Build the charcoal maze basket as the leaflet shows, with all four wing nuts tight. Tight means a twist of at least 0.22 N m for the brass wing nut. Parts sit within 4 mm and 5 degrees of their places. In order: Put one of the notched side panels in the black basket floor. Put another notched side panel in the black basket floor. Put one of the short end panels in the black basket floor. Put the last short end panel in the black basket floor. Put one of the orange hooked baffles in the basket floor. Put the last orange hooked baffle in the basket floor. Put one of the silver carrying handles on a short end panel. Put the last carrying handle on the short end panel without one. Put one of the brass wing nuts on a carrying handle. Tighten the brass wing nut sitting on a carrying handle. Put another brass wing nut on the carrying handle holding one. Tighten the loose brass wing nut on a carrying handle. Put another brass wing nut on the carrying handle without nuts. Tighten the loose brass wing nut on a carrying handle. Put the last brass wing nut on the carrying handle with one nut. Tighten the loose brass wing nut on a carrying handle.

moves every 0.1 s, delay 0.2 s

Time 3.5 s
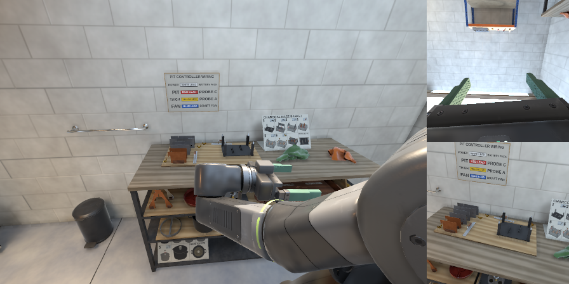C526 R557572336600507507493511599110e538522264 E529525

hold
B502501502
B508503506
B515507511
B523511516
B530514522
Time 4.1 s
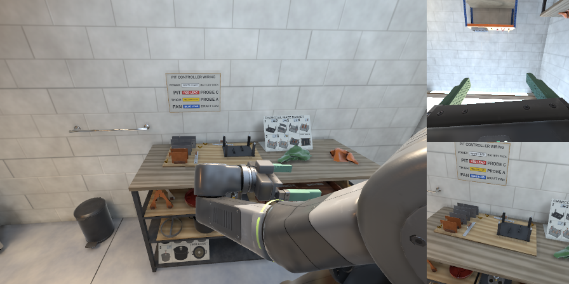C525 R557572336600507507493511599110e538522264 E529525

B537517527
B543521531
B548523535
B552525539
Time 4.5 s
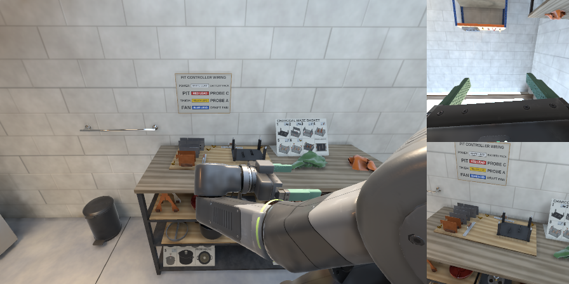C526 R557572336600507507493511599110e537522262 E529525

B556528542
B559530544
B561530545
R500500501 B562530546
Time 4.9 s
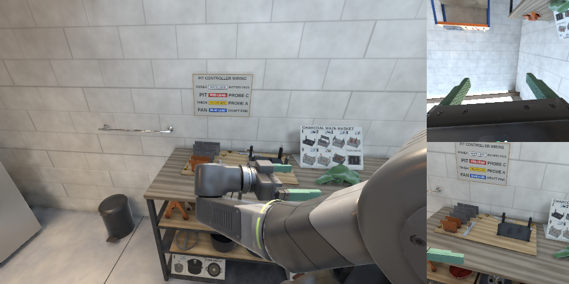C526 R557572336600507507492511599110e537522265 E529525

B562531546
B561531546
B559530544
B557528542
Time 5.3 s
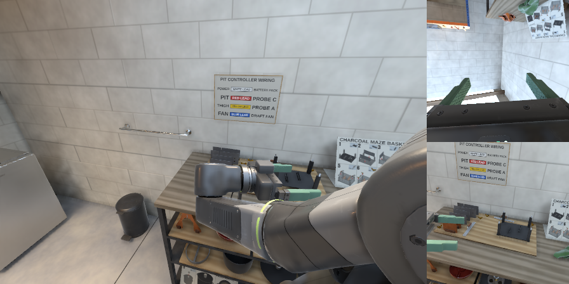C526 R557572336600507507493511599110e537522264 E529525

B554526540
B550524537
B544521533
B538519529
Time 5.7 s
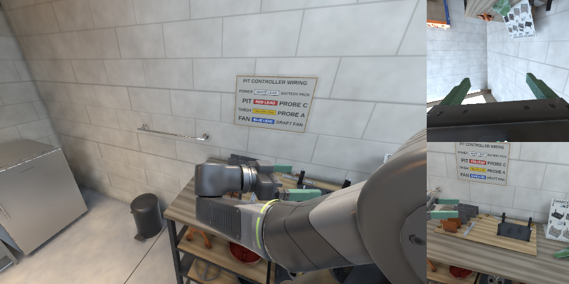C526 R557572336600507507493512599110e537522264 E529525

B532516524
B526512519
B519508513
B511505508
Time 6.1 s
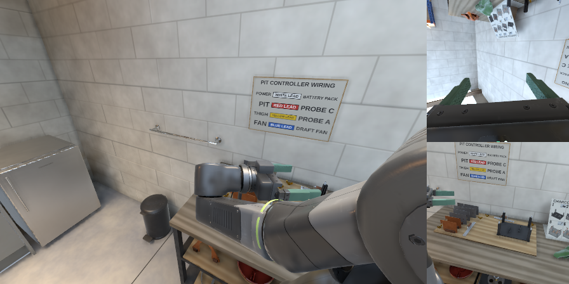C526 R557572335600507507493512599110e537522262 E529525

hold
hold
hold
hold
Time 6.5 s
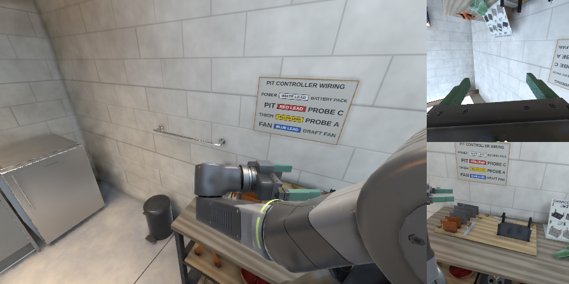C526 R557572336600507507493511599110e538522264 E529525

hold
E496502
E477510
E446523
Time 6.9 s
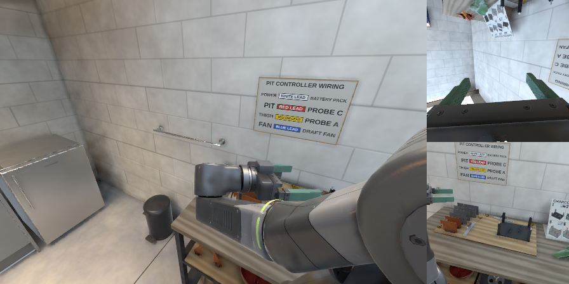C526 R557572336600507507492511599110e537522264 E529525

E413537
E390548
E383551
E395546
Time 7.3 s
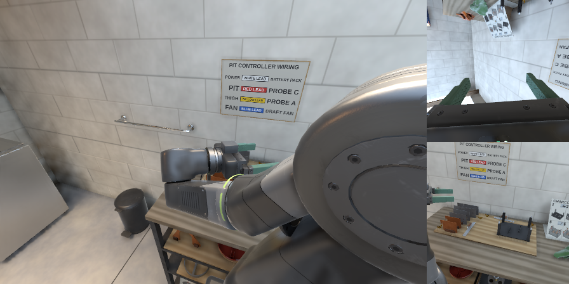C533 R521569348593507537462511592110e524519274 E511533

E423533
hold
hold
hold
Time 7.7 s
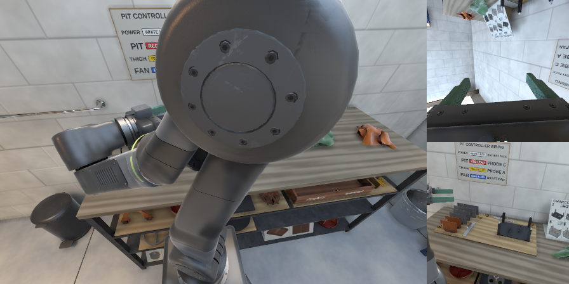C543 R475565347572507569431511571110e505515280 E489542

hold
hold
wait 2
R500510506495504504460
R500521512489510510460
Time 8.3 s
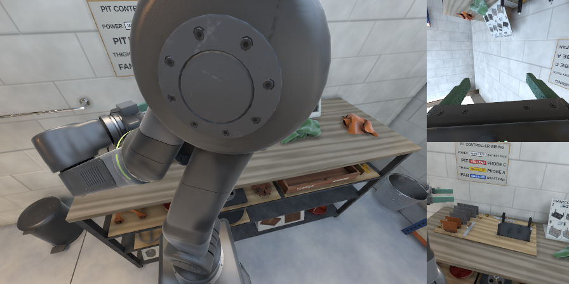C543 R472565347571507570429511570110e504515280 E488543

R497533517484515516460
R494542519481518522500
R490545520482519526460
R485545521484520528460
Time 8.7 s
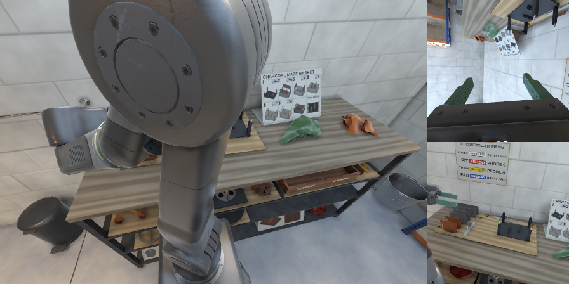C543 R472576352578532554440513579087e497514281 E488543

R481543522487520530473
R477540525490520531500
R474535530492520532500
R472531535495520532500
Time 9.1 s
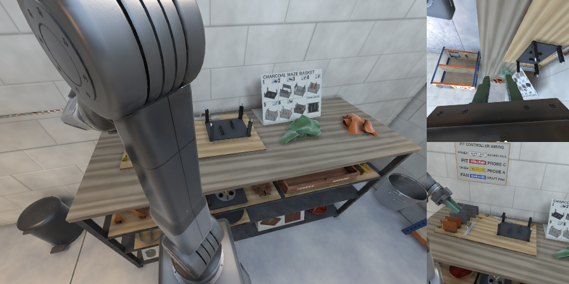C543 R463598363563576515465511593030e480514291 E488543

R472525541498520531500
R473520546500520531500
R476514551503520530500
R480508555504520528500
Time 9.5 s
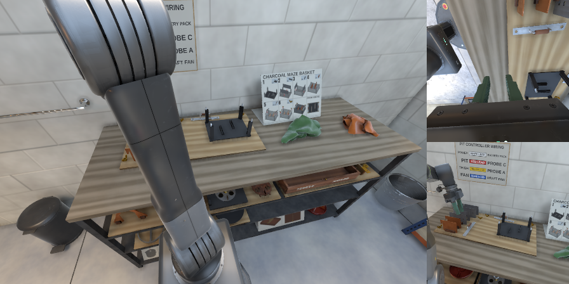C543 R451610381522598497492505599030e474517305 E488543

R486502557505519526500
R491498558506518525500
R497494558507518523500
R502491556508517521500
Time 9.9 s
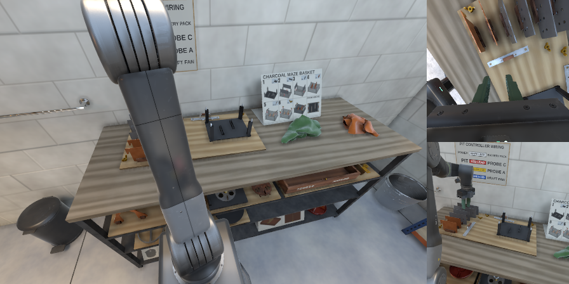C543 R444612406481598503520501598030e474521319 E488543

R505491545507514516500
R506493531505510511500
R503495515503505506500
hold
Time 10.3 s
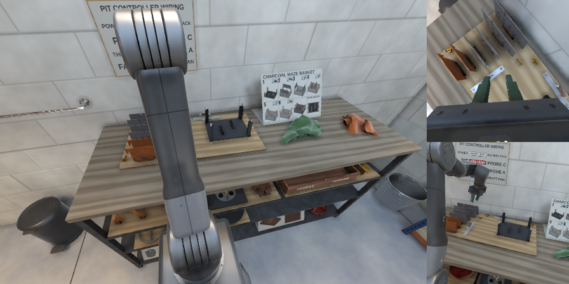C543 R445609426460590517541500591030e476524328 E488543

hold
hold
hold
hold
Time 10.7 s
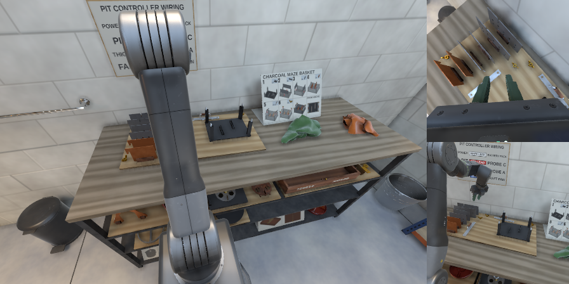C543 R445608427459589519542500591030e477524329 E488543

R500499498
hold
R501499498
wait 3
R492495502500495501500
R482493506501489501500
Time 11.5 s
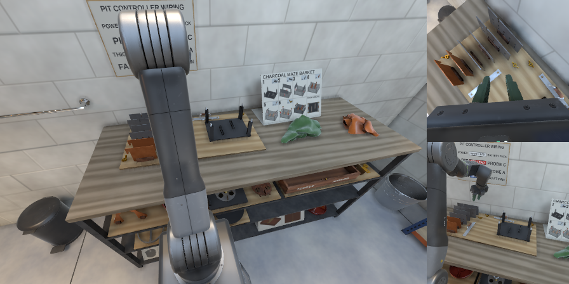C543 R445608427459589519542500591030e477524328 E488543

R470504510501482502500
R461516513501477503500
R459524515500475504500
R462527513500477504500
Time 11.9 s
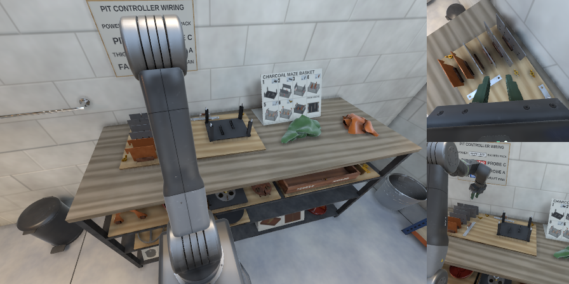C543 R435609431454588511522500598030e472530338 E488543

R468531510500481503500
R475532507500485503500
R485533505500490502500
R492530503501494501500
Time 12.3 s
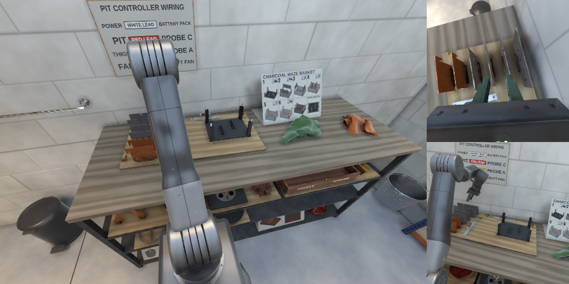C543 R421620436449586496492501600030e466540350 E488543

R497518500
hold
hold
hold
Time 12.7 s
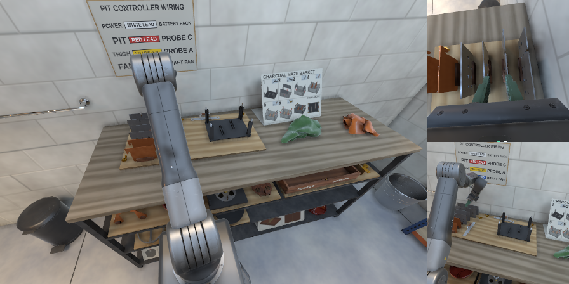C543 R416632438448585490482500598030e463547357 E488543

hold
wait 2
R501499500
hold
hold
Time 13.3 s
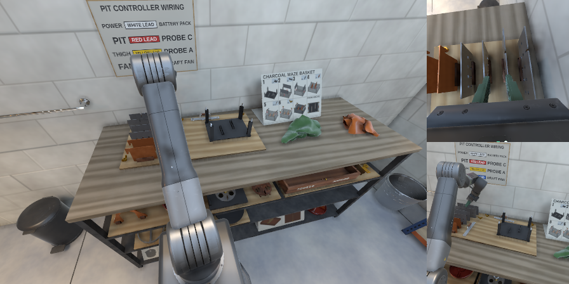C543 R417632438448585491482500598030e463547357 E488543

hold
R494506503
R488513507
R483520510499500500500
R482522509
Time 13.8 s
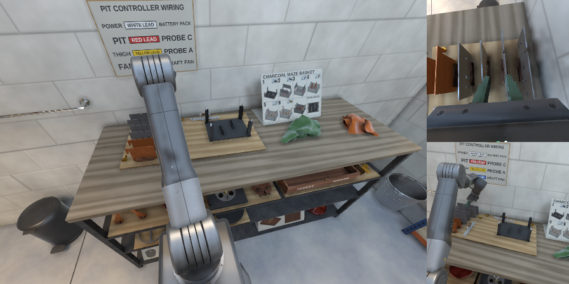C543 R414635440448585491482500598030e461550359 E488543

R485520504
R488516499
R490515498
R491514498
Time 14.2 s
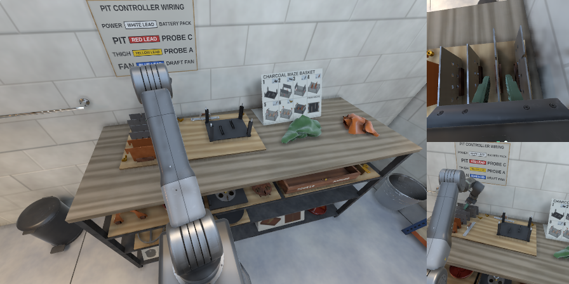C543 R407644442448585490482501598030e457557363 E488543

R495509498
hold
hold
hold
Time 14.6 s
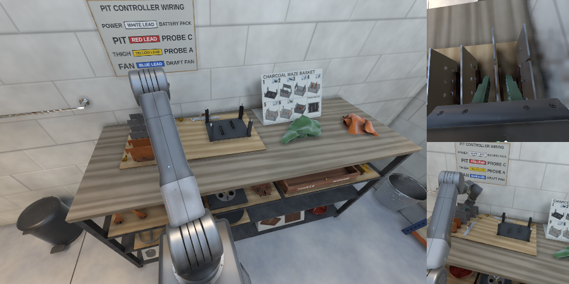C543 R404649442448585490482501598030e455559364 E488543

R501499499500500500470
hold
hold
hold
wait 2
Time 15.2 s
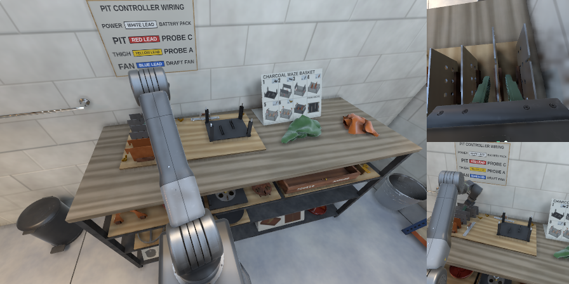C543 R405649442448585490482501598009e455559364 E488543

R500497500
R500486500
R501472499
R507459498501500501500
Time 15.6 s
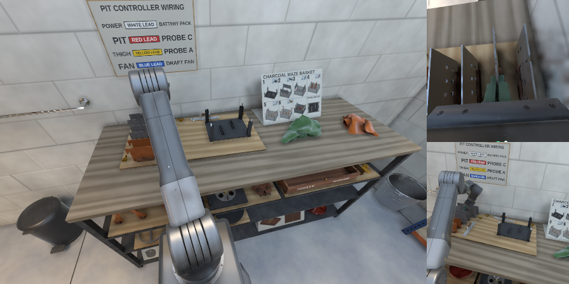C543 R405649442448585490482501598003e455559364 E488543

R515456497
R532464495
R548478493
R556486492500500501500
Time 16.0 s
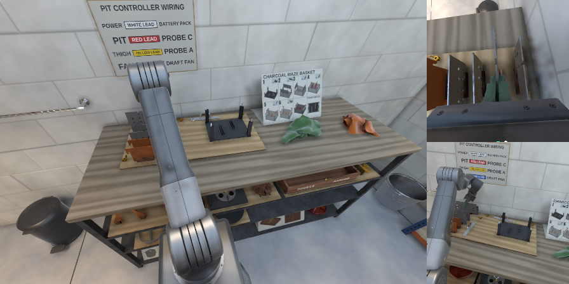C543 R409632441448585490482500598003e460550359 E488543

R558487492
R557487491
R557488491500499501500
R557488491
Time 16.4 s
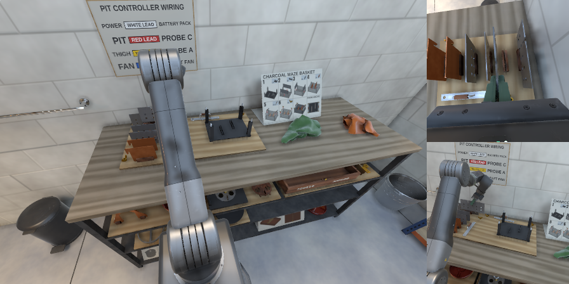C543 R433626438447584490482500598003e473543355 E488543

R557488491
R556488491500500500500
R556488491
R557488491500500501500
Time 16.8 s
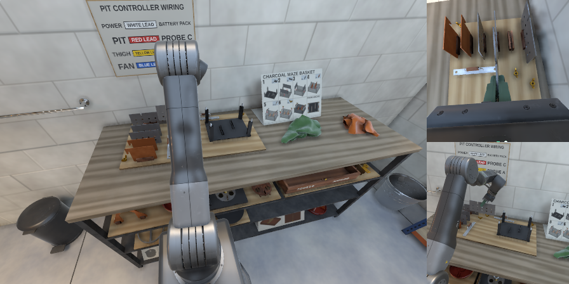C543 R455622435446584490481500598003e481539353 E488543

R557488491
R556488491
R555488491
R556488491500500501500
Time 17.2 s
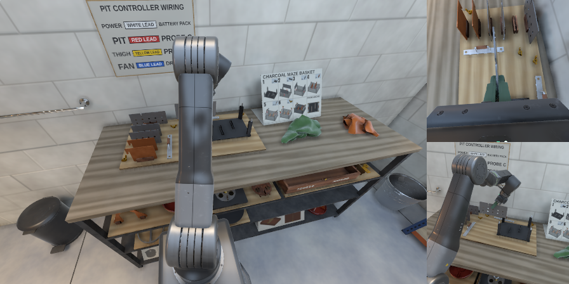C543 R483617431445583490481500598003e495537350 E488543

R556488491
R556488491
R553490491
R539500493
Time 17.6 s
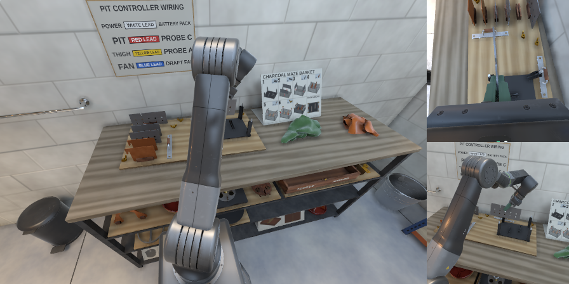C543 R507612427444582490481499598003e506538350 E488543

R523509495
R509508497499499500500
hold
R499498499500500500500
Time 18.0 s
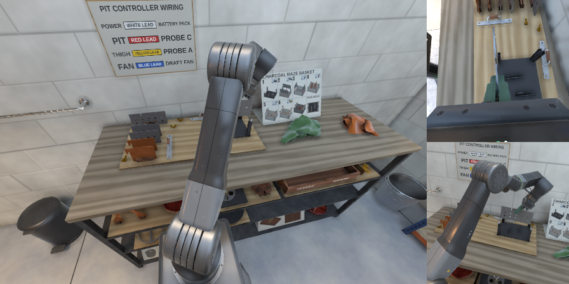C543 R523613425444582489481500598003e512541351 E488543

hold
R500498499
hold
R499502499
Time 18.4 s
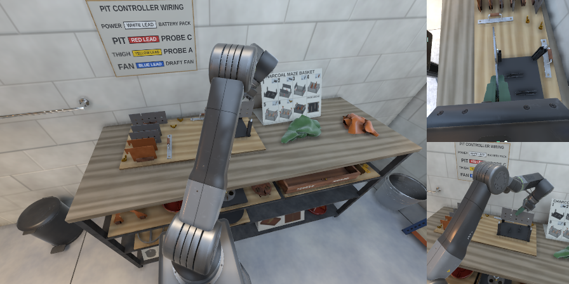C543 R523614425444582489481500598003e512541351 E488543

R498509498
R498515498500501501500
R498515499
R499511499
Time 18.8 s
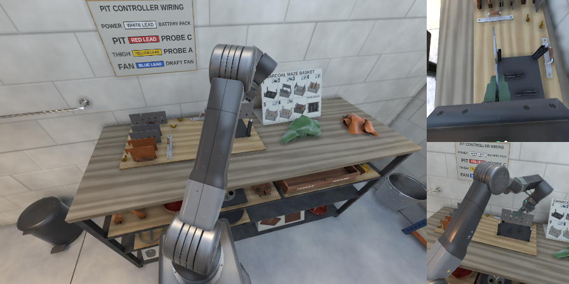C543 R522618425444582489481500598003e513542352 E488543

R498507498
R498505498
R499504499
R500503499
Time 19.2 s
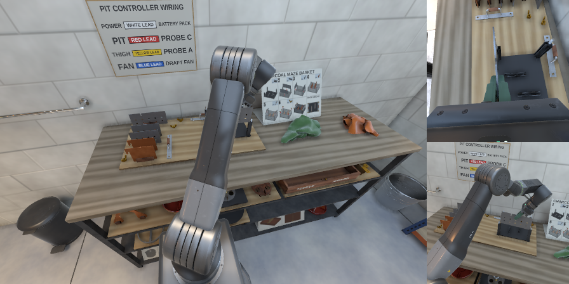C543 R522623425444582489482500598003e513543353 E488543

R501502499
R501502498501500499500
R500503498501500498500
R498507499501500497500
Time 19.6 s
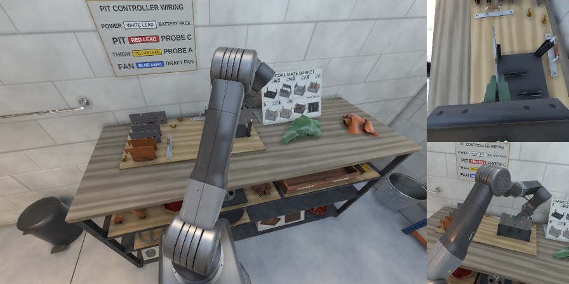C543 R522625425444582489481500598003e513544354 E488543

R497512499501500497500
R497518498500500497500
R498523498
R499525499
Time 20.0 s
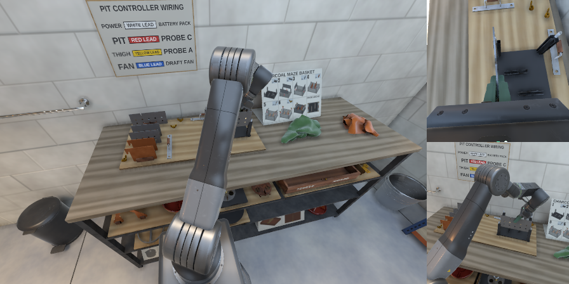C543 R522631425448585490482500598003e512544354 E488543

R499524499
R499520499
R499515498
R500511498
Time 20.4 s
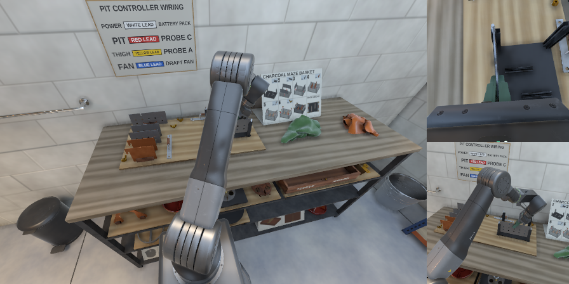C543 R521642425448585490481500598003e513547358 E488543

R500506499
R499502499
R499501499
hold
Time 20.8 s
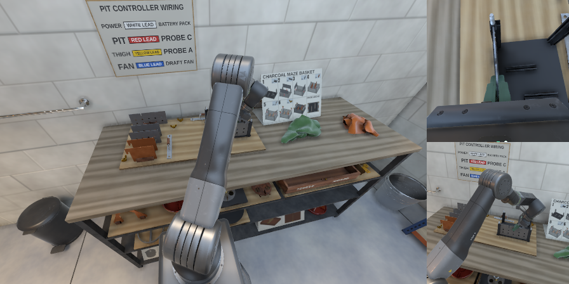C543 R522646425448585490481500598003e513549359 E488543

hold
R500498499
hold
hold
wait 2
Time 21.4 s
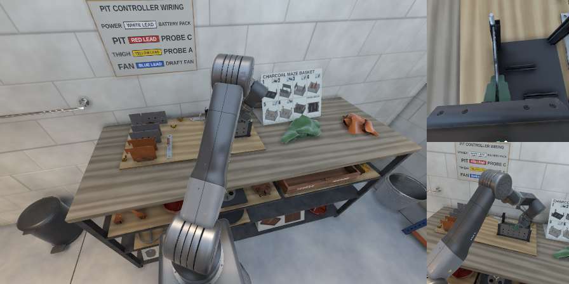C543 R522645425448585490481500598003e513549359 E488543

hold
hold
hold
hold
R499499499500500500527
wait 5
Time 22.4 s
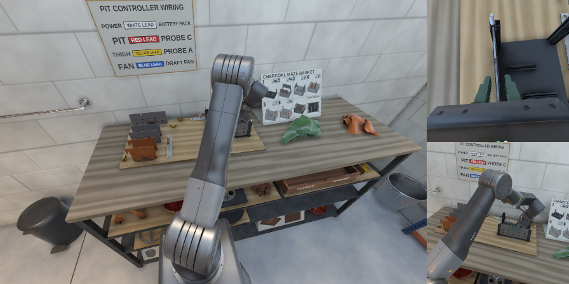C543 R522645425448585490481500598030e513549359 E488543

R499493499
R499481498
R492470500501500500500
R480464503
R464468507
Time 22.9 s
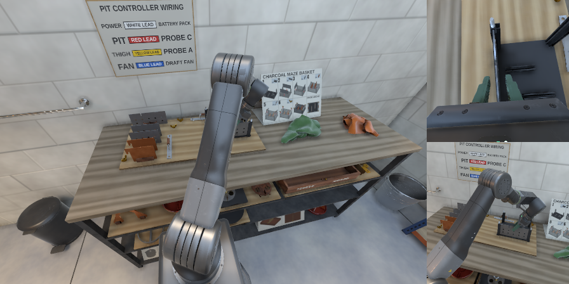C543 R521640425448585490482500598030e512546356 E488543

R451481511
R444492514
R441497514
R441498513
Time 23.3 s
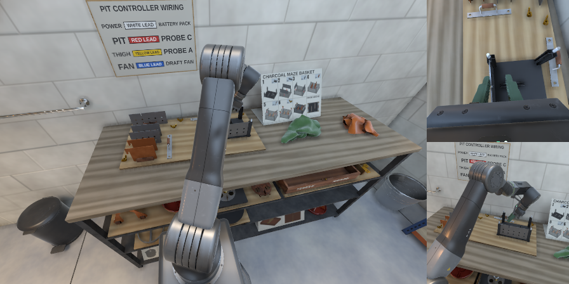C543 R507630428448585490481500598030e505542355 E488543

R441499513
R440499514
R440499514
R441499514
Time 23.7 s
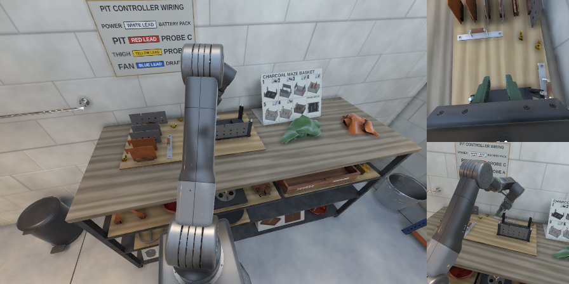C543 R478629436448585490481500598030e490543357 E488543

R441499514
R441499513
R441499513
R441499514
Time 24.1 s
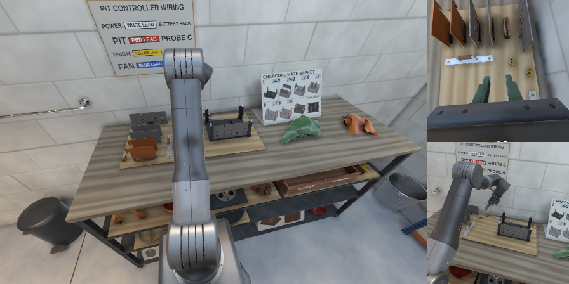C543 R452629442448585490481500598030e478547360 E488543

R441499514
R444502513
R449507512
R463509509
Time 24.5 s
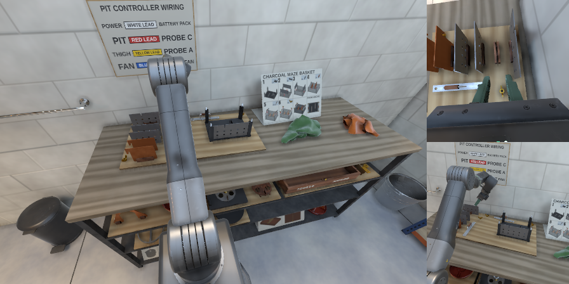C543 R426629449448585490481500598030e465555365 E488543

R484504503
hold
R502498499
hold
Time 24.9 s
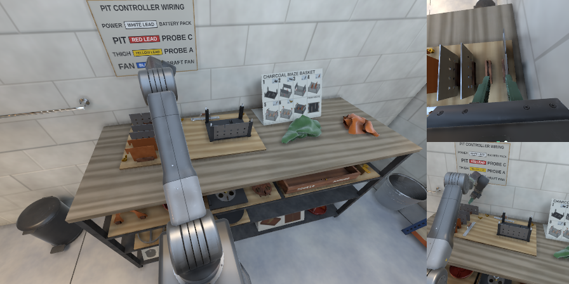C543 R414632452448585490481500598030e460560367 E488543

R498503502
R492509505500500501500
R486517508
R482522510
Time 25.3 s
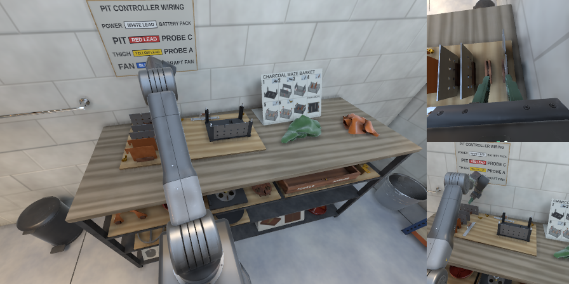C543 R413633453448585490481500598030e459562369 E488543

R483522507
R487519502
R490516498
R490515497
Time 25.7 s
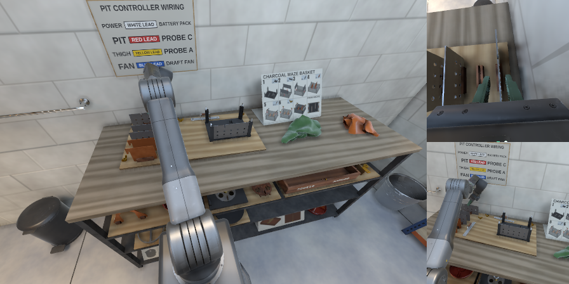C543 R406643456448585490481500598030e455571372 E488543

R493511497
R497505498
hold
hold
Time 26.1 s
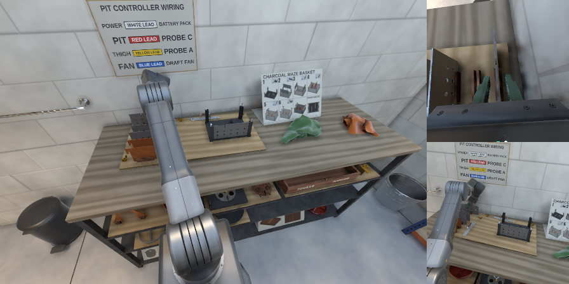C543 R402648455448585490481500598030e453573373 E488543

R501499499500500500470
hold
hold
hold
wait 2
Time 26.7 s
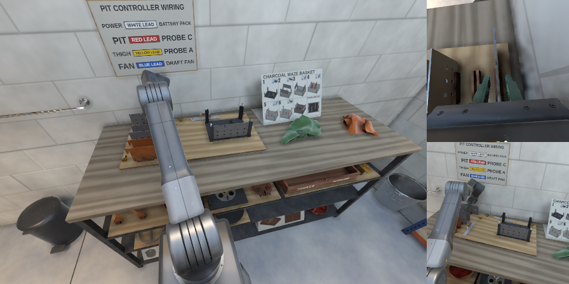C543 R402649455448585490481500598011e453573373 E488543

R501496499
R501485499
R501470499500501500500
R505457498500503500500
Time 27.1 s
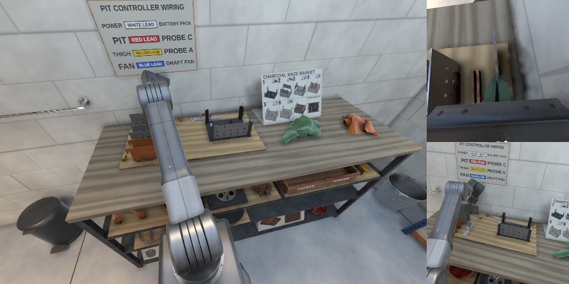C543 R402648455448585490481500598003e453573372 E488543

R511452497501508501500
R525458495501519501500
R538471491500529501500
R545482489499533501500
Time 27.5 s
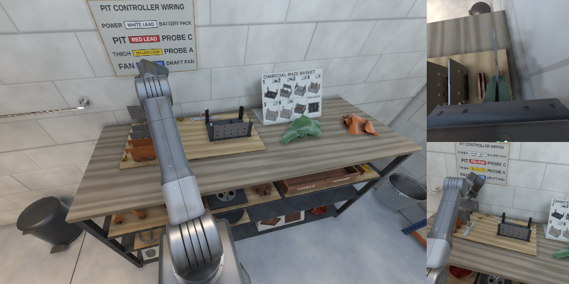C543 R404633455447585494488500599003e456565368 E488543

R546488490500534500500
R545492492500535500500
R546492493500535500500
R547492495500535500500
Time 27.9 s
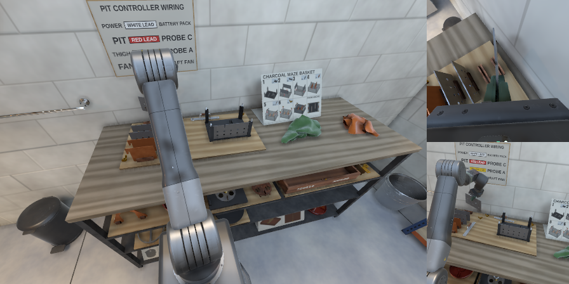C543 R424624451451584523542500591003e467539349 E488543

R547492496500535500500
R546492498500535501500
R546492500501535501500
R547492501501535500500
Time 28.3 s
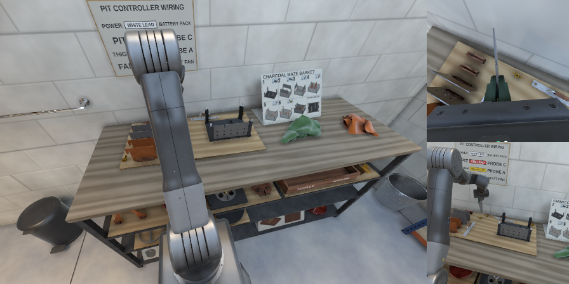C543 R445621450469584545583500556003e472530339 E488543

R547492502500535500500
R547492504500535500500
R547492506501535499500
R547493507501535499500
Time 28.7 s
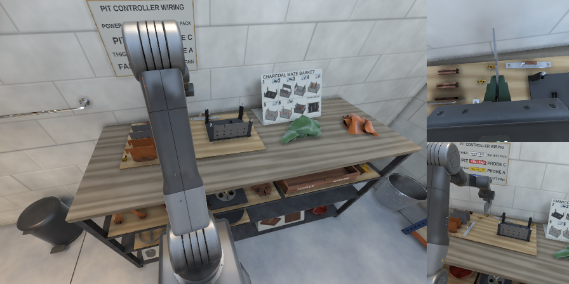C543 R465618451496583555600501506003e474528336 E488543

R547492508501535500500
R546492510501535500500
R546492512500536499500
R545492513500536499500
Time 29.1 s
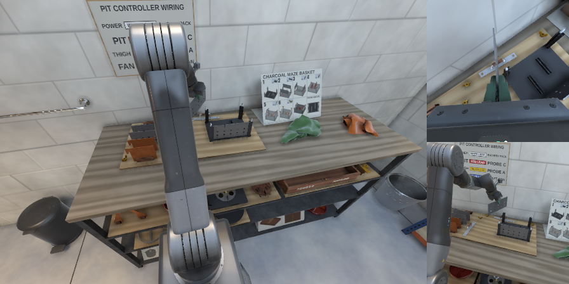C543 R486615454525583550589501454003e476531341 E488543

R545491514501535499500
R545491515501535498500
R542494515500534499500
R532503512500527499500
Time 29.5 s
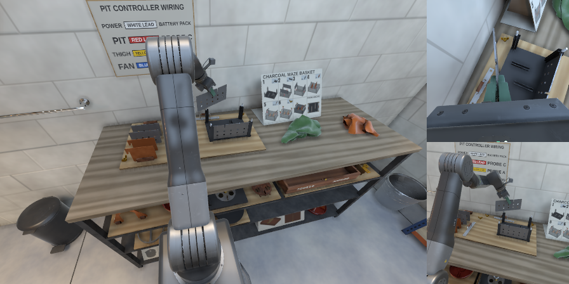C543 R503613459545583533558501419003e477538351 E488543

R521510507500518499500
R509507502500509499500
hold
hold
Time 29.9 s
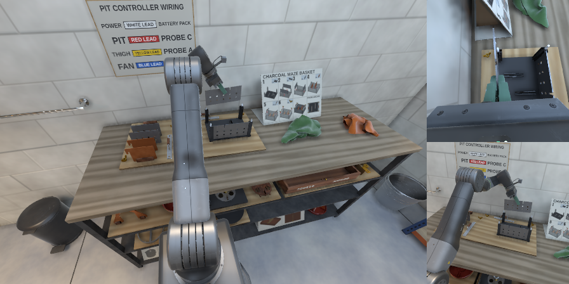C543 R517615464555582512521500402003e480553366 E488543

hold
R500499499
hold
R500500499
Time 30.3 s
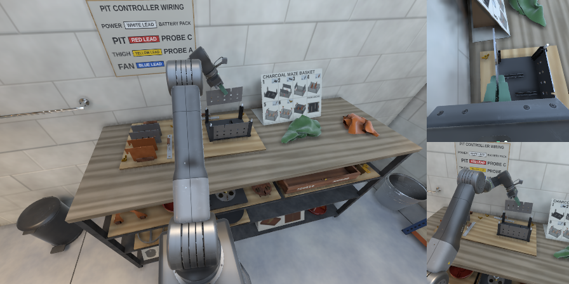C543 R518615464556582511519500402003e480554367 E488543

R499503499
R498508499
R499512499
R500511499
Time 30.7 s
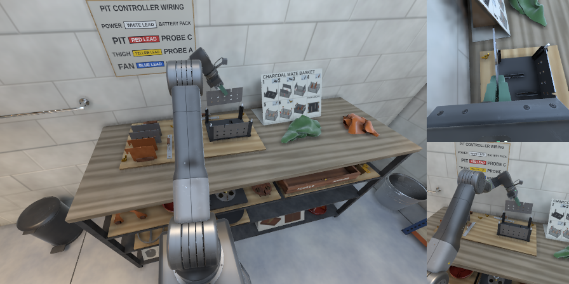C543 R518616464556582510519500402003e480555367 E488543

R501507499
R501504499
R500503498
R498503498
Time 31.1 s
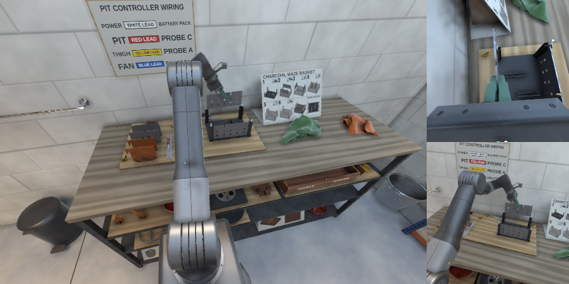C543 R518622465556582510519500402003e481556368 E488543

R497502498
R497502498
R499503499500500501500
R500507499500500503500
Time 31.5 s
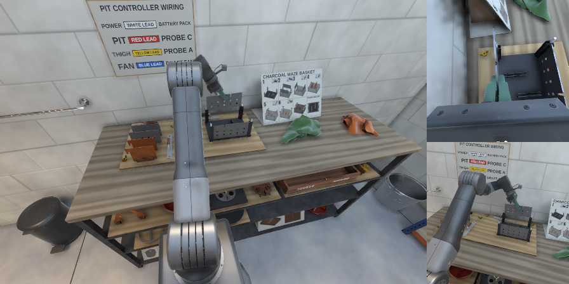C543 R518624464556582510519500402003e480556369 E488543

R501513499500500504500
R501518499
R501523499499500501500
R500525499
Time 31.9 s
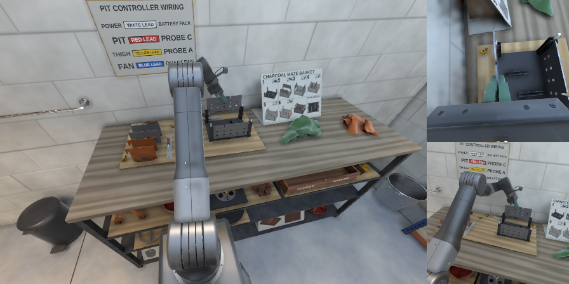C543 R518628465553584510519500402003e481557369 E488543

R500525498
R499520498
R499515498
R499510499
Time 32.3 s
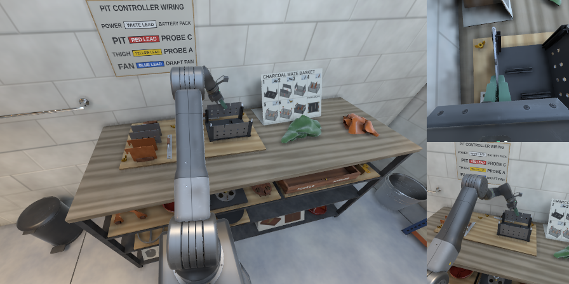C543 R519640465552585510519500402003e481561372 E488543

R499506499
R500503499
hold
hold
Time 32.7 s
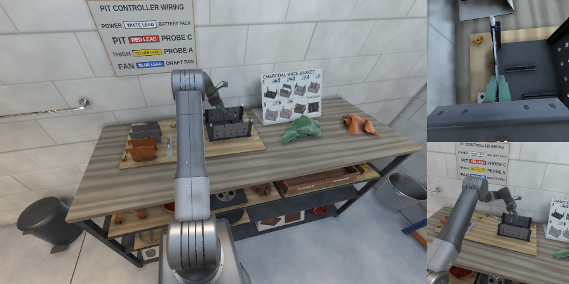C543 R519645465552585509519500402003e481563373 E488543

R499498499500500500500
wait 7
R500499499500500500527
hold
hold
hold
hold
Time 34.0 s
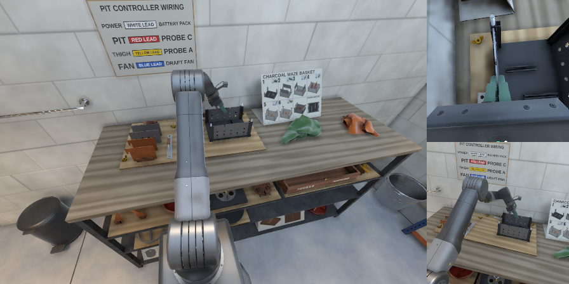C543 R519645465553584509519499402003e481563374 E488543

hold
R499496498
R499486498
R497475498501498500500
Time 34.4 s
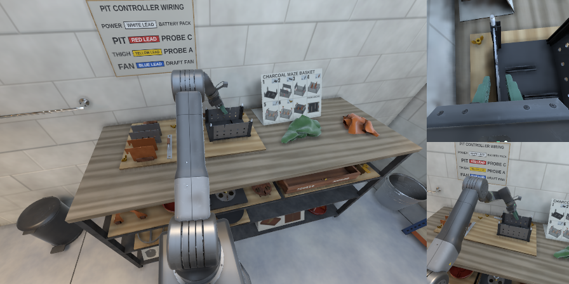C543 R519645465553585509519499402030e481563373 E488543

R488466495501489501500
R476464492500479500500
R465474489500470500500
R457488487500464500500
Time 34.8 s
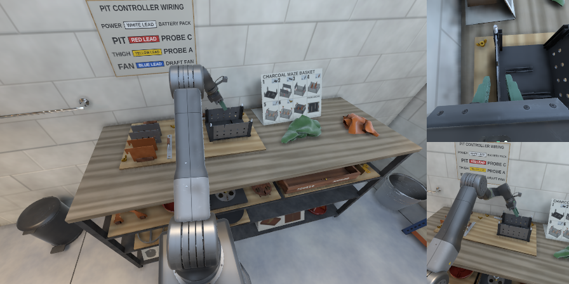C543 R516636464551585514526500403030e481557369 E488543

R454495485500461500500
R453498484500461500500
R452499484499461500500
R452499484499461501500
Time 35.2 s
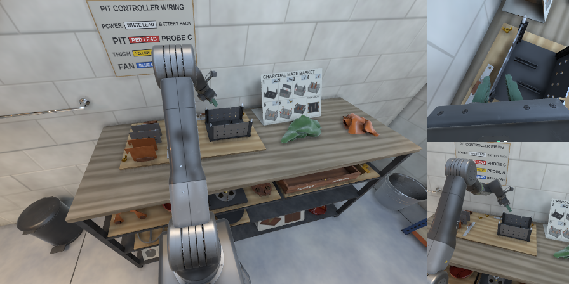C543 R499629459538585538570500429030e477541354 E488543

R452499483500461501500
R452499482500461501500
R452500482500461500500
R451500481499461500500
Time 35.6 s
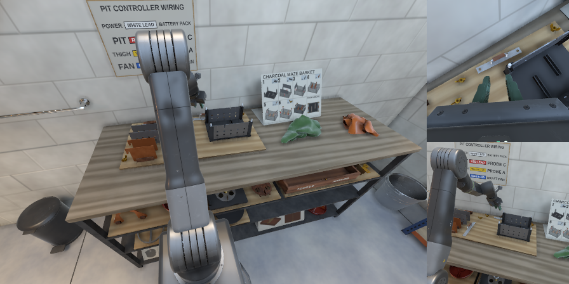C543 R475629451506585553599500488030e474531341 E488543

R452500480499461500500
R452499479499460501500
R452499479499460501500
R452499478499460500500
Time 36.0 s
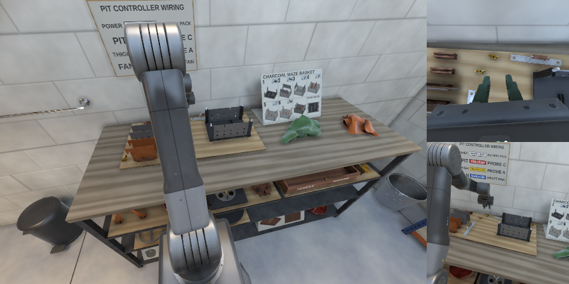C543 R454629443477585547589499546030e473529337 E488543

R452499477499460500500
R453499477499460501500
R454499477499460501500
R456500477499461500500
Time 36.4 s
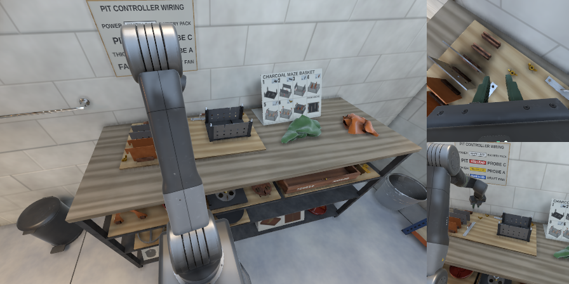C543 R433629433455585525547499588030e470531339 E488543

R459506477499463500500
R466510481499469500500
R481506489499482501500
R495501495500494501500
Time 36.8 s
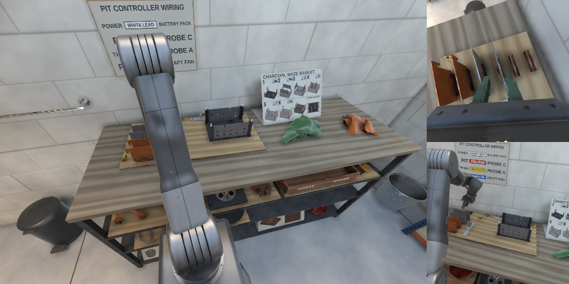C543 R415631424449586496492499600030e462537346 E488543

hold
hold
R501509508
R502519515
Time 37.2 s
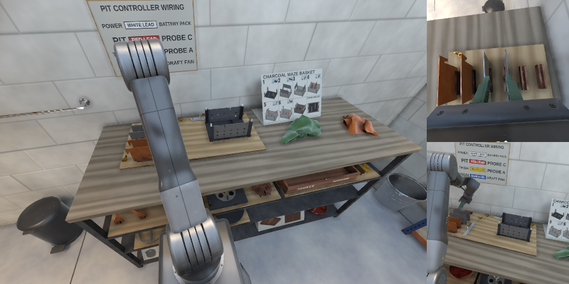C543 R412632422449585491482499598030e462538346 E488543

R498526514
R493527508500500500500
R489525501
R489520498
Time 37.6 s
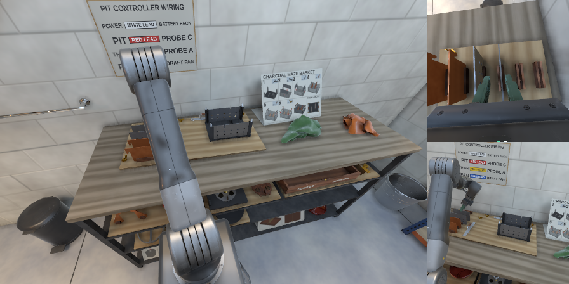C543 R411639427449585491482500598030e460543352 E488543

R494510497
R499503499
hold
hold
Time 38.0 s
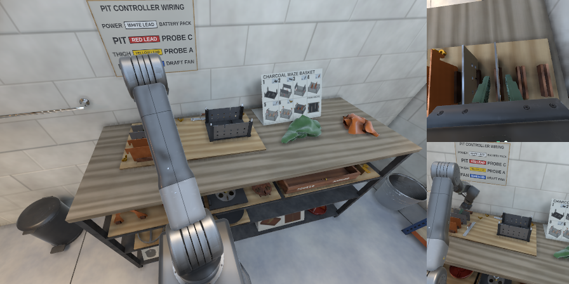C543 R407648427449585491482500598030e457548355 E488543

R501499499500500500470
hold
hold
hold
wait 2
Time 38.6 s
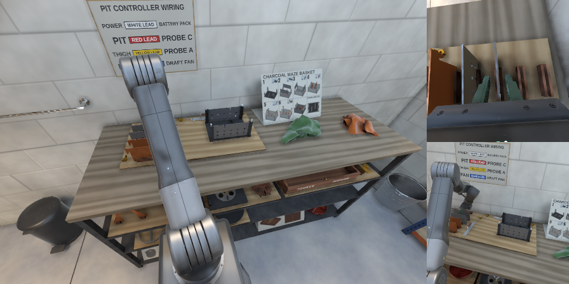C543 R407648427449585491482500598015e457548355 E488543

R500492499
R500479499
R504465500500502500500
R510455501500505500500
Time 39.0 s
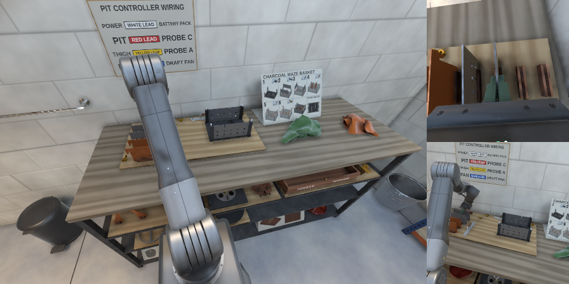C543 R407648427449586491482500598003e457548355 E488543

R523458503500512501500
R541471506500521502500
R554481508500528502500
R559483509500530501500
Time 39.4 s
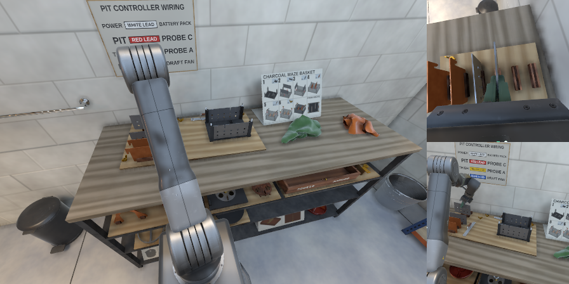C543 R414630428448585498496500600003e465537346 E488543

R559483509500531501500
R558484509501531501500
R559485508501531501500
R559485508501531501500
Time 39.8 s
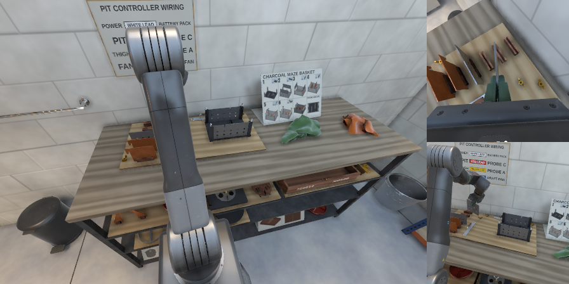C543 R436624432449584519536500593003e474530339 E488543

R560484508501531501500
R560484508501531500500
R561484508501531500500
R561484507501531500500
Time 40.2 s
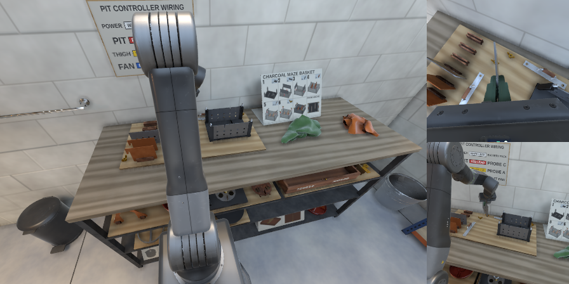C543 R466617437465583544578501562003e483523328 E488543

R552491506502526500500
R535503504502518500500
R519509502501511500500
R507505500
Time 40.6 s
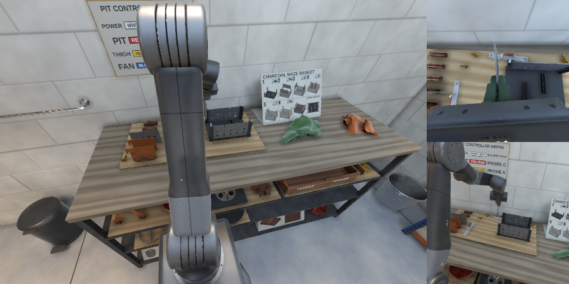C543 R490613440485582556597500525003e486522326 E488543

hold
hold
hold
hold
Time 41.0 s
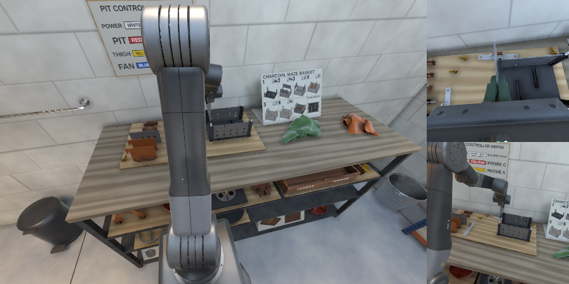C543 R493615441489582557598500519003e487523326 E488543

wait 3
R499503499
R499507499
R500511499500500500500
R500512499
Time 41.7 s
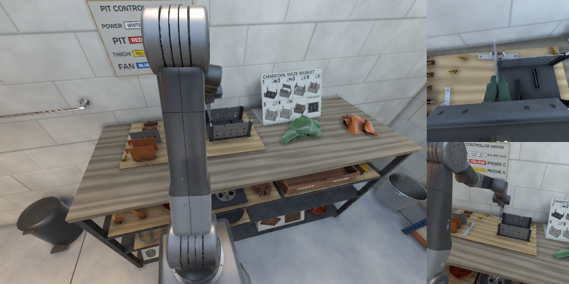C543 R493616441489582557598500519003e487523327 E488543

R500510499
R499506500
R500504499
R500504499
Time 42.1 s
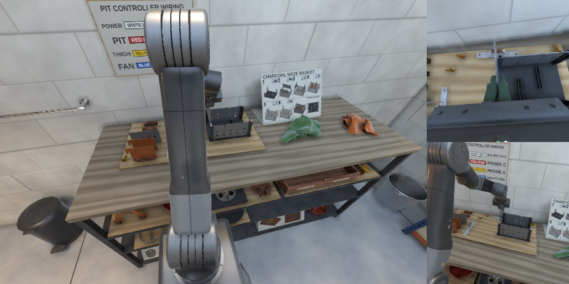C543 R493622441489582557598500519003e486524330 E488543

R500503497
R500502496
R500503498499500500500
R500505500497500499500
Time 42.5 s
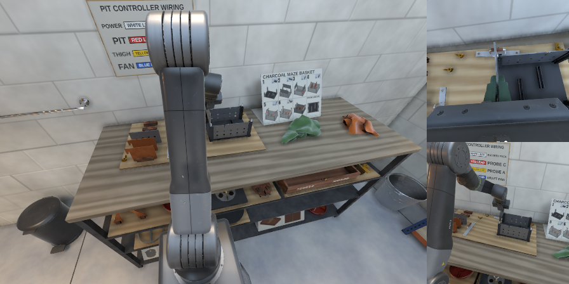C543 R493624440489582557598500519003e486525330 E488543

R500510502495500499500
R499516502495500499500
R499521501
R499525499
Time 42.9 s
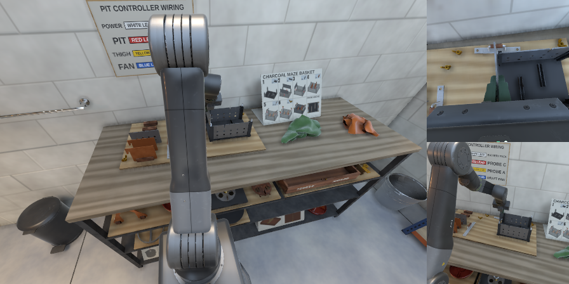C543 R493628441490585552598500519003e486526333 E488543

R500525499
R500523499
R500518499
R499514499
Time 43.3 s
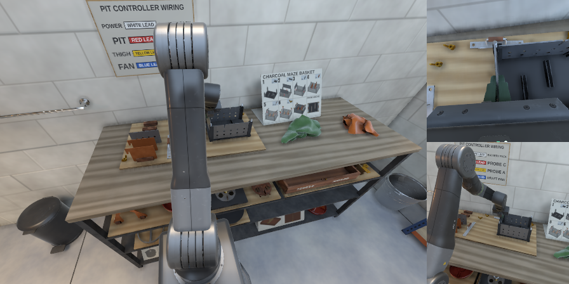C543 R493639442490586551598500519003e486530340 E488543

R500508499
R500505499
R500502499
hold
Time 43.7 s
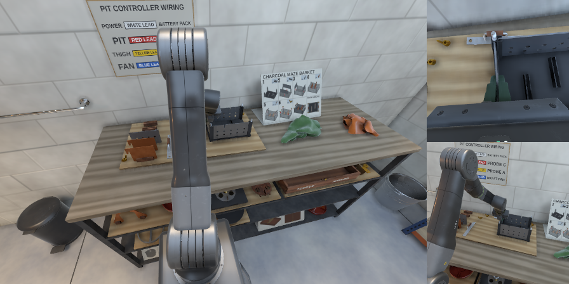C543 R493646442490586551598500519003e486532344 E488543

hold
R500499499
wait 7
R500499499500500500527
hold
hold
hold
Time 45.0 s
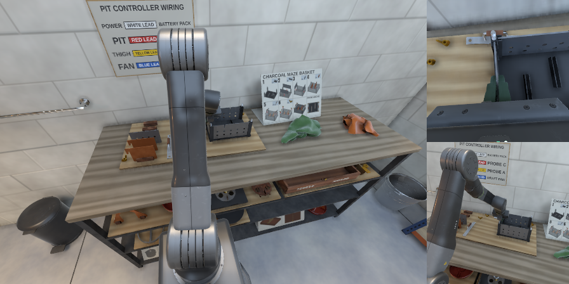C543 R493646442490586551598500519011e486532344 E488543

hold
hold
R500497499
R499486499
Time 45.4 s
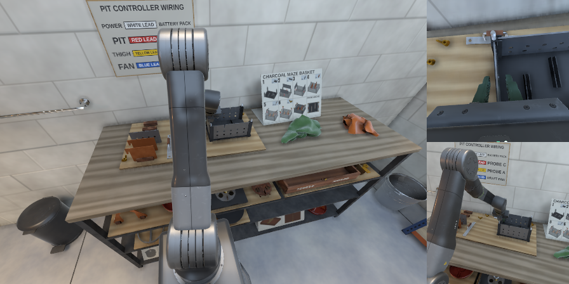C543 R493645442490586551598500519030e486532344 E488543

R498473498500499500500
R493463496500496500500
R484461493500492500500
R466474486500482500500
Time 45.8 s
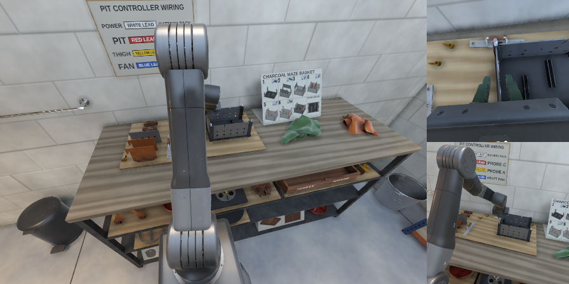C543 R492638441490586551598500520030e486530341 E488543

R450488480500473500500
R444495477499469500500
R442496476499468500500
R442496475499467500500
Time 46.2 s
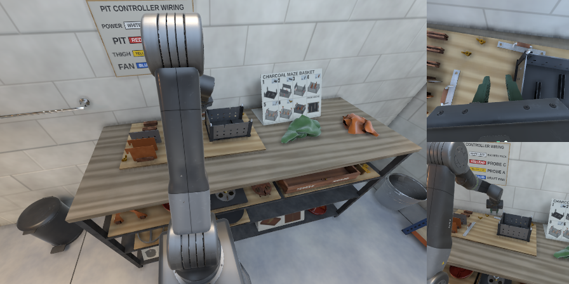C543 R476628435475586545587500549030e484525332 E488543

R443496475500467500500
R444497475500468500500
R444497474499468500500
R445497474499467500500
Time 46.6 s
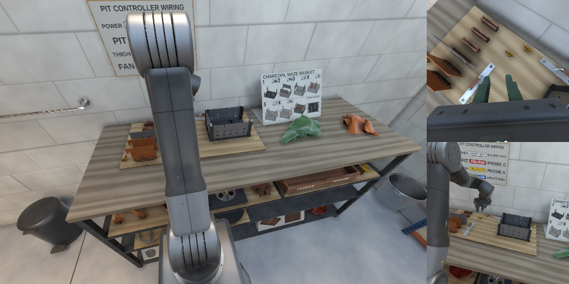C543 R451627425458586528554499584030e479525330 E488543

R445497474500467500500
R446498474500468500500
R451502476500471500500
R467515483499480500500
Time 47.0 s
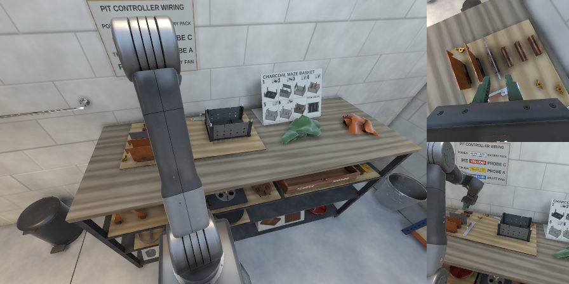C543 R424625412450587501502499600030e469527332 E488543

R484523491499490500500
R496516497
R500504498
hold
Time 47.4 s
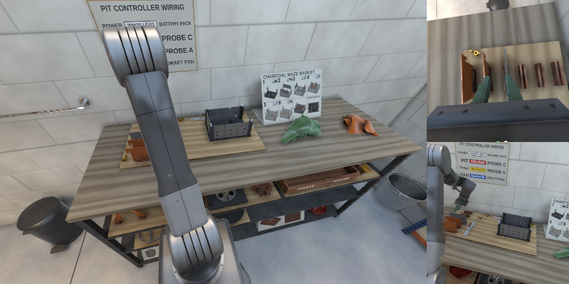C543 R414632408452587491482501598030e464531336 E488543

R501499499
hold
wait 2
R502499500
hold
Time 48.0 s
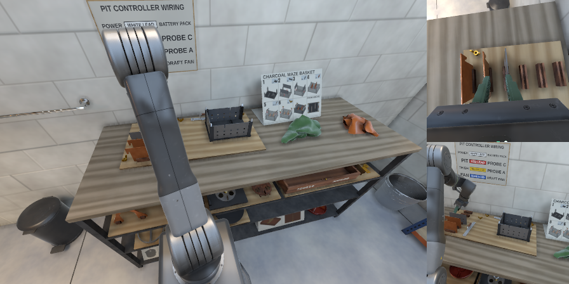C543 R414632408451587491482500598030e464531336 E488543

hold
R500500499501499500500
hold
R501505504500500500500
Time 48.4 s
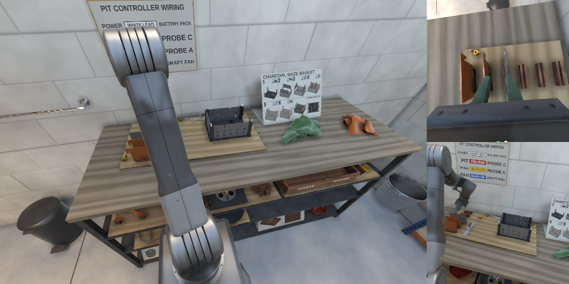C543 R415632408451587491482500598030e464531337 E488543

R502514512
R499523514
R494527509
R490526503
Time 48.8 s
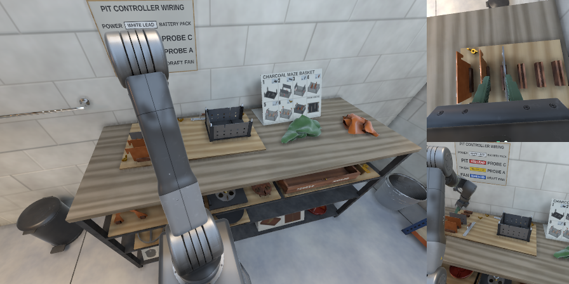C543 R415635411451587491482500598030e463533340 E488543

R488523499
R492515498
R497506499
hold
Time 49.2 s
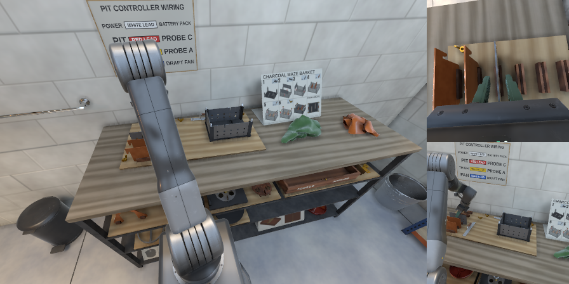C543 R410648413451587491482500598030e458540347 E488543

hold
R501499499500500500470
hold
hold
hold
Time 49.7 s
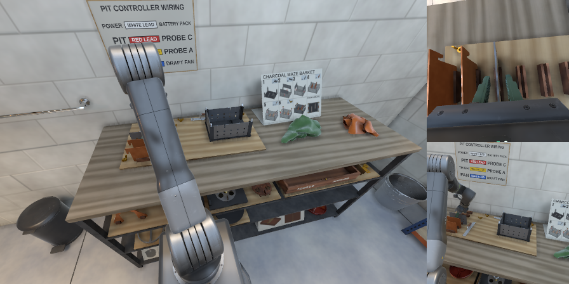C543 R410649413451587491482500598030e458540347 E488543

hold
hold
R501496499
R501483499
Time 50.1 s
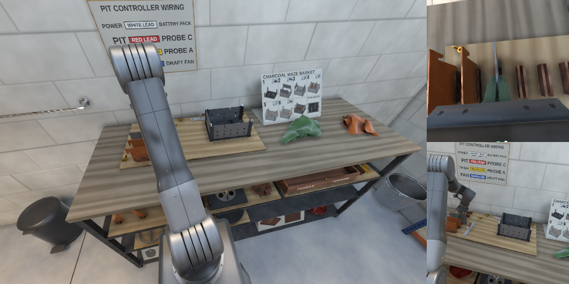C543 R410649413451587491482500598003e458540347 E488543

R501468499
R504455500501501501500
R511450502500503501500
R525454506500508500500
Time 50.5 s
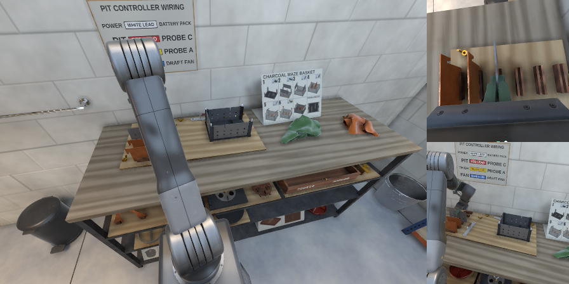C543 R410637413451587492482500598003e461535342 E488543

R539464510500513501500
R549475513500516501500
R555484515500518501500
R558490516500519501500
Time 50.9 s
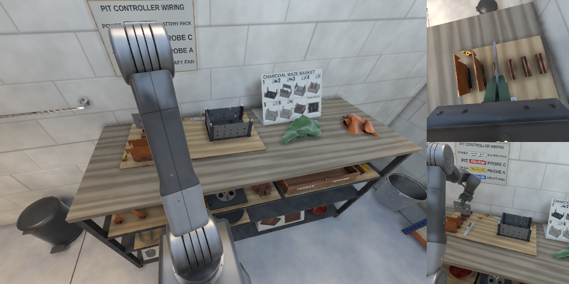C543 R426621418450586500500500600003e470528335 E488543

R560492517500519501500
R561494516500520501500
R561494516500520500500
R561494516500520500500
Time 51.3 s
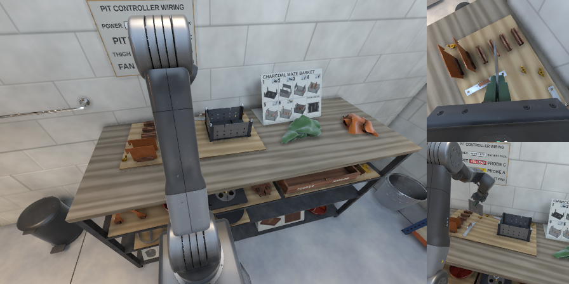C543 R452618425450585515530500596003e481526332 E488543

R561494517501520501500
R561494516501520501500
R561494516501520500500
R562495516501520500500
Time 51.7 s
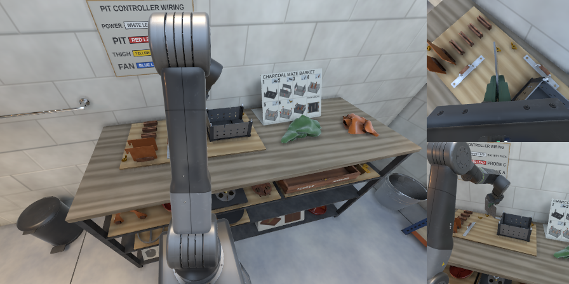C543 R479616433456585530557501582003e489525332 E488543

R562495516501520500500
R562494516501520500500
R561493515501520500500
R561494515501521500500
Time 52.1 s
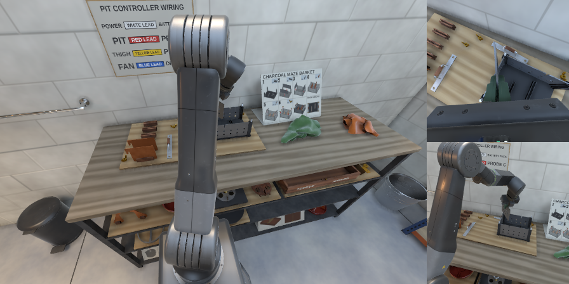C543 R506614441467584543579500561003e497527334 E488543

R561494515501521500500
R562494515501520500500
R558496514501518500500
R543504510501514500500
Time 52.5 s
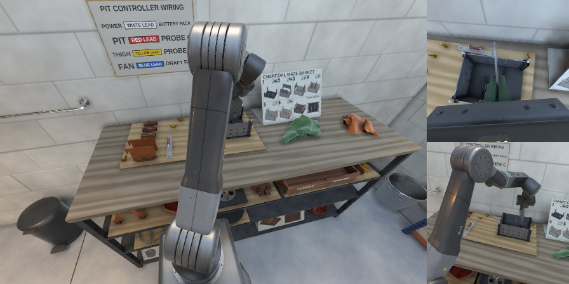C543 R530612447479584550593500537003e503529337 E488543

R526511506501509500500
R510508503
R502501500500501499500
hold
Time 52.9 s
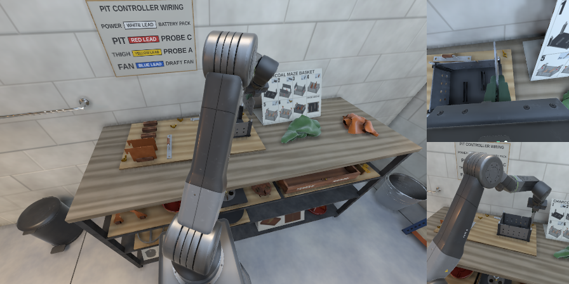C543 R547615451489583554598501520003e509534342 E488543

hold
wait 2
R498498498
R497498498
hold
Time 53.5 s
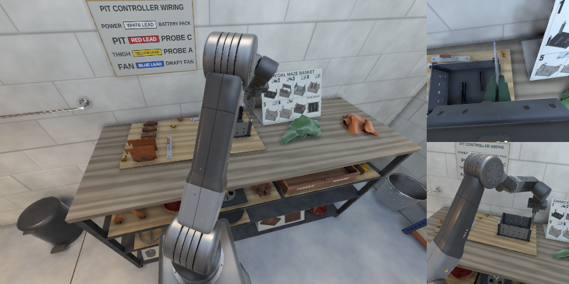C543 R547615451489584554598500519003e509534343 E488543

R499498498
hold
hold
R499501498501501500500
R499504498
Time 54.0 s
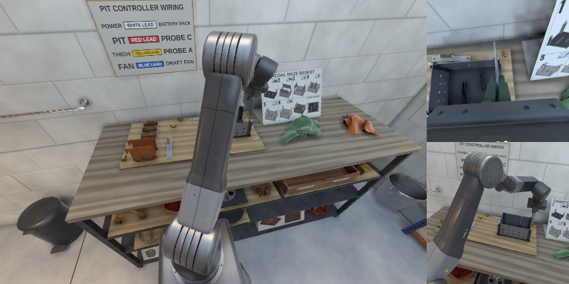C543 R547615451489584554598500519003e509534343 E488543

R499508498
R500512498
R500511499
R499507500
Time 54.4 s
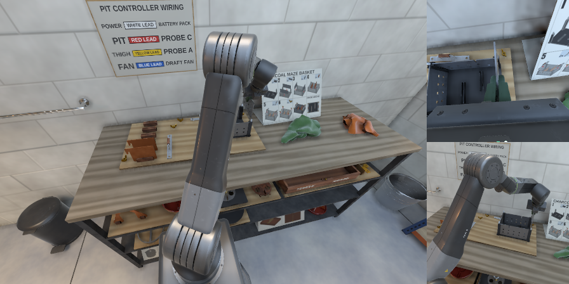C543 R547620451490583555598500519003e510535344 E488543

R498504499
R499503499
R500503498
R500502497
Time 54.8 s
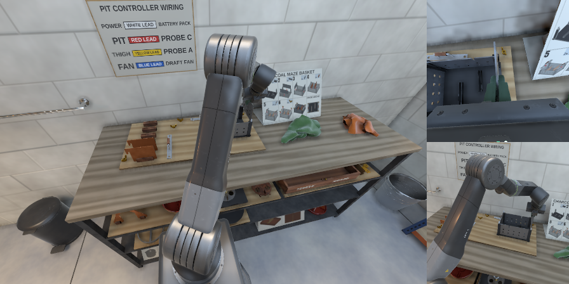C543 R546623451490583555598500519003e510536345 E488543

R499503497499500500500
R499504498498500500500
R499509499496500500500
R499513500495500499500
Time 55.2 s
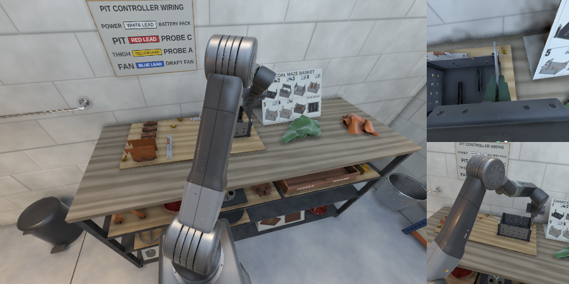C543 R547625451490584554598500519003e510536346 E488543

R499520500496500499500
R498525500
R499526499
R499524499
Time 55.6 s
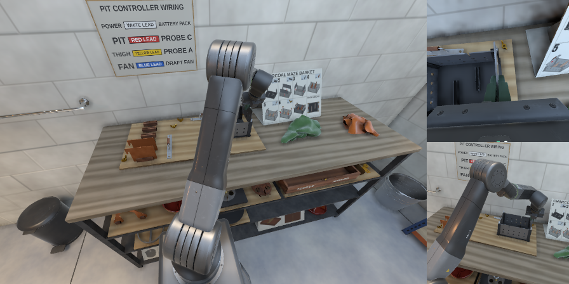C543 R546632452490586549598500519003e511539349 E488543

R499520498
R499515498
R499510498
R499506499
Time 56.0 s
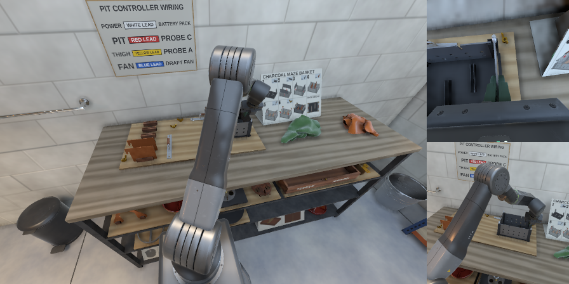C543 R546644452490587549598500519003e512543354 E488543

R499502499
R499500498500500500500
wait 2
R499498499
hold
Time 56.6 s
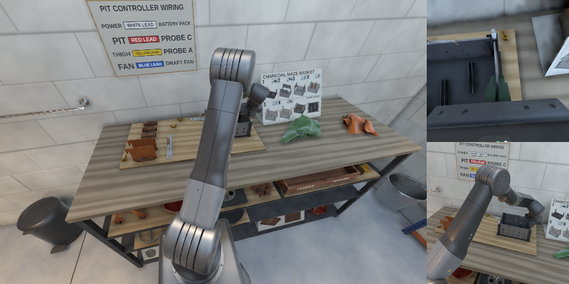C543 R546646452490587549598500519003e512544355 E488543

hold
hold
hold
R499499499500500500527
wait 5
R500493499
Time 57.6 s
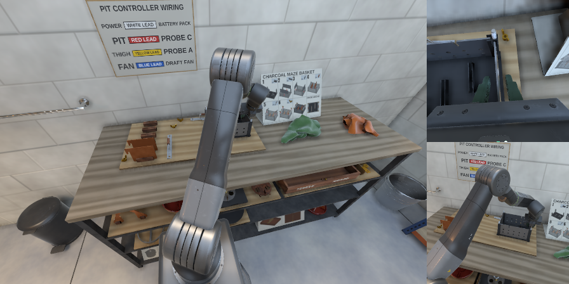C543 R546646452490587548598500519030e512544355 E488543

R500481499
R497469497501499500500
R490461494501497500500
R477465490500493500500
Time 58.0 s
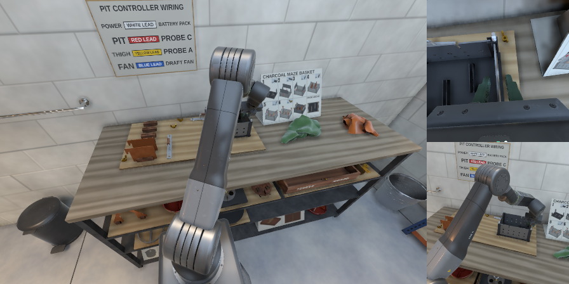C543 R546641452490587549598500519030e511541352 E488543

R460480483499487500500
R448494478499483500500
R444498476500482500500
R444499476500482500500
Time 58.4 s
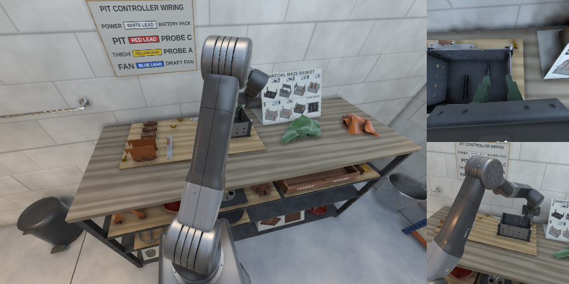C543 R536629448485587547595500530030e507536346 E488543

R444499475500481500500
R444499475500481500500
R444499475500481500500
R443500475499481500500
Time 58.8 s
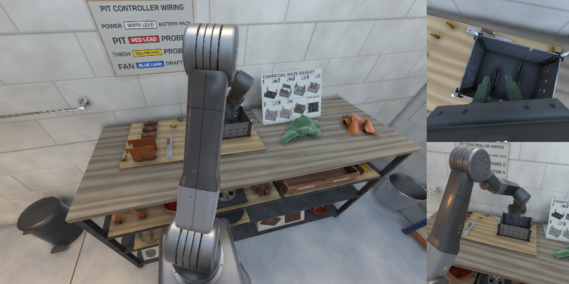C543 R509629436471587540581500558030e497528337 E488543

R444500475499482500500
R445500475500482500500
R445499475500481500500
R445499475499481500500
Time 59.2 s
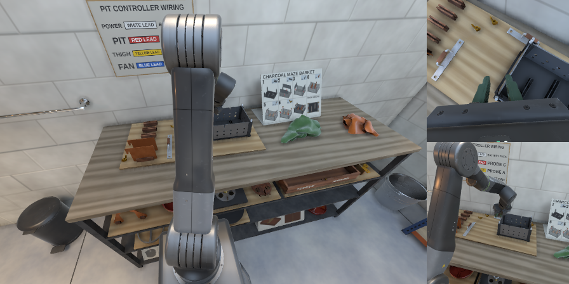C543 R488629427463587532565500576030e491526333 E488543

R445499474499481500500
R445499474500482500500
R446499474500482500500
R446499475500481501500
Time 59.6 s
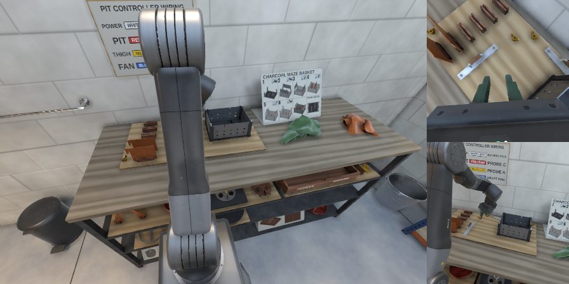C543 R460629415456588518537500593030e482523327 E488543

R446499475500481501500
R447499475500482500500
R447499475500482500500
R449502476500482500500
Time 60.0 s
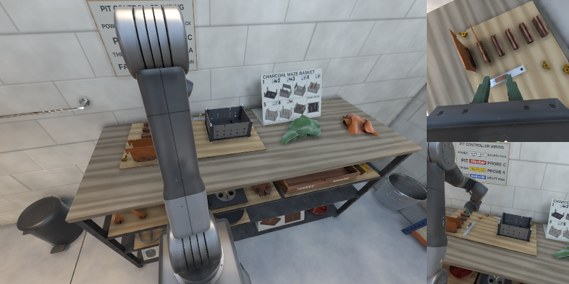C543 R439629405452588507513500599030e476523326 E488543

R454508477500484500500
R466509483500488500500
R484504492500494501500
hold
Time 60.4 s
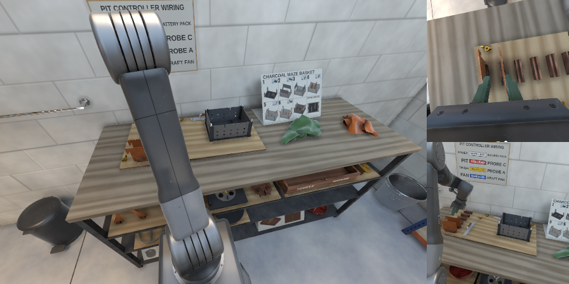C543 R415632394453588493485500599030e466525326 E488543

R502499499
hold
hold
hold
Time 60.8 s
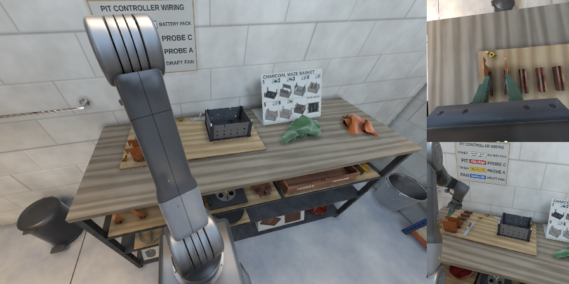C543 R413632393453588492482500598030e465525326 E488543

R502499500
hold
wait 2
R505506505
R508513511
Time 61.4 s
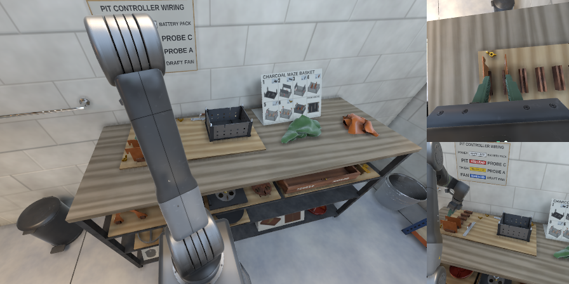C543 R413632393453588492482500598030e465525326 E488543

R508519514
R505523513
R500521508
R494517501
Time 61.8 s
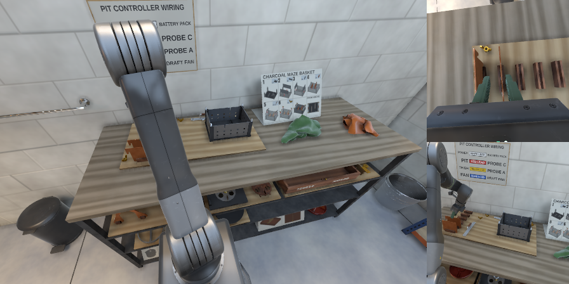C543 R416640399453588491482500598030e464530334 E488543

R492515497
R493514497
R496509499
hold
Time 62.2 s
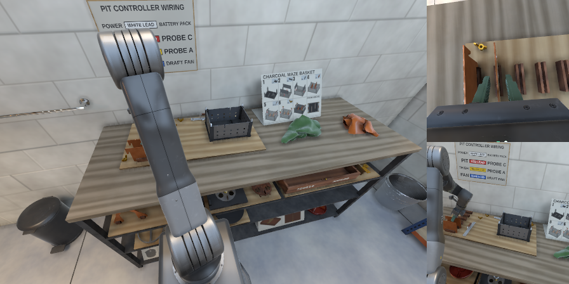C543 R413648399453588492482500598030e460533338 E488543

R501499499500500500500
hold
R501499499500500500470
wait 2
R500499499
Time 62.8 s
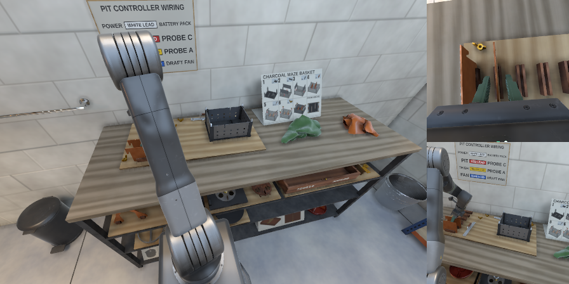C543 R413649399453588491482500598030e460533338 E488543

hold
hold
R500497500
R500486500
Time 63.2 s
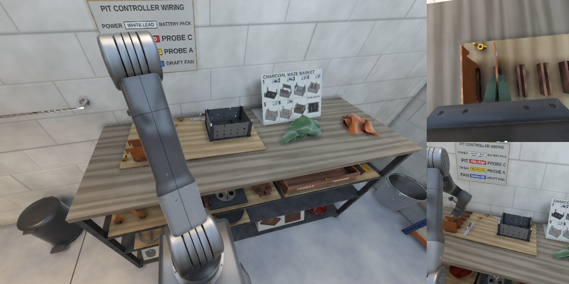C543 R413649399453588491482500598003e460533338 E488543

R501472500
R503458500501501500500
R507452502501503500500
R519454508500507500500
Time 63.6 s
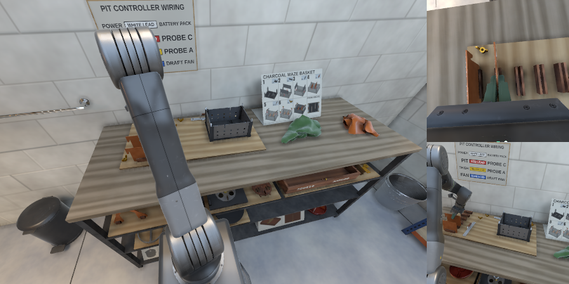C543 R413638399453588492482500598003e463529333 E488543

R531462514500512501500
R541472519500516501500
R548481522500518500500
R552488524500520500500
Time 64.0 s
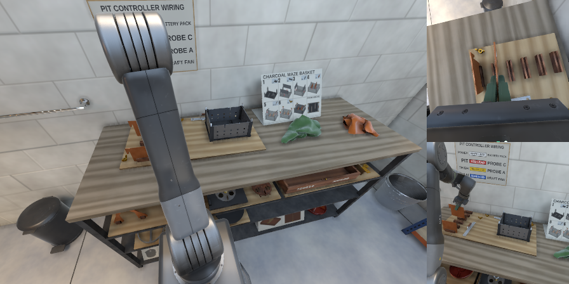C543 R425622405452588500499500600003e471524326 E488543

R553491524500521500500
R554493524500521500500
R555494524500521500500
R555494525500522500500
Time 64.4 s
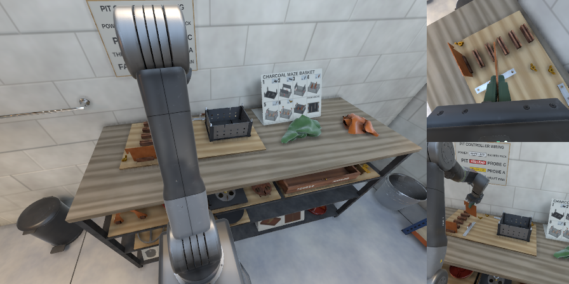C543 R448618416454588514530500595003e479522325 E488543

R555494525501522499500
R555494525501521499500
R555494524500521500500
R555494524500522500500
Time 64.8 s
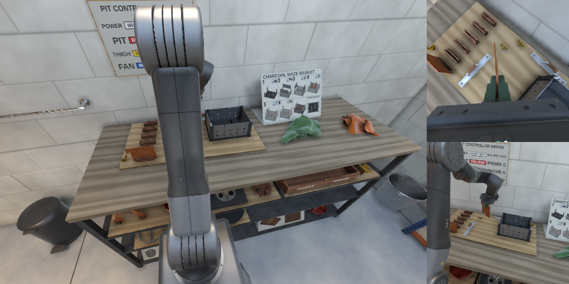C543 R472616428462588528559500581003e486523327 E488543

R555494524500522500500
R555493524501521500500
R556493524501521499500
R555494524500521499500
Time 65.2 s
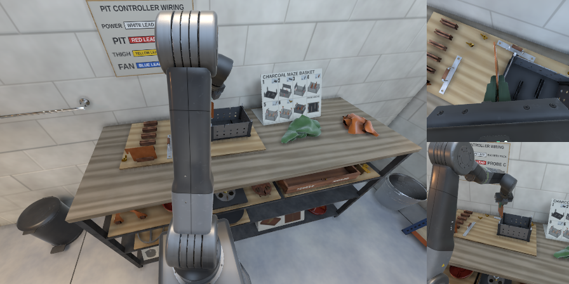C543 R494614438471588538580501560003e490525331 E488543

R554496523500521500500
R550502521501520500500
R543509518501517500500
R526516511501511499500
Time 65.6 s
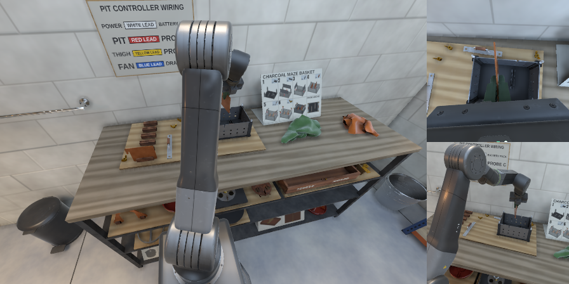C543 R521613449486588546596501529003e498530340 E488543

R511518504
R501511500500501500500
hold
hold
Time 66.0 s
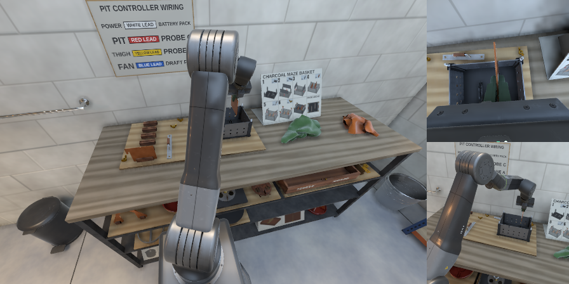C543 R528620453491588547598500519003e501534344 E488543

hold
hold
hold
R497498498
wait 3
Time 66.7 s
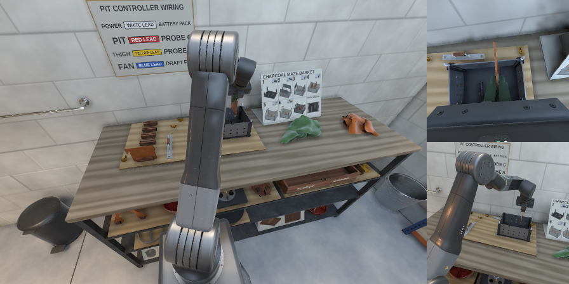C543 R528620452491588547598500519003e501533344 E488543

R499505499
R498514499
R498522499
R499527499
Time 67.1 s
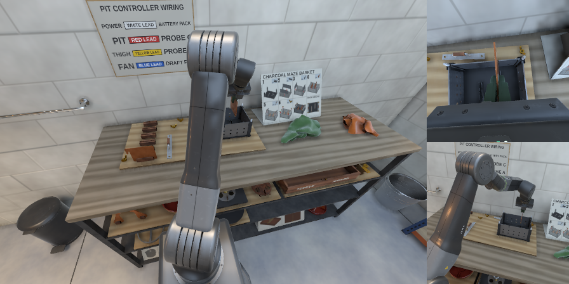C543 R528623453491588547598501519003e501534345 E488543

R499528500
R499525501
R499520501
R499515499
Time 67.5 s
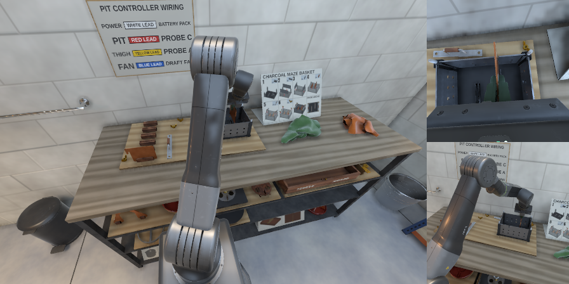C543 R527634453491588547598501519003e501537349 E488543

R499511498
R499509499
R499508499
R500507499
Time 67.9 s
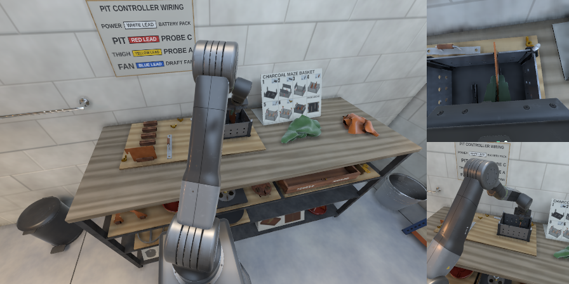C543 R527641453491588547598500519003e502540352 E488543

R499506498
R499505498
R499503498
R499502498
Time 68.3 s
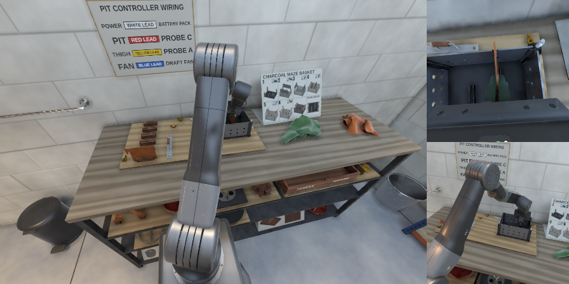C543 R527645453491588547598500519003e502541354 E488543

hold
hold
R499498499
hold
hold
hold
R499499499500500500527
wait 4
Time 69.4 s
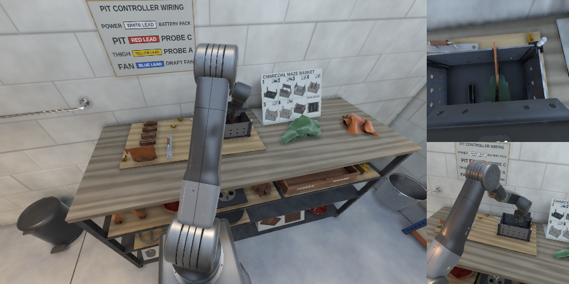C543 R527646453491588547598500519008e502542355 E488543

hold
R500494498
R499483498
R497470497500501500500
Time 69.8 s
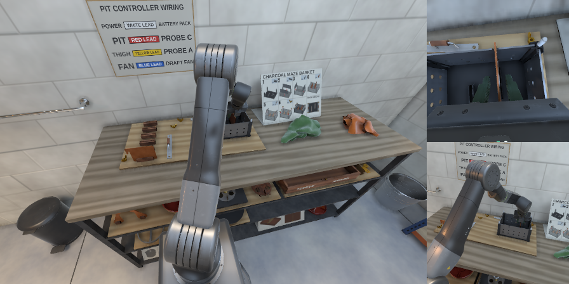C543 R527645453491588547598500519030e503541354 E488543

R491462494500503499500
R482464487498507499500
R467479476495514500500
R456493469494519500500
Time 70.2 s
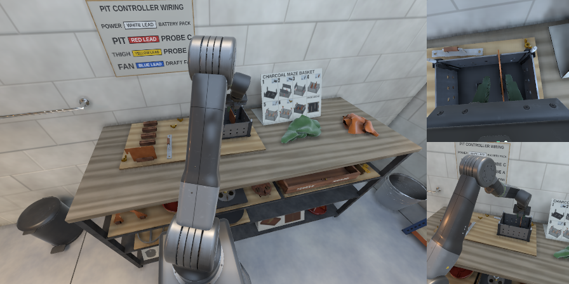C543 R525633452493588547599500515030e500537349 E488543

R451499466494520500500
R451500466494520501500
R452500466494520501500
R452501465493521502500
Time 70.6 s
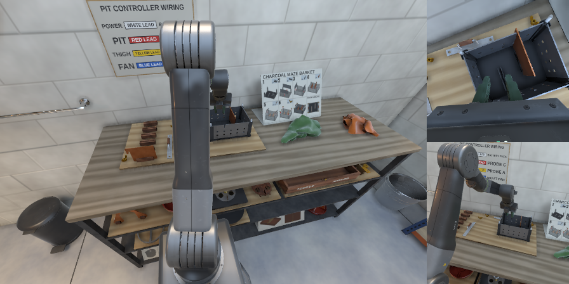C543 R504629437506592538599500484030e487528336 E488543

R451501465493521503500
R451500466494520503500
R451500465494520503500
R451500464494521504500
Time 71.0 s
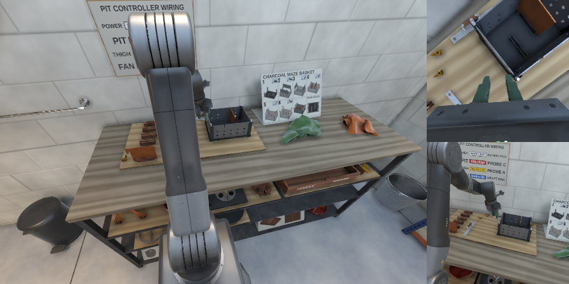C543 R482630422513596526589500455030e477524329 E488543

R450500465495521505500
R450501465495520506500
R449500465495520506500
R449500466495521506500
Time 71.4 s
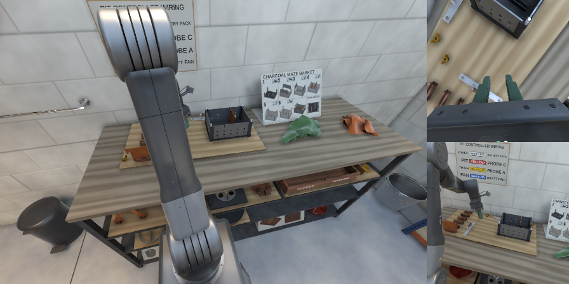C543 R461630407514598514571500429030e470523323 E488543

R449500466496521506500
R449500466496520507500
R448500466496520507500
R450502468497520507500
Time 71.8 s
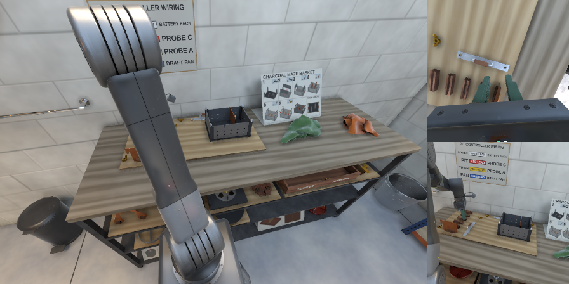C543 R438630392509599505546500411030e464522318 E488543

R454508471498519507500
R464510477498515506500
R482506488
hold
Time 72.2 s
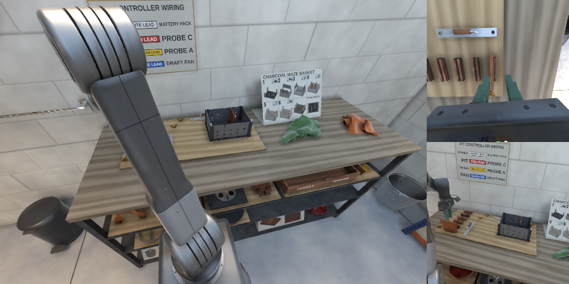C543 R419633380502600500520500402030e459523314 E488543

hold
hold
hold
hold
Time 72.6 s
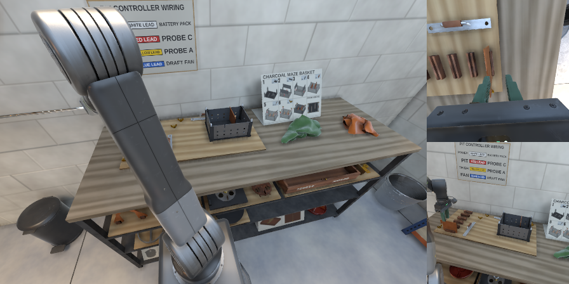C543 R418633379501600500519500402030e459523314 E488543

R502500500
hold
hold
R500508508
R499517515500501500500
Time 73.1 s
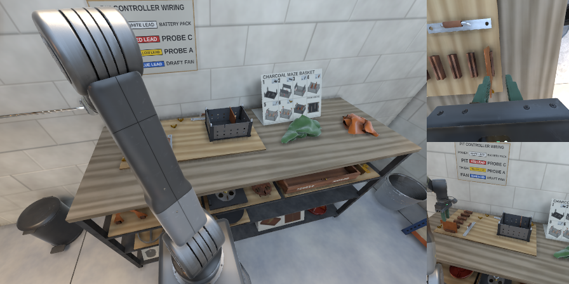C543 R418634379501600500519500402030e459523314 E488543

R499524515
R500527509
R501526503
R501522500
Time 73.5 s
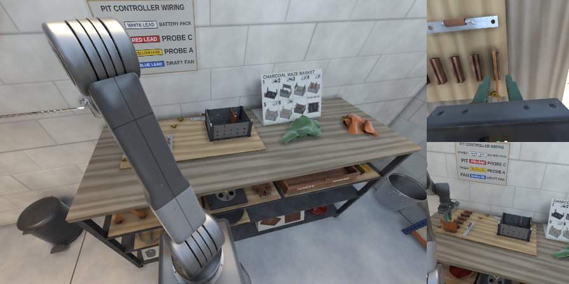C543 R417642385501600499518499402030e455526320 E488543

R501512499
R501504499
hold
hold
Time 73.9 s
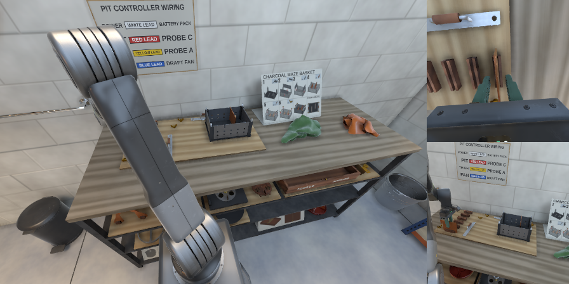C543 R417650385501600500518500402030e451529325 E488543

R501499499500500501470
hold
R501499499500500500500
hold
hold
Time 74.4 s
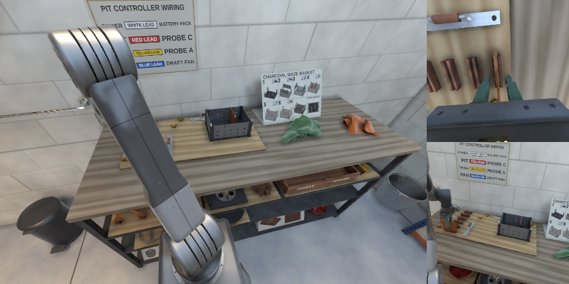C543 R417650385500600500518500402009e451529325 E488543

hold
R501497499
R501485499
R502471500500499500500
R507460503500497500500
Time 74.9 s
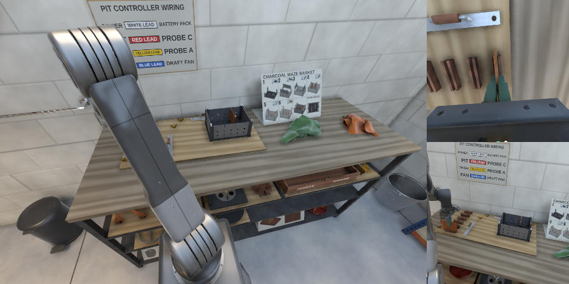C543 R418649385500600499518499402003e451529325 E488543

R516456508500493500500
R532466517500486500500
R546480525501479500500
R553487529500476500500
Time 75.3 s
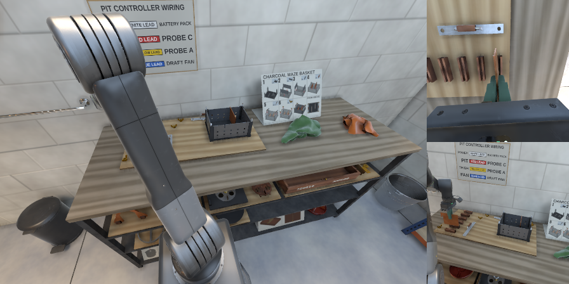C543 R425631389500600500530500405003e460524320 E488543

R553487529500475500500
R553487529501475500500
R553487528501475499500
R553487528501475499500
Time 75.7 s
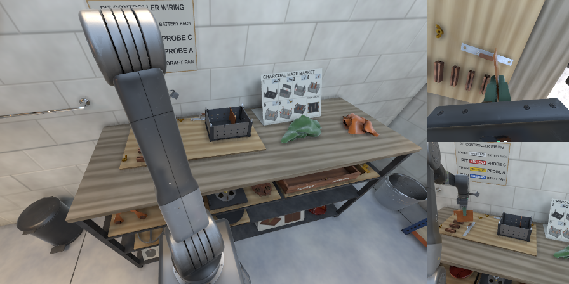C543 R447626402500600500563500422003e469523323 E488543

R553488528500475499500
R553488529500475499500
R553488529501475500500
R553487528501475500500
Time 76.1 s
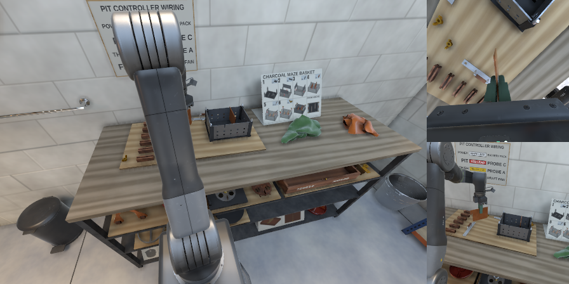C543 R468622413500600500585500448003e474524328 E488543

R553487528500475499500
R552488529500475499500
R551489529501476500500
R549494526501477500500
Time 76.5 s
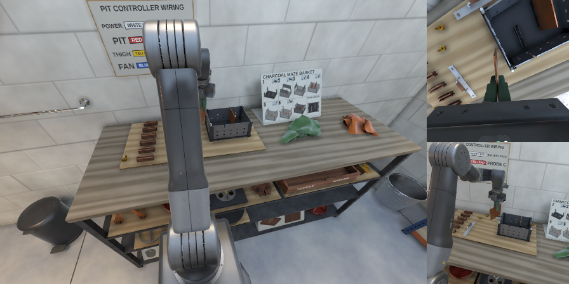C543 R491617427500600500599500483003e482528337 E488543

R544502523501479499500
R528513515500486499500
R511518506500494499500
R501511500
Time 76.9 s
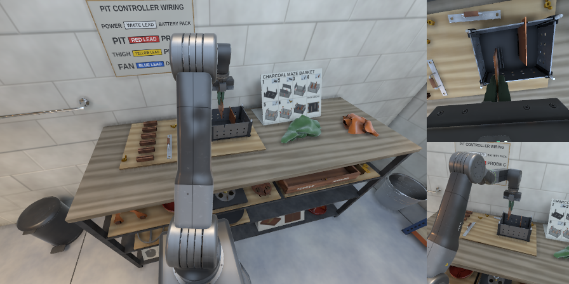C543 R512618438499600500598501518003e491537350 E488543

R499502498
hold
hold
hold
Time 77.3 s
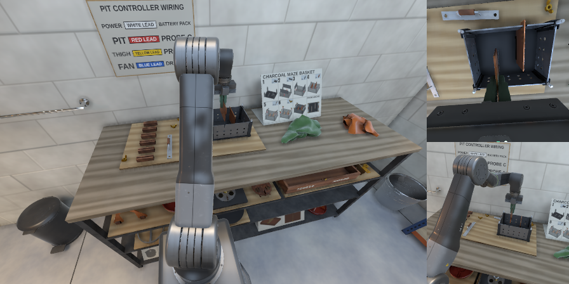C543 R512621439500600501598500519003e492538351 E488543

hold
R499498498
R498498498
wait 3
R499505499
R499513499
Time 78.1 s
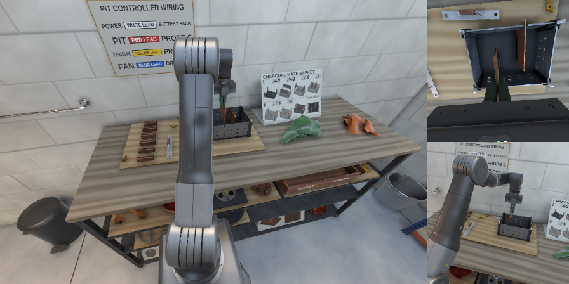C543 R512621439500600501598500519003e492538351 E488543

R499522499
R499527498
R499528497
R500525496
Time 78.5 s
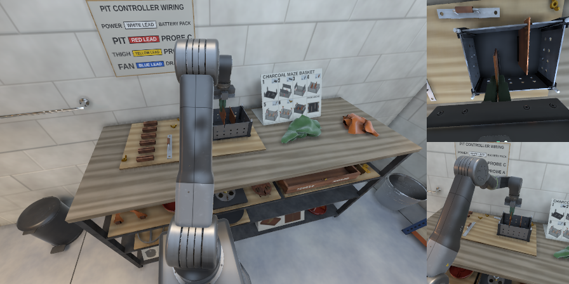C543 R512629439500600500598500519003e492539352 E488543

R500520496
R500515497
R500511498
R500509499
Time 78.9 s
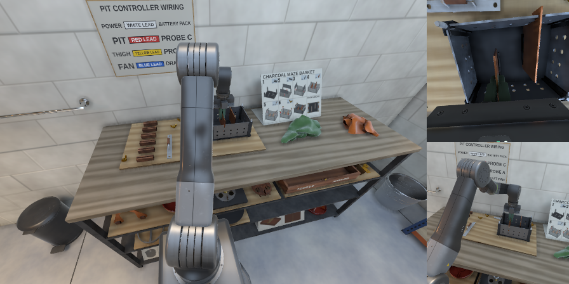C543 R512640438500600501598500519003e492542356 E488543

R499508499
R499508499
R499506499
R499504499
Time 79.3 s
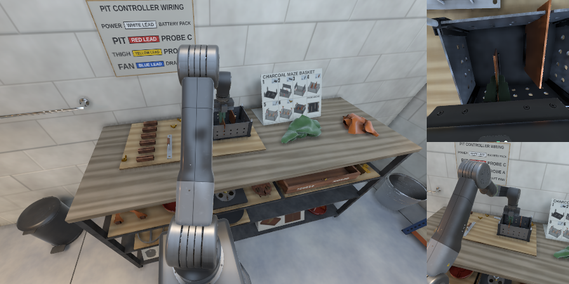C543 R512645438500600501598500519003e492543357 E488543

R499503499
R499502499
hold
hold
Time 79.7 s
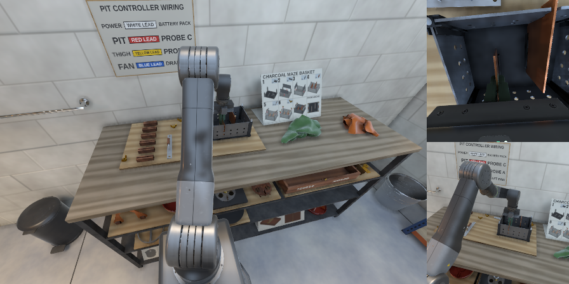C543 R512647438500600500598500519003e492544358 E488543

R500500499500500500531
hold
hold
hold
hold
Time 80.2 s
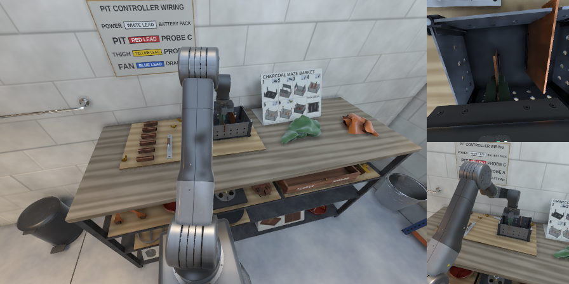C543 R512647438500600500598500519003e492544359 E488543

hold
R499500499
hold
hold
hold
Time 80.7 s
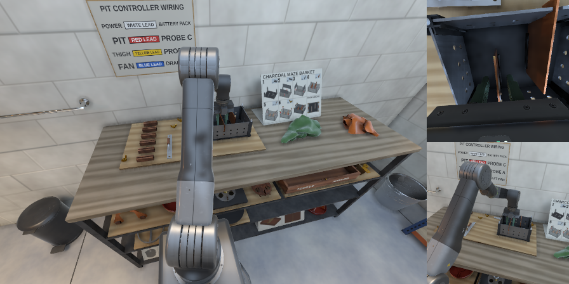C543 R512647438500600500598500519034e492544359 E488543

R500492499
R500479499
R496467503502505500500
R491460510504514501500
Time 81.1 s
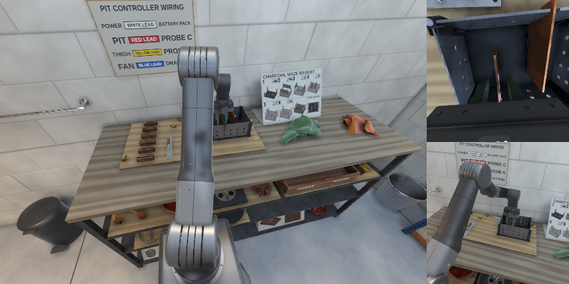C543 R512645438500600500598500519034e492544358 E488543

R485464518507523501500
R480475525509532499500
R477485528510536498500
R477491529511537497500
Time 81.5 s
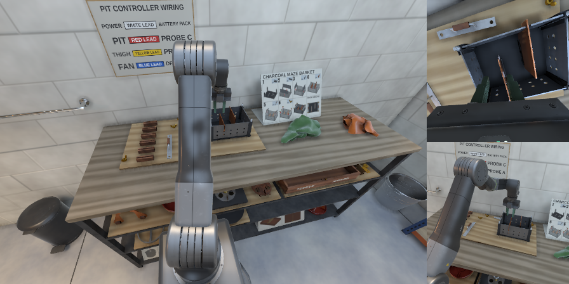C543 R506629446502600510599500485034e488540354 E488543

R479494528510538496500
R479496527509538494500
R479500527509538493500
R479504526508538492500
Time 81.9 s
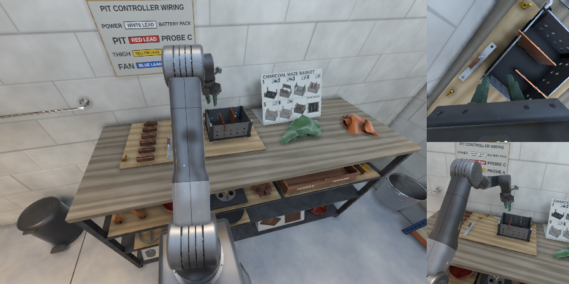C543 R496626459517597519575499434034e480545359 E488543

R481511524506537491500
R482521522504534491500
R486529516503527492500
R492534509502517495500
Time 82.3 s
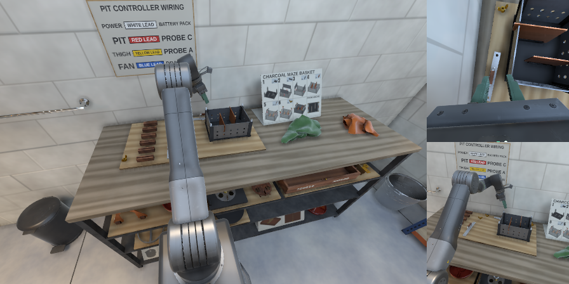C543 R488631470539591511529500404034e469563372 E488543

R497526503501508498500
R500512500
hold
hold
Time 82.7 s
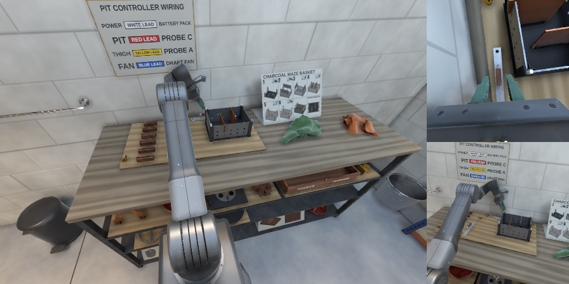C543 R485642472545589506513500401034e466576378 E488543

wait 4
R501499499
hold
hold
hold
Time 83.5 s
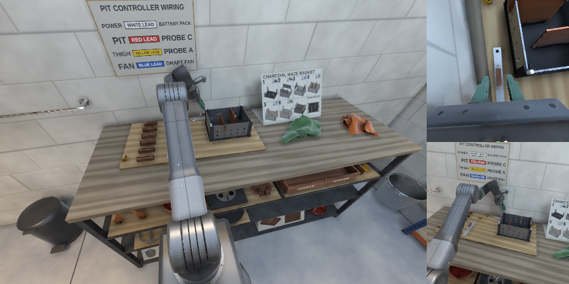C543 R486642473545589506513500401034e466576378 E488543

R501509498500501500500
R501520498
R501527499
R501526499
R501521499
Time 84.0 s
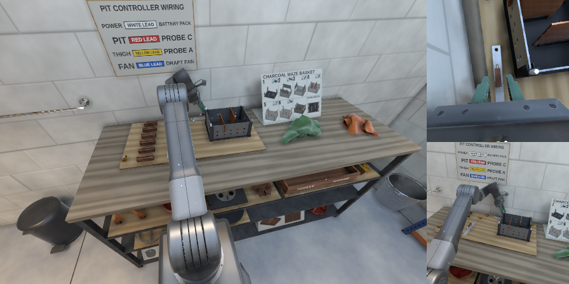C543 R486650472545589506512500401034e466578379 E488543

R500514499
R500506499
hold
hold
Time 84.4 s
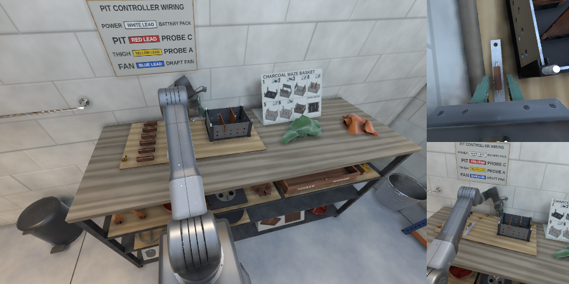C543 R486657472545589506512500401034e466581380 E488543

R500499499500501500466
hold
hold
hold
hold
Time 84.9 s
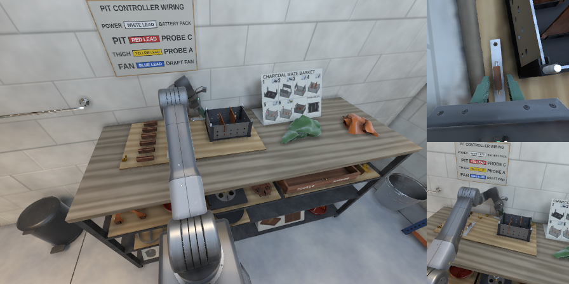C543 R486657473545589505511500401034e466581381 E488543

hold
hold
hold
R500492498
R500479498
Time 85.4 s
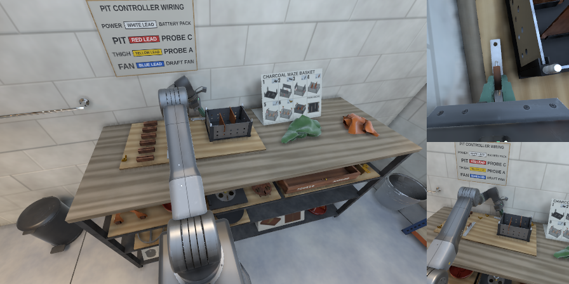C543 R486657473545589505511500401013e466581381 E488543

R501463498500499500500
R501451497500497500500
R502446493500491500500
R504447487500482499500
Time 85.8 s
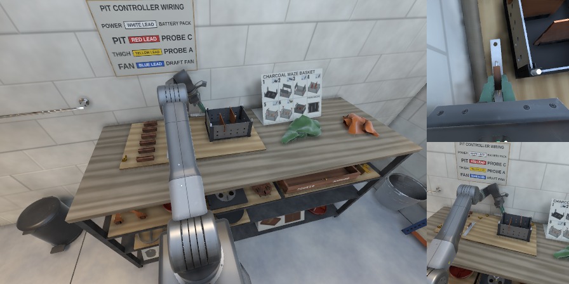C543 R486643472544589506514500401013e467575378 E488543

R506453481501474499500
R506463476500468500500
R506473474500465500500
R506481474500464500500
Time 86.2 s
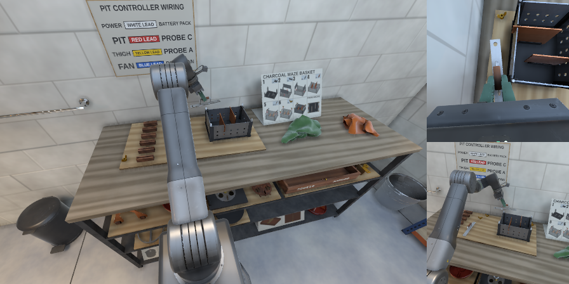C543 R488625466541589520543500410013e469557367 E488543

R506486474500464500500
R505490474500465500500
R505492473499465500500
R505495472499464500500
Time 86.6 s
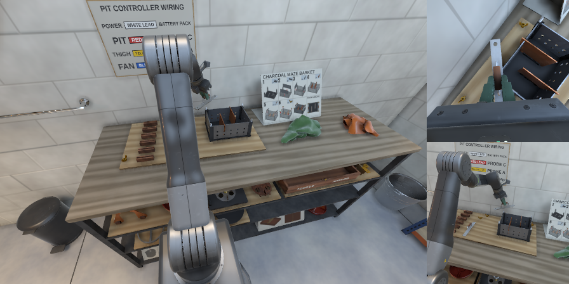C543 R491617455524589539584500446013e476536348 E488543

R505500472500464500500
R504507472500464499500
R503514477500472499500
R502520487500485500500
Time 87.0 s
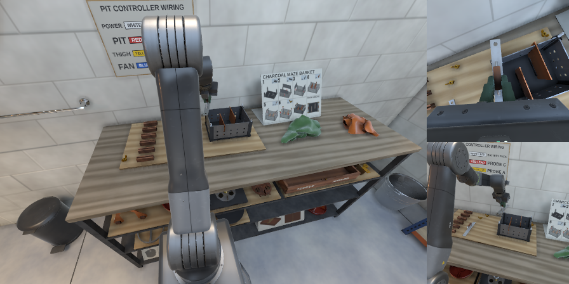C543 R493617444501589546600501497013e483527334 E488543

R501518495500494500500
R500508498
hold
hold
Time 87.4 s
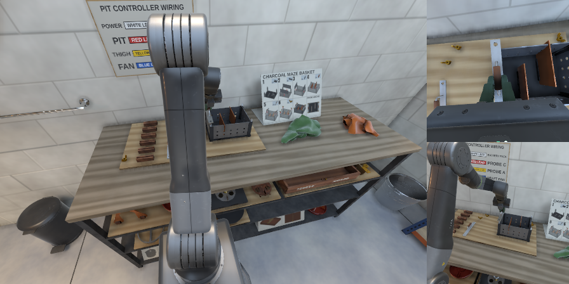C543 R493625439491589545598500519013e486526333 E488543

hold
hold
R500501498
R500502497500500501500
R500502498
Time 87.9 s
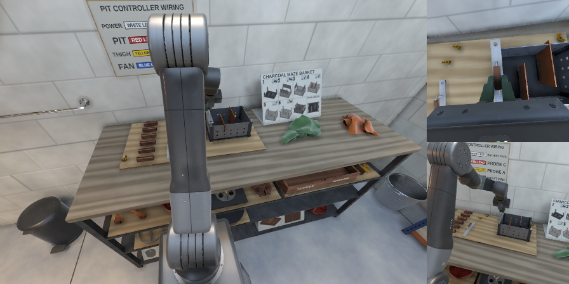C543 R493625439491589545598500518013e486526333 E488543

R500501499
R500501499
R500501498
R500502499
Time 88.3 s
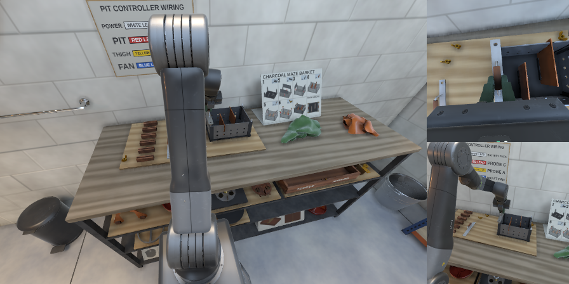C543 R493626439491589545598501518013e486526333 E488543

R500503499
R500504499
R500504499
R499504499
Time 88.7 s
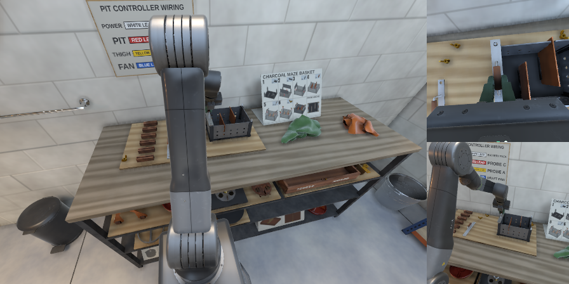C543 R494628439491589545598501518013e486526334 E488543

R499504499
R500504498
R500504498
hold
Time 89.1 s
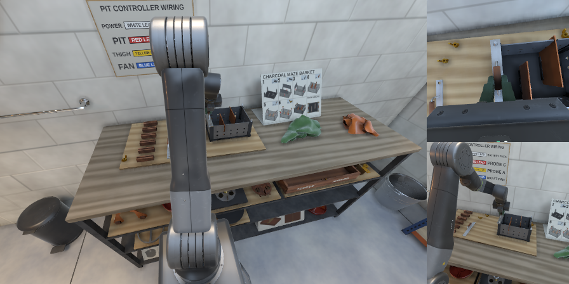C543 R493630439491589545598501518013e486527335 E488543

hold
hold
R500500499500500500521
hold
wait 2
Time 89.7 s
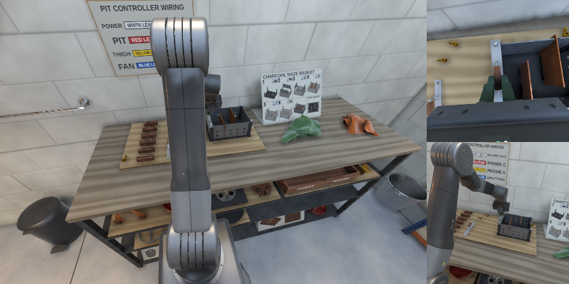C543 R493631439491589544598501518013e486527336 E488543

hold
hold
R500492499
R500481499
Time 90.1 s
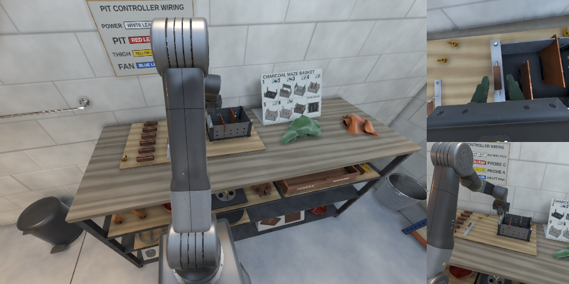C543 R493631439491589544598501518034e486527336 E488543

R493475495
R482478488499500500500
R470489481
R461504477498500499500
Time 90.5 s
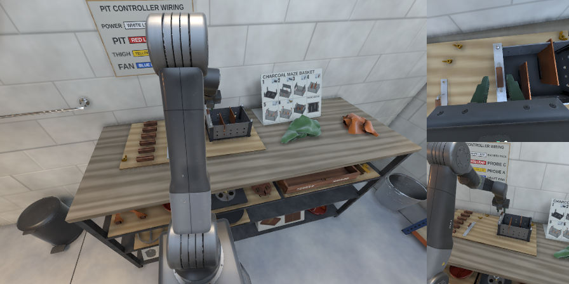C543 R490623436491589544598501518034e485524330 E488543

R456515474497500499500
R456518473497500500500
R456517473498500500500
R456517473498500499500
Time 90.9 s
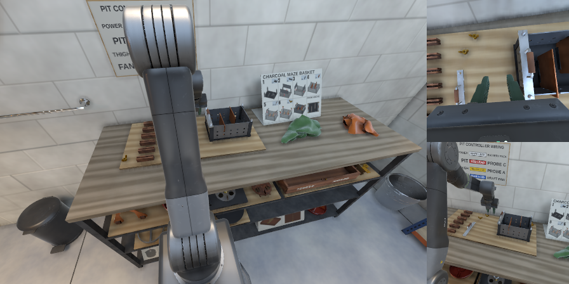C543 R472627426492591541598501518034e479522325 E488543

R456517473497499499500
R457517473497499500500
R460520475497500500500
R465523478
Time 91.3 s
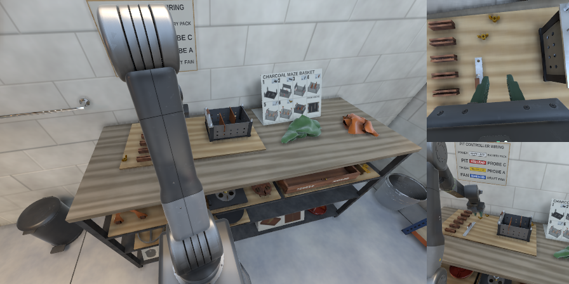C543 R455634416493592538598500519034e473522323 E488543

R475519484499500500500
R489508492
hold
hold
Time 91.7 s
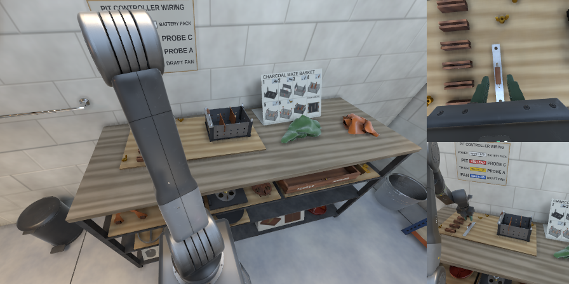C543 R442642408494593536598499518034e465524323 E488543

hold
hold
R501509500
R502520500
R502527500
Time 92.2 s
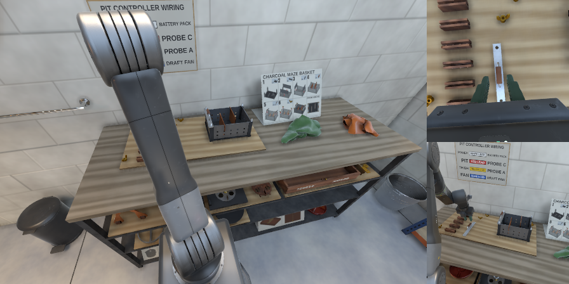C543 R442642408494593536598500518034e465524323 E488543

R501527500
R501521499
R501514498
hold
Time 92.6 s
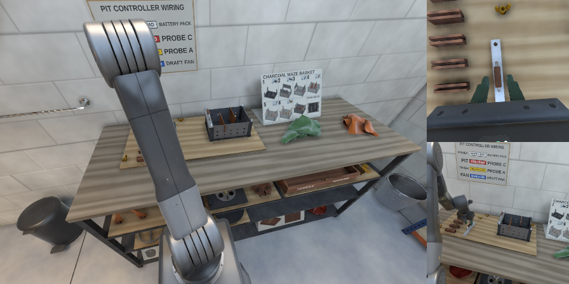C543 R442653408494593535598500518034e462528330 E488543

R500501499
hold
hold
hold
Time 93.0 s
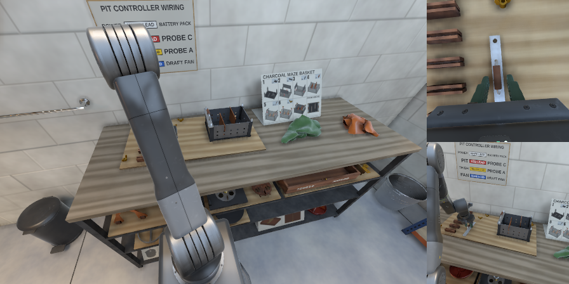C543 R442657408494593536598500518034e460530332 E488543

hold
R501499499499500500466
hold
hold
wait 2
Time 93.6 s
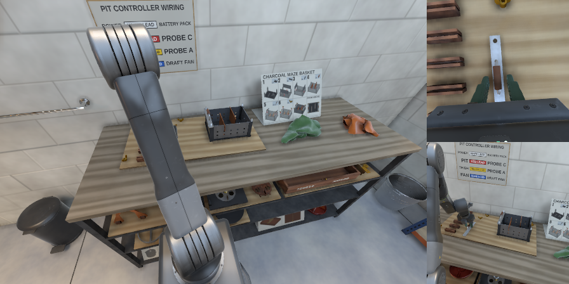C543 R442657408494594535598500518034e460530332 E488543

hold
R500492499
R501480500
R502466500
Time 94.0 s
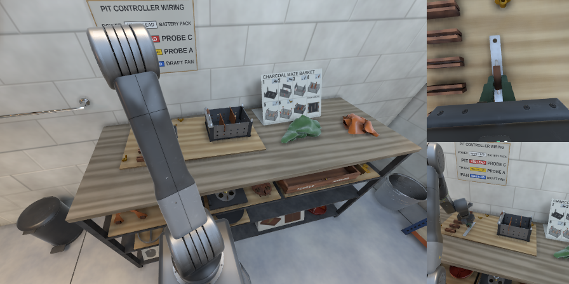C543 R442656408494594535598500518013e461529332 E488543

R504455500
R510451503
R519454506
R528460510
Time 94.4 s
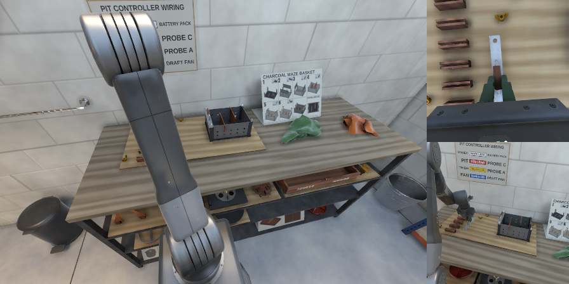C543 R444638409494594535598500518013e467523322 E488543

R535466513501500500500
R541472516
R545478517
R548484517
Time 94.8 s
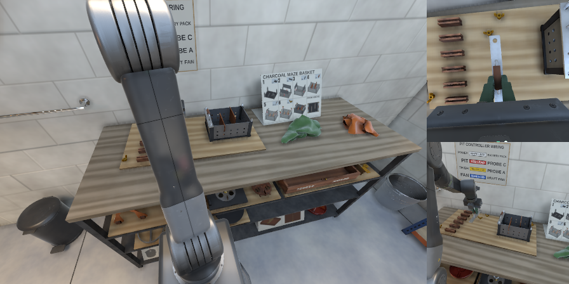C543 R459623415493593535598500519013e476520317 E488543

R550487518
R551490519
R552493519
R552495519
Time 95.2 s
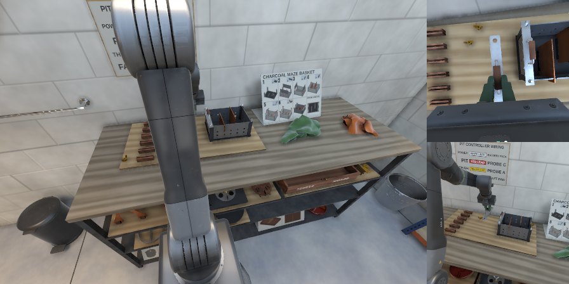C543 R480618423493593535598500519013e482520320 E488543

R553497519
R554498519
R554498519
R553498520
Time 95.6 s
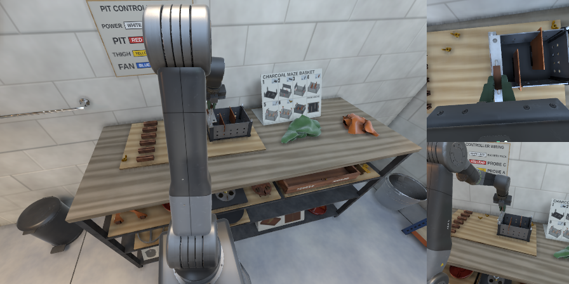C543 R501617431493593535598501519013e488523326 E488543

R553499520
R553499519
R553499519
R550503518
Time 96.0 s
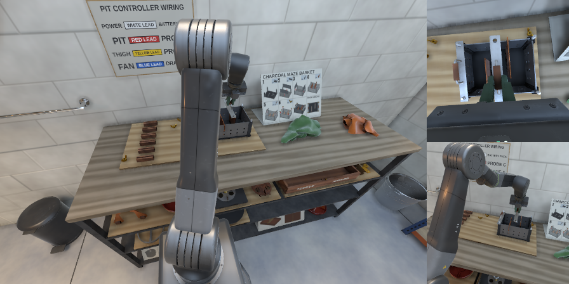C543 R527617441493593535598501519013e499530339 E488543

R544510516
R531516511
R515519505
R504514500
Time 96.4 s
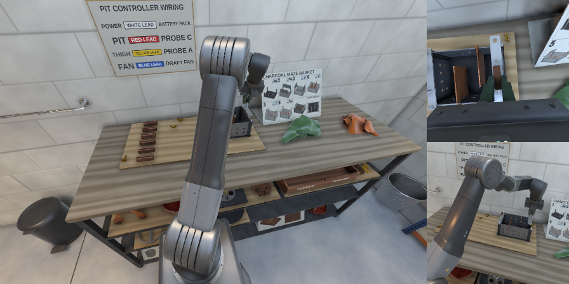C543 R546621448493593535598501519013e509539349 E488543

R500505498
R499500498500499500500
hold
hold
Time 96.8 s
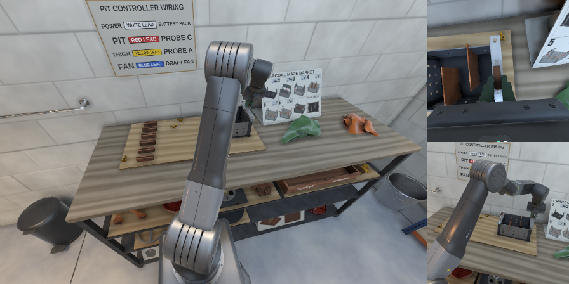C543 R548625449493593535598500519013e510540350 E488543

hold
R498500498
R498501498
R499501499
R499501499
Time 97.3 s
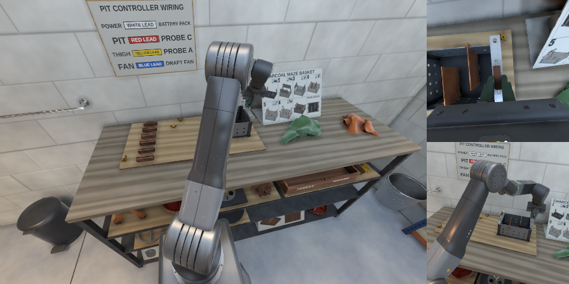C543 R547626449493593535598500519013e510540351 E488543

R499501499
R499501498
R499502498
R499503499
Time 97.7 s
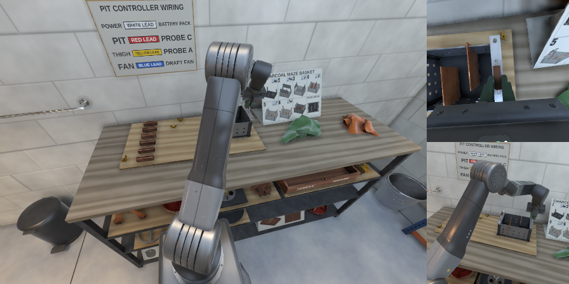C543 R547627449493593535598500519013e510540351 E488543

R499504499
R499504499
R499504498
R500504498
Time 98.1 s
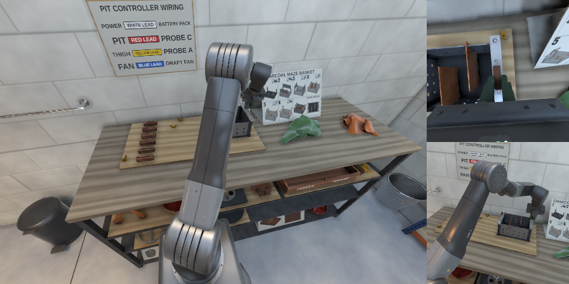C543 R547629449493593535598500519013e510541352 E488543

R500503499
R499502499
hold
hold
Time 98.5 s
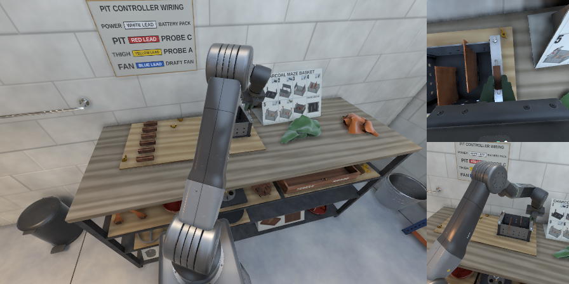C543 R547631449493593535598500519013e510541352 E488543

R499499499
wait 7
R499499499500500500521
hold
hold
hold
hold
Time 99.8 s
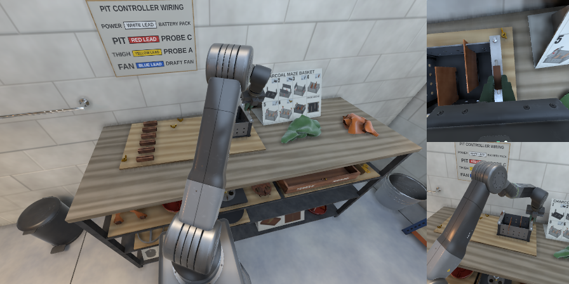C543 R547631449493593535598500519013e510541352 E488543

hold
R499496498
R500485498
R496475499500498500500
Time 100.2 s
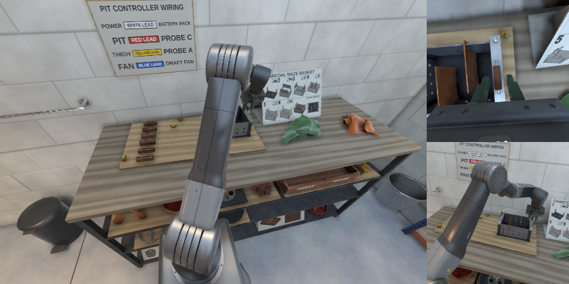C543 R547631449493593535598501519034e510541352 E488543

R479473499499491499500
R461479499497484499500
R447489499495478498500
R441500499495475497500
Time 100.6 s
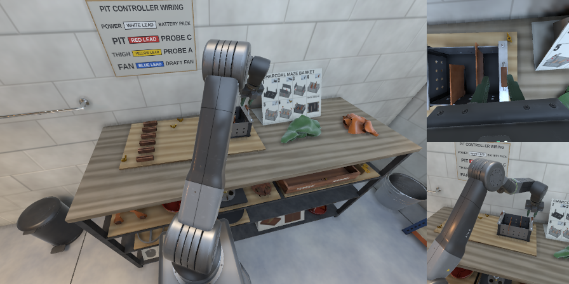C543 R541622449490594533596500528034e508539350 E488543

R439505499495474497500
R439504499495473497500
R439504499495473497500
R439504499496474496500
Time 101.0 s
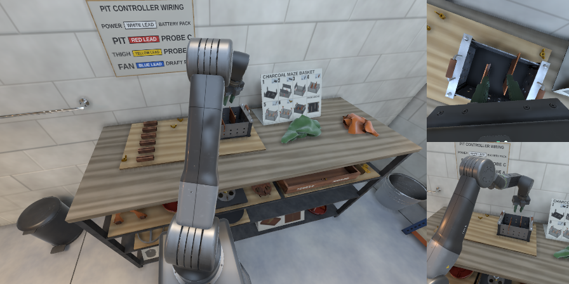C543 R513622449484597519575500566034e496539352 E488543

R440503499497474495500
R441503499497473495500
R441505499497474495500
R442506500498474495500
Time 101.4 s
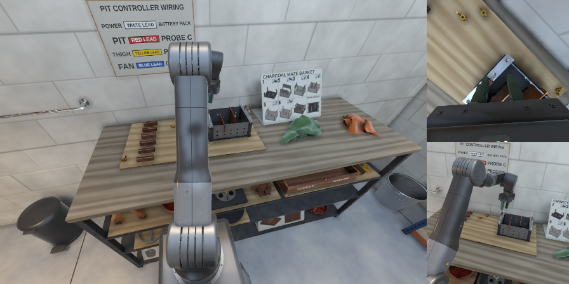C543 R486624449486599507542500591034e484542356 E488543

R442508500499474495500
R445511500500475495500
R448516500500476495500
R452520500500478495500
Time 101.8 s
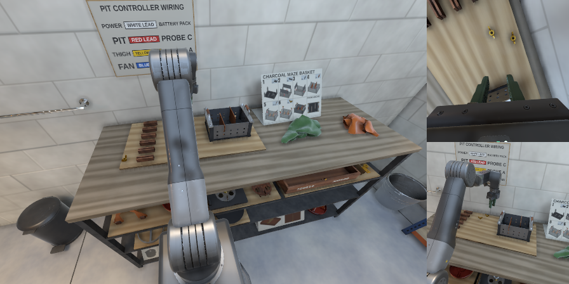C543 R461628449493600500504500600034e470547359 E488543

R460527501501482496500
R469532501501486498500
R481535500501491499500
R490532499501495499500
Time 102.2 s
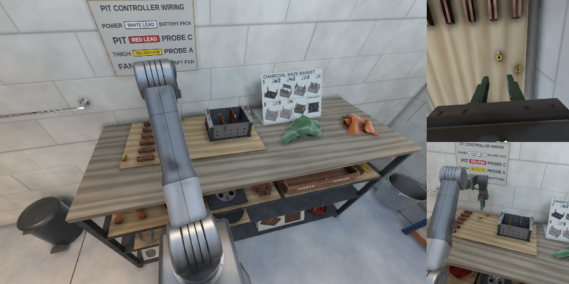C543 R445638450499600499478500598034e461552361 E488543

R496518499
R499505499
hold
hold
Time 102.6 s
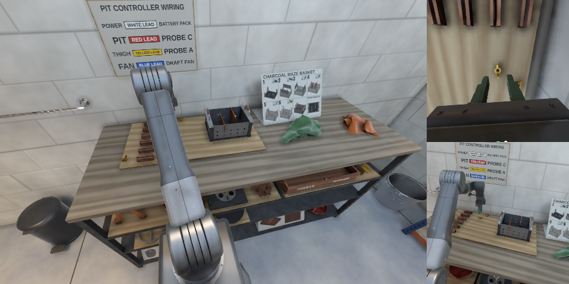C543 R440649450500600500471500596034e457558364 E488543

R501508499
R501519499500501500500
R501526499
R501526499
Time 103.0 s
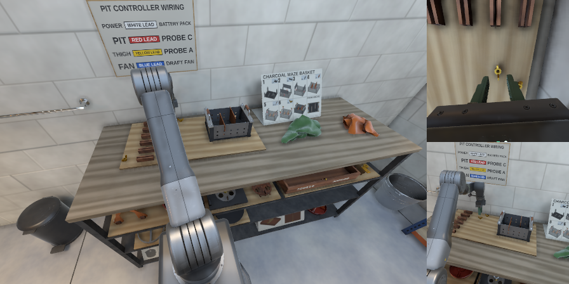C543 R440653450500600500472500596034e456559365 E488543

R501521499
R500514499
R500506499
hold
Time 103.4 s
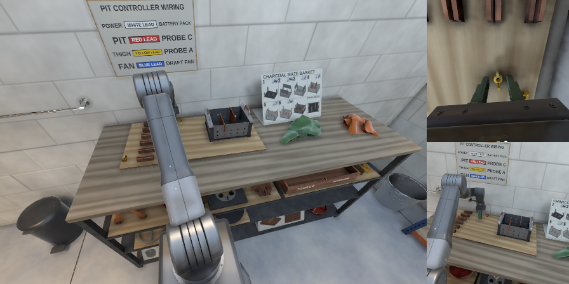C543 R440663450500600500472500596034e455563368 E488543

hold
R501499499500500500466
hold
hold
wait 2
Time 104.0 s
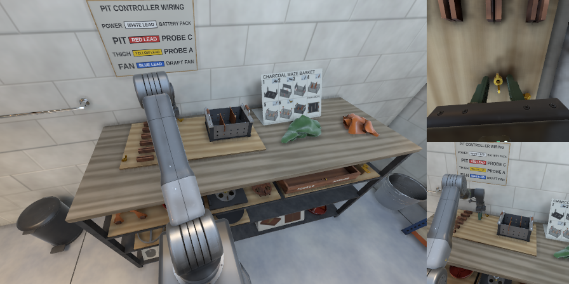C543 R441663450500600500472500596030e455563368 E488543

hold
R500497499
R500485499
R503472500500498501500
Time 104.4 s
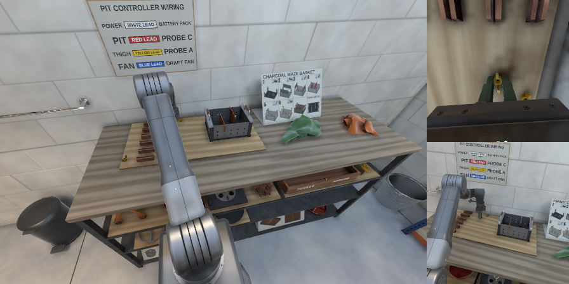C543 R441663450500600500472500596016e455563368 E488543

R516463502500490500500
R531461504500480500500
R544465507500472500500
R553471509500467500500
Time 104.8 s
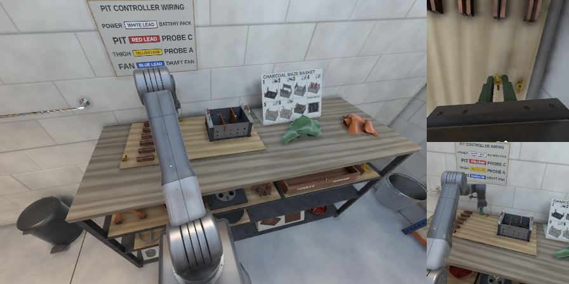C543 R445651451500600500462500592016e458559366 E488543

R555473510500464500500
R555473509500464500500
R555472509500464499500
R553475508500465499500
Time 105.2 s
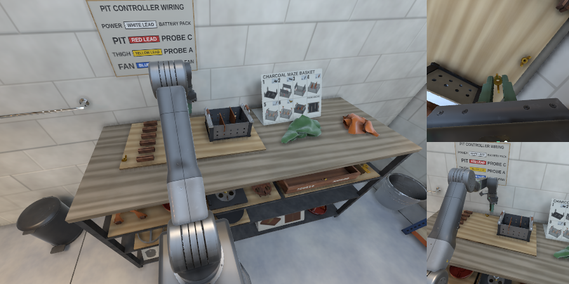C543 R470636455499600500418500557016e472554366 E488543

R541488506500472500500
R527501504500481500500
R513505501501491499500
hold
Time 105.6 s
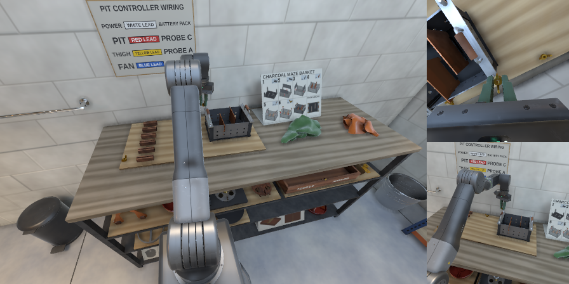C543 R488631459500600499402500518016e481555368 E488543

R499499499500500500500
R499499499
hold
hold
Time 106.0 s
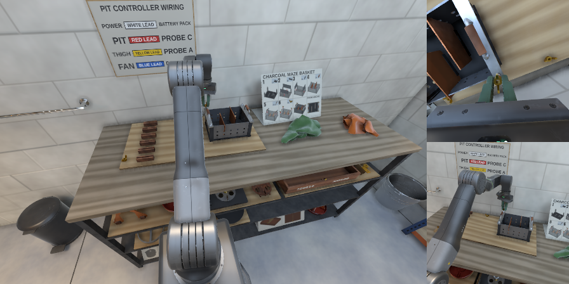C543 R490632459500600500401500516016e481555368 E488543

R499500499
R499501500500499500500
R499501500
R500501499
R500501499
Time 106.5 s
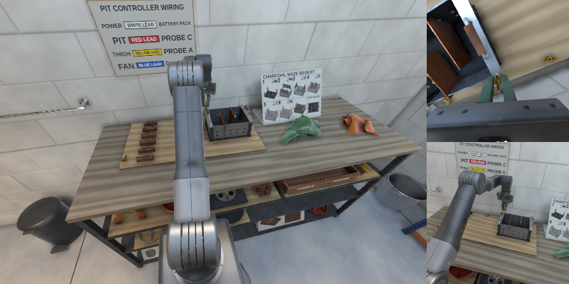C543 R490632459500600500401500515016e481556368 E488543

R500502499
R499503499
R499503498
R500504498
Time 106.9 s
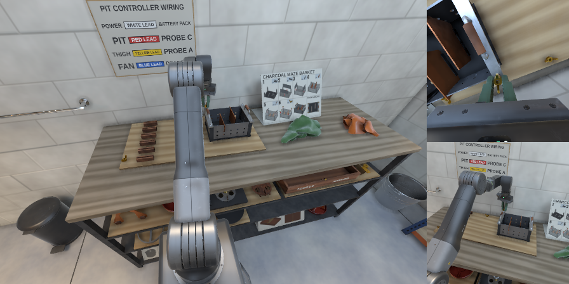C543 R490633459500600500401500515016e481556369 E488543

R500504499
hold
R500500499
hold
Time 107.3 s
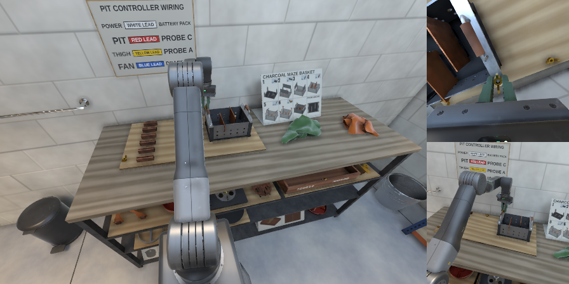C543 R489635459500600499401500515016e481556369 E488543

hold
R500500499500525500500
R500500499500550500500
R500500499501558500500
R500500499500559500500
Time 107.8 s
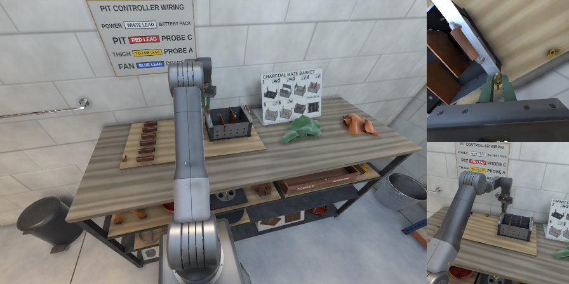C543 R489635459500600500413500550016e481556369 E488543

R500500499500559500500
R500500499500559500500
R500500499500559500500
R500500499500559500500
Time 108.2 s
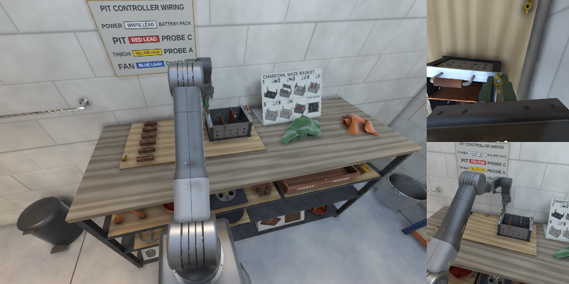C543 R489635459500600500474500597016e481556369 E488543

R500500499500559500500
R500500499500559500500
R500500499500559500500
R500500499500559500500
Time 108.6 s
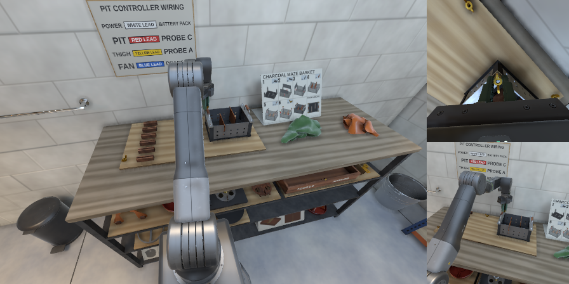C543 R489635459500600500568500573016e481556369 E488543

R500500499500559500500
R500500499501559500500
R500500499501559500500
R500500499500558501500
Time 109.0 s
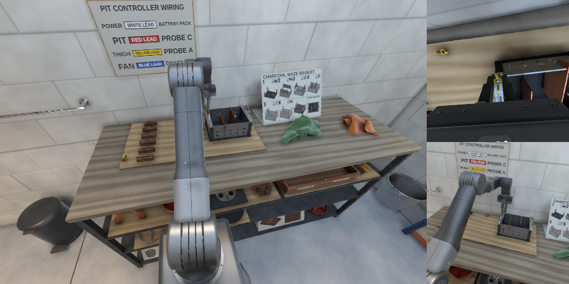C543 R489635459500600500600500504016e481556369 E488543

R500500499500558501500
R500500499500559500500
R500500499500559500500
R500500499501559500500
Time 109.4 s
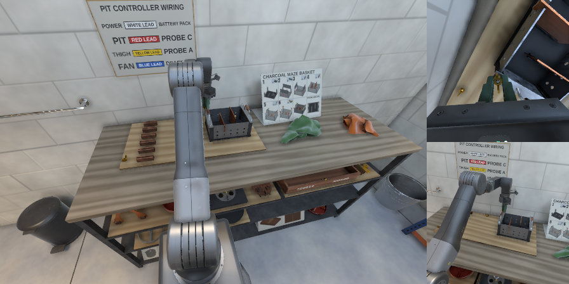C543 R489635459500600500557500418016e481556369 E488543

R500500499500559500500
R500500499500559501500
R500500499501559500500
R500500499500559500500
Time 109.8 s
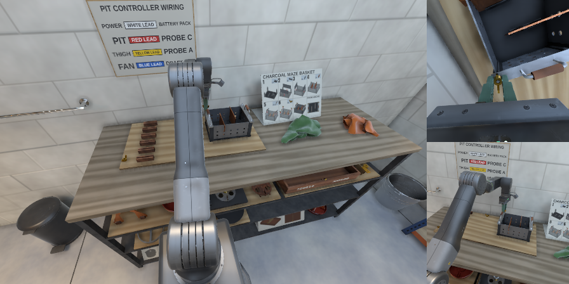C543 R490635459500600500471500404016e481556369 E488543

R500500499500559500500
R500500499500555500500
R500500499500534500500
hold
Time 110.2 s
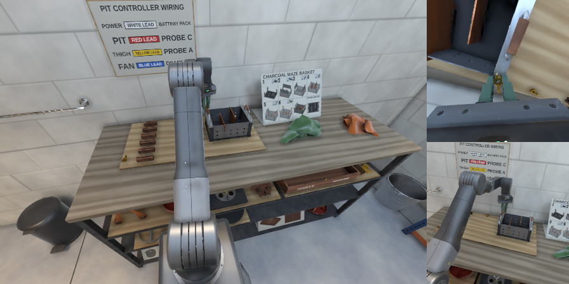C543 R489635459500600500408500461016e481556369 E488543

R500500499500502500500
hold
hold
R500500499500499500528
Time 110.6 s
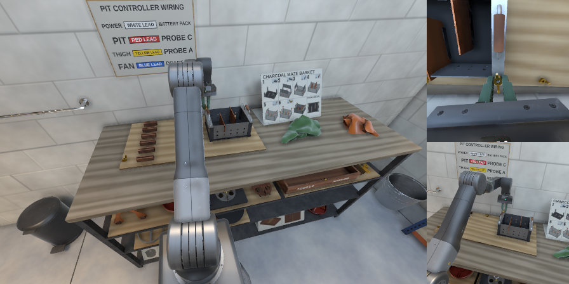C543 R489635459500600500404500471016e481556369 E488543

hold
hold
hold
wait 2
R500499499501496500500
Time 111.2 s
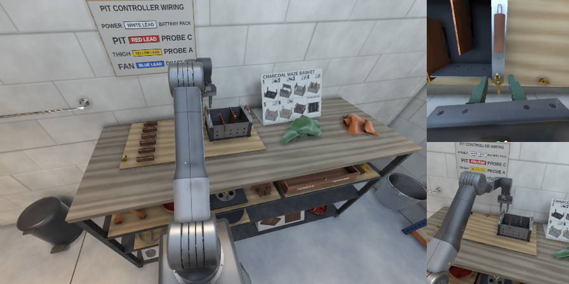C543 R490636459500600500404500471044e481557369 E488543

R500499499501475500500
R500499499500453500500
R499499499500443500500
R499499499500441500500
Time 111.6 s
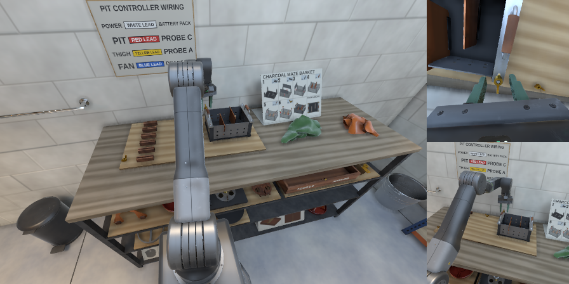C543 R490636459500600500421500438044e481556369 E488543

R500498498500441499500
R500499498500442499500
R500499499500442500500
R500499499500441500500
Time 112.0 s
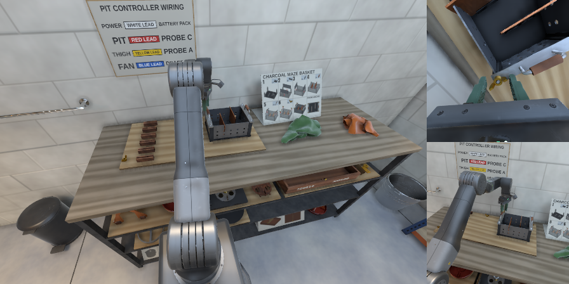C543 R489636459500600500499500400044e481556369 E488543

R500499499500441500500
R499499499500441500500
R500499499500441500500
R500499499500441500500
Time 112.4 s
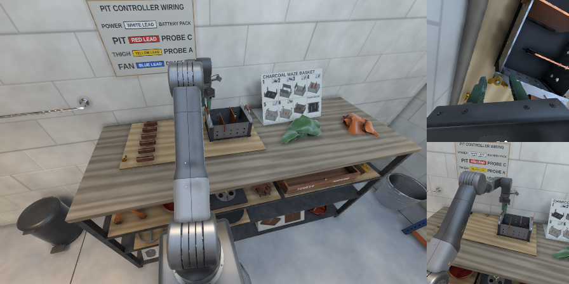C543 R489636459500600500570500429044e481556369 E488543

R500499499500442500500
R500499499500442500500
R500499499500441500500
R500499498501441500500
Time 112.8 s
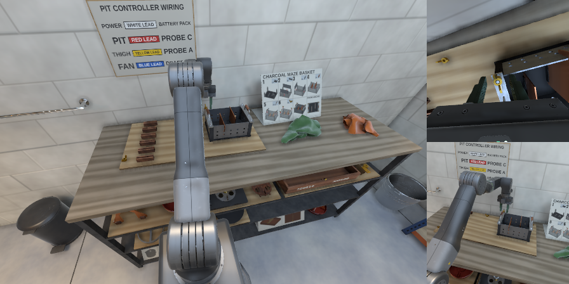C543 R490636459500600500598501521044e481556369 E488543

R499499498501441500500
R500499499500441499500
R500499499500441499500
R499499499500442500500
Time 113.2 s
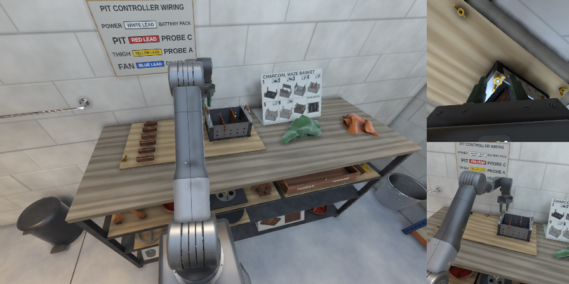C543 R490635459500600500544500590044e481556369 E488543

R499499499501442500500
R500499499501441500500
R500499499500441500500
R500499499500441499500
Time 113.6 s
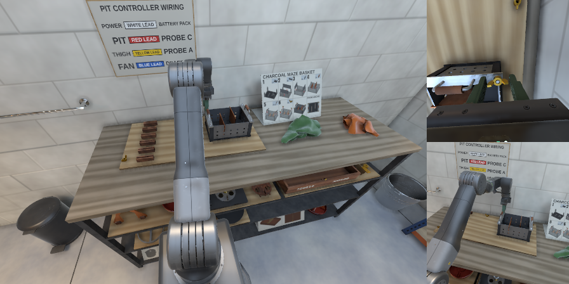C543 R489636459500600500458500591044e481556369 E488543

R500499499500441500500
R500498498500446500500
R500499499501467500500
R499499499501488500500
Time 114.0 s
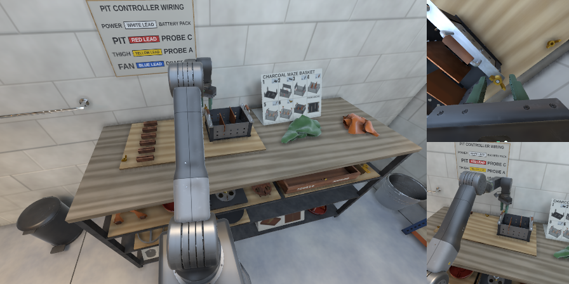C543 R490635459500600499406500535044e481556369 E488543

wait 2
R500499499500501500460
R500499499500500500460
R500500499500500500460
hold
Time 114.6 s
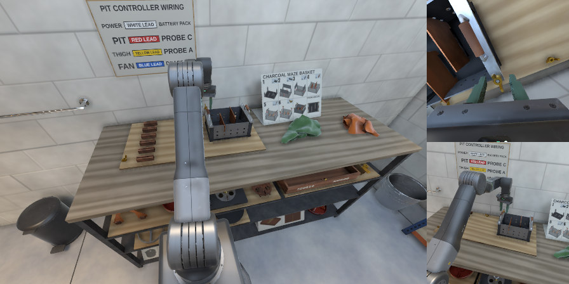C543 R489635459500600500401500516044e481556369 E488543

hold
R500499498500500500473
hold
hold
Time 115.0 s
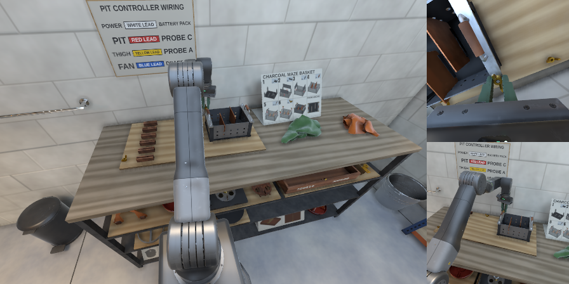C543 R489636459500600500401500516015e481556369 E488543

R500499498500504500500
R500499498500525500500
R500499498500547500500
R500499499500557500500
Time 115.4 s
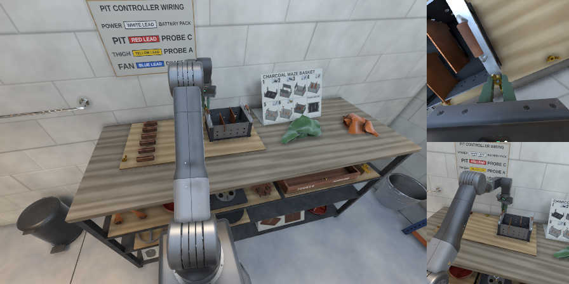C543 R490636459500600500403500523015e481556369 E488543

R500499499500559500500
R500499499500559500500
R499499499500559501500
R499499499500559501500
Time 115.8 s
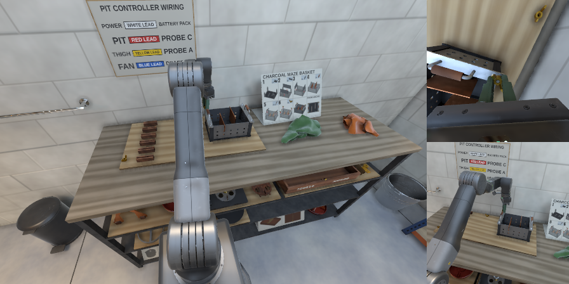C543 R490636459500600500453500589015e481556369 E488543

R499499499500559500500
R500499499500559500500
R500499499500559500500
R500499499500559500500
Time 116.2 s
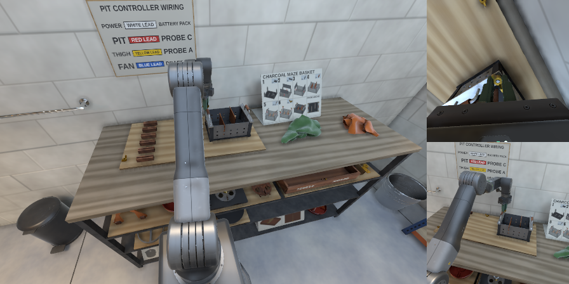C543 R489636459500600500540500592015e481556369 E488543

R500499499500559501500
R500499499500558500500
R500499500500558500500
R500499500501559500500
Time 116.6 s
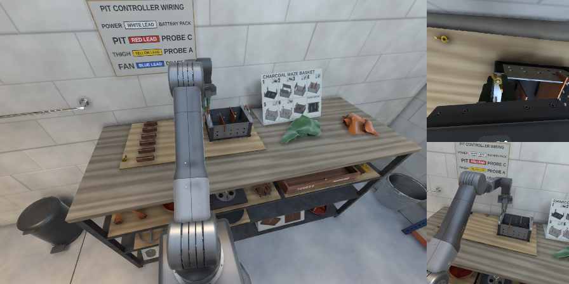C543 R490636459500600500599500515015e481556369 E488543

R500499500501559500500
R500499500500559500500
R500499499500559500500
R500499499501559500500
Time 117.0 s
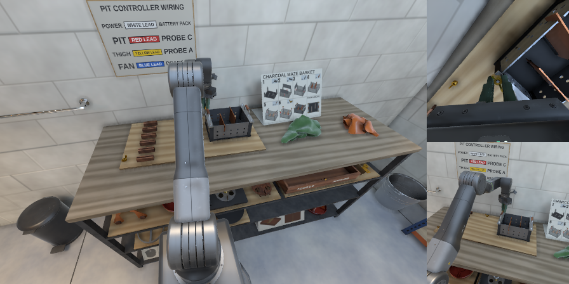C543 R489636459500600500581500441015e481556369 E488543

R500499499501559500500
R500499499501559500500
R501499499500559500500
R501499499500559500500
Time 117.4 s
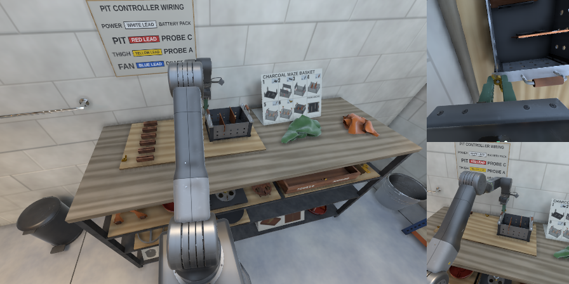C543 R489636459500600500492500400015e481556369 E488543

R501499499501559500500
R500499499500559500500
R500499499500555500500
R500499499500534500500
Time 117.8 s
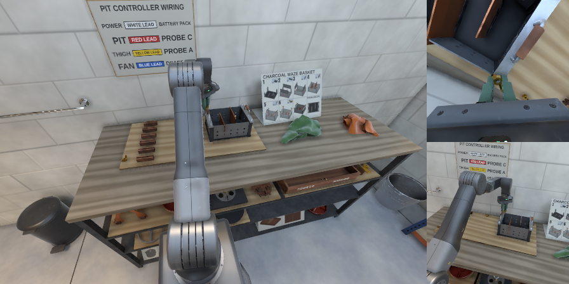C543 R489636459500600500417500444015e481556369 E488543

hold
hold
hold
R500499498500500500529
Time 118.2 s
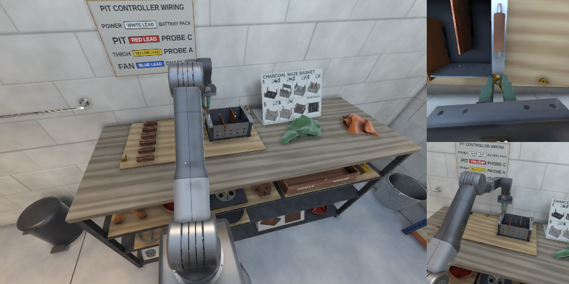C543 R489636459500600500404500471015e481557369 E488543

hold
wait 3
R500499499
hold
hold
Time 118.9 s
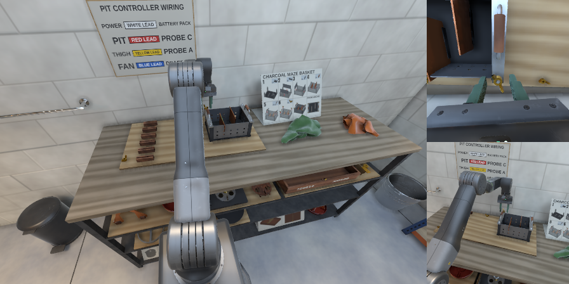C543 R489636459500600500404500471044e481556369 E488543

R500499499501487500500
R500499499501463500500
R500499499500447500500
R499499499500442499500
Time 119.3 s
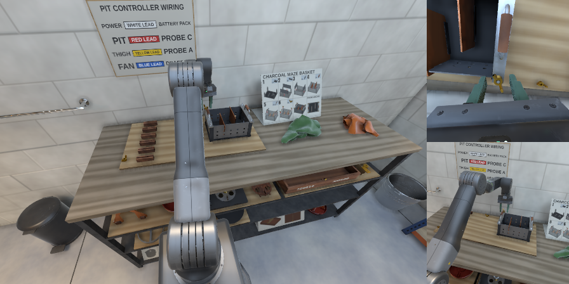C543 R490636459500600500410500456044e481556369 E488543

R499499499500441499500
R500499498500441500500
R500499498500442500500
R500499499500442500500
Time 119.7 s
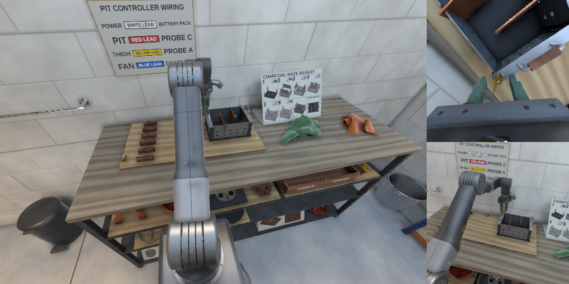C543 R489636459500600500477500403044e481556369 E488543

R499499499500441500500
R500499499500441500500
R500499499500442500500
R500499499500442500500
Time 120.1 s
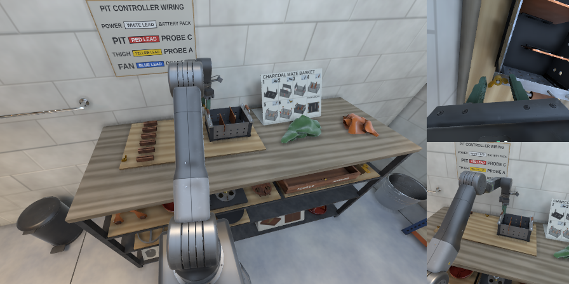C543 R489636459500600500570500428044e481556369 E488543

R500499499500441500500
R500499499500441499500
R500499499501442499500
R499499499500442500500
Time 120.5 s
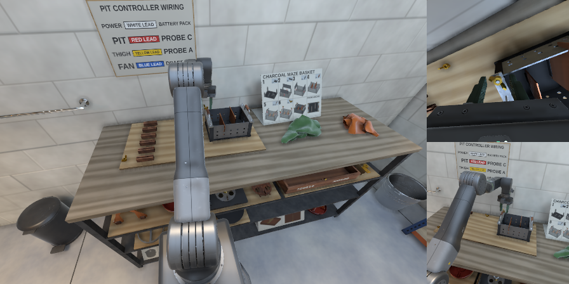C543 R490636459500600500600500509044e481557369 E488543

R500499498500441500500
R500500499500441500500
R500499499500455500500
R500499499500479500500
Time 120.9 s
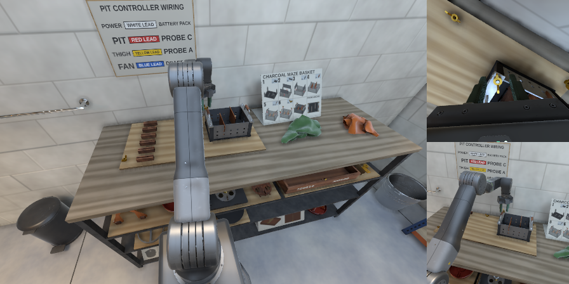C543 R490636459500600500555500584044e481556369 E488543

hold
hold
R499499499501500500460
R499499499501500500460
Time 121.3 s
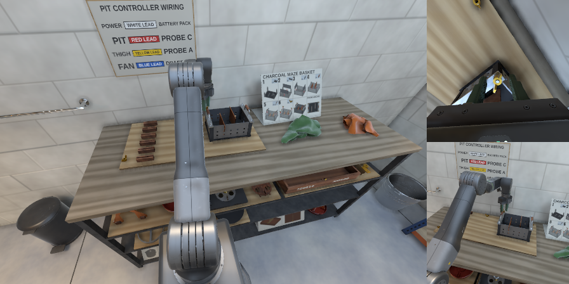C543 R490636459500600500539501592044e481557369 E488543

R500499498500500500460
R500499498500500500464
hold
hold
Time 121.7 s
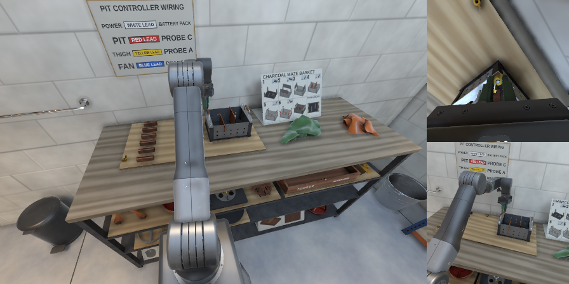C543 R489636459500600500538500592015e481556369 E488543

R500499499500504500500
R500499499500525500500
R500500499500547500500
R500500499500556500500
R500500499500558500500
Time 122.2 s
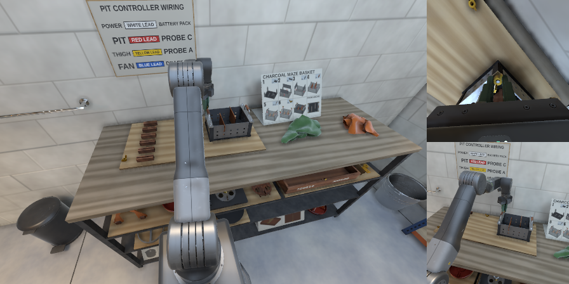C543 R490636459500600500561500579015e481556369 E488543

R500500499500559500500
R500500499500559501500
R500500499500559501500
R500500499500559500500
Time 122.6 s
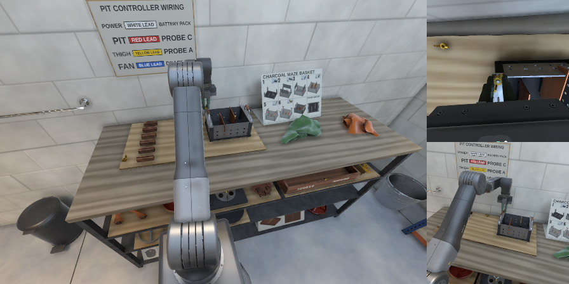C543 R490636459500600500599500514015e481556369 E488543

R500500499500558500500
R500500499500558501500
R500500499500559501500
R500500499500559500500
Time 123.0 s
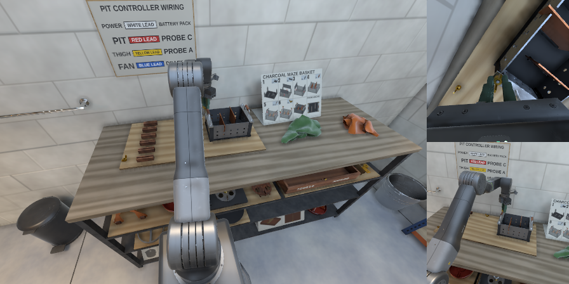C543 R489636459500600500565500424015e481556369 E488543

R500500499500559500500
R500500499500558500500
R500500499500558500500
R500500499500559500500
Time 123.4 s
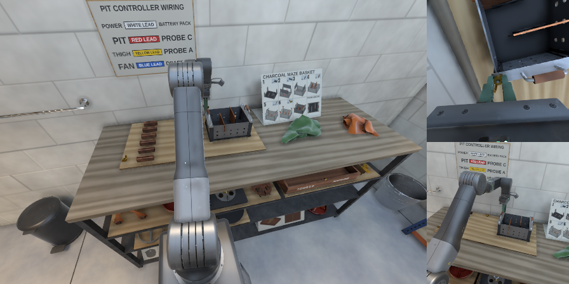C543 R489636459500600500481500402015e481556369 E488543

R500500499500559500500
R500500499500555500500
R500500499500534500500
hold
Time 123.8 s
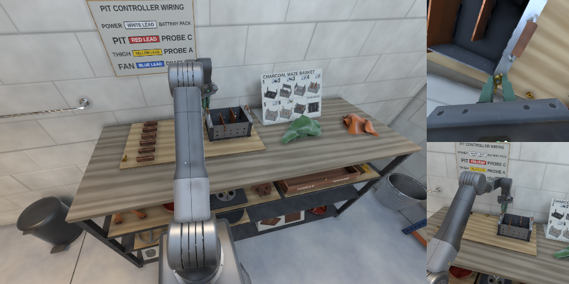C543 R489636459500600500412500452015e481556369 E488543

R500499499500502500500
hold
hold
R500499499500499500529
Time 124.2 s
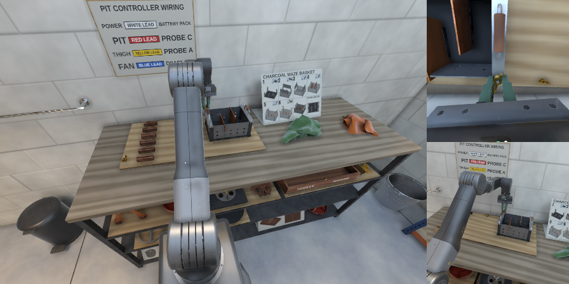C543 R489636459500600500404500471015e481556369 E488543

hold
hold
hold
hold
hold
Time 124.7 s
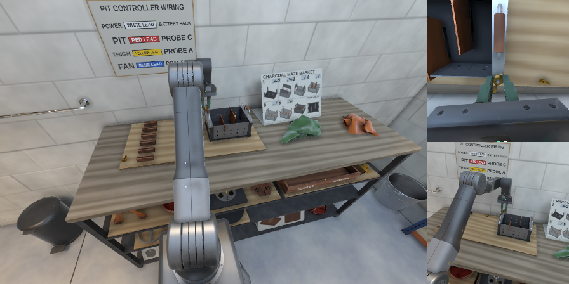C543 R489636459500600500404500470031e481556369 E488543

R500499499500496500500
R500499499500476500500
R500500499501453500500
R499500498501443500500
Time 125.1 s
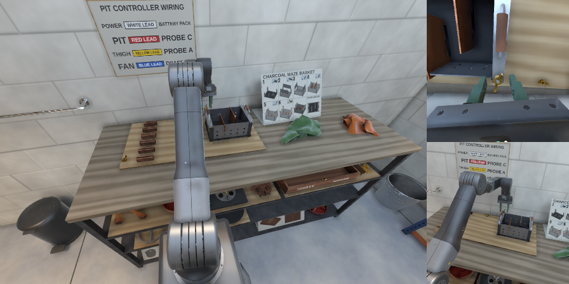C543 R490636459500600500410500456044e481557369 E488543

R499499498500442500500
R500499499500441500500
R500499499500441500500
R500499499500441499500
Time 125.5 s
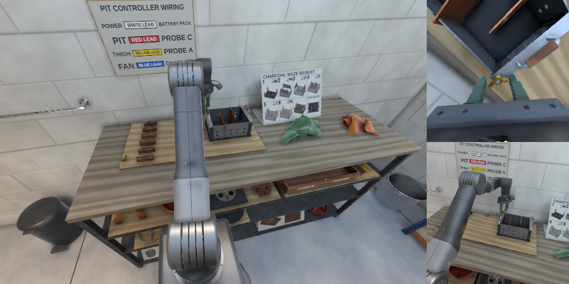C543 R489636459500600500466500406044e481556369 E488543

R500499499500441499500
R500499499500442500500
R500499498500442500500
R500499498500441500500
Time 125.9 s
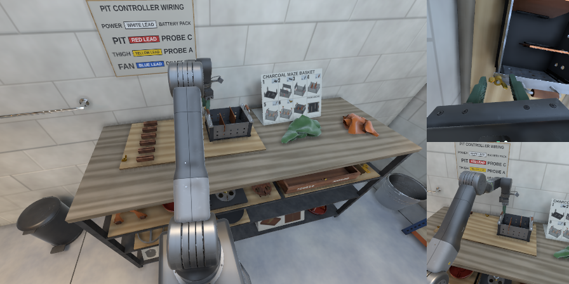C543 R490636459500600500562500421044e481556369 E488543

R499499499500441500500
R500499499500441500500
R500499499500441499500
R500499499500442499500
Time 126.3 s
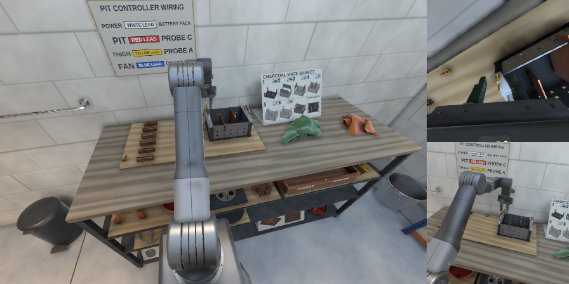C543 R489636459499600500599501488044e481556369 E488543

R499499499500442500500
R500499499500441500500
R500499499501441500500
R500499499501441500500
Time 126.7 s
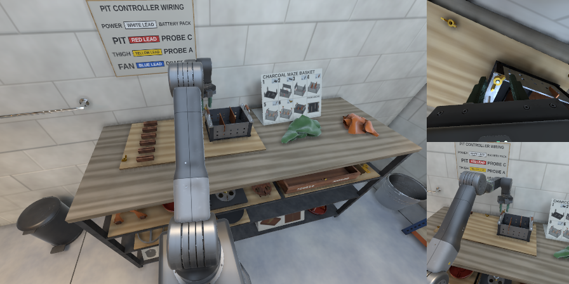C543 R490636459500600500563500578044e481557369 E488543

R500499499500441500500
R500500499500441499500
R499500499500442499500
R499499498500442500500
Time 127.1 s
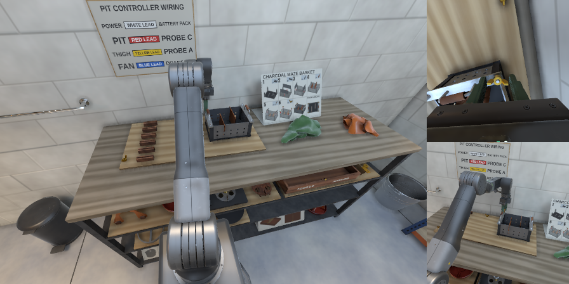C543 R490636459500600500478500598044e481557369 E488543

R500499498500441500500
R500499499501441500500
R500499499501445500500
R500499499500466500500
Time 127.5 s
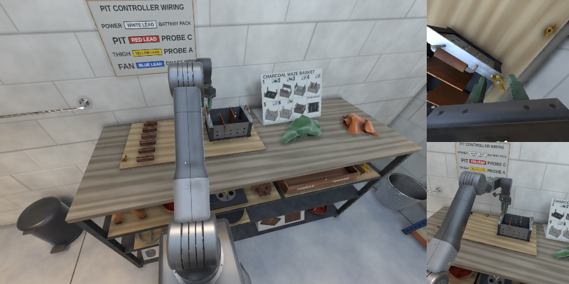C543 R489636459500600500410500544044e481556369 E488543

hold
hold
R500499499500500500500
hold
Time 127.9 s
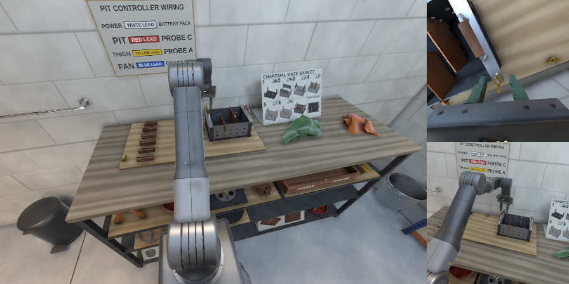C543 R490636459500600500401500515044e481556369 E488543

hold
R499499499500500500460
R499499499500500500460
R500499498500500500460
R500499498500500500460
R500499499501500500479
hold
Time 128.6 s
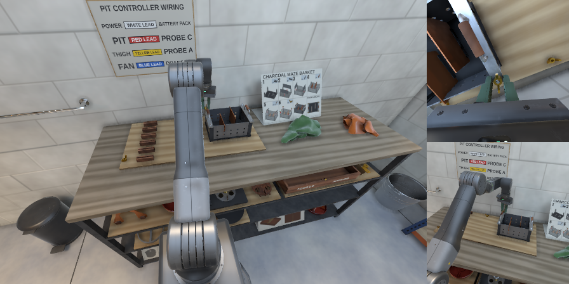C543 R489636459500600500401500515016e481557369 E488543

R500499499500504500500
R500499499500525500500
R500499499500547500500
R500499499500557500500
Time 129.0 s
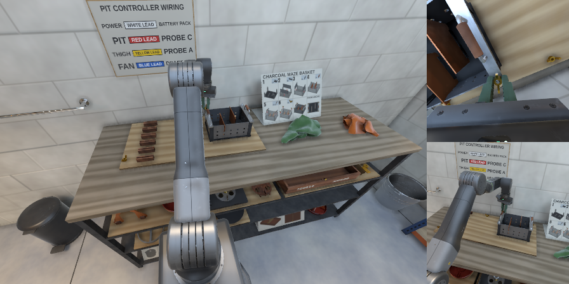C543 R489636459500600500405500531016e481556369 E488543

R500499499500559500500
R500499499500559500500
R500499499500559500500
R500499499500559500500
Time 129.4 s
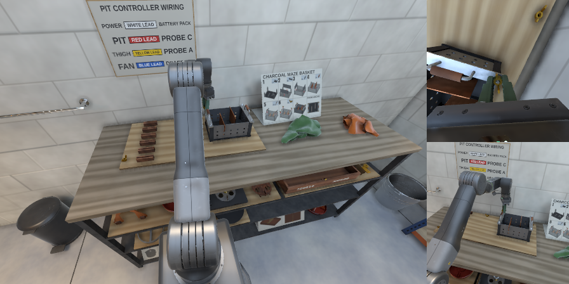C543 R489636459500600500464500593016e481556369 E488543

R500499499500559501500
R500499499500559501500
R500499499500558500500
R500499499500558500500
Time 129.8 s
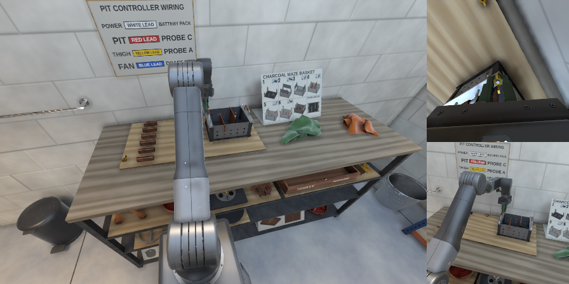C543 R489636459500600500540500591016e481556369 E488543

R500499499500559500500
R500499499500559500500
R500499499500559500500
R500499499500559500500
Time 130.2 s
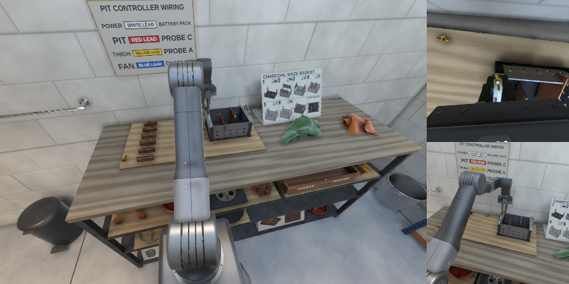C543 R489636459500600500599500515016e481556369 E488543

R500499499500559500500
R500499499500559501500
R500499499500559501500
R500499499500559500500
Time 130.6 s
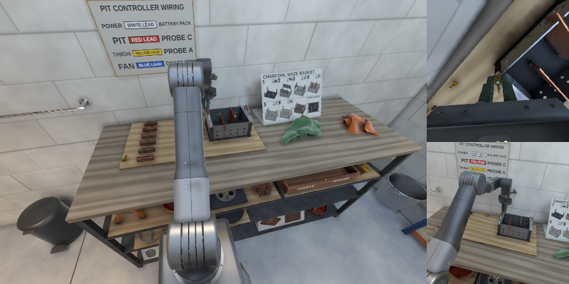C543 R489636459500600500580500441016e481556369 E488543

R500499499500559500500
R500499499500559500500
R500499499500559500500
R500499499500559500500
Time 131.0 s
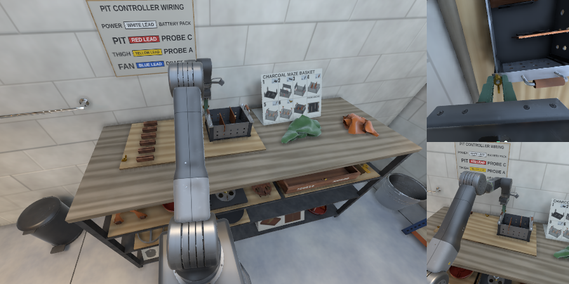C543 R489636459500600500492500400016e481557369 E488543

R500499499500558500500
R500499499500558500500
R500499499500555500500
R500499499500534500500
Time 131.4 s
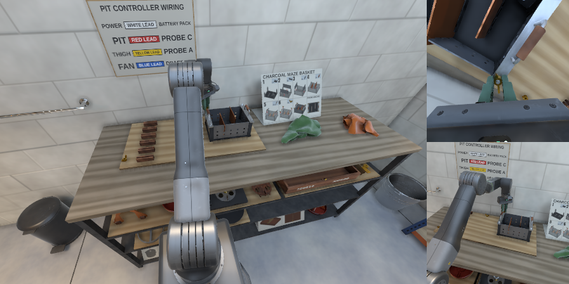C543 R489636459500600500418500443016e481557369 E488543

R500499499500512500500
hold
hold
R500499499500500500528
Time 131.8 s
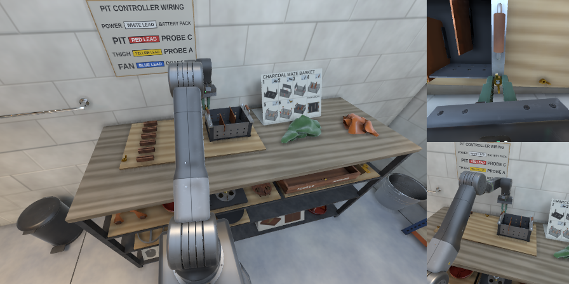C543 R489636459500600500404500471016e481557369 E488543

hold
hold
hold
hold
hold
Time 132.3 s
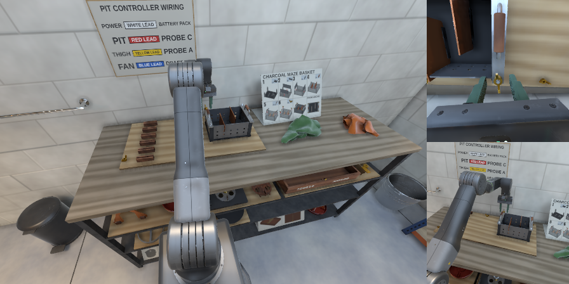C543 R490636459500600500404500471044e481557369 E488543

R500499499500496500500
R500499499500475500500
R500499499500453500500
R499499499501443500500
R499499499501441500500
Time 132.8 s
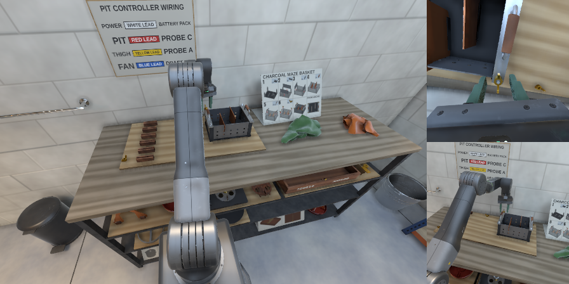C543 R490636459500600500421500438044e481557369 E488543

R500499498500441500500
R500499498500442500500
R500499499500442500500
R500499499500441499500
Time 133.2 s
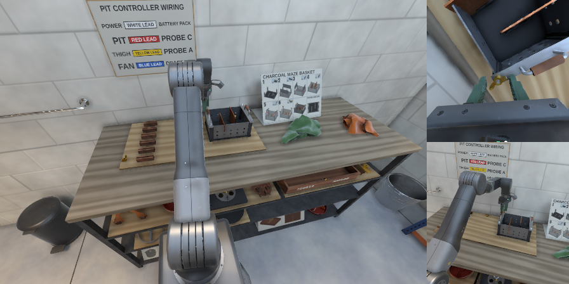C543 R489636459500600500499500400044e481556369 E488543

R500500499500441499500
R499499499500441500500
R500499499500441500500
R500499498500441500500
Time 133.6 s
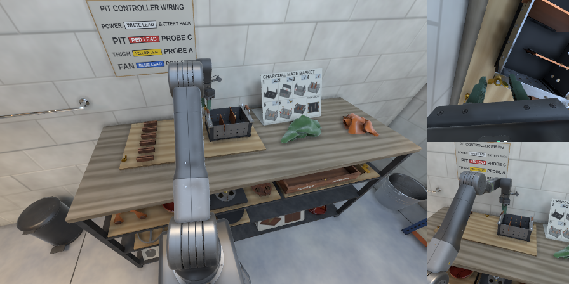C543 R489636459500600500570500429044e481556369 E488543

R500499498500442500500
R500499499500442499500
R500499499500441499500
R499499499500441500500
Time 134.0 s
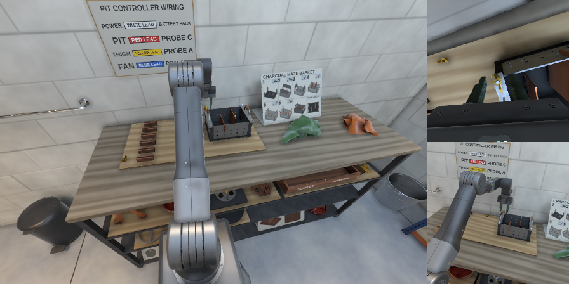C543 R490636459500600500600500510044e481556369 E488543

R500499499500441500500
R500499499500441500500
R500499499500441500500
R500499499501442500500
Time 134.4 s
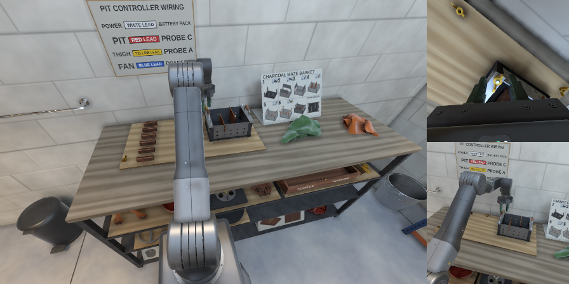C543 R490636459500600500544501590044e481557369 E488543

R500499499501442500500
R499499499500441500500
R499499499500441499500
R500499499501441500500
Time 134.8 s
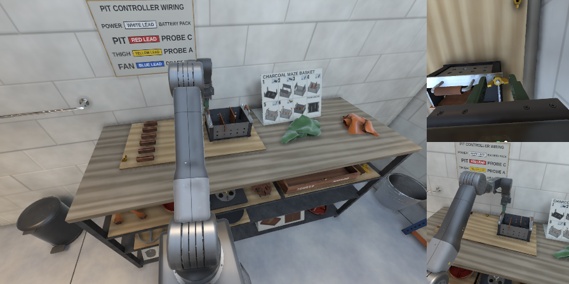C543 R490636459500600500458500591044e481557369 E488543

R500499498500441500500
R500499498500446500500
R499499499500466500500
R500499499
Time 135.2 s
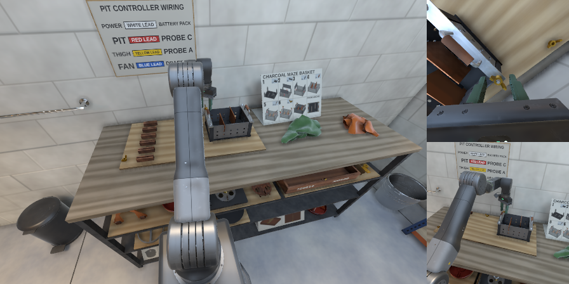C543 R489636459500600500403500526044e481557369 E488543

hold
hold
R500499499501500500460
R500499499501500500460
R500499499500500500460
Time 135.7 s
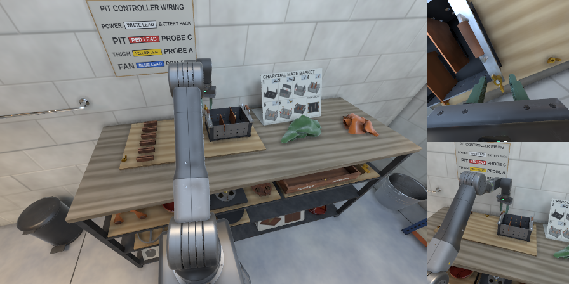C543 R489636459500600500401500516044e481556369 E488543

hold
R500499499500500500477
hold
R500499498500504500500
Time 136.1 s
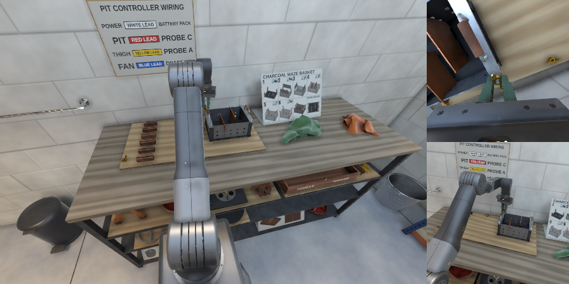C543 R490636459500600500401500516015e481556369 E488543

R500499498500522500500
R500499498500541500500
R500499498500549500500
R500499498500551500500
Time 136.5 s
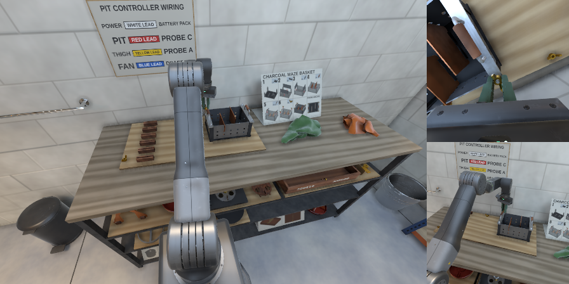C543 R490636459500600500407500538015e481556369 E488543

R500499499500551500500
R499499499500551500500
R499499499500551500500
R499499499500551501500
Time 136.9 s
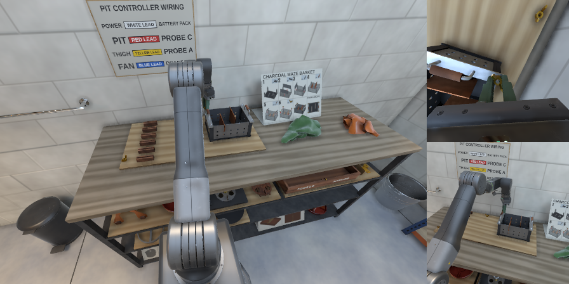C543 R490636459500600500452500587015e481556369 E488543

R500499499500551501500
R500499499500552500500
R500499499500552500500
R499499499500551500500
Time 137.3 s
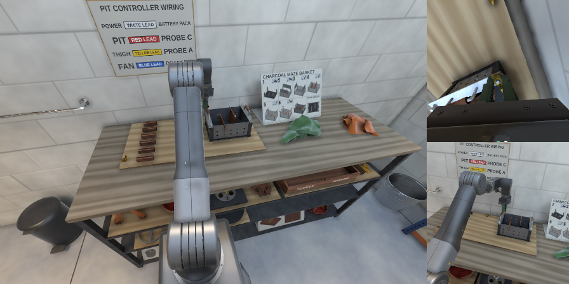C543 R490636459500600500536500593015e481556369 E488543

R499499499500551500500
R500499499500551501500
R500499499500551501500
R500499500500551500500
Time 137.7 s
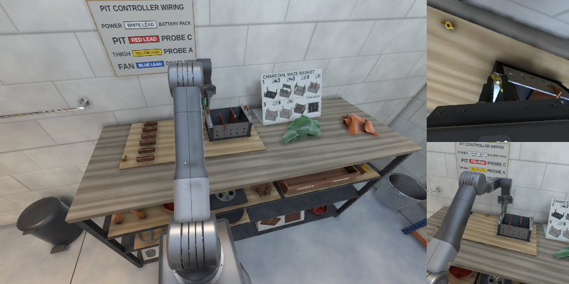C543 R489636459500600500592500540015e481556369 E488543

R500499500500551500500
R500500500501551500500
R500500500501551500500
R500500500500551500500
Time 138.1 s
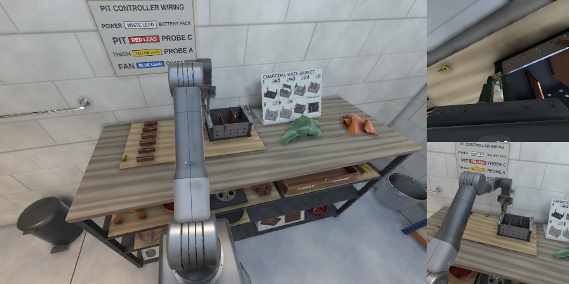C543 R489636459500600499593500464015e481557369 E488543

R500499499500547500500
R500499499501541500500
R500499499501535500500
R500499499500528500500
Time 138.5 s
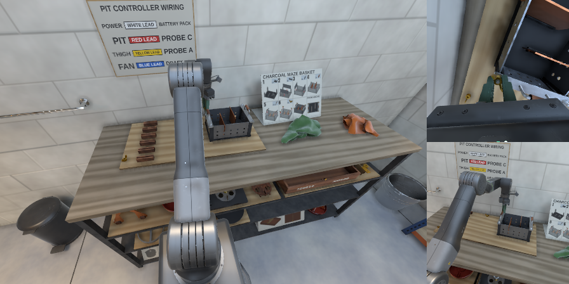C543 R489636459500600500553500415015e481557369 E488543

R500499499500517500500
hold
hold
R500499499500503500518
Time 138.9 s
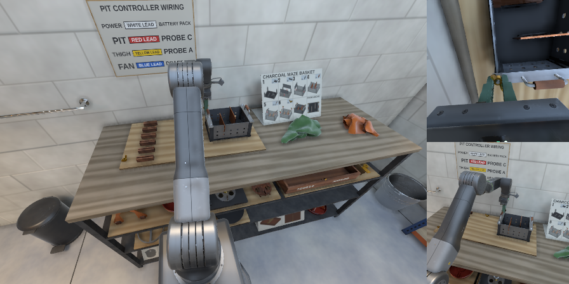C543 R489636459500600500518500402015e481556369 E488543

hold
hold
hold
hold
hold
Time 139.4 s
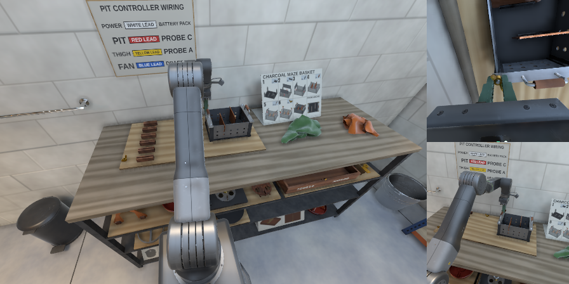C543 R489636459500600500517500401015e481556369 E488543

R500497499
R500486499
R499475499500497500500
R492475500500484500500
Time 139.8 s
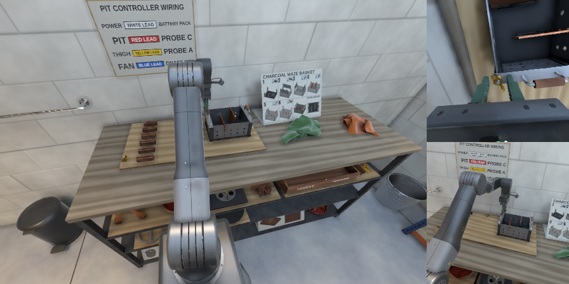C543 R490636459500600500515500401033e481556369 E488543

R484483501500470500500
R480496502500460500500
R480506503500456500500
R479510503500455500500
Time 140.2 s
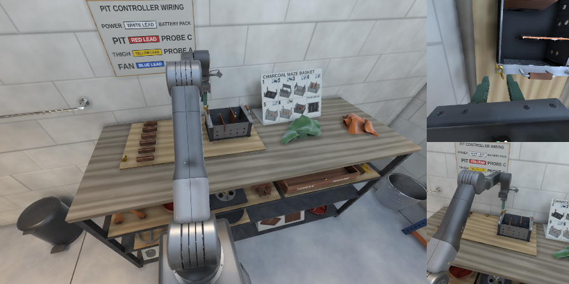C543 R485627460500600500545500411033e478556368 E488543

R478510502500455500500
R478510502500455500500
R478511503500455500500
R479511503501455500500
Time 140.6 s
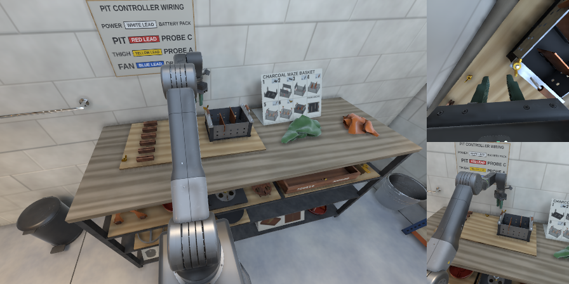C543 R476631461500600500592500460033e474559370 E488543

R479511502501455500500
R479510502500455500500
R479510503500454500500
R479510503500454500500
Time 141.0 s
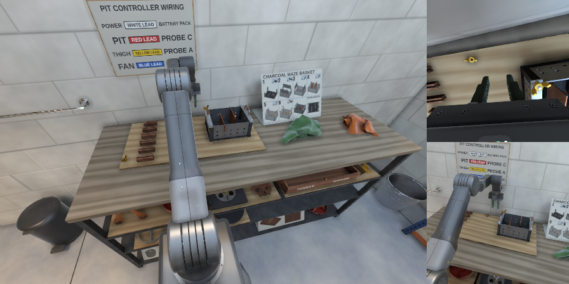C543 R467636463500600500598500519033e470562371 E488543

R479511502500455500500
R478510503500455500500
R479512503501455500500
R481516503501457500500
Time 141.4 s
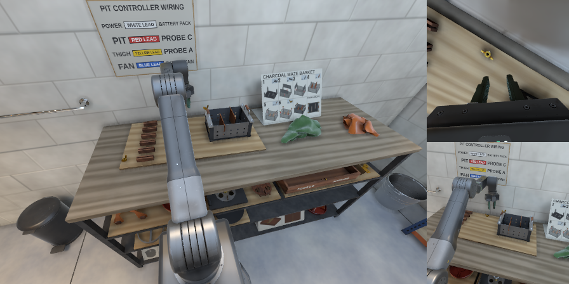C543 R457641465500600500556500583033e464568374 E488543

R483519501500462500500
R490512501500478500500
R497503500500493500500
hold
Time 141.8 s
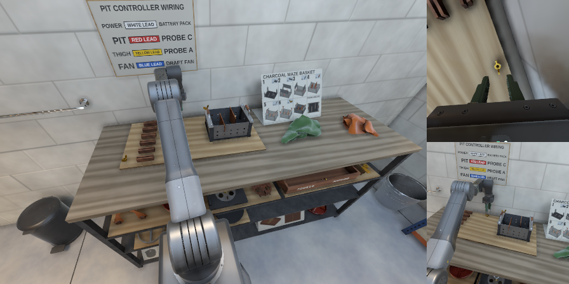C543 R449648466500600500504500600033e460573375 E488543

hold
R500509498
R500519498
R500526499
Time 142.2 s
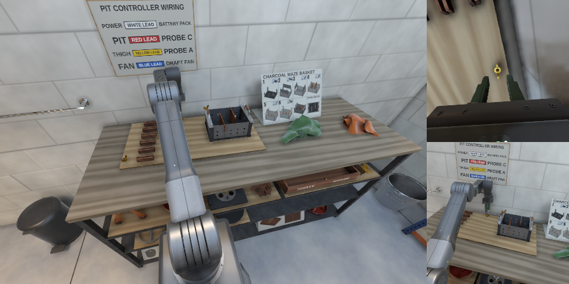C543 R449649466500600500498500600033e460574376 E488543

R500527499
R500522498500499500500
R500512499
R500505499
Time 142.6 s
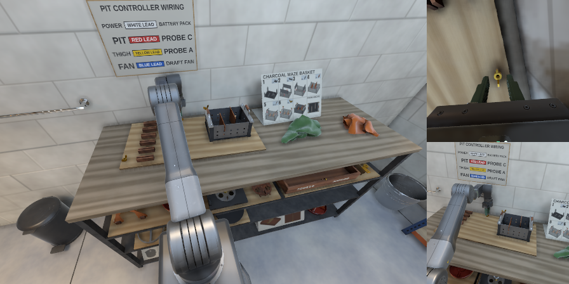C543 R448661466500600499498501600033e459578377 E488543

hold
hold
hold
R501499499501500500466
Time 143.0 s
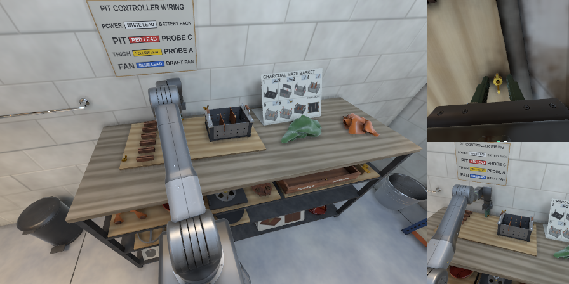C543 R448663466500600499497501600033e459578378 E488543

hold
hold
hold
hold
hold
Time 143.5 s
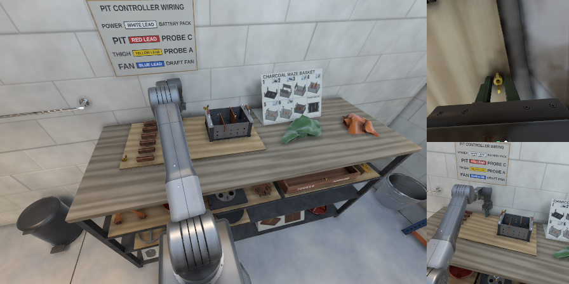C543 R448663466500600500497500600016e459578377 E488543

R500492499
R500480499
R503466496500498500500
R508457491500494500500
R516457484500488500500
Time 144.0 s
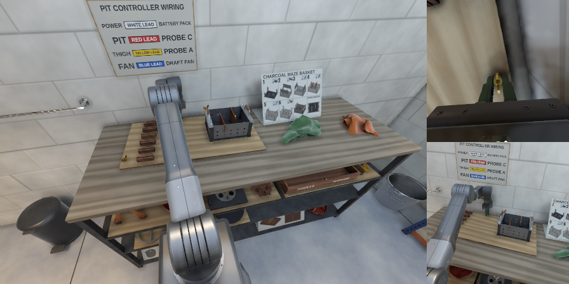C543 R448658466500600500496500600016e460574376 E488543

R525463475499481500500
R533471469499475500500
R538478464500471500500
R539483462500469500500
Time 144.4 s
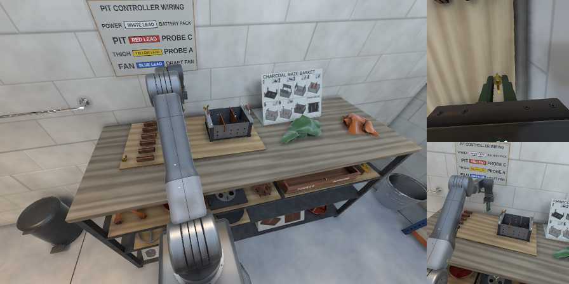C543 R457641458500600500474500597016e466557366 E488543

R541485460500468499500
R541487460500467499500
R541488460499467499500
R542488460499467499500
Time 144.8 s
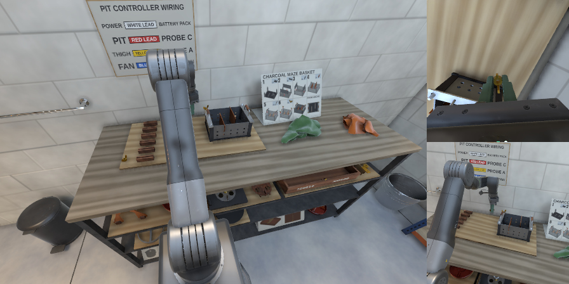C543 R474634441500600500432500574016e476540352 E488543

R542488460500467500500
R535494465500472500500
R523505476500481499500
R512510487499489499500
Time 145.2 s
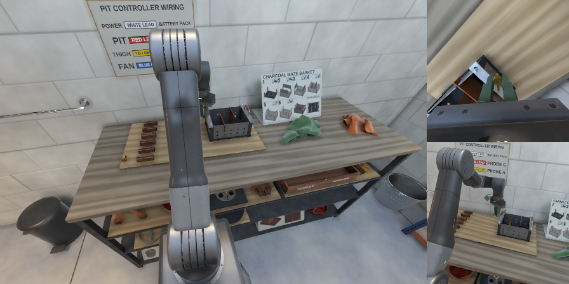C543 R492629425500600501405499532016e484530340 E488543

hold
R501501498500499500500
R500499499
hold
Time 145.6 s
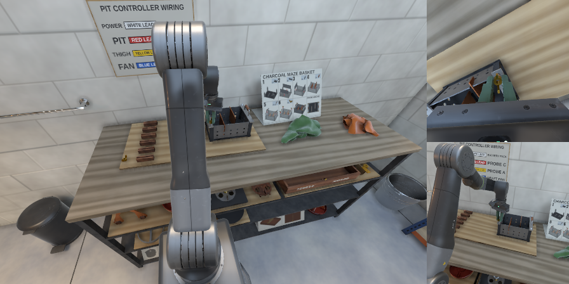C543 R497632420500600500402500519016e485529339 E488543

hold
hold
R499500500
hold
R499501500
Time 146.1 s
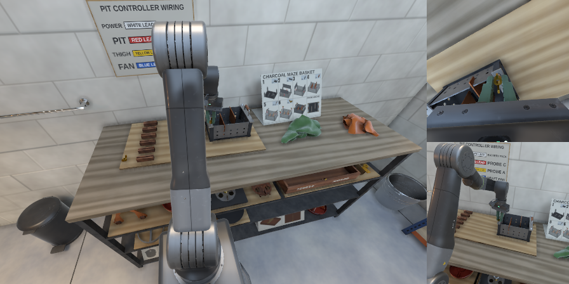C543 R497632420500600500402500519016e485529339 E488543

R500501499
R500502499
R500502499
R500503499
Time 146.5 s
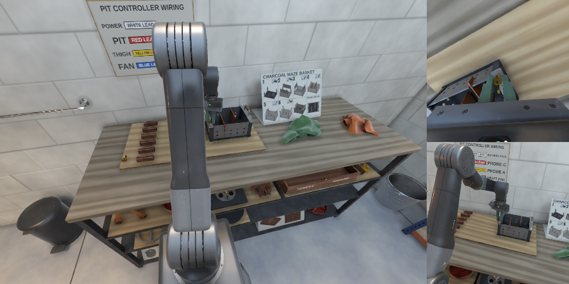C543 R497633420500600500402500519016e485529339 E488543

R500503499
R500504499
R500505499
hold
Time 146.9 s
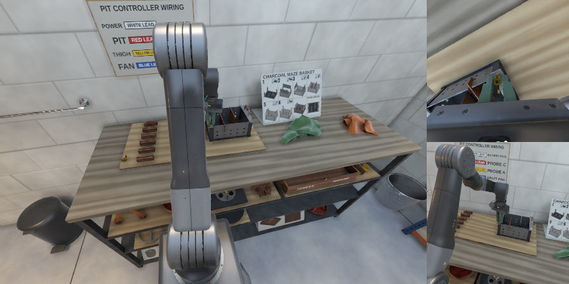C543 R497634420500600500402500519016e485530340 E488543

R500500499
R500500499
hold
R500500499501503500500
R500500499501522500500
R500500499500545500500
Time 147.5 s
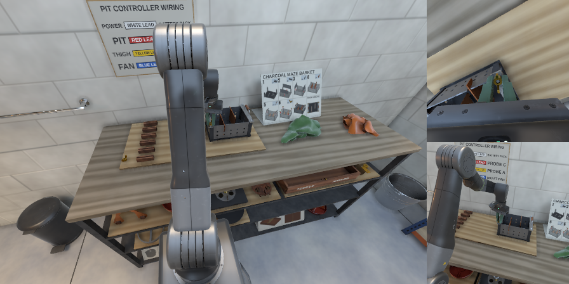C543 R497635420500600500402500519016e485530341 E488543

R500500499500556501500
R500500499500559501500
R500500499500559500500
R500500499500559500500
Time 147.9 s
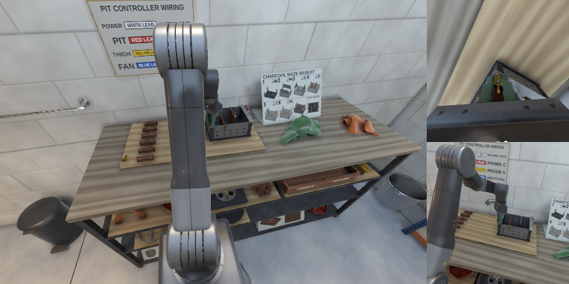C543 R497635420500600500444500583016e485530341 E488543

R500500499500559501500
R500500499500559500500
R500500499500559500500
R500500499500559500500
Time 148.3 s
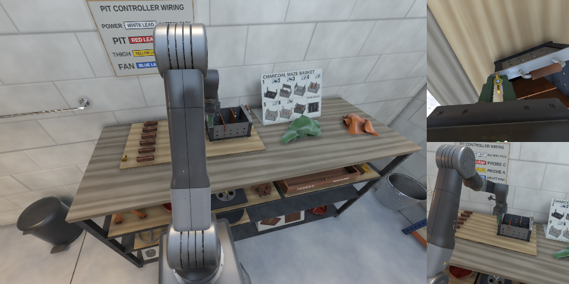C543 R497635420500600500520500598016e485530341 E488543

R500500499500558500500
R500500499501558501500
R500500499501559501500
R500500499500559500500
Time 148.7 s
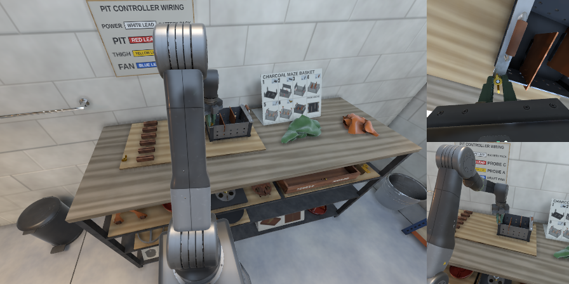C543 R497635420500600500589500546016e485530341 E488543

R500500499500559500500
R500500499500559501500
R500500499500559501500
R500500499500559501500
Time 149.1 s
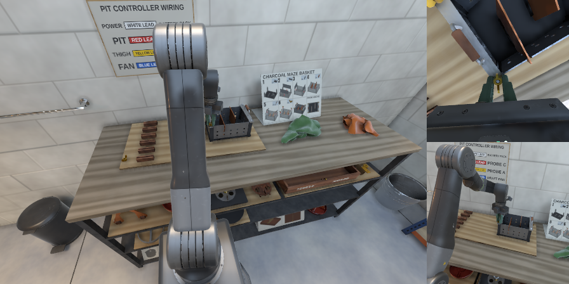C543 R497635420500600500586500450016e485530341 E488543

R500500499500559501500
R500500499501559500500
R500500499501559500500
R500500499500559501500
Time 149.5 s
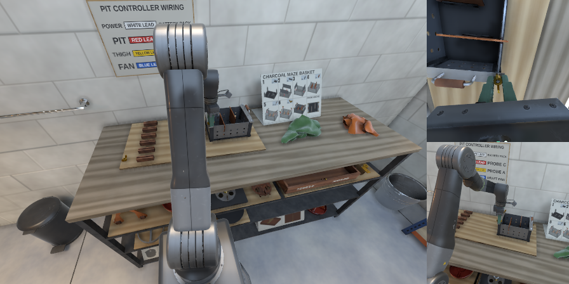C543 R497635420500600500514500401016e485530341 E488543

R500500499500558501500
R500500499500558500500
R500500499500559500500
R500500499500556500500
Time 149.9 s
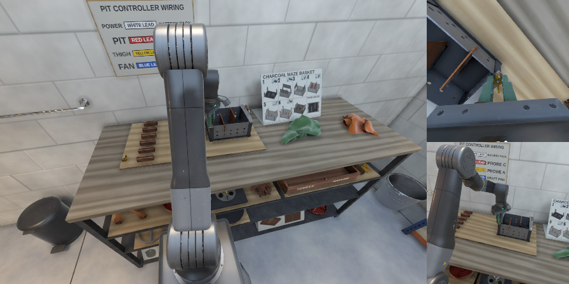C543 R497635420500600500432500427016e485530341 E488543

R500500499500536500500
R500500499500514500500
hold
hold
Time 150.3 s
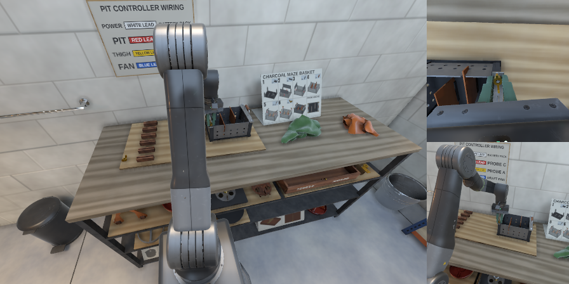C543 R497635420500600500404500473016e485530341 E488543

R500500499500500500528
hold
hold
hold
hold
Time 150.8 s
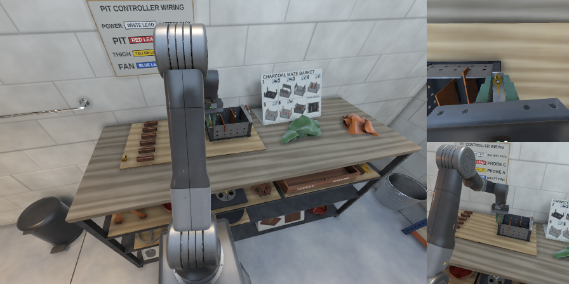C543 R497636420500600500403500474043e485530341 E488543

hold
R500499499500497500500
R500499499501477500500
R500499499501454500500
R500499499500444500500
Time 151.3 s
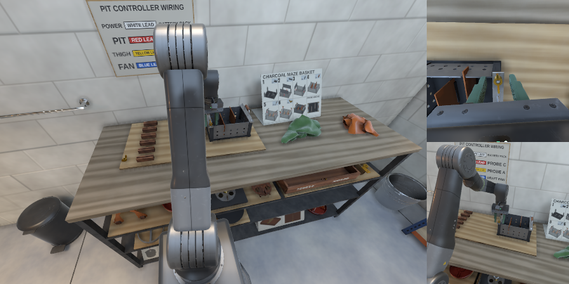C543 R497636420500600500408500460044e485530341 E488543

R500500499500442499500
R499500499500441499500
R499499498500441500500
R500499499500441500500
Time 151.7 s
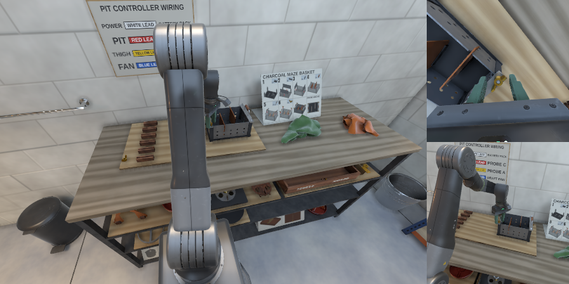C543 R497636420500600500462500408044e485530341 E488543

R500499499500441500500
R500499499500442500500
R500499499500442499500
R500499499500441499500
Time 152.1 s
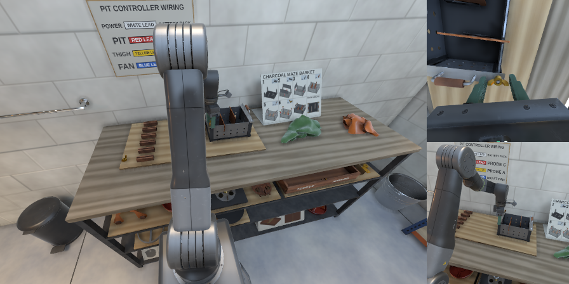C543 R497636420500600500548500412044e485530341 E488543

R499499499500441500500
R500499499500441500500
R500499499500441500500
R500499499500442500500
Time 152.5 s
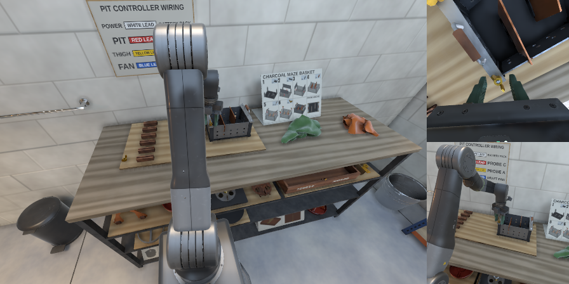C543 R497636420500600500600500494044e485530341 E488543

R500500499500442499500
R500500499501441499500
R500499499500441500500
R500498498500441500500
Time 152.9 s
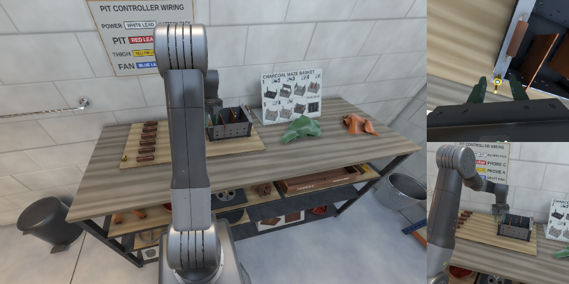C543 R497636420500600500575500566044e485530341 E488543

R500499499500441500500
R499499499501441500500
R500500499501442500500
R500499499500442499500
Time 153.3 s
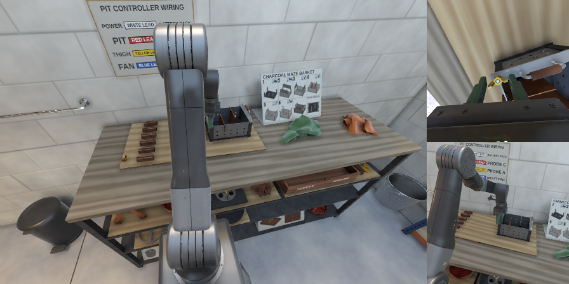C543 R497635420500600500495500600044e485530341 E488543

R500499499500441499500
R499499499500441500500
R500499498500444500500
R500499499501464500500
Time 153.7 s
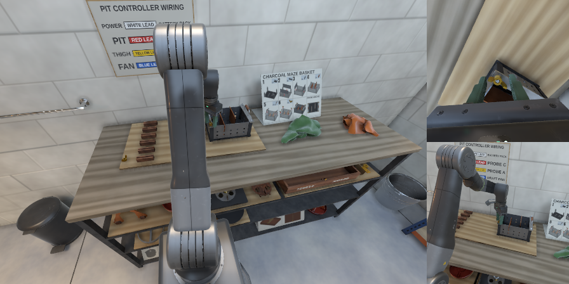C543 R497635420500600500413500549044e485530341 E488543

R500499499501487500500
hold
R500500499500500500500
hold
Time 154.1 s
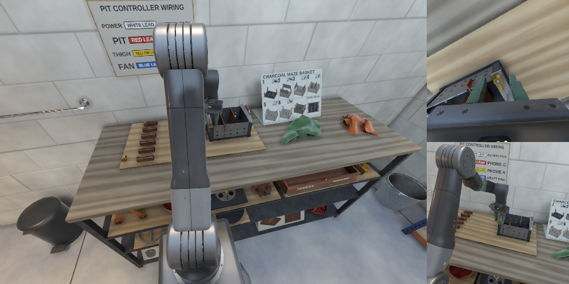C543 R497635420500600500402500518044e485530340 E488543

R500499499500500500460
R500499499500500500460
R500499499500500500460
hold
R499499499500500500477
hold
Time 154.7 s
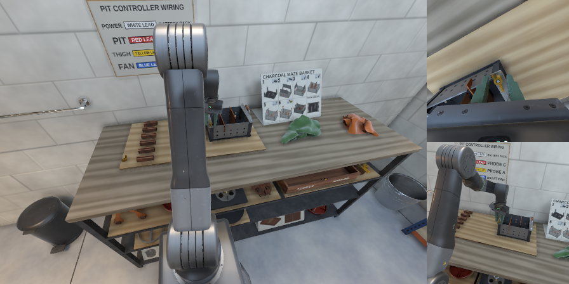C543 R497635420500600500402500518023e485530341 E488543

R500499499500503500500
R500499499500523500500
R500499499500546500500
R500499499500556500500
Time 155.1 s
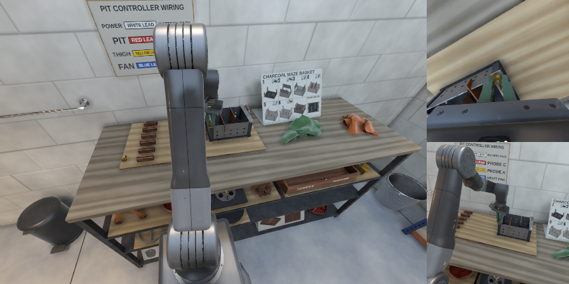C543 R497635420500600500405500532015e485530341 E488543

R500499499500558500500
R500499499500559500500
R500499499500559500500
R499500499500559501500
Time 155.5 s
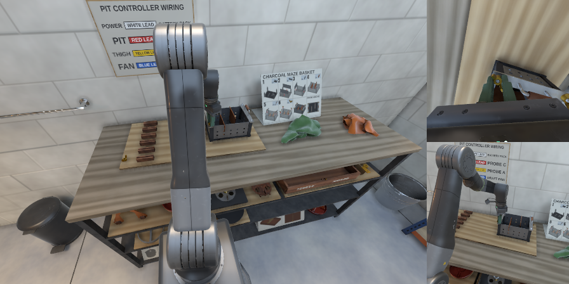C543 R497635420500600500464500593015e485530341 E488543

R499500499500559501500
R499500499500559501500
R500500499500559500500
R500500499500559501500
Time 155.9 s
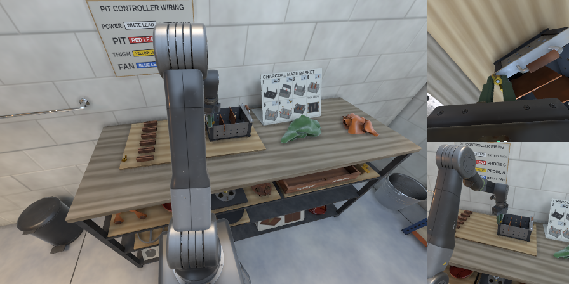C543 R497635420500600500551500586015e485530341 E488543

R500500499500559501500
R500500499500559500500
R500500500500558500500
R500500500500558501500
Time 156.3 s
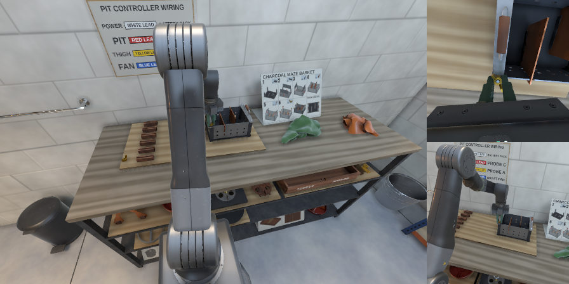C543 R497636420500600500597500525015e485530341 E488543

R500500500500559501500
R500500500500559500500
R500500500501559500500
R500500499501559500500
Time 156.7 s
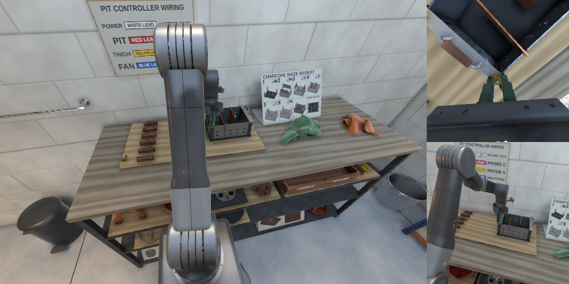C543 R497636420500600500573500432015e485530341 E488543

R500500499500559500500
R500500499500559500500
R500500499501559500500
R500500499501559500500
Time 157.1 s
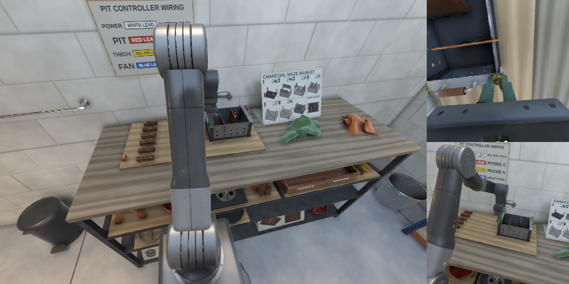C543 R497636420500600500492500400015e485530341 E488543

R500500499500559500500
R500500499500559500500
R500500499501556500500
R500500499501536500500
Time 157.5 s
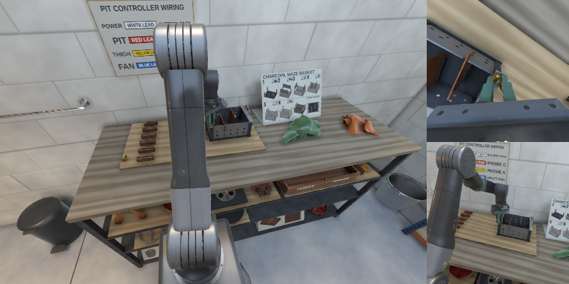C543 R497636420500600500424500435015e485530341 E488543

R500499499500513500500
hold
hold
R500499499500500500529
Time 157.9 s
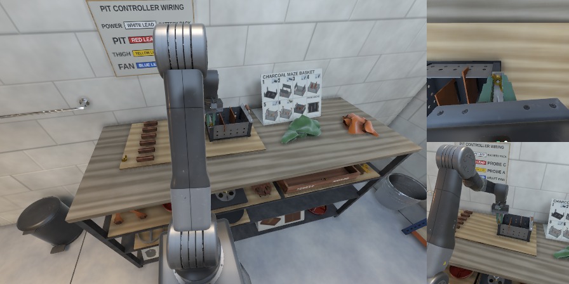C543 R497636420500600500404500473015e485530341 E488543

hold
hold
hold
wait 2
R500500499500490500500
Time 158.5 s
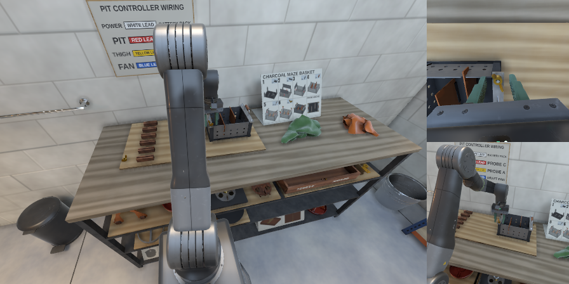C543 R497636420500600500404500473044e485530341 E488543

R500500499500469500500
R500499499500453500500
R500499498500448500500
R500499498501447500500
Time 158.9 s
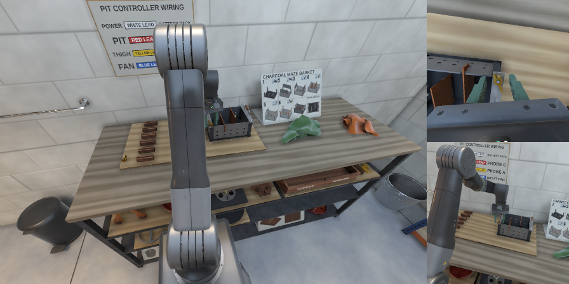C543 R497636420500600500412500453044e485530341 E488543

R500499499501447500500
R500499499500447500500
R499500499500447500500
R499500499500447499500
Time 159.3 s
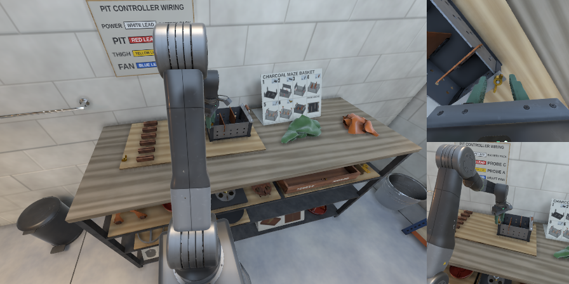C543 R497636420500600501482501402044e485530341 E488543

R500499499500447499500
R500499499500447500500
R500499499500447500500
R500499499500447499500
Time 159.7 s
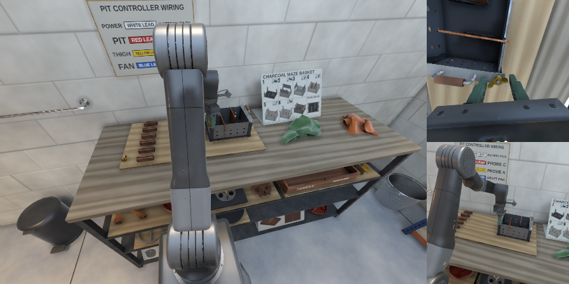C543 R497636420500600500550500414044e485530341 E488543

R500499499500447499500
R500500499500447500500
R500500499500448500500
R500499499500448500500
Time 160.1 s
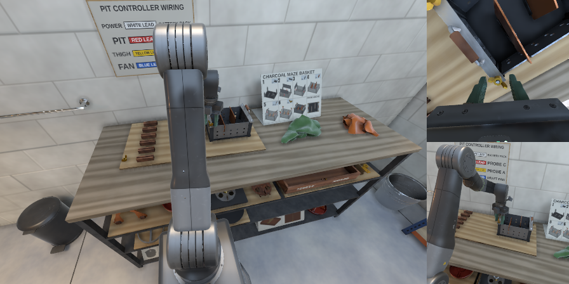C543 R497636420500600500599500487044e485530341 E488543

R499499498500447499500
R500499499500447499500
R500499499500447500500
R500500499500457500500
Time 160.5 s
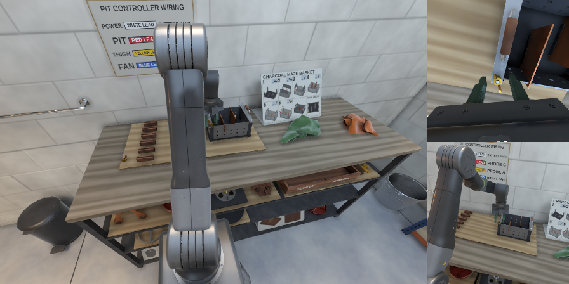C543 R497636420500600500578500562044e485530341 E488543

R500500499501478500500
R499499499
R500499499500500500500
R500499499
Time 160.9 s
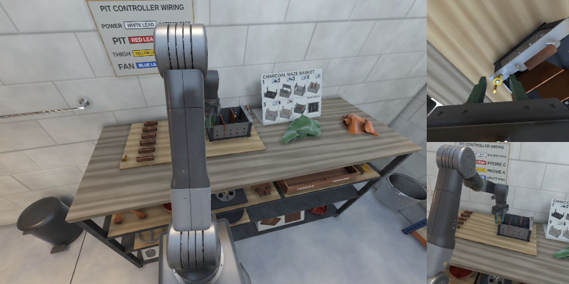C543 R497636420500600501539500592044e485530341 E488543

hold
R500499498500500500460
R500499498500500500460
R499499499500500500460
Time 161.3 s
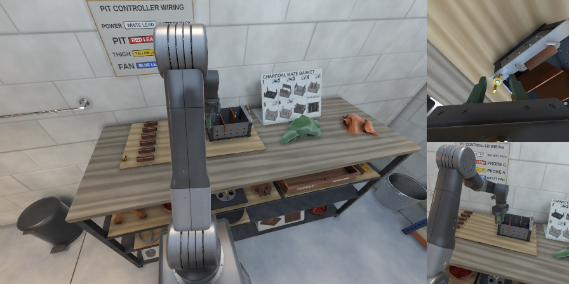C543 R497636420500600500539500592044e485530341 E488543

hold
hold
R500500499500500500471
hold
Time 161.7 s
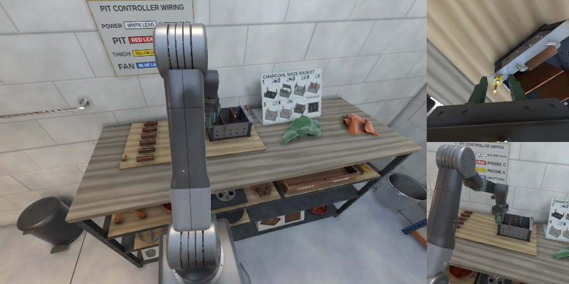C543 R497636420500600500539500592018e485530341 E488543

hold
R500500499500510500500
R500500499500532500500
R500500499500548500500
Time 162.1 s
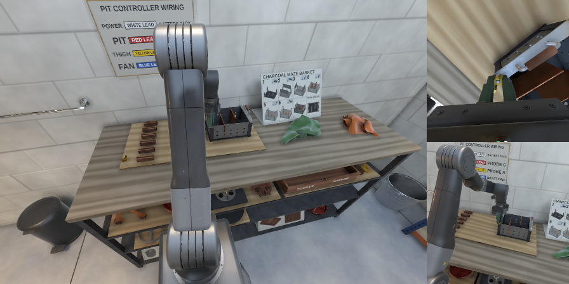C543 R497636420500600500544500590015e485530341 E488543

R500500499500552500500
R500500499500552500500
R500500499500553500500
R500500499500553500500
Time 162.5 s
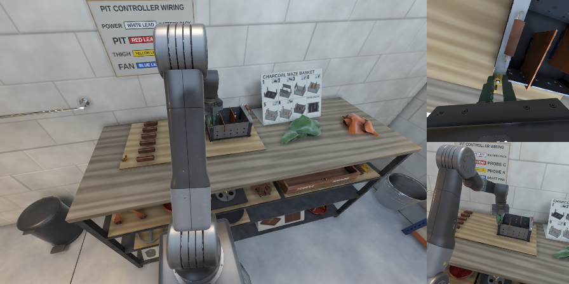C543 R497636420500600500594500535015e485530341 E488543

R500500499500553500500
R500500499500553501500
R500500499501553501500
R500500499501553500500
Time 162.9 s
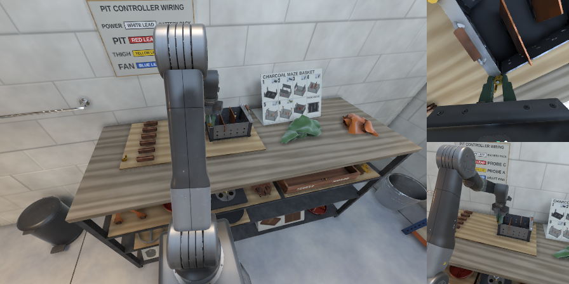C543 R497636420500600500594500465015e485530341 E488543

R500500499500553500500
R500500499500553501500
R500500499500553501500
R500500499500554500500
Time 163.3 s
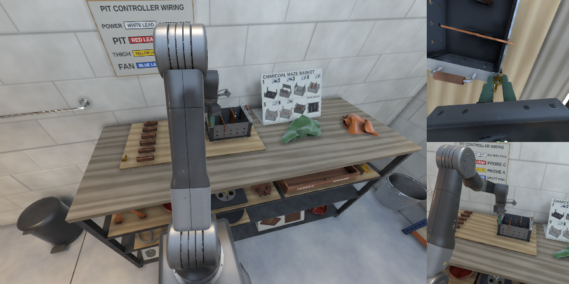C543 R497636420500600500530500405015e485530341 E488543

R500500499500554500500
R499500499500553500500
R500500499500553500500
R500500499501553500500
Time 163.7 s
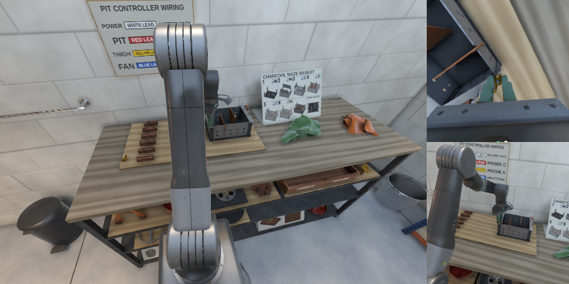C543 R497636420500600500451500413015e485530341 E488543

R500500499501553500500
R500500499500543500500
R500500499500522500500
hold
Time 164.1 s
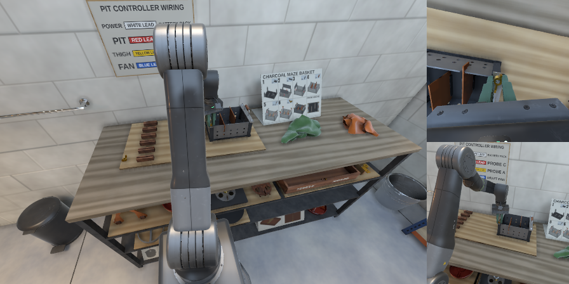C543 R497636420500600500407500464015e485530341 E488543

hold
R500500500500500500529
hold
hold
hold
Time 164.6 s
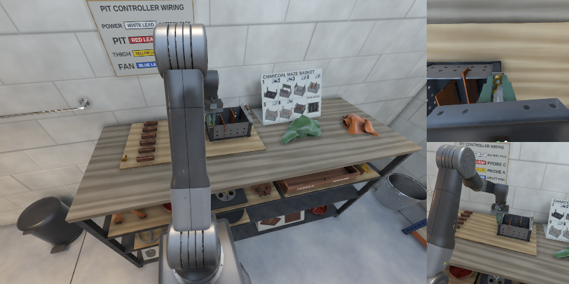C543 R497636420500600500403500474015e485530341 E488543

R500498498501497500500
R500498498501477500500
R500499498500454500500
R499500499500444500500
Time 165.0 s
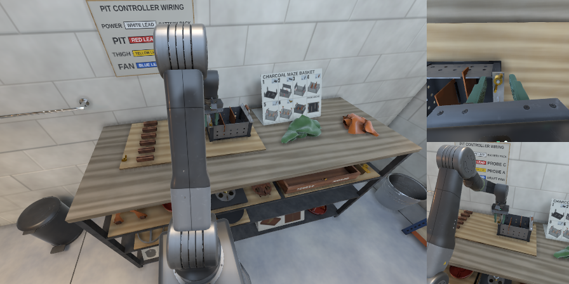C543 R497636420500600500404500473044e485530341 E488543

R499500499500442500500
R500499499500441499500
R500499499500441499500
R500499499500441500500
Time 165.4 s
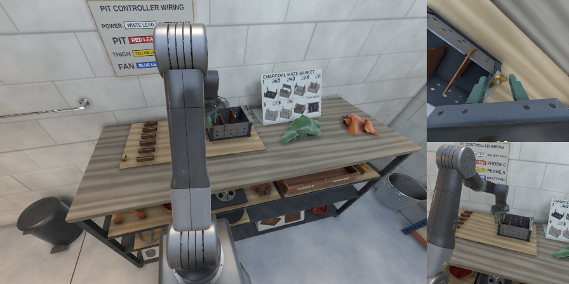C543 R497636420500600500461500408044e485530341 E488543

R500499499500441500500
R500499499500441500500
R500500499500441500500
R500500499500442499500
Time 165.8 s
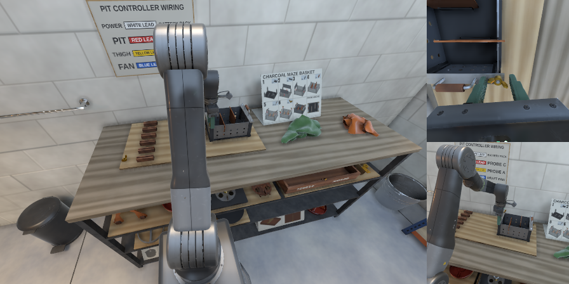C543 R497636420500600500538500407044e485530341 E488543

R500499499500442499500
R499499499500441500500
R500499499500441500500
R500499499500441500500
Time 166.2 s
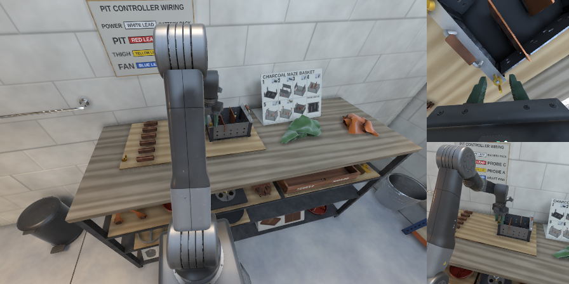C543 R497636420500600500596500471044e485530341 E488543

R500499499500441500500
R500500499501441499500
R500500499501442499500
R499499498500442500500
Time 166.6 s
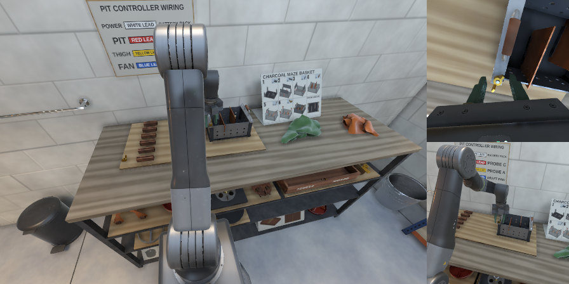C543 R497636420500600500575500566044e485530341 E488543

R500499499500441500500
R500499499500441499500
R500499499500441499500
R499499499500441500500
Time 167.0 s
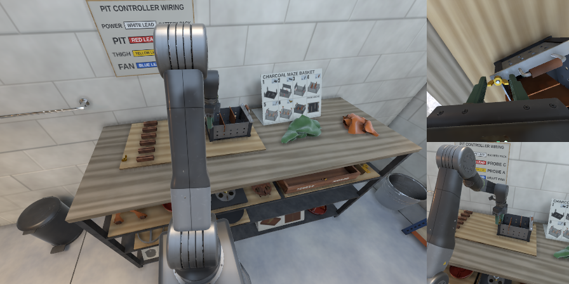C543 R497636420499600500507500600044e485530341 E488543

R500500499500442500500
R500500499501442500500
R500499499501444500500
R500499498500463500500
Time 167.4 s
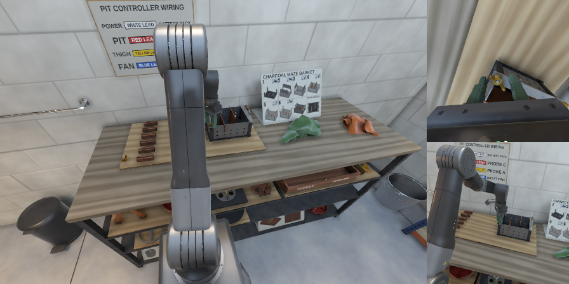C543 R497636420500600500419500559044e485530341 E488543

hold
R500499499500498500500
hold
R500499499500500500460
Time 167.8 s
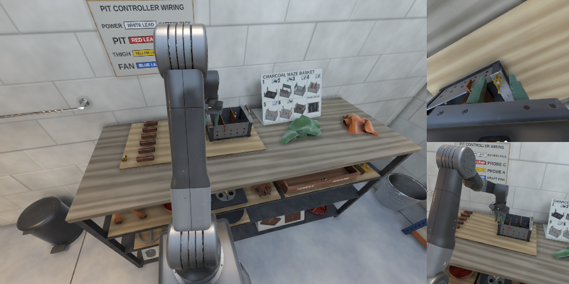C543 R497636420500600500402500519044e485530341 E488543

R500499499500501500460
R499500499500501500460
hold
R500499499501500500477
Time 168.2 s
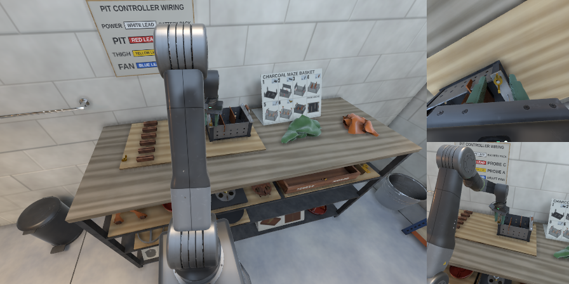C543 R497636420500600500402500519033e485530341 E488543

R500499499
R500499499500502500500
R500499499500522500500
R500499499500545500500
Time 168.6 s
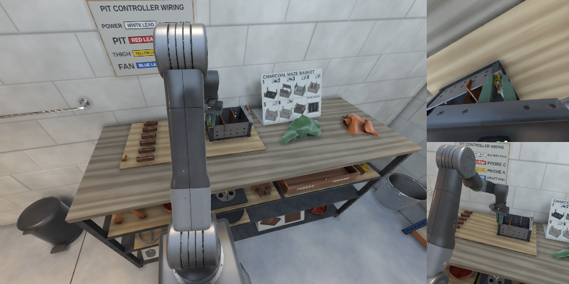C543 R497636420500600500402500520016e485530341 E488543

R500499499500556500500
R500499499500559500500
R500499499500559500500
R500499499500559501500
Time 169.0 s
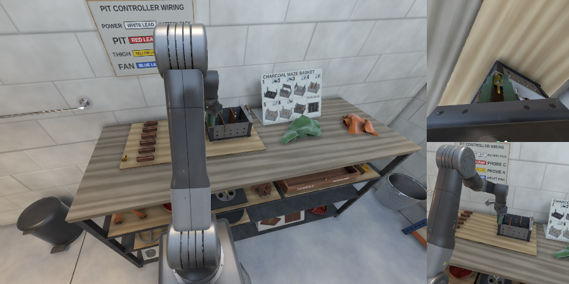C543 R497636420500600500436500577016e485530341 E488543

R500499499500559501500
R500499499500559500500
R500499499500559500500
R500499499500559500500
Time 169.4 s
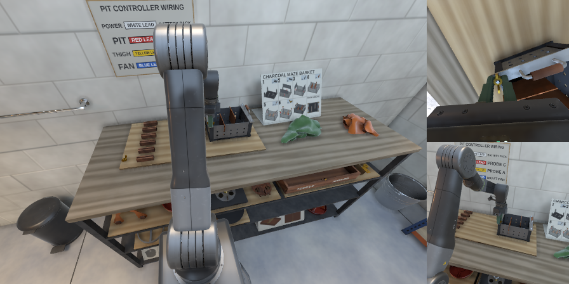C543 R497636420500600500531500595016e485530341 E488543

R500499499500559501500
R500499499500558501500
R500499499500558500500
R500499499500559500500
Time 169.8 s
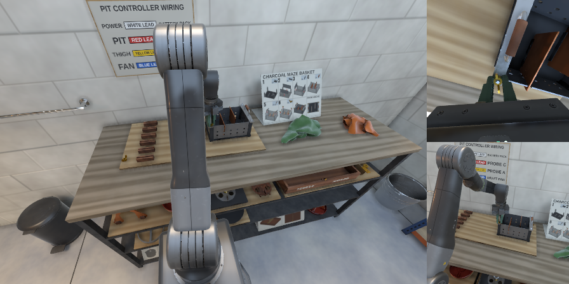C543 R497636420500600500589500546016e485530341 E488543

R500499499500559501500
R500499499500559501500
R500499499500559500500
R500499499500559500500
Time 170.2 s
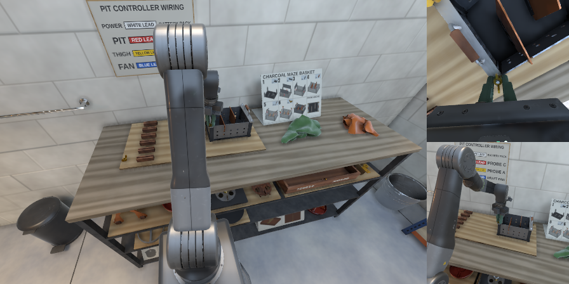C543 R497636420500600500586500449016e485530341 E488543

R500499499500559501500
R500499499500559501500
R500499499500559500500
R500499499500559500500
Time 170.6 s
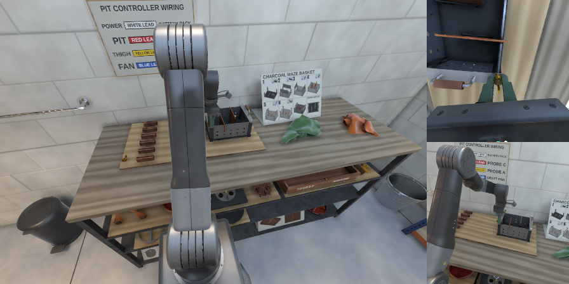C543 R497636420500600500514500401016e485530341 E488543

R500499499500559500500
R500499499500558500500
R500499499500558500500
R500499499500556500500
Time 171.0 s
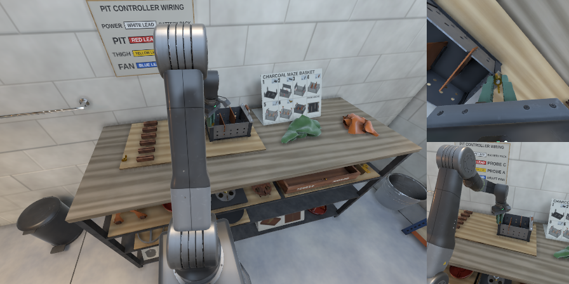C543 R497636420500600500431500427016e485530341 E488543

R500499499500537500500
R500499499500514500500
hold
hold
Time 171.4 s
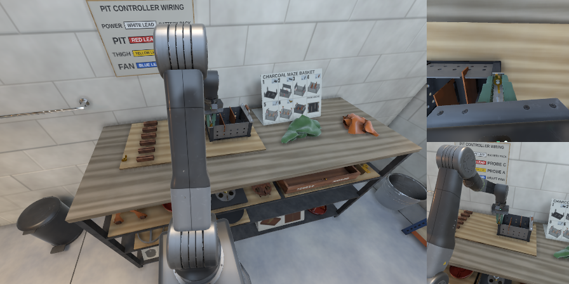C543 R497636420500600500403500474016e485530341 E488543

R500499499500500500528
hold
hold
hold
hold
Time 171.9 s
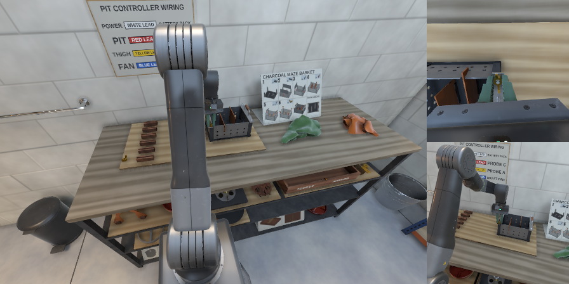C543 R497636420500600500403500474026e485530341 E488543

hold
R500500499500497500500
R500500499500477500500
R500499499501454500500
R499499499501444500500
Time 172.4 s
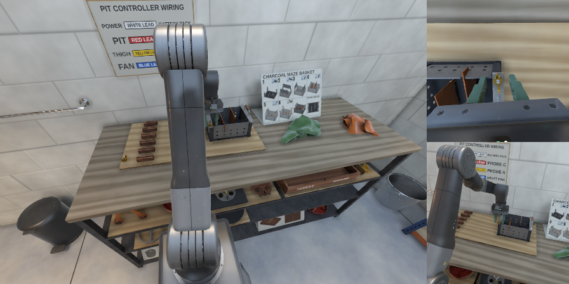C543 R497636420500600500404500473044e485530341 E488543

R500499498500442500500
R500499499500441499500
R500499499500441499500
R499499499500441500500
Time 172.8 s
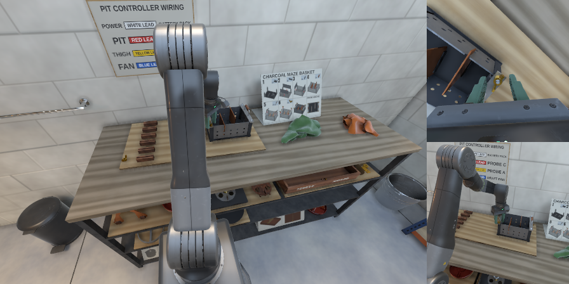C543 R497636420500600500461500408044e485530341 E488543

R500499499500441500500
R500500499500442500500
R500500499500442499500
R500499499500441499500
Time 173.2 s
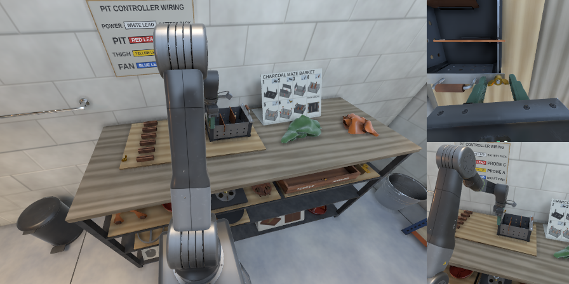C543 R497636420500600500548501412044e485530341 E488543

R499499498500441500500
R500499499500441500500
R500499499500441499500
R500499499500442499500
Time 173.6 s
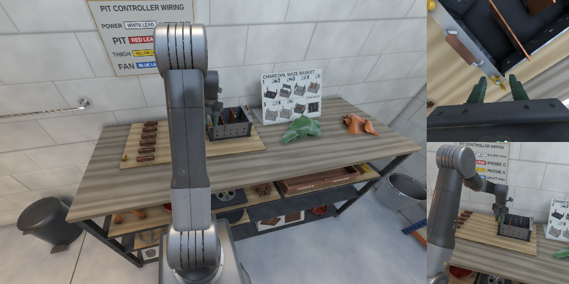C543 R497636420500600500598500482044e485530341 E488543

R500499499500442500500
R500499499500441500500
R500500499500441500500
R499500499500441500500
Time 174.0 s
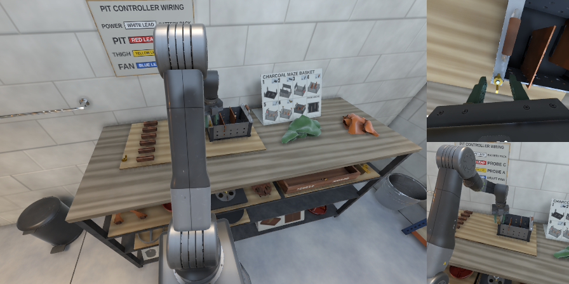C543 R497636420500600500575500566044e485530341 E488543

R500499499501441499500
R500499499501441499500
R500499498500442500500
R500499499500442500500
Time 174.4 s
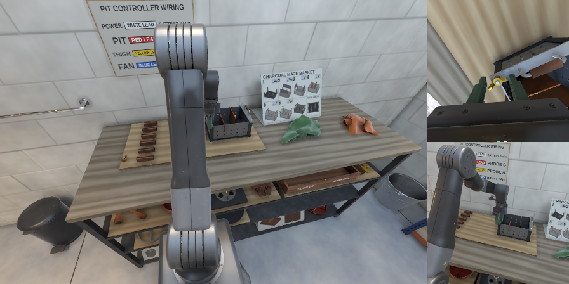C543 R497636420500600500506500600044e485530341 E488543

R500499499500441500500
R499499499500441499500
R499500499501444500500
R500500499501464500500
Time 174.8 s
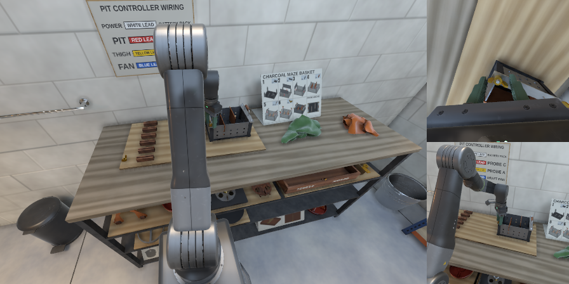C543 R497636420500600500419500559044e485530341 E488543

R501499499500487500500
hold
R500499499500500500500
R500499499500500500460
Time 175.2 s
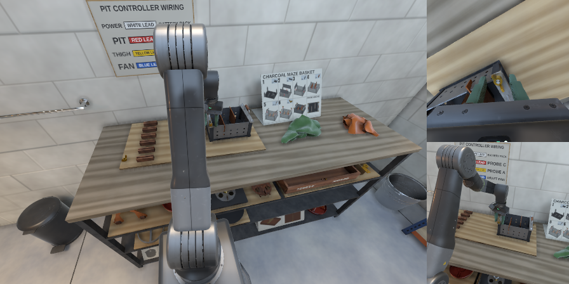C543 R497636420500600500402500519044e485530341 E488543

R499499499500500500460
R499500499500500500460
R500500498500500500462
hold
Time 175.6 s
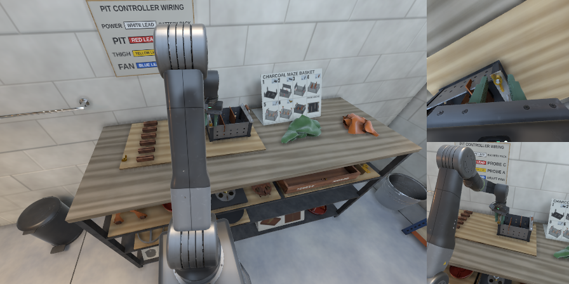C543 R497636420500600500402500519016e485530341 E488543

hold
R500499498500503500500
R500499498500520500500
R500499498500540500500
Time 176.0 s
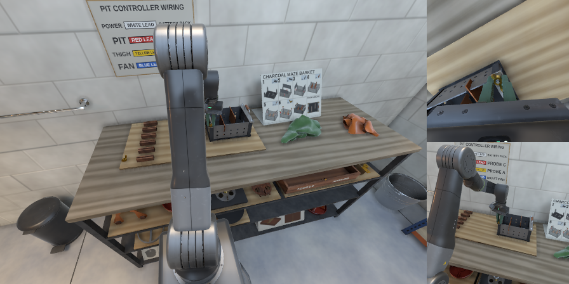C543 R497636420500600500402500519015e485530341 E488543

R500499499500549500500
R500499499500551500500
R500499499500551500500
R499499499500551500500
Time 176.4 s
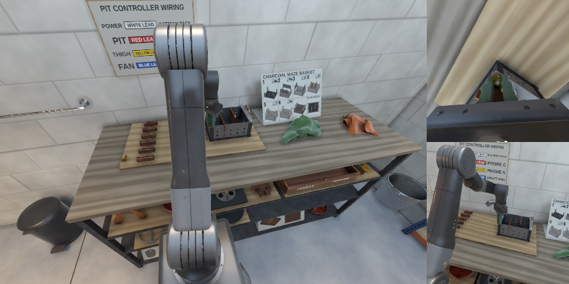C543 R497636420500600500436500577015e485530341 E488543

R499499499500551500500
R499499499500551501500
R499499499500551501500
R499499499500551500500
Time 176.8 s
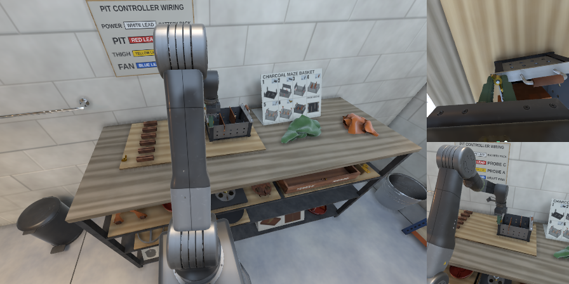C543 R497636420500600500509500600015e485530341 E488543

R499499499500551500500
R499499499500551500500
R500499499501551500500
R500499500501551501500
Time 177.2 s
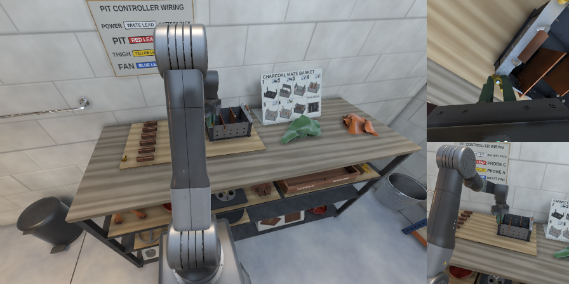C543 R497636420500600500576500565015e485530341 E488543

R500499500500551501500
R500500500500551500500
R500500500501551500500
R500500500501551500500
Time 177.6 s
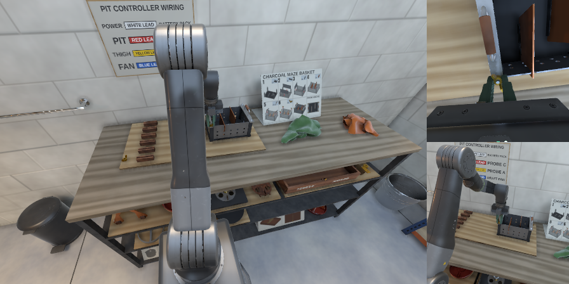C543 R497636420500600500600500493015e485530341 E488543

R500500500500551500500
R500500500500551501500
R500500500501547501500
R500500500501542500500
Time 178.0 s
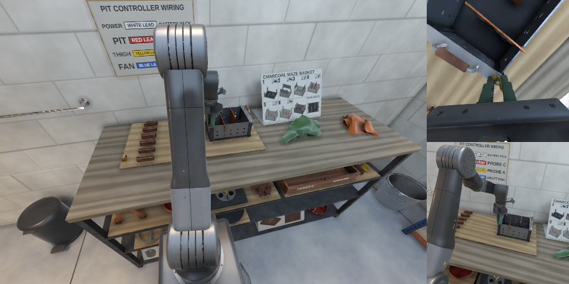C543 R497636420500600500566500425015e485531341 E488543

R500500499501535500500
R500500499500529500500
R500500499500518500500
R500500499500508500500
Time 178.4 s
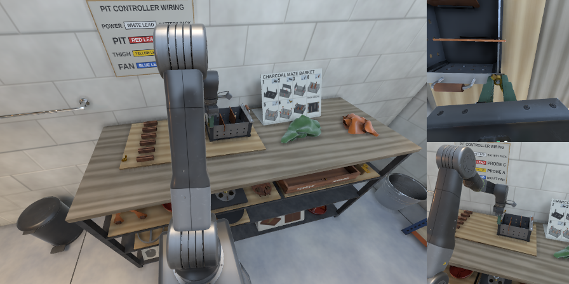C543 R497636420500600500524500403015e485530341 E488543

hold
hold
R500499499500500500500
hold
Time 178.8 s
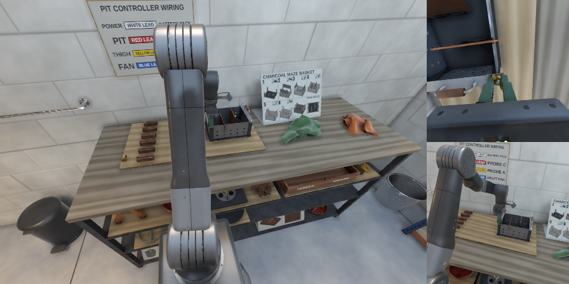C543 R497636420500600500515500401015e485530341 E488543

hold
hold
R500499499500501500518
hold
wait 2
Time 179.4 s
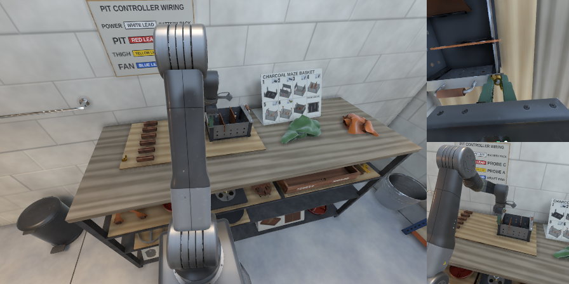C543 R497636420500600500516500401015e485530341 E488543

R500495499500501500500
R500483499501502500500
R495474497501500500500
R479476491500494500500
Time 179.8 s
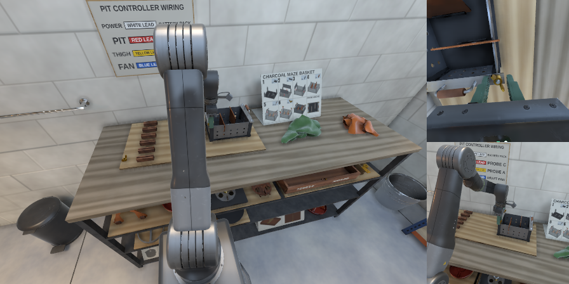C543 R497636420500600500515500401033e485530341 E488543

R462485487500488500500
R450497483500483500500
R445507481500481500500
R443511480500481500500
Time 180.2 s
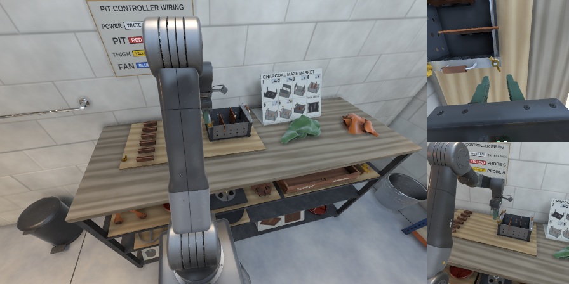C543 R486627416500600501526501403033e480526333 E488543

R443511480500481500500
R444511480500481500500
R444511480500481501500
R444511480500481501500
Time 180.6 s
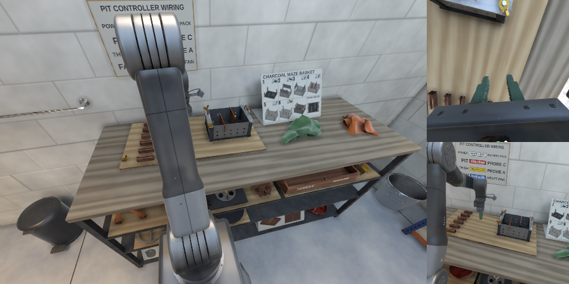C543 R464631409501600501550500413033e473525329 E488543

R444511480499482500500
R444511480500481500500
R444510481500481501500
R445511480500481501500
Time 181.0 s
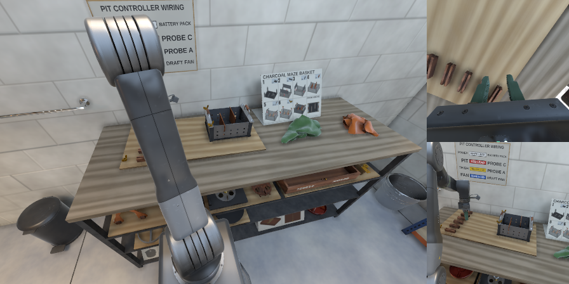C543 R439636401501600500572500431033e463526327 E488543

R444511480500481501500
R444510481500481501500
R446512481500482501500
R452517483500484501500
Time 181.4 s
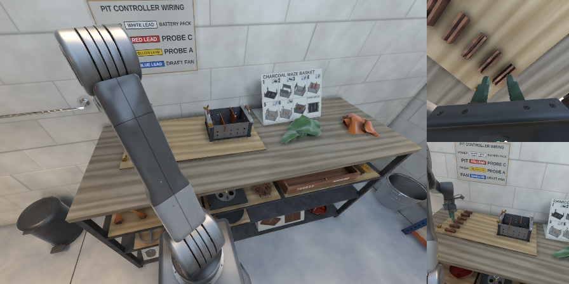C543 R411642391500600501591500459033e448531325 E488543

R462517486500487500500
R480510492500493500500
R495502498500498501500
hold
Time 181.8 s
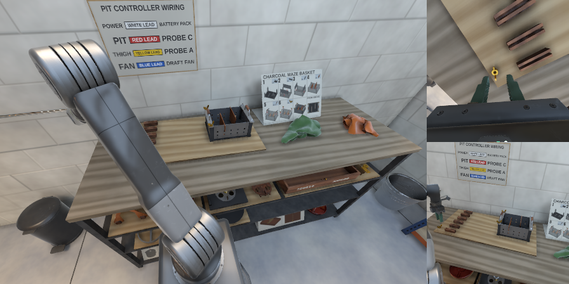C543 R392649385501600500598499480033e438536325 E488543

hold
R501499499
hold
R502499499
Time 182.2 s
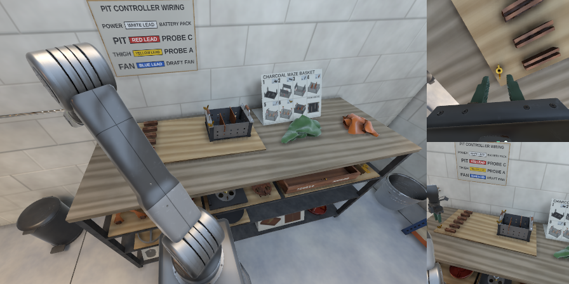C543 R391649385500600500598500480033e438536325 E488543

hold
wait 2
R503508499500499500500
R504518499500498500500
R503525500
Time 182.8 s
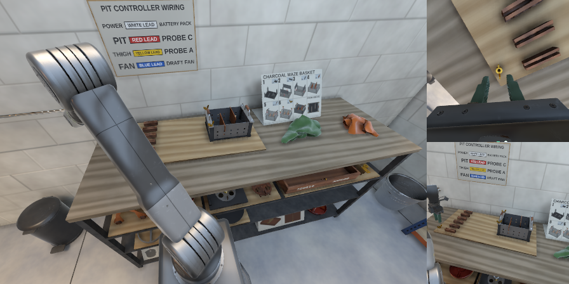C543 R391649385500600500598500480033e438536325 E488543

R502526500500499500500
R502522499
R501513499
R501505499
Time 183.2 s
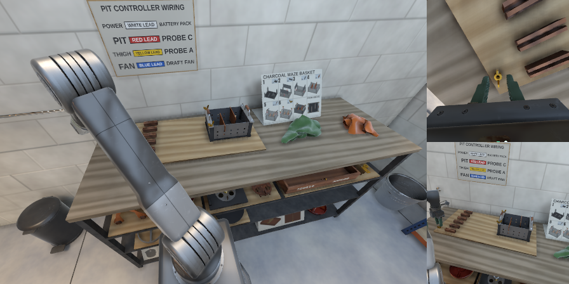C543 R392659385500600500598500482033e435540329 E488543

hold
R501499499
hold
R501499499500500500467
hold
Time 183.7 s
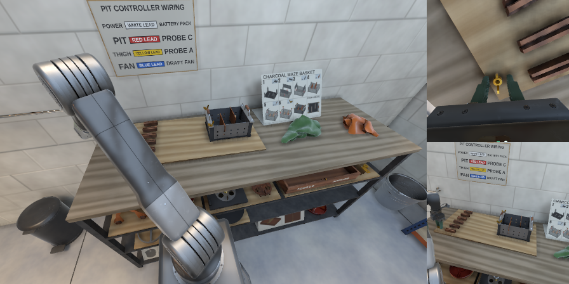C543 R392663385501600500598499482033e433542330 E488543

hold
hold
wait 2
R501497500
R501486500
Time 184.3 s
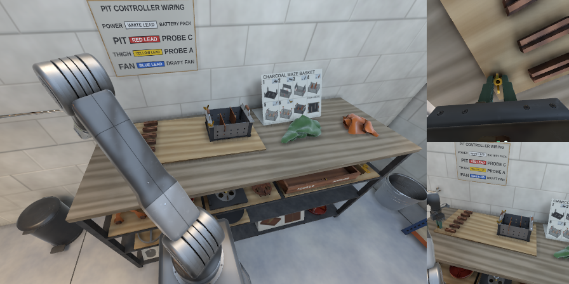C543 R392663385501600500598499482016e433542330 E488543

R504474500500499501500
R518469501500492500500
R534471503500484500500
R547479506500478500500
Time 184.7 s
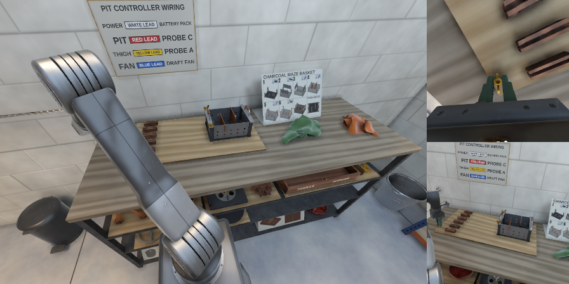C543 R394656385500600500599500485016e438537327 E488543

R555487507500475500500
R558491508500473499500
R559491508501472499500
R558491509501472499500
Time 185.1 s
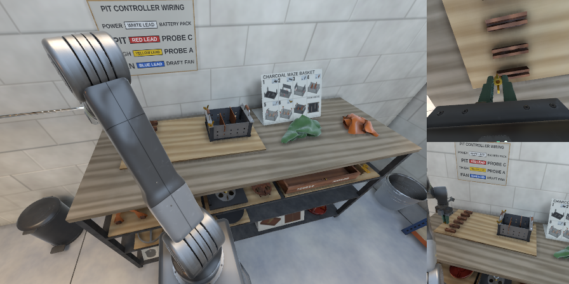C543 R411648387499600500599501514016e449531326 E488543

R558491510500472499500
R558491511500472499500
R558491511500472499500
R557491512500472499500
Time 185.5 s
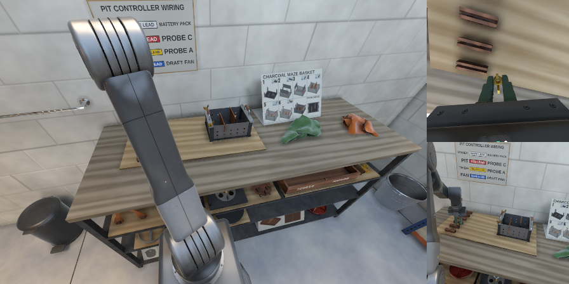C543 R439644392500600500581500558016e464525325 E488543

R557491513500472499500
R557491514501472499500
R556491515501472500500
R556491516500472499500
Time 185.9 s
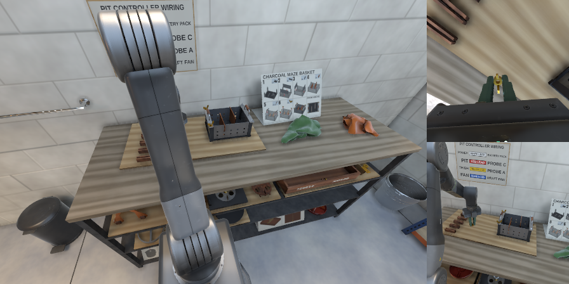C543 R461641397500600500554500584016e472524326 E488543

R556492517500472499500
R556492517500472499500
R556491518501472499500
R555491519501472499500
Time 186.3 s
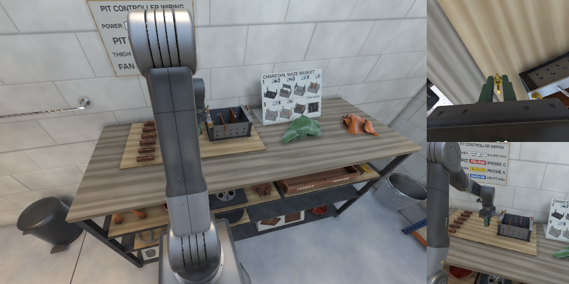C543 R486637405499600500514500599016e481524329 E488543

R554491519500472499500
R554491520500473499500
R554491520500473499500
R553491521501472500500
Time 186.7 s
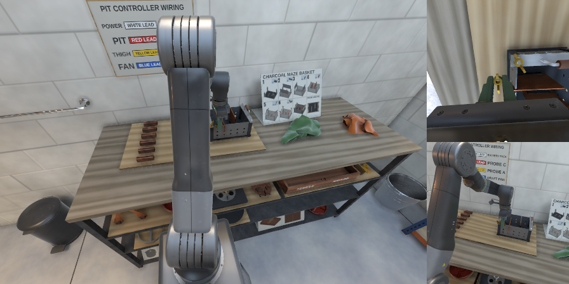C543 R513633414499600500467500594016e493528338 E488543

R553491521501472500500
R553491521500472499500
R550493521500473499500
R537502516501480500500
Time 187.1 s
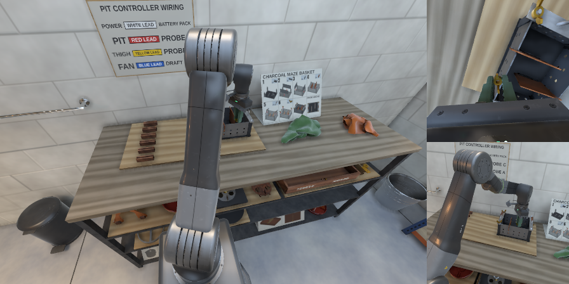C543 R534630423499600500435499576016e501533344 E488543

R522511509501488500500
R509509503500494499500
hold
hold
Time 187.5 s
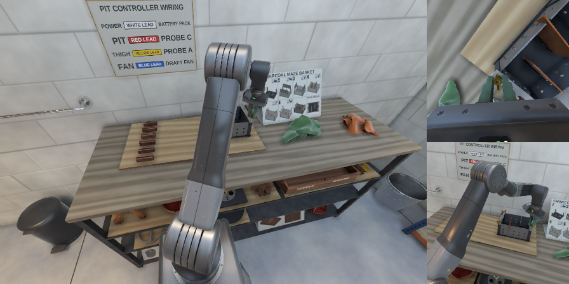C543 R551632430499600500415499552016e510542353 E488543

hold
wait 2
R498499499
hold
R498499499
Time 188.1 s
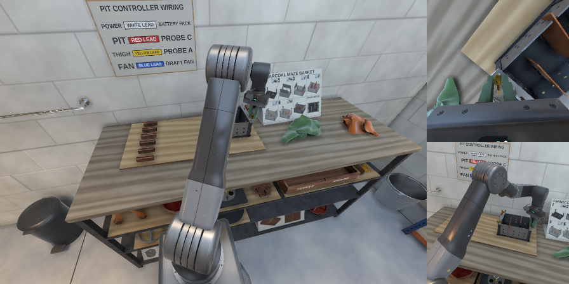C543 R551632430500600500414500552016e510542353 E488543

hold
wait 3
R498499499
R498500499
R499501499
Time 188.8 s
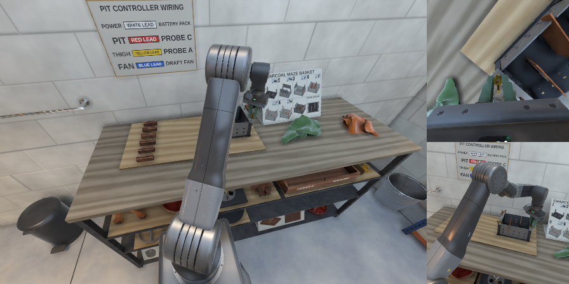C543 R551632430499600500414500552016e510542353 E488543

R499502498
R499502498
R499502499
R499503499
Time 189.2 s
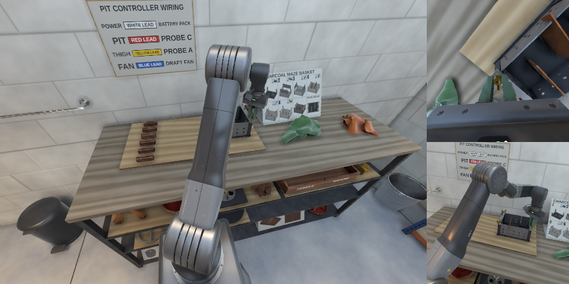C543 R550633430499600500414500552016e510542353 E488543

R499504499
R499504499
R499503499
hold
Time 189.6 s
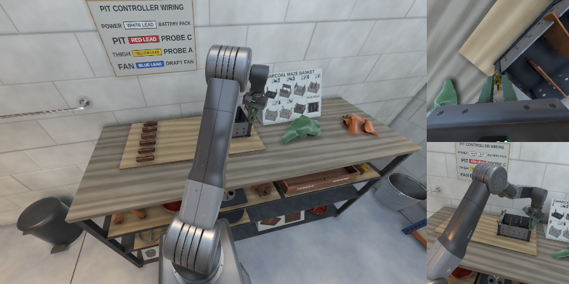C543 R550635430500600500414500552016e510543354 E488543

hold
R499501499501525500500
R499501499501550500500
R499501499500558500500
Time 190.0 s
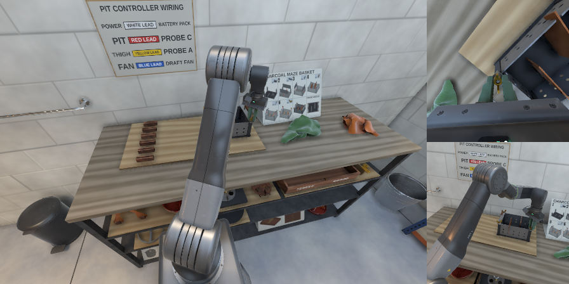C543 R550635431500600500417500556016e510543354 E488543

R499501499500559500500
R499500499500559500500
R499500499500559501500
R499500498500560501500
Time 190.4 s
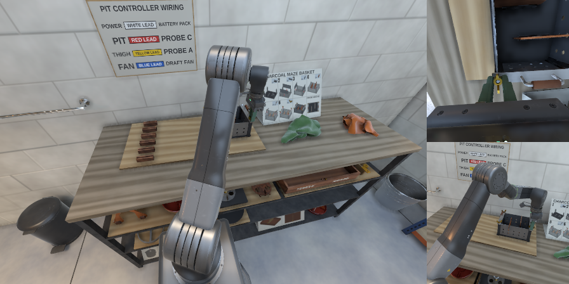C543 R551635431500600500490500599016e510543354 E488543

R499500498500560500500
R499500498500559500500
R499500498500559501500
R499500498500559500500
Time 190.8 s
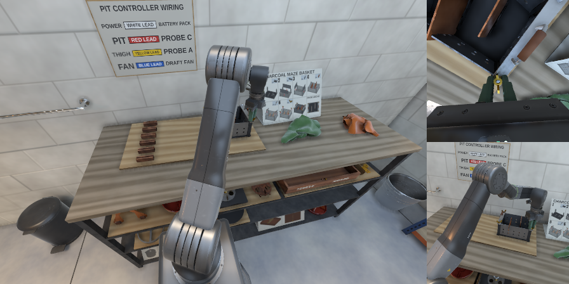C543 R551635431500600500579500562016e510543354 E488543

R499500498500559500500
R499500498500559501500
R498500498500559501500
R498500498500559501500
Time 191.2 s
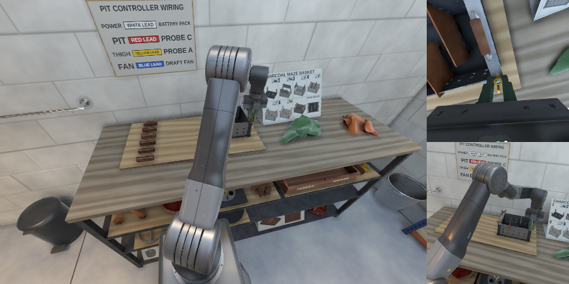C543 R551635431500600500597500477016e510543354 E488543

R498500498500559501500
R498500498500559501500
R498500498500558501500
R498500498501558501500
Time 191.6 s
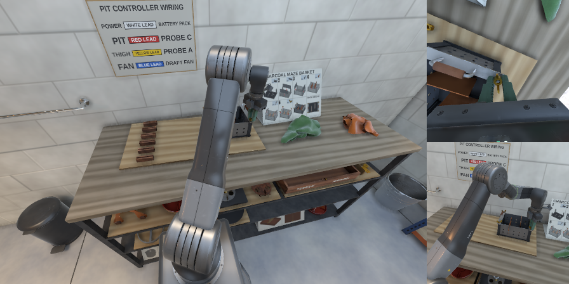C543 R551635430500600500552500415016e510543354 E488543

R498500498501559500500
R498500498500559501500
R498500499500559501500
R498500499500559500500
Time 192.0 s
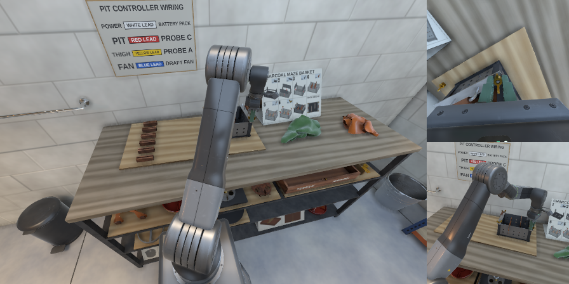C543 R551635430500600500466500406016e510543354 E488543

R498500499500559500500
R498500499500559501500
R498499499501555501500
R499499499501534500500
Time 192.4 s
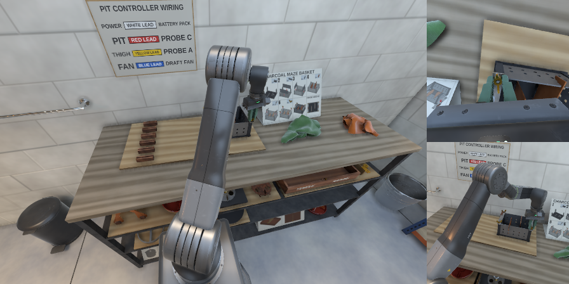C543 R551635431500600500402500479016e510543354 E488543

hold
hold
R498499499500500500500
hold
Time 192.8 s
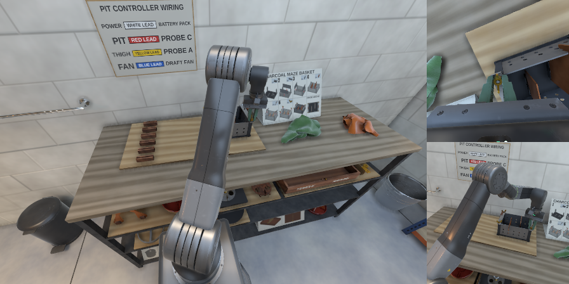C543 R551635430500600500400500509016e510543354 E488543

R498499499500500500528
hold
hold
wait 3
R500499498500496500500
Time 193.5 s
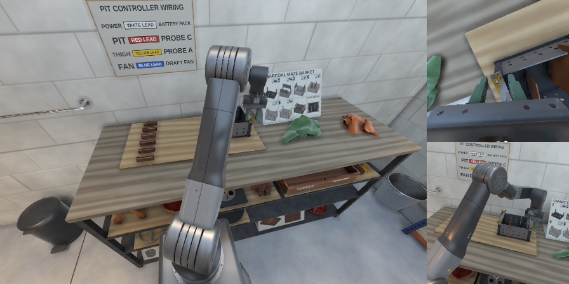C543 R550635431500600500400500509044e510543354 E488543

R500499499500475500500
R500499499500453500500
R499499499500443500500
R499499498500442500500
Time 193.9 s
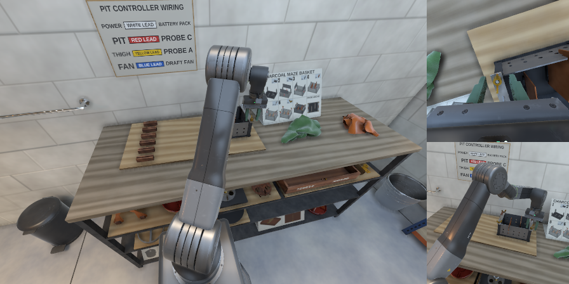C543 R550635431500600500402500482044e510543354 E488543

R499499499500441500500
R499499499501441500500
R499499499501441500500
R500499498500441499500
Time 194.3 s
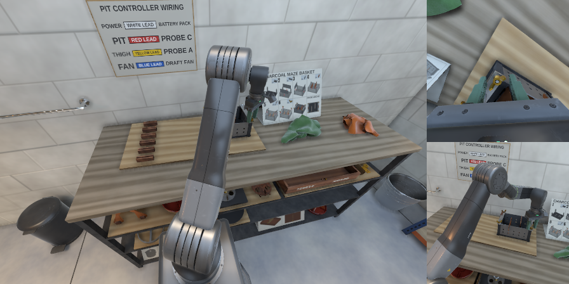C543 R550635430500600500442500418044e510543354 E488543

R500499498500442499500
R499499499500442500500
R499499499500441500500
R499499499500441499500
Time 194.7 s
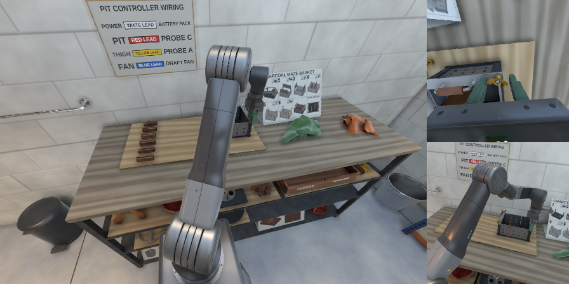C543 R551636430500600501538501408044e510543354 E488543

R499499499500441499500
R499499499500441500500
R499499499500442500500
R500499498500442499500
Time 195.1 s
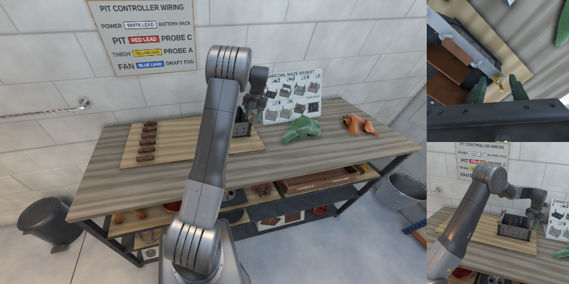C543 R550636431500600500596500473044e510543354 E488543

R499499498500441499500
R499499499500441500500
R499499499500441500500
R500499499500441499500
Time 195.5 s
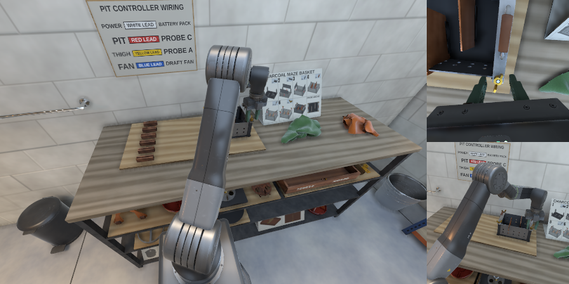C543 R550636430500600500582500558044e510543354 E488543

R499499499501441499500
R499499499500442500500
R499499498500442500500
R499499499500441500500
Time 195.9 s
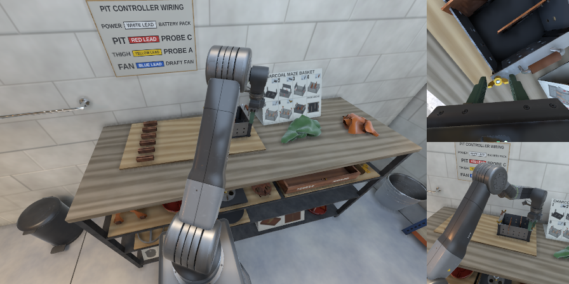C543 R550636430500600500505500600044e510543354 E488543

R499498499501441499500
R499499499501445499500
R499499498500466500500
hold
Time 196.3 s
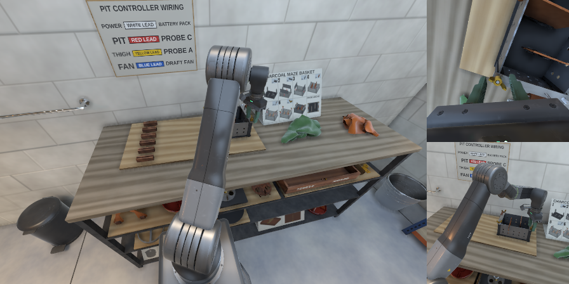C543 R550635430500600500426500567044e510543354 E488543

R500499499500499500500
hold
R499499499500500500460
R499499499500500500460
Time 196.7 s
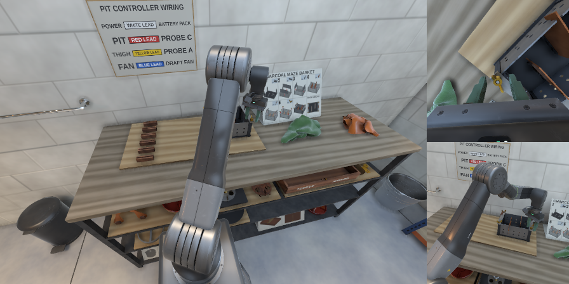C543 R550636430500600500414500551044e510543354 E488543

R499499499500500500460
hold
R499499499500500500462
hold
R499499499501504500500
R499499499501525500500
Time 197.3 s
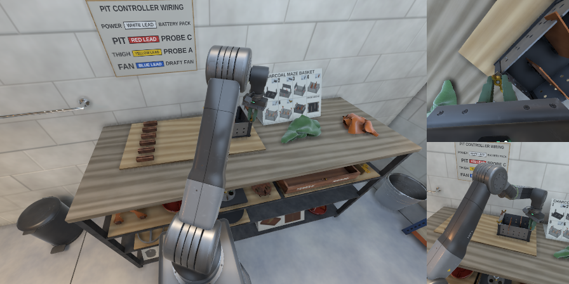C543 R550636430500600500414500551015e510543354 E488543

R499499499500547500500
R499499499500557500500
R499499499500559500500
R499499499500559500500
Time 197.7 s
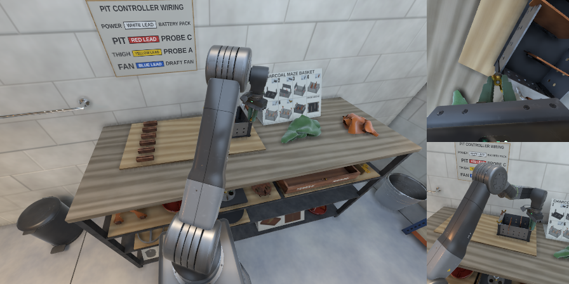C543 R550636430500600500448500585015e510543354 E488543

R499499499500559500500
R499499498500559501500
R499499498500558501500
R499499498500558500500
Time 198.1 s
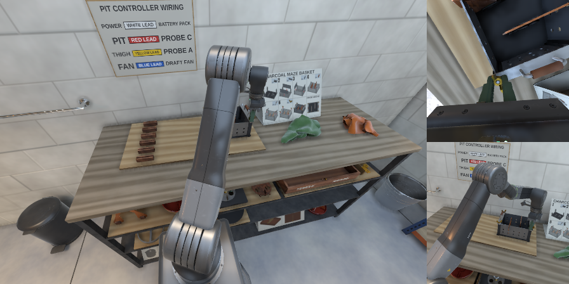C543 R550636431500600500534500594015e510543354 E488543

R499499498500559500500
R499499498500559501500
R499499498500559501500
R499499498500559501500
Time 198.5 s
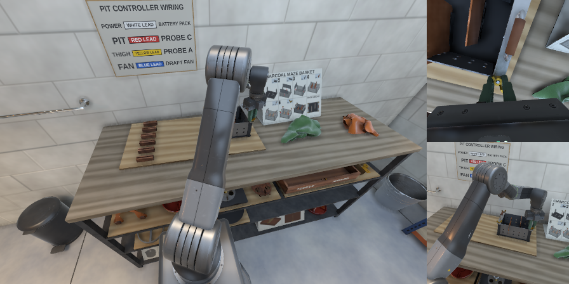C543 R550636431500600500595500532015e510543354 E488543

R499499498500559501500
R498499498500559501500
R498499498500559500500
R498499498500559501500
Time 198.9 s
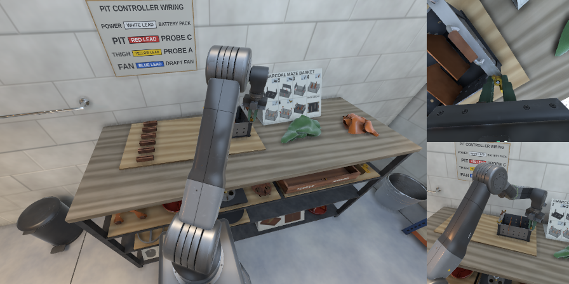C543 R551636431500600500584500446015e510543354 E488543

R498499498501559501500
R498499498500559500500
R498499498500559501500
R498499498501559501500
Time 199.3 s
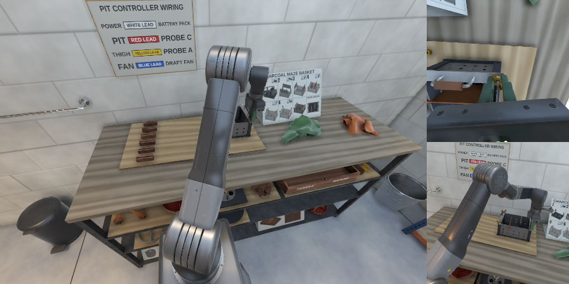C543 R551636430500600500521500402015e510543354 E488543

R498499499500559501500
R498499499500559501500
R498499499500559500500
R498499499500558500500
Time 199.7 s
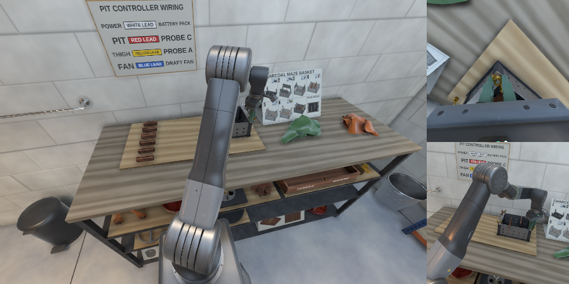C543 R551636430500600500437500423015e510543354 E488543

R498499499501554500500
R498499499501534500500
R499499499500512500500
hold
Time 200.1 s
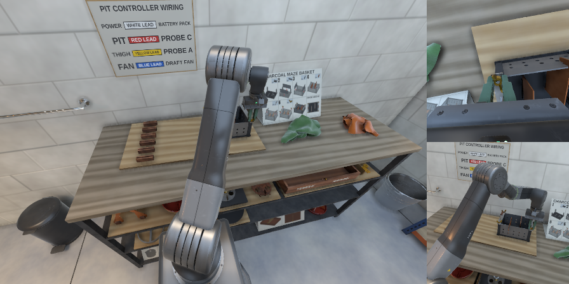C543 R551636430500600500400500504015e510543354 E488543

hold
R498499499500500500529
hold
hold
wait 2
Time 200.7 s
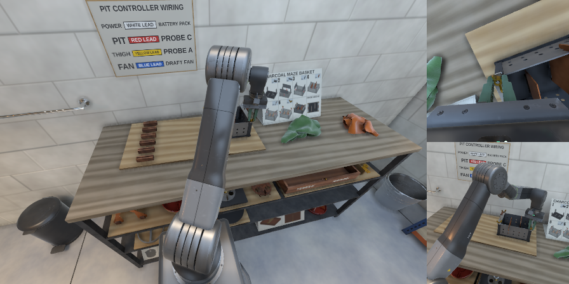C543 R550636430500600500400500509016e510543354 E488543

hold
R500499499500496500500
R500499499500475500500
R500499499500453500500
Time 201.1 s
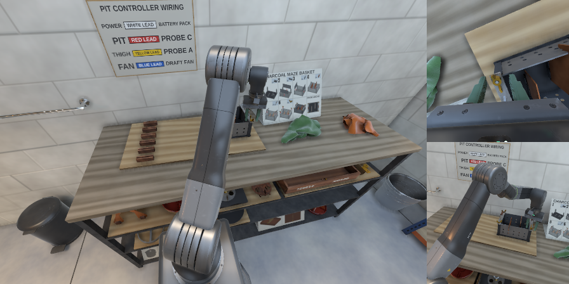C543 R550636430500600500400500508044e510543354 E488543

R499499499500443500500
R499499498500441500500
R499499498500441500500
R499499499500441500500
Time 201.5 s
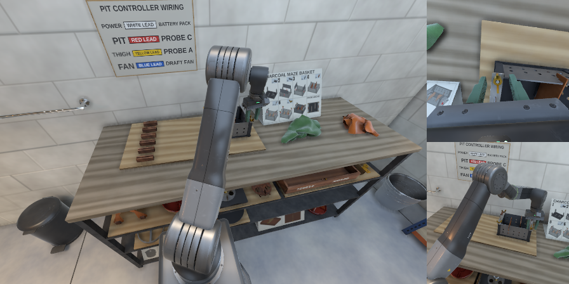C543 R550636430500600500419500442044e510543354 E488543

R499499499500441500500
R499499499500442500500
R500499499500442500500
R500499499500441500500
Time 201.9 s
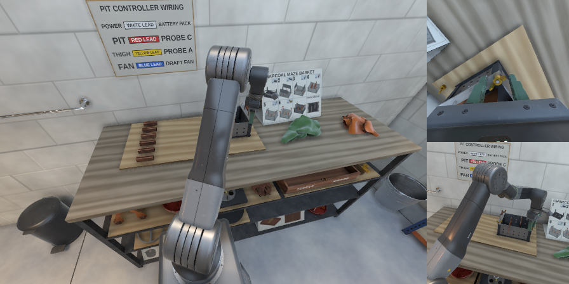C543 R550636430500600500495500400044e510543354 E488543

R499499499500441500500
R499499498500441500500
R499499498501441500500
R499499499501441500500
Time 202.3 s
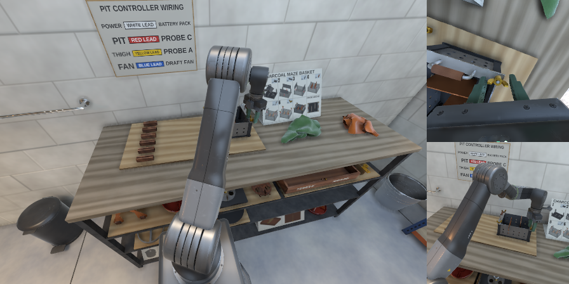C543 R550636430500600500575500433044e510543354 E488543

R499499499500441499500
R499499499500441499500
R499499499500442499500
R500499498500446499500
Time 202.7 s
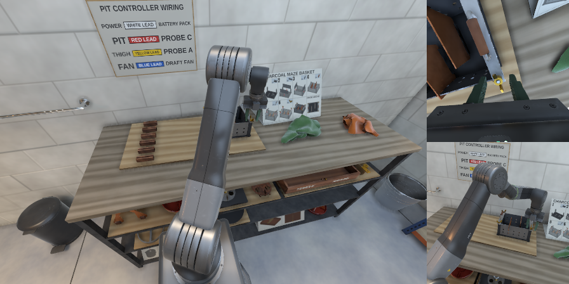C543 R550636430500600500599500517044e510543354 E488543

R499499498500466500500
R499499499500488500500
hold
hold
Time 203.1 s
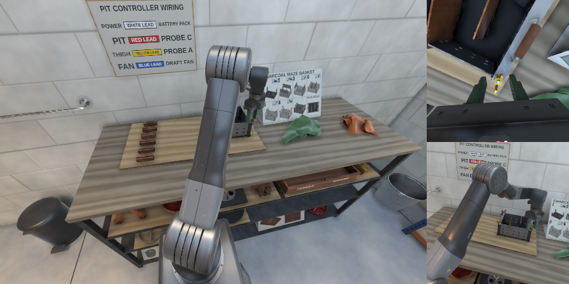C543 R550636430500600500569500572044e510543354 E488543

R499498499500500500460
R499498499500500500460
R499499499500500500460
hold
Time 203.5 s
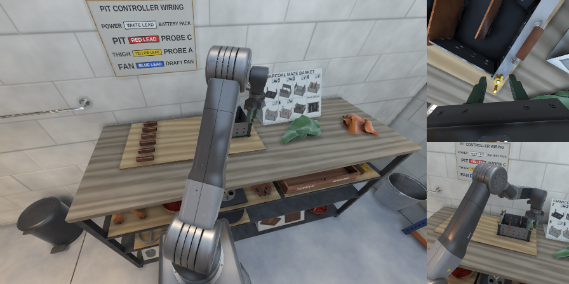C543 R550636431500600500569500573044e510543354 E488543

R500499498500500500475
R499499498
R499499498500504500500
R499499498500523500500
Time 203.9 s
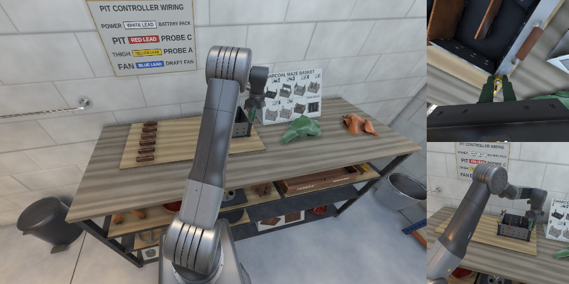C543 R550636431500600500569500573015e510543354 E488543

R499499498500543500500
R499499498500552500500
R499499498500553500500
R499499498500553500500
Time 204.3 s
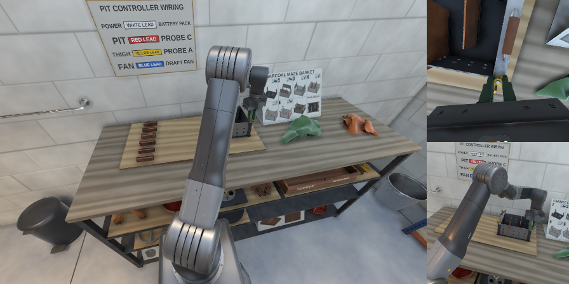C543 R550636431500600500593500537015e510543354 E488543

R499499497500554500500
R499499497500554500500
R498499498500554500500
R498499498500554501500
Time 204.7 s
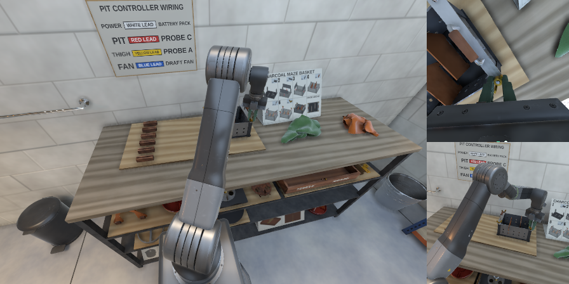C543 R551636430500600500586500450015e510543354 E488543

R498499498500553501500
R498499498500553500500
R498499498500554500500
R498499498501554501500
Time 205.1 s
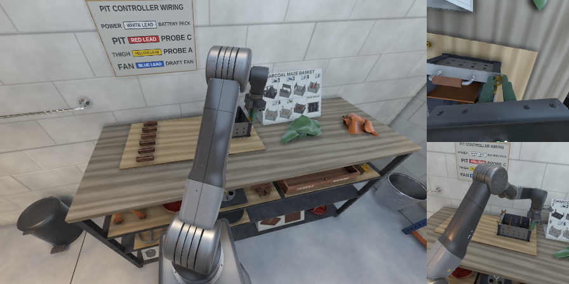C543 R551636431500600500533500406015e510543354 E488543

R498499498501554501500
R498499499500554501500
R498499499500553501500
R498499499500553500500
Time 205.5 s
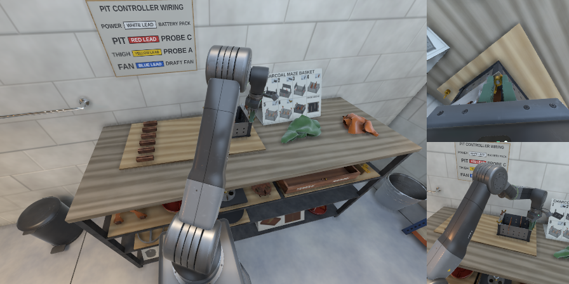C543 R551636430500600500454500411015e510543354 E488543

R498499499500554500500
R498499499501554500500
R498499499501550500500
R498499499500531500500
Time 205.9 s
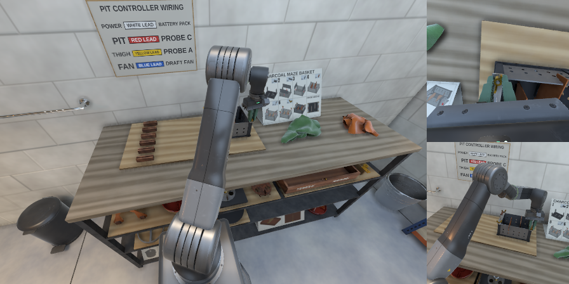C543 R551636430500600500402500482015e510543354 E488543

R498499499500511500500
hold
hold
R499499499500500500529
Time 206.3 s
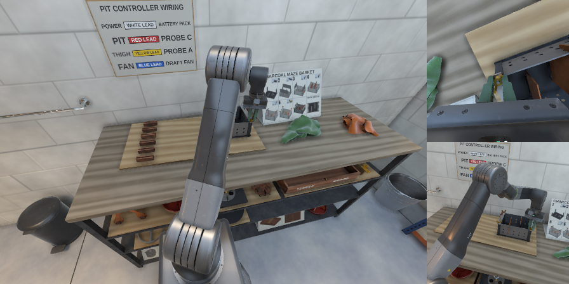C543 R550636430500600500400500509015e510543354 E488543

hold
hold
hold
R499499499
hold
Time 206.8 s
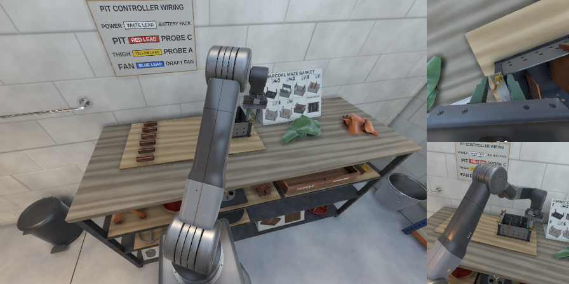C543 R551636430500600500400500509044e510543354 E488543

R499499499501496500500
R499499499501475500500
R499499498500453500500
R499499499500443500500
R500499499500441500500
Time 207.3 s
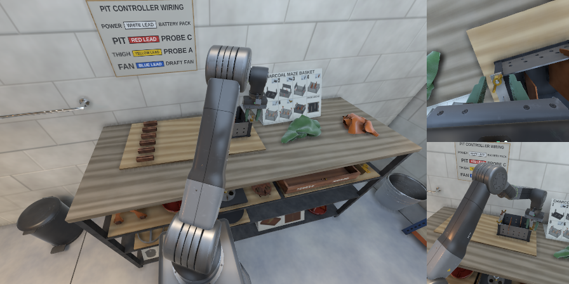C543 R550636430500600501401500483044e510543354 E488543

R500499498500441499500
R499499498500441499500
R499499499500441500500
R499499499500442500500
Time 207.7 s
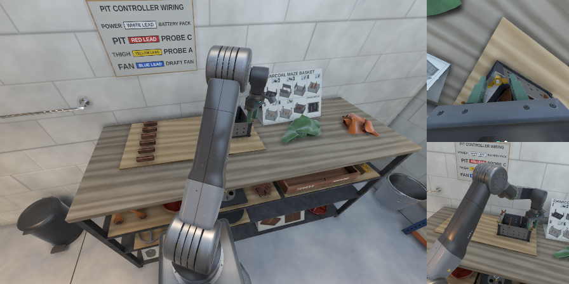C543 R551636430500600500452500413044e510543354 E488543

R499499499500442500500
R499499499500441499500
R499499499500441499500
R499499499500441500500
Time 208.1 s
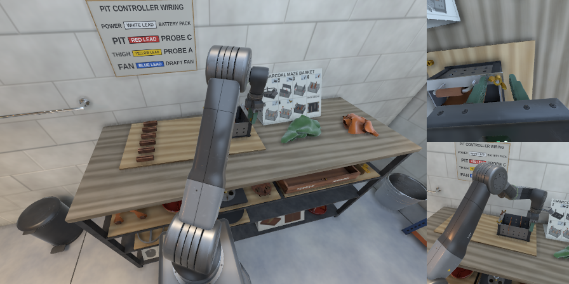C543 R550636430500600500538500407044e510543354 E488543

R499499499500441500500
R500499498500442499500
R499499498500442499500
R499499499500441500500
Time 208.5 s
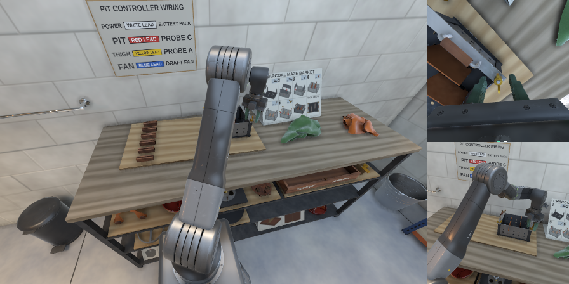C543 R550636430500600500596500472044e510543354 E488543

R499499499500441500500
R500499499500441499500
R499499499500441499500
R499499499500441500500
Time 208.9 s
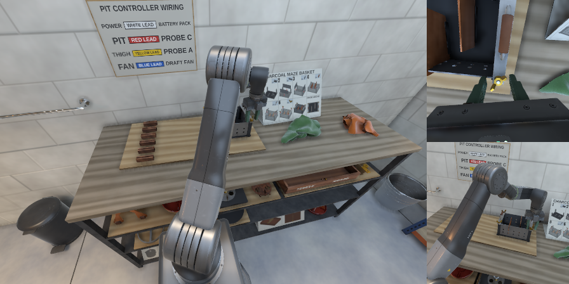C543 R550636430500600500582500557044e510543354 E488543

R499499499500442500500
R500499498500442500500
R499499498501441500500
R499499499501441500500
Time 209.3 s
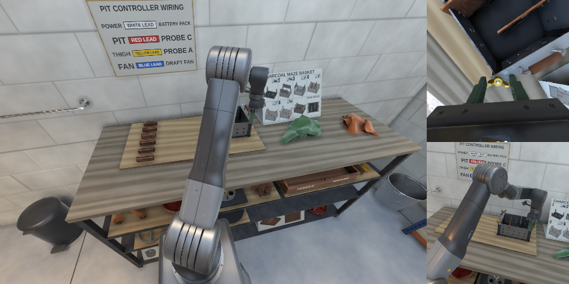C543 R550636430500600500506500600044e510543354 E488543

R499498499500441499500
R499499499500445499500
R499499499500466500500
hold
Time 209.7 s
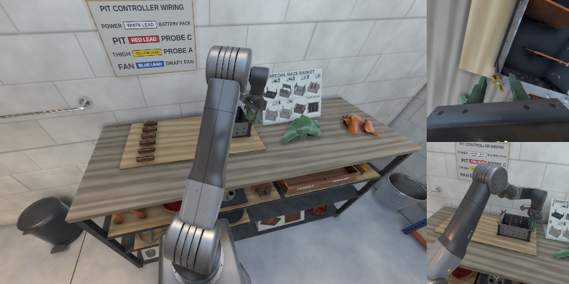C543 R550636430500600500434500575044e510543354 E488543

hold
hold
R500499499501500500460
R500499499501500500460
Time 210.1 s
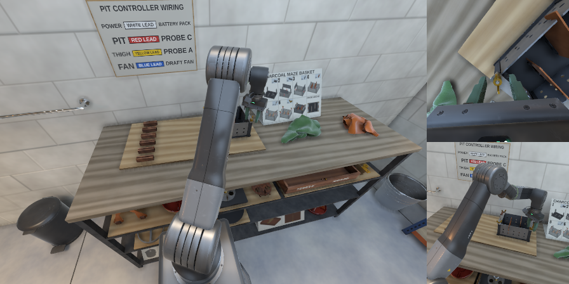C543 R550636430500600500415500552044e510543354 E488543

R499499498500500500460
hold
R499499499500500500469
hold
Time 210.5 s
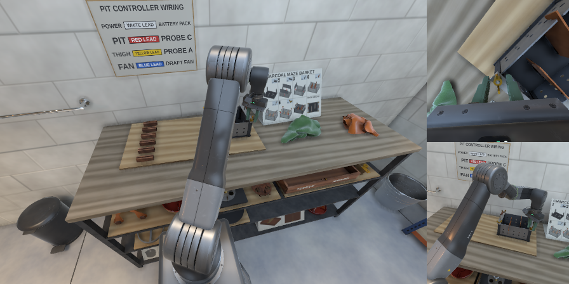C543 R550636430500600500414500552016e510543354 E488543

R499499499500513500500
R499499499500537500500
R499499499500554500500
R499499499500558500500
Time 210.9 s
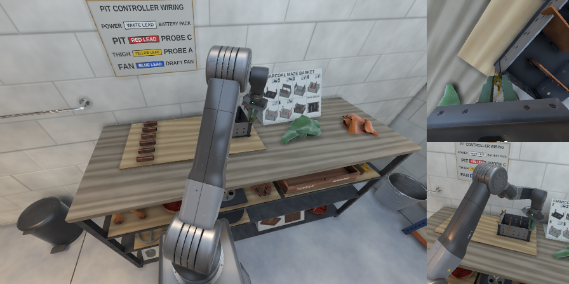C543 R550636430500600500431500572016e510543354 E488543

R499499499500559500500
R499499499500559500500
R499499499500559500500
R499499498500559500500
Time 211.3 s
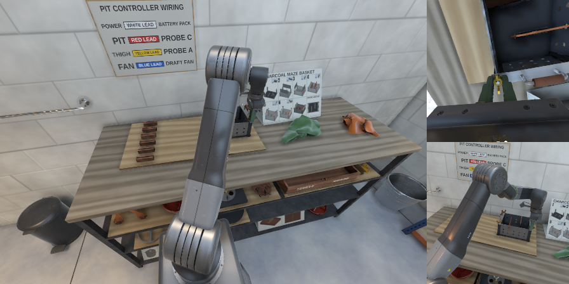C543 R550636430500600500502500600016e510543354 E488543

R499499498500559501500
R499499498500558501500
R499499498500558500500
R499499498500559500500
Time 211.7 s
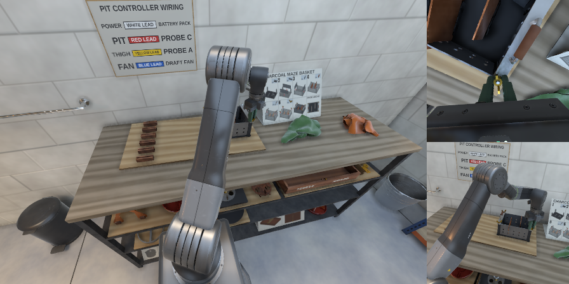C543 R550636431500600500585500552016e510543354 E488543

R499499498500559500500
R499499498500559501500
R499499498500559501500
R498499498500559500500
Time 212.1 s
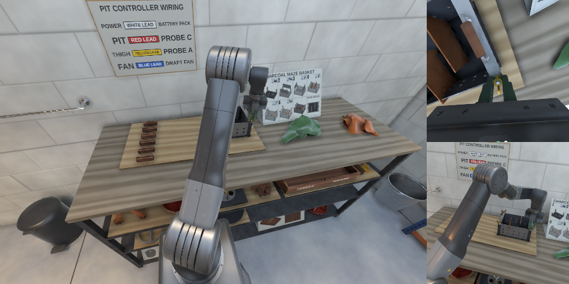C543 R551636431500600500597500477016e510543354 E488543

R498499498500559500500
R498499498500559501500
R498499498501559501500
R498499498501559501500
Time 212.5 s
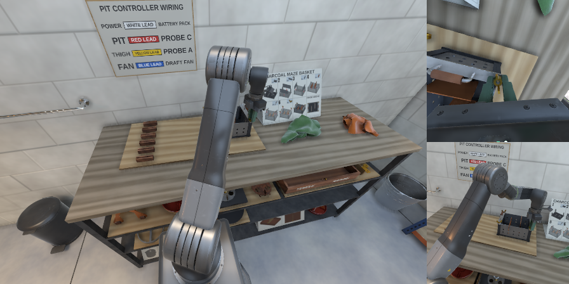C543 R551636431500600500542500409016e510543354 E488543

R498499498500558501500
R498499499500558501500
R498499499500559500500
R498499499500559500500
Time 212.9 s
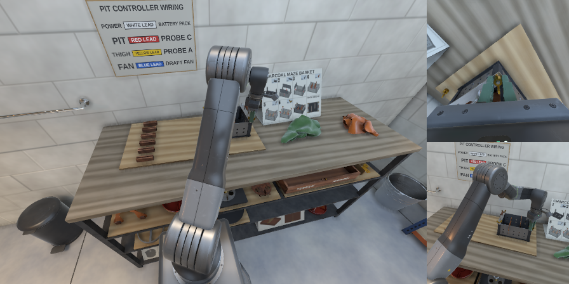C543 R551636430500600500446500416016e510543354 E488543

R498499499501559501500
R498499499501559501500
R498499499500545500500
R498499499500522500500
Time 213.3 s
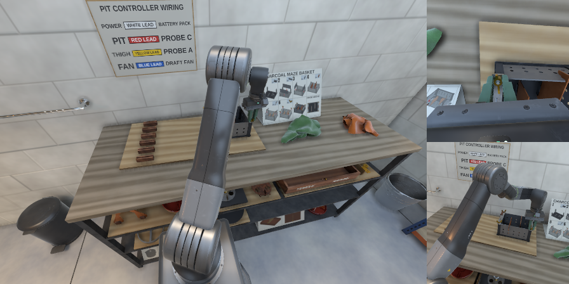C543 R551636430500600500402500479016e510543354 E488543

hold
hold
R499499499500499500528
hold
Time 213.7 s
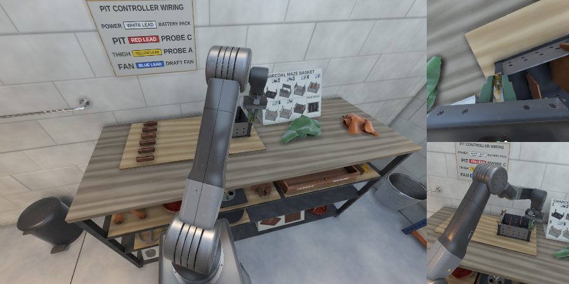C543 R551636430500600500400500509016e510543354 E488543

hold
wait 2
R499499499
R499499499500496500500
R499499499500475500500
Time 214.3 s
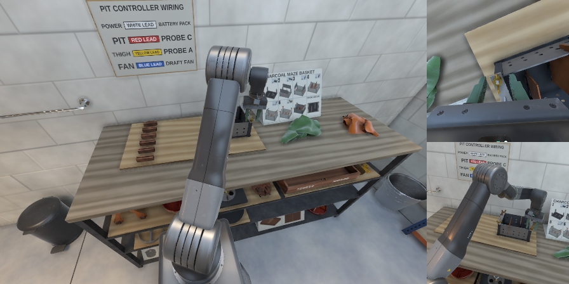C543 R550637430500600500400500509044e510543354 E488543

R499499499500453500500
R499499499500444500500
R500499498501442500500
R500499498501441500500
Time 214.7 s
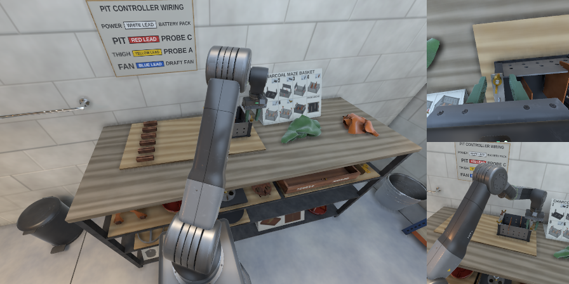C543 R550637431500600500408500462044e510543354 E488543

R499498499500441500500
R499499499500441499500
R499499499500441499500
R499499498500441500500
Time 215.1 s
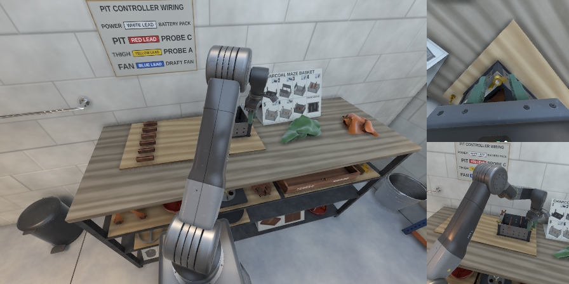C543 R550636431500600500472500404044e510543354 E488543

R499499499500441500500
R500499499500442499500
R499499499500442499500
R499499498500441500500
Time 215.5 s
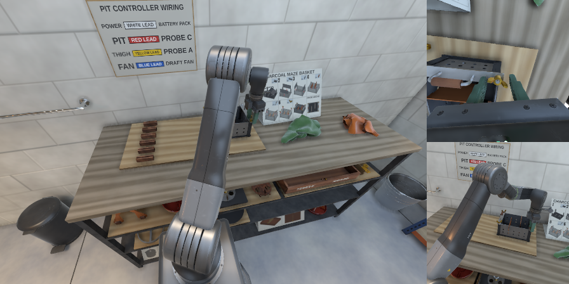C543 R550636430500600500558501418044e510543354 E488543

R499499499500441500500
R500499499500441499500
R499499499500441499500
R499499498500442500500
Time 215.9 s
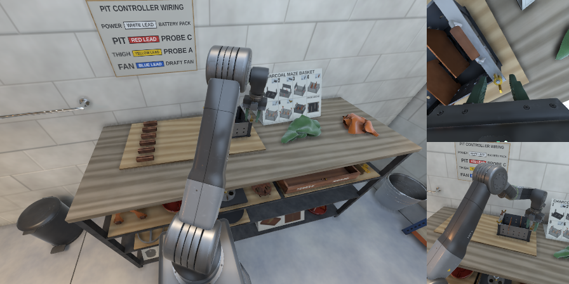C543 R550636430499600500599501483044e510543354 E488543

R499499499500442500500
R499499499500441499500
R499499499500441499500
R499498498500441500500
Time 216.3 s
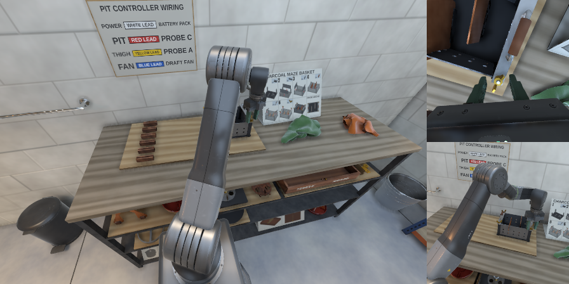C543 R550637431500600500567500574044e510543354 E488543

R500499499500441500500
R500499499501441500500
R499499499501442500500
R499498498500442499500
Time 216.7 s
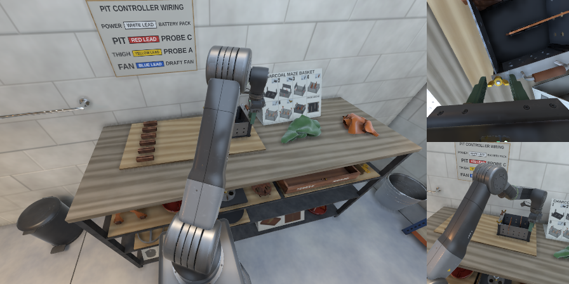C543 R551637431500600500483500599044e510543354 E488543

R499499499500445499500
R499499499500466500500
R499499499500488500500
hold
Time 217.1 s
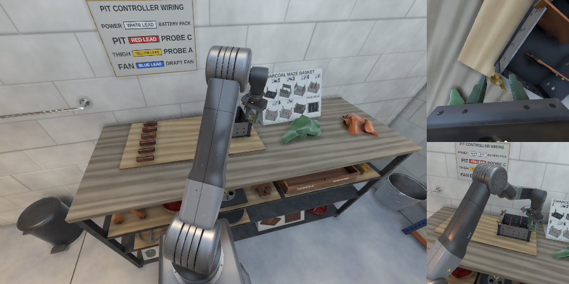C543 R550636431500600500417500555044e510543354 E488543

hold
R499499499501501500460
R500499499501501500460
R500499498500500500460
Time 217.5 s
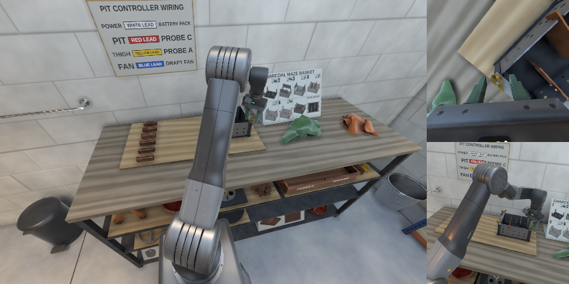C543 R550636431500600500414500551044e510543354 E488543

hold
R499499499500500500475
R499499499
R499499499500504500500
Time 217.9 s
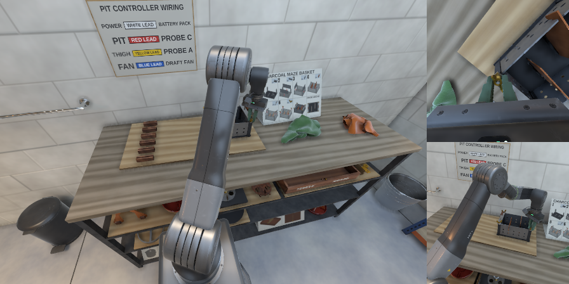C543 R551636430500600500414500551015e510543354 E488543

R499499499500522500500
R499499499500541500500
R499499499500549500500
R499499499500551500500
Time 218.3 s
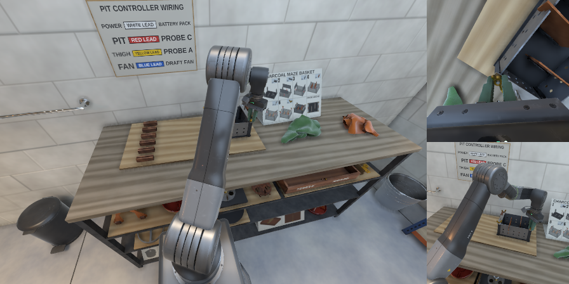C543 R551636430500600500428500570015e510543354 E488543

R499499499500551500500
R499499499500551500500
R499499499500551500500
R499499498500551501500
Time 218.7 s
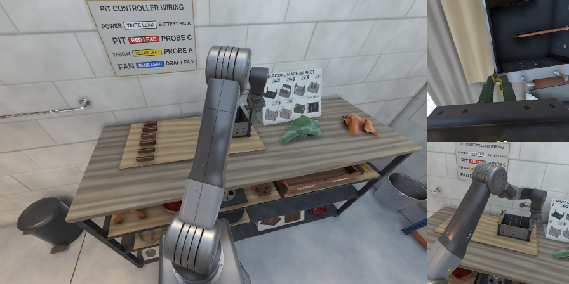C543 R550636431500600500507500600015e510543354 E488543

R499499498500551501500
R499499498500551500500
R499499498500551500500
R499499498500551500500
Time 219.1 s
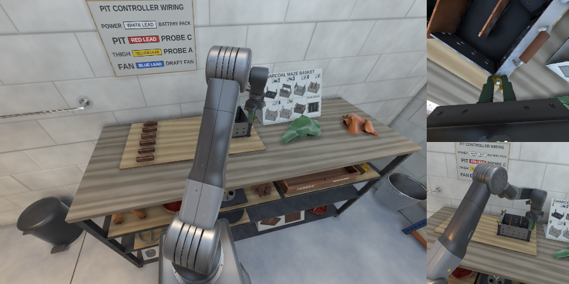C543 R550637430500600500568500573015e510543354 E488543

R499499498500552501500
R499499498500552501500
R499499498500551500500
R499499498500551500500
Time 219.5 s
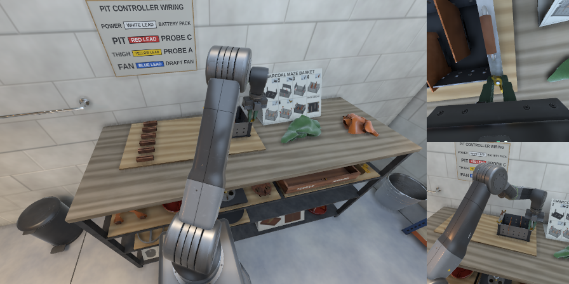C543 R551637431500600500600500503015e510543354 E488543

R498499498500551501500
R498499498500551501500
R498499498500551501500
R498499498500550501500
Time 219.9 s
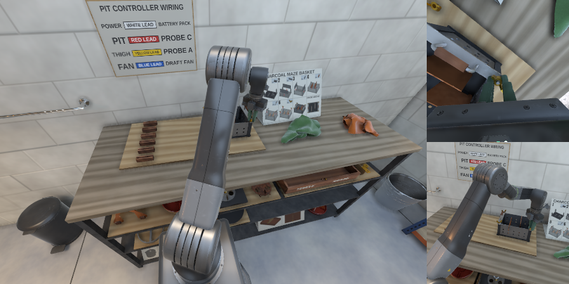C543 R551637430500600500573500432015e510543354 E488543

R498499498500546501500
R498499498501541501500
R498499498501535500500
R498499498500529500500
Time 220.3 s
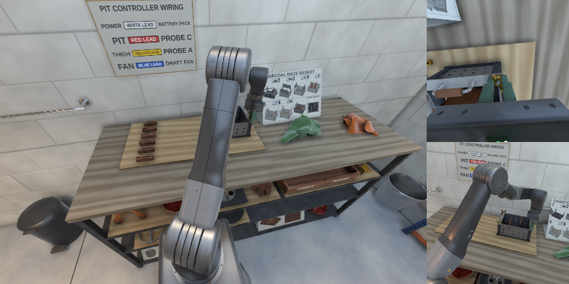C543 R551637430500600500504500400015e510543354 E488543

R498499498500517501500
R498499499500507501500
hold
hold
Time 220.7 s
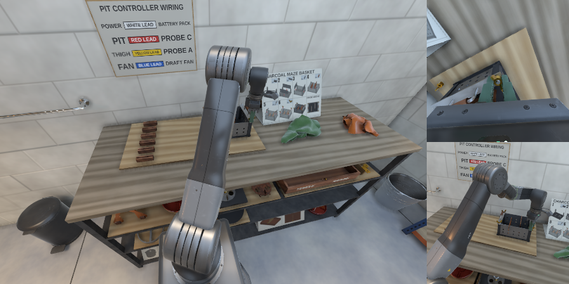C543 R551637430500600500479500402015e510543354 E488543

R498499498500502501518
hold
hold
hold
R499499499
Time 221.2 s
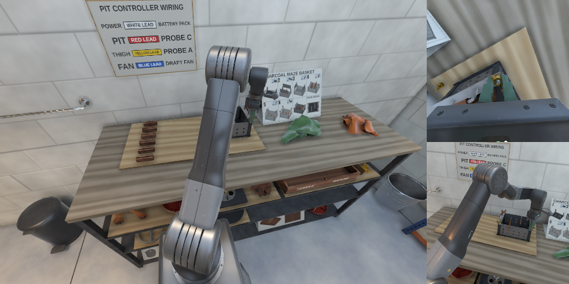C543 R550637430500600500478500402019e510543354 E488543

hold
R500493499
R500480499
R499473500501492500500
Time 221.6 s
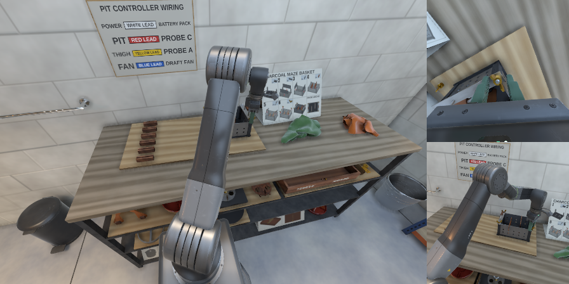C543 R550636430499600500477500403033e510543354 E488543

R499474503500478499500
R499480507500467499500
R499487509500461500500
R500493509500459500500
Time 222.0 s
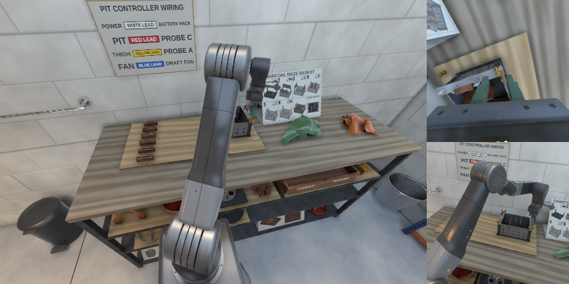C543 R551626432500600500499500400033e509541352 E488543

R500495508500458500500
R499496508500458500500
R499495508500458500500
R499495509500458499500
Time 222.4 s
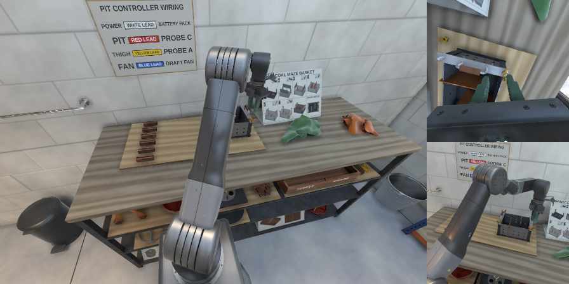C543 R551623437500600500564500424033e510544356 E488543

R499496509500458499500
R499496509500458500500
R500496508500458500500
R500496508500458500500
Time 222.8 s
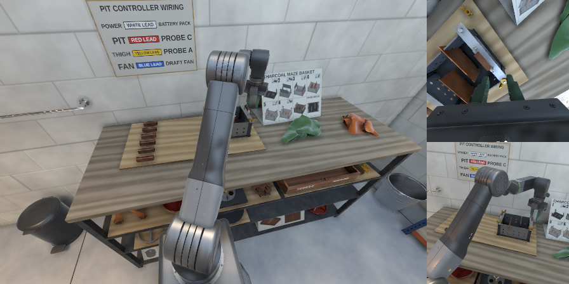C543 R551622441500600500595500470033e510547358 E488543

R499495508501459500500
R499497506501468500500
R500498502500485500500
hold
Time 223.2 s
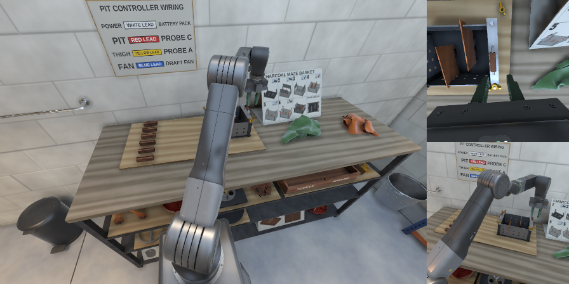C543 R551620444500600500595500531033e510550361 E488543

hold
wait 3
R498499499
R497499498 B500499500
R496499498 B500497500
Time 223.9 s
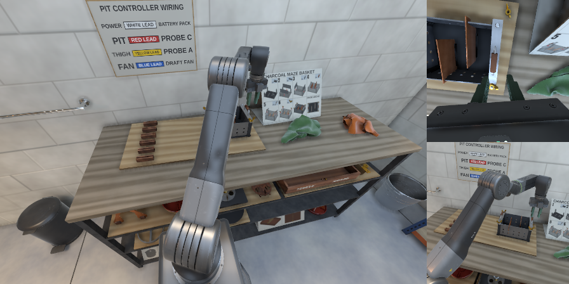C543 R551620445499600500593501537033e510551362 E488543

R496499498 B500496500
R495499498 B500495500
R494499498 B500495500
R493499498 B500494500
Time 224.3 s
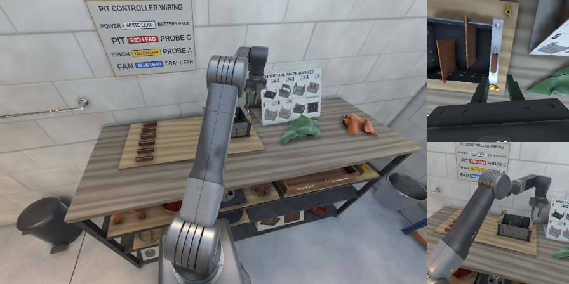C543 R549620445499600500593501537033e510550361 E488543

R491499497 B500493500
R491499497 B500491500
R490499497 B500490500
R490499497 B500490500
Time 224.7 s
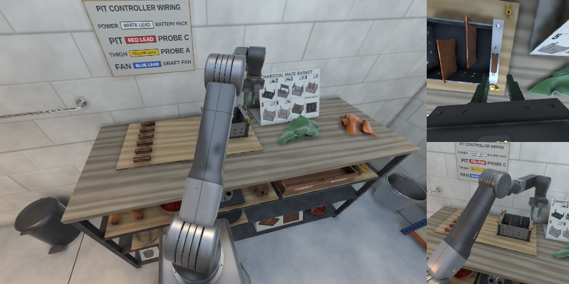C543 R546620444500600500593500538033e508549360 E488543

R489499496 B500490500
R488499496 B500489500
R487499496500499500500 B499488500
R486498497 B499487500
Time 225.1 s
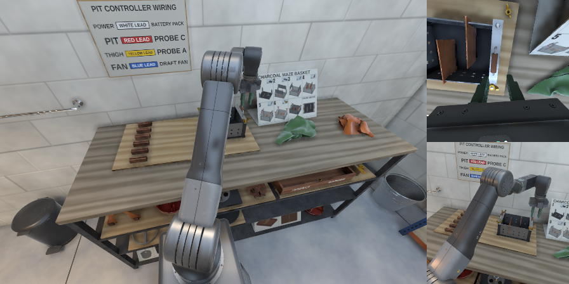C543 R542620443500600500593500537033e506547359 E488543

R486498496 B500486500
R486499496 B500485500
R485500496 B500485500
R484499495 B500485500
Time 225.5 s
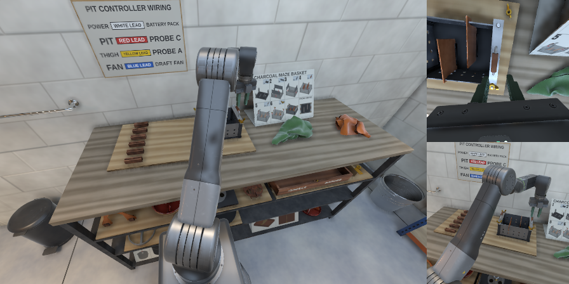C543 R537620442500600500592500538033e503545357 E488543

R484498495 B500485500
R484499496 B500484500
R483499496 B500484500
R483499496 B500483500
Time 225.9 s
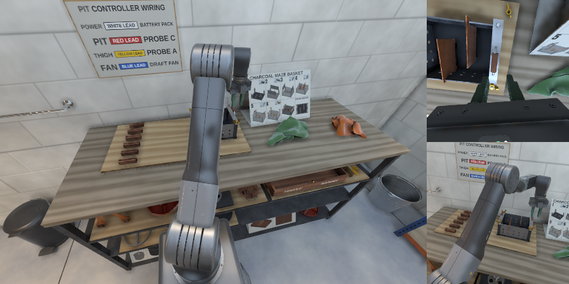C543 R529620441500600500592500538033e500542355 E488543

R483499495 B500483500
R483499495 B499483501
R483499495 B499483500
R483499495 B500483500
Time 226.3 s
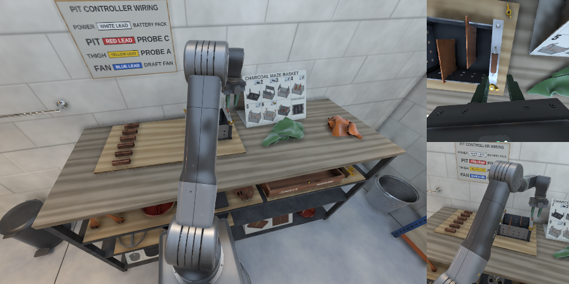C543 R522620439500600500592500538033e496539353 E488543

R483499496 B500483500
R483499496 B500483500
R483499495 B500483500
R483499495 B500484500
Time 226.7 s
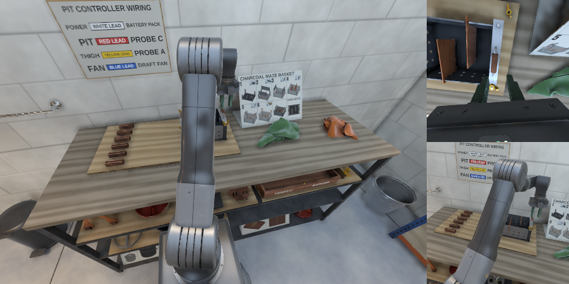C543 R515620438500600500592500538033e493537351 E488543

R484499496 B500484500
R484499496 B500484500
R485499496 B500485500
R485499496 B499485500
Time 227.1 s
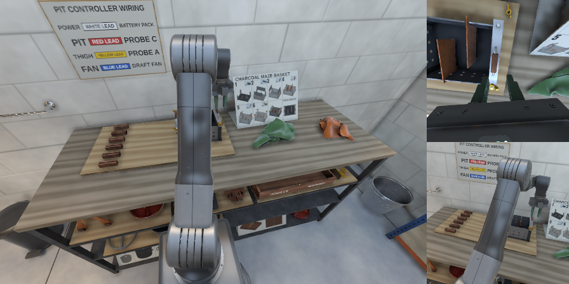C543 R507620436500600500592500538033e490536349 E488543

R485499496 B499485500
R486499496 B500486500
R487499496 B500487500
R487499496 B500487500
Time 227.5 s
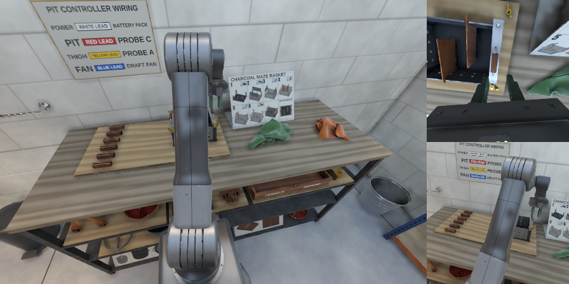C543 R502620435500600500592500538033e487535348 E488543

R488499496 B500488500
R489499497 B500489500
R489500497 B500490500
R490499497 B500490501
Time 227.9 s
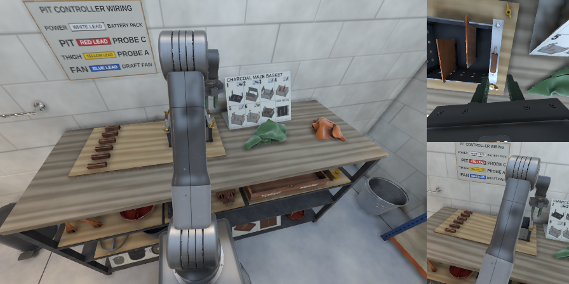C543 R496620434500600500592500538033e485534346 E488543

R492499497 B500491500
R493499497 B500492500
R493499497 B500493500
R493499498 B500494500
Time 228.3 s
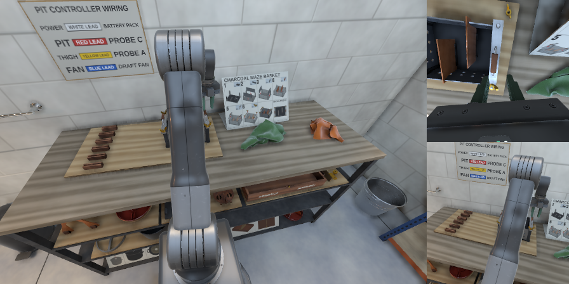C543 R492620433500600500592500538033e483533345 E488543

R495499498 B500495500
R496499498 B500496500
R497499498
R498499499 B500498500
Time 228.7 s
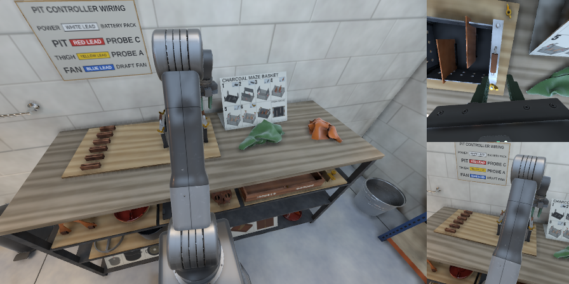C543 R490620433500600500592500538033e483533345 E488543

R498499499
hold
hold
R499498500
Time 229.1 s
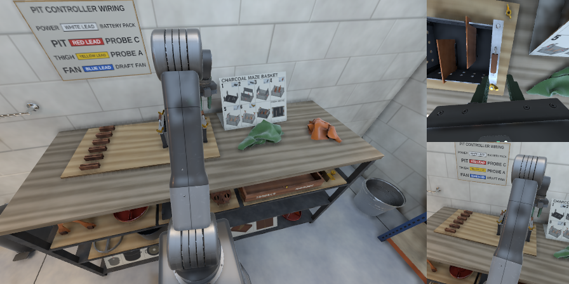C543 R490620433500600500592500538033e482533344 E488543

R499491507
R499487518
R498495534
R496507548
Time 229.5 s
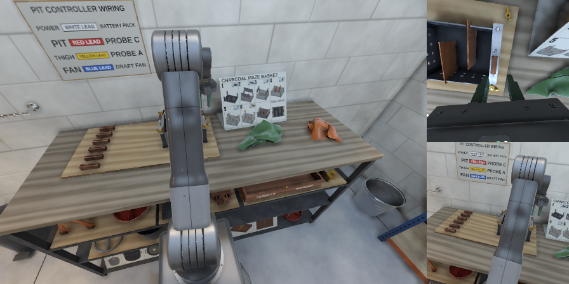C543 R489618435500600500592500538033e482533345 E488543

R496516552
R496522548
R497529540
R497535533
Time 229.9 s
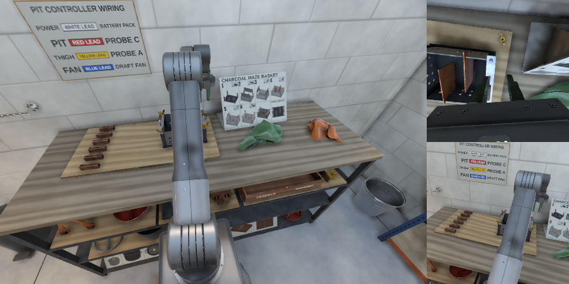C543 R488623458500600499592501538033e480553366 E488543

R498538524
R499538515
R499536508
R499532504
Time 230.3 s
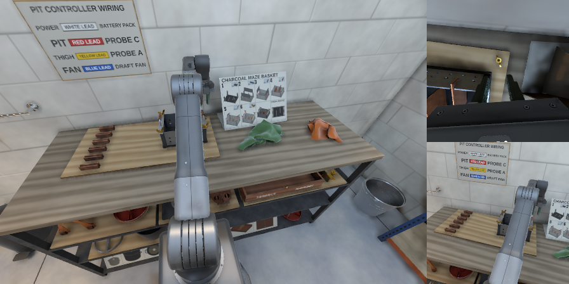C543 R487639469500600499592501538033e479570378 E488543

R500519501
R500506499
hold
hold
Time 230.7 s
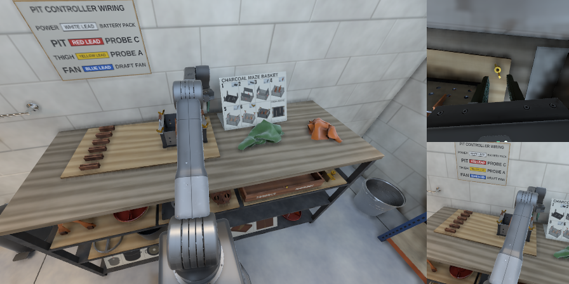C543 R487649471500600500592500538033e479574380 E488543

R499509499500499499500
R499519499500498499500
R499526499500498500500
R500527499
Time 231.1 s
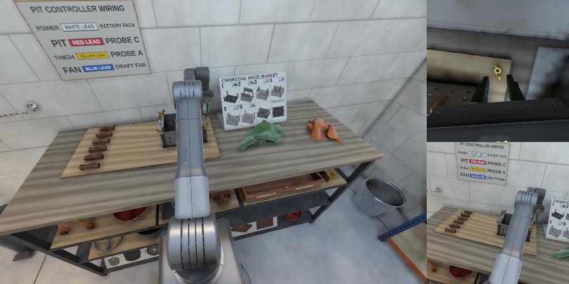C543 R486652471500600500592500539033e479574380 E488543

R500521499
R500513499
R500506499
hold
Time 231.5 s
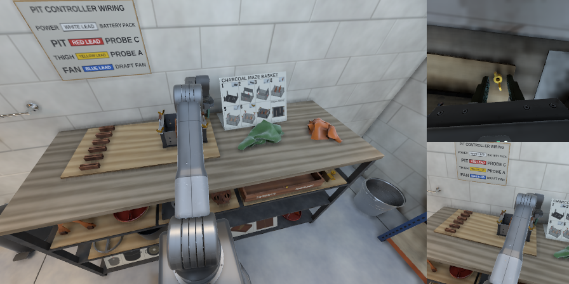C543 R486662471500600500591500540033e479578381 E488543

hold
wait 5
R500499499500499500466
hold
hold
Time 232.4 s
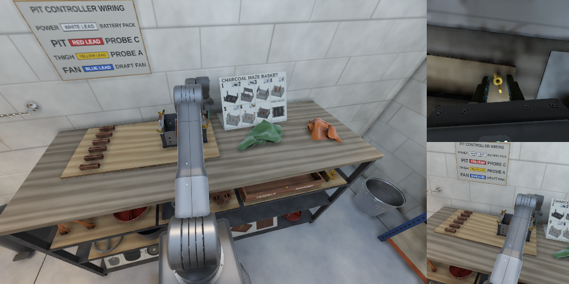C543 R486663471500600500591500541033e479579382 E488543

hold
hold
hold
R500492499
R500479499
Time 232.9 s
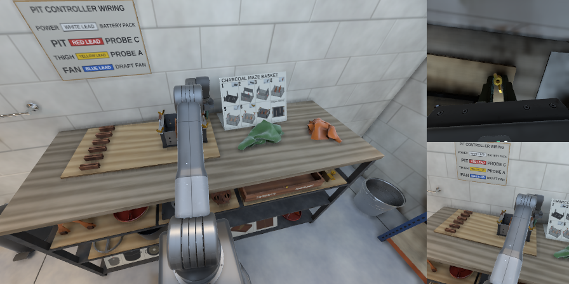C543 R486663471500600500591500541015e479579382 E488543

R500465498501498500500
R499455497500492500500
R499451495500482500500
R498455493500469500500
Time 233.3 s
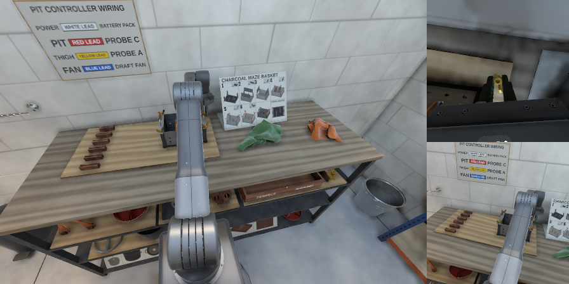C543 R486650471500600500589500546015e479574380 E488543

R498463491500460499500
R497472490500456499500
R497480490499456500500
R497486490500456500500
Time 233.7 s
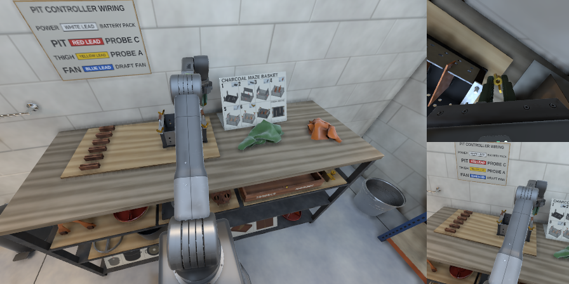C543 R486633468500600500551499586015e479566375 E488543

R497489491500456500500
R497491490500455499500
R497493491500455499500
R497495490500456500500
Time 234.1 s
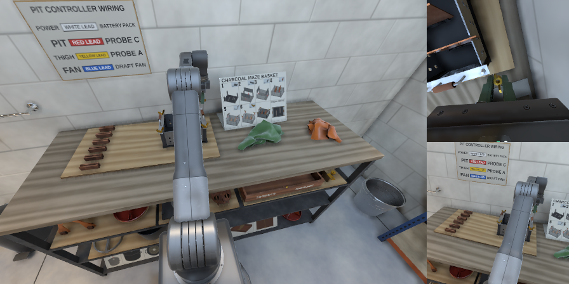C543 R484628464500600500485500599015e478560371 E488543

R498496490500456500500
R498497490500456500500
R497498491500455500500
R497499491500455500500
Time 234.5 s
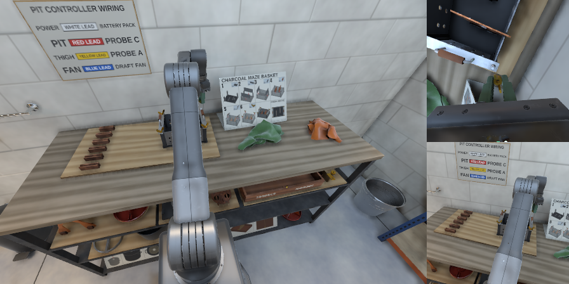C543 R484627461500600500433500574015e478557369 E488543

R498504492500461500500
R498512493500472500500
R499513495500483500500
R500507498
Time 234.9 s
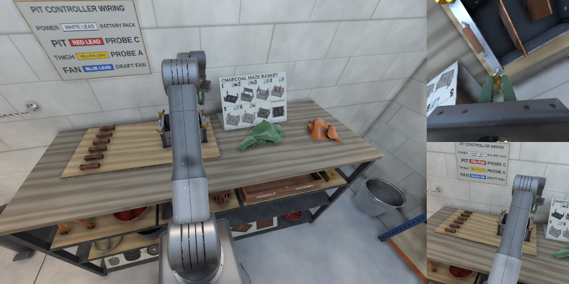C543 R482630457500600500402500517015e478553366 E488543

hold
R500499499501500500500
hold
R500499499500500500500
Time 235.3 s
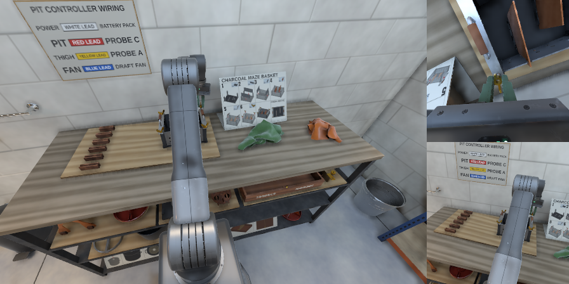C543 R482632457500600501401500511015e478553366 E488543

hold
R500501499
R499501498
R499501498
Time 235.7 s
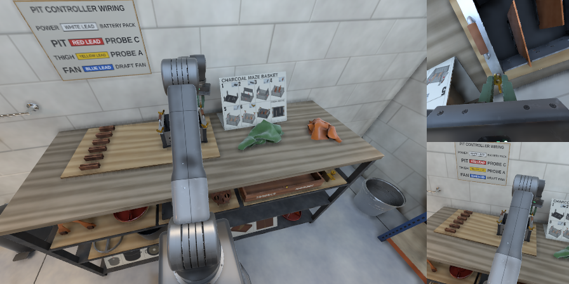C543 R482632457500600501401500511015e478553366 E488543

R500501499
R500502499
R500503499
R500503499
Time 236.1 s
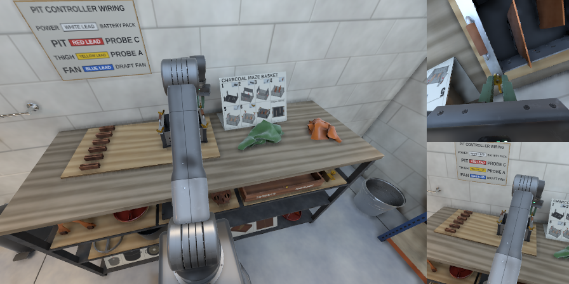C543 R482633457500600501401500511015e478553366 E488543

R500503499
R500504499
R500504498
hold
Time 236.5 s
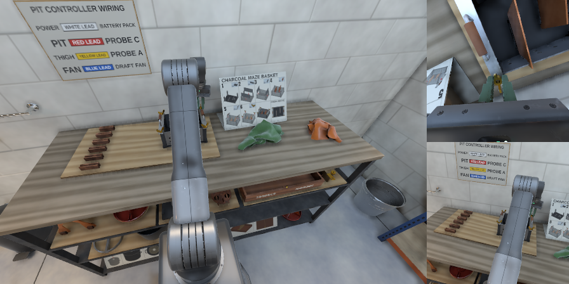C543 R482635457500600500401500511015e478554366 E488543

R500500499
hold
hold
R500500499500524500500
R500500499500549500500
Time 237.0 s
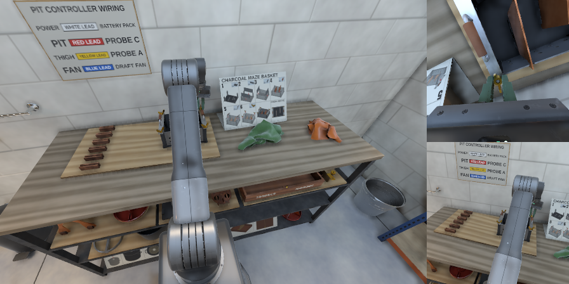C543 R482635457500600501401500511015e478554366 E488543

R500500499500558500500
R500500499500559501500
R500500499500559501500
R500500499500559501500
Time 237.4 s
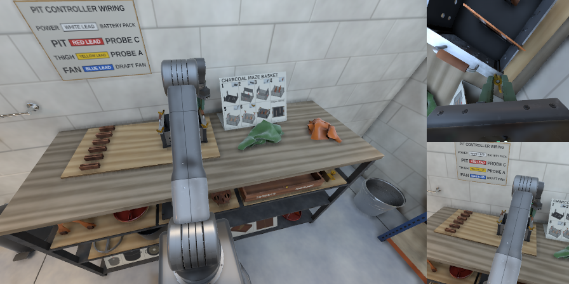C543 R482635457500600500440500580015e478554367 E488543

R500500499500559500500
R500500499500559500500
R500500499500559500500
R500500499500559501500
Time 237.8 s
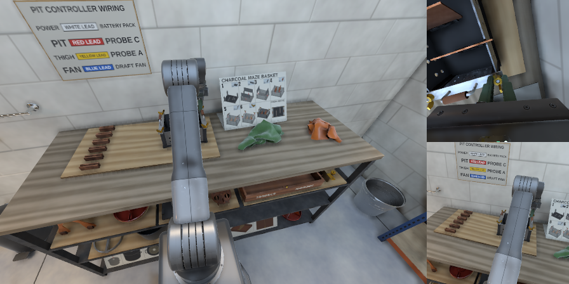C543 R482635457500600500525500597015e478554367 E488543

R500500499501559501500
R500500499500559500500
R500500499500559500500
R500500499500558500500
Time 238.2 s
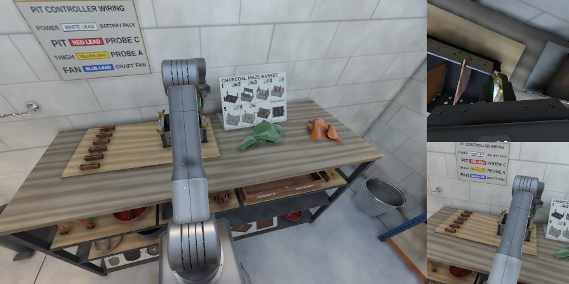C543 R482635457500600500591500541015e478554367 E488543

R500500499500558500500
R500500499500559500500
R500499499501559501500
R500499499501559501500
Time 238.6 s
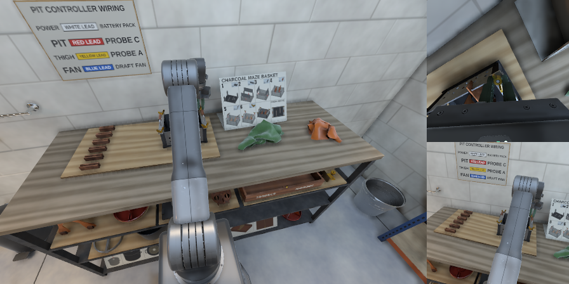C543 R482635457500600500594500465015e478554367 E488543

R500499499500559500500
R500499499500559500500
R500499499501559501500
R500499499501559501500
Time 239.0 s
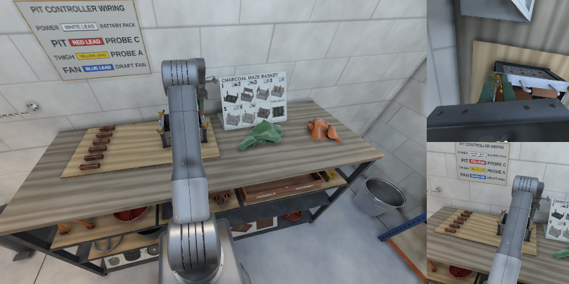C543 R482635457500600500520500402015e478554367 E488543

R500499499500559500500
R500499499500559500500
R500499499500559500500
R500499499500554500500
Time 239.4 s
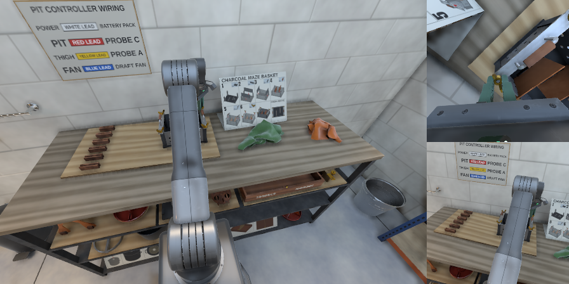C543 R482635457500600500436500423015e478554367 E488543

R500499499501533500500
R500499499501512500500
hold
hold
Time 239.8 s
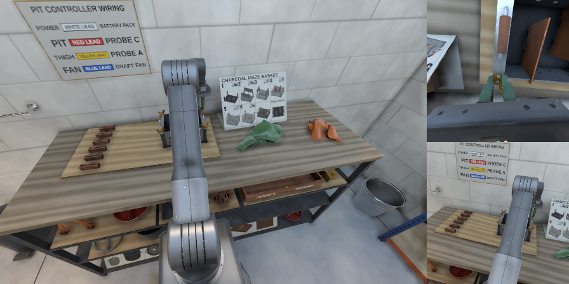C543 R482635457500600500406500466015e478554367 E488543

R500499499500500500529
hold
hold
hold
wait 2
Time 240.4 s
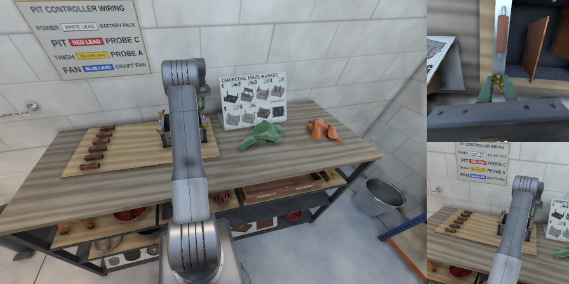C543 R482635457500600500406500466029e478554367 E488543

R500499498500496500500
R500499498500477500500
R500499499500456500500
R500499499500447500500
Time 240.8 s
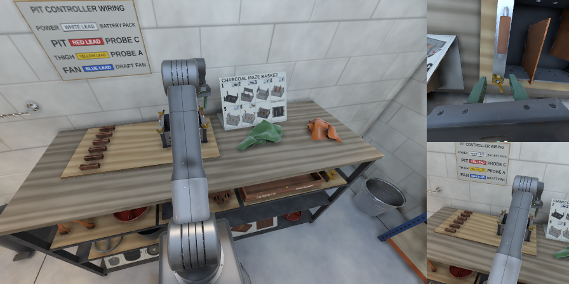C543 R482635457500600500409500459044e478554367 E488543

R500499499500445500500
R500499499500445500500
R500499499500445500500
R500499499500445500500
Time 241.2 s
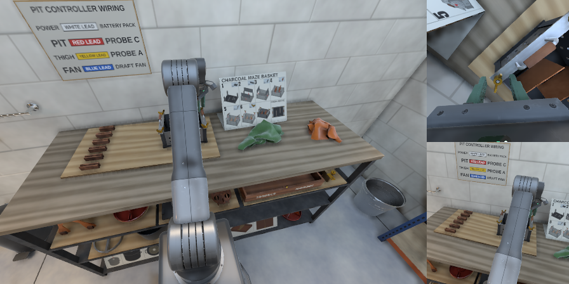C543 R482635457500600500475500403044e478554367 E488543

R500499499500445500500
R500499499500444499500
R500499499500444499500
R500499498500445500500
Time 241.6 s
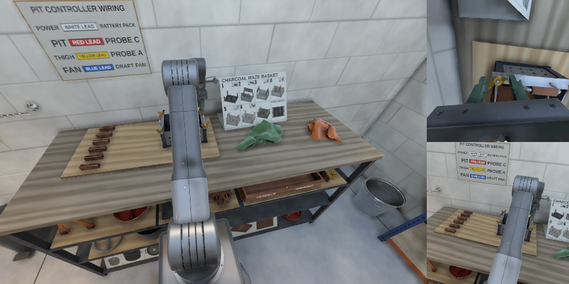C543 R482635457500600500556500417044e478554367 E488543

R500499498500445500500
R500499499500445500500
R499499499500445500500
R500499499500445500500
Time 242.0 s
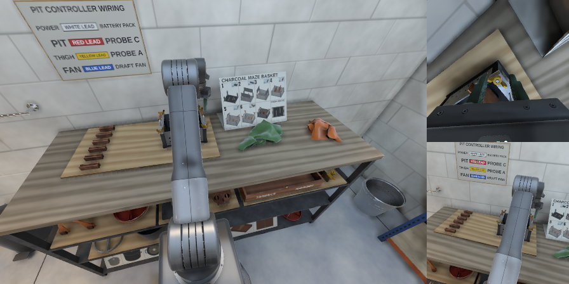C543 R482635457500600500599500487044e478554367 E488543

R500499499500445499500
R500499499500445499500
R500499499500449500500
R500499499500468500500
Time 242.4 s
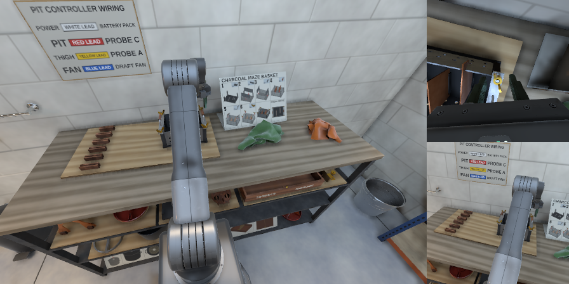C543 R482635457500600500582500557044e478554367 E488543

hold
hold
hold
R500499499500500500460
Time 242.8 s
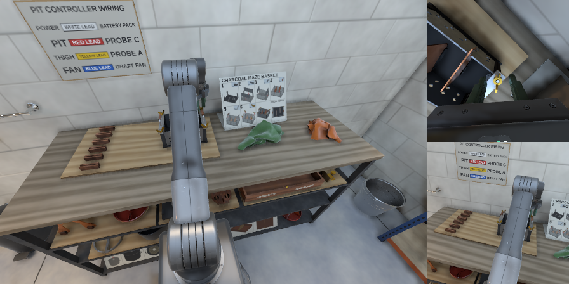C543 R482635457500600500554500584044e478554367 E488543

R500499499500500500460
R500500499500500500460
hold
R500499498500500500473
hold
R500499499501513500500
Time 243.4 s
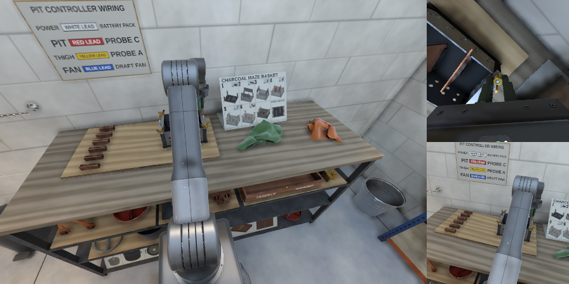C543 R482635457500600500554500584015e478554367 E488543

R500499499501535500500
R500499499500550500500
R500499499500555500500
R500499499500555500500
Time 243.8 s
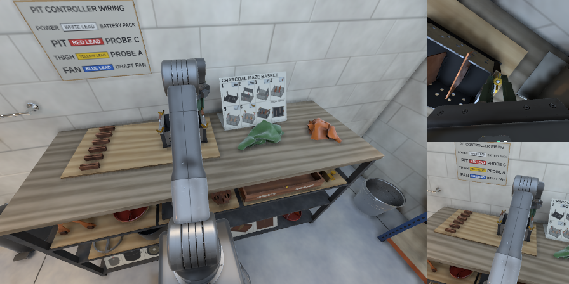C543 R482635457500600500580500560015e478554367 E488543

R500499499500555501500
R500499499501555501500
R500499499501555500500
R500499499500556500500
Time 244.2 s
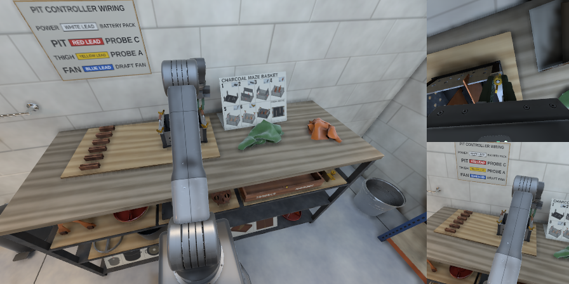C543 R482635457500600500598500481015e478554367 E488543

R500499499500556501500
R500499499500555501500
R500499499500555500500
R500499499501555500500
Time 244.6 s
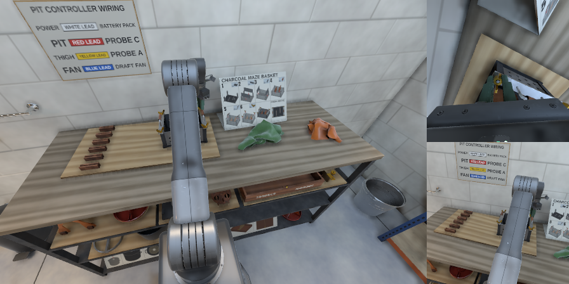C543 R482635457500600500559500419015e478554367 E488543

R500499499501555500500
R500499499500556500500
R500499499500556500500
R500499499501555500500
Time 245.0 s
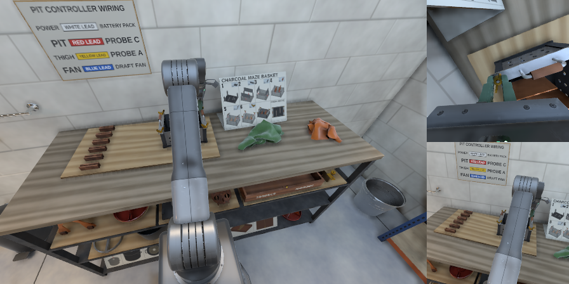C543 R482635457500600500470500405015e478554367 E488543

R500499499501555500500
R500499499500543500500
R500499499500520500500
hold
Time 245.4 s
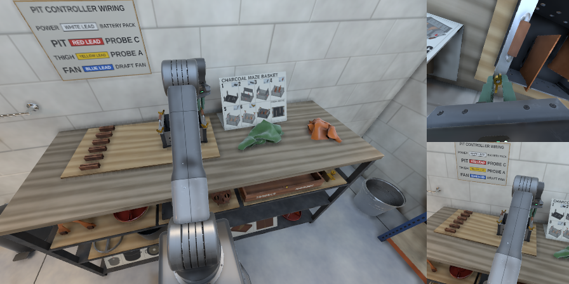C543 R482635457500600500410500457015e478554367 E488543

hold
R500499499500500500529
hold
hold
hold
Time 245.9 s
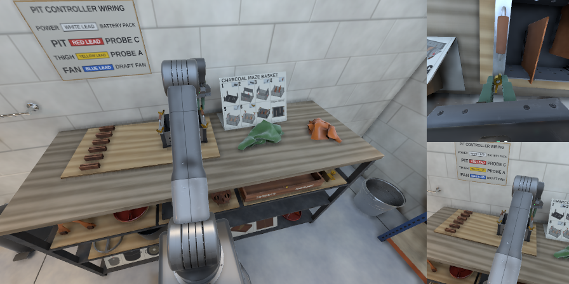C543 R482635457500600500406500466015e478554367 E488543

hold
hold
R500499499501496500500
R500499499500476500500
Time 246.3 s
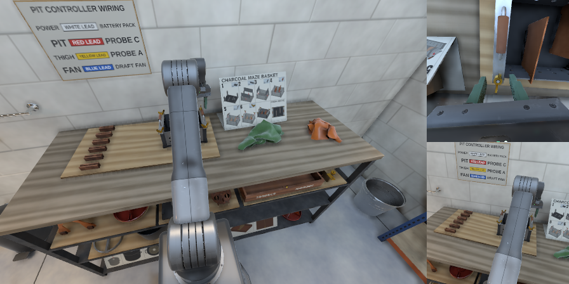C543 R482635457500600500406500466044e478554367 E488543

R500499499500453500500
R500500499500443500500
R500499498500442500500
R500499499500441500500
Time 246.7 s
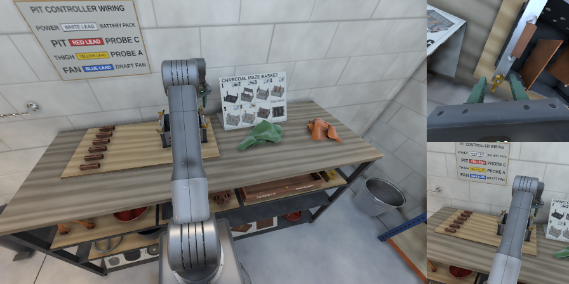C543 R482636457500600500432500427044e478554367 E488543

R500499499500441500500
R500499499500441500500
R500499499500441500500
R500499499500442499500
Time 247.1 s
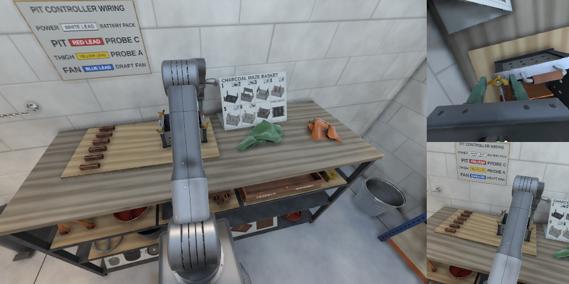C543 R482635457500600500526500403044e478554367 E488543

R500499499500442499500
R499499499500441500500
R500499499500441500500
R500499498500441500500
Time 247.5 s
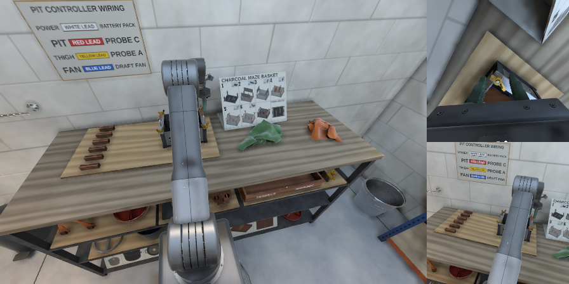C543 R482635457500600500592500460044e478554367 E488543

R500499498500441500500
R500499499500441500500
R500499499500442499500
R500500499500442499500
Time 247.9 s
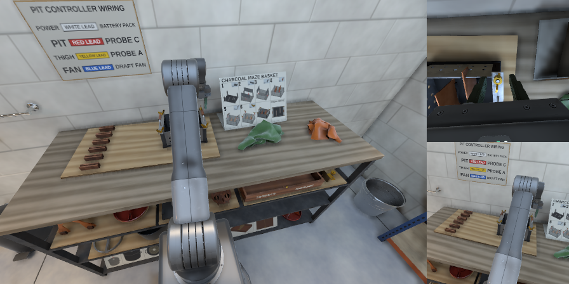C543 R482635457500600500588500547044e478554367 E488543

R500499499500441500500
R500499499500441500500
R500499499500441500500
R499499499500441500500
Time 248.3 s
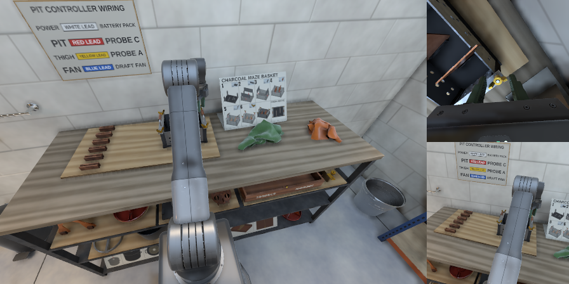C543 R482635457500600500530500595044e478554367 E488543

R500499499500442500500
R500499498501442500500
R500500499501441500500
R500499499500441499500
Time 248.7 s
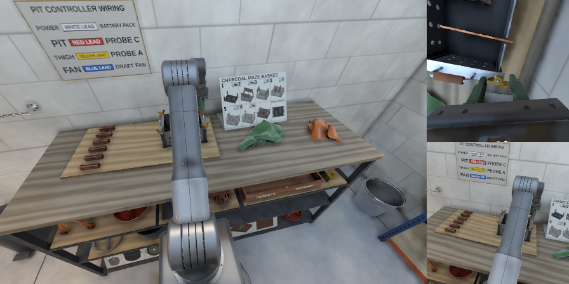C543 R482635457500600500435500576044e478554367 E488543

R500499499500445499500
R500499499500466500500
hold
hold
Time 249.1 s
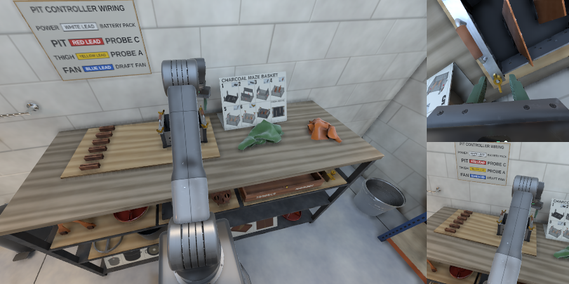C543 R482635457500600500401500513044e478554367 E488543

R500499499500500500500
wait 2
R500499498500500500460
R500499498500500500460
R499499499501500500460
hold
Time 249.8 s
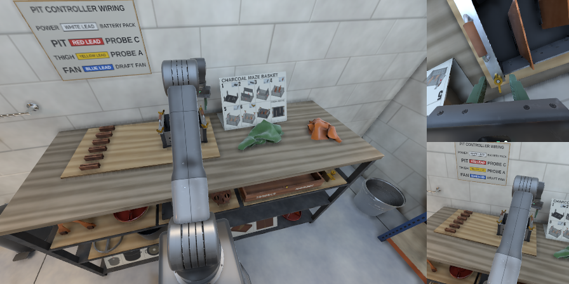C543 R482635457500600500401500511044e478554367 E488543

R500499499
R500499499500500500473
hold
hold
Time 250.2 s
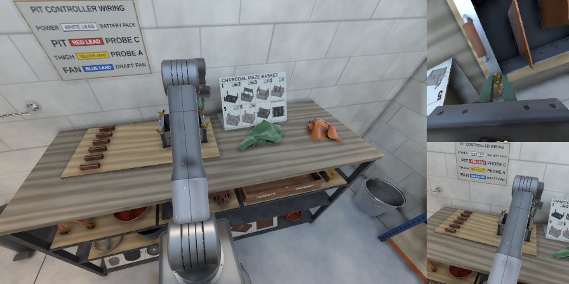C543 R482635457500600500401500511016e478554366 E488543

R500499499500504500500
R500499499500525500500
R500499499500547500500
R500499499500557501500
R500499499500559501500
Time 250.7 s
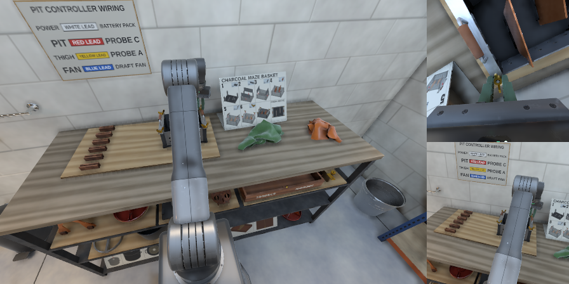C543 R482635457500600500407500537015e478554367 E488543

R500499499500559500500
R500499499500559500500
R500499499500559500500
R500499499500559500500
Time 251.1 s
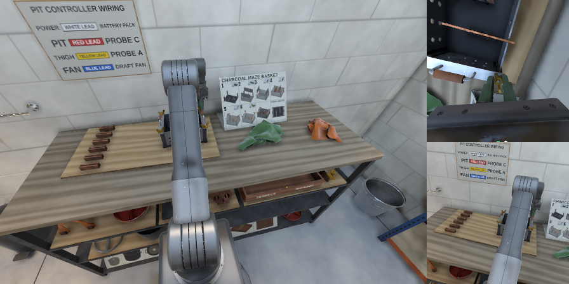C543 R482635457500600500470500595015e478554367 E488543

R500499499501558500500
R500499499501558500500
R500500499500559501500
R500500499500559501500
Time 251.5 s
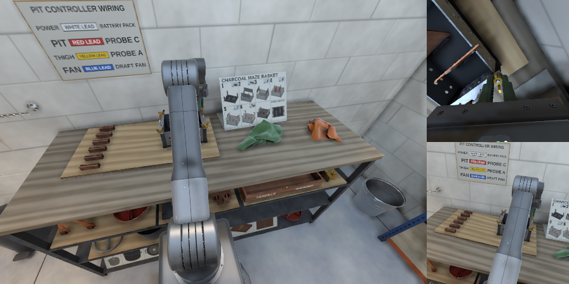C543 R482636457500600500556500583015e478554367 E488543

R500500499500559500500
R500500499500559500500
R500500499500559500500
R500500499500559500500
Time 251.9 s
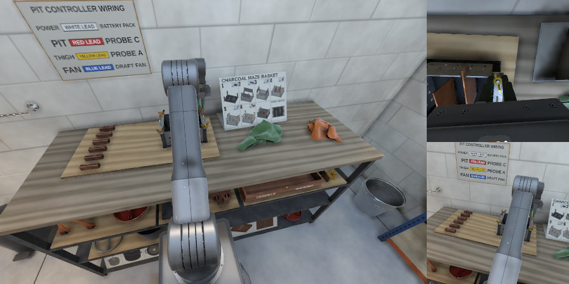C543 R482636457500600500598500519015e478554367 E488543

R500500499501559500500
R500500499501559500500
R500500499500559501500
R500500499500559501500
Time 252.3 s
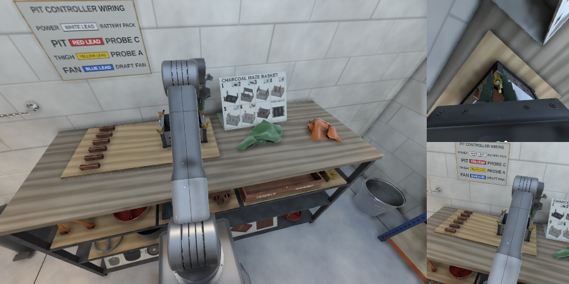C543 R482636457501600500568500427015e477554367 E488543

R500500499501558500500
R500500499501558500500
R500500499501559500500
R500500499500559500500
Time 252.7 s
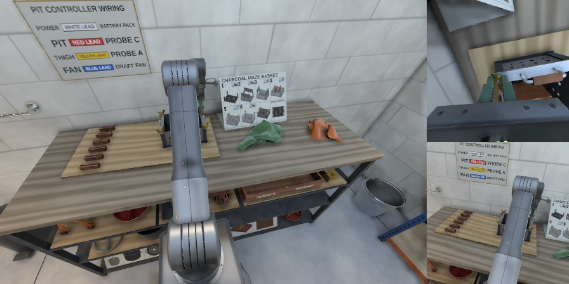C543 R482636457500600500486500401015e478554367 E488543

R500500499500559501500
R500500499501555500500
R500500499500534500500
R500499499500512500500
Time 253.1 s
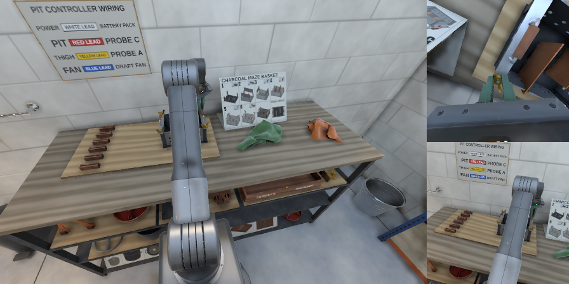C543 R482636457500600500420500440015e478554367 E488543

hold
hold
R500499499500500500529
hold
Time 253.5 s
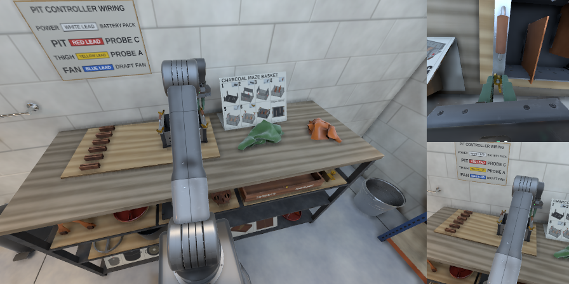C543 R482636457500600500406500467015e478554367 E488543

hold
hold
hold
hold
R500500499501496500500
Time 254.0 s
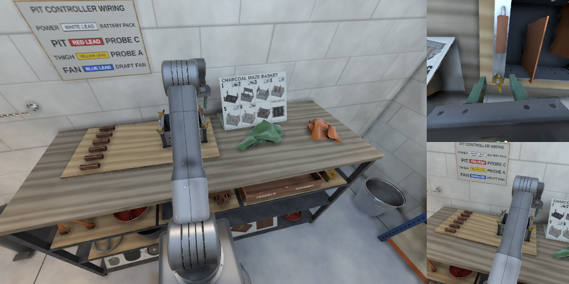C543 R482636457500600500406500467044e478554367 E488543

R500500499501475500500
R500499499500453500500
R500498499500443500500
R500499499500441499500
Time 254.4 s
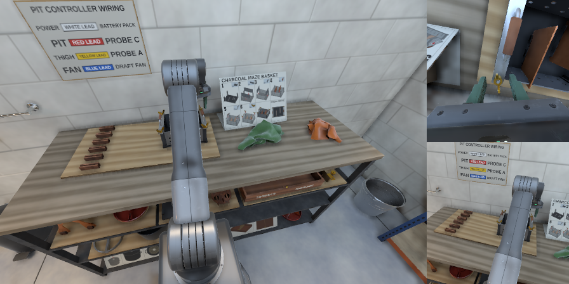C543 R482636457500600500424500435044e478554367 E488543

R500499498500441499500
R499499498500441500500
R500499499500441500500
R500499499500442500500
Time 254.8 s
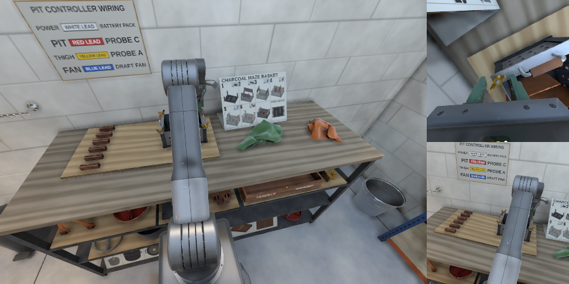C543 R482636457500600500504500400044e478554366 E488543

R500499499500442500500
R500499499500441499500
R500499499500441499500
R500499499500441500500
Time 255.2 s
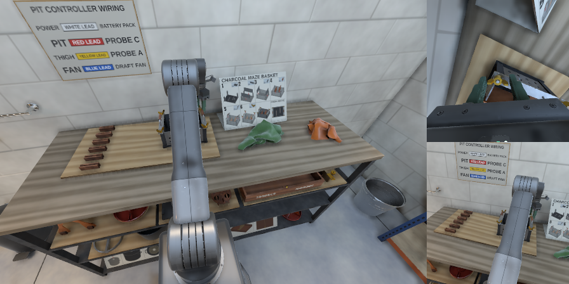C543 R482636457500600500573500432044e478554367 E488543

R500499499500441500500
R500499499500442499500
R500499499500442499500
R500500499500441500500
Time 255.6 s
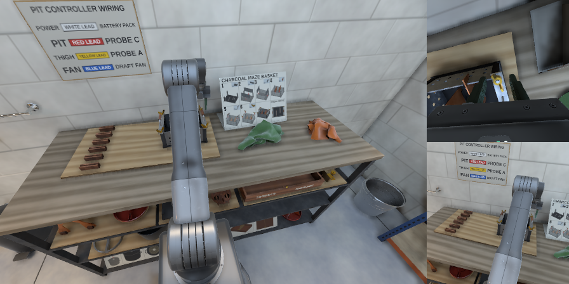C543 R482636457500600500597500525044e478554367 E488543

R500500499500441500500
R500499499500441499500
R500499498500441499500
R500499498500441500500
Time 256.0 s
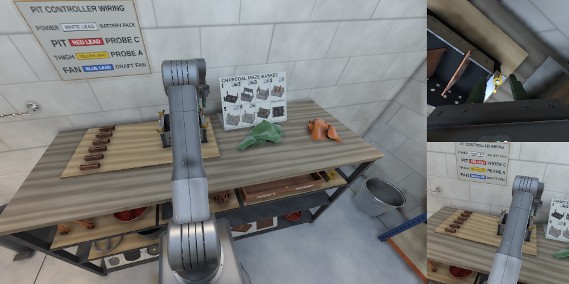C543 R482636457500600500550500586044e478554367 E488543

R500499499500442500500
R500499499500442500500
R499499499500441500500
R500499499500441500500
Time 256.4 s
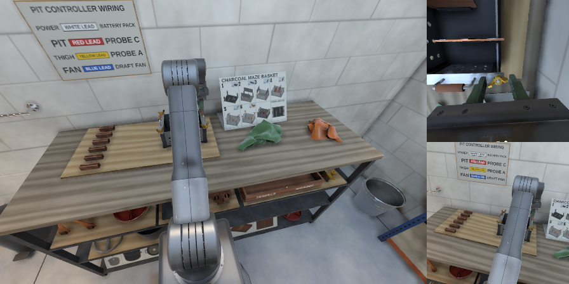C543 R482636457500600500464500593044e478554367 E488543

R500499499501441500500
R500499499501445500500
R500499499500466499500
hold
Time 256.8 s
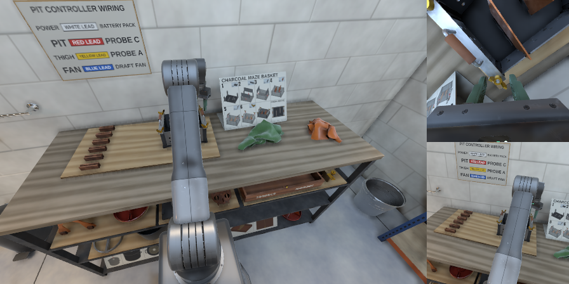C543 R482636457500600500405500531044e478554367 E488543

R500500499500499500500
hold
R500499499500500500460
R500499499500500500460
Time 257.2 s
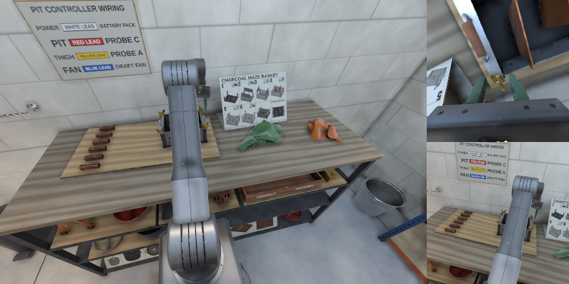C543 R482636457500600500401500511044e478554367 E488543

R500499499500500500460
hold
hold
R500499498500500500472
hold
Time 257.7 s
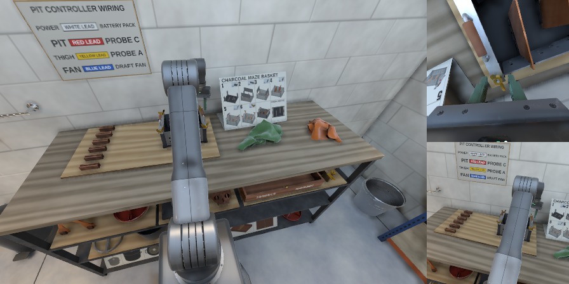C543 R482636457500600500401500511018e478554367 E488543

hold
R500499499500504500500
R500499499501525500500
R500499499501547500500
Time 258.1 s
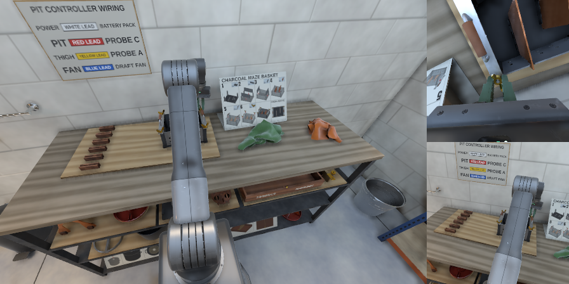C543 R482636457500600500401500513015e478554367 E488543

R500499499500557501500
R500499499500559501500
R500499499500559500500
R500499499500559500500
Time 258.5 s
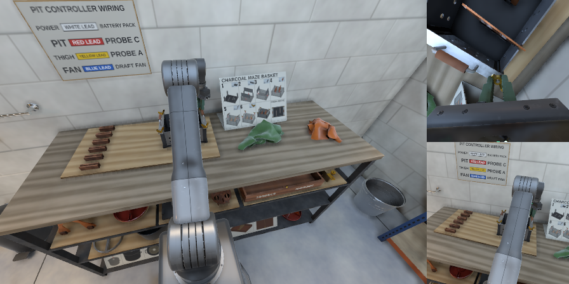C543 R482636457500600500432500573015e478554367 E488543

R500499499501559500500
R500499499501559500500
R500499499500558500500
R500499499500558500500
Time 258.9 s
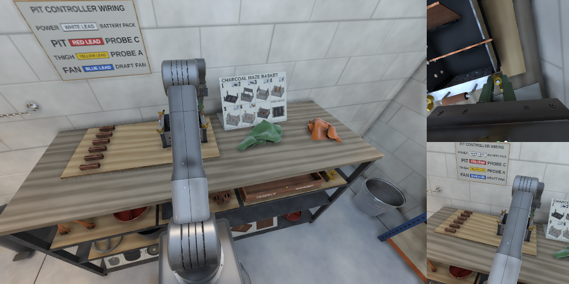C543 R482636457500600500515500599015e478554367 E488543

R500499499500559501500
R500499499501559501500
R500499499501559500500
R500499499500559500500
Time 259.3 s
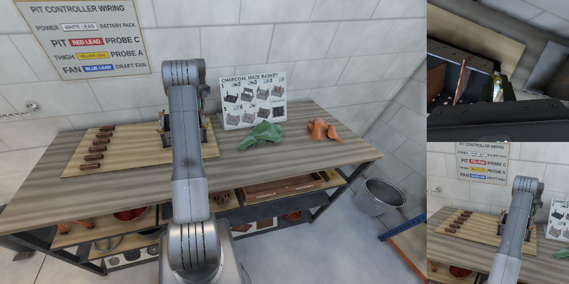C543 R482636457500600500591500541015e478554367 E488543

R500499499500559501500
R500499499500559501500
R500499499500559500500
R500499499500559500500
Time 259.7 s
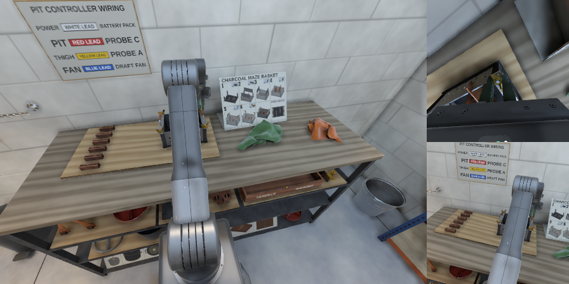C543 R482636457500600500593500464015e478554367 E488543

R500499499500559500500
R500499499501558500500
R500499499501558500500
R500499499501559501500
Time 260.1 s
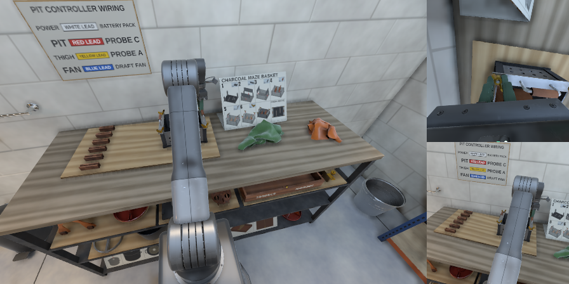C543 R482636457500600500530500405015e478554367 E488543

R500499499501559501500
R501499499500559500500
R500499499500559500500
R500499499500555500500
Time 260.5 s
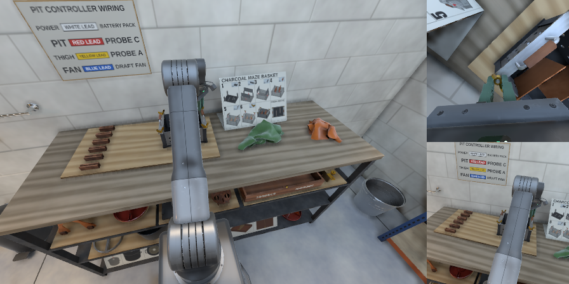C543 R482636457500600500445500417015e478554367 E488543

R500499499500534500500
R500499499500512500500
hold
hold
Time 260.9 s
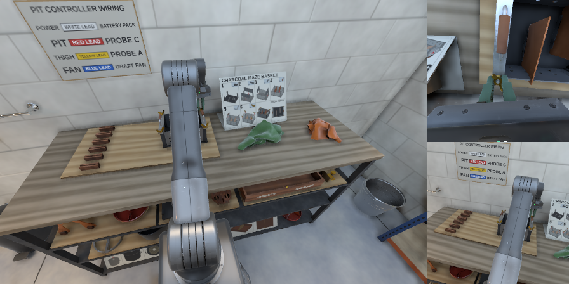C543 R482636457500600500406500466015e478554367 E488543

R500499499500500500529
hold
hold
hold
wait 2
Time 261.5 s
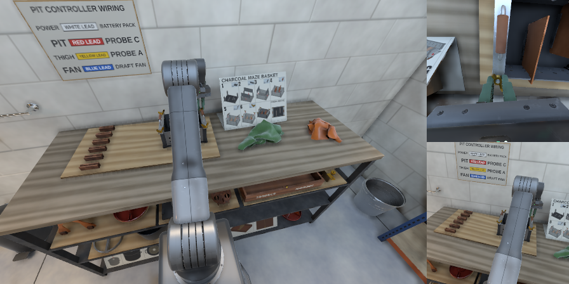C543 R482636457500600500406500467025e478554367 E488543

R500500498501495500500
R500500498500475500500
R500498499500453500500
R500499499500443500500
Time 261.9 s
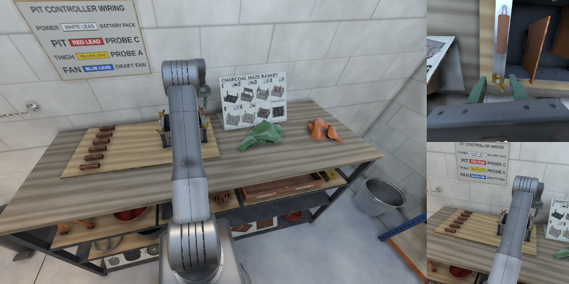C543 R482636457500600500407500464044e478554367 E488543

R500499499500442500500
R500499499500441500500
R500499499500441500500
R500499499500441500500
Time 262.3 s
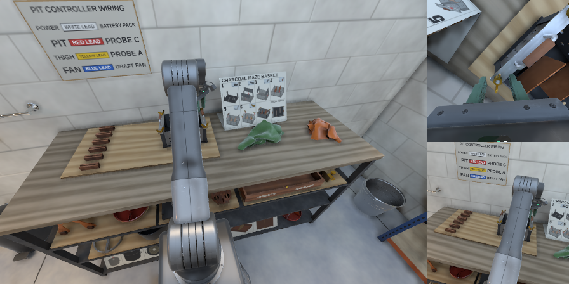C543 R482636457500600500460500408044e478554367 E488543

R500499499500441500500
R500499499500442499500
R500499499500442499500
R499499498500441500500
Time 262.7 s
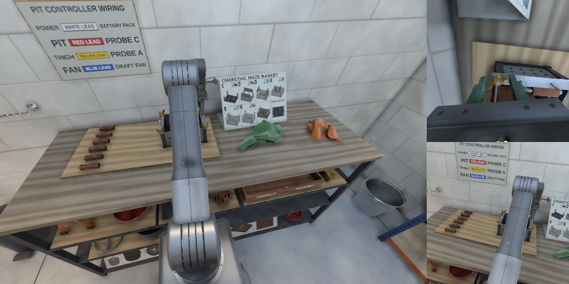C543 R482636457500600500557500417044e478554367 E488543

R500500499500441500500
R500499499500441500500
R500499499500441500500
R500499499500442500500
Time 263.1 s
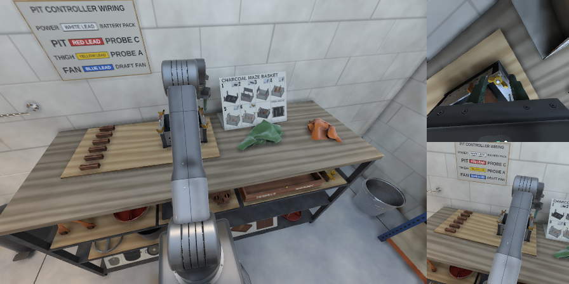C543 R482636457500600500598500481044e478554367 E488543

R500499499500442499500
R500499499500441499500
R500499498500441500500
R500499499500441500500
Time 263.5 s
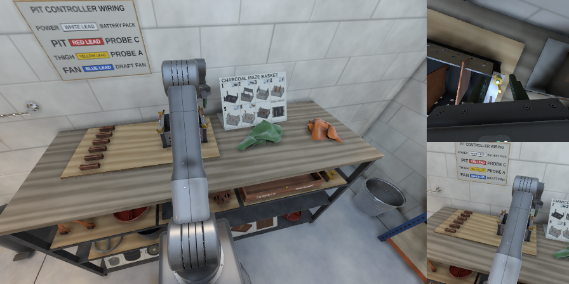C543 R482636457500600500568500573044e477554367 E488543

R500499499500441500500
R500500499500441500500
R500500499500442500500
R500499499501442500500
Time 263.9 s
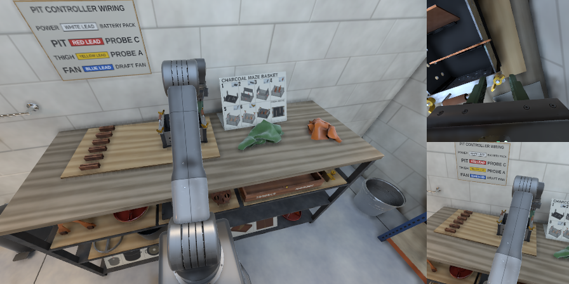C543 R482636457500600500485500599044e478554367 E488543

R500499499501441500500
R500499498500441499500
R500499499500445499500
R499499499500466500500
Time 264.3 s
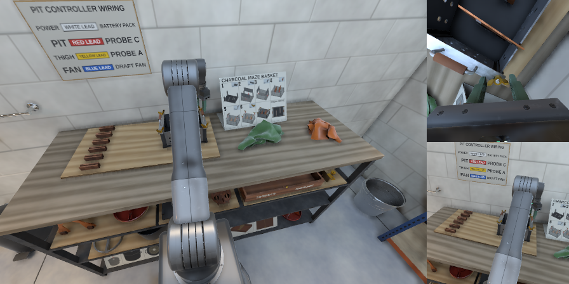C543 R482636457500600500414500550044e478554367 E488543

R500499499
hold
R500499499500500500500
hold
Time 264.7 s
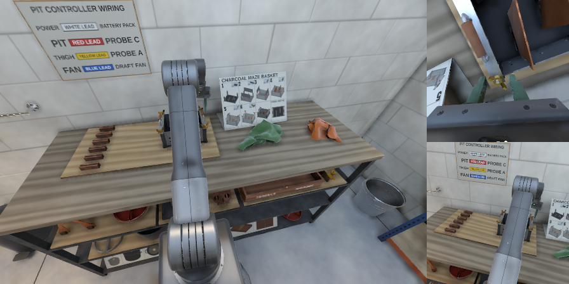C543 R482636457500600500401500511044e478554367 E488543

hold
R500499499500500500460
R500499499500500500460
R500499498501500500460
hold
R500499499500500500474
R500499499
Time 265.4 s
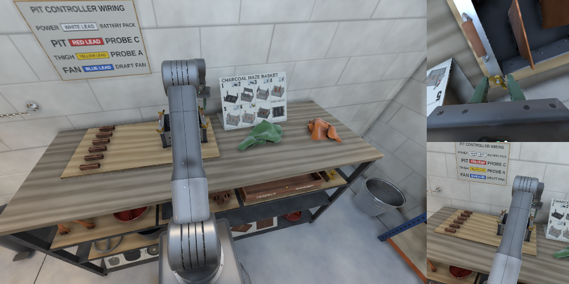C543 R482636457500600500401500511025e478554367 E488543

R500499499500504500500
R500499499500523500500
R500499499500543500500
R500499499500552500500
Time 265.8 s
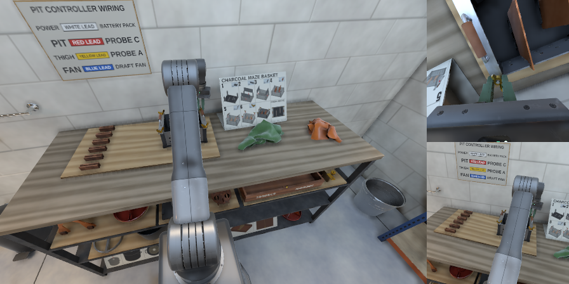C543 R482636457500600500401500513015e478554367 E488543

R500499499500554500500
R500499499500554500500
R500499499500554500500
R500499499500554500500
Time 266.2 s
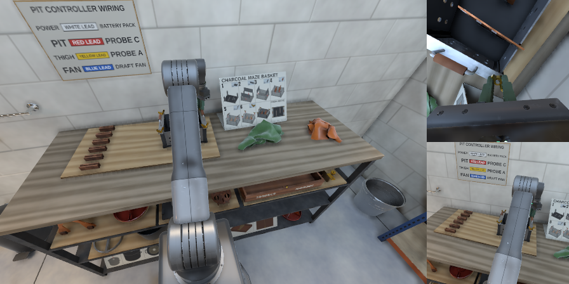C543 R482636457500600500435500576015e478554367 E488543

R500499499500554500500
R500499499500554500500
R500499499500554500500
R500499499501554501500
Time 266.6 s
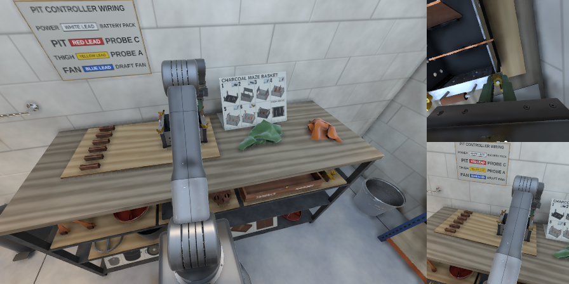C543 R482636457500600500521500598015e478554367 E488543

R500499499501554501500
R500499499500554500500
R500499499500554500500
R500499499500554501500
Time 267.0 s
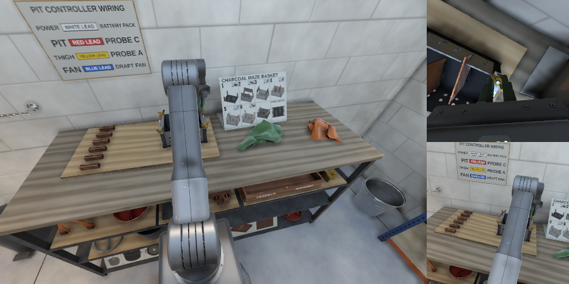C543 R482636457500600500581500559015e478554367 E488543

R500499499500554501500
R500499499500554500500
R500499499500553500500
R500499499500548500500
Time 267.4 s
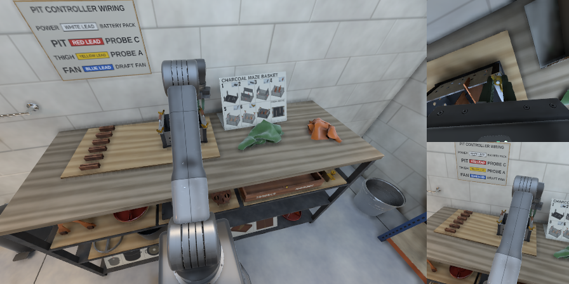C543 R482636457500600500596500471015e478554367 E488543

R500499499500542500500
R500499499500535500500
R500499499501528500500
R500499499501517500500
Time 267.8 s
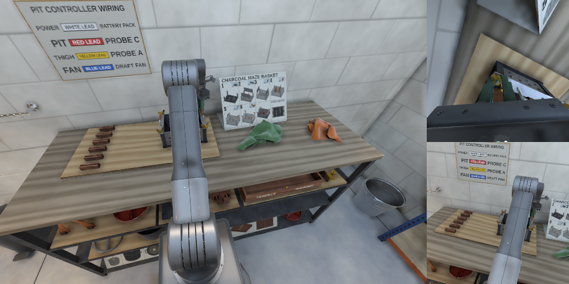C543 R482636457500600500562500421015e478554367 E488543

hold
R500499499500504500500
hold
hold
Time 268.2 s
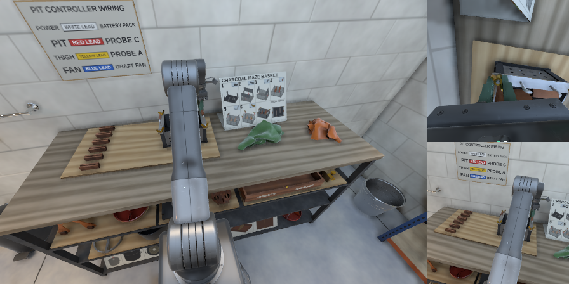C543 R482636457500600500541500409015e478554367 E488543

R500499499500502500528
hold
hold
hold
hold
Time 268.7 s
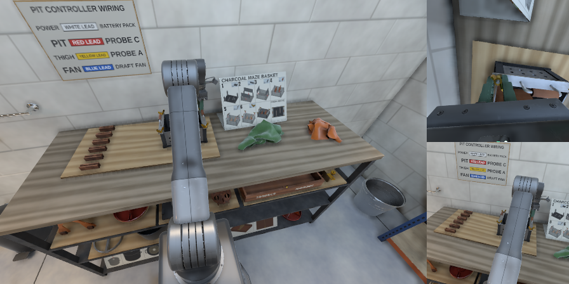C543 R482636457500600500540500408015e478554367 E488543

hold
R500497499
R500486499
R500473498
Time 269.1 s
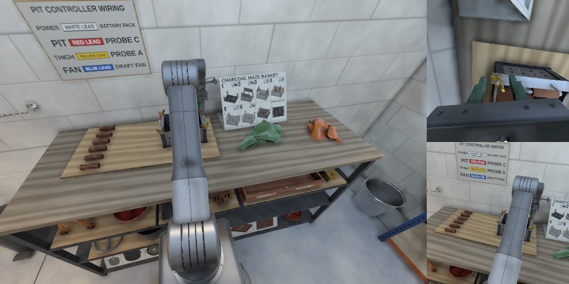C543 R482636457500600500539500408043e478554367 E488543

R499461494501499499500
R497455489501495498500
R494459476502488496500
R491469463504482493500
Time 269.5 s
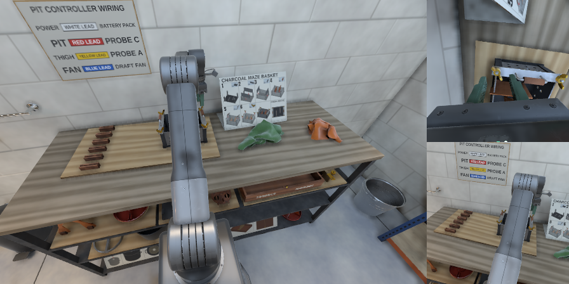C543 R482621455502600501542500409043e477549362 E488543

R488479453506478491500
R487486448507475490500
R486491447508473491500
R486493447509473492500
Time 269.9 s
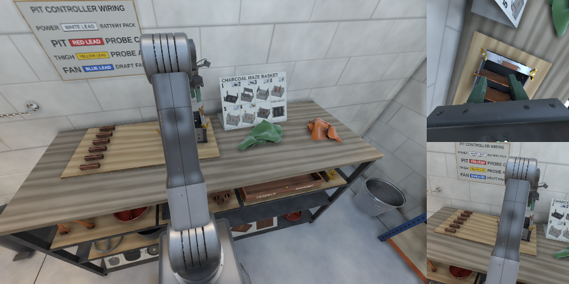C543 R477611436512599512569500427043e475530339 E488543

R485494447510473493500
R484494446511473494500
R484494446512473495500
R485495450511475497500
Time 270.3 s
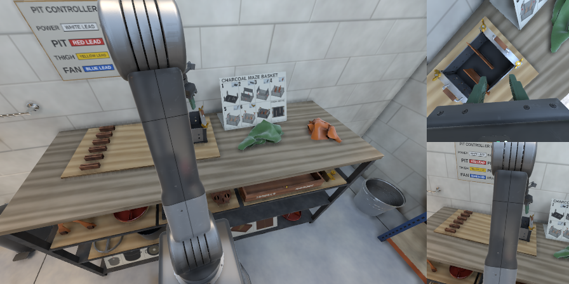C543 R471608416514594530590500457043e477520318 E488543

R490497469506485499500
R497499490501495500500
hold
hold
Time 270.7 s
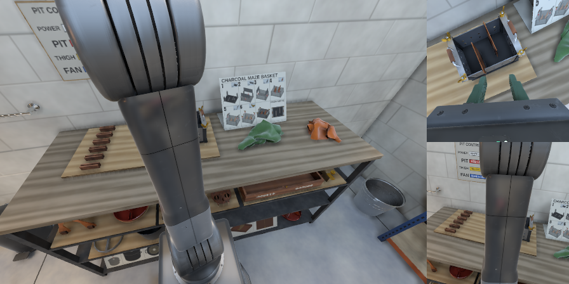C543 R466606400506589546599500486043e484514294 E488543

hold
hold
hold
hold
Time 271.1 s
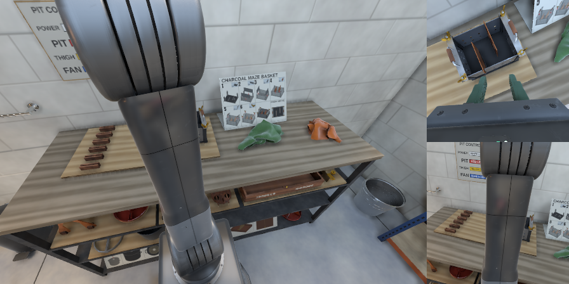C543 R466607400506589545599500485043e484514294 E488543

hold
hold
hold
hold
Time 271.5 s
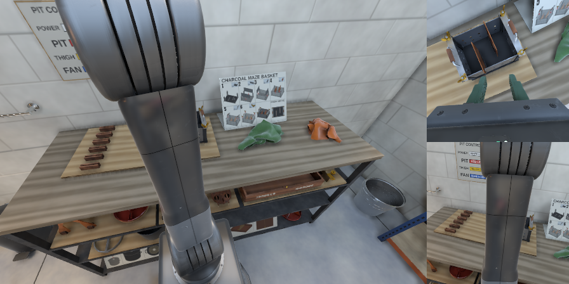C543 R466607400506589545599500485043e484514294 E488543

hold
hold
hold
hold
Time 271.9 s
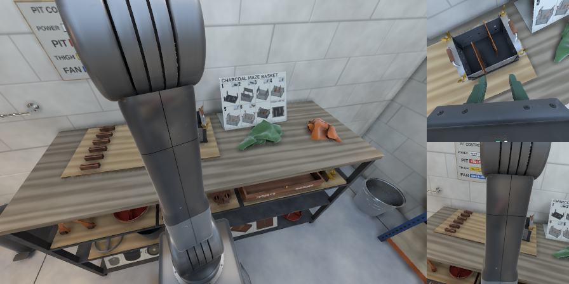C543 R466607400506589545599500485043e484514294 E488543

done
